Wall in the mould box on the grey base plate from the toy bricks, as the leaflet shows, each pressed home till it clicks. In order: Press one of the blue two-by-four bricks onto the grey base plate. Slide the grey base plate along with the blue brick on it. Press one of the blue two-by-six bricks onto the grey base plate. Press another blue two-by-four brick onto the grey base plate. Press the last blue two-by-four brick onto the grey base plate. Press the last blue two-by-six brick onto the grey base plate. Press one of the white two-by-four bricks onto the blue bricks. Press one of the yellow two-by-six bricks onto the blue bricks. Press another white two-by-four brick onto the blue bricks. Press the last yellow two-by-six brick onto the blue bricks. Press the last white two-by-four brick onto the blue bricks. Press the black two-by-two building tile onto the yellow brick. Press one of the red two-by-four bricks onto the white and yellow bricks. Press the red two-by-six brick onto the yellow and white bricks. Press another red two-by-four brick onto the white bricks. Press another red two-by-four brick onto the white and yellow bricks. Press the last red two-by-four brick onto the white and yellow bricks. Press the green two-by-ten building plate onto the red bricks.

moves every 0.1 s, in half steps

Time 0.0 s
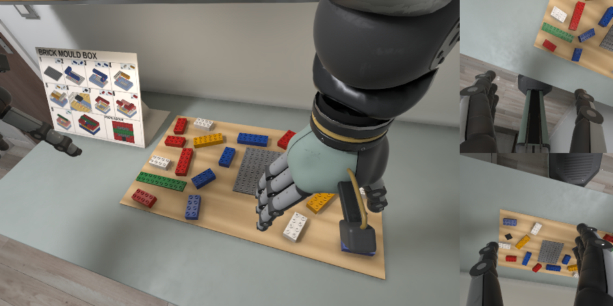C550 R523575286500600500400500503126t500425645i523574647m500574647r477574647e546483218 L410567313500600500600500498126t500576645i523426647m500426647r477426647e342480284

R497498497 L497498497
L492506494500496500500e497500499
L484520490500492500500e492496496
L471538486500484500500e479506500
L458556480500478500500e465524509
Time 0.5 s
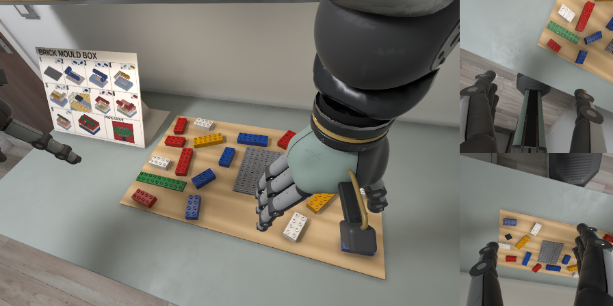C550 R523575286500600500400500503126t500425645i523574647m500574647r477574647e546483218 L406573311500600500600500507126t500576645i523426647m500426647r477426647e339480283

R497498499 L452572475500474500500
L451578476502472499500
L460566479502478499500
L472544486500484500500
L484524490
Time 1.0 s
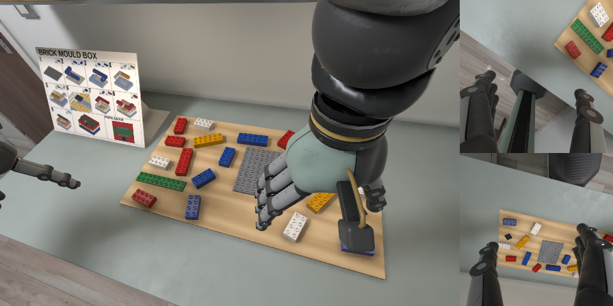C550 R523575286500600500400500503126t500425645i523574647m500574647r477574647e546483218 L395590306500600500596500527126t500576645i523426647m500426647r477426647e329490287

L494508495500498500500
hold
hold
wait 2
L497498497
L496496495
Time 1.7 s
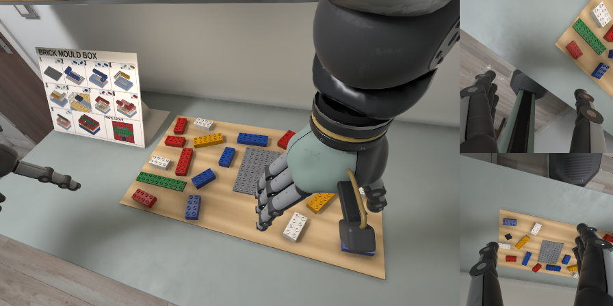C550 R523575286500600500400500503126t500425645i523574647m500574647r477574647e546483218 L395590306500600500596500527126t500576645i523426647m500426647r477426647e329491287

hold
hold
hold
L497500499 B502496496
B508487484
B516475470
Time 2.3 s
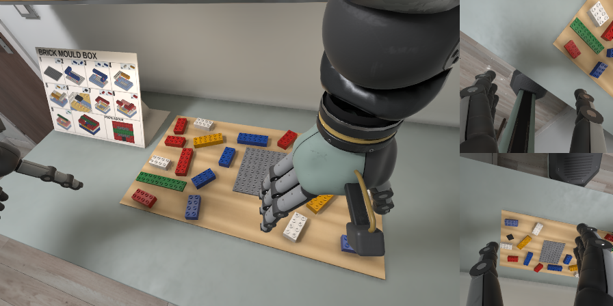C550 R526574284501600500400501505126t500425645i523574647m500574647r477574647e549483216 L398590307501600500597499525126t500576645i523426647m500426647r477426647e333491290

B522464457
B526454447
B529449441
B529448440
B527452443
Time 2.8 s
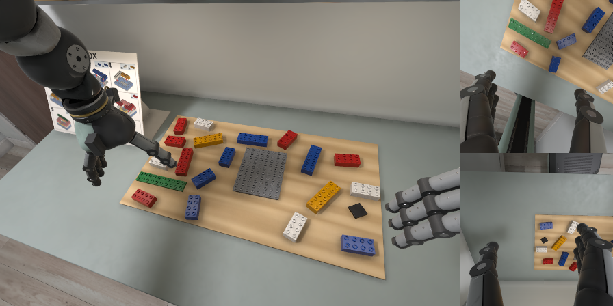C550 R570575273500600499403500524126t500425645i523574647m500574647r477574647e576483201 L449591320500600499600500506126t500576645i523426647m500426647r477426647e379491315

B524458450
B519468461
B512480475
R489494499
hold
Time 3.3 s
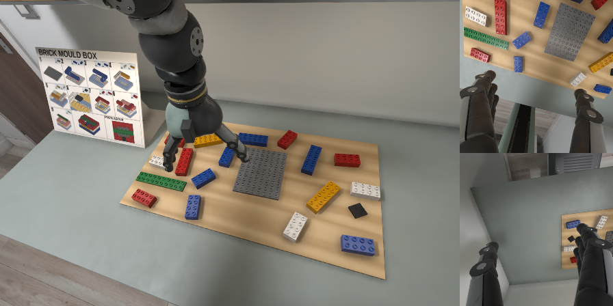C550 R594575260500600500407500537126t500425645i523574647m500574647r477574647e592483188 L480590322499600500600500493126t500576645i523426647m500426647r477426647e409491327

hold
L497498499
hold
hold
hold
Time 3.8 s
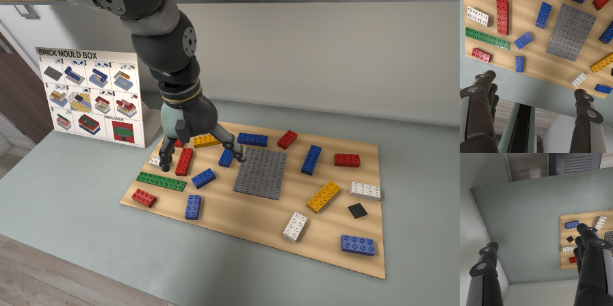C550 R593575260500600499407500536126t500425645i523574647m500574647r477574647e591483188 L479590322500600500600500493126t500576645i523426647m500426647r477426647e410491326

hold
hold
hold
R497500499
R499508498e501508504 L499508498e504510501
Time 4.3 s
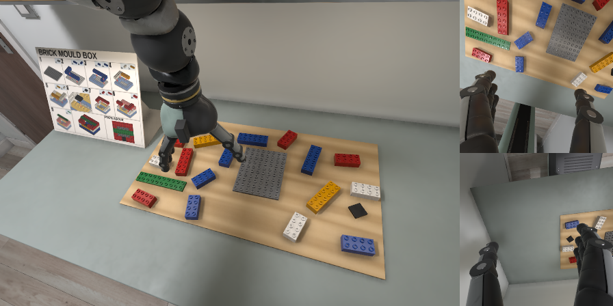C550 R592575260500600500407500536126t500425645i523574647m500574647r477574647e591483188 L478590322500600500600500493126t500576645i523426647m500426647r477426647e409491326

R499522498e499524504 L499524498e503526501
R497536499e499538504 L497538499e503540501
R497546499e502544506 L496548499e503548501
R497550499e504544505 L496550499e503550503
R497542499e502540506 L497542499e503544501
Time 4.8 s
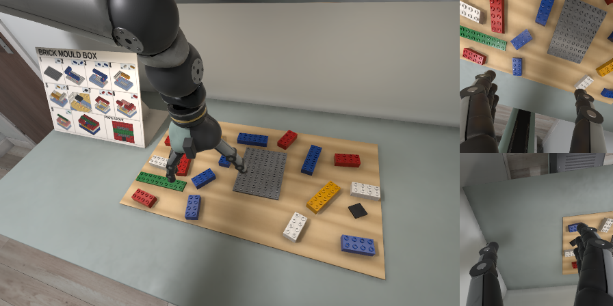C550 R593586260500600499407500536126t500425645i523574647m500574647r477574647e592493189 L479601322500600500600500493126t500576645i523426647m500426647r477426647e410501327

R497538499e499538504 L499538498e502540499
R497538497e499540504 L497540499e502542499
R495536497e499540504 L497536499e502540499
R496526499e497534503 L497526499e499534498
Re497518503 L498510501
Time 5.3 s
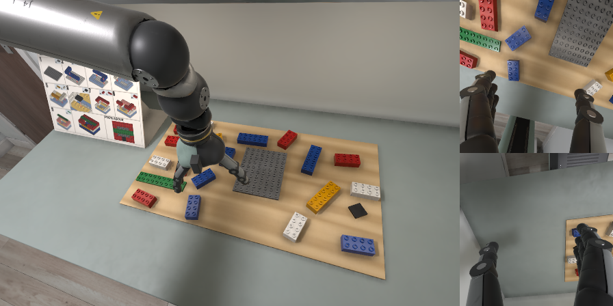C550 R593596260500600500407500536126t500425645i523574647m500574647r477574647e591504189 L479612322500600500600500493126t500576645i523426647m500426647r477426647e410512327

hold
hold
hold
hold
L497500499
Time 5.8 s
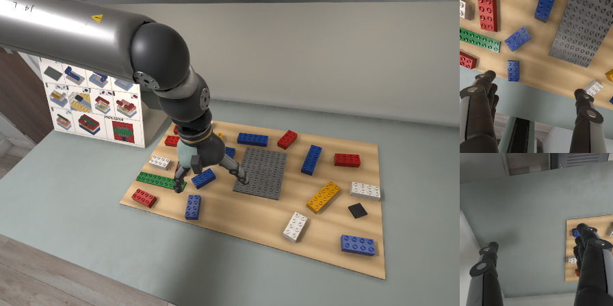C550 R593596260500600500407500536126t500425645i523574647m500574647r477574647e591505188 L479612322500600500600500493126t500576645i523426647m500426647r477426647e410512326

R499500498
R499500496
R500500494503500501500
R501502491503500503500
R503506491503500503500
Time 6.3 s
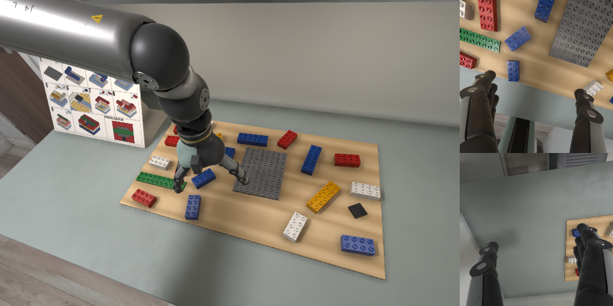C550 R593597259498600501407498536126t500425645i523574647m500574647r477574647e592507186 L479612322500600500600500493126t500576645i523426647m500426647r477426647e410512326

R503508491503500503500e502508487
R503510489506500505500
R502512487506498506500
R500514487506498506500
R498518488506496506500
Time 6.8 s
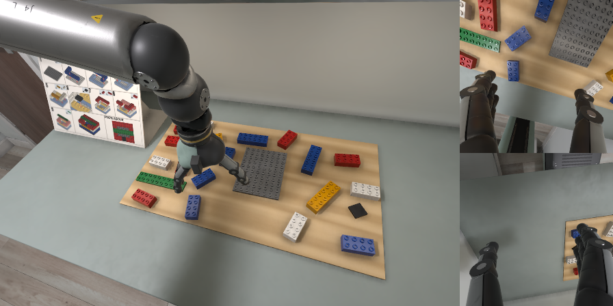C550 R595601256493600506407491535126t500425645i523574647m500574647r477574647e593513180 L479612322500600500600500493126t500576645i523426647m500426647r477426647e410512326

R495522491507494508500
R490524495509494510500e510544478
R485528498510492512500e512554479
R482530502510490512500e512556486
R477532507509488510500e513556490
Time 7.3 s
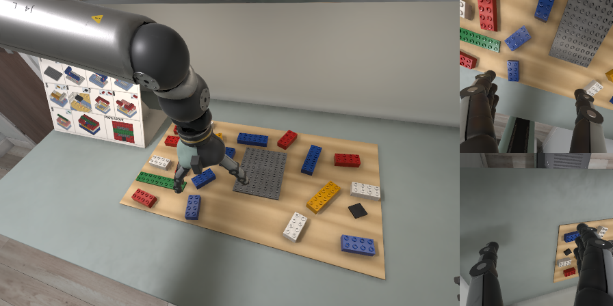C550 R592609256482597514406479526126t500425645i523574647m500574647r477574647e596525174 L479612322500600500600500493126t500576645i523426647m500426647r477426647e410512326

R469534514512484511500e514562498
R462534520512480511500e514564506
R458532526512478511500e515564514
R451530530512476511500e515564522
R446528536513474508500e517560528
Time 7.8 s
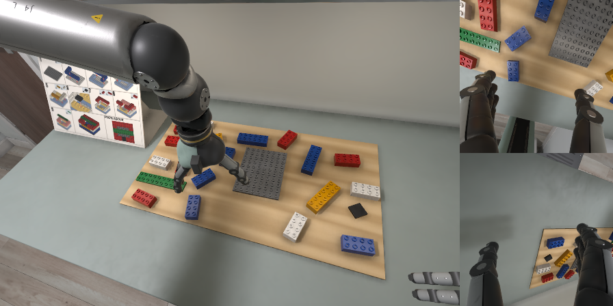C550 R581618263468593519406467504126t500425645i523574647m500574647r477574647e599541176 L479612322500600500600500493126t500576645i523426647m500426647r477426647e409512326

R445524540513472507500
R442522541513468507500e514552546
R438518542512466505500e513542555 Le504498499
R436514545513464500500e513534563
R435508546514460498500e511528570
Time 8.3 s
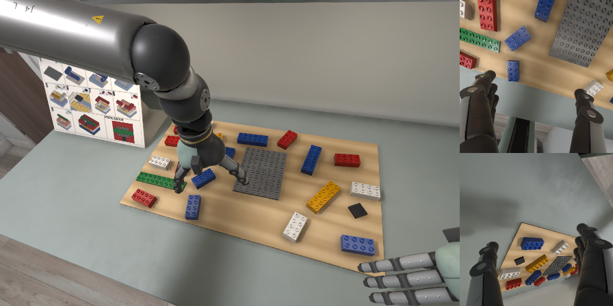C550 R564624275458589518411464470126t500425645i523574647m500574647r477574647e603554188 L479612322500600500600500493126t500576645i523426647m500426647r477426647e410512326

R438506542511460496500e507520571
R444504536511460495500e506510572
R450500534510460493500e504498572
R457498530509462489500e501488569
R462498526508464487500e499480570
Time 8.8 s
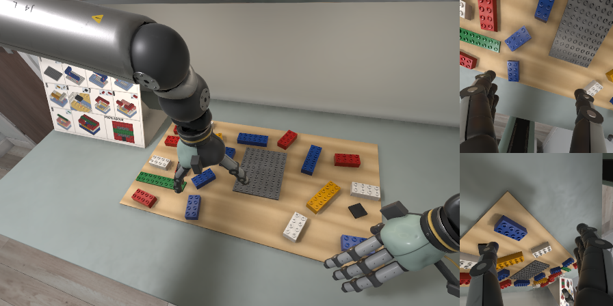C550 R551625285459591510427475436126t500425645i523574647m500574647r477574647e604555207 L479612322500600500600500493126t500576645i523426647m500426647r477426647e410512326

R467498523506462486500e495474571
R477496520505464484500e494468567
R486494517505466484500e491464557
R494492514505470482500e491460551
R500492513504472480500e486456550
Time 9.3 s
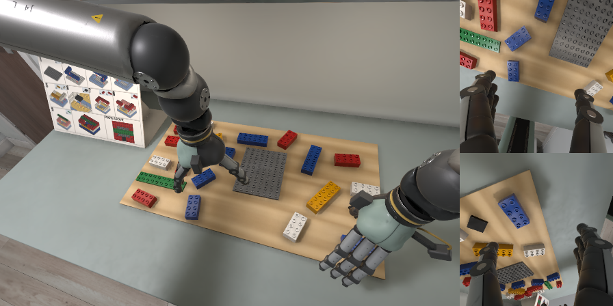C550 R547625290472596503449488415126t500425645i523574647m500574647r477574647e602545224 L479612322500600500600500493126t500576645i523426647m500426647r477426647e410512326

R503492510502472480500e485458547
R509490510502476480500e487458538
R513490508502478480500e485460534
R514490506501480483500e484460530
R516488505501484483500e483460526
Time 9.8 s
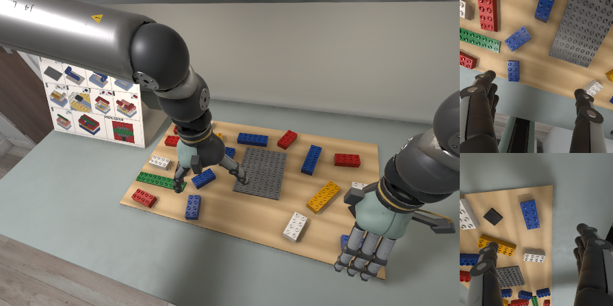C550 R551623293488599500467496406126t500425645i523574647m500574647r477574647e598534233 L479612322500600500600500493126t500576645i523426647m500426647r477426647e410512326

R516488505502486485500e484466522
R516488503500488487500e485470519
R515490502498490488500e488474516
R511492501499492490500e490480514
R507492502500496494500e492486509
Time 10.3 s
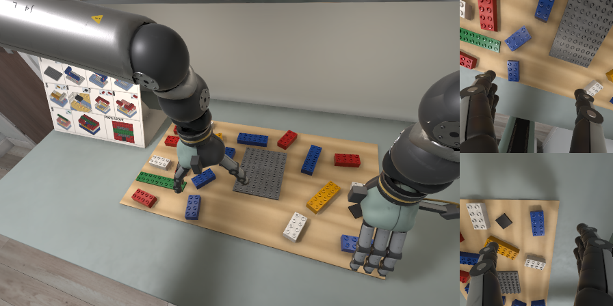C550 R556620294499600500476499403126t500425645i523574647m500574647r477574647e595526237 L479612322500600500600500493126t500576645i523426647m500426647r477426647e410512326

R504494501501498496500
hold
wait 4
R497496497
hold
hold
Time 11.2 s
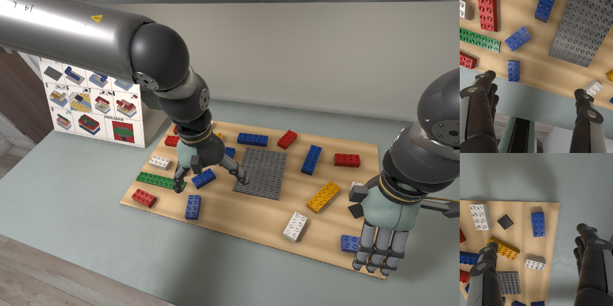C550 R556620294500600500477500403126t500425645i523574647m500574647r477574647e595525237 L479612322500600500600500493126t500576645i523426647m500426647r477426647e410512326

R497498499 L500500500
L515508508500504500500t500496500i500504500m500504500r500504500
L535520518500510500500t500493500i500508500m500508500r500508500
L561542533500516500500t500490500i500510500m500510500r500510500
L581562546500520500500t500490500i500510500m500510500r500510500
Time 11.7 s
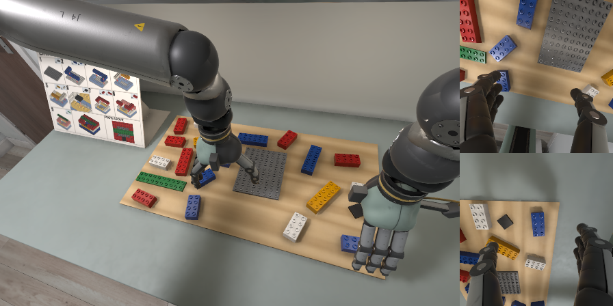C550 R556620294500600500477500403126t500425645i523574647m500574647r477574647e594525237 L489619328500600499599500484114t500567645i523436647m500436647r477436647e418515327

L589566552502520499500t500491500i500510500m500510500r500510500
L587558550502520499500t500492500i500510500m500510500r500510500
L568544537502516499500t500494500i500511500m500511500r500511500
L543532524501512497500t500494500i500511500m500511500r500511500
L518524511t500493500i500511500m500511500r500511500
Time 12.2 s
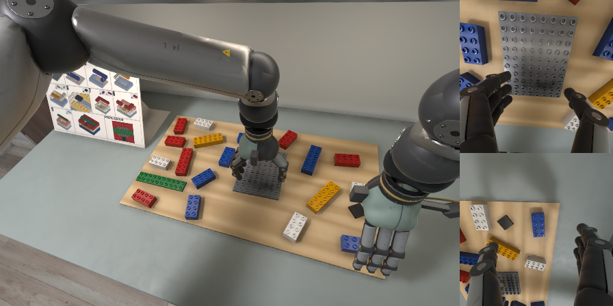C550 R556620294500600500477500403126t500425645i523574647m500574647r477574647e595525237 L507632338499600499595500470087t500557646i523452647m500452647r477452647e441526324

L501518502t500492499i500511500m500511500r500511500
L495508497t500491499i500511500m500511500r500511500
Lt500491500i500510500m500510500r500510500
Lt500490500i500505500m500505500r500505500
Lt500490500i500504500m500504500r500504500
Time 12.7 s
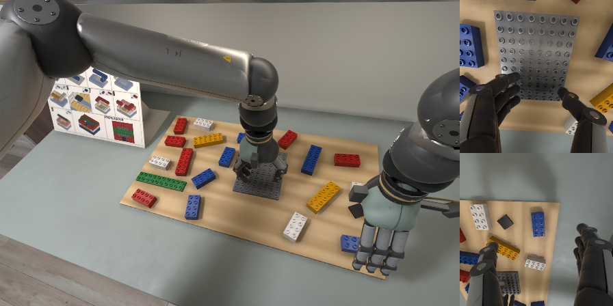C550 R556620294500600500477500403126t500425645i523574647m500574647r477574647e595525237 L507634338500600500595500470062t500545645i523465647m500465647r477465647e441528325

L497500499t500490500
Lt500499500
Lt500491499i500506499m500506499r500506499
Lt500498500i500500499m500500499r500500499
L496502501t500497500i500501500m500501500r500501500
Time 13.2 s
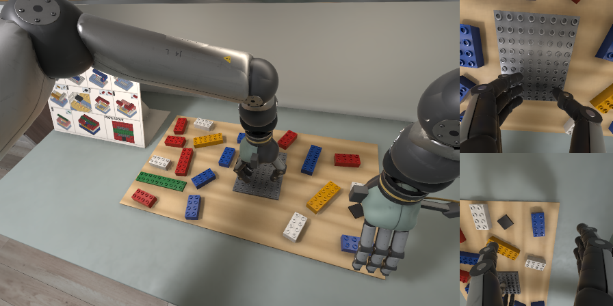C550 R556620294500600500477500403126t500425645i523574647m500574647r477574647e595525237 L507634338500600500595500470050t500536645i523469646m500469646r477469646e441528325

L494510508500496500500t500499500i500498500m500498500r500498500
L492514509t500498500
L495516504
L498514501t500499500i500499500m500499500r500499500
L499510498
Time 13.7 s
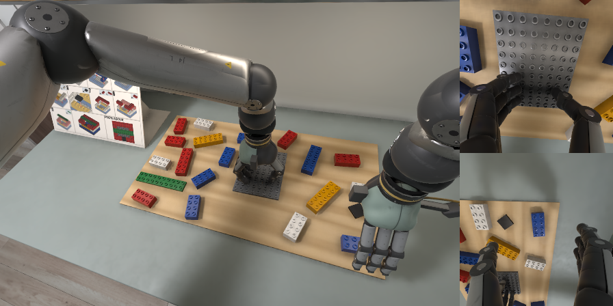C550 R556620294500600500477500403126t500425645i523574647m500574647r477574647e595525237 L507638340500600499596500472049t500534645i523467646m500467646r477467646e441531325

L496510493
L491510484
L484510467501500502500
L478510448
L473510433
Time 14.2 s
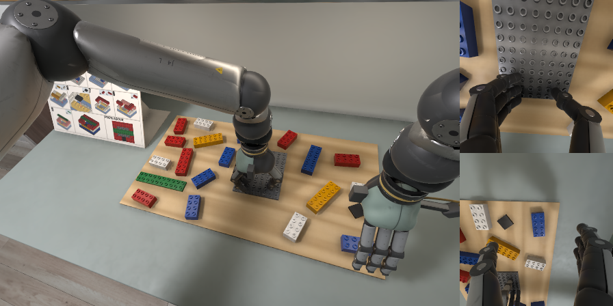C550 R556620294500600500477500403126t500425645i523574647m500574647r477574647e595525237 L505638333502600500596498472049t500534644i523467646m500467646r477467646e438530326

L470510425t500502501
L470510425
L473508433e502498499
L476502444t500499500
L484500461
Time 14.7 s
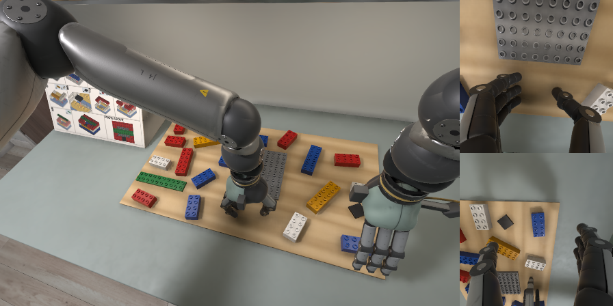C550 R556620294500600500477500403126t500425645i523574647m500574647r477574647e595525237 L498640316500600500596500472050t500535645i523467646m500467646r477467646e435529327

L489498478
L495494491
L497490497
L497486499
L498480501
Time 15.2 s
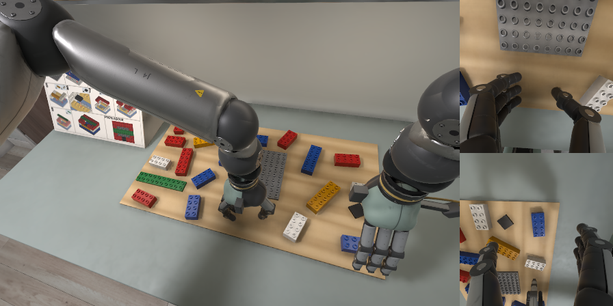C550 R556620294500600500477500403126t500425645i523574647m500574647r477574647e595525237 L498638314500600500596500472050t500535645i523467646m500467646r477467646e435528327

L497476499
L497480499
L497488499
hold
L499498498
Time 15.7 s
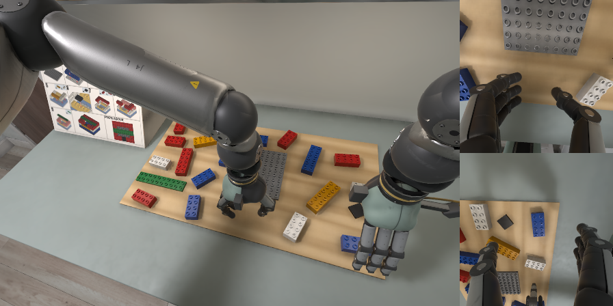C550 R556620294500600500477500403126t500425645i523574647m500574647r477574647e595525237 L498634314500600500596500472050t500535645i523467646m500467646r477467646e434526327

hold
hold
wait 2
L502498514
L508498533
L517498555
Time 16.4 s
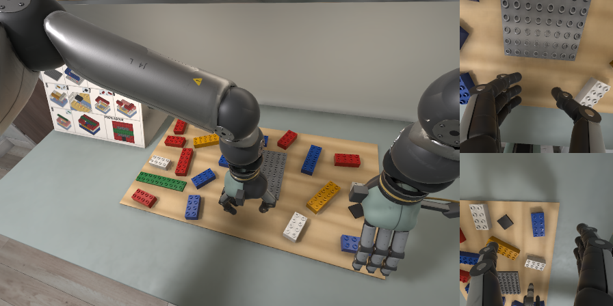C550 R556620294500600500477500403126t500425645i523574647m500574647r477574647e595525237 L499634317500600500596500472050t500535645i523467646m500467646r477467646e434526327

L523500573
L525500580
L526500578
L518506559
L510510539
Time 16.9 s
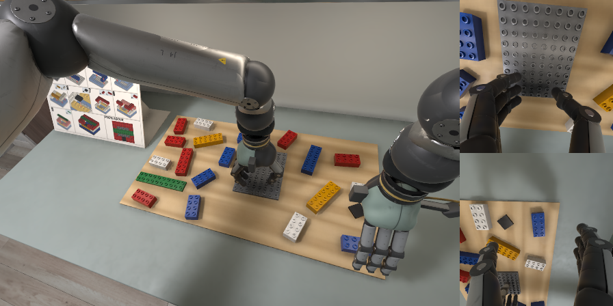C550 R556620294500600500477500403126t500425645i523574647m500574647r477574647e595525237 L506635337500600500596500472050t500535645i523467646m500467646r477467646e440529325

L503514518
L499516504
L498516501
L497514499
L496516499t500501500
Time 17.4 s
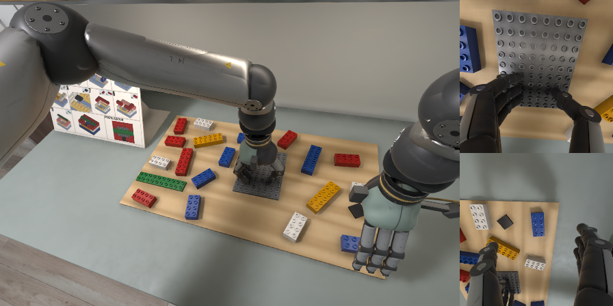C550 R556619294500600500477500403126t500425645i523574647m500574647r477574647e595525237 L507638340501600500596499472049t500534645i523467646m500467646r477467646e441531326

L495518497
L492516494t500502501
L490516488
L488516481
L485516473t500503502
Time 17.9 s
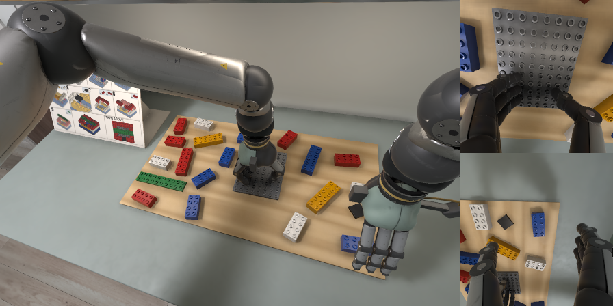C550 R556620294500600500477500403126t500425645i523574647m500574647r477574647e594525237 L507638339502600500596498472049t500534644i523467646m500467646r477467646e439531326

Lr500500501
L491516486
hold
Lt500503502
L493514492t500500501i500501500m500501500r500502499
L494506494t500497500i500504500m500504500r500505499
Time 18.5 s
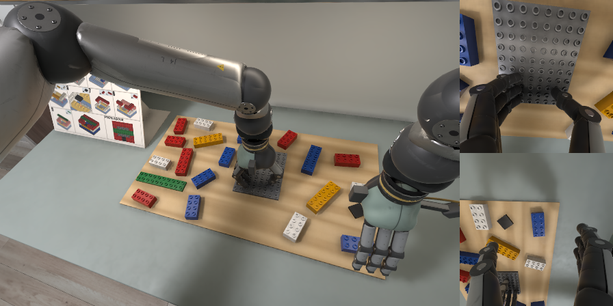C550 R556620294500600500477500403126t500425645i523574647m500574647r477574647e595525237 L506638337502600500596498473049t500534645i523468646m500467646r477468647e439531327

L494494495t500491499r500505499
L495484497t500481495i500509498m500509498r500510498
L497472503t500474491i500513497m500513497r500514497
L486468515501502502500t500504502i500499501m500500501r500499501
L470468532500504500500t500512504i500495502r500494502
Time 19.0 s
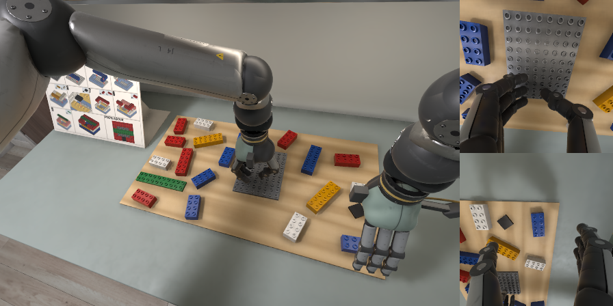C550 R556620294500600500477500403126t500425645i523574647m500574647r477574647e595525237 L504633339500600500596500471025t500519642i523476646m500476646r477477646e438528326

L453476550500506500500e468478506
L460488540
L483496514
hold
hold
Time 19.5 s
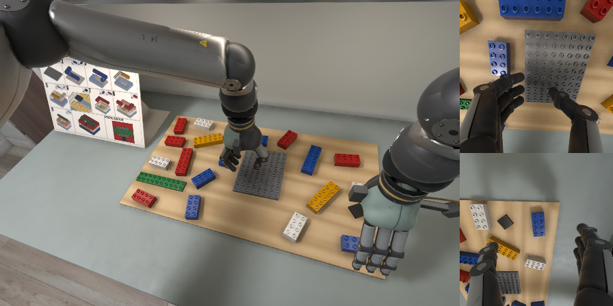C550 R556620294500600500477500403126t500425645i523574647m500574647r477574647e595525237 L498630346500600500595500469039t500529645i523472647m500472647r477472647e433524327

L485496513500502500500
L466496533500504500500
L448500556500506500500
L439506567500506500500
L447508558499506498500e470516511
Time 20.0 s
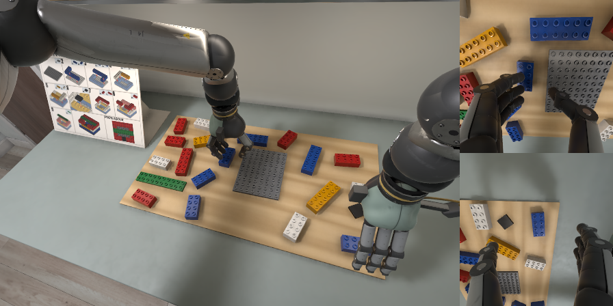C550 R556620294500600500477500403126t500425645i523574647m500574647r477574647e595525237 L487631359500600500594500465040t500529645i523472647m500472647r477472647e427524328

L463510537e478524511
L481512514e494524508
L496512501
hold
L499502496
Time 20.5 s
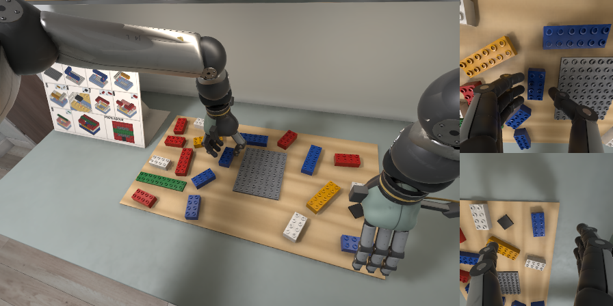C550 R556620294500600500477500403126t500425645i523574647m500574647r477574647e595525237 L484634362500600500593500464040t500529645i523472647m500472647r477472647e424528330

L497500499
hold
hold
hold
L497504499500498500500
L495512497500496500500
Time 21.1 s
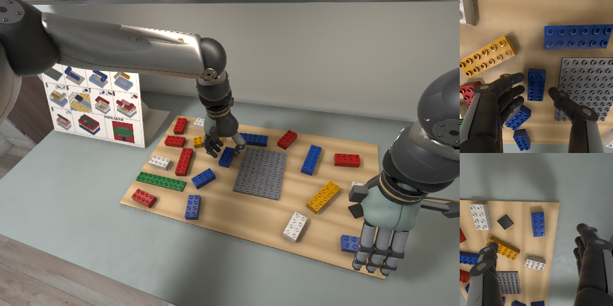C550 R556620294500600500477500403126t500425645i523574647m500574647r477574647e595525237 L484635362500600500594500465040t500529645i523472647m500472647r477472647e424529330

L495518497
L497518499
L497512499
L497504499
L497500499
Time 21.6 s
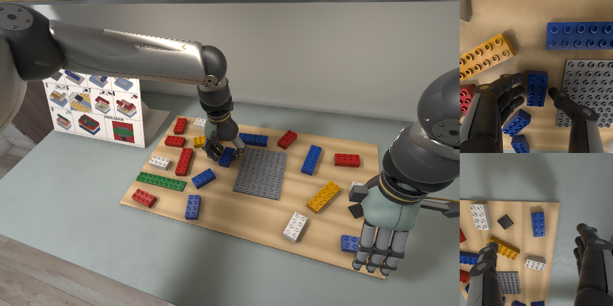C550 R556620294500600500477500403126t500425645i523574647m500574647r477574647e595525237 L484639362500600500594500465040t500529645i523472647m500472647r477472647e424531331

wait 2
L497500499t500496500i500504500m500504500r500504500
Lt500495500i500505500m500506500r500505500
L497502499t500495500i500505500r500505500
Lt500495500i500505500m500506500r500505500
Lt500495500i500505500r500505500
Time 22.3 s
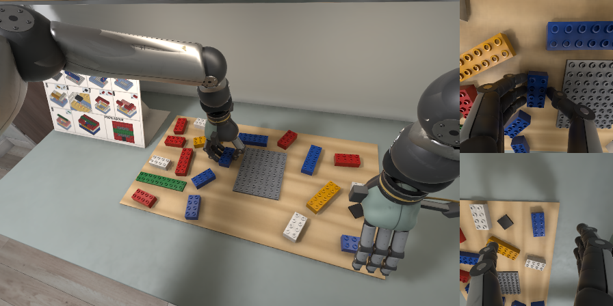C550 R556620294500600500477500403126t500425645i523574647m500574647r477574647e595525237 L484639362500600500594500465029t500525645i523478647m500478647r477478647e424532331

L499496498t500496499i500502499m500503499r500502499
L499494498t500486495i500506498m500507497r500506498
L499490498500498500500t500477490i500510496m500512495r500510496
L503476491500486500500t500476489i500512496m500513495r500512496
L511464480500470500500t500476490i500513496m500514496r500513496
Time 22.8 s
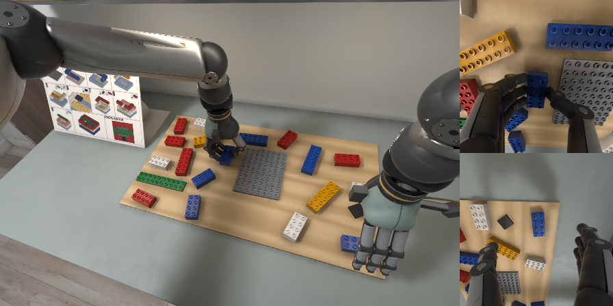C550 R556620294500600500477500403126t500425645i523574647m500574647r477574647e595525237 L485635361500600500596500473026t500522644i523479646m500479646r477479646e424530331

L518470465500452500500
L526482454500434500500
L529490451500428500500
L531492451500428500500
L531496451500428500500
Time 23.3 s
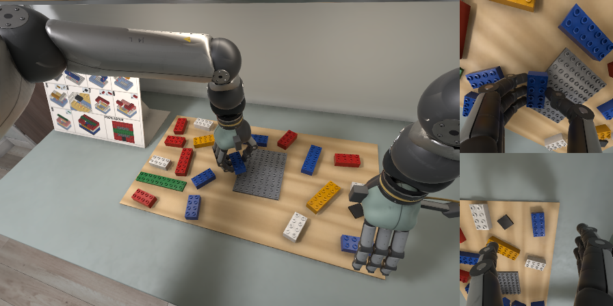C550 R556620294500600500477500403126t500425645i523574647m500574647r477574647e595525237 L493631349500600500594500535026t500522644i523479646m500479646r477479646e425532331

L529498451500426500500e525504494
L529500453500426500500e531500492
L529500453500428500500e529504493
L529504451500428500500e531506492
L527506454500430500500e531512492
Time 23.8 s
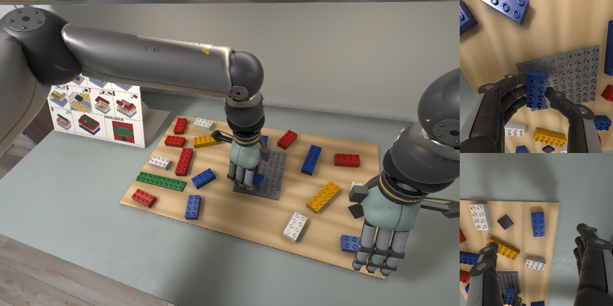C550 R556620294500600500477500403126t500425645i523574647m500574647r477574647e595525237 L502632336500600500549500587026t500522644i523479646m500479646r477479646e432533329

L520506464500446500500e525512494
L513504475500466500500e517504495
L505506488500482500500e513494494
L497512497e509494495
L496508501
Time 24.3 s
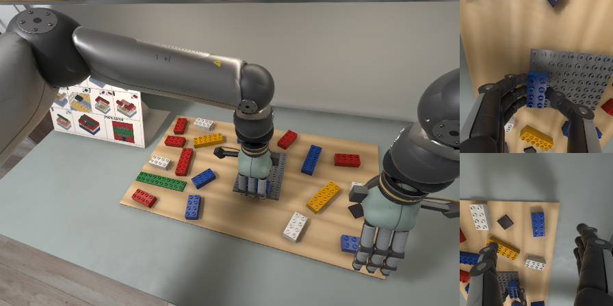C550 R556620294500600500477500403126t500425645i523574647m500574647r477574647e595525237 L504635332499600500528500596026t500522644i523479646m500479646r477479646e437533328

hold
L497500499
hold
hold
hold
L494500500499500498500
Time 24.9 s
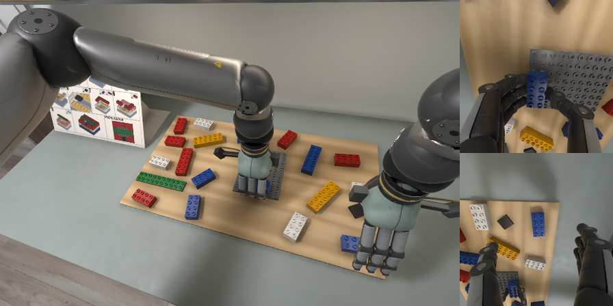C550 R556620294500600500477500403126t500425645i523574647m500574647r477574647e595525237 L504635332500600500528500596026t500522644i523479646m500479646r477479646e437533328

L491500499
L493502498497500499500
L496504499
L497504499
L497504499
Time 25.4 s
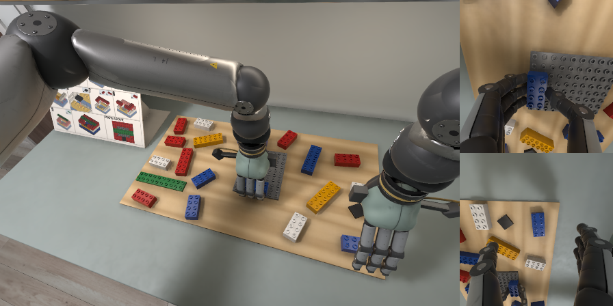C550 R556620294500600500477500403126t500425645i523574647m500574647r477574647e595525237 L503636332500600498528502596026t500522644i523479646m500479646r477479646e435534328

L497504499
L497504499
L497506499
hold
hold
L498502501
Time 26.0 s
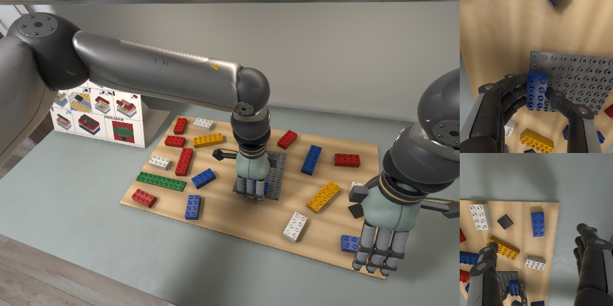C550 R556620294500600500477500403126t500425645i523574647m500574647r477574647e595525237 L503637332501600498528501596026t500522644i523479646m500479646r477479646e435535328

L498498501
hold
hold
L497502499m500515495
L497506499
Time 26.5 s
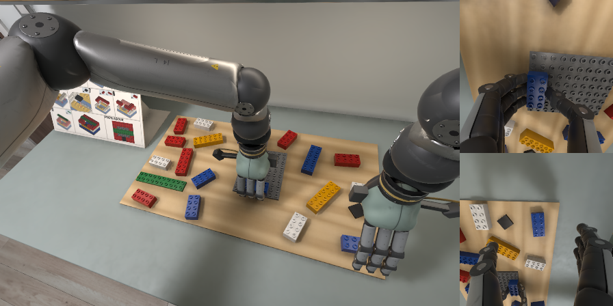C550 R556620294500600500477500403126t500425645i523574647m500574647r477574647e595525237 L504637332500600498528501596026t500522644i523479646m500479646r477479646e435535328

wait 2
Lt500482493i500510497m500511496r500510497
Lt500494498i500503499m500504499r500503499
L497502499t500501500i500499500m500499500r500499500
L497500499
Lt500501500r500499500
L497496499i500499500m500499500
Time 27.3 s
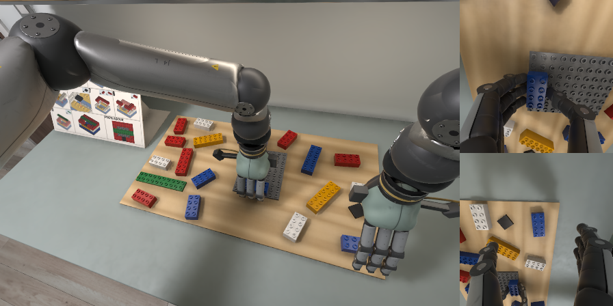C550 R556620294500600500477500403126t500425645i523574647m500574647r477574647e595525237 L504637332500600498528502596030t500524644i523477646m500477647r477477646e435535328

L497482499t500503500i500497500m500497500r500497500
L497468497t500507500i500493500m500492500r500494500
L495466491t500510500i500491500m500491500r500491500
L493474485496500501500
L490486469491500505500
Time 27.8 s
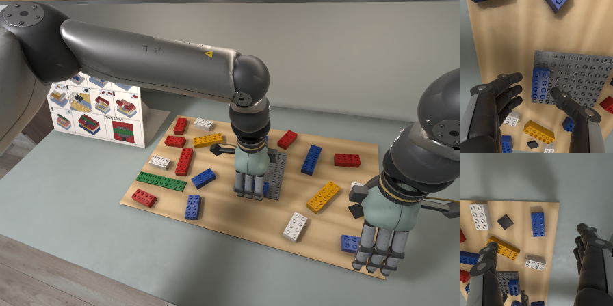C550 R556620294500600500477500403126t500425645i523574647m500574647r477574647e595525237 L503630330500600496528504596048t500533644i523468646m500468647r477468646e434531328

L486496456489500505500t500502501
L489504466492500502500
L493508485496500501500
L496518493
L494528495
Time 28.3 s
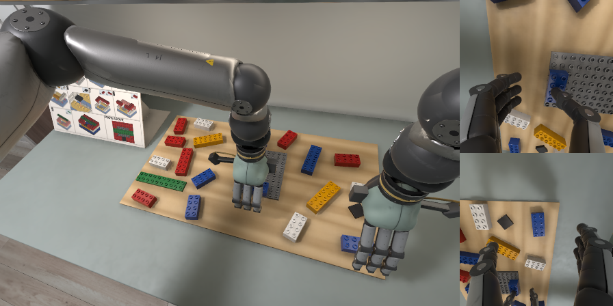C550 R556620294500600500477500403126t500425645i523574647m500574647r477574647e595525237 L501633324498600492528508596048t500533645i523467646m500467647r477467646e434533328

L494532495t500501500
L492538494
L492534494t500503501
L492528494
L494502495
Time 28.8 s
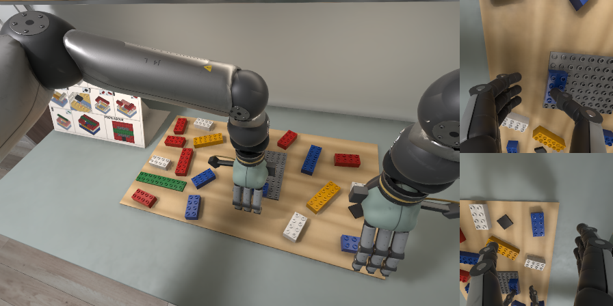C550 R556620294500600500477500403126t500425645i523574647m500574647r477574647e594525237 L501634324499600495528505596048t500533643i523467646m500467647r477467646e434534329

L497478499t500504503
L499474503t500503502
hold
Lt500499500
hold
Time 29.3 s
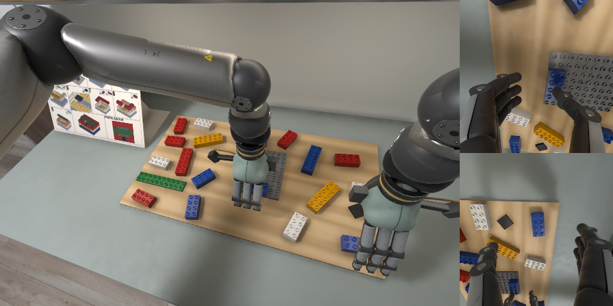C550 R556620294500600500477500403126t500425645i523574647m500574647r477574647e595525237 L501631324497600492528509596051t500536646i523467646m500467647r477467646e434532328

L498498501t500498499i500501500m500502500r500501500
L503496516510500497500t500495499i500504500m500504500r500504500
L507496529517500495500t500493499i500503500m500503500r500503500e503486497
L508500533513500496500t500499500i500501500m500501500r500501500
L508506531t500499500i500501500m500501500r500501500
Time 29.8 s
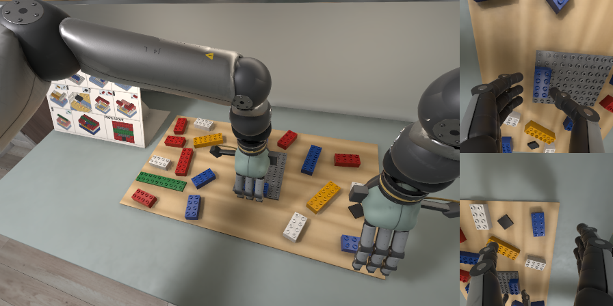C550 R556620294500600500477500403126t500425645i523574647m500574647r477574647e595524237 L503631330500600500528500596044t500531645i523470646m500470647r477470646e435530328

L503512518t500491498i500506499m500506499r500506499
L499514504t500499500i500501500m500501500r500501500
L497518499
L497520499
L496518499
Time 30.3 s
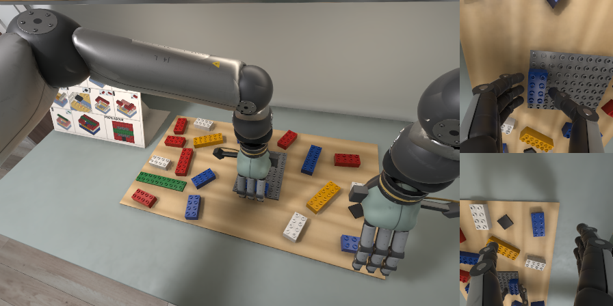C550 R556620294500600500477500403126t500425645i523574647m500574647r477574647e595525237 L504636332500600500528500596041t500530645i523471646m500471647r477471646e436533328

L496512499
hold
hold
L499498498
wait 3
L497500499t500497500i500503500m500503500r500503500
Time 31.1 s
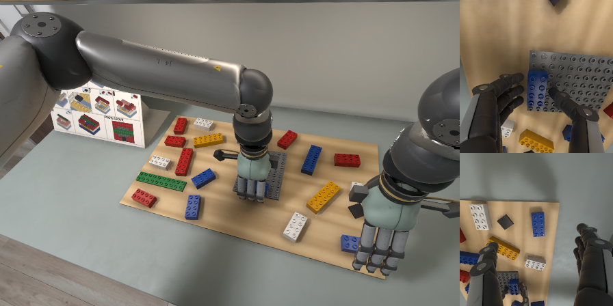C550 R556620294500600500477500403126t500425645i523574647m500574647r477574647e595525237 L504637332500600500528500596041t500530645i523471646m500471647r477471646e436535328

Lt500496500i500504500m500505500r500505500
L497502499t500496500i500504500m500505500
Lt500496500i500504500m500505500r500505500
Lt500496500i500504500m500504500r500504500
L497496499t500499500i500501500m500501500r500501500
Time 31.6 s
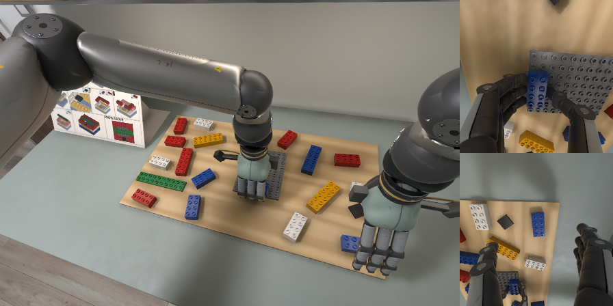C550 R556620294500600500477500403126t500425645i523574647m500574647r477574647e595525237 L504638332500600500528500596030t500525645i523477646m500477647r477477646e436535328

L497496497t500491498i500504499m500505499r500504499
Lt500482493i500508497m500510497r500509497
L496498495t500478491i500511497m500512496r500511496
L494498495t500481493i500509498m500511497r500510497
Li500510498m500511497
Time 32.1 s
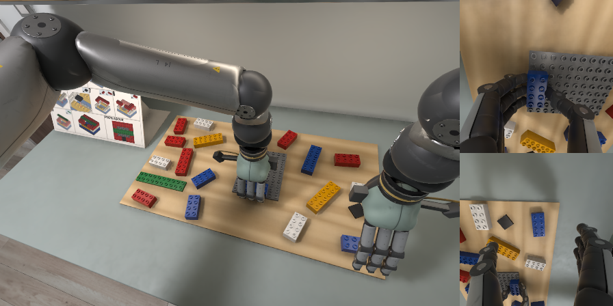C550 R556620294500600500477500403126t500425645i523574647m500574647r477574647e595525237 L503637331500600500528500596026t500522644i523478646m500478646r477479646e436535328

L497498499t500483494i500509498
hold
Lt500484495i500508498m500510497r500509498
L497498497t500485495m500509497r500508498
L495498489i500507498
L491498478t500486495
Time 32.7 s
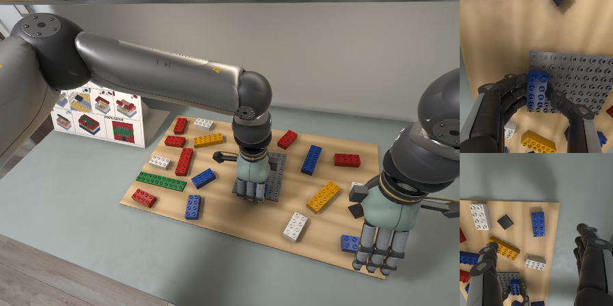C550 R556620294500600500477500403126t500425645i523574647m500574647r477574647e595525237 L503637330500600500528500596026t500523644i523479646m500479646r477479646e436535328

L484498461r500507498
L480498448t500487496i500506498m500508498
L476498436
L475498432
L475500434e494498502
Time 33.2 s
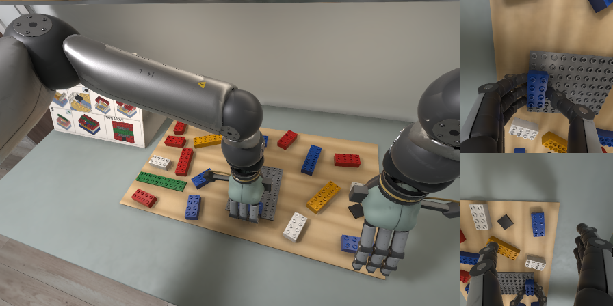C550 R556620294500600500477500403126t500425645i523574647m500574647r477574647e595525237 L498637316500600500528500596027t500523644i523479646m500479646r477479646e433535329

L478498442
L484498457
L490498474
L493500485
hold
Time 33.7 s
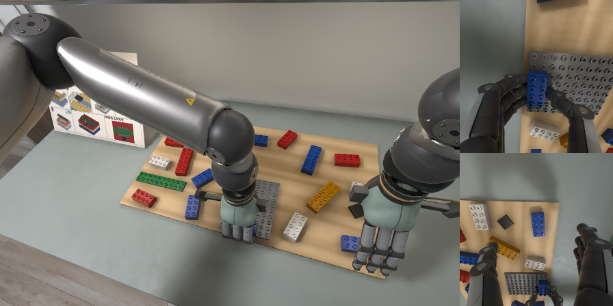C550 R556620294500600500477500403126t500425645i523574647m500574647r477574647e595525237 L495637306500600500528500596027t500523644i523479646m500479646r477479646e433535329

L497498499
Lt500488496m500507498r500506499
R499500496t500501500i500499500m500499500r500499500 Lt500491497i500504499m500506498r500505499
R503508491t500505500i500495500m500495500r500495500e499496498 Lt500497500i500501500m500502500r500502500
R510518484t500508500i500492500m500492500r500492500e500492494 L497496499t500501500i500499500m500499500r500500499
R512524484t500510500i500490500m500490500r500490500e503500491 Lr500499500
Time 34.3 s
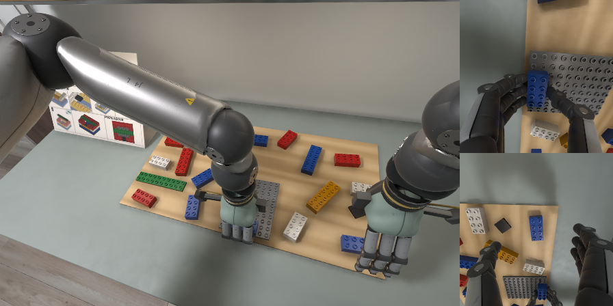C550 R558623292500600500477500403118t500431645i523567647m500567647r477567647e595524236 L495637306500600500528500596030t500525645i523477646m500477647r477478646e432535329

R510524484t500510500i500490500m500490500r500490500 L497496499i500499500m500499500
R505512490t500508499i500490499m500490499r500490499 L497494499t500501500i500499500m500499500r500499500
Rt500507499i500490499m500490499r500490499 Lt500503500i500497500m500497500r500497500
Rt500506500i500489500m500489500r500489500 L497490499t500505500i500495500m500495500r500495500
Rt500506500i500489500m500489500r500489500 L497484499
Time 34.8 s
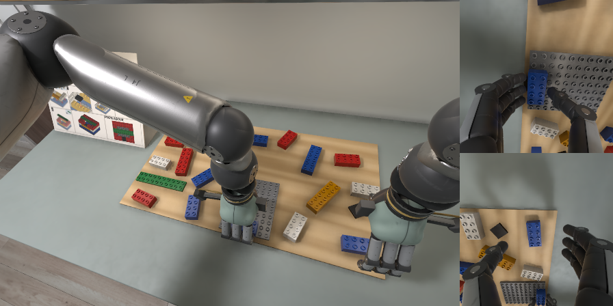C550 R559625290500600500477500403090t500442645i523550647m500550647r477550647e596525234 L495635306500600500528500596037t500528645i523474646m500474647r477474646e432534329

Rt500508500i500489500m500489500r500489500 L497478499e501478496
Rt500509500i500489500m500489500r500489500 L499474503e500466494
Rt500510499i500489500m500489500r500489500 L502474520e498462492
Rt500510499i500488500m500488500r500488500 L503478543501500497500e489474497
Rt500510500i500494500m500494500r500494500 L508480573e485486500
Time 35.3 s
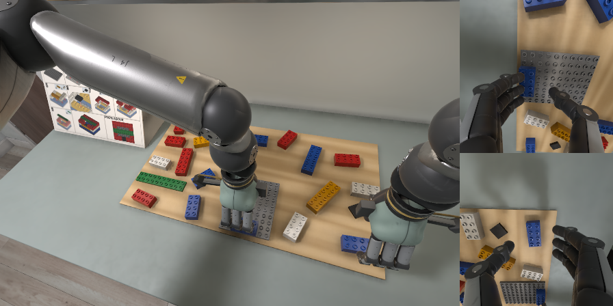C550 R559625290500600500477500403061t500454645i523533647m500533647r477533647e596525234 L496629312501600501528499596040t500530645i523472646m500472647r477472646e431526328

Rt500510500i500495500m500495500r500495500 L510484600503500497500
Rt500510500i500496500m500496500r500496500 L512490612
Rt500511500 L513494609503500497500
Rt500503500 L513498609505500496500
Rt500510498i500493499m500493499r500493499 L513502609505500496500
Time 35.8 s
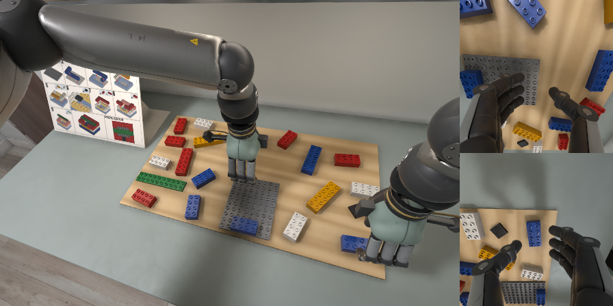C550 R559625290500600500477500403045t500466645i523529647m500529647r477529647e596525234 L500628343503600503528496596041t500530645i523472646m500472647r477472646e430526328

Rt500502500i500499500m500499500r500499500 L512504607505500496500
Rt500502500i500499500m500499500r500499500 L513506609505500496500
Rt500500501i500503501m500503501r500503501 L513508609505500496500
Ri500502500m500502500r500502500 L513512603506500498500
L510510579506500498500
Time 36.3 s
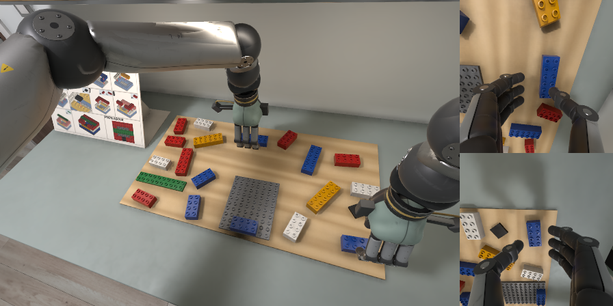C550 R559625291500600500477500403041t500469645i523528647m500528647r477528647e596525234 L504631373505600506528493596041t500530645i523472646m500472647r477472646e441533326

L506506553
L501508523
L498512501
hold
L495502497
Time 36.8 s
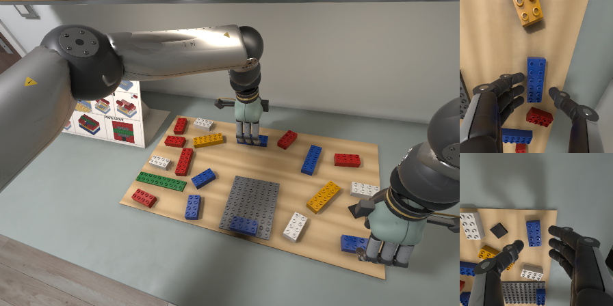C550 R559625290500600500477500403041t500469645i523528646m500528646r477528646e596525234 L505633377505600508528491596041t500530645i523472646m500472647r477472646e446538324

L497500497
hold
hold
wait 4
L495498497
hold
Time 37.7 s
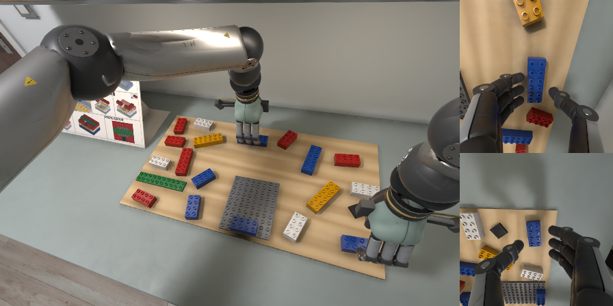C550 R559625290500600500477500403041t500469645i523528646m500528646r477528646e596525234 L505633377505600508528491596041t500530645i523472646m500472647r477472646e445538325

hold
hold
L493500498500498500500
L492502500500496500500
L492508500
L495512497
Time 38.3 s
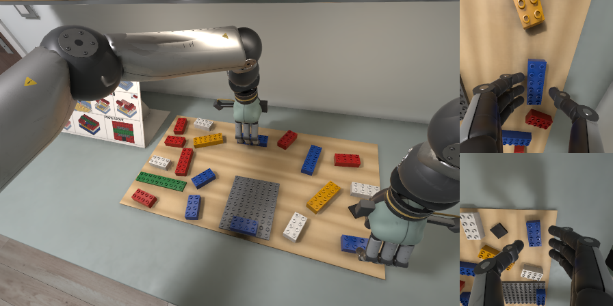C550 R559625290500600500477500403041t500469645i523528646m500528646r477528646e596525234 L504634378505600508526491596041t500530645i523472646m500472647r477472646e445538325

L497516497
L497518499
L497512499
L497506499
hold
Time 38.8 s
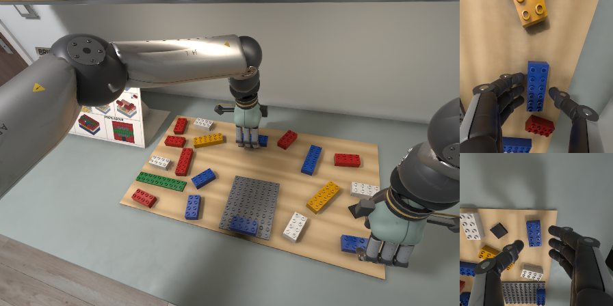C550 R559625290500600500477500403041t500469645i523528646m500528646r477528646e596525234 L504638378505600508526491596041t500530645i523472646m500472647r477472646e446541325

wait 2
L497498497t500497500i500503500m500504500r500503500
L497500497t500493500i500506500m500505500r500505500
Lt500495500i500504500m500505500
L495500497t500495500i500504500m500505500r500505500
Lt500495500i500504500m500505500r500505500
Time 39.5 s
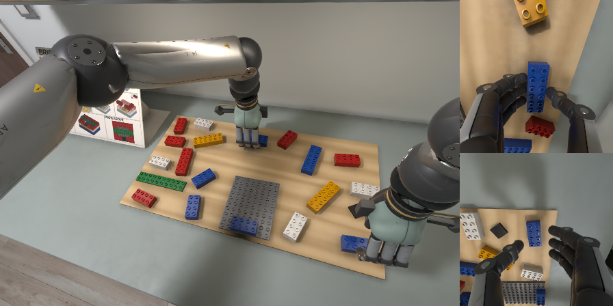C550 R559625290500600500477500403041t500469645i523528646m500528646r477528646e596525234 L504639377505600508526491596030t500525645i523477646m500477647r477477646e445541325

L497496499t500499500i500504500m500501500r500505500
L497490499t500496499i500501500m500503499r500502500
L496484495500496500500t500486495i500505498m500508497r500506498
L497482478497486499500t500476490i500510497m500512496r500510496
L500482454497472499500t500475489i500512496m500513496r500512496
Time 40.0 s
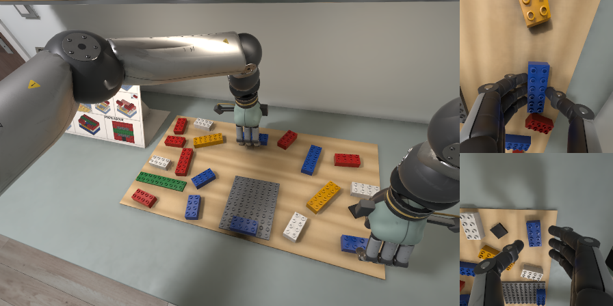C550 R559625291500600500477500403041t500469645i523528646m500528646r477528646e596525234 L504636376505600507522492597027t500523645i523478646m500479647r477479647e444539325

L502476426498454501500t500475489i500513496m500514495r500513495
L504468405496438501500t500476490
L507468393496430499500e481486506
L506474391496430499500r500513496e489472499
L505480394496430499500e502466493
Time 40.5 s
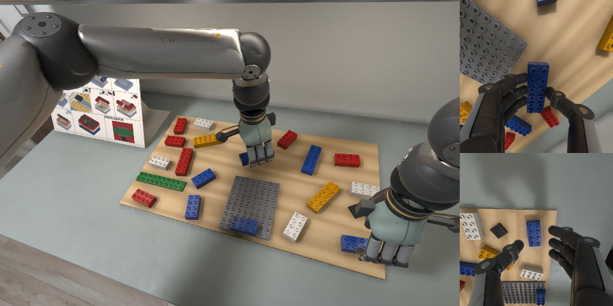C550 R559625290500600500477500403041t500469645i523528646m500528646r477528646e596525234 L506629351502600507467495594026t500523644i523479646m500479646r477479646e437533328

L505484394496430499500e508472491
L507488393495430497500e510482493
L505492396497430497500e512486492
L505500396497430497500e521484487
L504506398497432497500e525488486
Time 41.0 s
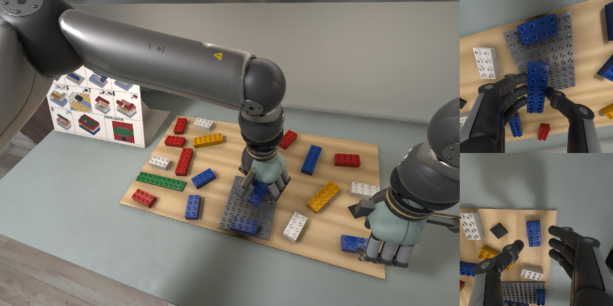C550 R559626290500600500477500403041t500469645i523528646m500528646r477528646e596525234 L508627322501600504415498553026t500523644i523479646m500479646r477479646e440527325

L503506422497448497500
L501504449497466499500
L499508475
L498512494499496498500
L498510501
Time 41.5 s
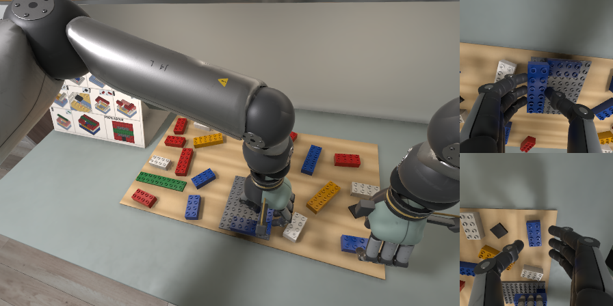C550 R559625291500600500477500403041t500469645i523528646m500528646r477528646e596525234 L509630310501600503404500528026t500523644i523479646m500479646r477479646e443529324

hold
hold
hold
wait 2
L498498501
hold
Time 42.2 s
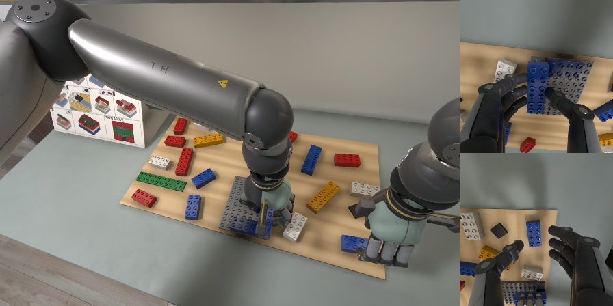C550 R559625290500600500477500403041t500469645i523528646m500528646r477528646e596525234 L509630310501600503404500528026t500522644i523479646m500479646r477479646e442529324

hold
hold
L499500496500502506500e518492490
L498502494501502510500e530486482
L499510496
L497518499e511502495
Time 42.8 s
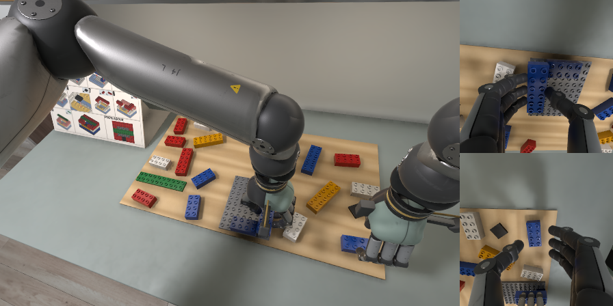C550 R559625290500600500477500403041t500469645i523528646m500528646r477528646e596525234 L509631309497600504404496529026t500523644i523479646m500479646r477479646e446528322

L494520502e509502495
L496518499
L496512499
L497508499
L497506499
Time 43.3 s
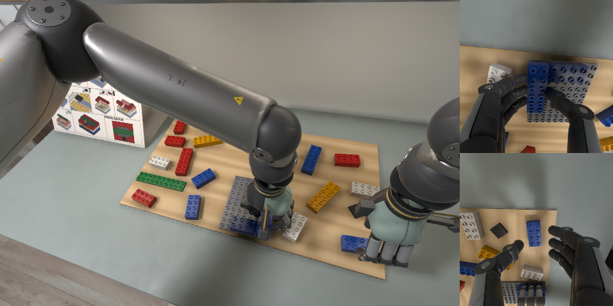C550 R559625290500600500477500403041t500469645i523528646m500528646r477528646e596525234 L509636310497600504404496529026t500522644i523479646m500479646r477479646e447529322

L497506499
L497504499
L497504499
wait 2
Lt500488496i500507498m500507498r500507498
L497502499t500499500i500501500m500501500r500501500
L497500499t500501500i500499500m500499500r500499500
hold
L496498499t500500499i500499500m500499500r500499500
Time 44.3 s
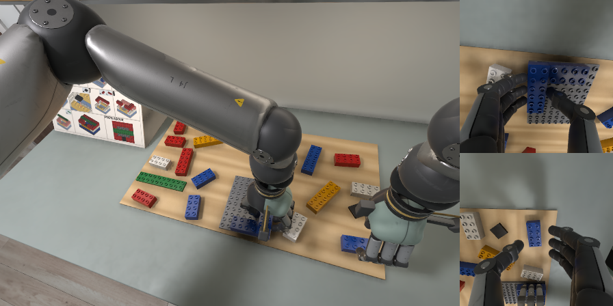C550 R559625290500600500477500403041t500469645i523528646m500528646r477528646e596525234 L509637310497600504404496529030t500525645i523477646m500477647r477478647e448529322

L496494499t500501500i500499500m500499500r500499500
L497482499t500504500i500495500m500495500r500495500
L499472498t500510500i500492500m500491500r500491500
L503470497499500498500t500509500i500492500m500491500r500491500
L511476495496500495500
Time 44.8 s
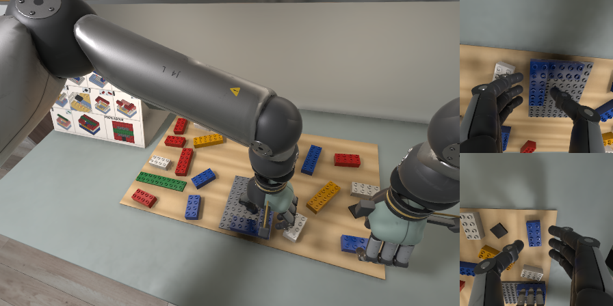C550 R559625290500600500477500403041t500469645i523528646m500528646r477528646e596525234 L510631309498600503404497529047t500533644i523469647m500469647r477469647e446527322

L529486491493500485500i500497500
L539496490490500482500
L527504492493500485500
L511508495
L501520496
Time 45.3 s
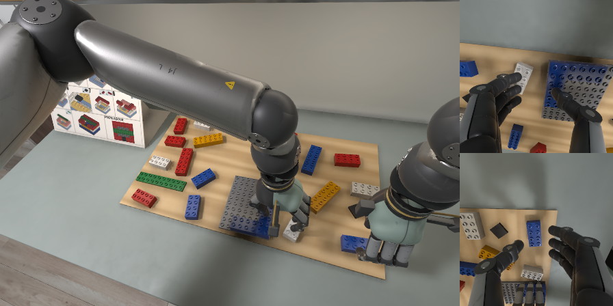C550 R559625291500600500477500403041t500469645i523528646m500528646r477528646e596525234 L517632307508600498405509529050t500534644i523467646m500467647r477467647e444529324

L497530497
L495532497t500501501e508516500
L494538495
L496536495
L496530495t500504503
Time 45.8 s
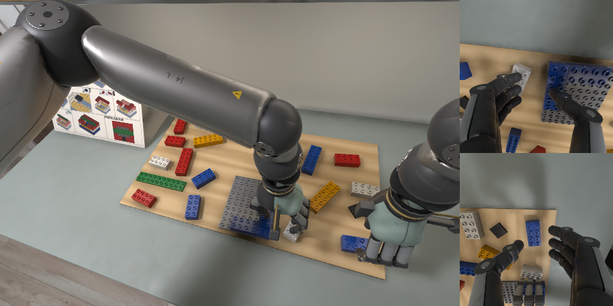C550 R559625290500600500477500403041t500469645i523528646m500528646r477528646e596525235 L516634307506600499404506528047t500531642i523467646m500467647r477467647e447530323

L499502496496502495500t500505504
L499476498t500506504
L500474500t500506503
L497482499t500502501
Lt500499499
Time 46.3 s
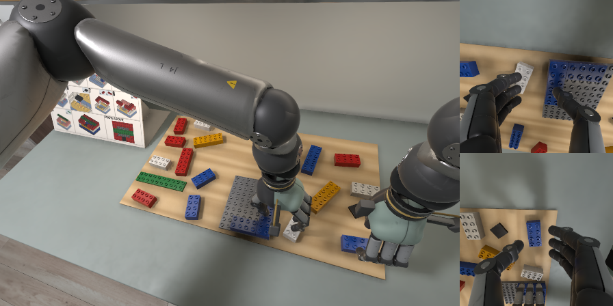C550 R559625290500600500477500403041t500469645i523528646m500528646r477528646e596525234 L517631307508600498405508529053t500537646i523467646m500467647r477467647e445529323

Lt500498499
R497502499 L494498500t500496499i500502500m500502500r500502500
R489510504 L478494505500498500500i500501500m500501500r500501500
R477516507 L457488509501494502500t500492498i500503499m500504499r500504499
R473518508 L426486519501492502500t500498499i500501500m500501500r500501500e441486520
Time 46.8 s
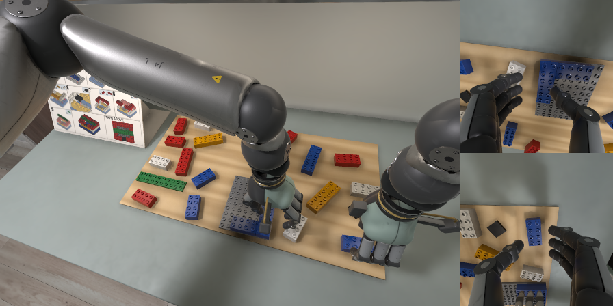C550 R557628292500600500477500403041t500469645i523528646m500528646r477528646e595526237 L511629309508600498404508527044t500531645i523469646m500469646r477469646e440528325

R475520508 L403486524501490504500t500497499i500501500m500501500r500501500e423480522
R484520503 L393488525501488504500t500489497i500506499m500506499r500506499e414484520
R494516500 L393492525500488506500t500500501i500501500m500501500r500501500e412494519
R499508498 L395498526500488506500t500498500i500501500m500502500r500501500e414494512
R499502498 L395506526500488506500t500504502i500499501m500499501
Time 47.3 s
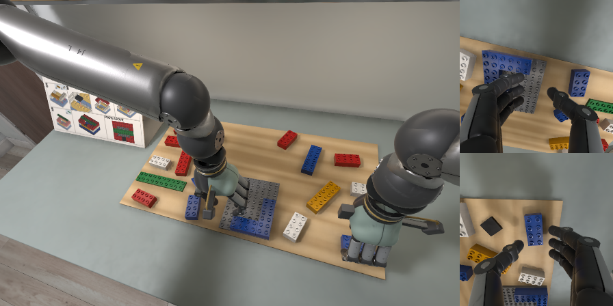C550 R554633292500600500477500403041t500469645i523528646m500528646r477528646e594528241 L482628317504600499401504516038t500527644i523472646m500472646r477472646e416524330

L395514524500488506500t500503501
L396520524502488506500
L420518519501492504500
L447514512499496503500e460504498
L476514505501498502500
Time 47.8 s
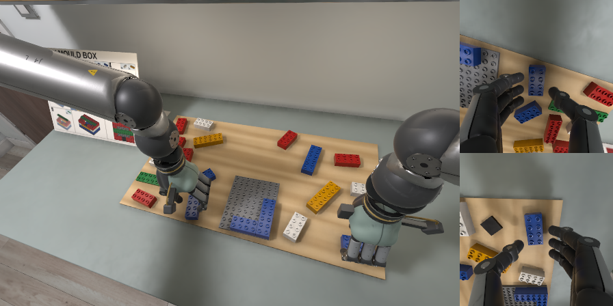C550 R554632292500600500477500403041t500469645i523528646m500528646r477528646e594528240 L461632322500600500400500508041t500530645i523471647m500471647r477472646e396526331

L497512499
L503508497
hold
L497500499
hold
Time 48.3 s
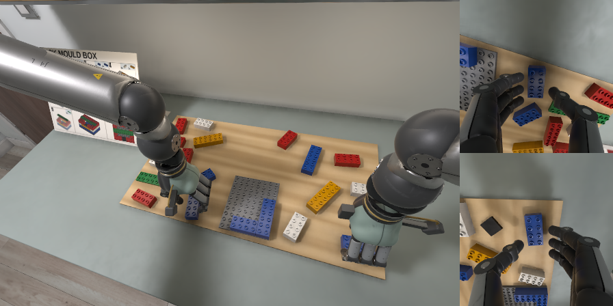C550 R554632292500600500477500403041t500469645i523528646m500528646r477528646e594528241 L461634322500600500400500508041t500530645i523471647m500471647r477472646e397527331

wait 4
L501500497
hold
hold
hold
L499500496500496500500
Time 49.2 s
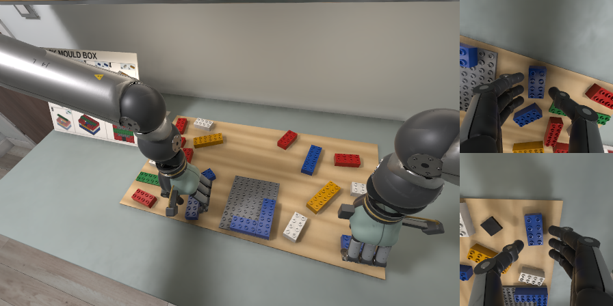C550 R554632292500600500477500403041t500469645i523528646m500528646r477528646e594528241 L461634322500600500400500508041t500530645i523471647m500471647r477472646e397527331

L500502492
L500506494500498500500
L499512496
L499516498
L499516498
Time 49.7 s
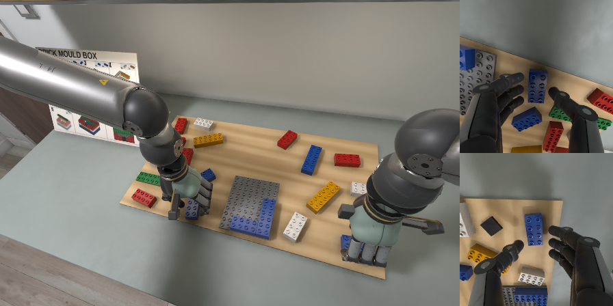C550 R554632292500600500477500403041t500469645i523528646m500528646r477528646e594528241 L462637321500600500400500506041t500530645i523471647m500471647r477472646e398529332

L497512499
L497506499
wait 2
L499498498
hold
Lt500498500i500502500m500502500r500501501
L499500498t500495500i500505500m500506500r500504501
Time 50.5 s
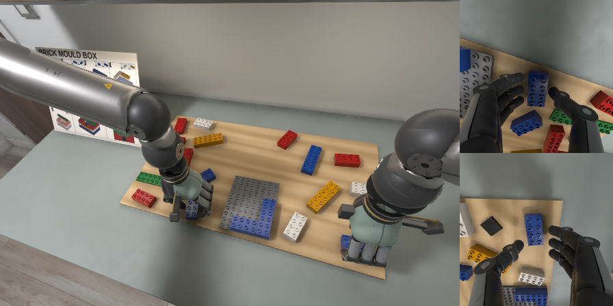C550 R554632292500600500477500403041t500469645i523528646m500528646r477528646e594528241 L461639321500600500400500506040t500530645i523472647m500471647r477472646e398530332

Lt500495500i500505500r500508500
L499502498t500495500i500505500m500506500r500506500
Lt500495500i500505500m500506500r500506500
L497500499t500499500i500505500
L497498499t500495498i500502499m500503499r500503499
L497496499t500485495i500506498m500507497r500507497
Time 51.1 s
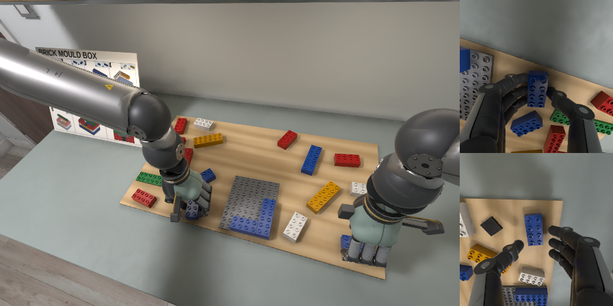C550 R554632292500600500477500403041t500469645i523528646m500528646r477528646e594528241 L462639321500600500400500506029t500525645i523479647m500479647r477479647e398530332

L502492499t500476490i500510496m500511495r500511495
L521474502500502500500t500475490i500511497m500512496r500512496
L550456505500506500500t500476490i500511496r500513496
L585454511500510500500e574472496
L614460517500514500500i500512496m500513496e602474491
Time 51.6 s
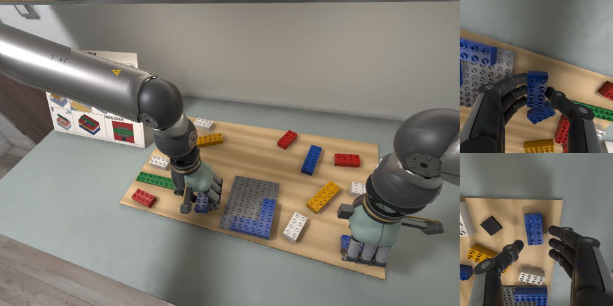C550 R554632292500600500477500403041t500469645i523528646m500528646r477528646e594528241 L472632323500600500401500510026t500523644i523479646m500479646r477479646e407526331

L625468518500516500500
L624476516500514500500
L622492516500514500500
L618506516501516497500
L590510514501512497500e590512468
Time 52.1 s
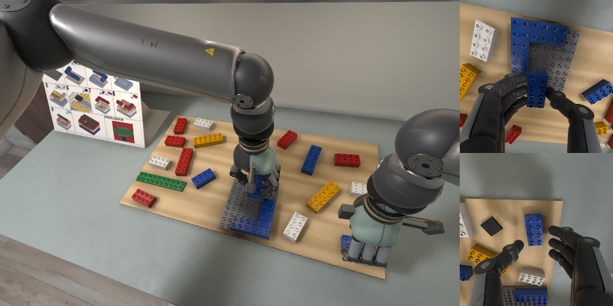C550 R554632292500600500477500403041t500469645i523528646m500528646r477528646e594528241 L507628328500600499403500525026t500523644i523479646m500479646r477479646e439526325

L557508507502506499500e559510475
L525508505e528512489
L500514500e506512500
hold
L496504499
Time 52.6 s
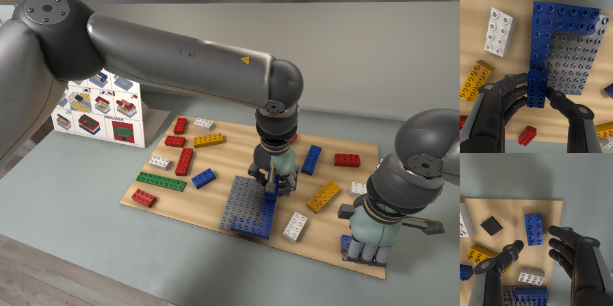C550 R554632292500600500477500403041t500469645i523528646m500528646r477528646e594528241 L514631329500600500404500527026t500523644i523479646m500479646r477479646e447528322

L497500499
hold
hold
hold
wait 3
L496498499
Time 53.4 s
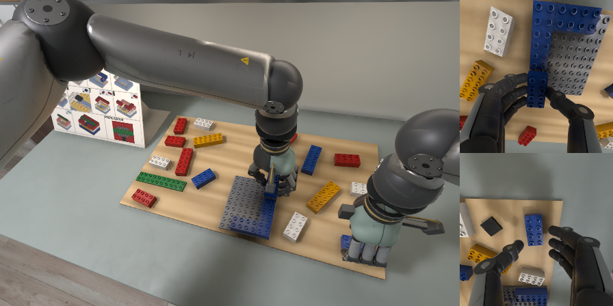C550 R554632292500600500477500403041t500469645i523528646m500528646r477528646e594528241 L515631329500600500404500527026t500523644i523479646m500479646r477479646e447528322

hold
hold
hold
R499508496 L497508499499502498500
R501518496 L498520501499504498500
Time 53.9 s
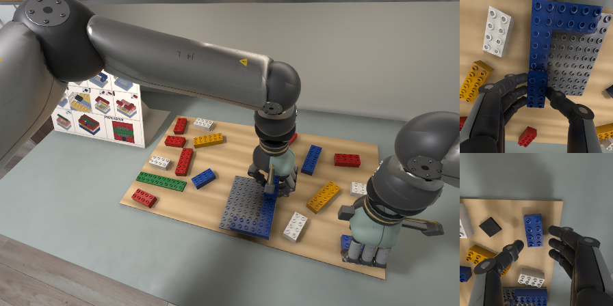C550 R554634292500600500477500403041t500469645i523528646m500528646r477528646e594528241 L514632329500600500404500528026t500523644i523479646m500479646r477479646e446529323

R501524497 L498522501499504498500
R499524498 L497518499
R497518497 L497512497
R497508499 L497508497
R497502499 L497506497
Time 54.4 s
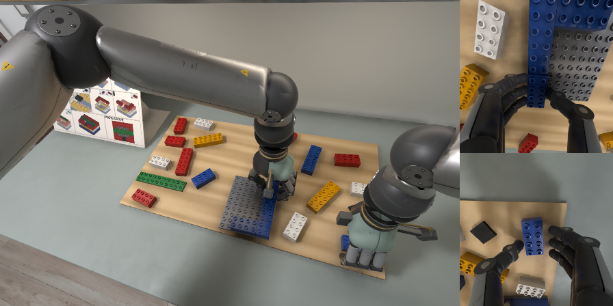C550 R555639292500600500477500403041t500469645i523528646m500528646r477528646e594532242 L514637329501600500404501529026t500523644i523479646m500479646r477479646e446532323

L497504499
L497502499
L497504499
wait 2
Rt500502500i500499500m500499500r500499500 L497502499t500482493i500509497m500510497r500510497
R500500500t500506500i500495500m500495500r500495500 Lt500494498i500503499m500503499r500503499
R499502498i500492500m500492500r500492500 L497500499t500501500i500499500m500499500r500499500
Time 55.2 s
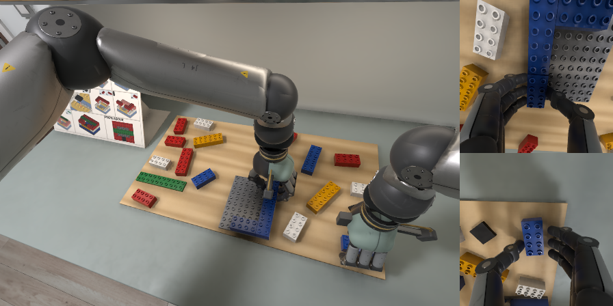C550 R555639292500600500477500403036t500472645i523526646m500526646r477526646e594532242 L514637329501600500404501529027t500523644i523478646m500478646r477479646e446532323

Rt500505500i500495500m500495500r500495500 L497498499
Rt500505500i500495500m500495500r500495500 Li500499500m500499500r500499500
Rt500501500i500501500m500501500r500499500 L497494499t500501500m500499500r500499500
Rt500510497i500496499m500496499r500495499 L497480499t500503500i500497500m500497500r500497500
Rt500519492i500491497m500491497r500490497 L497468499t500507500i500493500m500493500r500493500
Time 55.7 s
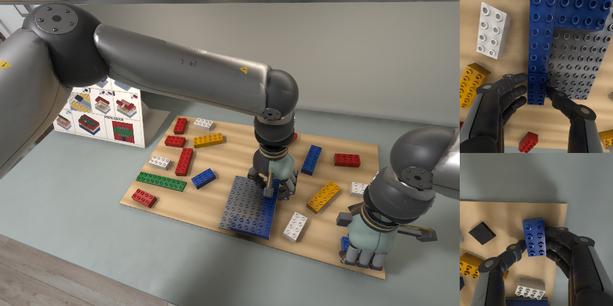C550 R555639292500600500477500403028t500477645i523521646m500522646r477522647e594532242 L514634329501600500404501529033t500526645i523475646m500475647r477476646e446531323

Rt500525489i500487496m500486496r500487496 L503468497499500498500t500510500i500491500m500491500r500491500
Rt500523490r500486495 L513474494499500496500t500507500
Ri500486496m500485496r500485495 L529486491498500492500
L540496486496500489500r500498500
Ri500487496m500486495 L530502489497500490500
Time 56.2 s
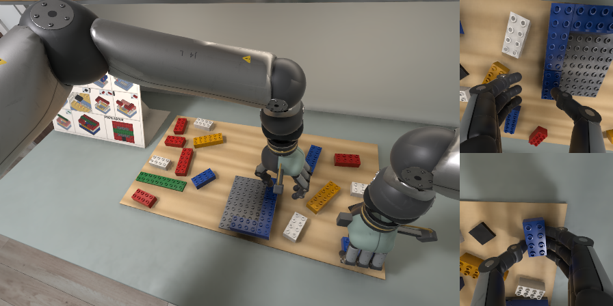C550 R555639292500600500477500403026t500478644i523521646m500521647r477522646e594532242 L522630327507600497405508529049t500534645i523467646m500467647r477468647e447530323

L511508495
L499520496
L497530497e504518501
L494530495e503516501
R498500501 L496534495499500498500t500502501e504518501
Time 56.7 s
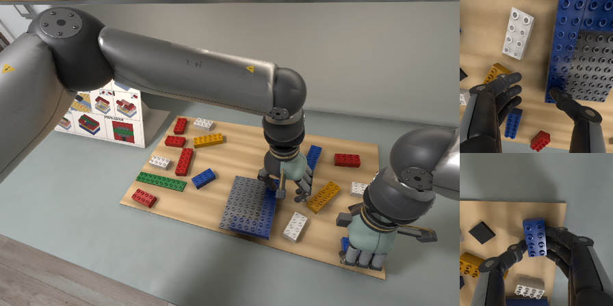C550 R555639292500600500477500403026t500478644i523521646m500521646r477522646e594532242 L522634327508600498405508529047t500532643i523467646m500467647r477467647e448532322

L496532495e499522504
L496526495t500505503e495518506
L499502496
L499476498t500506504
L497474499t500506503
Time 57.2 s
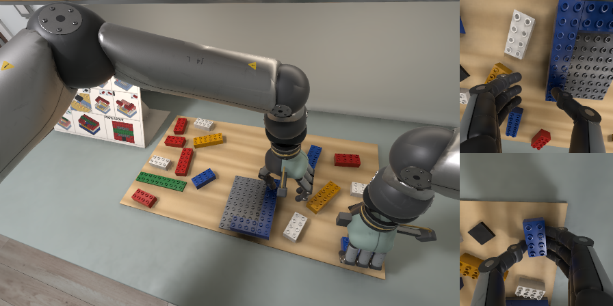C550 R555640292500600499477499403026t500478644i523521646m500521646r477522646e594532242 L523632327507600498405508529051t500536646i523467646m500467647r477467647e449531322

L496484499t500502501
L497494499t500499499
Lt500497499
Lt500498499
hold
R497496499 L486496502500502500500t500496499i500503500m500503500r500503500
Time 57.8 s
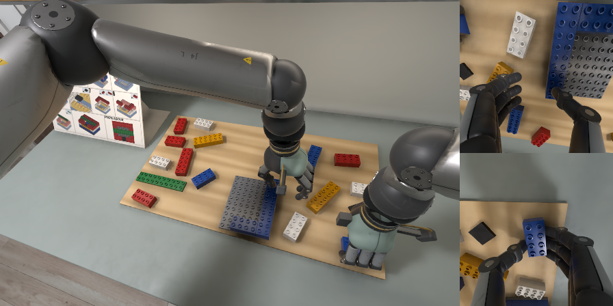C550 R555640292500600500477500403026t500478644i523521646m500521646r477522646e594532242 L523631327509600497405509529050t500535645i523467646m500467647r477467647e447530322

R497492499 L467492508500508500500i500501500m500502500r500501500
R486480502500508500500 L440488517501514502500t500489497i500505499m500506499r500506499
R467464508500520500500 L412484527501522504500t500498500i500502500m500502500r500502500
R439454519500538500500 L394482531501526504500t500495500i500503500m500503500r500503500e421468521
R410454528500558500500 L389482533501528502500t500488498i500507499m500507499r500507499e415466516
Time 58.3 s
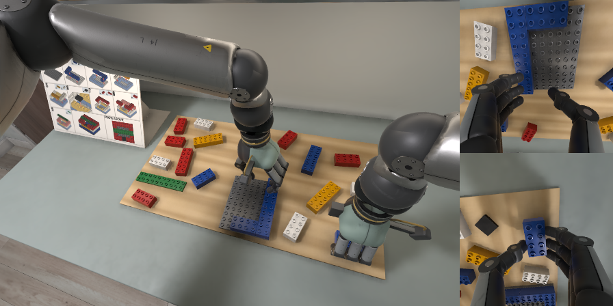C550 R548633294500600500462500408026t500478644i523521646m500521646r477522646e592529245 L505628332506600497410507544039t500529644i523471646m500472646r477471646e432524327

R393460533500570500500 L391484532501528502500t500502501i500501500m500500501r500500501
R389470534500572500500e437486580 L393488533501526504500m500498500r500498500
R391482534500572500500e429492581 L395490533501526504500i500497501
R389490534500574500500e418486580 L392492531501528504500
R391498532500574500500e416492572 L394496529501528504500
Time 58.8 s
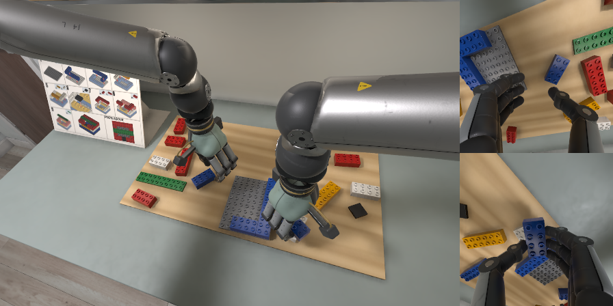C550 R519626304500600499412500452026t500478644i523521646m500521646r477522646e573525267 L475625342503600497425504566040t500530645i523472646m500472646r477471646e407518329

R391500534503574501500e414508567 L394498531503526503500e418508498
R391506534501574502500e412514561 L394500531503526503500e415518497
R393508533501572502500e404504555 L396502530503526503500e416524493
R406508527500564500500e413508544 L410502526503524503500e430522490
R434504518502544499500e441514527 L438502517501516502500e458510492
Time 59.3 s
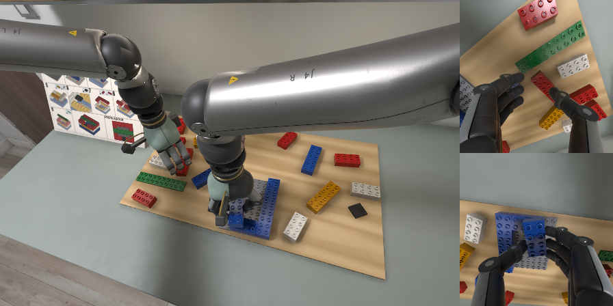C550 R490628314500600499401501517026t500478644i523521646m500521646r477522646e548526283 L447625351501600500443501582041t500530645i523472647m500472646r477471646e384521326

R465506509503526501500 L467500508501510502500
R492510502
R506512498 L501498497
hold
hold
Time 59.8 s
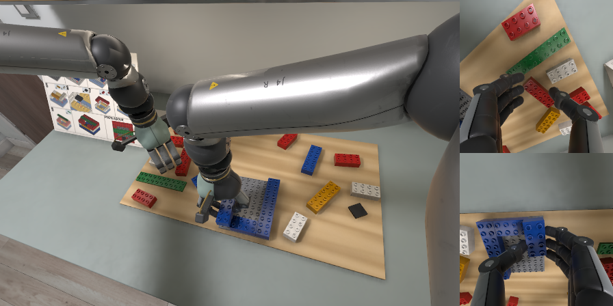C550 R485630315500600500404500528026t500478644i523521646m500521646r477522646e545529285 L443625352500600500447500585041t500530645i523472647m500472646r477471646e380521326

hold
R499498498
hold
R503498497 L505496496
Rt500522492r500485495 L505496496
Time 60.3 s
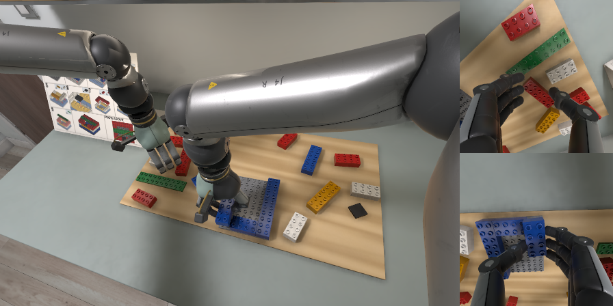C550 R485630316500600500404500528026t500478644i523521646m500521646r477522646e545529285 L442625352500600500447500585041t500530645i523472647m500472646r477471646e380521326

hold
hold
R501500502499506504500 L501498497
R502504506500512506500
R503514503
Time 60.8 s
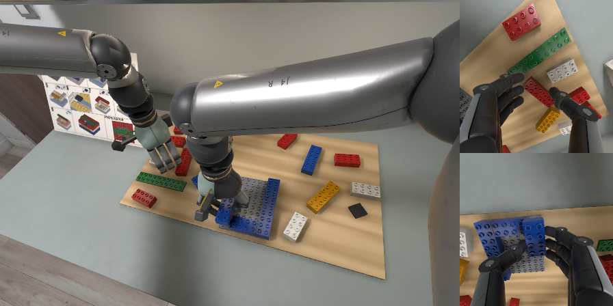C550 R485630316498600500405498532026t500477644i523520646m500521646r477521646e546530284 L443625352500600500447500585041t500530645i523472647m500472646r477471646e381521326

R502524499501502502500
R501526497
R501520496
R501512496
R503508497
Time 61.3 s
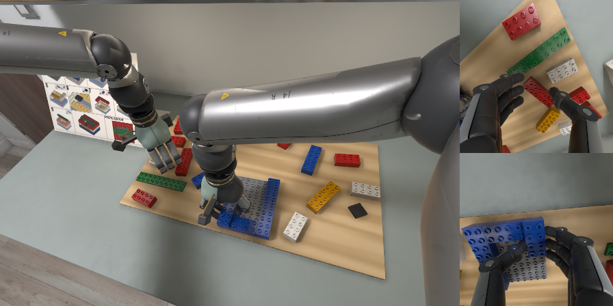C550 R486636317497600500406497533026t500477644i523520646m500521646r477521646e546534285 L443625352500600500447500585041t500530645i523472647m500472646r477471646e381521326

R503506497
R501506497
hold
R501504497
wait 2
Rt500512496i500493498m500493498r500493498
R501502497t500501500i500499500m500499500r500499500
Rt500499500i500501500m500501500r500501500
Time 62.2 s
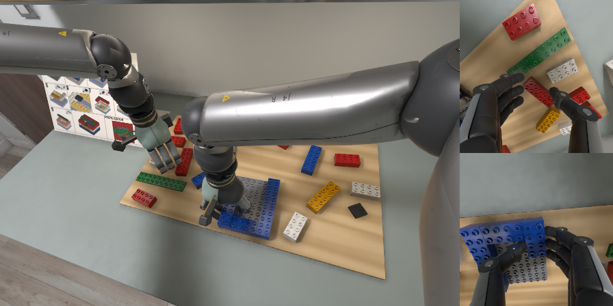C550 R486637317497600500406497533029t500476645i523521646m500522646r477522647e546535285 L443625352500600500447500585041t500530645i523472647m500472646r477471646e381521326

R501500497
R501498497t500500499i500501500m500501500r500501500 L501498497
R501494496t500499500i500501500m500501500r500501500
R501482496t500496500i500505500m500505500r500505500
R501468497t500495500i500506500
R495468497
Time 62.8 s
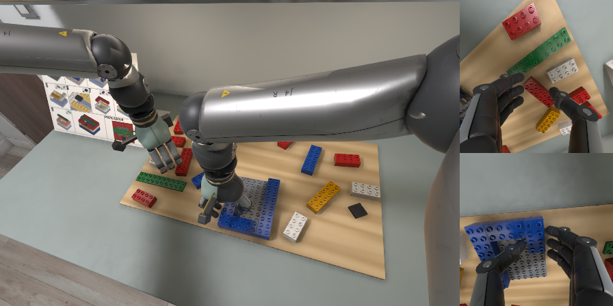C550 R486634317497600500406497533036t500472645i523526646m500526646r477526647e547533285 L443625352500600500447500585041t500530645i523472647m500472646r477471646e381521326

R487476498501500504500t500498500i500502500
R471486501504500507500e490492501
R460494500505500509500
R470502499
R487508498
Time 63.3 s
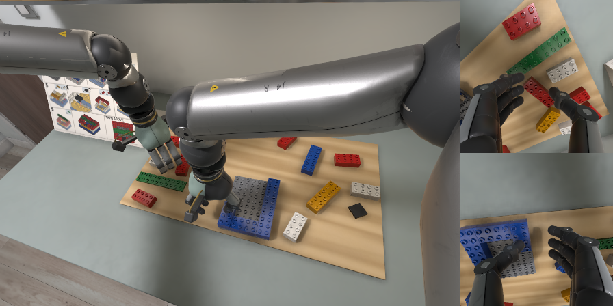C550 R478631317492600502406492533039t500470645i523528646m500528646r477528647e545531285 L443625352500600500447500585041t500530645i523472647m500472646r477471646e381522326

R497520497501502502500
R501530496
R502530493
R500536494
R498534494t500496502
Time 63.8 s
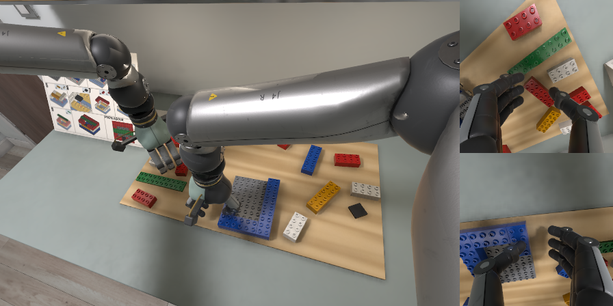C550 R478634317493600503406493534036t500474642i523528646m500528646r477528647e544534286 L443625351500600500447500585041t500530645i523472647m500472646r477471646e381521326

R496528495t500495504
R497502497t500494505
R497478499t500493505
R501478497t500494504
R503486497t500498501
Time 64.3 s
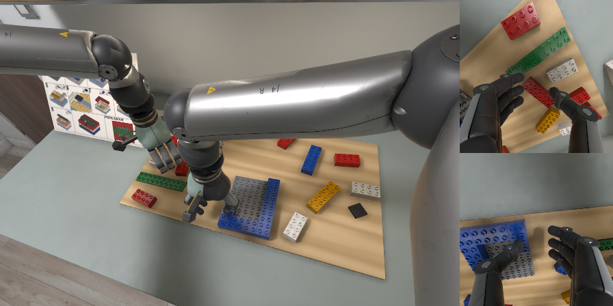C550 R478632317492600502406492534042t500468646i523528646m500528646r477528647e544533286 L443626352500600500447501585041t500530645i523472647m500472646r477471646e381522326

Rt500502499
R499496498
R502498499
R519494509t500501499 L503500497
R544488522499502498500 L507500496
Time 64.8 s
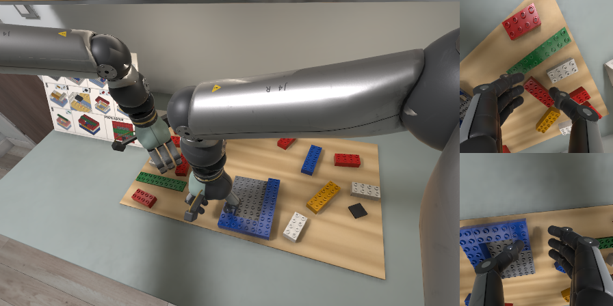C550 R480631318492600502406491534040t500470645i523528646m500528646r477528647e546532285 L443625352500600500447500585041t500530645i523472647m500472646r477471646e381522326

R574486536499506498500e531482484 L514498491
R596486547499508496500e536486482 L520500490
R605488553499508496500e534490483 L529502487
R605492555499506496500 L543506483
R605496553499506496500 L567516473
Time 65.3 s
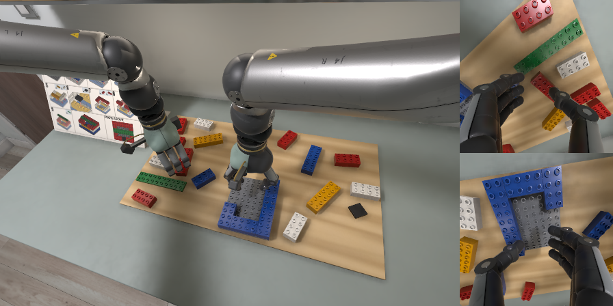C550 R505628331494600502408494539040t500470645i523528646m500528646r477528647e556528280 L450626349500600500447500585041t500530645i523472647m500472646r477471646e386522327

R607498555499508496500 L585524465
R607504555501508496500 L578524467
R606510553500508494500 L555520475
R602514552498508494500 L525516486e533510504
R598514553499508496500 L503514497e515504502
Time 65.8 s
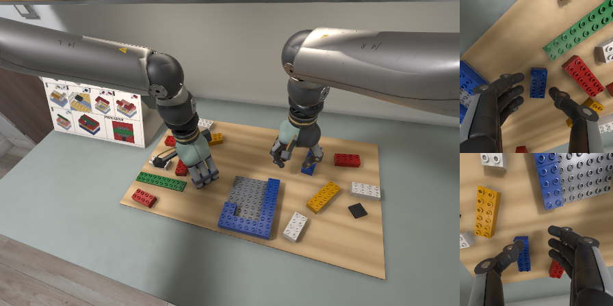C550 R535630346498600500411498546040t500470645i523528646m500528646r477528647e557531280 L467633342500600500447500585041t500530645i523472647m500472646r477471646e402525331

R576512541 L496508499e504504501
R549508524501502497500 Le503506501
R521510508501502497500
R504512499 L499498498
R499510496
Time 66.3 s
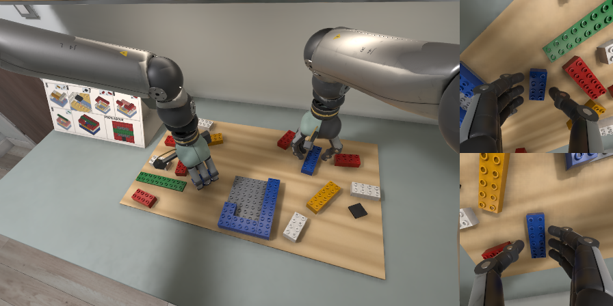C550 R547633353499600500413500549040t500470645i523528646m500528646r477528647e554536282 L466634343500600500447500585041t500530645i523472647m500472646r477471646e402526331

hold
hold
hold
R499498496
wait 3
L497500499
hold
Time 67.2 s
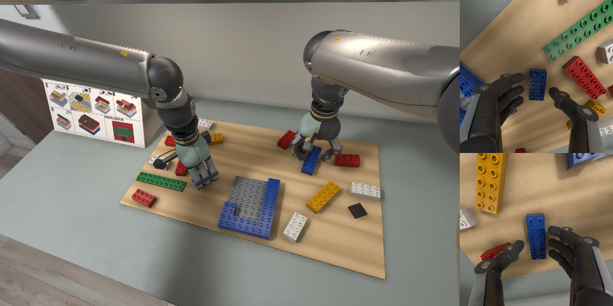C550 R547634353500600500413500549040t500470645i523528646m500528646r477528647e554536282 L466634343500600500447500585041t500530645i523472647m500472646r477471646e402526331

L499498498
hold
L499502498
L497510499500496500500
L497516499
L499518498
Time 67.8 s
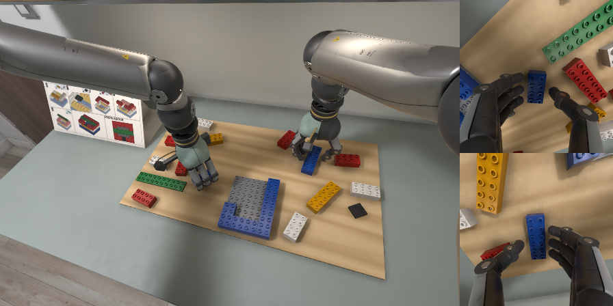C550 R547634353500600500413500549040t500470645i523528646m500528646r477528647e554536282 L466636343500600499445501584041t500530645i523472647m500472646r477471646e402527331

L501514497
L499508498
L499504496
hold
L499498498
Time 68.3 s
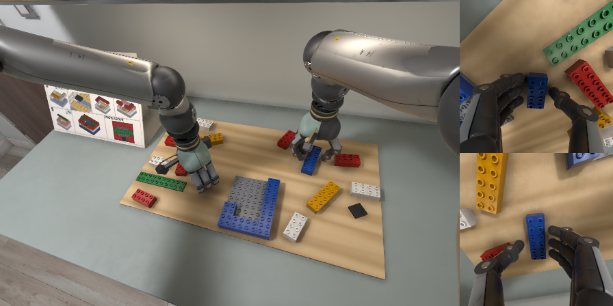C550 R547634353500600500413500549040t500470645i523528646m500528646r477528647e554536282 L466639343500600499445501584041t500530645i523472647m500472646r477471646e402529332

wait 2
L499500498t500496500i500503500m500503500r500503500
Lt500495500i500505500m500506500r500506500
L499502498t500495500i500505500m500509500r500509500
Lt500495500i500505500m500504500r500504500
L501498497t500495500i500505500m500504500r500504500
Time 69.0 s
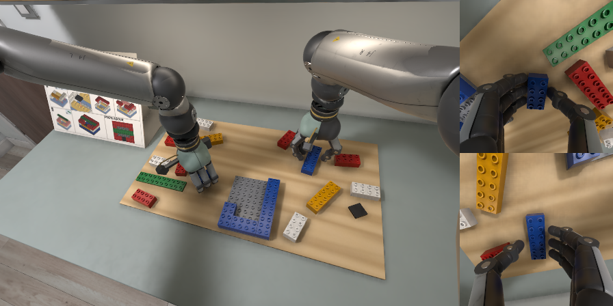C550 R547634353500600500413500549040t500470645i523528646m500528646r477528647e554536282 L466639343500600499445501584030t500525645i523478647m500478646r477478646e402529332

Lt500499500i500501500m500499500r500499500
L499494498t500491497i500504499m500505499r500505499
L503490497t500481493i500508497m500510497r500510497
L523474493500514500500t500475489i500512496m500514496r500514496
L547458490500532500500i500512496
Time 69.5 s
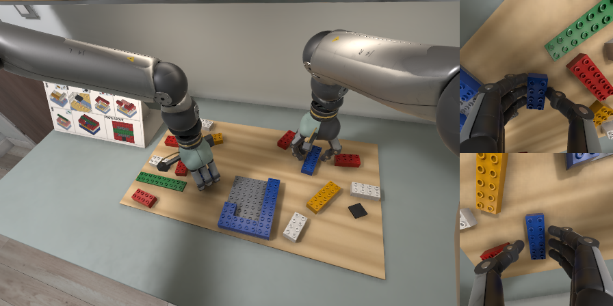C550 R546634353500600500413500549040t500470645i523528646m500528646r477528647e554536282 L469635342500600499452501588026t500522644i523479646m500479646r477479646e404528332

L581454485501554502500t500476490i500513496m500515496r500514496
L607464479501572502500m500515495e604468484
L620476475500580500500e619478478
L614484477500576500500e613490473
L586494481502558499500e588498475
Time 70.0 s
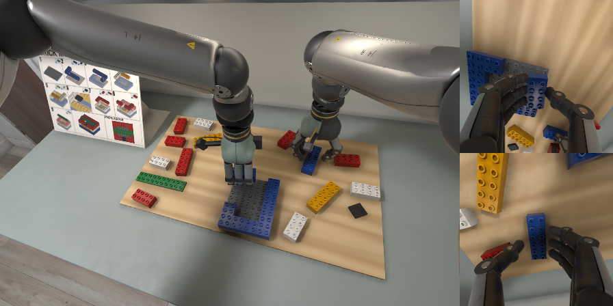C550 R547634353500600500413500549040t500470645i523528646m500528646r477528647e554536282 L498628337499600500516500599026t500522644i523479646m500479646r477479646e430521327

L555502487501538497500e557502482
L524510495499518498500
L504512499
L496510499
hold
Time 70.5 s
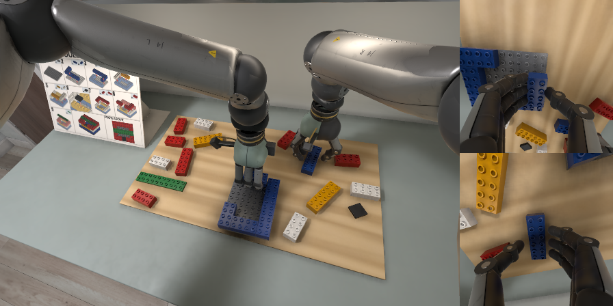C550 R547634353500600500413500549040t500470645i523528646m500528646r477528647e554536282 L503631336500600500528500596026t500522644i523479646m500479647r477479646e437522325

hold
hold
R499498503 L496508501496500493500
R498500507 L495518504490502487500
R497508503 L497520503
R497514499 L498518501497500497500
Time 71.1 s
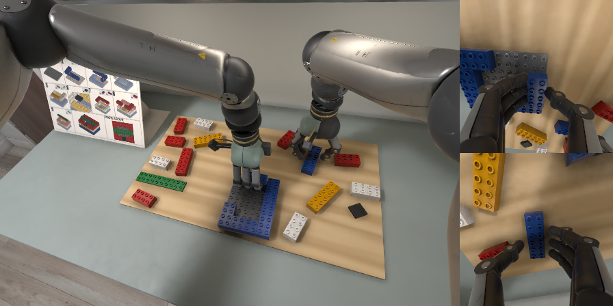C550 R546635354500600500413500549040t500470645i523528646m500528646r477528647e552537283 L502634337506600495529503596026t500522644i523479646m500479647r477479646e433525327

R501516496 L503512495
R501516496 L501506496
R499510496 L499506498
R499506498 L499506498
L499506498
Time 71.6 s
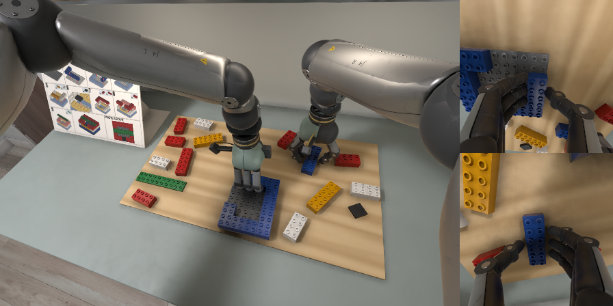C550 R547639354500600500413500549040t500470645i523528646m500528646r477528647e552539284 L503636337506600495529503596026t500522644i523479646m500479646r477479646e433527327

L499508498
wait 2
Rt500504500i500497500m500497500r500497500 L499506498t500488496i500507498m500508498r500507498
R499500498t500505500i500495500m500496500r500495500 L499504498t500501500i500501500m500501500r500501500
R499502498t500505500m500496500r500495500 Li500499500m500499500r500499500
Rt500505500i500495500m500496500r500495500 L499502498
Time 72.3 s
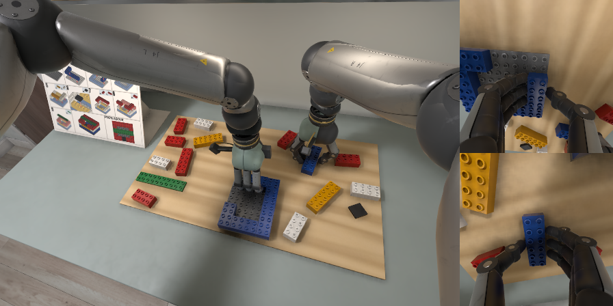C550 R547639354500600500413500549033t500474645i523524646m500524646r477524647e552540284 L503637337506600494529503596029t500524644i523478646m500478647r477478647e433527328

R499500496t500505500i500495500m500496500r500495500 Lt500500499i500499500m500499500r500499500
Rt500501500m500496500r500499500 L499494498t500501500i500499500m500499500r500499500
R499498496t500505498i500498499m500499499r500498499 L499480498t500505500i500495500m500495500r500495500
Rt500515495i500494498m500494498r500493498 L499468496t500510501i500492500m500491500r500491500
Rt500523490i500489496m500490496r500488496 L497470490499500503500i500492500m500491500r500491500
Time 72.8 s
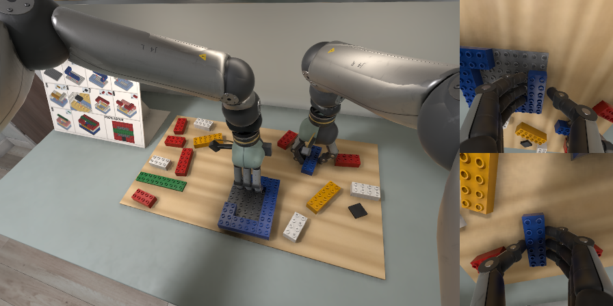C550 R547639354500600500413500549028t500477645i523522646m500522646r477522647e552540284 L503633337506600495529503596038t500528644i523473647m500473647r477473647e433525327

Rt500525489i500487495m500488496r500486495 L497476484497500505500i500494500
Ri500486495m500487496 L496486468497500509500t500503500
L494496454496500514500
L495502464497500511500
L499508484
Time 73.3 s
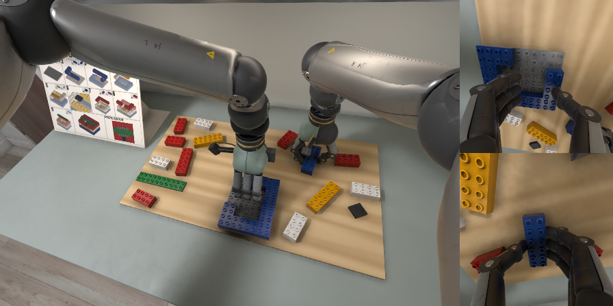C550 R547639354500600500413500549026t500478644i523521646m500522646r477522646e552540284 L502631329498600492528508596050t500535645i523467647m500467647r477467647e437523325

L498520492
L494530495
L494530495
L494534494
L494532494t500503502
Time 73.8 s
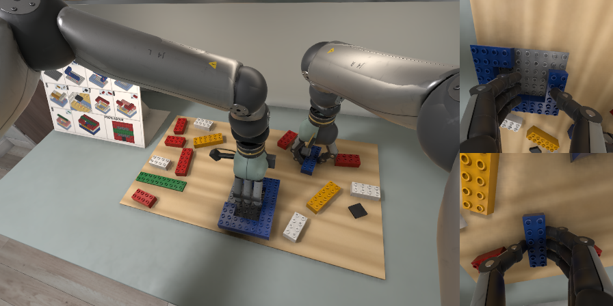C550 R547639354500600500413500549026t500478644i523521646m500522646r477522646e552540284 L502634328499600494528506596048t500532643i523467647m500467647r477467647e437525326

L493526492
L496502495t500505503e507498496
L497476499t500505503
L500474500t500504503
L499484498t500502501
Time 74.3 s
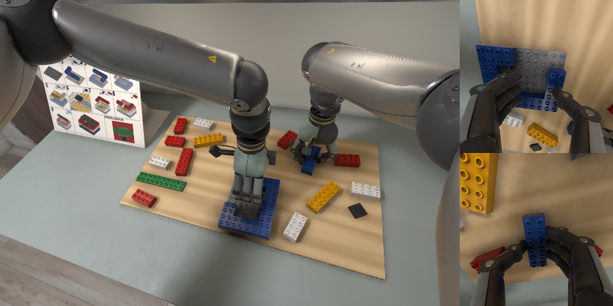C550 R547640354500600500413500549026t500478644i523521646m500521646r477521646e552540284 L502631328498600492528508596052t500536646i523467647m500467647r477467647e437523325

Lt500499500
Lt500498499
hold
hold
L498498501
R497498497
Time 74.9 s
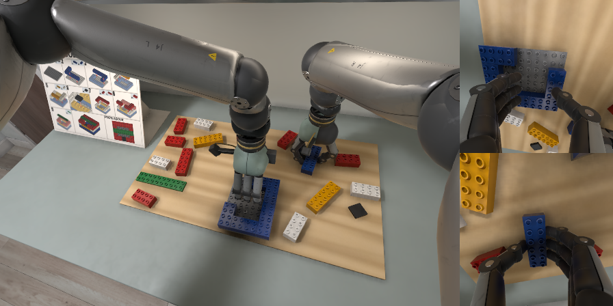C550 R547639354500600500413500549026t500478644i523521646m500521646r477521646e552540284 L502631328497600491528509596050t500535645i523467647m500467647r477467647e437522325

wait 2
R499498496
hold
R499496496 L492498509500502500500t500496500i500503500m500504500r500504500
R499492496 L482492529502504499500t500496499i500501500m500502500r500502500
R499486498 L466488559504504499500t500488497i500506499m500506499r500506499
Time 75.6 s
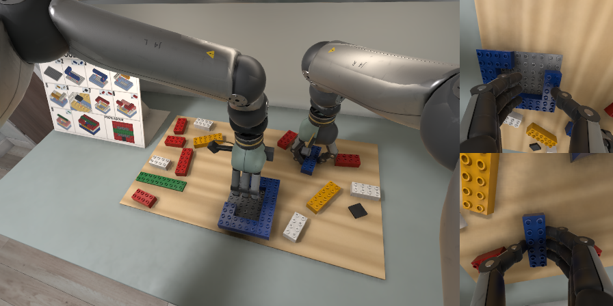C550 R547639354500600500413500549026t500478644i523521646m500521646r477521646e552540283 L500630332497600492529508595046t500533645i523468647m500469647r477469647e436522325

R497478499 L450486587508506498500t500497500i500503500m500503500r500503500
R487468493499498498500e492476500 L440492604508508498500t500495499i500503499m500504499r500504499
R469458487499496498500 L440502609508508498500t500503501i500500501m500500501r500500501e463518516
R442458476500494500500 L438508609510508497500m500499500r500499500e458536521
R416472465500492500500 L438512609510508497500e465548521
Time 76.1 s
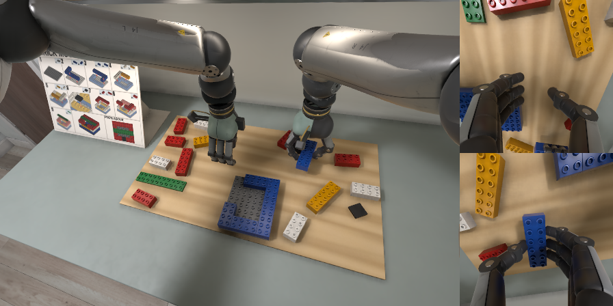C550 R540630352500600500411500546026t500478644i523521646m500521646r477521646e553532282 L485630360500600499536501593039t500529645i523471647m500472647r477472647e425524329

R400484460500490500500 L438508609510508497500e476542516
R395484457498490501500 L438504609510508497500e483538512
R396486457498490501500 L440498609510508497500e492536509
R395492457500488500500 L439498607510508497500e506540506
R397500459501488502500 L447498592508506498500e514540504
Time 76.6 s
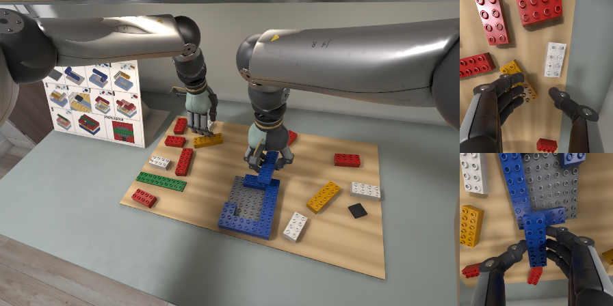C550 R511627341501600500407501537026t500478644i523521646m500521646r477521646e548528283 L468631391503600506543493590041t500530645i523471647m500471646r477471646e419534332

R397506459501488502500 L464500566506504498500e523534501
R413508464498492501500 L484504534e521528502
R437506473498494501500 L496510508504502501500e511524501
R464508484 L501510496503500501500e507520502
R489512493
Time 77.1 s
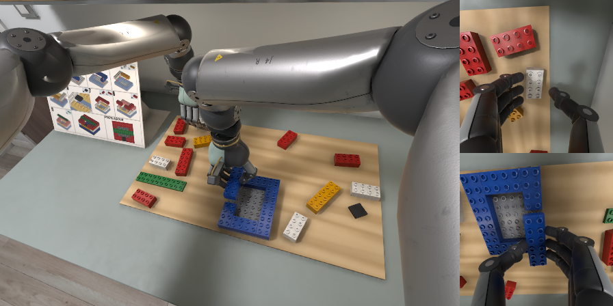C550 R490629334500600500405500530026t500478644i523521646m500521646r477521646e539529286 L463633401504600509545490589041t500530645i523471647m500471646r477471646e421540333

R503512497 L503500495
hold
R501500497
hold
hold
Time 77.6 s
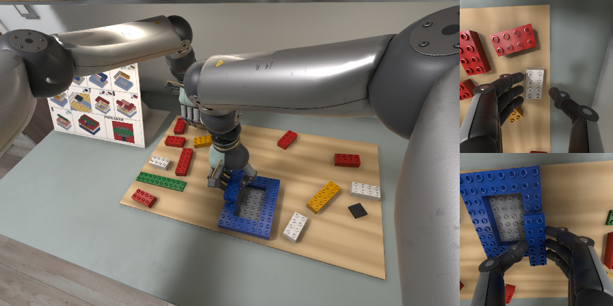C550 R491631334500600499405500530026t500478644i523521646m500521646r477521646e539530287 L463634401503600509544490589041t500530645i523471647m500471646r477471646e421540333

hold
Rt500523491r500486496
hold
hold
R503498497 L502496493
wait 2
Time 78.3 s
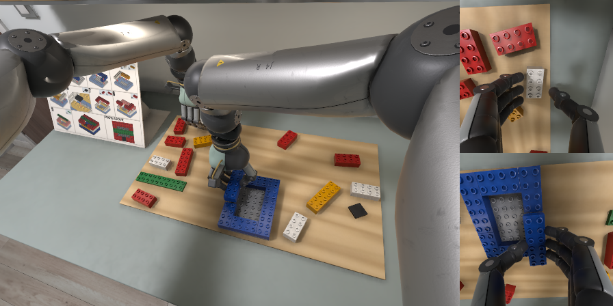C550 R491631334500600499405500530026t500478644i523521646m500521646r477521646e540530287 L463633400503600509544490589041t500530645i523471647m500471646r477471646e421540333

hold
R502508499501500504500 L498506494500498500500
R502516499502500506500 L498514494500496500500
R503518497 L501518496
R501518496 L501518496
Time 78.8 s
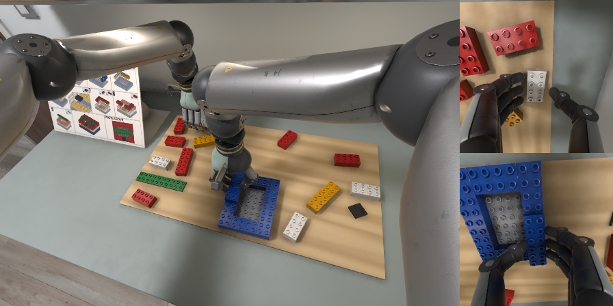C550 R491634334498600500405498530026t500478644i523521646m500521646r477521646e542533286 L463637400503600509543490590041t500530645i523471647m500471646r477471646e421542333

R501512496 L499512496
R501508496 L499504496
R501506496 L501500496
R501504497
R501504497
L499498496
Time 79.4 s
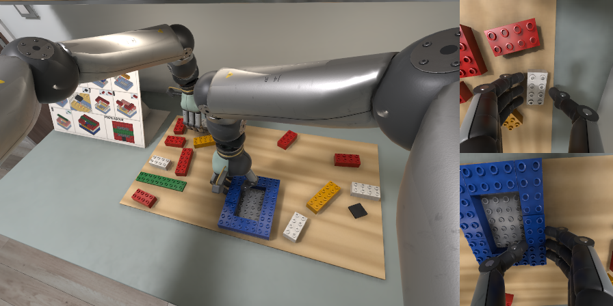C550 R491636334497600500405497530026t500478644i523521646m500521646r477521646e542534287 L463638400503600509543490590041t500530645i523471647m500471646r477471646e422543333

hold
R501504497
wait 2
Rt500512496i500493498m500494498r500493498 Lt500497500i500505499m500503500r500503500
R501502497t500501500i500499500m500499500r500499500 L501500496t500493500i500506499m500507500r500507500
R501500497t500499500i500501500m500501500r500501500 L501502496t500495500i500506500m500510500r500510500
Lt500495500i500505500m500505500r500505500
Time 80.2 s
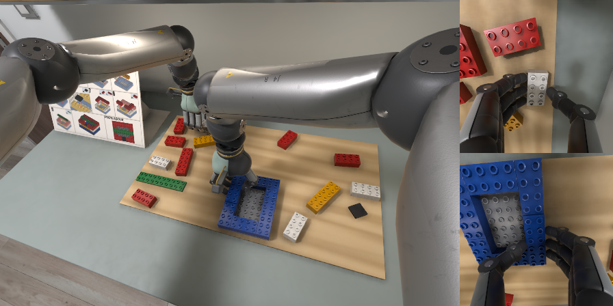C550 R491636334497600500405498530029t500476645i523522646m500523646r477523647e541534287 L463639400503600509543490590030t500525645i523477647m500478647r477478647e422543333

R501498497t500500499i500501500m500501500r500501500 Lt500495500i500505500m500504500r500504500
R501494497t500499500i500501500m500501500r500501500 L499498498t500496499i500502500
R501482497t500495500i500505500m500505500r500505500 Lt500486495i500506498m500507498r500507498
R501472497t500490500i500508500m500509500r500509500 Lt500478491i500511496m500512496r500512496
R495472497501500502500i500508500 Lt500476489i500512495m500513495r500513495
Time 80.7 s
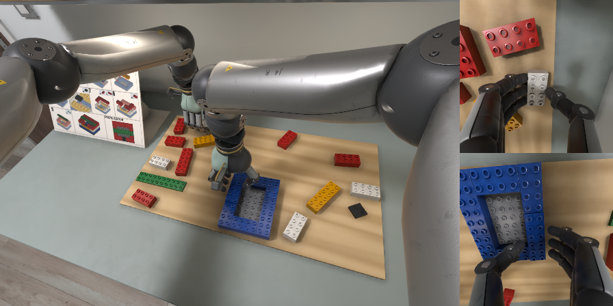C550 R491633334497600500405497530042t500470645i523529646m500529646r477529647e542532286 L463639400503600509543490590026t500523644i523479646m500479646r477479646e422543333

R485478500501500504500t500494500i500506500 Lt500476490i500513496m500514496r500514496
R469486508502500508500 Lm500514496
R457494509503500510500r500501500
R468502506m500501500r500501500 Lr500514495
R486508502503500503500
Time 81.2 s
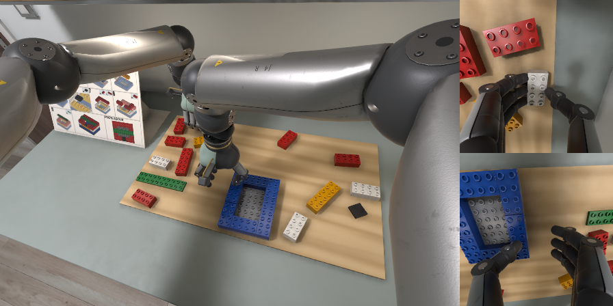C550 R483631336492600502405492530049t500466645i523533646m500533646r477533647e540533287 L463639400503600509543490590026t500523644i523479646m500479646r477480646e422543333

R497520497
R502530493
R502532493
R500540494e493520504
R498540494t500496502e497518503
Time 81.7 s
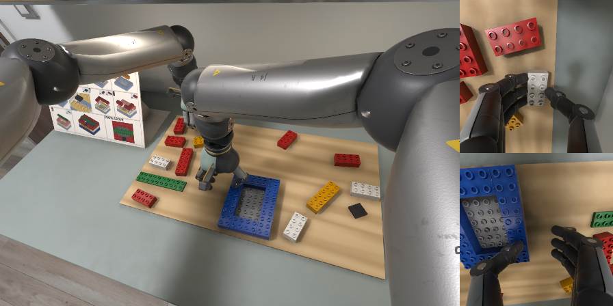C550 R483634336494600503405493530046t500469642i523533646m500533646r477533647e538534288 L463639400503599510543490590026t500523644i523479646m500479647r477480646e422544333

R496530495t500495504e509524501
R497504497t500494504e514510498
R500478500t500493504
R502476499t500494503
hold
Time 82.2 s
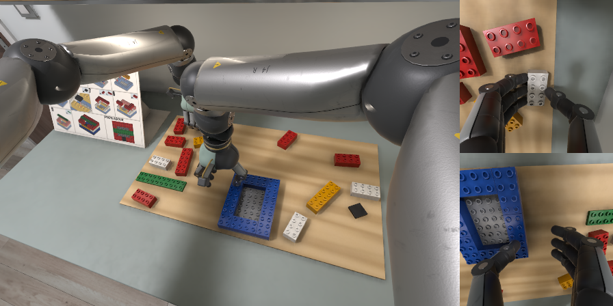C550 R483631336492600502405492530052t500463646i523533646m500533646r477533647e539533287 L463639400503600509543490590026t500523644i523479646m500479647r477480646e422544333

R501494496501500502500t500501500
Rt500503499
R503496497i500499501m500499501r500498500 L498496494
R523492493500506500500t500505499i500496500m500496500r500496500 L500484494
R549488489499514498500t500504499i500499500m500499500r500498500 L501468491
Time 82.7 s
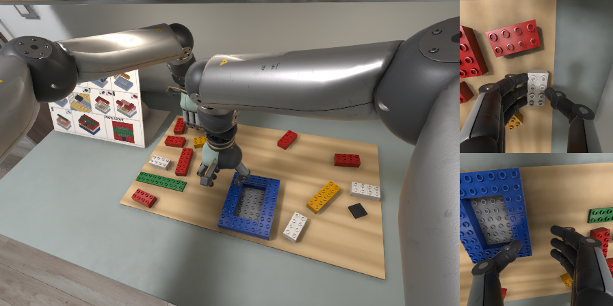C550 R486630335492600503406492533047t500466645i523531647m500531647r477531647e541532286 L463637400503600509543490590026t500523644i523479646m500479647r477480646e421542333

R584486482499522496500t500512497i500494499m500495499r500494499 L508458472500498500500
R610486476499528496500t500503500i500498500m500498500r500498500e576490468 L515458447498498501500
R619488473499530496500t500505500i500497500m500497500r500497500e580488460 L521474414496496501500
R619492473497532497500t500498501i500500501m500500501r500501500e575494458 L529492386496494501500
R618498476497532497500e567502458 L531500377496494501500
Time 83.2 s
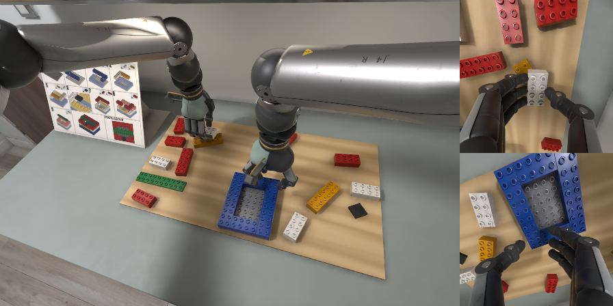C550 R517627329496600502419495558039t500472645i523528647m500529647r477528646e562529277 L469630379502600508539492592026t500523644i523479646m500479647r477480646e410535333

R618502476496532495500r500501500e565504454 L531498377496494501500
R620508475496532495500e559508454 L535488376496494501500e499474496
R612514478497528497500i500500499e550510459 L535478376494494502500e515466493
R590516480497522497500 L534480374495494504500e521470493
R557516487499514498500 L533488377494494502500e531472492
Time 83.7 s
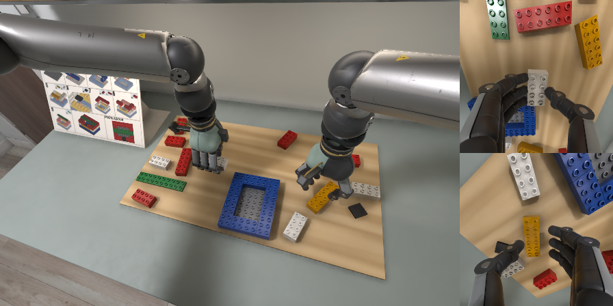C550 R545631323499600500436499577041t500470645i523528646m500529647r477528646e578531264 L478627345501600505534495594026t500523644i523479646m500479647r477480646e409528332

R525516494499508498500 L531492377494494502500e538484494
R503516497 L531496377494494502500e541498498
R496510499 L531502377496494501500e553496494
L531506384496494501500e561484487
L523506407496496501500e551488488
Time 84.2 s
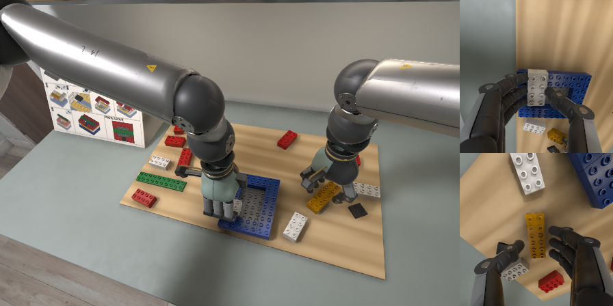C550 R547634323500600500438500578041t500470645i523528646m500529647r477528646e579533264 L487627313499600502529499596026t500523644i523479646m500479647r477480646e422524329

L515504441498496501500e532500494
L506508471497498499500
L498512494
L497510503
L498504501
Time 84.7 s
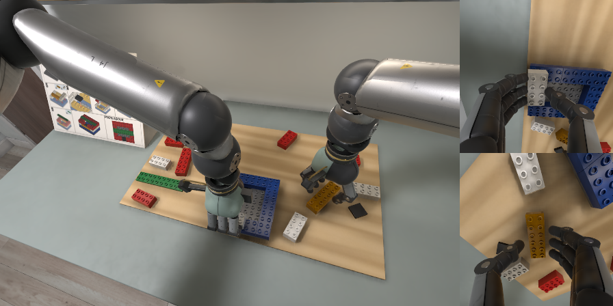C550 R547634323500600500437500578041t500470645i523528646m500529647r477528646e579533264 L488630308499600500528500596026t500523644i523479646m500479647r477480646e426525329

hold
hold
Lm500515495
hold
R496498499 L496500501
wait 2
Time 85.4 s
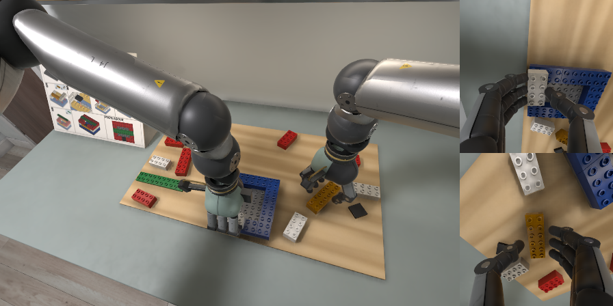C550 R547634323500600500437500578041t500470645i523528646m500529647r477528646e579533264 L488630308499600500528500596026t500523644i523479646m500479646r477480646e426525329

hold
R498506501 L496500499506502498500
R499514503 L494500500511502496500
R498520501 L496502499
R497518499 L497504499
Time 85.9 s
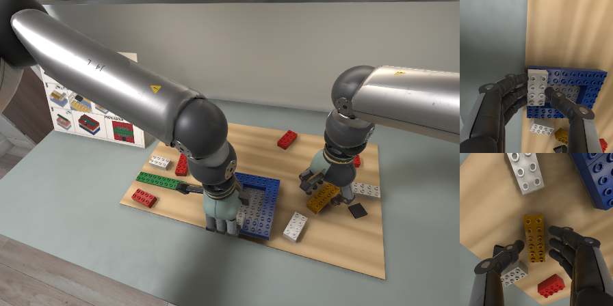C550 R547637323500600500437500578041t500470645i523528646m500529647r477528646e578534265 L487630308501600505529495596026t500523644i523479646m500479646r477480646e426525329

R499512498 L497506499
R499506498 L497504499
L499504496
L499506496
hold
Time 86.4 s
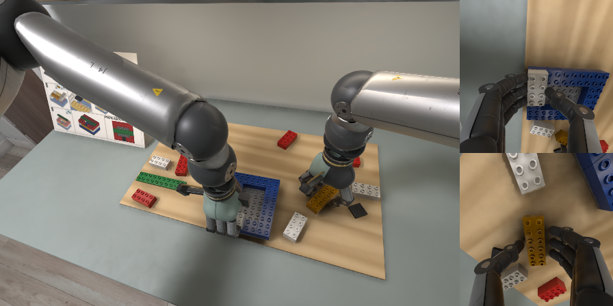C550 R547639323500600500437500578041t500470645i523528646m500529647r477528646e578536265 L487631308501600505528494596026t500523644i523479646m500479646r477480646e426526329

L497506499
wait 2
L499502498500502500500
L499498496
hold
R497498499 L499502498
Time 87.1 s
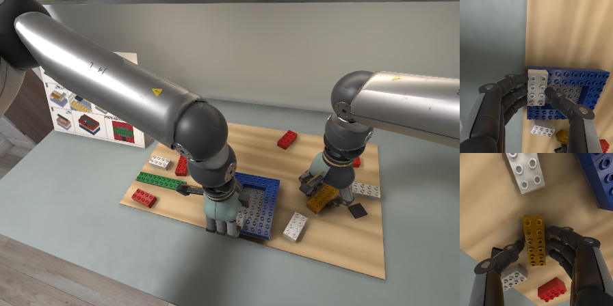C550 R547639324500600500437500578041t500470645i523528646m500529647r477528646e578536265 L487631308501600505529494595026t500523644i523479646m500479646r477480646e426525329

L499504498
L499506498
L499508498
hold
L499506498
hold
Rt500502500i500499500m500497499r500499500 Lt500482494i500509497m500511496r500511497
Rt500505500i500496500m500494499r500495500 Lt500494498i500503499m500504499r500504499
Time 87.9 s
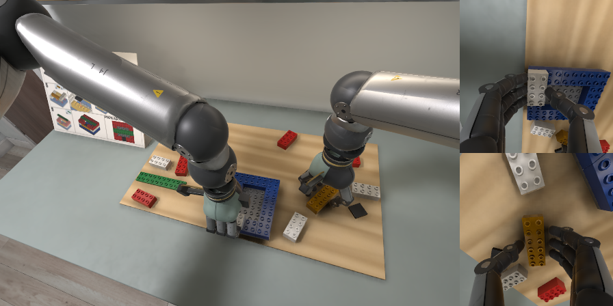C550 R547639323500600500437500578040t500471645i523528646m500528647r477528646e578536265 L487632308501600506529494595026t500523644i523479646m500479646r477480646e427526329

R500500500i500492500r500492500 L499504498t500501500i500499500m500499500r500499500
Rt500505500i500496500m500495500r500496500 L499502498
R499502498t500505500i500496500m500496500r500496500 Li500499500m500499500r500499500
Rt500499500i500496500m500496500r500496500 L499498498t500501500i500499500m500499500r500499500
Rt500501500i500499500m500501500r500501500 L497494499t500502500i500497500m500497500r500497500
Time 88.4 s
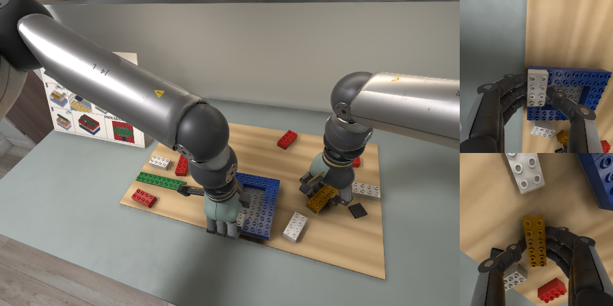C550 R547639324500600500437500578029t500475645i523522646m500522646r477522647e578536265 L487632308501600505529495595030t500525644i523477646m500477647r477477647e427526329

Rt500510497i500497499m500496499r500496499 L497482499t500507500i500493500m500492500r500492500
Rt500520493i500493498m500492498r500492498 L499470496t500510500i500491500m500490500r500490500
Rt500526489i500488496m500487496r500487496 L498470492498500501500t500508500
Rt500524490m500487496 L493476485492500502500t500504500m500496500
Ri500487496m500486496r500485496 L487486471485500505500
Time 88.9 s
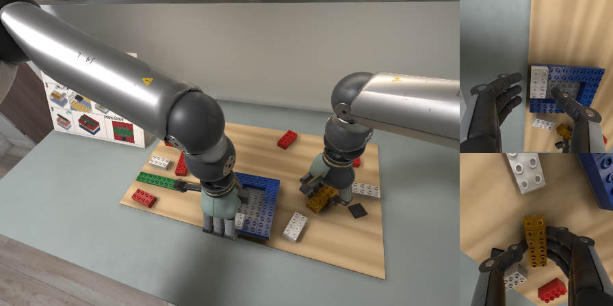C550 R547639323500600500437500578026t500478644i523522646m500522646r477522646e578536265 L487626306500600503529497596049t500534644i523468647m500467647r477467647e425523329

Rr500485495 L482496462478500505500
L487504471482500503500
R497498499 L493508485
L496520493498500501500e506508500
L496530495
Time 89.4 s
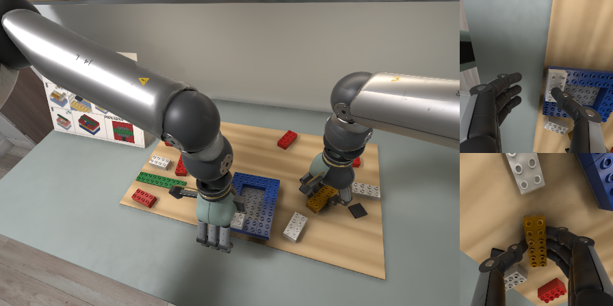C550 R547639324500600500437500578026t500478644i523521646m500522646r477522646e578536265 L484628300498600491530509595049t500534644i523467647m500467647r477467647e423525330

L494530495
L493534492
L494530494t500503502
L494526494t500504503
L496500495
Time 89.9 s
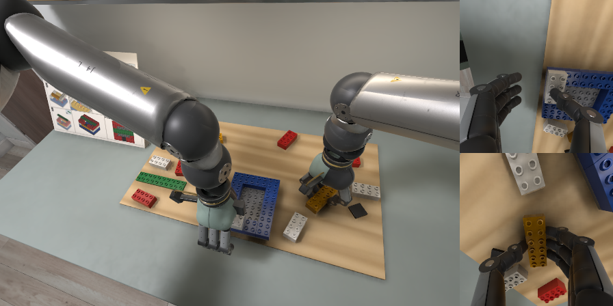C550 R547639323500600500437500578026t500478644i523521646m500522646r477522646e578536265 L484630300499600495529505595047t500532642i523467647m500467647r477467647e424526330

L497476499t500505504
L501474502t500504503
L500484500t500501501
Lt500499499
Lt500498499
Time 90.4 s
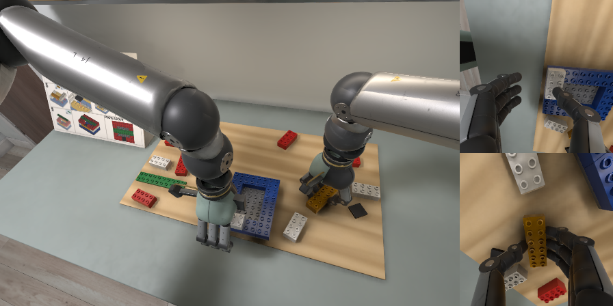C550 R547639324500600500437500578026t500478644i523521646m500522646r477522646e578536265 L485626300498600492529509595052t500537646i523467647m500467647r477467647e423524329

L496498501t500497499i500502500m500502500r500502500
R497488499 L482496516t500494499i500504500m500504500r500505500
R495476497500498500500 L463490537502502499500t500493499i500503500r500503500
R477456499500494500500 L440488563504504499500t500499500i500501500m500501500r500501500
R454442500500488500500 L423488583504504499500t500498500i500501500m500501500r500501500e410486501
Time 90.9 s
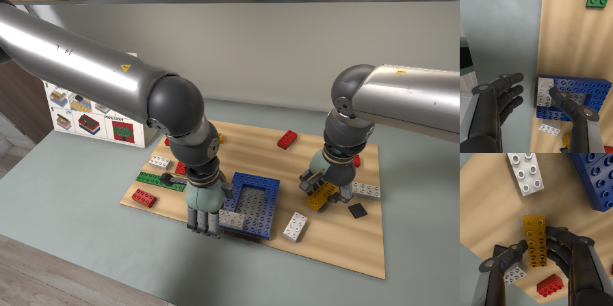C550 R545634324499600500436500577026t500478644i523521646m500522646r477522646e578534265 L477624308498600493531508595043t500531645i523470647m500470647r477470647e413523330

R423446501499478498500 L413494592504506499500t500490498i500506499m500506499r500506499e403488497
R398460502499470498500 L412502594504506499500t500499500i500501500m500501500r500501500
R389470501500468500500e442474541 L416508593504506499500
R389474501500470500500e427460542 L416512593504506499500
R393480500500470500500e423466541 L417516591504504499500
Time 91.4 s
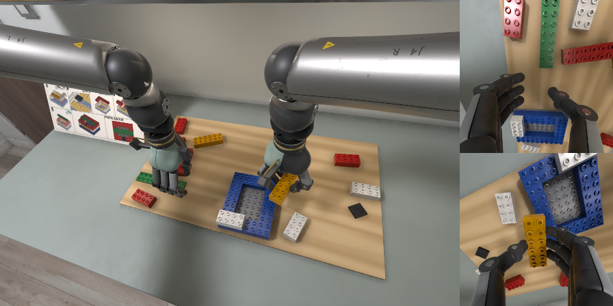C550 R519623325500600500418500558026t500478644i523521646m500522646r477522646e564524274 L454625335499600496536504593039t500529645i523472646m500472647r477472647e388523328

R393486500500468500500e424482538 L417518591506504498500
R393496500498468501500e422498539 L417520591506506500500
R396506501499470503500e423506536 L422522587504506501500
R420510500501478502500 L441518567504504499500
R449508499503486501500 L461512544
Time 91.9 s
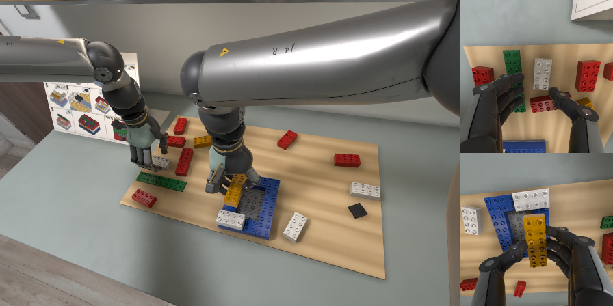C550 R491623326500600499406500533026t500478644i523521646m500522646r477522646e544522283 L432631359500600499540501591040t500530645i523472646m500472647r477471647e375527325

R478508496501492502500 L483510518e492524502
R497512497 L500510500e497526505
L505508494
R503502497
L501498497
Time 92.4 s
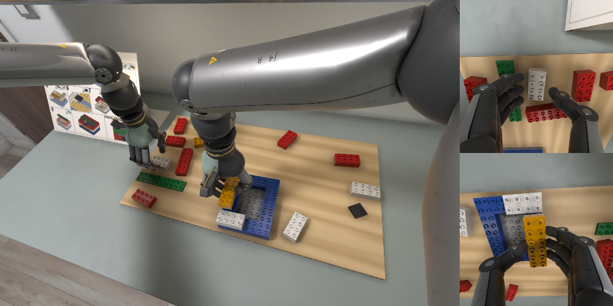C550 R488626326500600500405500530026t500478644i523521646m500522646r477522646e542524284 L430634361500600500541500591040t500530645i523472646m500472647r477471647e374531325

hold
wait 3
R503500497 L503498497
hold
R503498497 L503498497
Ri500486495m500485495
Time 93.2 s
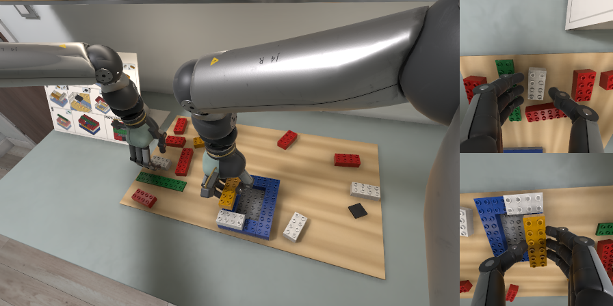C550 R489626326500600500405500530026t500478644i523521646m500522646r477522646e542524284 L431634361500600500540500591040t500530645i523472646m500472647r477471647e374531325

hold
hold
R502510499503502501500 L501504497
R502522499503502503500 L501512497500496500500
R501524497 L501516497
R501518496 L501516497
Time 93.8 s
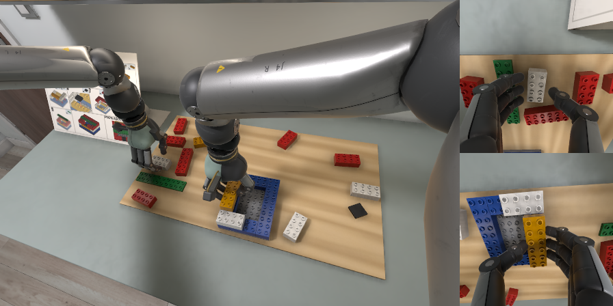C550 R489629326498600501405498531026t500478644i523521646m500521646r477522646e543527285 L431636361500600500539500592040t500530645i523472646m500472647r477471647e374532326

R499512496 L501512497
R499508496 L501504497
R501506496 L501500497
R501504497
R501504497
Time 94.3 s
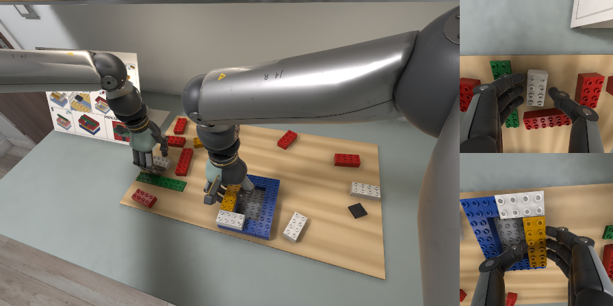C550 R489632326498600501405498531025t500478644i523521646m500521646r477522646e543528285 L431639361500600500539500592040t500530645i523472646m500472647r477471647e375533326

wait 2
Rt500517494i500490497m500489497r500489497 Lt500499500i500501500m500502500r500502500
R501502497t500506498i500497499m500496499r500496499 L501500497t500495500i500505500m500505500r500505500
R501500497t500499500i500501500m500501500r500501500 Li500508500m500505500r500505500
L501500497t500495500i500505500m500505500r500505500
R501498497i500501500m500501500r500501500 Lt500496500i500505500m500505500r500505500
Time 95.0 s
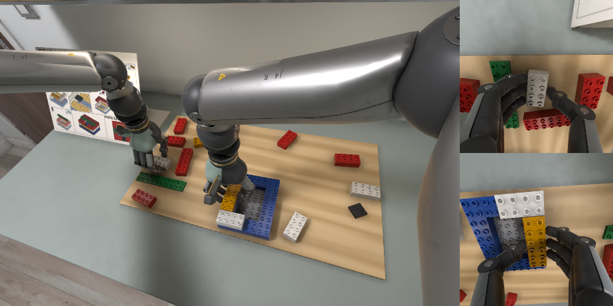C550 R489632326498600501405498531029t500476644i523523646m500523646r477523647e543529285 L431639361500600500539500592030t500525645i523478647m500477647r477477647e375533326

R501494497t500499500i500501500m500501500r500501500 Lt500496500i500504500m500505500r500505500
R501482497t500497500i500503500m500503500r500503500 Lt500492498i500504499m500504499r500504499
R499470498t500493500i500506500m500507500r500507500 Lt500483493i500508497m500508497r500508497
R496470499501500502500t500490500i500509500m500509500r500509500 Lt500475489i500512495m500512495r500512495
R488476502501500504500t500492500 Lt500477490i500512496r500512496
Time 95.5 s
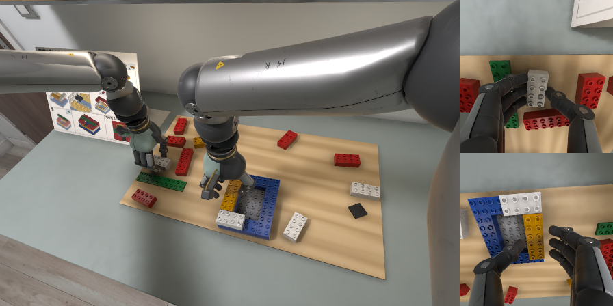C550 R488627326497600501405497531044t500469645i523530646m500531647r477531647e544526284 L431639361500600500539500592026t500522644i523479646m500479646r477479646e375533326

R471486507502500508500 Lt500476490i500514496m500513496r500513496
R458494513503500510500
R468502510502500508500e485508507
R486508502e493508504
R499520496e497516505 L501498497
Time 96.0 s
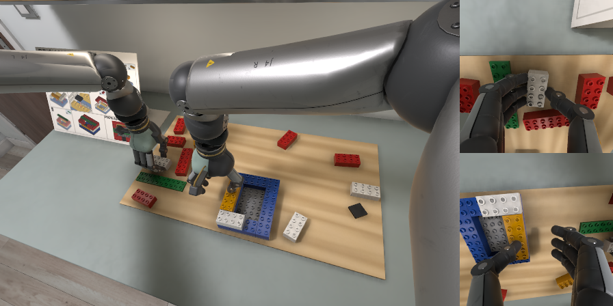C550 R480627329492600503405491530050t500466645i523533646m500533647r477533647e541527285 L431639361500600500539500592026t500522644i523479646m500479646r477479646e375533326

R502532493e497520505
R502534493
R500540494499500503500t500497502
R498540494
R500532494t500495503
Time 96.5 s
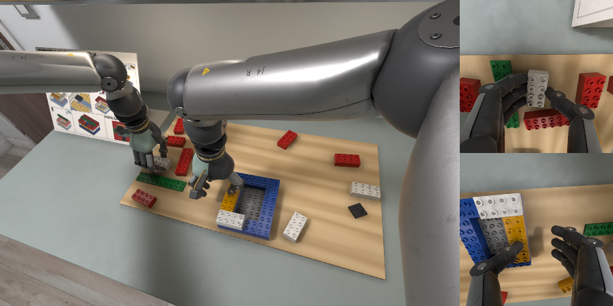C550 R481629328495600502405494531046t500469642i523533646m500533647r477533647e539528286 L431639361500600500539500592026t500522644i523479646m500479646r477479646e375533327

R499506496t500494504
R499480498
R502476499t500494503
Rt500496502
R501494496t500501500
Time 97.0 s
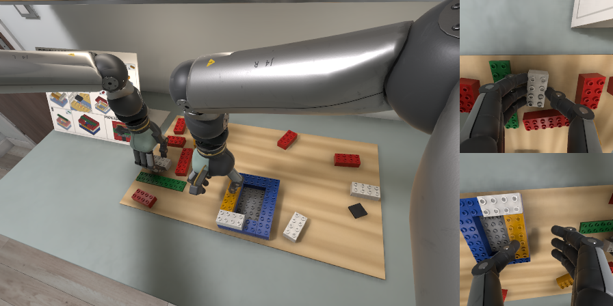C550 R481626328492600502405491531053t500462647i523533646m500533647r477533647e541527285 L431639361500600499539500592026t500522644i523479646m500479646r477479646e375533326

Rt500503499
hold
hold
R523494493500504500500t500504499i500497500m500497500r500496500 L501488497
R548488487499506498500i500499500m500499500r500499500 L503476495
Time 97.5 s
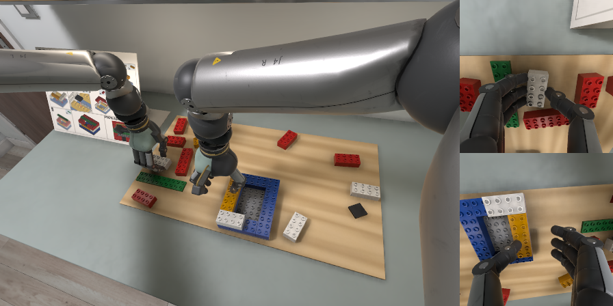C550 R484625328492600502406491532048t500467645i523532646m500532647r477532647e543527285 L431638361500600500539500592026t500522644i523479646m500479646r477479646e375533326

R578486482499510498500t500512497i500495499m500494499r500494499e557482474 L520458483
R602486477499512496500t500503500i500498500m500497500r500498500 L540446467
R609488474499514496500t500504499i500498500m500497500r500497500 L566450444501498502500
R612490476499514496500t500497501i500499501m500500501r500500501 L587462429501494502500e552476513
R612496476499514496500 L593470423500494500500e561478514
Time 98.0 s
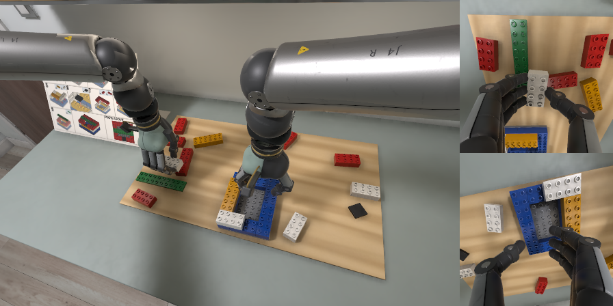C550 R512622322495600502410495544040t500471644i523529646m500529647r477529647e563523274 L447626348500600500536500593026t500522644i523479646m500479646r477479646e381527327

R610500476499514496500 L593472423500496500500e567482515
R610502476498514494500 L595474422500496500500e580486515
R609504474496514495500 L595478422500496500500e585486511
R609508474497516497500 L595486422500496500500e595476504
R606510477497516497500 L595496420498496501500e604476497
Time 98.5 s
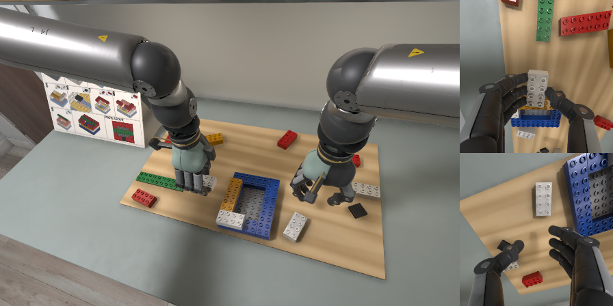C550 R542624315498600500417498556041t500470645i523529647m500529647r477529647e580523260 L474621327500600501533500595026t500522644i523479646m500479646r477479646e403521330

R583508483499510496500 L595502420500496500500e605492494
R551504488499506498500 L595506422499496498500e603510493
R519500494 L592508425499496498500e603512487
L585510430499496498500e600512479
R497498499499500498500 L566508442499496498500
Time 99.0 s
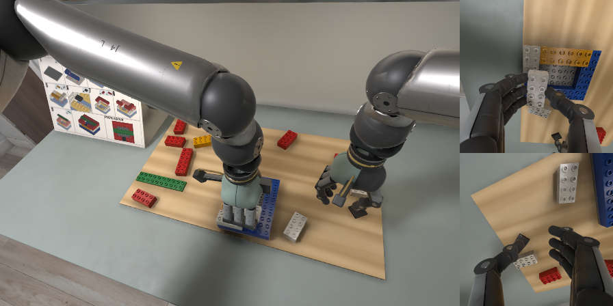C550 R552625313499600500420499559041t500470645i523529647m500529647r477529647e585524254 L499623307500600500529500596026t500522644i523479646m500479646r477479646e432521326

L544504459
R496498499 L519508481
L501512497
L494508502
L496502501
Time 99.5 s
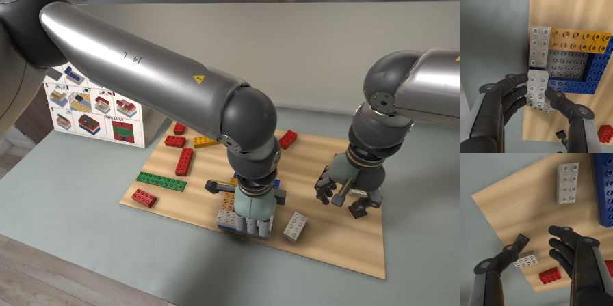C550 R552625313500600500420500560041t500470645i523529647m500529647r477529647e584524254 L503625303500600500528500596026t500522644i523479646m500479646r477479646e439524325

L497500499
hold
hold
hold
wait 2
R496498499 L494498500
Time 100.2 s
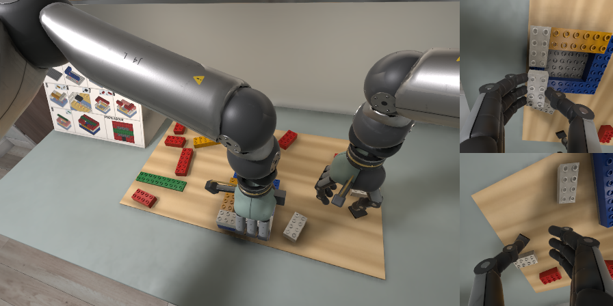C550 R552625313500600500420500560041t500470645i523529647m500529647r477529647e584524254 L503626303500600500528500596026t500522644i523479646m500479646r477479646e439524325

R494498500
hold
hold
hold
L499510498498498501500
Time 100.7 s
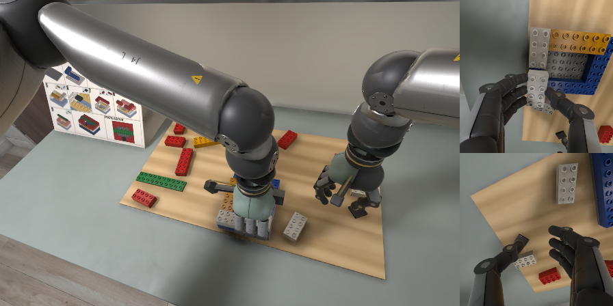C550 R552625313500600500420500559041t500470645i523529647m500529647r477529647e584524255 L503626304500600500528500596026t500522644i523479646m500479646r477479646e438524325

L499522496497496503500
L497524497
L497520499
L496514499
L496508499
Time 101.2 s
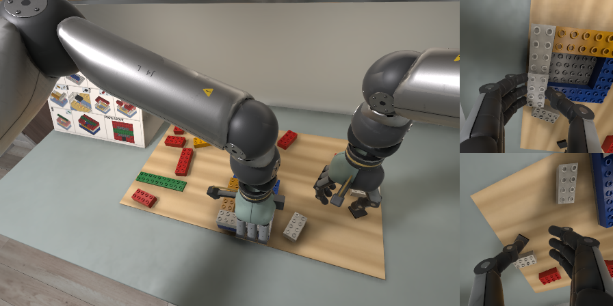C550 R552625313500600500420500560041t500470645i523529647m500529647r477529647e584524255 L502631303499600498527502596026t500522644i523479646m500479646r477479646e440528325

L497506499t500477491i500515495
L497504499
L497504499
hold
L497504499
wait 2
Lt500488496i500508498m500507498r500507498
L497502499t500499500i500501500m500501500r500501500
Lt500501500i500499500m500499500r500499500
L497500499
Lt500500499i500499500m500499500r500499500
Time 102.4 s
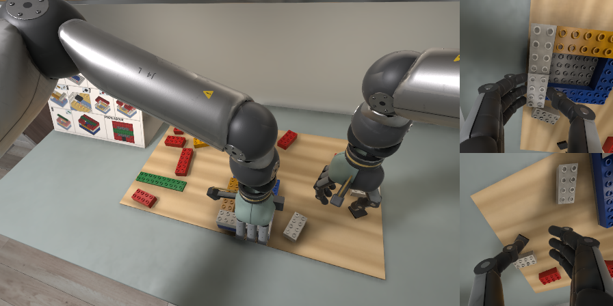C550 R552626313500600500420500560041t500470645i523529647m500529647r477529647e584524255 L502632303499600498527502596029t500524644i523478647m500477646r477477646e440528325

L497494499t500501500i500499500m500499500r500499500
L497480499t500505500i500495500m500495500r500495500
L497468499t500510500i500491500m500491500r500492500
L496470493497500499500i500491500m500491500r500492500
L493476483496500499500t500506501
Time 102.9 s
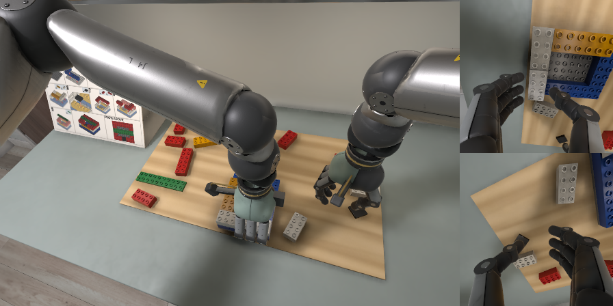C550 R552625313500600500420500560041t500470645i523529647m500529647r477529647e584524255 L502627303499600498527502596045t500532644i523470647m500470647r477470647e438526325

L488486468492500502500
L485496459490500503500m500499500
L488502468492500502500
L493508485
L496520493
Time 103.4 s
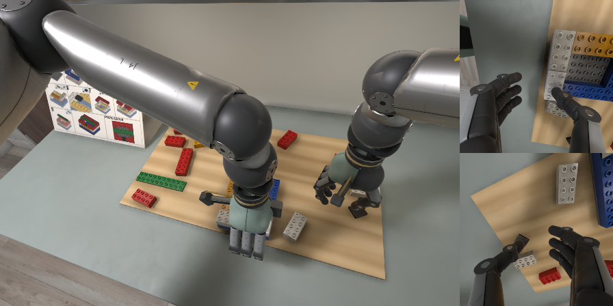C550 R552625313500600500420500560041t500470645i523529647m500529647r477529647e584524255 L500626295498600492527509596050t500535645i523467647m500467647r477468647e438527326

L494530495
L495530497t500501500e503518503
L492536494e503518503
L492532494t500503501
L492526494t500504502
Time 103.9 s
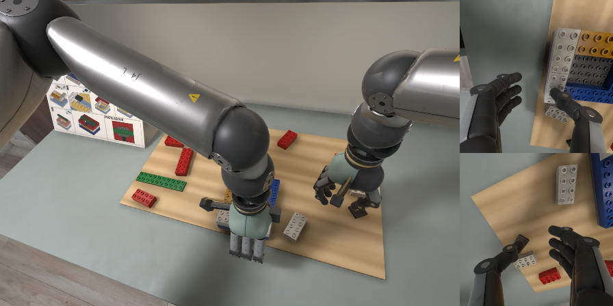C550 R551625313500600500420500559041t500470645i523529647m500529647r477529647e584524255 L500629295499600495526505596048t500532643i523467647m500467647r477468647e439527326

L495500497t500504503
L497476499t500504503
L498472501t500504503
Lt500502501
Lt500499500
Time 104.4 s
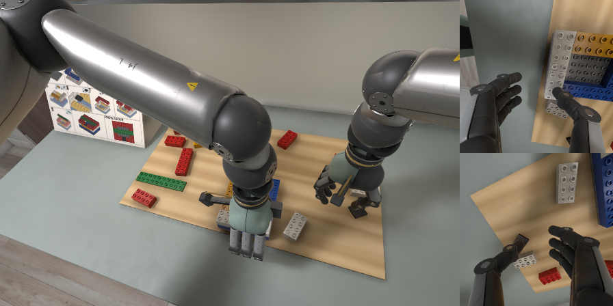C550 R552625313500600500420500560041t500470645i523529647m500529647r477529647e584524255 L500626295498600492527508596052t500537646i523467647m500467647r477468647e438526325

L499498498t500498499
L497498503t500497499i500502500m500502500r500502500
R493500498 L484496515500496500500t500494499i500504500m500504500r500504500
R484500495 L466492532500494500500t500493498i500504499
R470500492 L446488555502490499500t500499500i500501500m500501500r500501500
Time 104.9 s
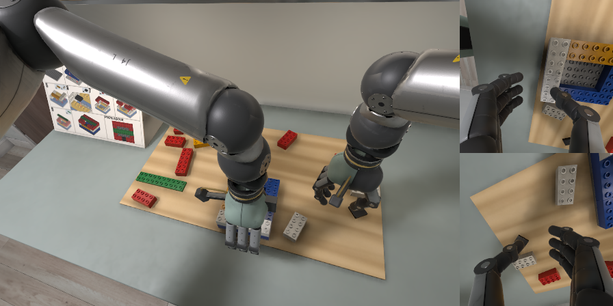C550 R551626313500600500420500560041t500470645i523529647m500529647r477529647e584524255 L497625299498600492524509597044t500532645i523470647m500470647r477470647e433525327

R456502486 L428486573504486499500t500498500i500501500m500501500r500501500
R424512478 L422488581504484499500t500491498i500505499m500505499r500505499e407490516
R399524471 L422492581504486499500t500499500i500501500m500501500r500501500e413490508
R410526474 L422494581504486499500e415494503
R438520482 L422496581502484499500e418498500
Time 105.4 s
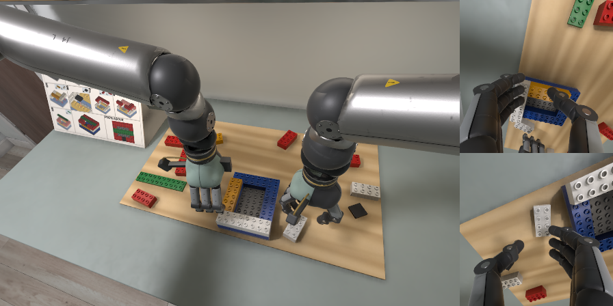C550 R531630308500600500420500560041t500470645i523529647m500529647r477529647e578526262 L477623321500600495511505599038t500528644i523472646m500472646r477473646e409523330

R472518490 L425498582504484501500
R494514495 L426502580504486501500
R504508499 L426504580504486501500
R502504499 L424506580504484501500
R499500498 L424506580504484501500
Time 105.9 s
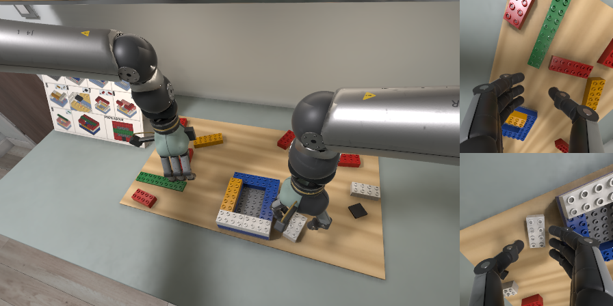C550 R527634307500600500420500560041t500470645i523529647m500529647r477529647e577529265 L456624344500600498496502600040t500530645i523472646m500472647r477472646e389524329

L428508577504486501500e460506492
L445506559503490501500
L465504536503494501500
L486502515503496501500
hold
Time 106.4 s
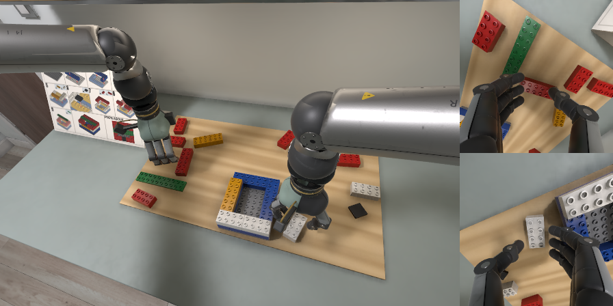C550 R527633307500600500420500560041t500470645i523529647m500529647r477529647e577529265 L443625358500600500487500599040t500530645i523472646m500472647r477472646e381526327

hold
L501498496
hold
hold
R501500497 L501498497
R503500497 L503498497
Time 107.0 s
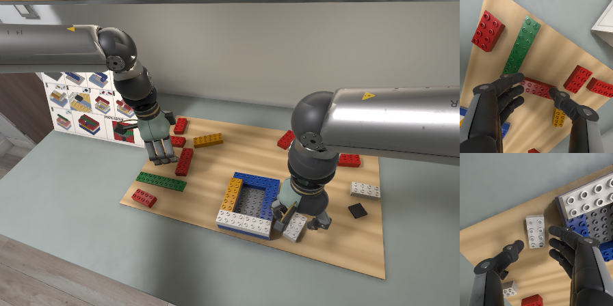C550 R527634307500600500420500560041t500470645i523529647m500529647r477529647e577529265 L443625358500600500487500599040t500530645i523472646m500472647r477472646e382526327

hold
hold
hold
R497506499
R498514501
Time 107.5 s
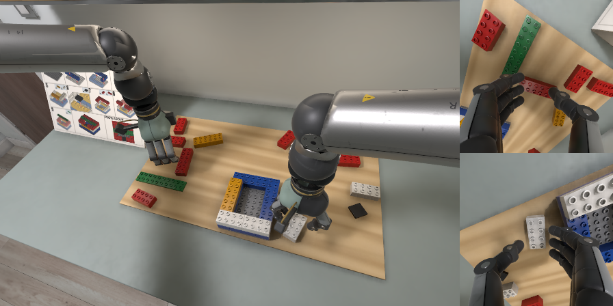C550 R527635307500600499420500560041t500470645i523529647m500529647r477529647e577529265 L443625358500600500487500599040t500530645i523472646m500472647r477472646e382526327

R498520501
R499520498
R499514496e495506506
R499508498e499500503
hold
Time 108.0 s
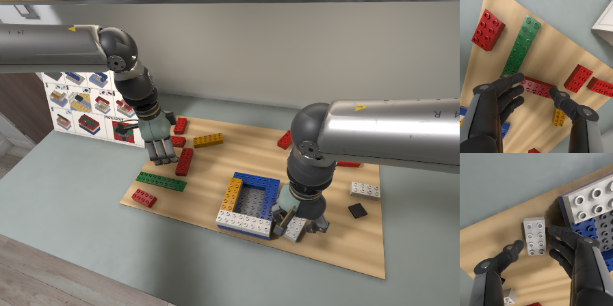C550 R527639307500600500420500560041t500470645i523529647m500529647r477529647e576531266 L443625358500600500487500599040t500530645i523472646m500472647r477472646e382526327

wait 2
R499500498t500503500i500496500m500495500r500495500
Rt500507500i500495500m500494500r500494500
R501502497t500505500i500495500m500494499r500494499
Rt500505500i500495500m500494500r500494500
Rt500505500i500495500m500495500r500495500
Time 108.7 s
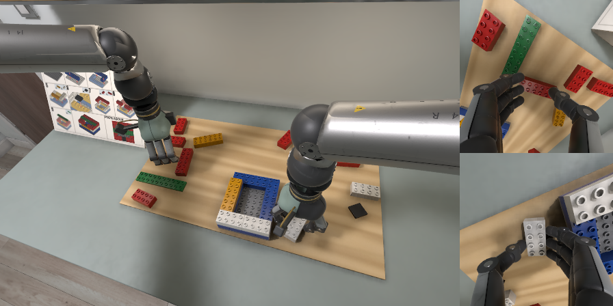C550 R527640307500600499420500560030t500475645i523523647m500523647r477523647e576532266 L443625358500600500487500599040t500530645i523472646m500472647r477472646e382526327

R499494498t500501500i500499500m500499500r500499500
R499484498t500509497i500496498m500496498r500496498
R499474498t500519493i500491497m500491497r500491497
R501462497t500524490i500488496m500488496r500488496
R500450500500502500500t500524490i500488496m500487496r500488496
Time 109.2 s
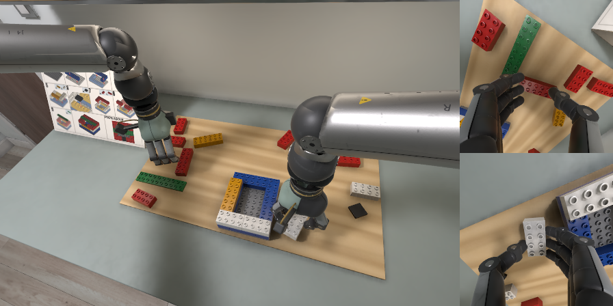C550 R527634307500600500420500559026t500477644i523521646m500521646r477521647e577529265 L443625358500600500487500599040t500530645i523472646m500472647r477472646e382526327

R490442509500512500500t500524490i500486496m500486496r500486496
R479442521500526500500m500486495r500486495
R462458539500546500500e461482529
R452478553500560500500e447494544
R445488559500566500500e438496549
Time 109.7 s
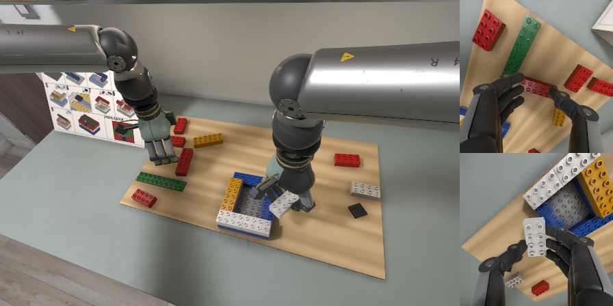C550 R520622316500600500443500582026t500478644i523521646m500521646r477521646e570523269 L443625358500600500487500599040t500530645i523472646m500472647r477472646e382526327

R444494557500568500500e433496546
R446498555502566499500e434508544
R446502556502566499500e436520543
R448506556502566499500
R450510553502564499500
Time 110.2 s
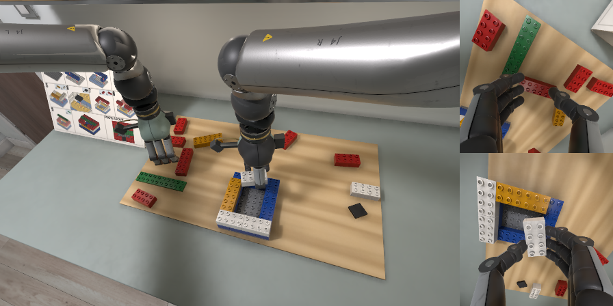C550 R505622332500600499504501600026t500478644i523521646m500521646r477521646e551526282 L443625358500600500487500599040t500530645i523472646m500472647r477472646e382526327

R459508542503548501500
R473506527503530501500
R488508510502516499500
R501510497
R505508494
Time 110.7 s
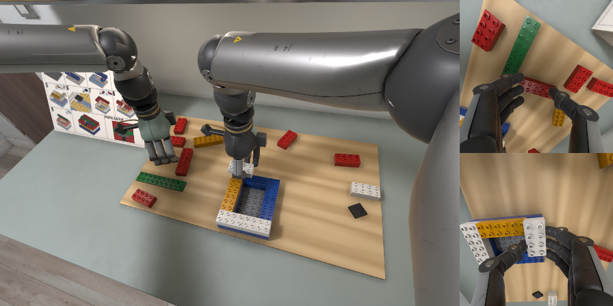C550 R498625339500600500531500595026t500478644i523521646m500521646r477521646e543531286 L443625358500600500487500599040t500530645i523472646m500472647r477472646e382526327

hold
hold
hold
R505500496503498501500
R510502497
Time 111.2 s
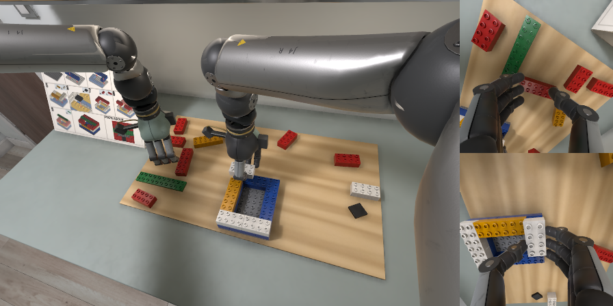C550 R499626339500600501530499595026t500478644i523521646m500521646r477521646e544531285 L443625358500600500487500599040t500530645i523472646m500472647r477472646e382526327

R508512498501500502500
R505524496
R501524496
R501518496
R501512496
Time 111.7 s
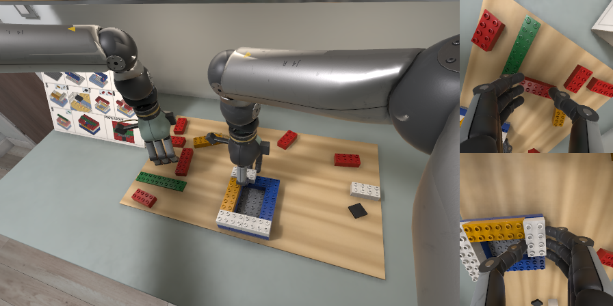C550 R500632339499600500530500595026t500478644i523521646m500521646r477521646e545535286 L443626358500600500487500599040t500530645i523472646m500472647r477472646e382526327

R501508497
R501506497
R501506496
R501506496
hold
R501508496
hold
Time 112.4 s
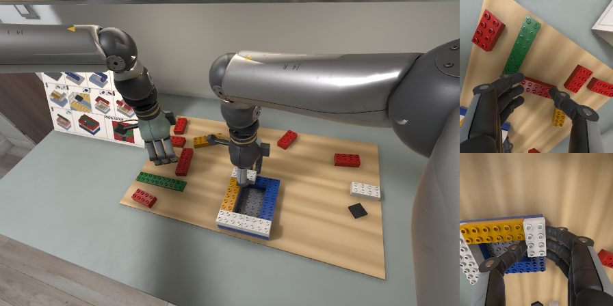C550 R500633339499600501530499595025t500478644i523521646m500521646r477521646e545536286 L443625358500600500487500599040t500530645i523472646m500472647r477472646e382526327

R501506496500500500500
hold
Rt500518493i500490497m500489497r500490497
Rt500506498i500497499m500496499r500496499
R501504496t500499500i500501500m500501500r500501500
hold
R501502496i500501500m500501500
R501498497t500499500r500501500
R501494497t500497500i500503500m500503500r500503500e497490499
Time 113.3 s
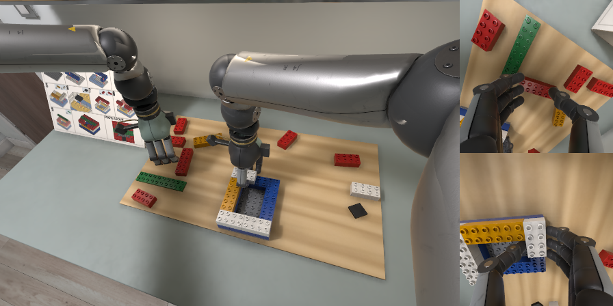C550 R500633339499600501530499595030t500475644i523523647m500523647r477523646e545536286 L443626358500600500487500599040t500530645i523472646m500472647r477472646e382526327

R501480496t500493500i500507500m500507500r500508500
R501466497t500489500i500509500m500509500r500509500
R501464504502500499500t500492500r500507500
R502474514504500499500
R500486534508500498500
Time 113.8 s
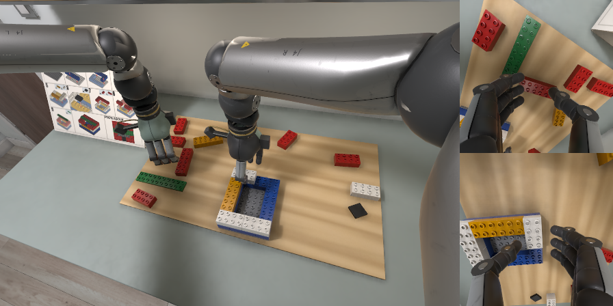C550 R500626340500600502530498595048t500466645i523532647m500532647r477532647e545531285 L443625358500600500487500599040t500530645i523472646m500472647r477472646e382526327

R500496546511500495500
R499502532509500495500
R502508512
R502518499
R503528495
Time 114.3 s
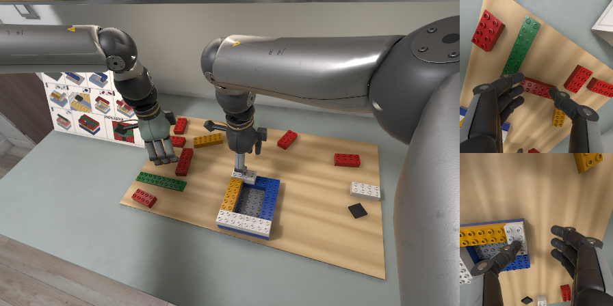C550 R500628348503600508530492595049t500466644i523533647m500533647r477533647e540533287 L443625358500600500487500599040t500530645i523472646m500472647r477472646e382526327

R502532493t500499501
R503538495502500499500
R503534497t500496502
R504530499t500495503
R504506501t500494504
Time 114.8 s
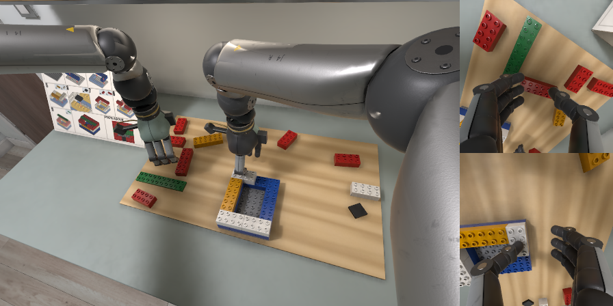C550 R500629347501600506530494595045t500469643i523533647m500533647r477533647e540534287 L443625358500600500487500599040t500530645i523472646m500472647r477472646e382526327

R503480503t500493504e505480494
R502478499t500493503
R501484496t500497501
Rt500501499
Rt500502499
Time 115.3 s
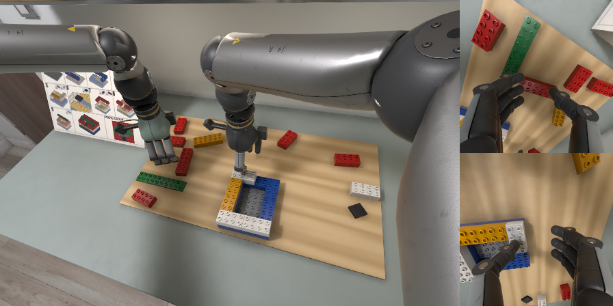C550 R500626348503600508530492595052t500463646i523533647m500533647r477533647e540531286 L443625358500600500487500599040t500530645i523472646m500472647r477472646e382526327

R505498496t500504499i500498500m500498500r500498500 L504500501
R522500491t500506499i500495500m500495500r500495500 L516506512
R545500484498500501500 L533510525
R576498476t500506500i500496500m500496500r500496500 L556516545
R601500468496502501500t500507498i500497499m500497499r500497499 L574522563
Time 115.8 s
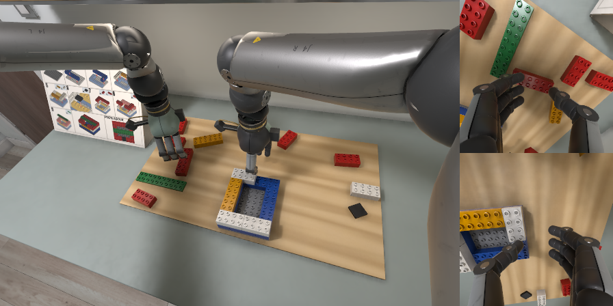C550 R509626345503600507530492595041t500469645i523528647m500528647r477528647e549531283 L450628364500600500487500599040t500530645i523472646m500472647r477472646e391528330

R613502465496502501500t500501500i500499500m500499500r500499500e578494461 L583520571
R611502466496500501500t500503500i500498500m500498500r500498500e571492459 L577514566
R609500466496500501500t500509498i500495499m500495499r500495499e568496456 L558506551
R608500464496502501500t500500501i500499500m500500501r500500501e562498456 L537502532
R608500464496502501500i500501501m500501501r500501501 L517506514
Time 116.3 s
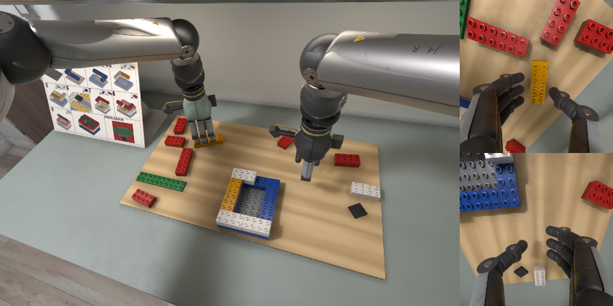C550 R540627336501600504531496595030t500476644i523524646m500524646r477524646e570529271 L468632380499600499487501599040t500530645i523472646m500472647r477472646e417533332

R606504465494500500500i500502501 L502512499
R609512466t500497500m500501500r500501500 L495508497
R603520468496502501500e535508466 L497502499
R582518474e524508476 L499500498
R555510483498500501500
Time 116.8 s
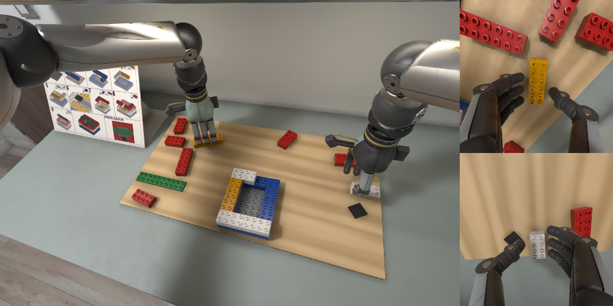C550 R568631327500600501532500595037t500472645i523526647m500526647r477526647e582530260 L469634380500600500487500599040t500530645i523472646m500472647r477472646e417535332

R522512491
R501512497
R494508500
R496502499
hold
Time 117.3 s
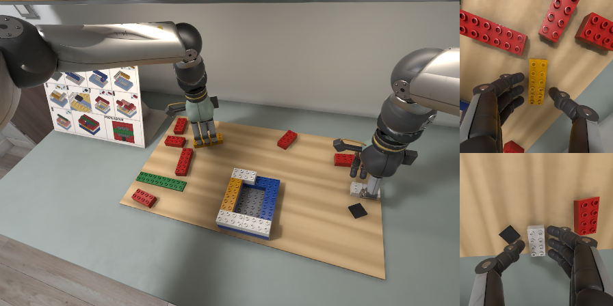C550 R571634326500600500532500595037t500472645i523526647m500527647r477527647e583532259 L468634381500600500487500599040t500530645i523472646m500472647r477472646e417535332

hold
hold
hold
L495498497
hold
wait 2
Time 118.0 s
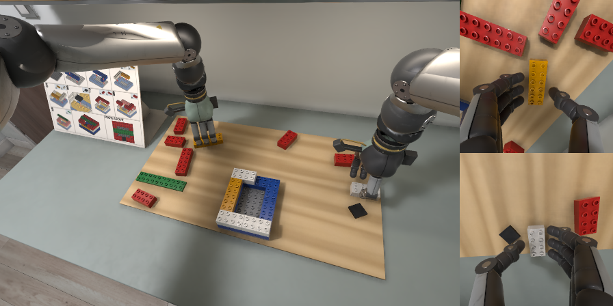C550 R571634326500600500532500595037t500472645i523526647m500527647r477527647e583532259 L468634380500600500487500599040t500530645i523472646m500472647r477472646e417535333

L497506499500498500500
L496514499500496500500
L495518497
L495518497
L497512499
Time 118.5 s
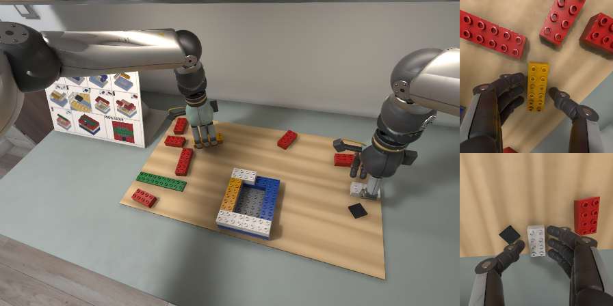C550 R571634326500600500532500595037t500472645i523526647m500527647r477527647e583532259 L467638381500600500485500599040t500530645i523472646m500472647r477472646e417537333

L497506499
hold
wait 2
L499500498t500497500i500503500m500503500r500503500
Lt500494500i500507500m500507500r500505500
L499502498t500496500i500505500m500505500
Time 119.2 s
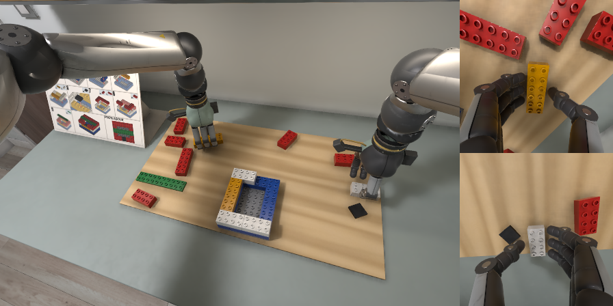C550 R571634326500600500532500595037t500472645i523526647m500527647r477527647e583532259 L468639381500600500485500599036t500528645i523474646m500474647r477474646e417538333

Lt500496500i500505500m500505500r500505500
Lt500496500i500505500m500505500r500505500
L499494496t500499500r500505500
L497486497t500492498i500503499m500504499r500503499
L497478499t500482493i500507497m500507497r500507497
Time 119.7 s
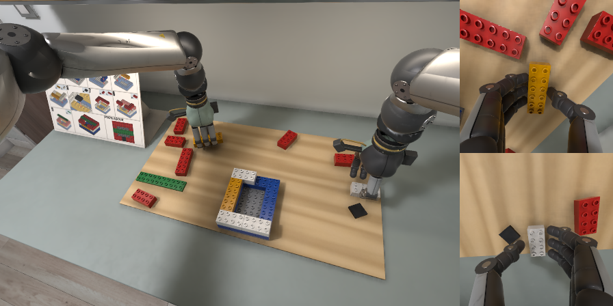C550 R571634326500600500532500595037t500472645i523526647m500527647r477527647e583532259 L468638381500600500485500599028t500525645i523479647m500479647r477479647e417537333

L497468499t500474489i500511496m500511496r500511496
L500464494500498500500t500476490e501474496
L502474472500490500500t500476490i500513496m500513496r500513496e493480498
L507486448500480500500
L515490414500466500500
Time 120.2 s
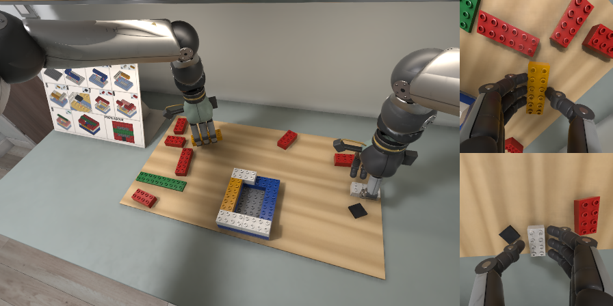C550 R571634326500600500532500595037t500472645i523526647m500527647r477527647e583532259 L468632375500600500478500597026t500523644i523479646m500479646r477479646e413532332

L524484388500454500500
L535470376500450500500e486478496
L542462378500450500500e510464493
L554470383500448500500e535466491
L562484389498448501500e552482492
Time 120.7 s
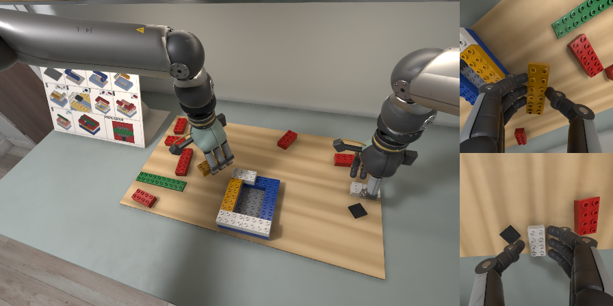C550 R571634326500600500532500595037t500472645i523526647m500527647r477527647e583532259 L479625344500600501437499577026t500522644i523479646m500479646r477479646e411526331

L574484395497448499500e576482487
L585482409497448499500e586482481
L599490421500448500500e602500479
L604504436500450500500e609510472
L586508459499462498500e587502471
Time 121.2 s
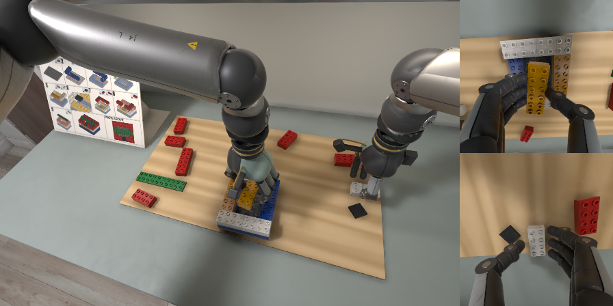C550 R571634326500600500532500595037t500472645i523526647m500527647r477527647e583532259 L504623320500600500408499538026t500522644i523479646m500479646r477479646e436523326

L554506479499476498500e556504478
L523508493e528506489
L499512498e508510500
L494508502
hold
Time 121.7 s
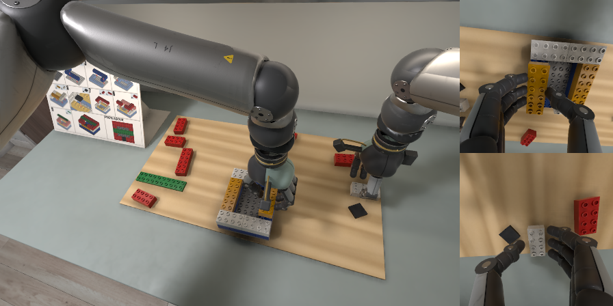C550 R571634326500600500532500595037t500472645i523526647m500527647r477527647e583532259 L511625317500600500404500528026t500522644i523479646m500479646r477479646e443524323

hold
hold
R499506498 L496512499499498498500
R502512499 L494526500499498496500
R500516500 L493528498
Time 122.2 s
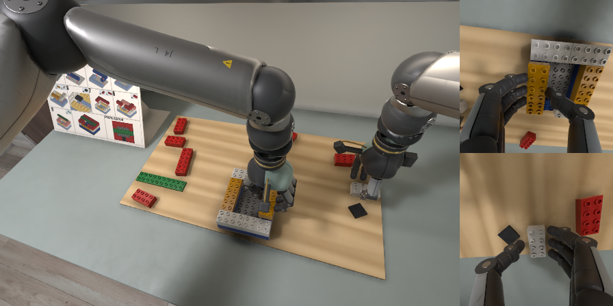C550 R571635326500600500532500595037t500472645i523526647m500527647r477527647e583533260 L511628318501600499404501528026t500522644i523479646m500479646r477479646e442527324

R498516501 L495520497
R497512499 L499512496
R497506497 L499508496
L497504497
R497498499 L497504499
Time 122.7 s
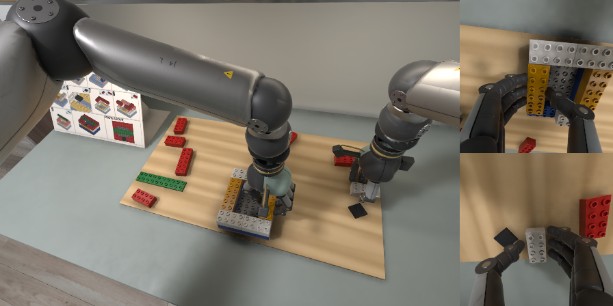C550 R571638326500600500532500595037t500472645i523526647m500527647r477527647e583535260 L511632317502600499404502528026t500522644i523479646m500479646r477479646e442529325

L497506499
L497506499
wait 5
R496498501
hold
R497498499
hold
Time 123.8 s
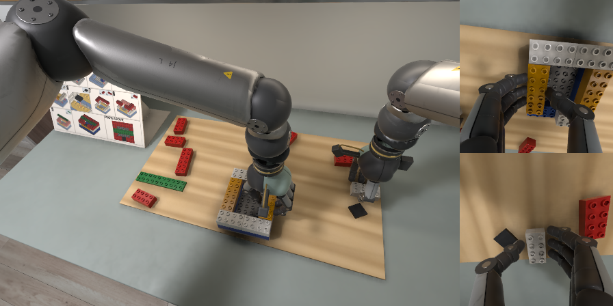C550 R571639326500600500532500595037t500472645i523526647m500527647r477527647e583535260 L511632317502600499404502528026t500522644i523479646m500479646r477479646e442529325

Rt500502500i500498500m500498500r500498500 Lt500483494i500510497m500510497r500510497
Rt500505500i500495500m500494500r500494500 Lt500494498i500503499m500504499r500503499
R497500499i500495500 L497504499t500501500i500499500m500499500r500499500
Rt500505500i500494500m500494500r500494500
R497500499t500501500i500499500m500499500r500499500 L497502499i500499500m500499500r500499500
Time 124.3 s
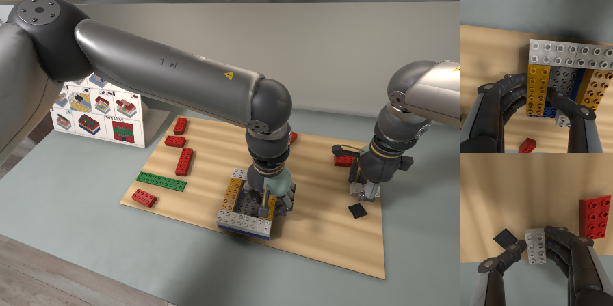C550 R571639326500600500532500595029t500475645i523521647m500522647r477522647e583535260 L511633317502600499404502528029t500525644i523478646m500477647r477477646e442529325

R497500499t500509497i500495498m500495498r500495498 L497498497t500501500i500499500m500499500r500499500
Rt500519493i500491497m500490497r500490497 L497492497t500502500i500497500m500497500r500497500
Rt500525490i500488496m500487496r500487496 L497478499t500507500i500493500m500493500r500493500
Rt500524490i500488496r500487496 L497466499t500510500i500491500m500491500r500491500
Rt500524490i500487496m500486496r500486496 L503468497499500498500t500508501
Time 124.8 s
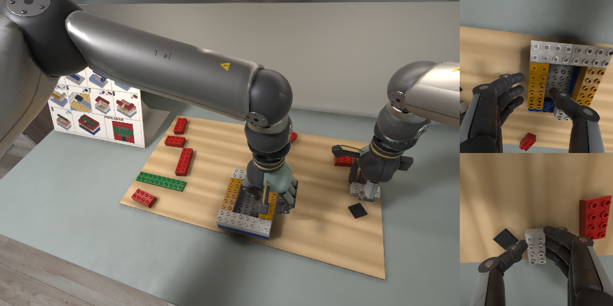C550 R571639326500600500532500595026t500477644i523521646m500521647r477521647e583535260 L511628317502600499404502528044t500532644i523470646m500470647r477470647e442527324

L511476495499500496500
L529484491498500492500i500498500
L542494487497500490500
L531504490498500492500
L513510494
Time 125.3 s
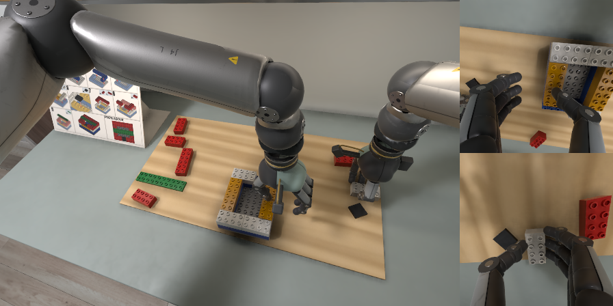C550 R571639326500600500532500595026t500477644i523520646m500520647r477520647e583535260 L519626315508600497404508528049t500535645i523467646m500467647r477467646e444527324

Rt500523491m500487496r500487496 L501520497e504512501
L497530497e506514500
L495532497
L494540495
L496540495
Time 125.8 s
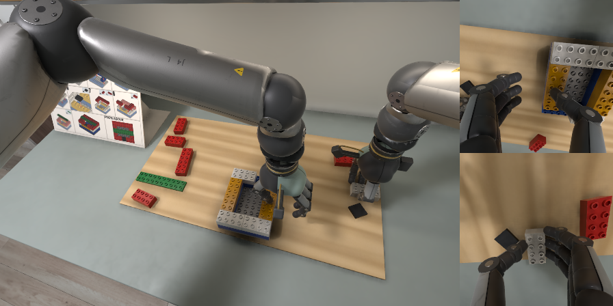C550 R571639326500600500532500595026t500477644i523520646m500520647r477520647e582535261 L519629315506600499404507527046t500531643i523467646m500467647r477467646e446529323

L496530495t500504502
L499502496t500505503
L500476500t500506504
L500472500t500506503
L497484499t500502501
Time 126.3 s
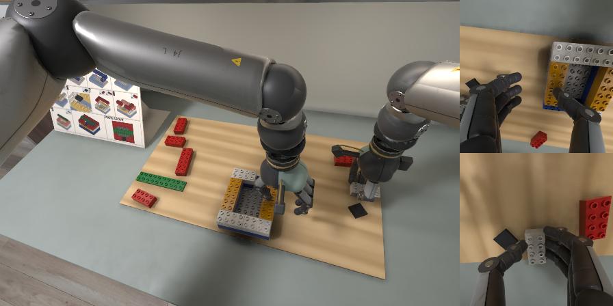C550 R571639326500600500532500595026t500477644i523520646m500520647r477520647e583535260 L519626315508600497404508528052t500537646i523467646m500467647r477467646e445527323

Rt500522491i500488496m500488496r500488496 Lt500498499
hold
L496498501501502497500i500501500m500502500r500502500
L485494513500514500500t500495499i500504500m500504500r500504500
R497496499 L472492530500528500500t500496499i500501500m500502500r500501500
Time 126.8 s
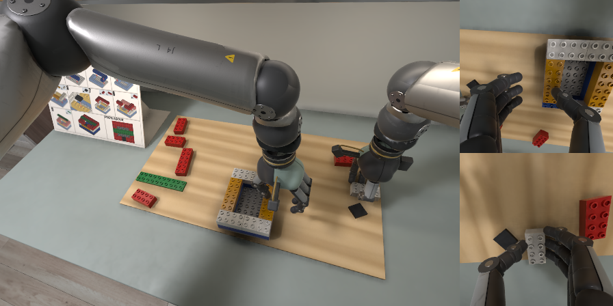C550 R571639326500600500532500595026t500477644i523520646m500520647r477520647e583535260 L517625317508600497407509535046t500533645i523469646m500470647r477469647e443527324

L454492548500548500500t500488497i500505499m500505499r500505499
R497494499 L440490563503564501500t500498500i500502500m500502500r500502500e462470506
R494492500 L433490569507570502500t500495500i500504500m500504500r500504500e461462502
R487490500 L433492569513572500500t500503501i500500501m500499500r500500501
R475486501 L433498569517572501500t500502501m500499500
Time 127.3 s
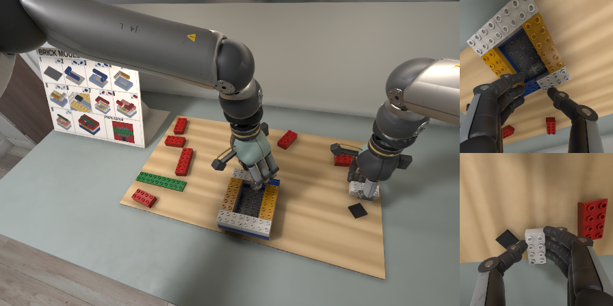C550 R570637327500600500532500595026t500477644i523520646m500520647r477520647e583534260 L501624335506600500444503583038t500528644i523472647m500472646r477472647e431519326

R458480505 L433504569521572502500r500499500
R425464509e472480525 L432500569524574503500
R397454511e461474535 L431494568523572506500e449488505
R381456516e450480543 L432490569524572509500e445508513
R381470516500498500500 L432496569523572512500e440518515
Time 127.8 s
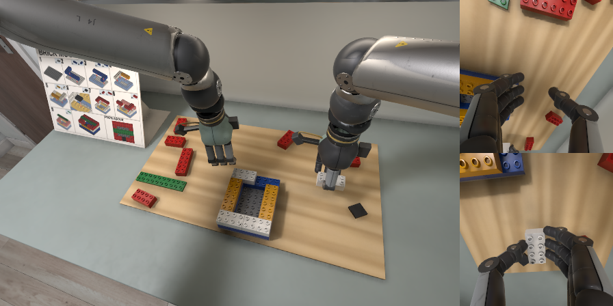C550 R545628330500600500532500595026t500477644i523520646m500520647r477520647e575529267 L483623355506598517510482598040t500530645i523471647m500472646r477472647e417514327

R383476515502498499500 L436510570510572513500e450530515
R383480515504498499500 L435524573497572518500e466542517
R387490514 L437524572491570519500e478552517
R391496513496500501500 L434518571489572518500e486550515
R413496510 L436514570488574514500e495546512
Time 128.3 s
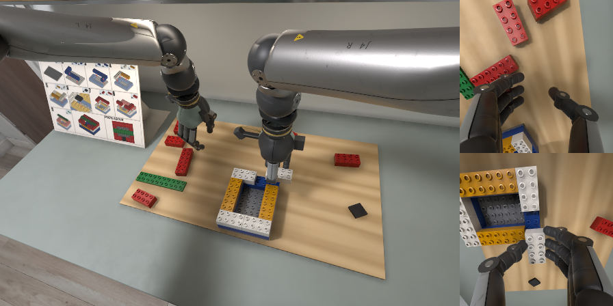C550 R515625335500600500531500595026t500477644i523520646m500520647r477520647e558528279 L465629375501600510572492569040t500530645i523471647m500472646r477472647e406525331

R443494505 L436512570489574512500e507542510
R477498501 L438508570488574508500e523534507
R497506499 L438504570489574505500e533532506
R505508496 L442500568495572504500e526532504
L441502565500570500500e528534504
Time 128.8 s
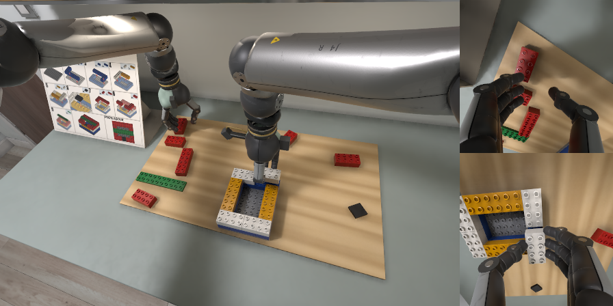C550 R510626336500600499531500595026t500477644i523520646m500520647r477520647e553529282 L447631395499600501600501508040t500530645i523471647m500472646r477472647e410534333

L450502549502554499500e524532503
L466504532502536499500e525526501
L485510513502518499500
L500512500
L505506494
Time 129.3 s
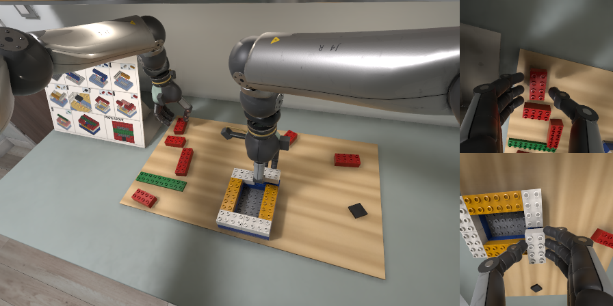C550 R510625336500600500531500595026t500477644i523520646m500520647r477520647e553529282 L441634402501600501599500485040t500530645i523471647m500472646r477472647e412538333

hold
hold
L499498496
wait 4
R503498497 L500498494
R503498495 L502496493
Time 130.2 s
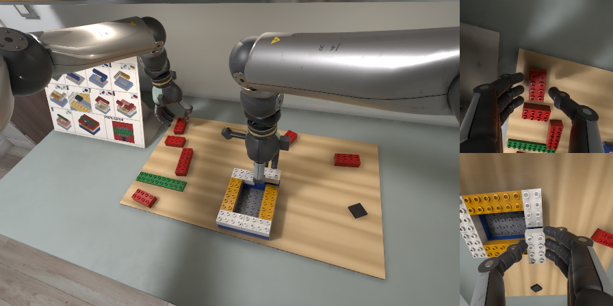C550 R510626336500600500531500595026t500477644i523520646m500520647r477520647e553529281 L441634402500600502599500485040t500530645i523471647m500472646r477472647e412539333

R503498495
hold
hold
hold
R499510498502498499500
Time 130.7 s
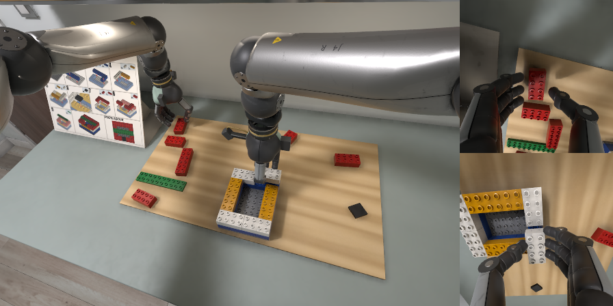C550 R510626336500600500531500595026t500477644i523520646m500520647r477520647e553529281 L442634401500600502599500485040t500530645i523471647m500472646r477472647e412538333

R499520498
R499522498
R499518498503500501500
R501512496
R501508496
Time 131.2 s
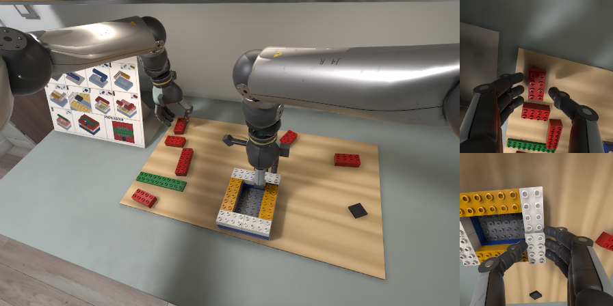C550 R510631336500600501530499595026t500477644i523520646m500520647r477520647e554532282 L442634401500600502599500485040t500530645i523471647m500472646r477472647e412538333

R499506496
R499506496
hold
R499504496
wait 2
Rt500511496i500494498m500493498r500494498
R501502496t500499500i500499500m500499500r500499500
R501500496i500501500m500501500r500501500
hold
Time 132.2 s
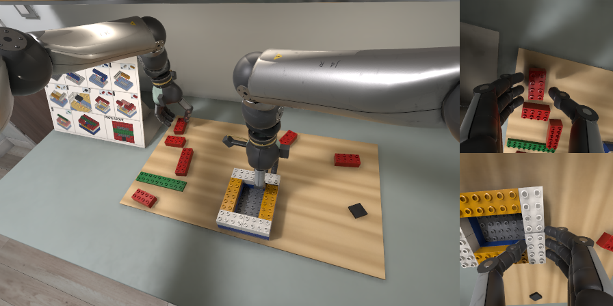C550 R510632336500600501530499595029t500475644i523522647m500522647r477522647e554533282 L442634401500600502599500485040t500530645i523471647m500472646r477472647e412538333

R499498496t500499500i500501500m500501500r500501500
R499494498i500501500m500501500r500501500
R501484497t500495500i500505500m500505500r500505500
R501472497t500490500i500509500m500509500r500509500
R505472503i500509500m500509500r500509500
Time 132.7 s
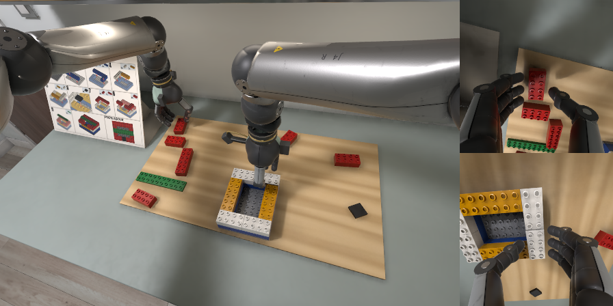C550 R510628336500600501530499595042t500469645i523529647m500529647r477529647e554531281 L442634401500600502599500485040t500530645i523471647m500472646r477472647e412538333

R509478510504500499500t500495501
R520488525510500497500
R528494537511500496500t500499500
R523502526508500498500
R509508510
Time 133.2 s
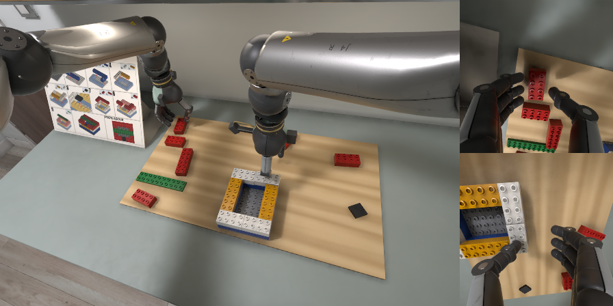C550 R515626343502600508530492595049t500465645i523533647m500533647r477533647e554530281 L442634402500600502599500485040t500530645i523471647m500472646r477472647e412538333

R502520499502500499500e495508504
R501528496
R502532493
R502538493
R503534495t500496502 L502502499
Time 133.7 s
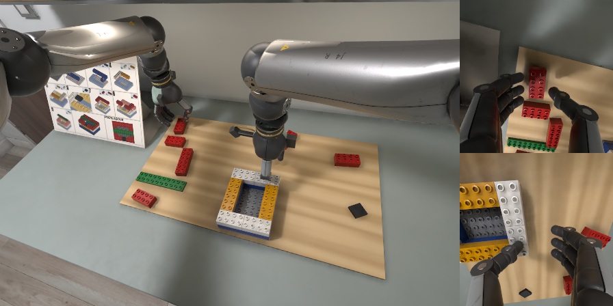C550 R515629342502600507530493595045t500470642i523533647m500533647r477533647e554532282 L441633401501600502599500485040t500530645i523471647m500472646r477472647e412538333

R503530497
R504504501t500493504
R503480501
R502476499t500493504
Rt500496502
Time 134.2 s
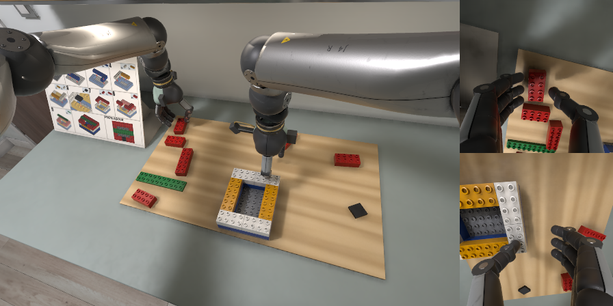C550 R515627343502600507530492595052t500463647i523533647m500533647r477533647e554530281 L442634402500600501599500485040t500530645i523471647m500472646r477472647e412539333

Rt500501500
Rt500503499
R503498497502498499500t500504498i500498500m500497500r500497500
R512500492500486500500t500506499i500496500m500496500r500496500
R525500486498472501500t500508498i500496499m500496499r500496499
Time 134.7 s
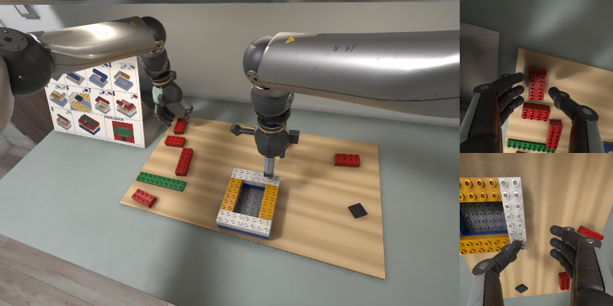C550 R517626342502600508522492597045t500467645i523530647m500530647r477530647e556530280 L442634402500600501599500485040t500530645i523471647m500472646r477472647e412538333

R542498474498454501500t500502500i500499500e531484480
R554498466498438501500t500503499i500498499m500497499r500497499
R560500463497430499500t500501500i500499500m500500501r500500501
R560502463496428499500t500501500m500500501r500500501
R560500465496428499500m500501500r500501500e532480469
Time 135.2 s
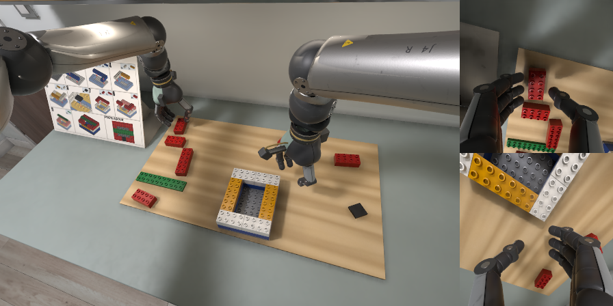C550 R532627333498600506462494592040t500470645i523529646m500528647r477528647e567525272 L442634401500600502599500485040t500530645i523471647m500472646r477472647e412538333

R558498465497430499500e527478471
R558496465497428499500t500499500e525480471
R558496465497428499500e527492473
R558498465497430497500e530504474
R558504465497430497500e532512473
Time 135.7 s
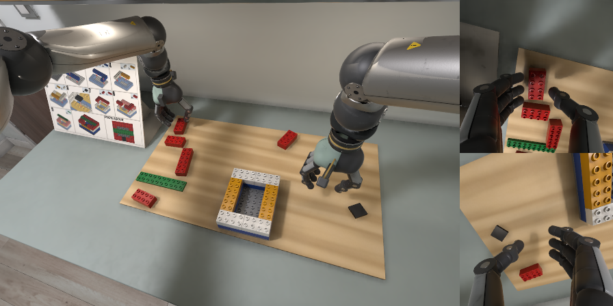C550 R548626324497600502412497548041t500470645i523528646m500529646r477529646e576521262 L442634401500600502599500485040t500530645i523471647m500472646r477472647e412538333

R558512465499430496500e532518473
R558520465499428496500e533526473
R558522463499428496500e533530473
R554522466499432496500e530526474
R542516472499448498500
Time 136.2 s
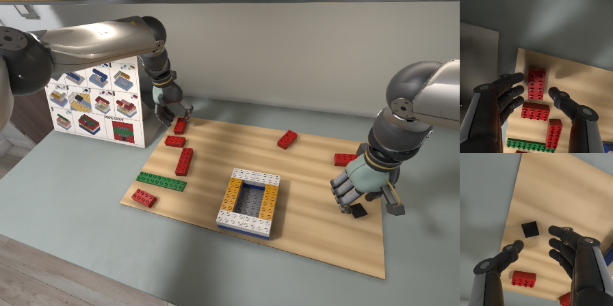C550 R564632315499600500401499485041t500470645i523528646m500529646r477529646e586526253 L442634401500600502599500485040t500530645i523471647m500472646r477472647e412538333

R528512481499466498500
R512512492501482497500
R499512498
R497508499500500500500
hold
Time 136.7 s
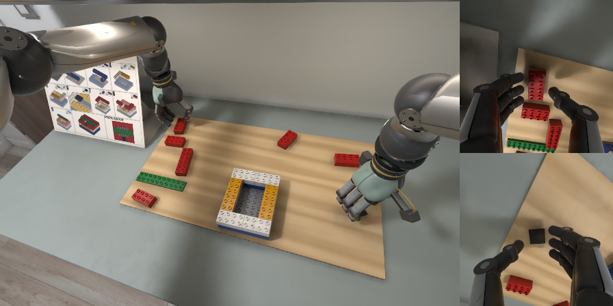C550 R566635313500600500404500474041t500470645i523528646m500529646r477529646e588528252 L442634401500600502599500485040t500530645i523471647m500472646r477472647e412538333

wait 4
R497498499
hold
R497498499
hold
hold
Ri500501500
Rt500494502i500511503m500506502r500511503
Rt500479505i500534502m500521504r500534502
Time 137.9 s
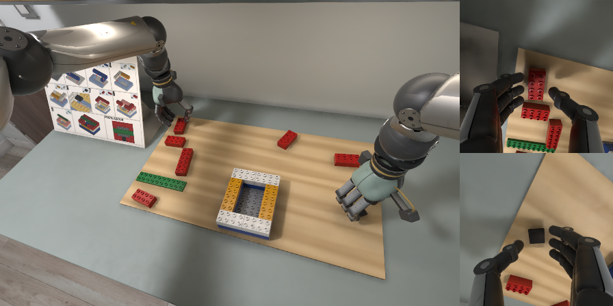C550 R566635313500600500404500474044t500469645i523531647m500530647r477531647e587528252 L442634401500600502599500485040t500530645i523471647m500472646r477472647e412538333

Rt500464502i500552495m500532502r500552495
Rt500464499i500553485m500534498r500553485
Rt500472495i500540482m500526496r500540482
Rt500485496i500520488r500520488
Rt500492497i500511491r500511492
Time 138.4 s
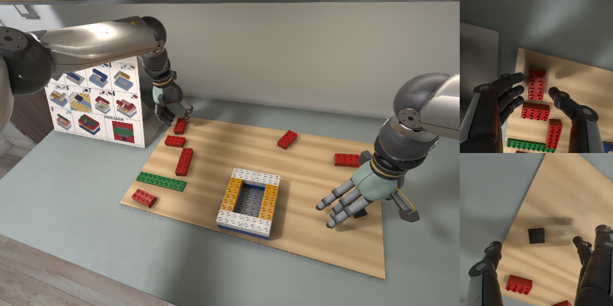C550 R566635313500600500404500474126t500428646i523597634m500572647r477598633e587528252 L442634401500600502599500485040t500530645i523471647m500472646r477472647e412538333

Rt500496499r500504496
Rt500502500i500504497m500498500
R497500499t500507500m500495500
R497502499t500511500m500492500
R497502497t500510500m500490500
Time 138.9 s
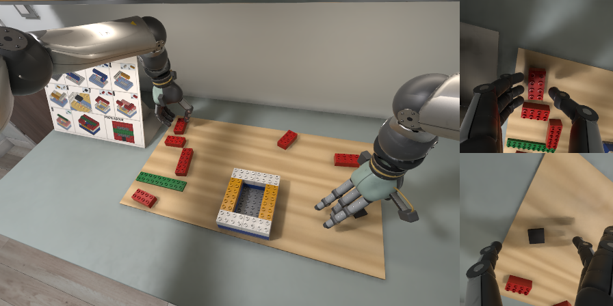C550 R565635314500600500404500474118t500432646i523603629m500568647r477599633e587528252 L442634401500600502599500485040t500530645i523471647m500472646r477472647e412538333

Rt500509500m500490500
R497500497t500507499m500490499
R497502497t500506499m500490499
R497502497t500505499m500489500
R497502497t500506500m500489500
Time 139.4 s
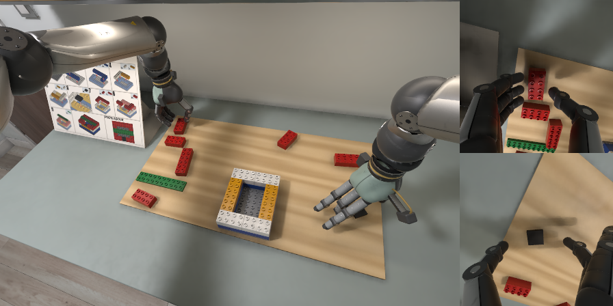C550 R565636313500600500403500474091t500443645i523603629m500552646r477599633e587528252 L442634401500600502599500485040t500530645i523471647m500472646r477472647e412538333

Rt500507500m500489495
R497502499t500508500m500489490
Rt500509499m500489487
R499502498t500509496m500490489
Rt500509493m500496494
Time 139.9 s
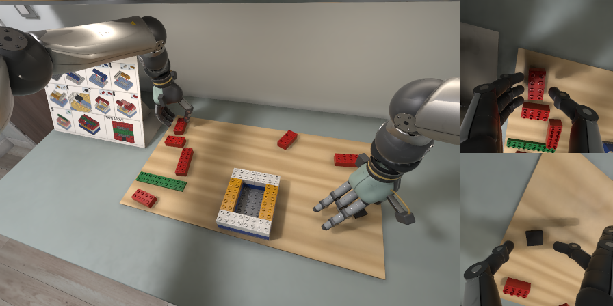C550 R565637313500600500404500474061t500454644i523603629m500532633r477599633e587529252 L442634401500600502599500485040t500530645i523471647m500472646r477472647e412538333

R499502498t500509490m500497497
Rt500509487m500498499
R499502498t500509490
R499510498t500506499i500499501m500493498r500503497
R499520498t500495504i500500499m500499500r500504496
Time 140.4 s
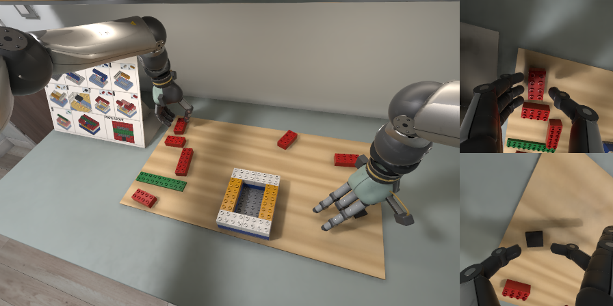C550 R565639313500600500404500474042t500468630i523602629m500528630r477598633e587530253 L442634401500600502599500485040t500530645i523471647m500472646r477472647e412538333

R499526498t500498500m500501501
R499528498t500502497i500501499m500503501
R497520497t500504498i500501499m500494498r500504497e503528503
R497510499t500508498i500499501m500486494r500501500e504528501
Rt500501499i500503497m500502500r500504496e501512502
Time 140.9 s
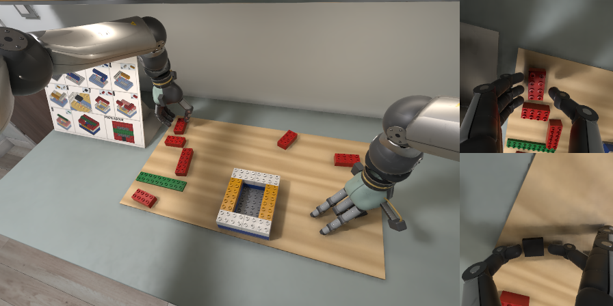C550 R565645313500600500403500474035t500469630i523600632m500522628r477600632e588536253 L442634401500600502599500485040t500530645i523471647m500472646r477472647e412538333

Rt500501499m500506502
Rt500498499i500503497m500509503r500503497
Rt500499500
Rt500503500m500498501
R499502498t500507500m500494500
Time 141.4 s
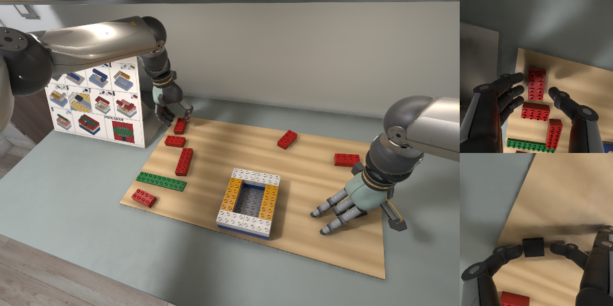C550 R565645313499600500404499474040t500470629i523600632m500528630r477600632e588536253 L442634401500600502599500485040t500530645i523471647m500472646r477472647e412538333

Rm500495500
R499504498m500495500
Rm500495500
hold
R499502498t500502500m500500501
Rt500501499i500502498m500496498r500502498
Rt500506497i500499500m500486494r500499500
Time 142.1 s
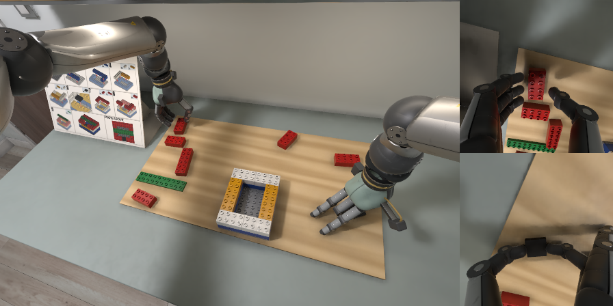C550 R565645313499600500404499474027t500476628i523600631m500521630r477600631e588536254 L442634401500600502599500485040t500530645i523471647m500472646r477472647e412539333

R499498496t500511494i500496503m500479488r500496503
R501490497t500511494i500494505m500481490r500494505
R501482497t500514494i500494505m500480490r500494505
R499476498501498497500t500515492i500495503m500479489r500495503
R491476499501486497500t500515492i500496502m500480490r500496502
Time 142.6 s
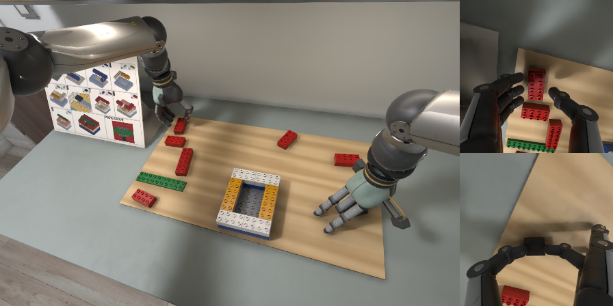C550 R564641313500600500404500472025t500476630i523591639m500519629r477591639e588534253 L442634401500600502599500485040t500530645i523471647m500472646r477472647e412539333

R479476500500472500500t500513493i500497502m500482492r500497502
R465476502500456500500t500512494i500493504m500484493r500493504
R455476504500440500500t500510494m500486494
R451478503500432500500t500509495i500495503m500488494r500495503
R451478503500432500500t500508495i500496502m500490495r500496502e471474528
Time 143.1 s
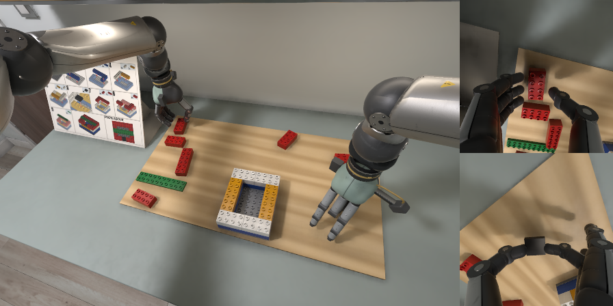C550 R554635314500600500430500428025t500477629i523584643m500519630r477584643e585529256 L442634401500600502599500485040t500530645i523471647m500472646r477472647e412538333

R451478503500432500500t500507496m500491496e467470529
R453480502500432500500
R451482503498432501500t500506497i500498501m500491496r500498501
R453482504500434500500i500498501r500498501
R451482503500432500500m500492496
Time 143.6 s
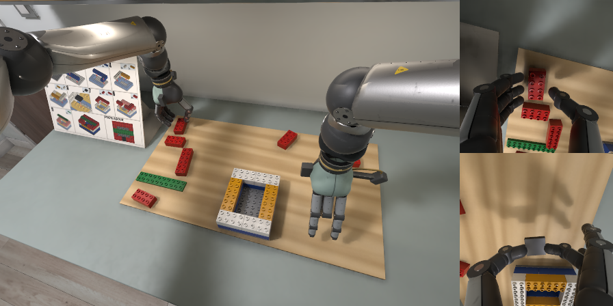C550 R540630316500600500488500401025t500477629i523580645m500519631r477580645e577522262 L442634401500600502599500485040t500530645i523471647m500472646r477472647e412538333

R450484501500432500500
R453486502500434500500
R453488504500434500500e462480525
R451492503500432500500e460480525
R453494502501432502500e461484523
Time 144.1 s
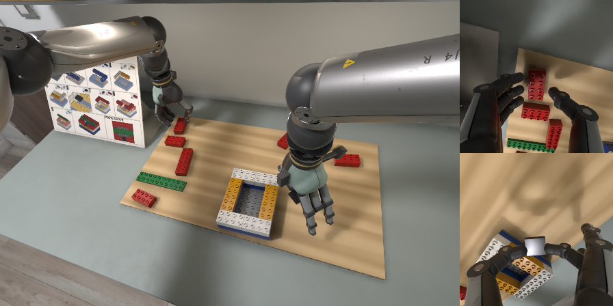C550 R527627317500600500551500414025t500477629i523579645m500519631r477579645e568516268 L442634401500600502599500485040t500530645i523471647m500472646r477472647e412538333

R453496502500432500500e461488523
R453500502500432500500e459490523
R453502502498432501500
R453502502498436501500
R463502501501452502500
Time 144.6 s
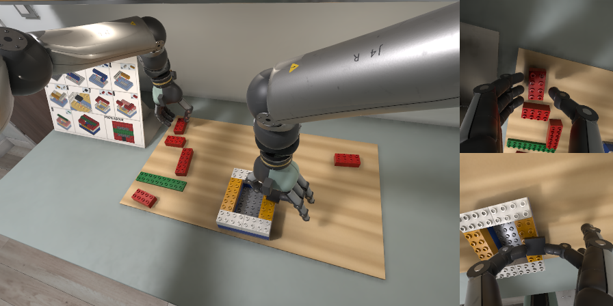C550 R514628319500600499592500460025t500477629i523579645m500519631r477579645e556512274 L442634402500600502599500485040t500530645i523471647m500472646r477472647e412538333

R475502501501470502500
R491508499500484500500
R501512497
R503508497
R501502497
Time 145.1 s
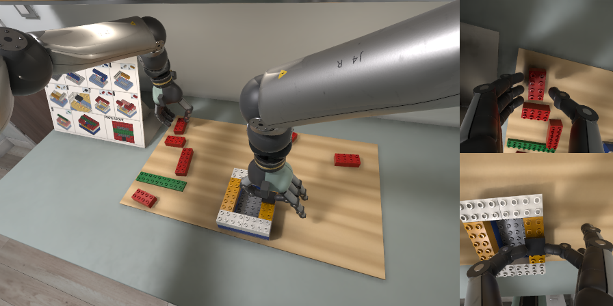C550 R512630319500600499595500470025t500477629i523579645m500519631r477579645e554513275 L442634402500600502599500485040t500530645i523471647m500472646r477472647e412538333

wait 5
R503500497
hold
hold
hold
R498498494502500499500 L500506494498498501500
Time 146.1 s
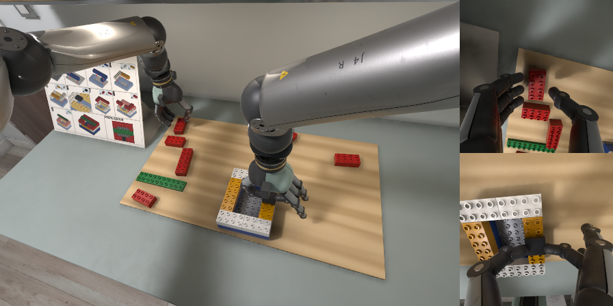C550 R512630319500600499595500470025t500477629i523579645m500519631r477579645e554513275 L442634401500600502599500485040t500530645i523471647m500472646r477472647e412538333

R498500492 L500514494496496501500
R498502494 L501518496
R499504496 L501516496
R499506496 L501512496
R501504497 L500506494
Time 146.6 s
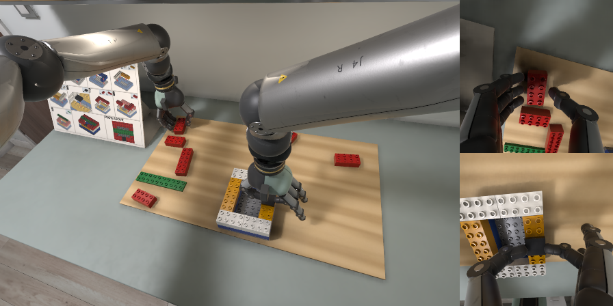C550 R511631318500600500595500470025t500477629i523579645m500519631r477579645e554514276 L442638401500600500599500486040t500530645i523471647m500472646r477472647e415542333

R501502497
R501502497 L499498496
R501502497
R501504497 L501498496
Rt500507497i500499500m500490496r500499500
Rm500489495
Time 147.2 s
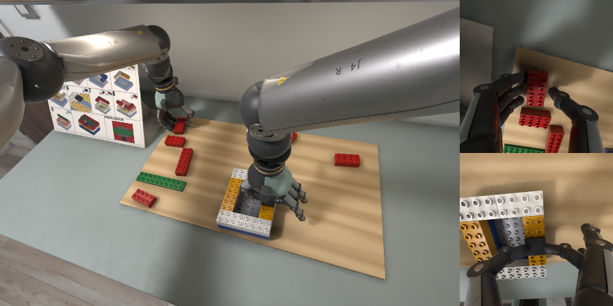C550 R511632318500600500595500470025t500477629i523578645m500520630r477578645e554514276 L442639401500600500599500486040t500530645i523471647m500472646r477472647e415542334

Rt500508496i500499500m500488494r500499500
hold
R501502497t500506497m500490496 Lt500498500i500502500m500501500r500502500
R501500497t500502499m500497499 Lt500495500i500506500m500505500r500505500
Rt500499500m500500501 L501500496m500508500
R501498497m500501500 Lt500495500i500506500m500505500r500505500
Rt500499500m500502500 L499500496t500495500i500506500m500505500r500505500
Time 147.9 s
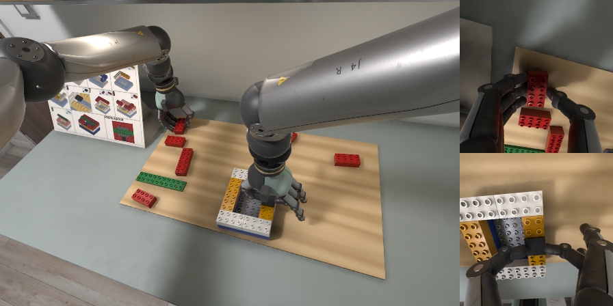C550 R512632318500600500595500470026t500476629i523578645m500520631r477578645e554514276 L442639401500600500599500486030t500525645i523478647m500477647r477477647e415543334

R501496497t500498500 Lt500499500m500500501r500505500
R501494497t500496500m500504500 Lt500495499i500503499m500502500r500502500
R499480496t500493500i500508496m500507500r500508496 Lt500485495i500507497m500507498r500506498
R501468496t500491501i500514492m500510500r500514492 L501500496t500476490i500512496m500512496r500510496
R509466495t500489505i500514492m500511504r500514492 Lt500476490i500512496m500512496r500511496
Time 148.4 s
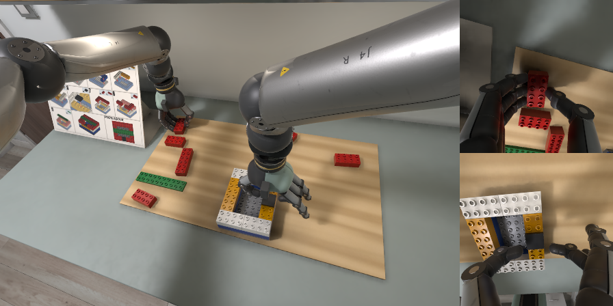C550 R512627318500600500595500470042t500469629i523587640m500529631r477587640e555512274 L442639401500600500599500486026t500523644i523479647m500479647r477479646e415543334

R521476493499500496500t500489510i500513491m500512509r500513491 Lt500476490i500514496m500513496r500512496
R544486486497500490500t500490512i500510493m500510512r500510493 Lr500513496
R559494482496500487500t500491511i500508494m500509511r500508494 Lt500476490
R546502486495500491500i500506496m500506507r500506496e512510498 Li500514495
R520506492496500495500i500504497r500504497e512520505
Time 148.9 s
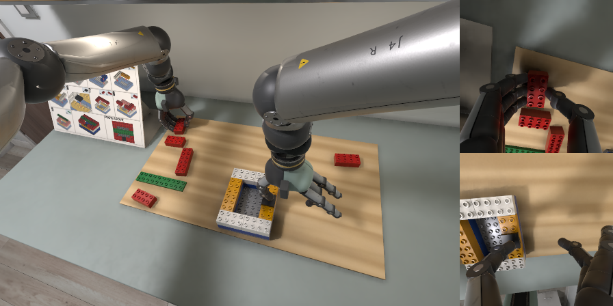C550 R523625315508600497595492470073t500454644i523601630m500545646r477601630e558509271 L442639401500600500599500486026t500523644i523479647m500479647r477479646e415543334

R505512494
R501516496
R501520496
R500522494t500497500
R502520493499498498500
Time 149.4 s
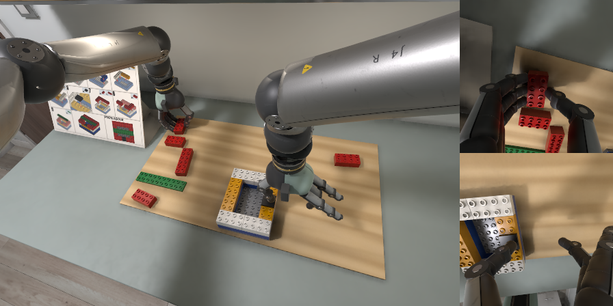C550 R523627315507600498595493470070t500457644i523603629m500545646r477603629e559512272 L442639401500600500599500486026t500523644i523479647m500479647r477479646e415543334

R502516493t500495501
R503500495t500494501
R501486497t500494502
R498484501
Rt500500501
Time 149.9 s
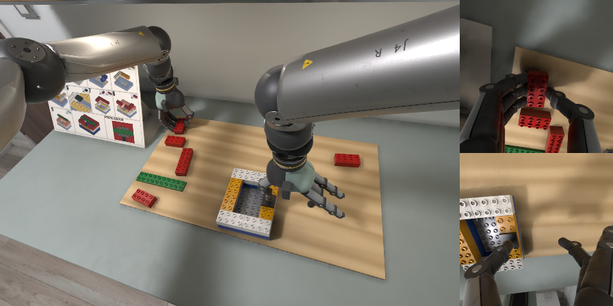C550 R523625315508600497595492470076t500451645i523603629m500545646r477603629e559511271 L442639401500600500599500486026t500523644i523479647m500479647r477479646e415543333

Rt500502500
hold
R500498500m500498499 L499496496
R503496510502504499500t500504497m500494494 L499486496
R505494522503506501500t500508492m500492490 L502476493
R506496540503508503500t500510488m500491487 L512462477
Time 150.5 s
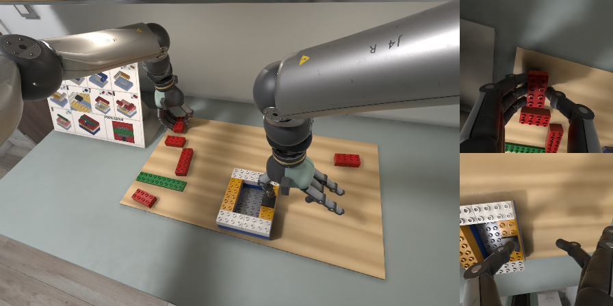C550 R524625318508600498594492468064t500457642i523603629m500538641r477603629e558511272 L442637401500600500599500486026t500523644i523479647m500479647r477479646e414541333

R508500554506512505500t500511487m500491490 L525458459500502500500
R510506560506514505500t500509490m500496494 L541468437500504500500
R510512560506514505500t500506495m500501500 L556486418500506500500
R510508558507512502500t500501503i500499501m500494497r500499501 L564494411500506500500
R510502560507512502500t500492506i500499500m500498499r500499500 L566496408498506501500
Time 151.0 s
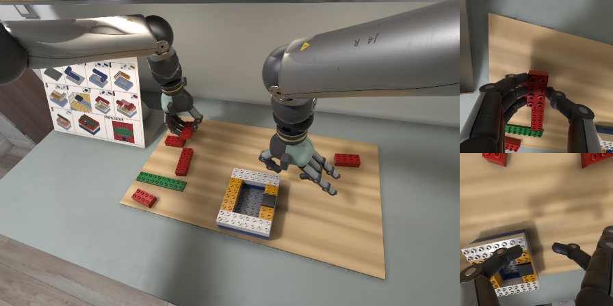C550 R526626334504600501590497457043t500470629i523603629m500531631r477603629e555517276 L454631384500600501598500483026t500523644i523479647m500479647r477479646e406532333

R511504562508514504500t500495501e488536521 L566492410498506501500
R512510559508514504500t500501497i500501499r500501499e489542520 L562490411500506500500
R510508560508514504500t500505497i500502498m500494498r500502498e481536521 L566484408504506499500
R508502560507512502500t500509497i500500499m500486495r500500499e473532521 L564480409506506498500
R510500558507512502500t500501499i500503497m500501501r500503497e469530522 L562478411505506496500
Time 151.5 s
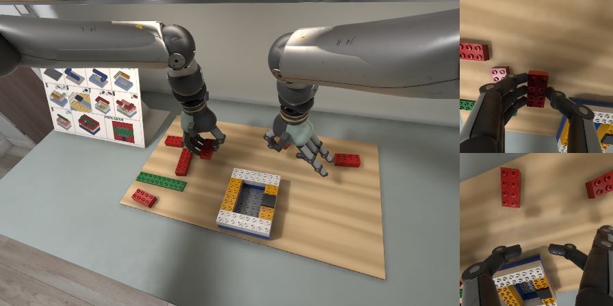C550 R529628351502600507584502446036t500469630i523598633m500523628r477598633e551525281 L472627360500600503597500477026t500523644i523479647m500479647r477479646e407529332

R508502558507514502500t500500499i500503498r500503498 L564478411503506497500
R510514560509514501500i500502498r500502498 L566486410498504501500
R510526560509512501500i500504496m500504501r500504496 L562496416490504503500e570482489
R511518562507512502500i500504497r500504497e450564526 L549494435490504503500e558476486
R510504558507512502500 L531486457
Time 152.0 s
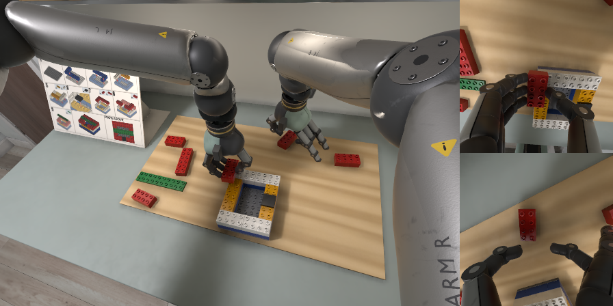C550 R532632369501599512577507436041t500470629i523601630m500529631r477601630e539537288 L489624338500600501596500473026t500523644i523479647m500479647r477479646e420524330

R507500542506510500500 L512494479498502501500
R501498529504506501500 L500508494
R499500511
R499502498502502499500
R502500493 L500498500
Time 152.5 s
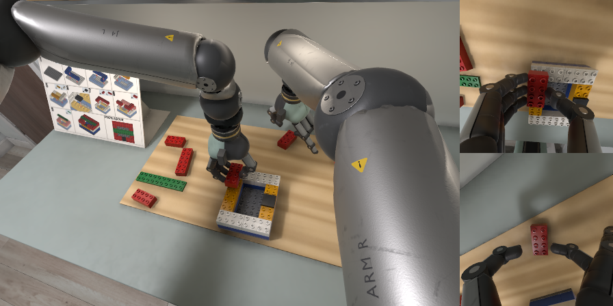C550 R533633376501599515573510432042t500469629i523603629m500529631r477603629e531543290 L490625335500600500596500472026t500523644i523479647m500479647r477479646e422524329

hold
L499500498
hold
hold
R500500494
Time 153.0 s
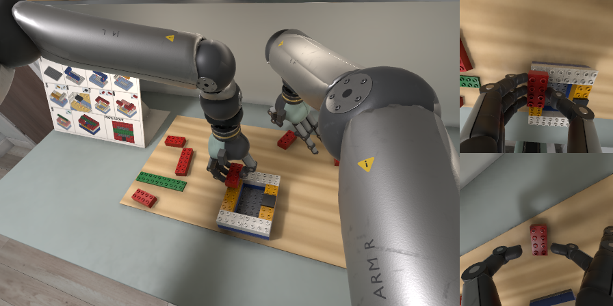C550 R533633376501599515573510432042t500469629i523603629m500529631r477603629e532543290 L490625335500600500596500472026t500523644i523479647m500479647r477479646e422525330

hold
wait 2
R498498494
R498498492 L500498500
hold
hold
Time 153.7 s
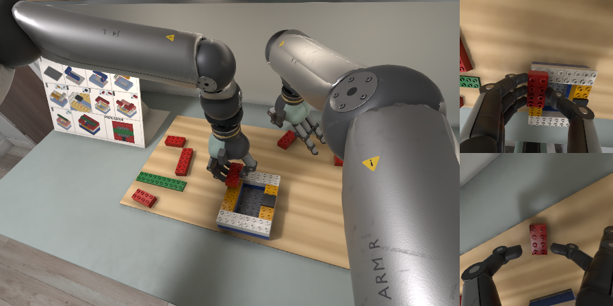C550 R533633376501599515573510432042t500469629i523603629m500529631r477603629e532542290 L490625336500600500596500472026t500523644i523479647m500479647r477479646e422525330

L499498498
hold
L502498499
L505500503502498499500
L507504502
L504506499
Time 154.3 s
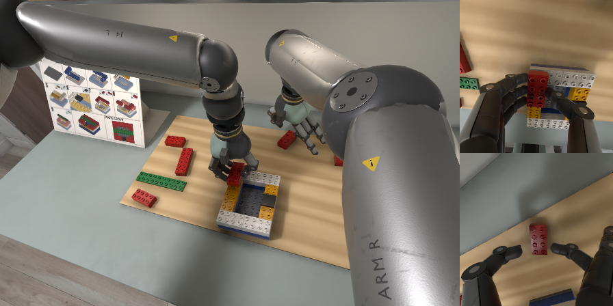C550 R533633376501599515573510432042t500469629i523603629m500529631r477603629e532543290 L492626336500600500596500473026t500523644i523479647m500479647r477479646e423525329

L501506497
L499504496
L499504496
L499504498
L499504498
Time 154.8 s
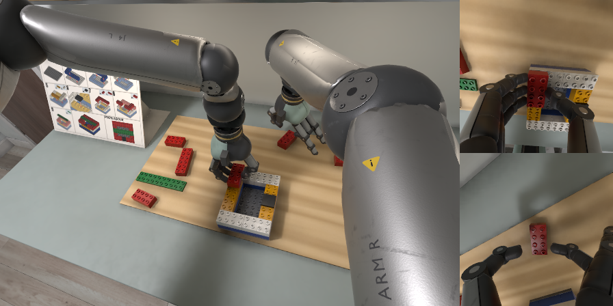C550 R533633376501599515573510432042t500469629i523603629m500529631r477603629e532543290 L491627336500600500596500473026t500523644i523479647m500479647r477479646e424526330

L499504498
L499504498
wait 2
Lt500488496i500507498m500506498r500507498
L499502498t500500501i500501500m500501500r500501500
L501500497t500501500i500499500m500499500r500499500
hold
L501498497t500500499i500499500m500499500r500499500
L499494498t500501500i500499500m500499500r500499500
L499482498t500505500i500495500m500495500r500495500
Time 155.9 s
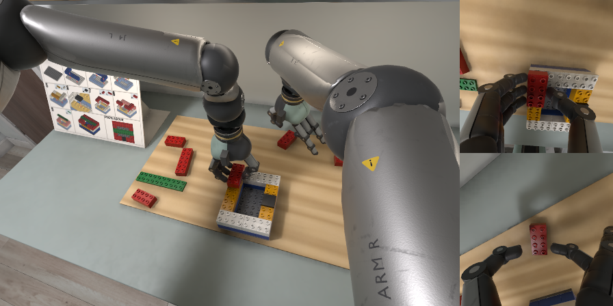C550 R533633376501599515573510432042t500469629i523603629m500529631r477603629e532543290 L491627336500600500596500473031t500525645i523477647m500477647r477476647e423526330

L499470496t500510500i500491500m500491500r500492500
L493468498501500502500t500510500i500491500m500491500r500491500
L486474502502500506500t500506500r500494500
L471486507503500510500e504476492
L457496511502500514500e505470490
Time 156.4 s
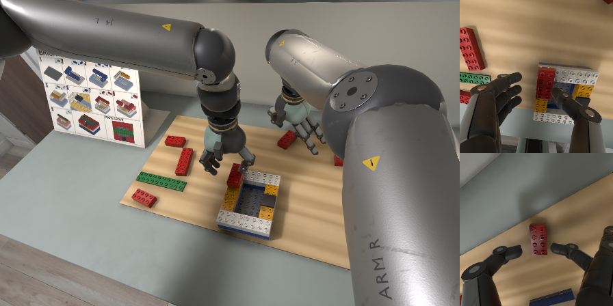C550 R533633376501599515573510432042t500469629i523603629m500529631r477603629e532542290 L487621338495600502596505473049t500534645i523467647m500467647r477467647e423520328

L469502508e506484494
L486506502501500504500
L495518497
L496530495
L496532495
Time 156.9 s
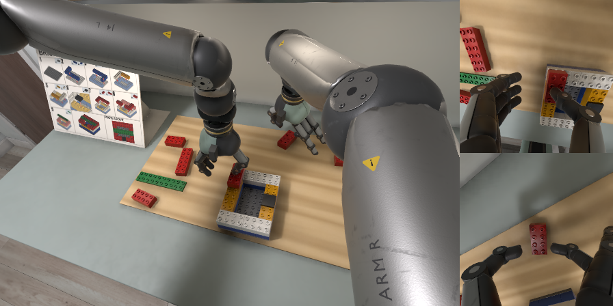C550 R533633375501599515573510432042t500469629i523603629m500529631r477603629e532542290 L484624338493600502596507473048t500533644i523467647m500467647r477467647e423519328

L492534496
L491532497t500504502
L491526497
L493500498t500507504
L497476499t500507504
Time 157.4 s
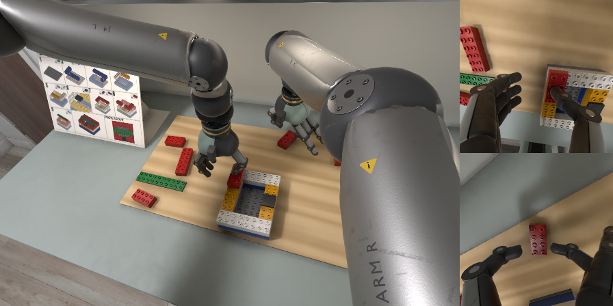C550 R533633376501599515573510432042t500469629i523603629m500529631r477603629e532543290 L483624339494600502596507473050t500534645i523467647m500467647r477467647e421520329

L502474499t500506503
L501482497
Lt500499499
Lt500497499
L496500501i500502500m500502500r500502500
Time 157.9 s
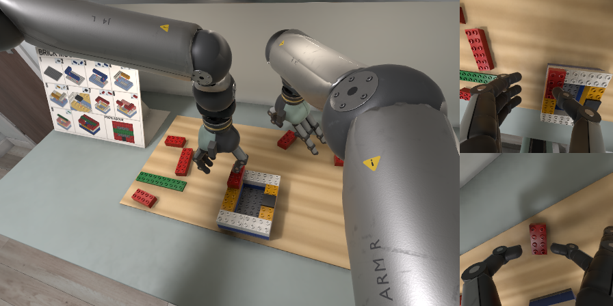C550 R533633376501599515573510432042t500469629i523603629m500529631r477603629e532542290 L483621339492600502596508473052t500536646i523467647m500467647r477467647e422518328

L479502513500498500500t500495499i500504500m500505500r500504500
L456504526499496498500i500502500m500502500r500502500
L424518547498492494500t500487497i500506499m500506499r500506499
L402532562498490492500t500497500i500502500m500502500r500502500
L391530567500488492500t500494498i500504499m500504499r500504499
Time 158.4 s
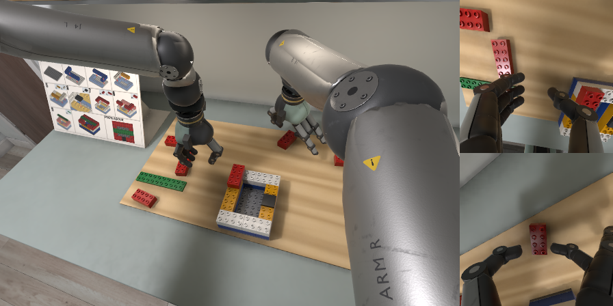C550 R533633376501599515573510432042t500469629i523603629m500529631r477603629e532542290 L465626351496600500598504479038t500528644i523472647m500472647r477472646e407521330

L395522566500488492500t500502500i500499500m500499500r500499500e410516499
L419522550500492494500
L449528531501496496500t500503501e463528501
L478526511e483534505
L498516501500498500500e500528506
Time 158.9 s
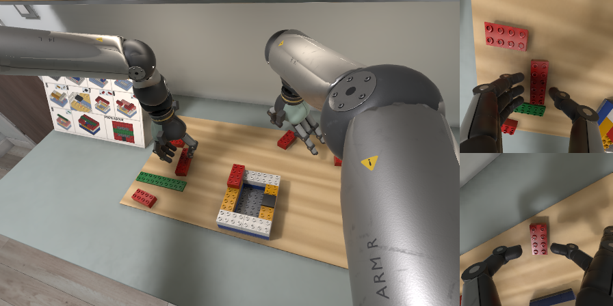C550 R533633376501599515573510432042t500469629i523603629m500529631r477603629e532542290 L449633361500600500599500484041t500530645i523472646m500472646r477472646e390527330

L503508497e506516505
hold
hold
hold
hold
L503506497500498500500
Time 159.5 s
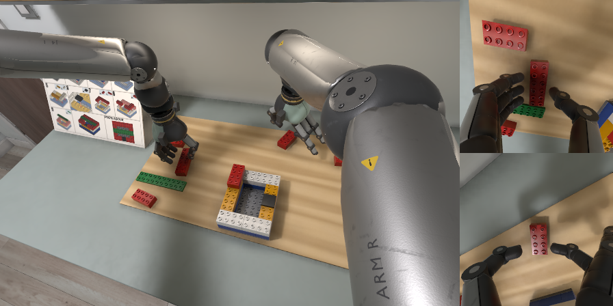C550 R533633376501599515573510432042t500469629i523603629m500529631r477603629e532542290 L450634361500600500599500485041t500530645i523472646m500472646r477472646e390529330

L503512495500496500500
L501516496
L501514497
L501510497
L501506497
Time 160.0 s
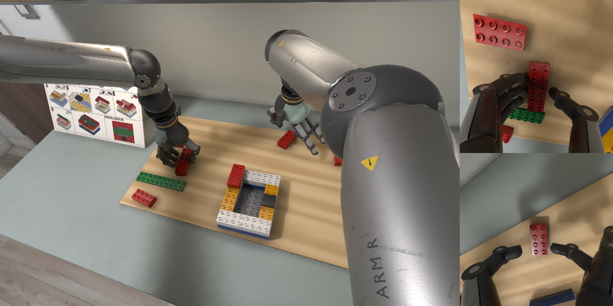C550 R533633376501599515573510432042t500469629i523603629m500529631r477603629e532543290 L450638361500600500599500487041t500530645i523472646m500472646r477472646e391531331

hold
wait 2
L501498497t500497500i500503500m500503500r500503500
L501500497t500493500i500507500m500507500r500506500
Lt500495500i500505500m500505500r500509500
L499500498t500495500i500505500m500505500r500504500
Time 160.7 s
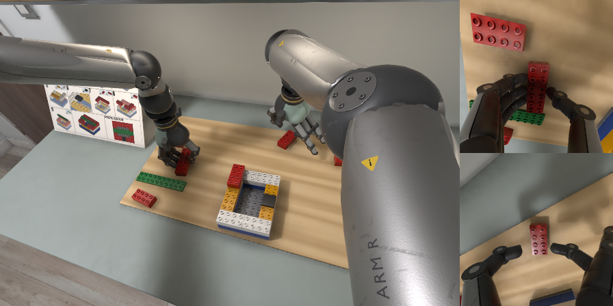C550 R533633376501599515573510432042t500469629i523603629m500529631r477603629e532543290 L450639361500600500599500487031t500525645i523477646m500477646r477478646e391532331

Lt500495500i500505500m500505500r500504500
L501496497t500496499i500501500m500501500r500501500
L501494497t500487495i500505498m500505498r500506498
L503490495t500478491i500510496m500510496r500511496
L513474481t500476490i500513496m500512496r500513496
L529456464500504500500i500513496m500513496r500513496
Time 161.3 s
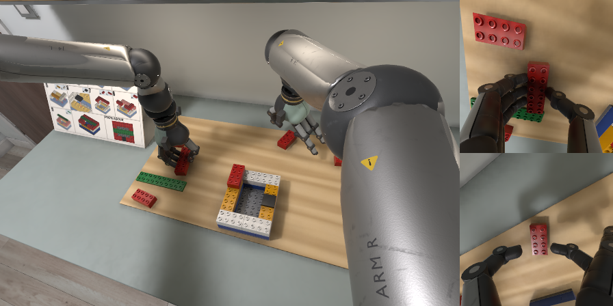C550 R533633376501599515573510432042t500469629i523603629m500529631r477603629e532543290 L451636360500600500599500487026t500522644i523479646m500479646r477479646e391530331

L547444441501506502500
L560442425501508502500
L568444416500508500500
L568448416500508500500
L568456416500508500500e558470497
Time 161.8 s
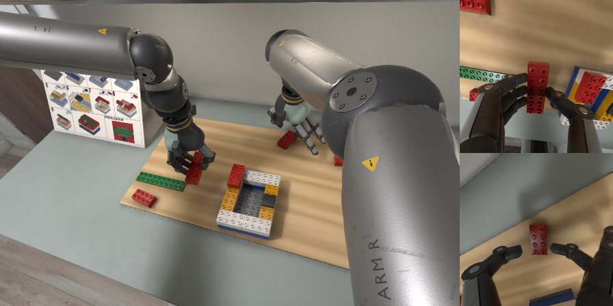C550 R533633376501599515573510432042t500469629i523603629m500529631r477603629e532543290 L467621340500600500598500479026t500522644i523479646m500479646r477479646e399522330

L568464416500508500500
L568484416498508501500
L565502419498508501500
L549508436500506500500
L533508458500504500500
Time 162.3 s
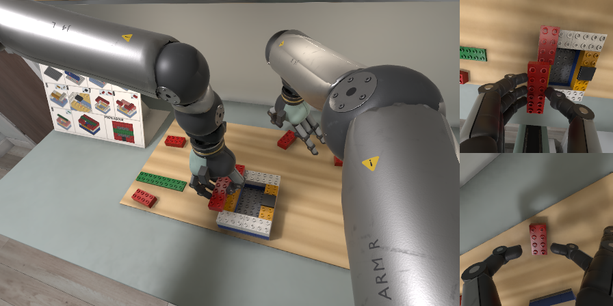C550 R533633376501599515573510432042t500469629i523603629m500529631r477603629e532543290 L484618319500600500596500473026t500522644i523479646m500479646r477479646e417519329

L515510481
L503512495
L496508499499500498500
L497502499
L499500498
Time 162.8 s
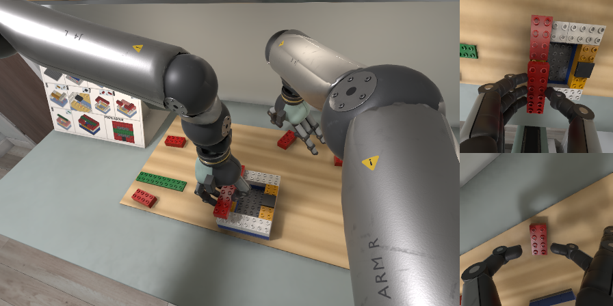C550 R533633376501599515573510432042t500469629i523603629m500529631r477603629e532542290 L486621317500600500596500472026t500522644i523479646m500479646r477479646e419521329

hold
hold
hold
L499510498501500502500
L499520496501502502500
L501522497501502502500
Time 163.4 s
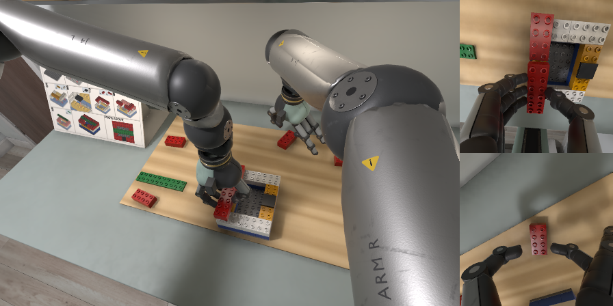C550 R533633376501599515573510432042t500469629i523603629m500529631r477603629e532542290 L486623317499600500596501471026t500522644i523479646m500479646r477479646e420522329

L501518497
L501512497
L499508498
L500506500
L500504500
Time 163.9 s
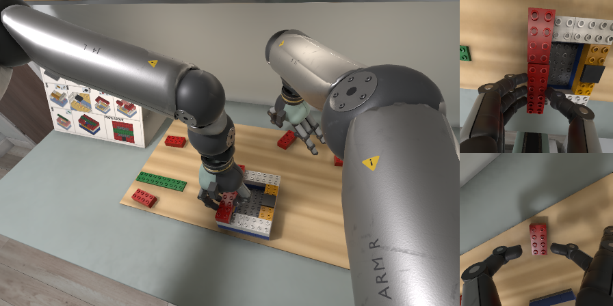C550 R533633376501599515573510432042t500469629i523603629m500529631r477603629e532542290 L486627317499600500596501471026t500522644i523479646m500479646r477479646e421524330

L499504498
hold
L499504498
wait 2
L497500499
L496498499
hold
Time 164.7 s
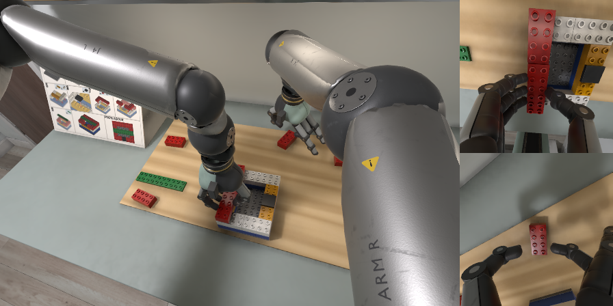C550 R533633376501599515573510432042t500469629i523603629m500529631r477603629e532543290 L486627317499600500596501471026t500522644i523479646m500479646r477479646e421524330

L497500499
L499504498
L499506498
L499506498
hold
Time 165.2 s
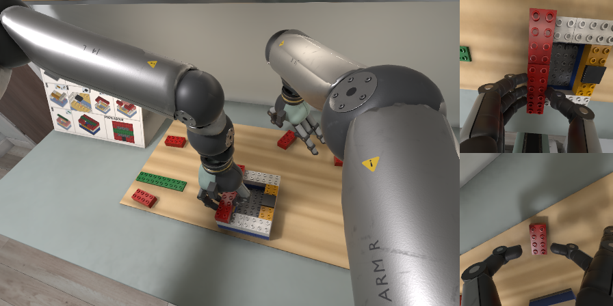C550 R533633376501599515573510432042t500469629i523603629m500529631r477603629e532542290 L486627317499600500596501471026t500522644i523479646m500479646r477479646e421525330

hold
Lt500488496i500507498m500507498r500507498
L499504498t500501500i500501500m500501500r500501500
L499502498i500499500m500499500r500499500
hold
L499500498t500500499i500499500m500499500r500499500
L499494498t500501500i500499500m500499500r500499500
L499480498t500504500i500495500m500495500r500495500
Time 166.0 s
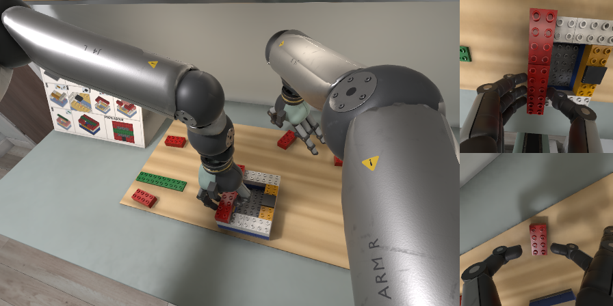C550 R533633376501599515573510432042t500469629i523603629m500529631r477603629e532542290 L486627317499600500596501471031t500525644i523477646m500477646r477477646e421525330

L499468498t500510500i500491500m500491500r500491500
L494468500501500502500m500491500r500491500
L485476500501500504500t500506500i500494500e496478493
L471486507502500508500t500503501e498466488
L459494511504500511500e500466487
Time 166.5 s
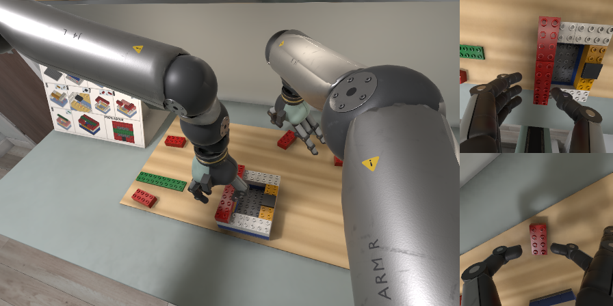C550 R533633376501599515573510432042t500469629i523603629m500529631r477603629e532543290 L482621319495600501596505471049t500534644i523467646m500467646r477468646e419518328

L471502507502500508500e502484493
L485508500501500504500
L493520498
L497532497
L496532495
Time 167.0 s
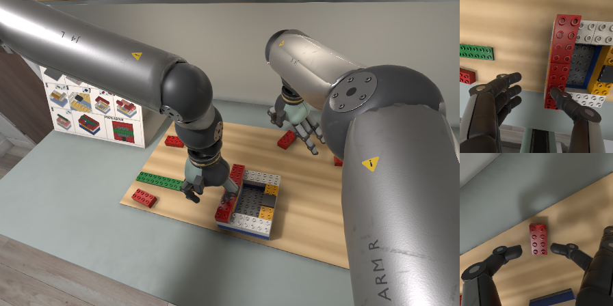C550 R533633376501599515573510432042t500469629i523603629m500529631r477603629e532542290 L478623319493600502595508471047t500532644i523467646m500467646r477467646e419517328

L492538496
L491538497t500504501
L489528497t500506503
L491502499t500508504
L498476501t500508504
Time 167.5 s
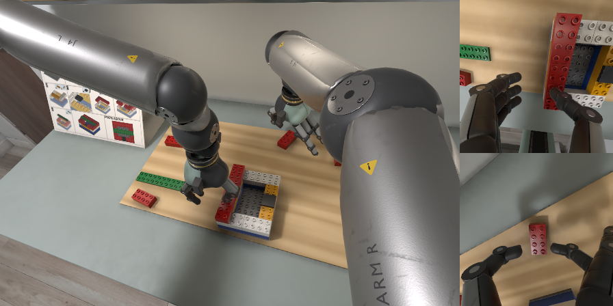C550 R533633375501599515573510432042t500469629i523603629m500529631r477603629e532543290 L477624320495600502596506471048t500533644i523467646m500467646r477467646e417518328

L504474499t500506503
L503482497
Lt500499499
Lt500497498
L496498499501498502500i500501500m500501500r500501500
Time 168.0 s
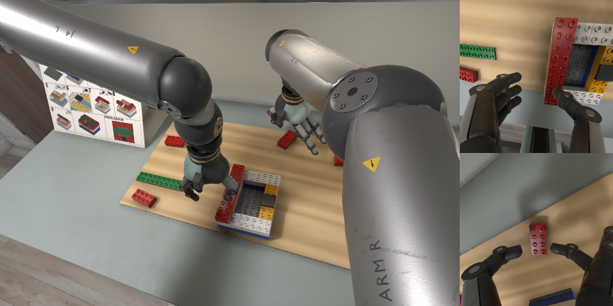C550 R533633376501599515573510432042t500469629i523603629m500529631r477603629e532542290 L478621320492600502595508471052t500537645i523467646m500467646r477467646e418516327

L482496502500486500500t500495499i500505500m500504500r500504500
L460490506499470498500t500495500
L430486511501450496500i500503500
L409488516501434496500t500497500
L399502519501428496500t500491498i500505499m500505499r500505499e386514496
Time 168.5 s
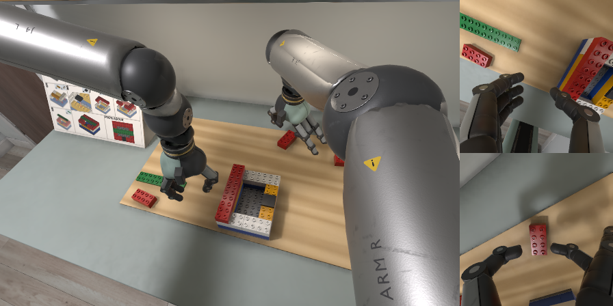C550 R533633376501599515573510432042t500469629i523603629m500529631r477603629e532542290 L463619323494600500600506508043t500531645i523471646m500471646r477471646e401517328

L399518519501428496500t500499500i500501500m500501500r500500501
L403526518501428496500t500494499i500503500m500503500r500503500
L400534516503426497500t500503501i500498501m500499501r500499501
L402538516503426497500r500499500
L407538516503430497500t500503501e409538463
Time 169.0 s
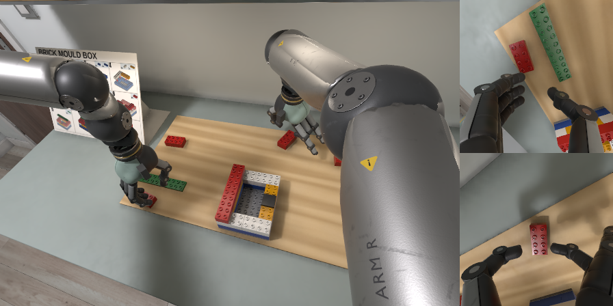C550 R533633376501599515573510432042t500469629i523603629m500529631r477603629e532543290 L436627328499600498571502570039t500529644i523472647m500472647r477472647e369527322

L424532513504446499500i500499500m500499500
L452520507503466501500
L479516500501484502500
L499514498
L504508499
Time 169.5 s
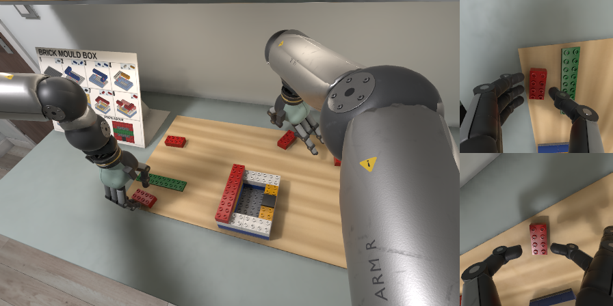C550 R533633376501599515573510432042t500469629i523603629m500529631r477603629e532543290 L424634330500600499547501588041t500530645i523472647m500472647r477472647e358532317

hold
L501498497
hold
hold
hold
hold
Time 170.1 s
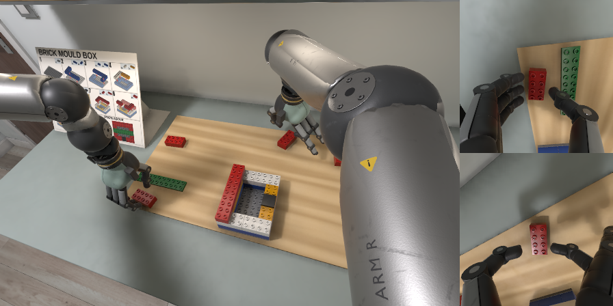C550 R533633376501599515573510432042t500469629i523603629m500529631r477603629e532543290 L424634331500600500548500588041t500530645i523472647m500472647r477472647e359532317

L501506497502498499500
L501512497502494499500
L501516497500496500500
L501516497
L501512497
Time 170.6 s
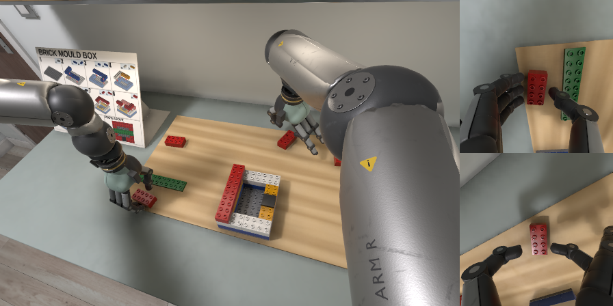C550 R533633376501599515573510432042t500469629i523603629m500529631r477603629e532543290 L424638331500600500545500589041t500530645i523472647m500472647r477472647e359534318

L501506497
hold
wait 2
Lt500496500i500504500m500504500r500504500
L501500497t500495500i500505500m500505500r500505500
L501502497t500495500i500505500m500505500r500505500
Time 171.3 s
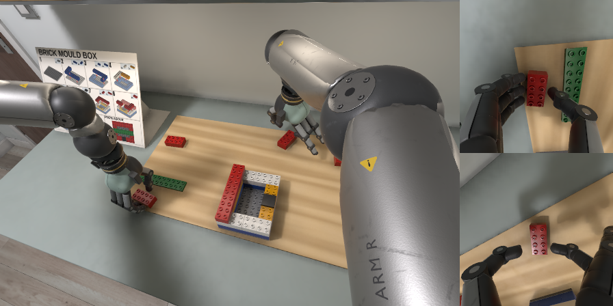C550 R533633376501599515573510432042t500469629i523603629m500529631r477603629e532543290 L424639331500600500546500589035t500527645i523474647m500474647r477474647e359535318

Lt500495500i500505500m500505500r500505500
Lt500495500i500505500m500505500r500505500
L501496497t500499500i500501500m500501500r500501500
L501494497t500490496i500505498m500504498r500504498
L503492497t500481493i500509497m500509497r500509497
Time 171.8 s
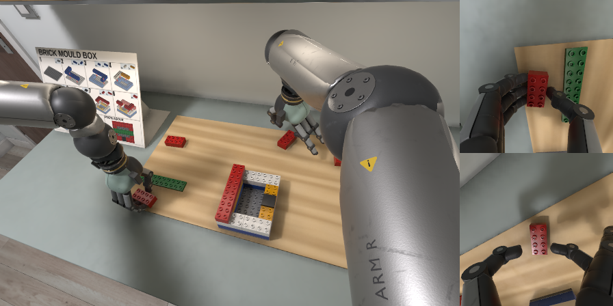C550 R533633376501599515573510432042t500469629i523603629m500529631r477603629e532543290 L424639331500600500546500589028t500524645i523478647m500478647r477478647e360535319

L520484490500498500500t500475489i500513496m500513496r500512496
L545472482500496500500r500512496
L577456472500494500500i500514496m500514496r500514496e571466532
L602442464501492502500e598454539
L611438459501492502500e605456534
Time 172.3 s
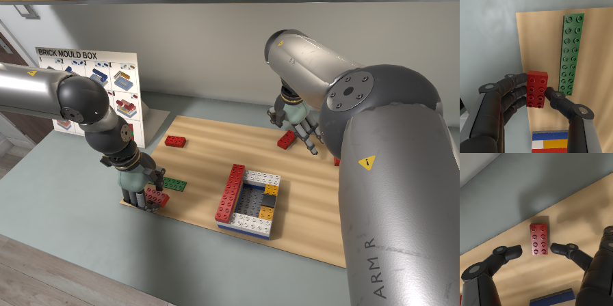C550 R533633376501599515573510432042t500469629i523603629m500529631r477603629e532543290 L440629325500600500542500591026t500522644i523479647m500479646r477478646e373527325

L611440459500492500500e604458524
L609444460499492498500e605462515
L611450459499492498500e610468510
L608474458500492500500e615484506
L611496459500492500500e620498502
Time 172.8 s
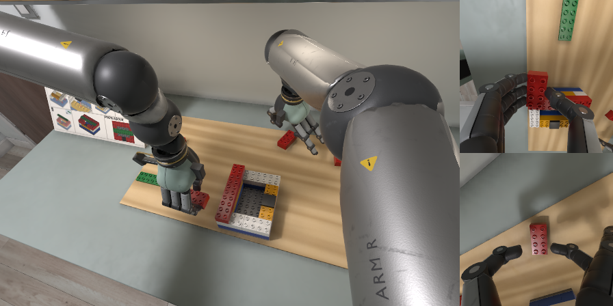C550 R533633376501599515573510432042t500469629i523603629m500529631r477603629e532543290 L470617314500600500534500594026t500522644i523479647m500479646r477478646e404518329

L613508461500492500500e619510499
L605508461499492498500e608514491
L582508466499494498500e584512488
L552506480501496497500
L522510491
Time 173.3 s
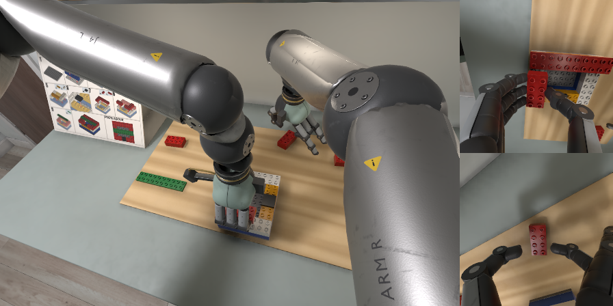C550 R533633376501599515573510432042t500469629i523603629m500529631r477603629e532542290 L495619306500600500528500596026t500522644i523479647m500479646r477478646e430520326

L503512497
L496508499500500500500
hold
hold
hold
Rt500498503i500499501m500502502r500499501
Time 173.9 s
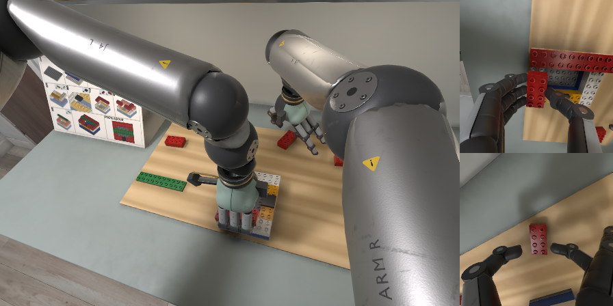C550 R533633376501599515573510432042t500469629i523603629m500529631r477603629e532542290 L495621305500600500528500596026t500522644i523479647m500479646r477478646e431521327

Rt500491510i500492506m500511510r500492506
Rt500478517i500482513m500527516r500482513
Rt500466514i500478514m500533513r500478514
Rt500468507i500479511m500528506r500479511
hold
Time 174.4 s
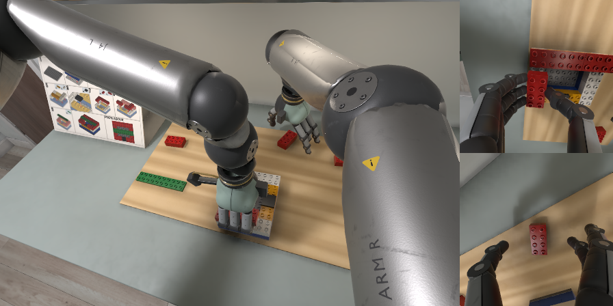C550 R533633376501599515573510432110t500437647i523580644m500565648r477580644e532542290 L495621306500600500528500596026t500522644i523479647m500479646r477478646e431521327

Rt500487498m500509499
Ri500498501m500505499r500498501
hold
Rt500505500i500496501m500497500r500496501 L498500501
R500500494t500510500i500492500m500492500r500492500 L496500501496500501500
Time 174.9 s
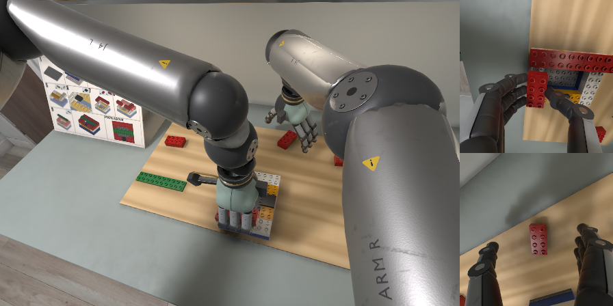C550 R533633376501599515573510432126t500426645i523573647m500573647r477573647e532542290 L495621306500600500528500596026t500522644i523479647m500479646r477478646e430521327

Rt500512500i500489500m500490500r500489500 L496506499
R503500495t500510499i500490499m500490499r500490499 L497516499
R503502495t500507500i500490500m500490500r500490500 L499522498
Rt500505500i500490500m500490500r500490500 L499522498
R501500496t500505500i500489500m500489500r500489500 L497516499
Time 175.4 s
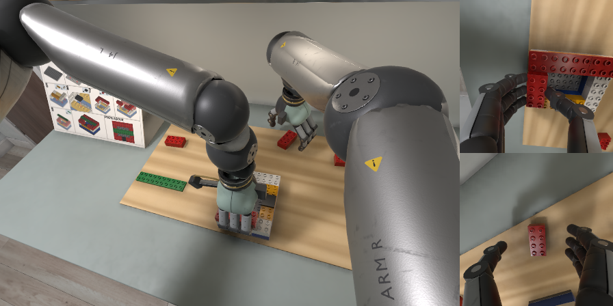C550 R533634375501599515573510432098t500440645i523556647m500556647r477556647e533543290 L495626306499600498528502596026t500522644i523479647m500479646r477478646e431524328

R501500496t500506500i500489500m500489500r500489500 L497510499
R500502494t500507500i500489500m500489500r500489500 L499506498
Rt500508500i500489500m500489500r500489500 L499506498
R501502496t500509500i500489500m500489500r500489500 L499506498
Rt500509499i500488500m500488500r500488500
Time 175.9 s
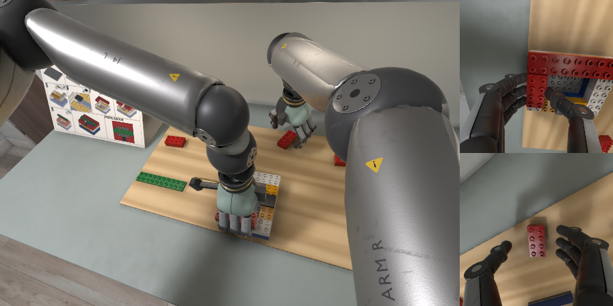C550 R534635375501599515573510432072t500450646i523540647m500539647r477540647e533543290 L495627306500600498528502596026t500522644i523479647m500479646r477479646e431526328

R499502496t500510499i500489500m500489500r500489500 L499508498
Rt500510500i500495500m500495500r500495500
R501502496t500510500i500496500m500496500r500496500
R501502496t500510500
R501504496t500502500
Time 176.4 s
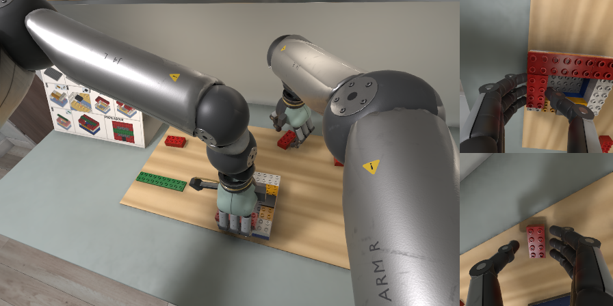C550 R534635375501599515573510432048t500463645i523530647m500529647r477530647e533544290 L495627306499600498528502596026t500522644i523479646m500479646r477479646e431526328

R499506496t500509498i500494499m500494499r500494499
R499508496t500502500i500499500m500499500r500499500
R499510496t500502500
R501510496t500502500m500502500
Rt500503500 Lt500478491i500514495
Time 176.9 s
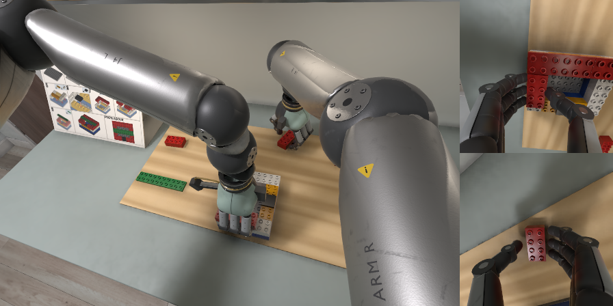C550 R533638375501599515573510432042t500467645i523528647m500527647r477528647e532546290 L495627306499600498528502596026t500522644i523479646m500479646r477479646e431526328

R501500497i500501500m500501500r500501500
hold
hold
hold
hold
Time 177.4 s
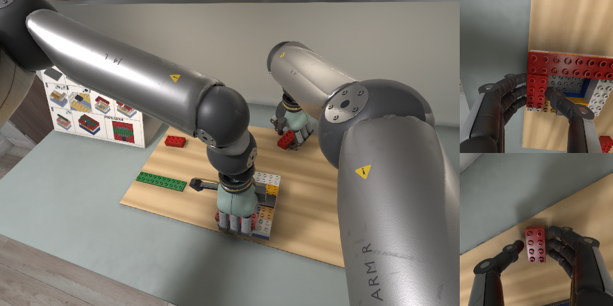C550 R534638375501599515573510432040t500470645i523528647m500528647r477528647e532546290 L495627306500600498528502596026t500522644i523479646m500479646r477479646e431526328

hold
hold
L497504499500500500500
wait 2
R499500498t500503500i500496500m500496500r500496500 Lt500488496i500507498m500507498r500507498
Rt500506500i500495500m500495500r500495500 L497502499t500501500i500501500m500501500r500501500
R499502496t500509500i500495500m500495500r500495500 Li500499500m500499500r500499500
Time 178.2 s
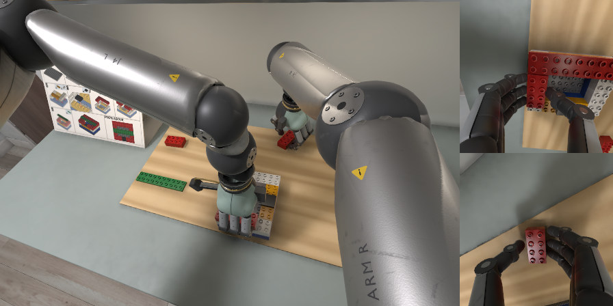C550 R534639376501599515573510432035t500472645i523526647m500525647r477526647e531547290 L495627306500600498528502596027t500523644i523478646m500478646r477478646e431526328

R500502494t500504500i500495500m500495500r500495500 L500500500
Rt500504500i500495500m500495500r500495500 Lt500500499i500499500m500499500r500499500
Rt500501500i500499500m500499500r500498500 L499494498t500501500i500499500m500499500r500499500
Rt500510497i500496499m500496499r500496499 L499480498t500505500i500495500m500495500r500495500
Rt500520493i500492497m500491497r500491497 L499468498t500510501i500491500m500491500r500491500
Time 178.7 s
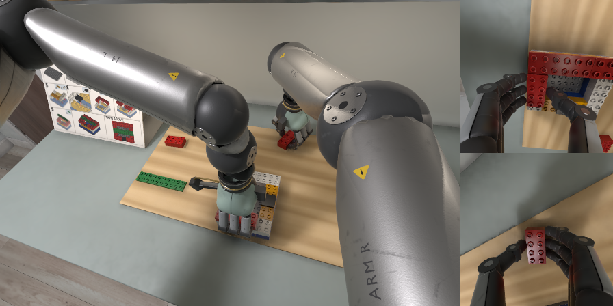C550 R534639375501599515573510432029t500476645i523522647m500522647r477523647e532547290 L495626306500600498528502596032t500526644i523476646m500475647r477475647e430525328

Rt500526489i500487496m500487496r500487496 L498468492498500501500
L495474483496500501500
Ri500486495m500486495r500486495 L491486465492500502500
Rr500486496 L490496455490500503500i500499500m500499500r500499500
L491504465492500502500i500499500
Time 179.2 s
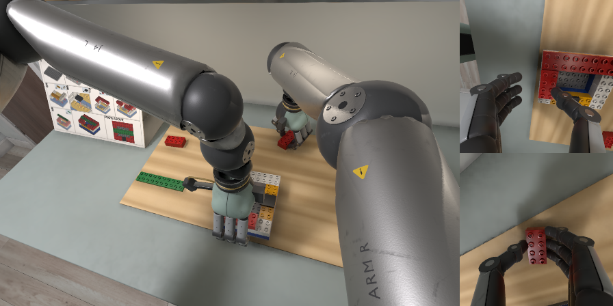C550 R534639376501599515573510432026t500478644i523522646m500522647r477522646e532547290 L493621300498600493528507596049t500534645i523468647m500468647r477468647e429523328

L497508482e506504498
L498520492
L496530495
L497530497
L494534494
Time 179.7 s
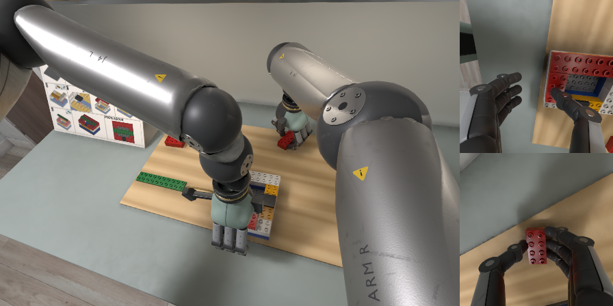C550 R534639375501599515573510432026t500478644i523521646m500522647r477522647e532547290 L492624298499600493528507596047t500533644i523467647m500468647r477468647e430525328

L494530494
L494526494t500503502
L497500497t500504503
L499476498
L503474501t500503502
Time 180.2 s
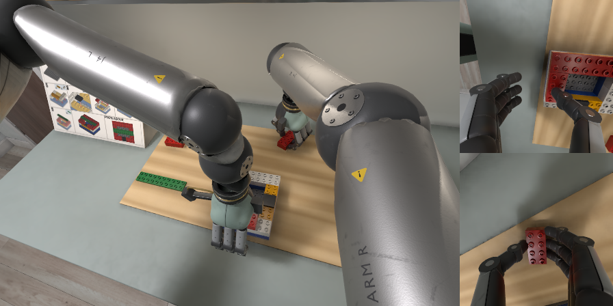C550 R534639375501599515573510432026t500478644i523521646m500522646r477522646e531547290 L492623298498600493528507596050t500535645i523467647m500468647r477468647e430524328

Lt500501501
L499494498t500499500
Lt500498499
hold
L499500498
hold
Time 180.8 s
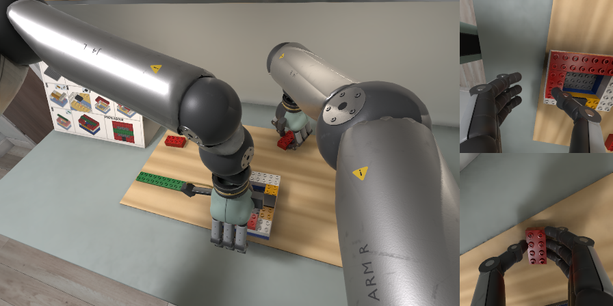C550 R534639375501599515573510432026t500478644i523521646m500522646r477522647e532547290 L492621298498600491528509596049t500535645i523467647m500468647r477468647e429523328

L499502498
hold
hold
hold
R499488498 L489494518t500496500i500503500m500504500r500503500
R499476496 L473490540i500502500m500502500r500502500
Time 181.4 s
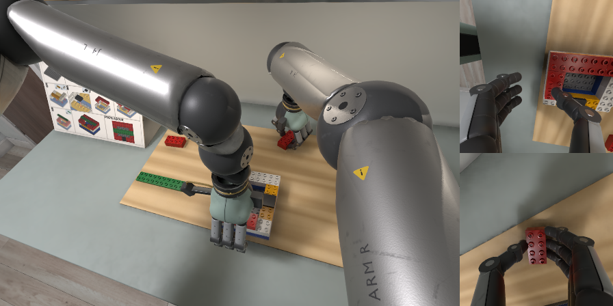C550 R534638375501599515573510432026t500478644i523521646m500522646r477522647e532546290 L492621299498600491528509596048t500534645i523468647m500468647r477468647e428523328

R491478486500506500500 L456490566502498499500t500488498i500506499m500506499r500506499
R483486474499516498500 L441490585t500498500i500502500m500502500r500502500e427486508
R473490460497530499500 L435490594504500499500t500494499i500504500m500504500r500504500
R467486449499540498500 L434490598t500503500i500500501m500499500r500500501
R464466446501542497500 L435494596504500501500m500499500
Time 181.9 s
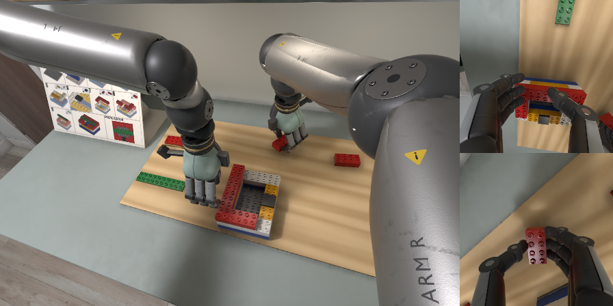C550 R528634368505599514557509418026t500478644i523521646m500522646r477522647e539539288 L476618323499600493528507596037t500527644i523472647m500473646r477473647e408520330

R464444446505542496500 L437498595t500503501i500499500r500499500
R464454444509542495500 L437526595504498499500
R464476444511542496500e522478489 L437554595e466528504
R464482446514544498500e512474490 L436546597504500501500
R465472448513544500500e501464491 L436520597
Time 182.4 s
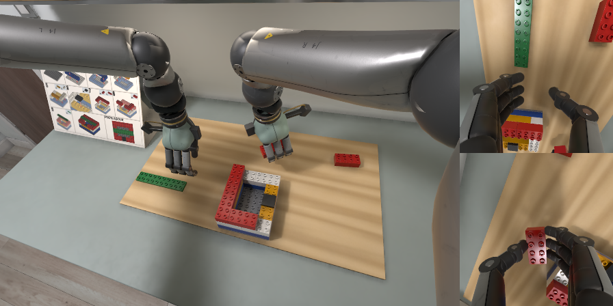C550 R518625354515597519521516403026t500478644i523521646m500522646r477522647e547530284 L459626350499600496527504596041t500530645i523471647m500472646r477472647e395524330

R464466444505544503500e486458494 L437508595504500499500
R466468446494542508500e474458498 L439508594506498498500
R467482447487544510500e467466502 L438514597
R468498451482542510500e466478504 L441518592504500499500
R475504462482532510500e468488506 L453518571e507530508
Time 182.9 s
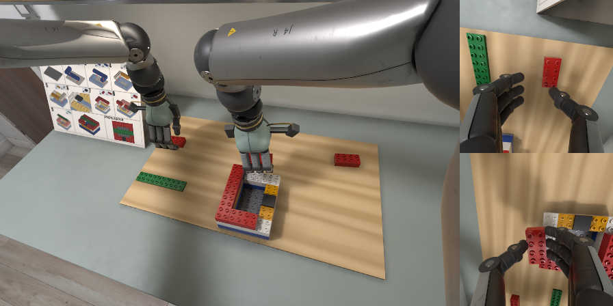C550 R508619340515599508479511403026t500478644i523521646m500522646r477522647e542519283 L441630378500600498526502596041t500530645i523471647m500472646r477472647e392528330

R484504476483520507500 L472512544504500501500e504532507
R494504487487510504500 L489510518
R500506494490502503500 L500512500
R504504499 L503508495
R502502499
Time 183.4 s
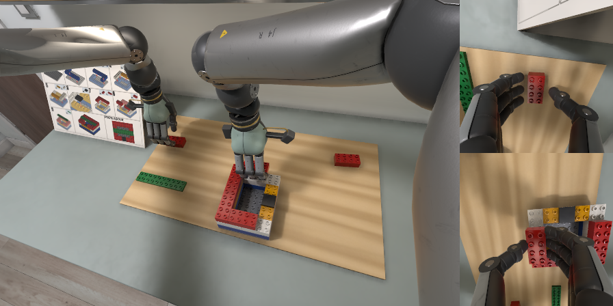C550 R506621337512599496470500405026t500478644i523521646m500522646r477522647e538520284 L437634384500600500527500596041t500530645i523471647m500472646r477472647e392533331

L501498496
hold
hold
L501498497
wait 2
L501496496
L503496495
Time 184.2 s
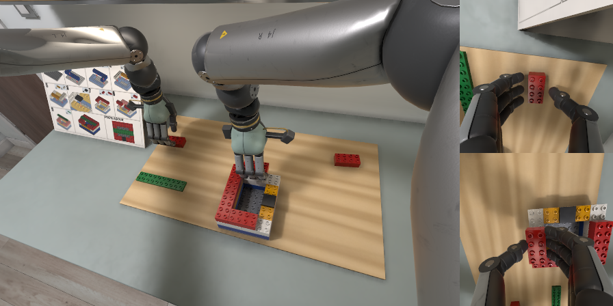C550 R506621337512599496470500404026t500478644i523521646m500522646r477522647e538521284 L437634383500600500526500596041t500530645i523471647m500472646r477472647e392533331

hold
hold
hold
R501510496504502501500 L499504498500498500500
R500520494509502501500 L499512498500496500500
R500522494 L501516497500496500500
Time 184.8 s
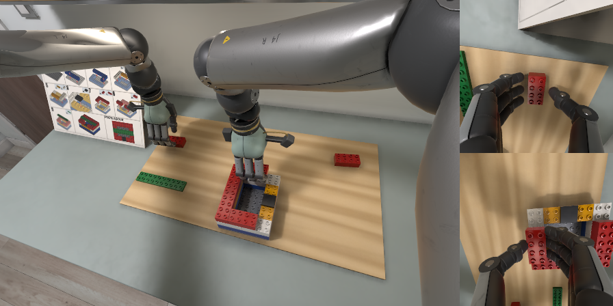C550 R506623337511599499470503405026t500478644i523521646m500522646r477522647e540522284 L437636383500600500525500597041t500530645i523471647m500472646r477472647e392533331

R501518496 L503514497
R499512498 L501510497
R499508498 L499506496
R499506496
R501504496
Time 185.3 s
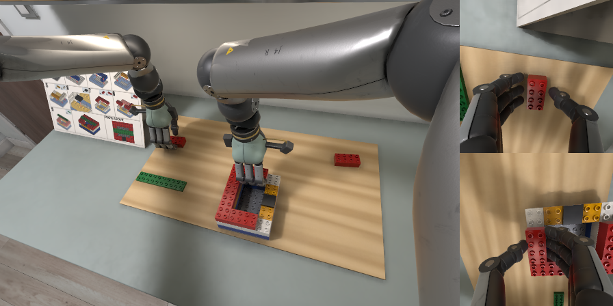C550 R506627337511599500469503405026t500478644i523521646m500522646r477522647e540524285 L437639383500600500524500597041t500530645i523471647m500472646r477472647e392535332

R501504497
hold
R501504497
Rt500523491i500486496m500485495r500485495
hold
hold
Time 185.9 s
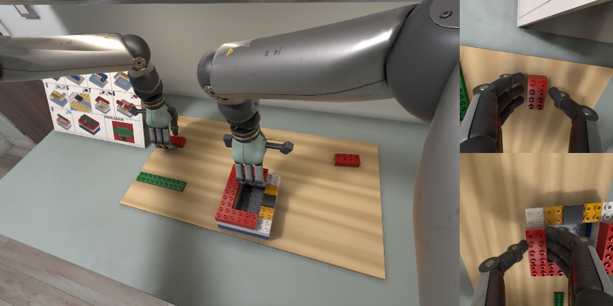C550 R506627337511599500470503405026t500479644i523522647m500522647r477522647e540524285 L437639383500600500524500597041t500530645i523471647m500472646r477472647e392535332

R501500497
R501498497
hold
R501500497
R501504497
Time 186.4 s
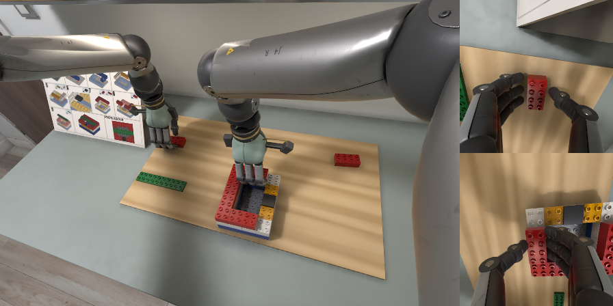C550 R506627337511599500470503405026t500478644i523522647m500522647r477522647e540524285 L437639383500600500524500597041t500530645i523471647m500472646r477472647e392535332

R501506496
R501506496 L501498497
hold
R501506497
hold
Rt500518494i500490497m500489497r500489496 Lt500498500i500502500m500501500r500502500
Rt500506498i500496499m500496499r500496499 L499500498t500494500i500505500m500505500r500505500
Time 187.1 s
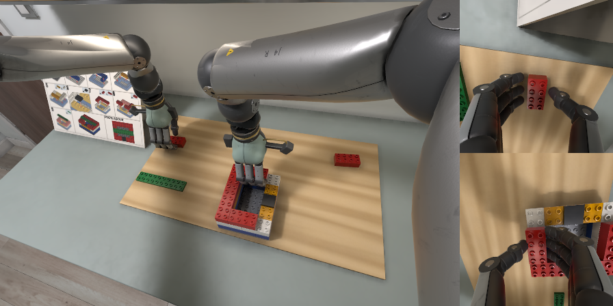C550 R506627337511599500470503405026t500478644i523522647m500522647r477522646e540524285 L437639383500600500524500597040t500529645i523472647m500472646r477473647e392535332

R501504497t500499500i500501500m500501500r500501500 Lm500508500r500505500
R501502496 L499500498t500494500i500505500m500505500r500505500
Ri500501500m500501500r500501500 L499500498t500494500i500505500m500505500r500505500
R501498497t500499500i500501500m500501500 Lt500499500i500505500m500499500r500505500
R501494497t500498500i500503500m500503500r500503500 Lt500495498i500502499m500503499r500502499
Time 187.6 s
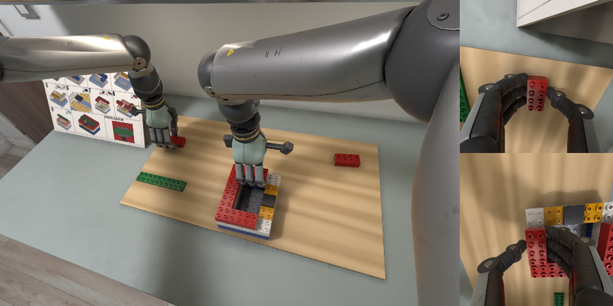C550 R506627337511599500470503405031t500475644i523524647m500524647r477524647e540524285 L437639383500600500524500597030t500524645i523478647m500477647r477478647e392535332

R501480497t500493500i500506500m500506500r500506500 Lt500485495i500506498m500508498r500507498
R501468496t500489500i500509500m500509500r500509500 Lt500476490i500510496m500512496r500511496
R499470490499498503500t500492500m500507500r500507500 Lt500475489i500512496m500513496r500513496
R495476485496500508500 Li500513496m500514496r500514495
R488486468490502516500
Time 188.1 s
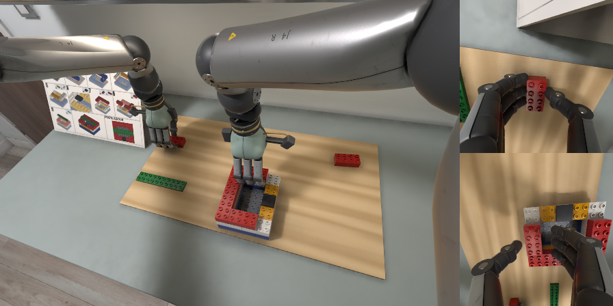C550 R505621335507600498469500405049t500466645i523533647m500533647r477533647e542521283 L437639383500600500524500597026t500522644i523478646m500478646r477478646e392536332

R483494457486500521500 Li500514496
R487502466490500516500
R495508485496500508500
R498520492
R500530492
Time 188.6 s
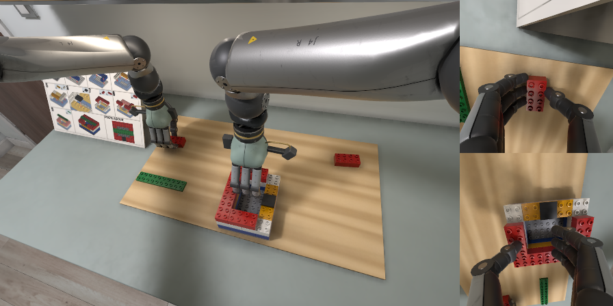C550 R502623329498600492470492405048t500467644i523533647m500533647r477533647e548524282 L437639383500600500524500597026t500522644i523478646m500478646r477478646e392536332

R501530491
R500538487t500498502
R501534489t500498502
R501528489t500497503
R502504493t500496503e489500504
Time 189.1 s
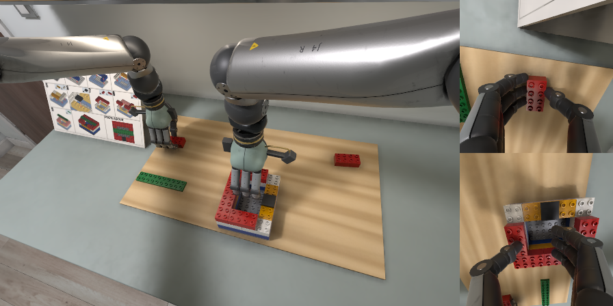C550 R502624329498600495470495405048t500467643i523533647m500533647r477533647e549525282 L437639383500600500524500597026t500522644i523478646m500478646r477479646e393536332

R501480497e485484500
R503478501
R500486500t500499501
R501494496t500501500
Rt500502499
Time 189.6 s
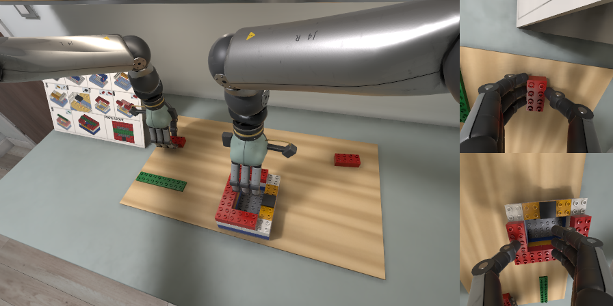C550 R502621329497600492470491405051t500464646i523533647m500533647r477533647e548522282 L437639383500600500524500597026t500522644i523478646m500478646r477479646e392536332

hold
hold
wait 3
R519494486t500504500i500496500m500496500r500496500 L501494497
R543490478502498499500t500503500i500498500m500498500r500498500 L503490495500498500500
R578494488510496497500t500511498i500494499m500494499r500494499 L517480480500490500500
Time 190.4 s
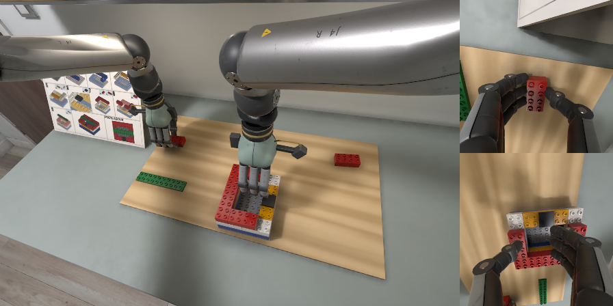C550 R508620327498600493471493405045t500468645i523531647m500531647r477531647e552521279 L437638383500600500523500597026t500522644i523478646m500478646r477479646e392535332

R604506505515496495500t500502500i500497500m500497500r500498500 L531470459500480500500
R616522523511496496500t500507498i500496499m500496499r500496499 L553458435500466500500
R613534534506496498500t500498500i500500501m500500501r500500501 L570450415500454500500
R611534541498496501500i500501500m500501500 L576460409501450502500e523482501
R612528543492494502500t500497501r500501500 L578474409501448502500e540476502
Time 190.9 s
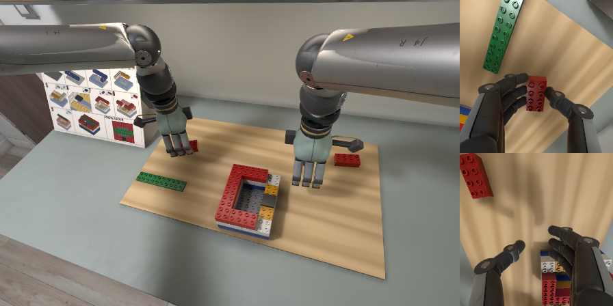C550 R539627335499600497475497403039t500471644i523528647m500528647r477529647e565524273 L454628363500600501485499599026t500522644i523478646m500478646r477479646e392531331

R609518546496494501500t500498501 L580488412500450500500e547486504
R607512548504496499500e495534512 L581490412499448498500e556488504
R605506549506496498500e492538515 L583472411497448499500e565474499
R600504546504496499500e480546523 L585450415498448501500e570452491
R578506536504496499500e474544525 L588450418500448500500e578458488
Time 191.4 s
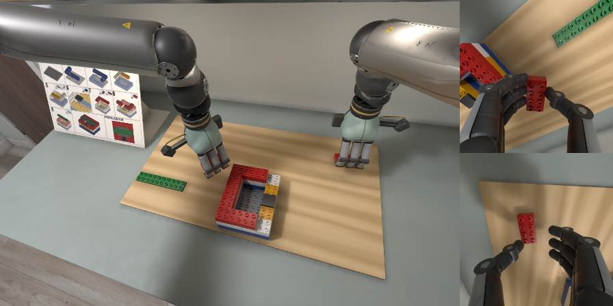C550 R569630348499600499479498402041t500470645i523529646m500529646r477529646e563533277 L478620340500600500440499580026t500522644i523478646m500478646r477479646e407522330

R551512522 L591462421500448500500e587464483
R522514510 L594482427499448498500e593486484
R500514500 L596500439499448498500e596510485
R495508497 L605508459499448498500e605522480
R497502497502500499500 L603508482500452500500e605508467
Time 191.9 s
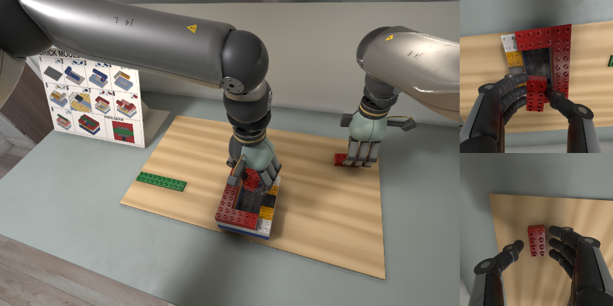C550 R573634351500600499480499402041t500470645i523529646m500529646r477529646e560538280 L505618324500600500409500542026t500522644i523478646m500478646r477479646e433520325

L579504505500462500500e581506471
R499496496 L546502521501476497500e545512484
L516508518
L499512504499498498500
L496508499
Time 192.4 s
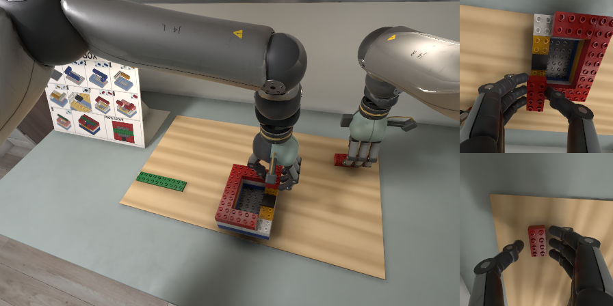C550 R573634351500600500480500402041t500470645i523529646m500529646r477529646e560538279 L515620327500600500404500528026t500522644i523478646m500478646r477479646e445522321

hold
hold
hold
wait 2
Lt500477491i500514495
R495498497 L496498499
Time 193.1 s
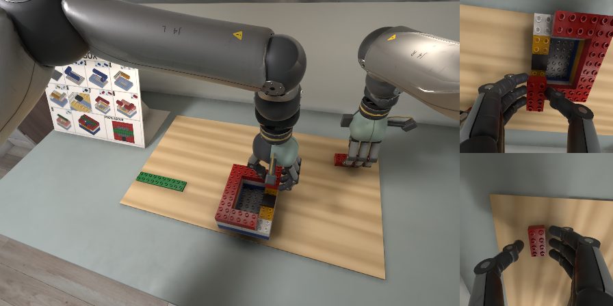C550 R573634351500600500480500402041t500470645i523529646m500529646r477529646e560538279 L515621327500600500404500528026t500522644i523478646m500478646r477479646e445522321

R492498496 L494498500
hold
hold
hold
R498506494 L495500497499500498500
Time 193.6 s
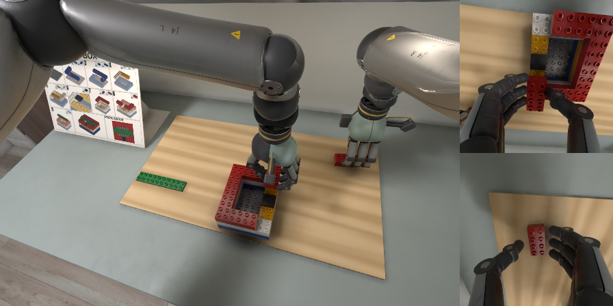C550 R572634350500600500480500402041t500470645i523529646m500529646r477529646e560537279 L514620327500600500404500528026t500522645i523479646m500479646r477479646e444522322

R495514491 L494504495499502498500
R496518493e499526504 L496512495499502498500
R499518496e496530508 L497520497
R499514496 L497524499
R497506497 L497520499
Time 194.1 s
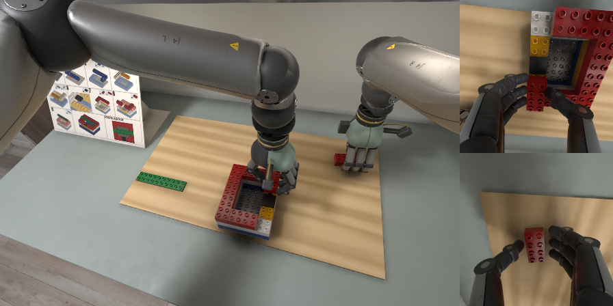C550 R572639350500600500480500402041t500470645i523529646m500529646r477529646e561541279 L514625327501600499404501529026t500522645i523479646m500479646r477479646e443525323

L496512499
R497498497 L495506497
L495504497
L495506497
hold
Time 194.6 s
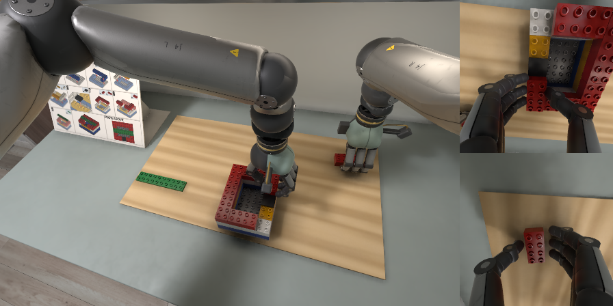C550 R572639350500600500480500402041t500470645i523529646m500529646r477529646e561542279 L513627327502600499404502529026t500522645i523479646m500479646r477479646e443526323

L496504499
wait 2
R499500498t500503500i500497500m500497500r500497500 Lt500488496i500507498m500507498r500507498
R501500497t500507500i500493500m500493500r500494500 L495502497t500501500i500501500m500501500r500501500
Rt500505500i500490500m500490500r500491500 L495500497i500499500m500499500r500499500
R499500496t500505500i500495500m500495500r500496500
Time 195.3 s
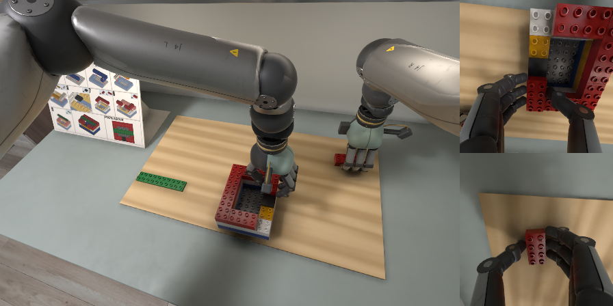C550 R573639350500600500480500402030t500474645i523522647m500522647r477522646e561542279 L513627327501600499404502529029t500524645i523477646m500477647r477477646e443526323

Rt500505500i500496500m500496500r500496500 L496498499t500501500i500499500m500499500r500499500
R497498497t500505499i500498500m500498500r500499500 L497494499
Rt500514495i500493498m500493498r500494498 L497482499t500505500i500496500m500496500r500496500
Rt500523490i500488496m500488496r500489496 L499470498t500509500i500491500m500491500r500491500
Rt500524489i500487495m500487495r500488496 L504468499499500498500t500509500
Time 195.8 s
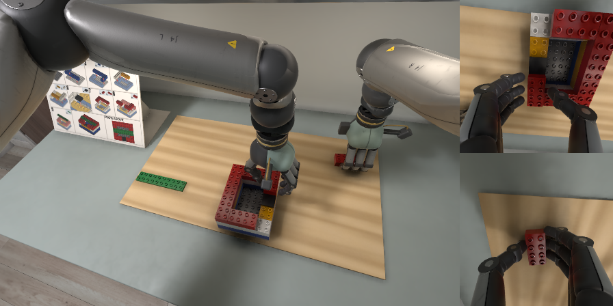C550 R573639350500600500480500402026t500477644i523521647m500521647r477521646e561542279 L513623327501600499404502529041t500529645i523471647m500470647r477471647e443524323

Rt500524490i500486495m500486495r500487496 L514474498499500496500t500507500
L533486498498500492500
L547496498496500489500
L535504499
L512508498501500496500e510504497
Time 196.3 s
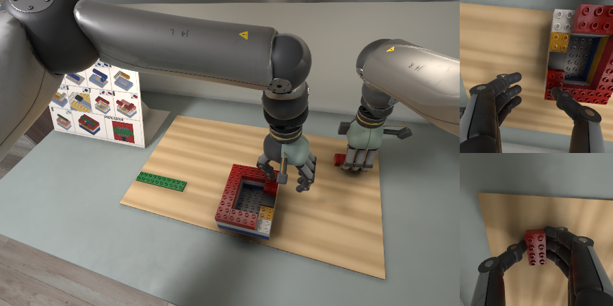C550 R573639350500600500480500402026t500477644i523521646m500521646r477521646e561542279 L522621327508600497405508529050t500534645i523467647m500467647r477467647e446525322

L499518496
L495528497
L494530495
L496536495
L496532495t500503502
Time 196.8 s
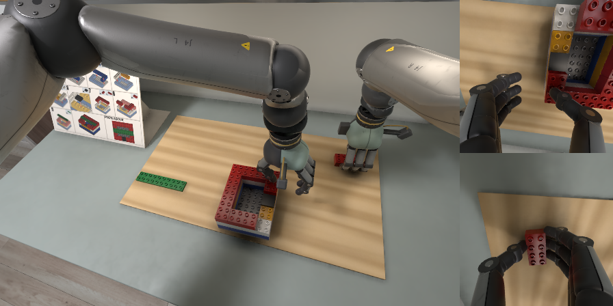C550 R572639349500600500480500402026t500477644i523521646m500521646r477521646e561542279 L522625327507600499404507529047t500531643i523467647m500467647r477467647e447526322

L498528494t500505503
L499502496
L499478498t500506503
L497474499t500506502
Lt500503501
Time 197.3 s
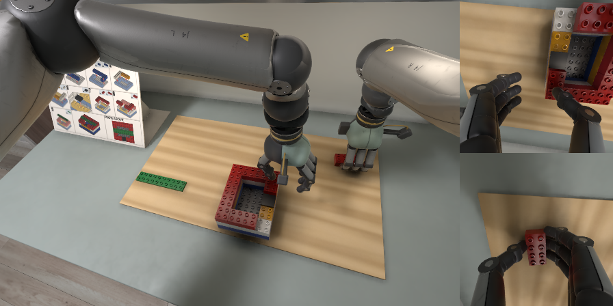C550 R573639350500600500480500402026t500477644i523521646m500521646r477521646e561542279 L522621327508600498405508529052t500537646i523467647m500467647r477467647e446525322

Lt500499500
Lt500498499
L496498499500502500500t500497499i500502500m500502500r500502500
R497494497 L476494503500512500500t500495499i500504500m500505500r500504500
R494490495500496500500 L450490509500524500500i500502500m500502500r500502500
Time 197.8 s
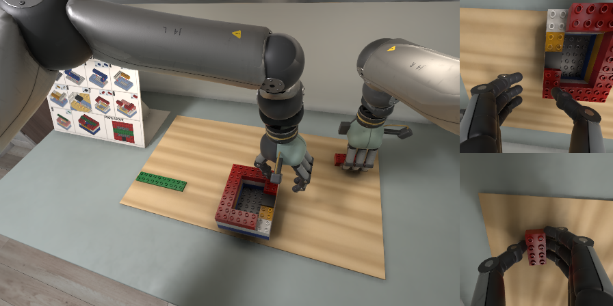C550 R573639350499600500480500402026t500477644i523521646m500521646r477521646e561542279 L519621327508600497407509535046t500533645i523469647m500470647r477469647e444524323

R478480484500486500500 L417488517501540502500t500488497i500506499m500506499r500506499e438472517
R457472469499474498500 L389488522501554504500t500498500i500502500m500502500r500502500e419464517
R431462452499456498500 L381488522501560504500t500494499i500504499m500504499r500504499e412466515
R408458441500442500500 L381490522501562502500t500503501i500499500m500499500r500499500e413470508
R400462435500436500500 L381492522501562502500t500502501e411470503
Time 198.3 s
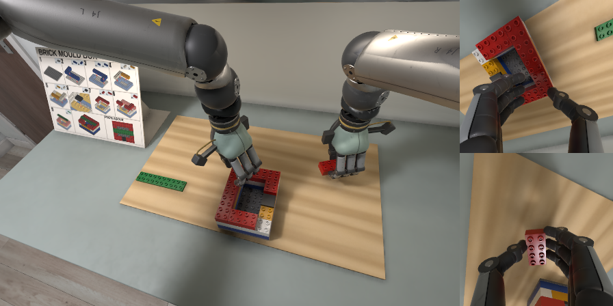C550 R556630339500600500519500402026t500477644i523521646m500521646r477521646e569531272 L489618334504600496437506578038t500528644i523472646m500473646r477473646e421515326

R397472432498434501500 L379496523503560503500
R398470433498434501500 L379498523503560503500
R398466433498434501500 L379506523503562503500e408504499
R400466435498436501500 L383524522503562501500e403536505
R399470433498436501500 L381544522503562501500e399558506
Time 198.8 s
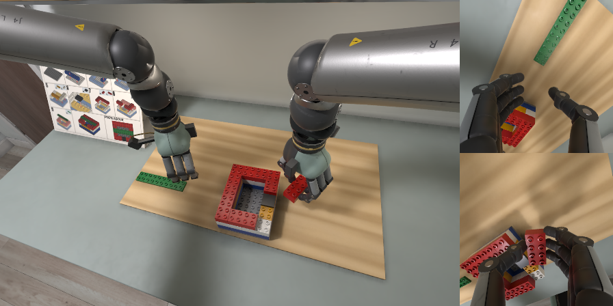C550 R527622321501600500573500431026t500477644i523521646m500521646r477521646e569519268 L457621340501600497490503599040t500530645i523471646m500472646r477472646e394514326

R400474435499436503500 L381554522504562501500e401560497
R403480436499436503500 L385556521504560501500e405562490
R426490450498452501500 L412542515503546501500e431548488
R454500468498472501500 L444526509503528501500
R481510485499486503500 L478518503503514501500
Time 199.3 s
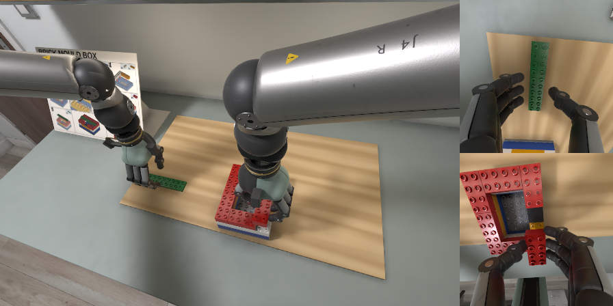C550 R507619309500600500595500469026t500477644i523521646m500521646r477521646e562514271 L432633345500600500531500595040t500530645i523471646m500472646r477472646e371527323

R498514494 L499514498
R506510498 L506508498
hold
R499498498
hold
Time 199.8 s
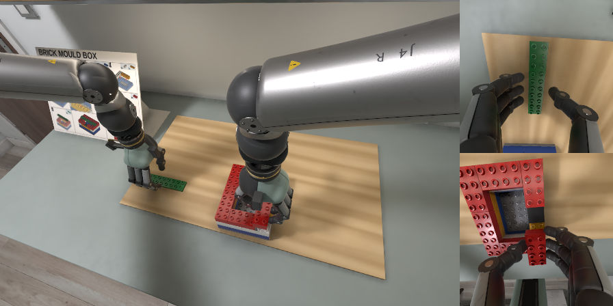C550 R507621309500600500595500470026t500477644i523521646m500521646r477521646e562515272 L433635345500600500532500595040t500530645i523471646m500472646r477472646e371528324

hold
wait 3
R501500497
R504500499 L503498497
hold
R503498497 L503498497
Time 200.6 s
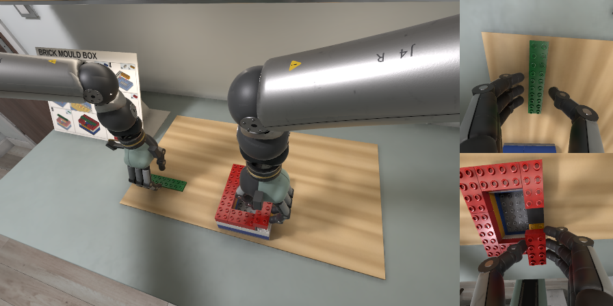C550 R508621309499600500595500470026t500477644i523521646m500521646r477521646e562515272 L433635345500600500532500595040t500530645i523471646m500472646r477472646e371528324

hold
hold
Lt500502501i500497501m500498501r500497501
Lt500512503i500485502m500488503r500485503
Lt500528504i500460501m500472504r500460501
Lt500540500i500439488m500462500r500439488
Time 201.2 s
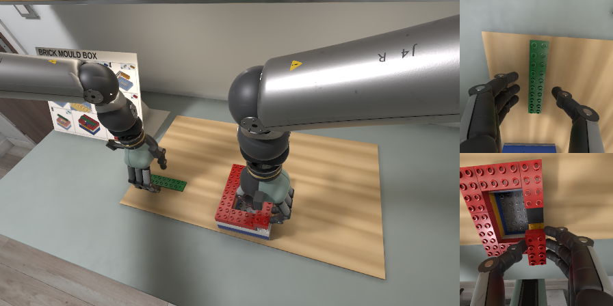C550 R508621309499600500595500470026t500477644i523521646m500521646r477521646e562515271 L433635345500600500532500595064t500541648i523454649m500459650r477454650e371528324

Lt500535497i500446482m500467497r500446482
Lt500522496i500471486m500481496r500467482
Lt500511497i500488491r500486490
Rt500523491i500485495m500485495 Lt500505498i500493494r500495496
hold
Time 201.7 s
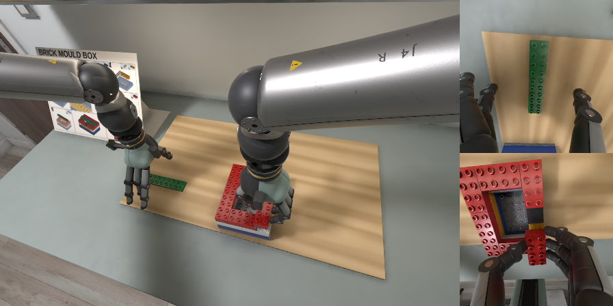C550 R508621309500600500595500470026t500477644i523521646m500521646r477521646e562515271 L433635345500600500532500595126t500574646i523401632m500426647r477400632e371528324

R501500497499500498500 Lt500498499i500496497m500503500r500497497
R505500496501498496500 L501500496t500494500m500506500
R507506496501498496500 L501500496500498500500t500491500m500509500r500498498
R505514496 L501500497t500490500m500510500
R502520499 L501502497t500491499m500510499
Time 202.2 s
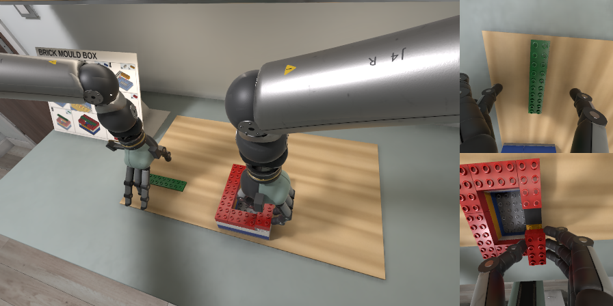C550 R509623309502600500596498471026t500477644i523521646m500521646r477521646e561516272 L433635345500600500531500595112t500566646i523397629m500436647r477400632e371529324

R502522499 Lt500492499m500510499
R501518497 L501502497500498500500t500494500m500510500
R499510498 Lt500494500m500510500
R498504501 L501500496t500493500m500511499
R499504498 L501500496t500492500m500512494
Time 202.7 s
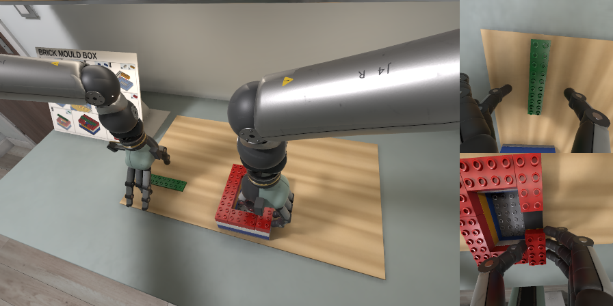C550 R509627309502600500596498471026t500477644i523521646m500521646r477521646e560518274 L434636345500600500531500595086t500556645i523397629m500453646r477400632e372529324

R499506498 L501502497t500491500m500511490
Lt500491499m500510486
L501500497t500491496m500509490e503512503
R501504497 L501500497t500491492m500504494e499516503
L499502498t500491490m500503498e499516503
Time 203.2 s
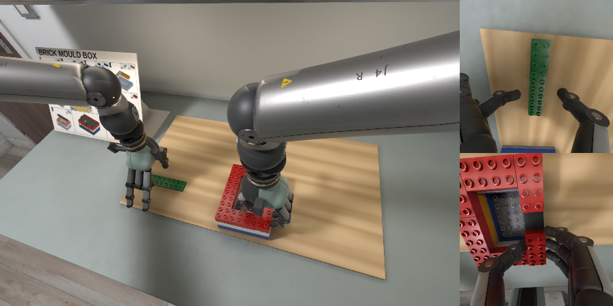C550 R509628309502600500596498471026t500477644i523521646m500521646r477520646e560519274 L434637344500600500531500595056t500543642i523397629m500469631r477400632e371531324

Lt500491487
L502500499t500491490
L501502497t500494499i500501501m500506498r500498498
L501506497t500505505i500500501m500501500r500497497
L501514497t500503500
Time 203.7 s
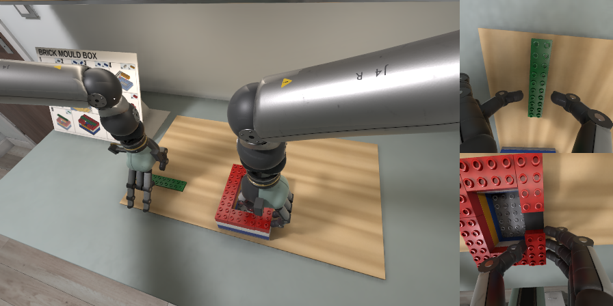C550 R509628309502600500596498471026t500477644i523521646m500520646r477520646e560519274 L434638344500600500531500595042t500533632i523397629m500473630r477400632e371533325

L501522497t500498497r500497497
L500526500t500496497i500501501m500506498r500498498
L499522498t500500499i500499499m500499500r500497497
L501514497m500499501
Lt500499499m500496501r500497498
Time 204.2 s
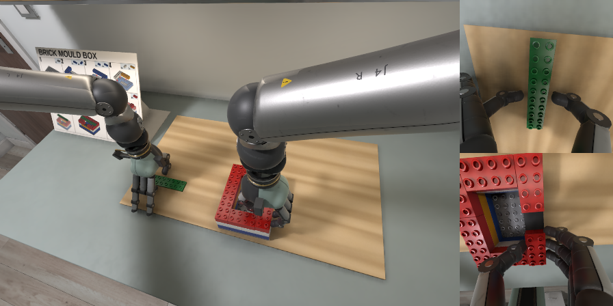C550 R509628309502600500596498471026t500477644i523521646m500520646r477520646e560519274 L433645345500600500531500595042t500533630i523399630m500473630r477401633e372536326

L501500497
L501500497m500499500r500496497
Li500498498
Lt500499500r500499499
Rt500513496i500492497m500492497r500493498 Lt500495500m500503500
R501502497t500501500i500499500m500499500r500499500 L499500498t500494500m500506500
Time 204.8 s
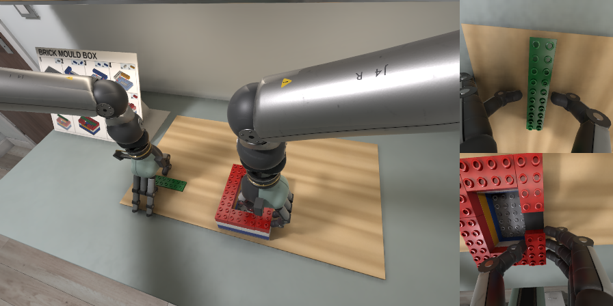C550 R509628309502600500596498471026t500477644i523521646m500521646r477521646e560519274 L434645344500600500531500595041t500530629i523399631m500472630r477399631e372536326

R501500497t500499500i500501500m500501500r500501500 Li500498498m500510500
L499502498t500496500m500505500
R499498498t500500499i500501500m500501500r500501500 Lm500505500
Rt500500499i500501500m500501500r500501500 Li500498498
R501490497t500496500i500505500m500505500r500505500 L499502496t500497500m500500501
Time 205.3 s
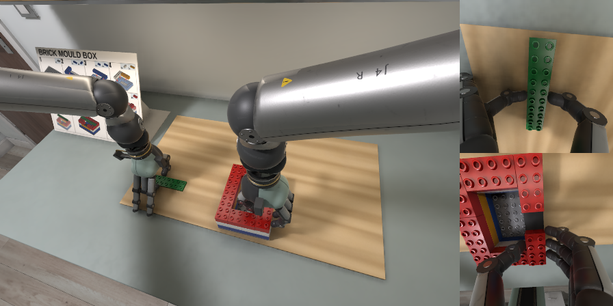C550 R509627309502600500596498471030t500475644i523523647m500523647r477523646e560519274 L434645345500600500531500595029t500526629i523400631m500479630r477399631e372536326

R501476497t500491500i500509500m500509500r500509500 Lt500499499m500503499
R503468495t500490500i500509500m500509500r500509500 Lt500493497i500501500m500513494r500501501
R508470491499500498500t500494501 Lt500488494i500503503m500521489r500504503
R521480485498500494500 Lt500487494i500506504m500521488r500507505
R535490477497500490500 Lt500485493i500507505m500521488r500507505
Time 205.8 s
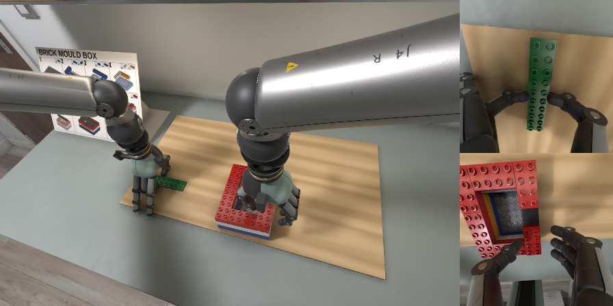C550 R511621308504600499596496471049t500466645i523532647m500532647r477532646e561514272 L433645345500600500531500595025t500525628i523402633m500482629r477402633e372536326

R537498476497500490500 Lt500486494m500520489
R524504484 Lm500519490r500506505
R510514493499500498500 Lt500488495i500506505m500518491r500506505
R503526495 Lt500489495m500516492
R500530494 Lm500515492r500508505
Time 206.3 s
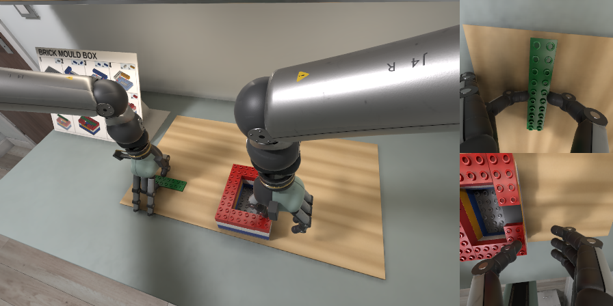C550 R516623304508600498595492471048t500467644i523533647m500533647r477532646e563515271 L433645344500600499531501595025t500525629i523404635m500482630r477404635e372536326

R504534492e493516511 Lt500491496i500508505m500513493r500508505
R506534492t500497501 Li500507505m500512494r500507505
R507534489t500495502 Lt500492497m500511495
R508520491t500494503
R507492496t500493503 Lm500510495
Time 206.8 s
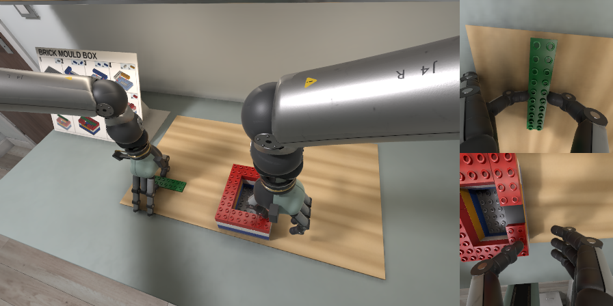C550 R515624304505600500595495470046t500469643i523533647m500533647r477532646e565515270 L433645344500600499530501595025t500525629i523405636m500482630r477405636e372536326

R504476499t500493503 Lt500493497
R498478501t500495502 Lt500493497m500511495
R497490499499500496500t500501500 Lt500492497m500513494
hold
Rt500503499
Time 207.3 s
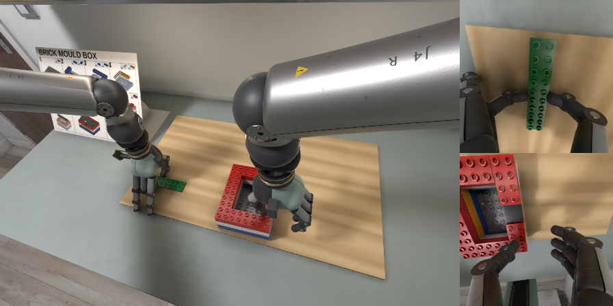C550 R516621304508600497595491471052t500463646i523533647m500533647r477532646e562513270 L433645344500600498530502595025t500524629i523405636m500481630r477405636e372536326

hold
R503498497t500500499i500502500m500502500r500502500
R514492485t500496500i500506500m500506500r500506500 L503498501
R529484472501500502500t500492500i500509500m500509500r500509500 L503492501
R551474455501500504500t500489500i500511500m500511500r500511500 L503484501
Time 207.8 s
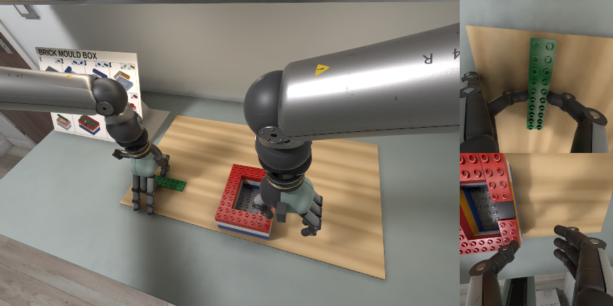C550 R520619301508600498595492471061t500460645i523539647m500539647r477539646e566512267 L433644344500600499531501595025t500525629i523407637m500482630r477407637e372536326

R569468439502500506500t500488500i500511500m500511500r500511500 L504476499t500493497m500511495
R579468429502500506500t500488500i500511500m500511500r500511500 L519470492502512499500
R580474427502500506500t500488500i500511500m500511500r500511500e575494397 L539462484502526499500i500502501m500510496r500502501
R579482429502500506500t500489500i500510500m500510500r500511500 L566448475502544499500m500509496
R575488433500500506500r500507500 L590432468501560502500i500502501r500502501e574448517
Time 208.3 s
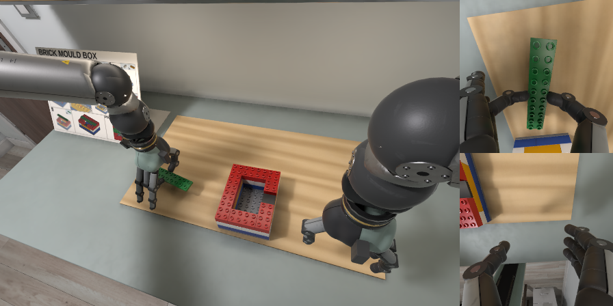C550 R541612282502600500596499471094t500444645i523555647m500555647r477556647e588510239 L444633341501600500554500584025t500524629i523413641m500482630r477413641e377531327

R557494447499500504500 L599428463501568502500t500494497i500503502r500503502e590444514
R537498465 L603432462500570500500i500504502r500504502e590450507
R516498485500500500500 L599456461498568501500i500503501m500508496r500503501e594466506
R501498496 L596480464498568501500e600480505
Rm500501500 L596496466499568498500i500503501r500503501e601486500
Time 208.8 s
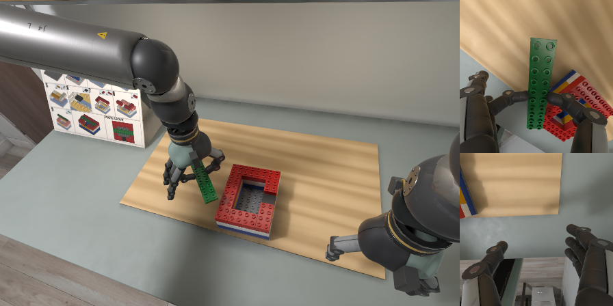C550 R548612276500600500596500471098t500441645i523557647m500557647r477558647e595514225 L472621330499600500594501533025t500524629i523417643m500482630r477417643e402519329

L599502463499568498500i500504502r500505502e601492496
L599504461500568500500i500505502r500505502
L597506461500566500500
L575504472499552498500
R497498499 L550502480499534498500
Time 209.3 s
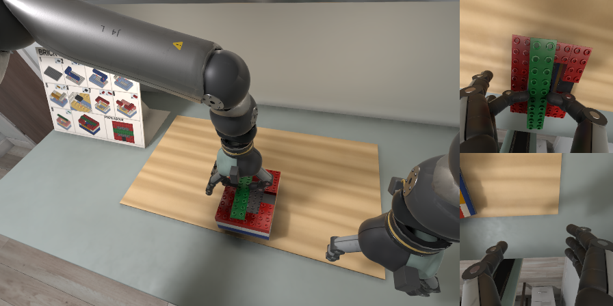C550 R548612276500600500596500471099t500441645i523557647m500558647r477558647e594514226 L497622322499600500597501476025t500524629i523423645m500482630r477422645e429517326

L522506491501516497500
L501512497
L494510500
hold
hold
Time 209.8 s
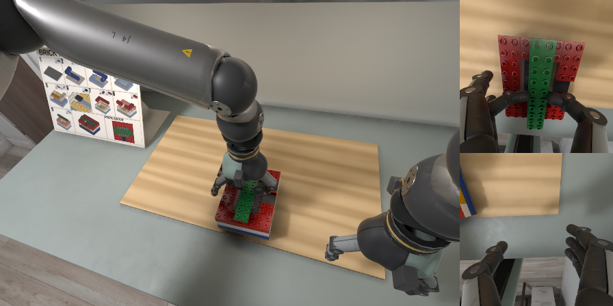C550 R548612276500600500596500471099t500441645i523557647m500558647r477558647e594514226 L499624321500600500596500472025t500524629i523423645m500482630r477422645e432519325

hold
hold
hold
R496498499 L494500502
R494498500 L492500500
hold
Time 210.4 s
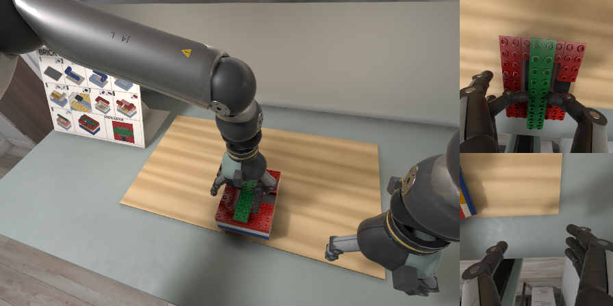C550 R548612276500600500596500471099t500441645i523557647m500558647r477558647e594514226 L498624321500600500596500472025t500524629i523423645m500482630r477422645e431519325

L497498499
hold
hold
L500500500499502498500
L502502499497502497500
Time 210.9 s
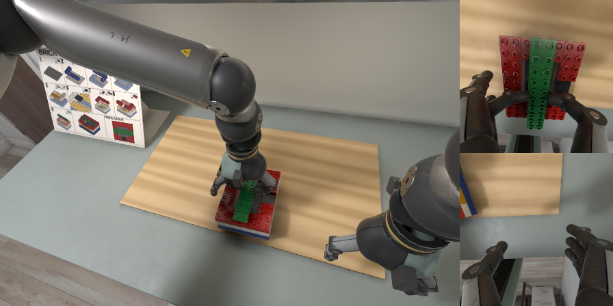C550 R548612276500600500596500471099t500441645i523557647m500558647r477558647e594514226 L499624321501600500596499472025t500524629i523423645m500482630r477422645e431519326

L500506500
L499512498499500498500
L497512499
L497508499
L497504499
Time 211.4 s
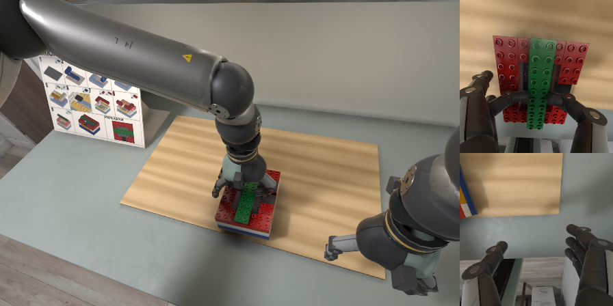C550 R548612276500600500596500471099t500441645i523557647m500558647r477558647e594514226 L499627321502600499596498472025t500524629i523423645m500482630r477422645e431521326

L497502497
L497502499
L497504499
Lm500509496
Lt500493497m500511496
Lt500492497m500512495
hold
Lt500493497m500511495
L497500499t500497499m500505499
Lt500501500m500500501
L497498499m500499500
Lt500501500
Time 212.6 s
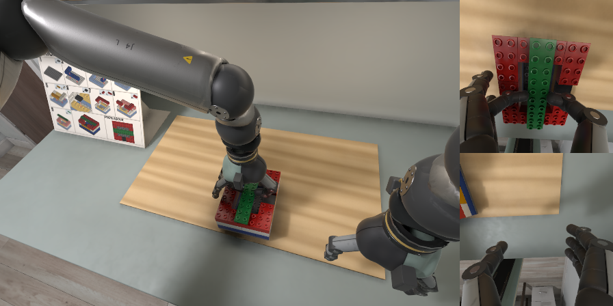C550 R548612276500600500596500471099t500441645i523557647m500558647r477558647e594514226 L499627321502600499596498472027t500525629i523423645m500481630r477422645e431521326

L497496499t500502500m500499500
L497494499t500503500m500497500
L497480499t500506500i500494497m500492500r500494497
L497464497t500508500i500487493m500490500r500487493
L492458500501500502500t500510505i500486492m500488503r500486492
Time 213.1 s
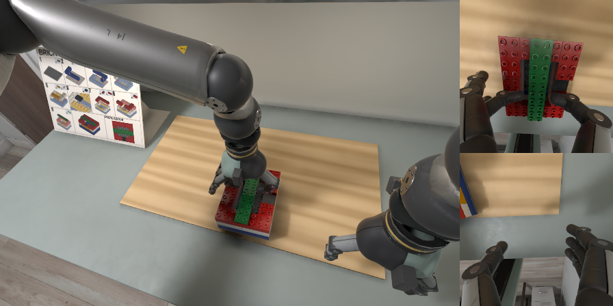C550 R548612276500600500596500471099t500441645i523557647m500558647r477558647e594513226 L499622321502600499596498472041t500531629i523414641m500472631r477414641e430519326

R497498499 L482466503501500504500t500511510i500487492m500488508r500487492
L462480512503500510500t500512513i500490493m500488512r500490493
L443492518505500515500t500512512i500492494m500490512r500491494e496480493
L450500515504500513500t500507507i500493495m500493508r500493495
L475506506502500508500i500495496m500497504
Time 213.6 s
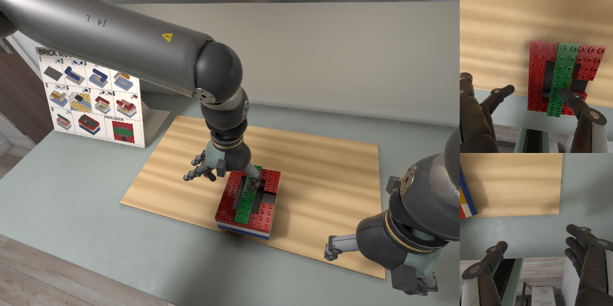C550 R547612276500600500596500471099t500441645i523557647m500558647r477558647e594513226 L488619325492600502596508472075t500547644i523399630m500455646r477398630e427513324

L489518499t500500501
L495526497
L497526497i500497497r500499499
L493530498i500496496
L493530498i500496496
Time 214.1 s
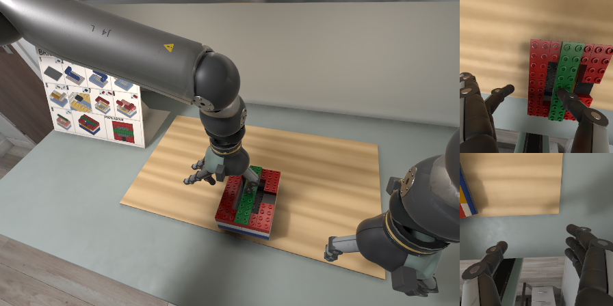C550 R547612276500600500596500471099t500441645i523557647m500558647r477558647e594513226 L488623324494600502596506472072t500544644i523401632m500455647r477399631e427515326

Lr500498498
L494504500t500504501
L496478501t500504502
L500472500t500503501
Lt500501501
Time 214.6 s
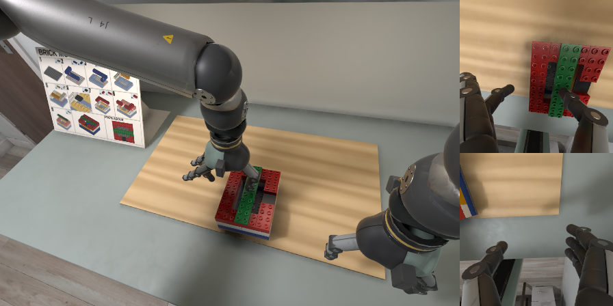C550 R548612276500600500596500471099t500441645i523557647m500558647r477558647e594514226 L488619325492600502596508472076t500548645i523401632m500455647r477399631e427514325

Lt500499500
hold
L496498499t500501500m500498500
L482494502t500505500m500495500
L459488504499500498500t500508500m500492500
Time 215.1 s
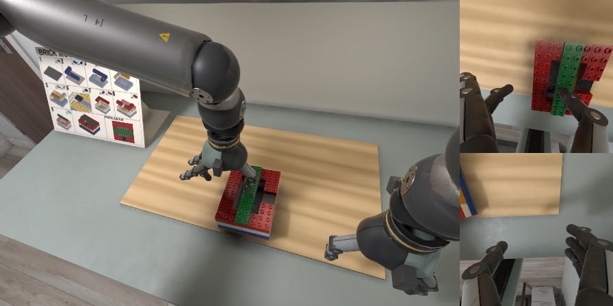C550 R548612276500600500596500471099t500441645i523557647m500558647r477558647e594513226 L486618325491600502595509472081t500550645i523401632m500452647r477399631e426513325

L430480505499500496500t500510500m500490500
L404474507498500494500t500511500m500489500
L390474509498500494500t500512500m500488500e384482496
L390478509499500496500t500512500m500488500
L394484510499500496500t500510500m500489500
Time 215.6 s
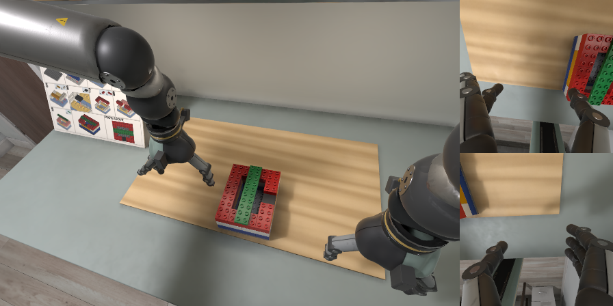C550 R547612276500600500596500471099t500441645i523557647m500558647r477558647e594514226 L459612328496600501596504472115t500566645i523401632m500434647r477399631e398509324

L392488511499500496500t500511500m500490500
L394494510499500496500t500507500
L394498508497500497500t500505500m500498500e391518465
L414500506
L445500505499500498500
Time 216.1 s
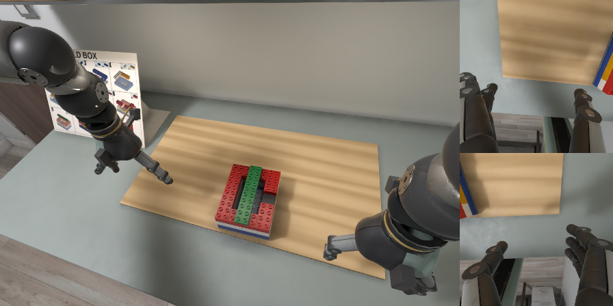C550 R547612276500600500596500471099t500441645i523557647m500558647r477558647e594514226 L433612330500600500596500471126t500576645i523401632m500426647r477399631e367513316

L473500502
hold
hold
hold
hold
hold
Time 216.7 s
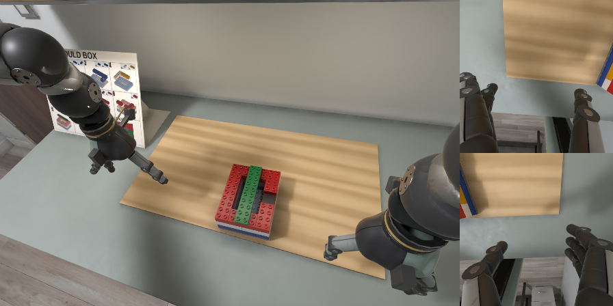C550 R547612276500600500596500471099t500441645i523557647m500558647r477558647e594513226 L431612331500600500596500472126t500576645i523401632m500426647r477399631e364514315

hold
L501498497
hold
hold
hold
hold
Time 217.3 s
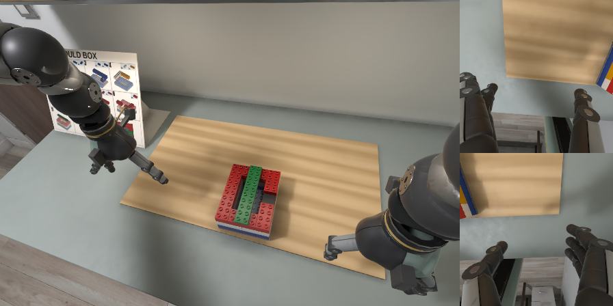C550 R547612276500600500596500471099t500441645i523557647m500558647r477558647e594513226 L431612331500600500596500472126t500576645i523401632m500426647r477399631e364514315

hold
hold
hold
hold
hold
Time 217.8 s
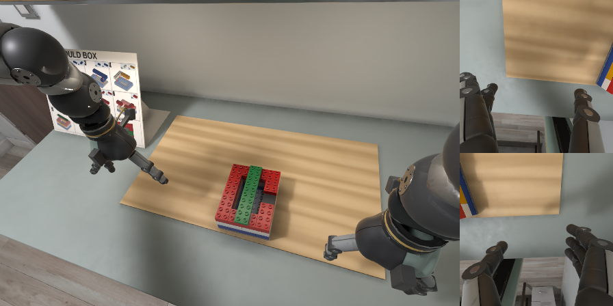C550 R547612276500600500596500471099t500441645i523557647m500558647r477558647e594513226 L431612331500600500596500472126t500576645i523401632m500426647r477399631e364514315

done
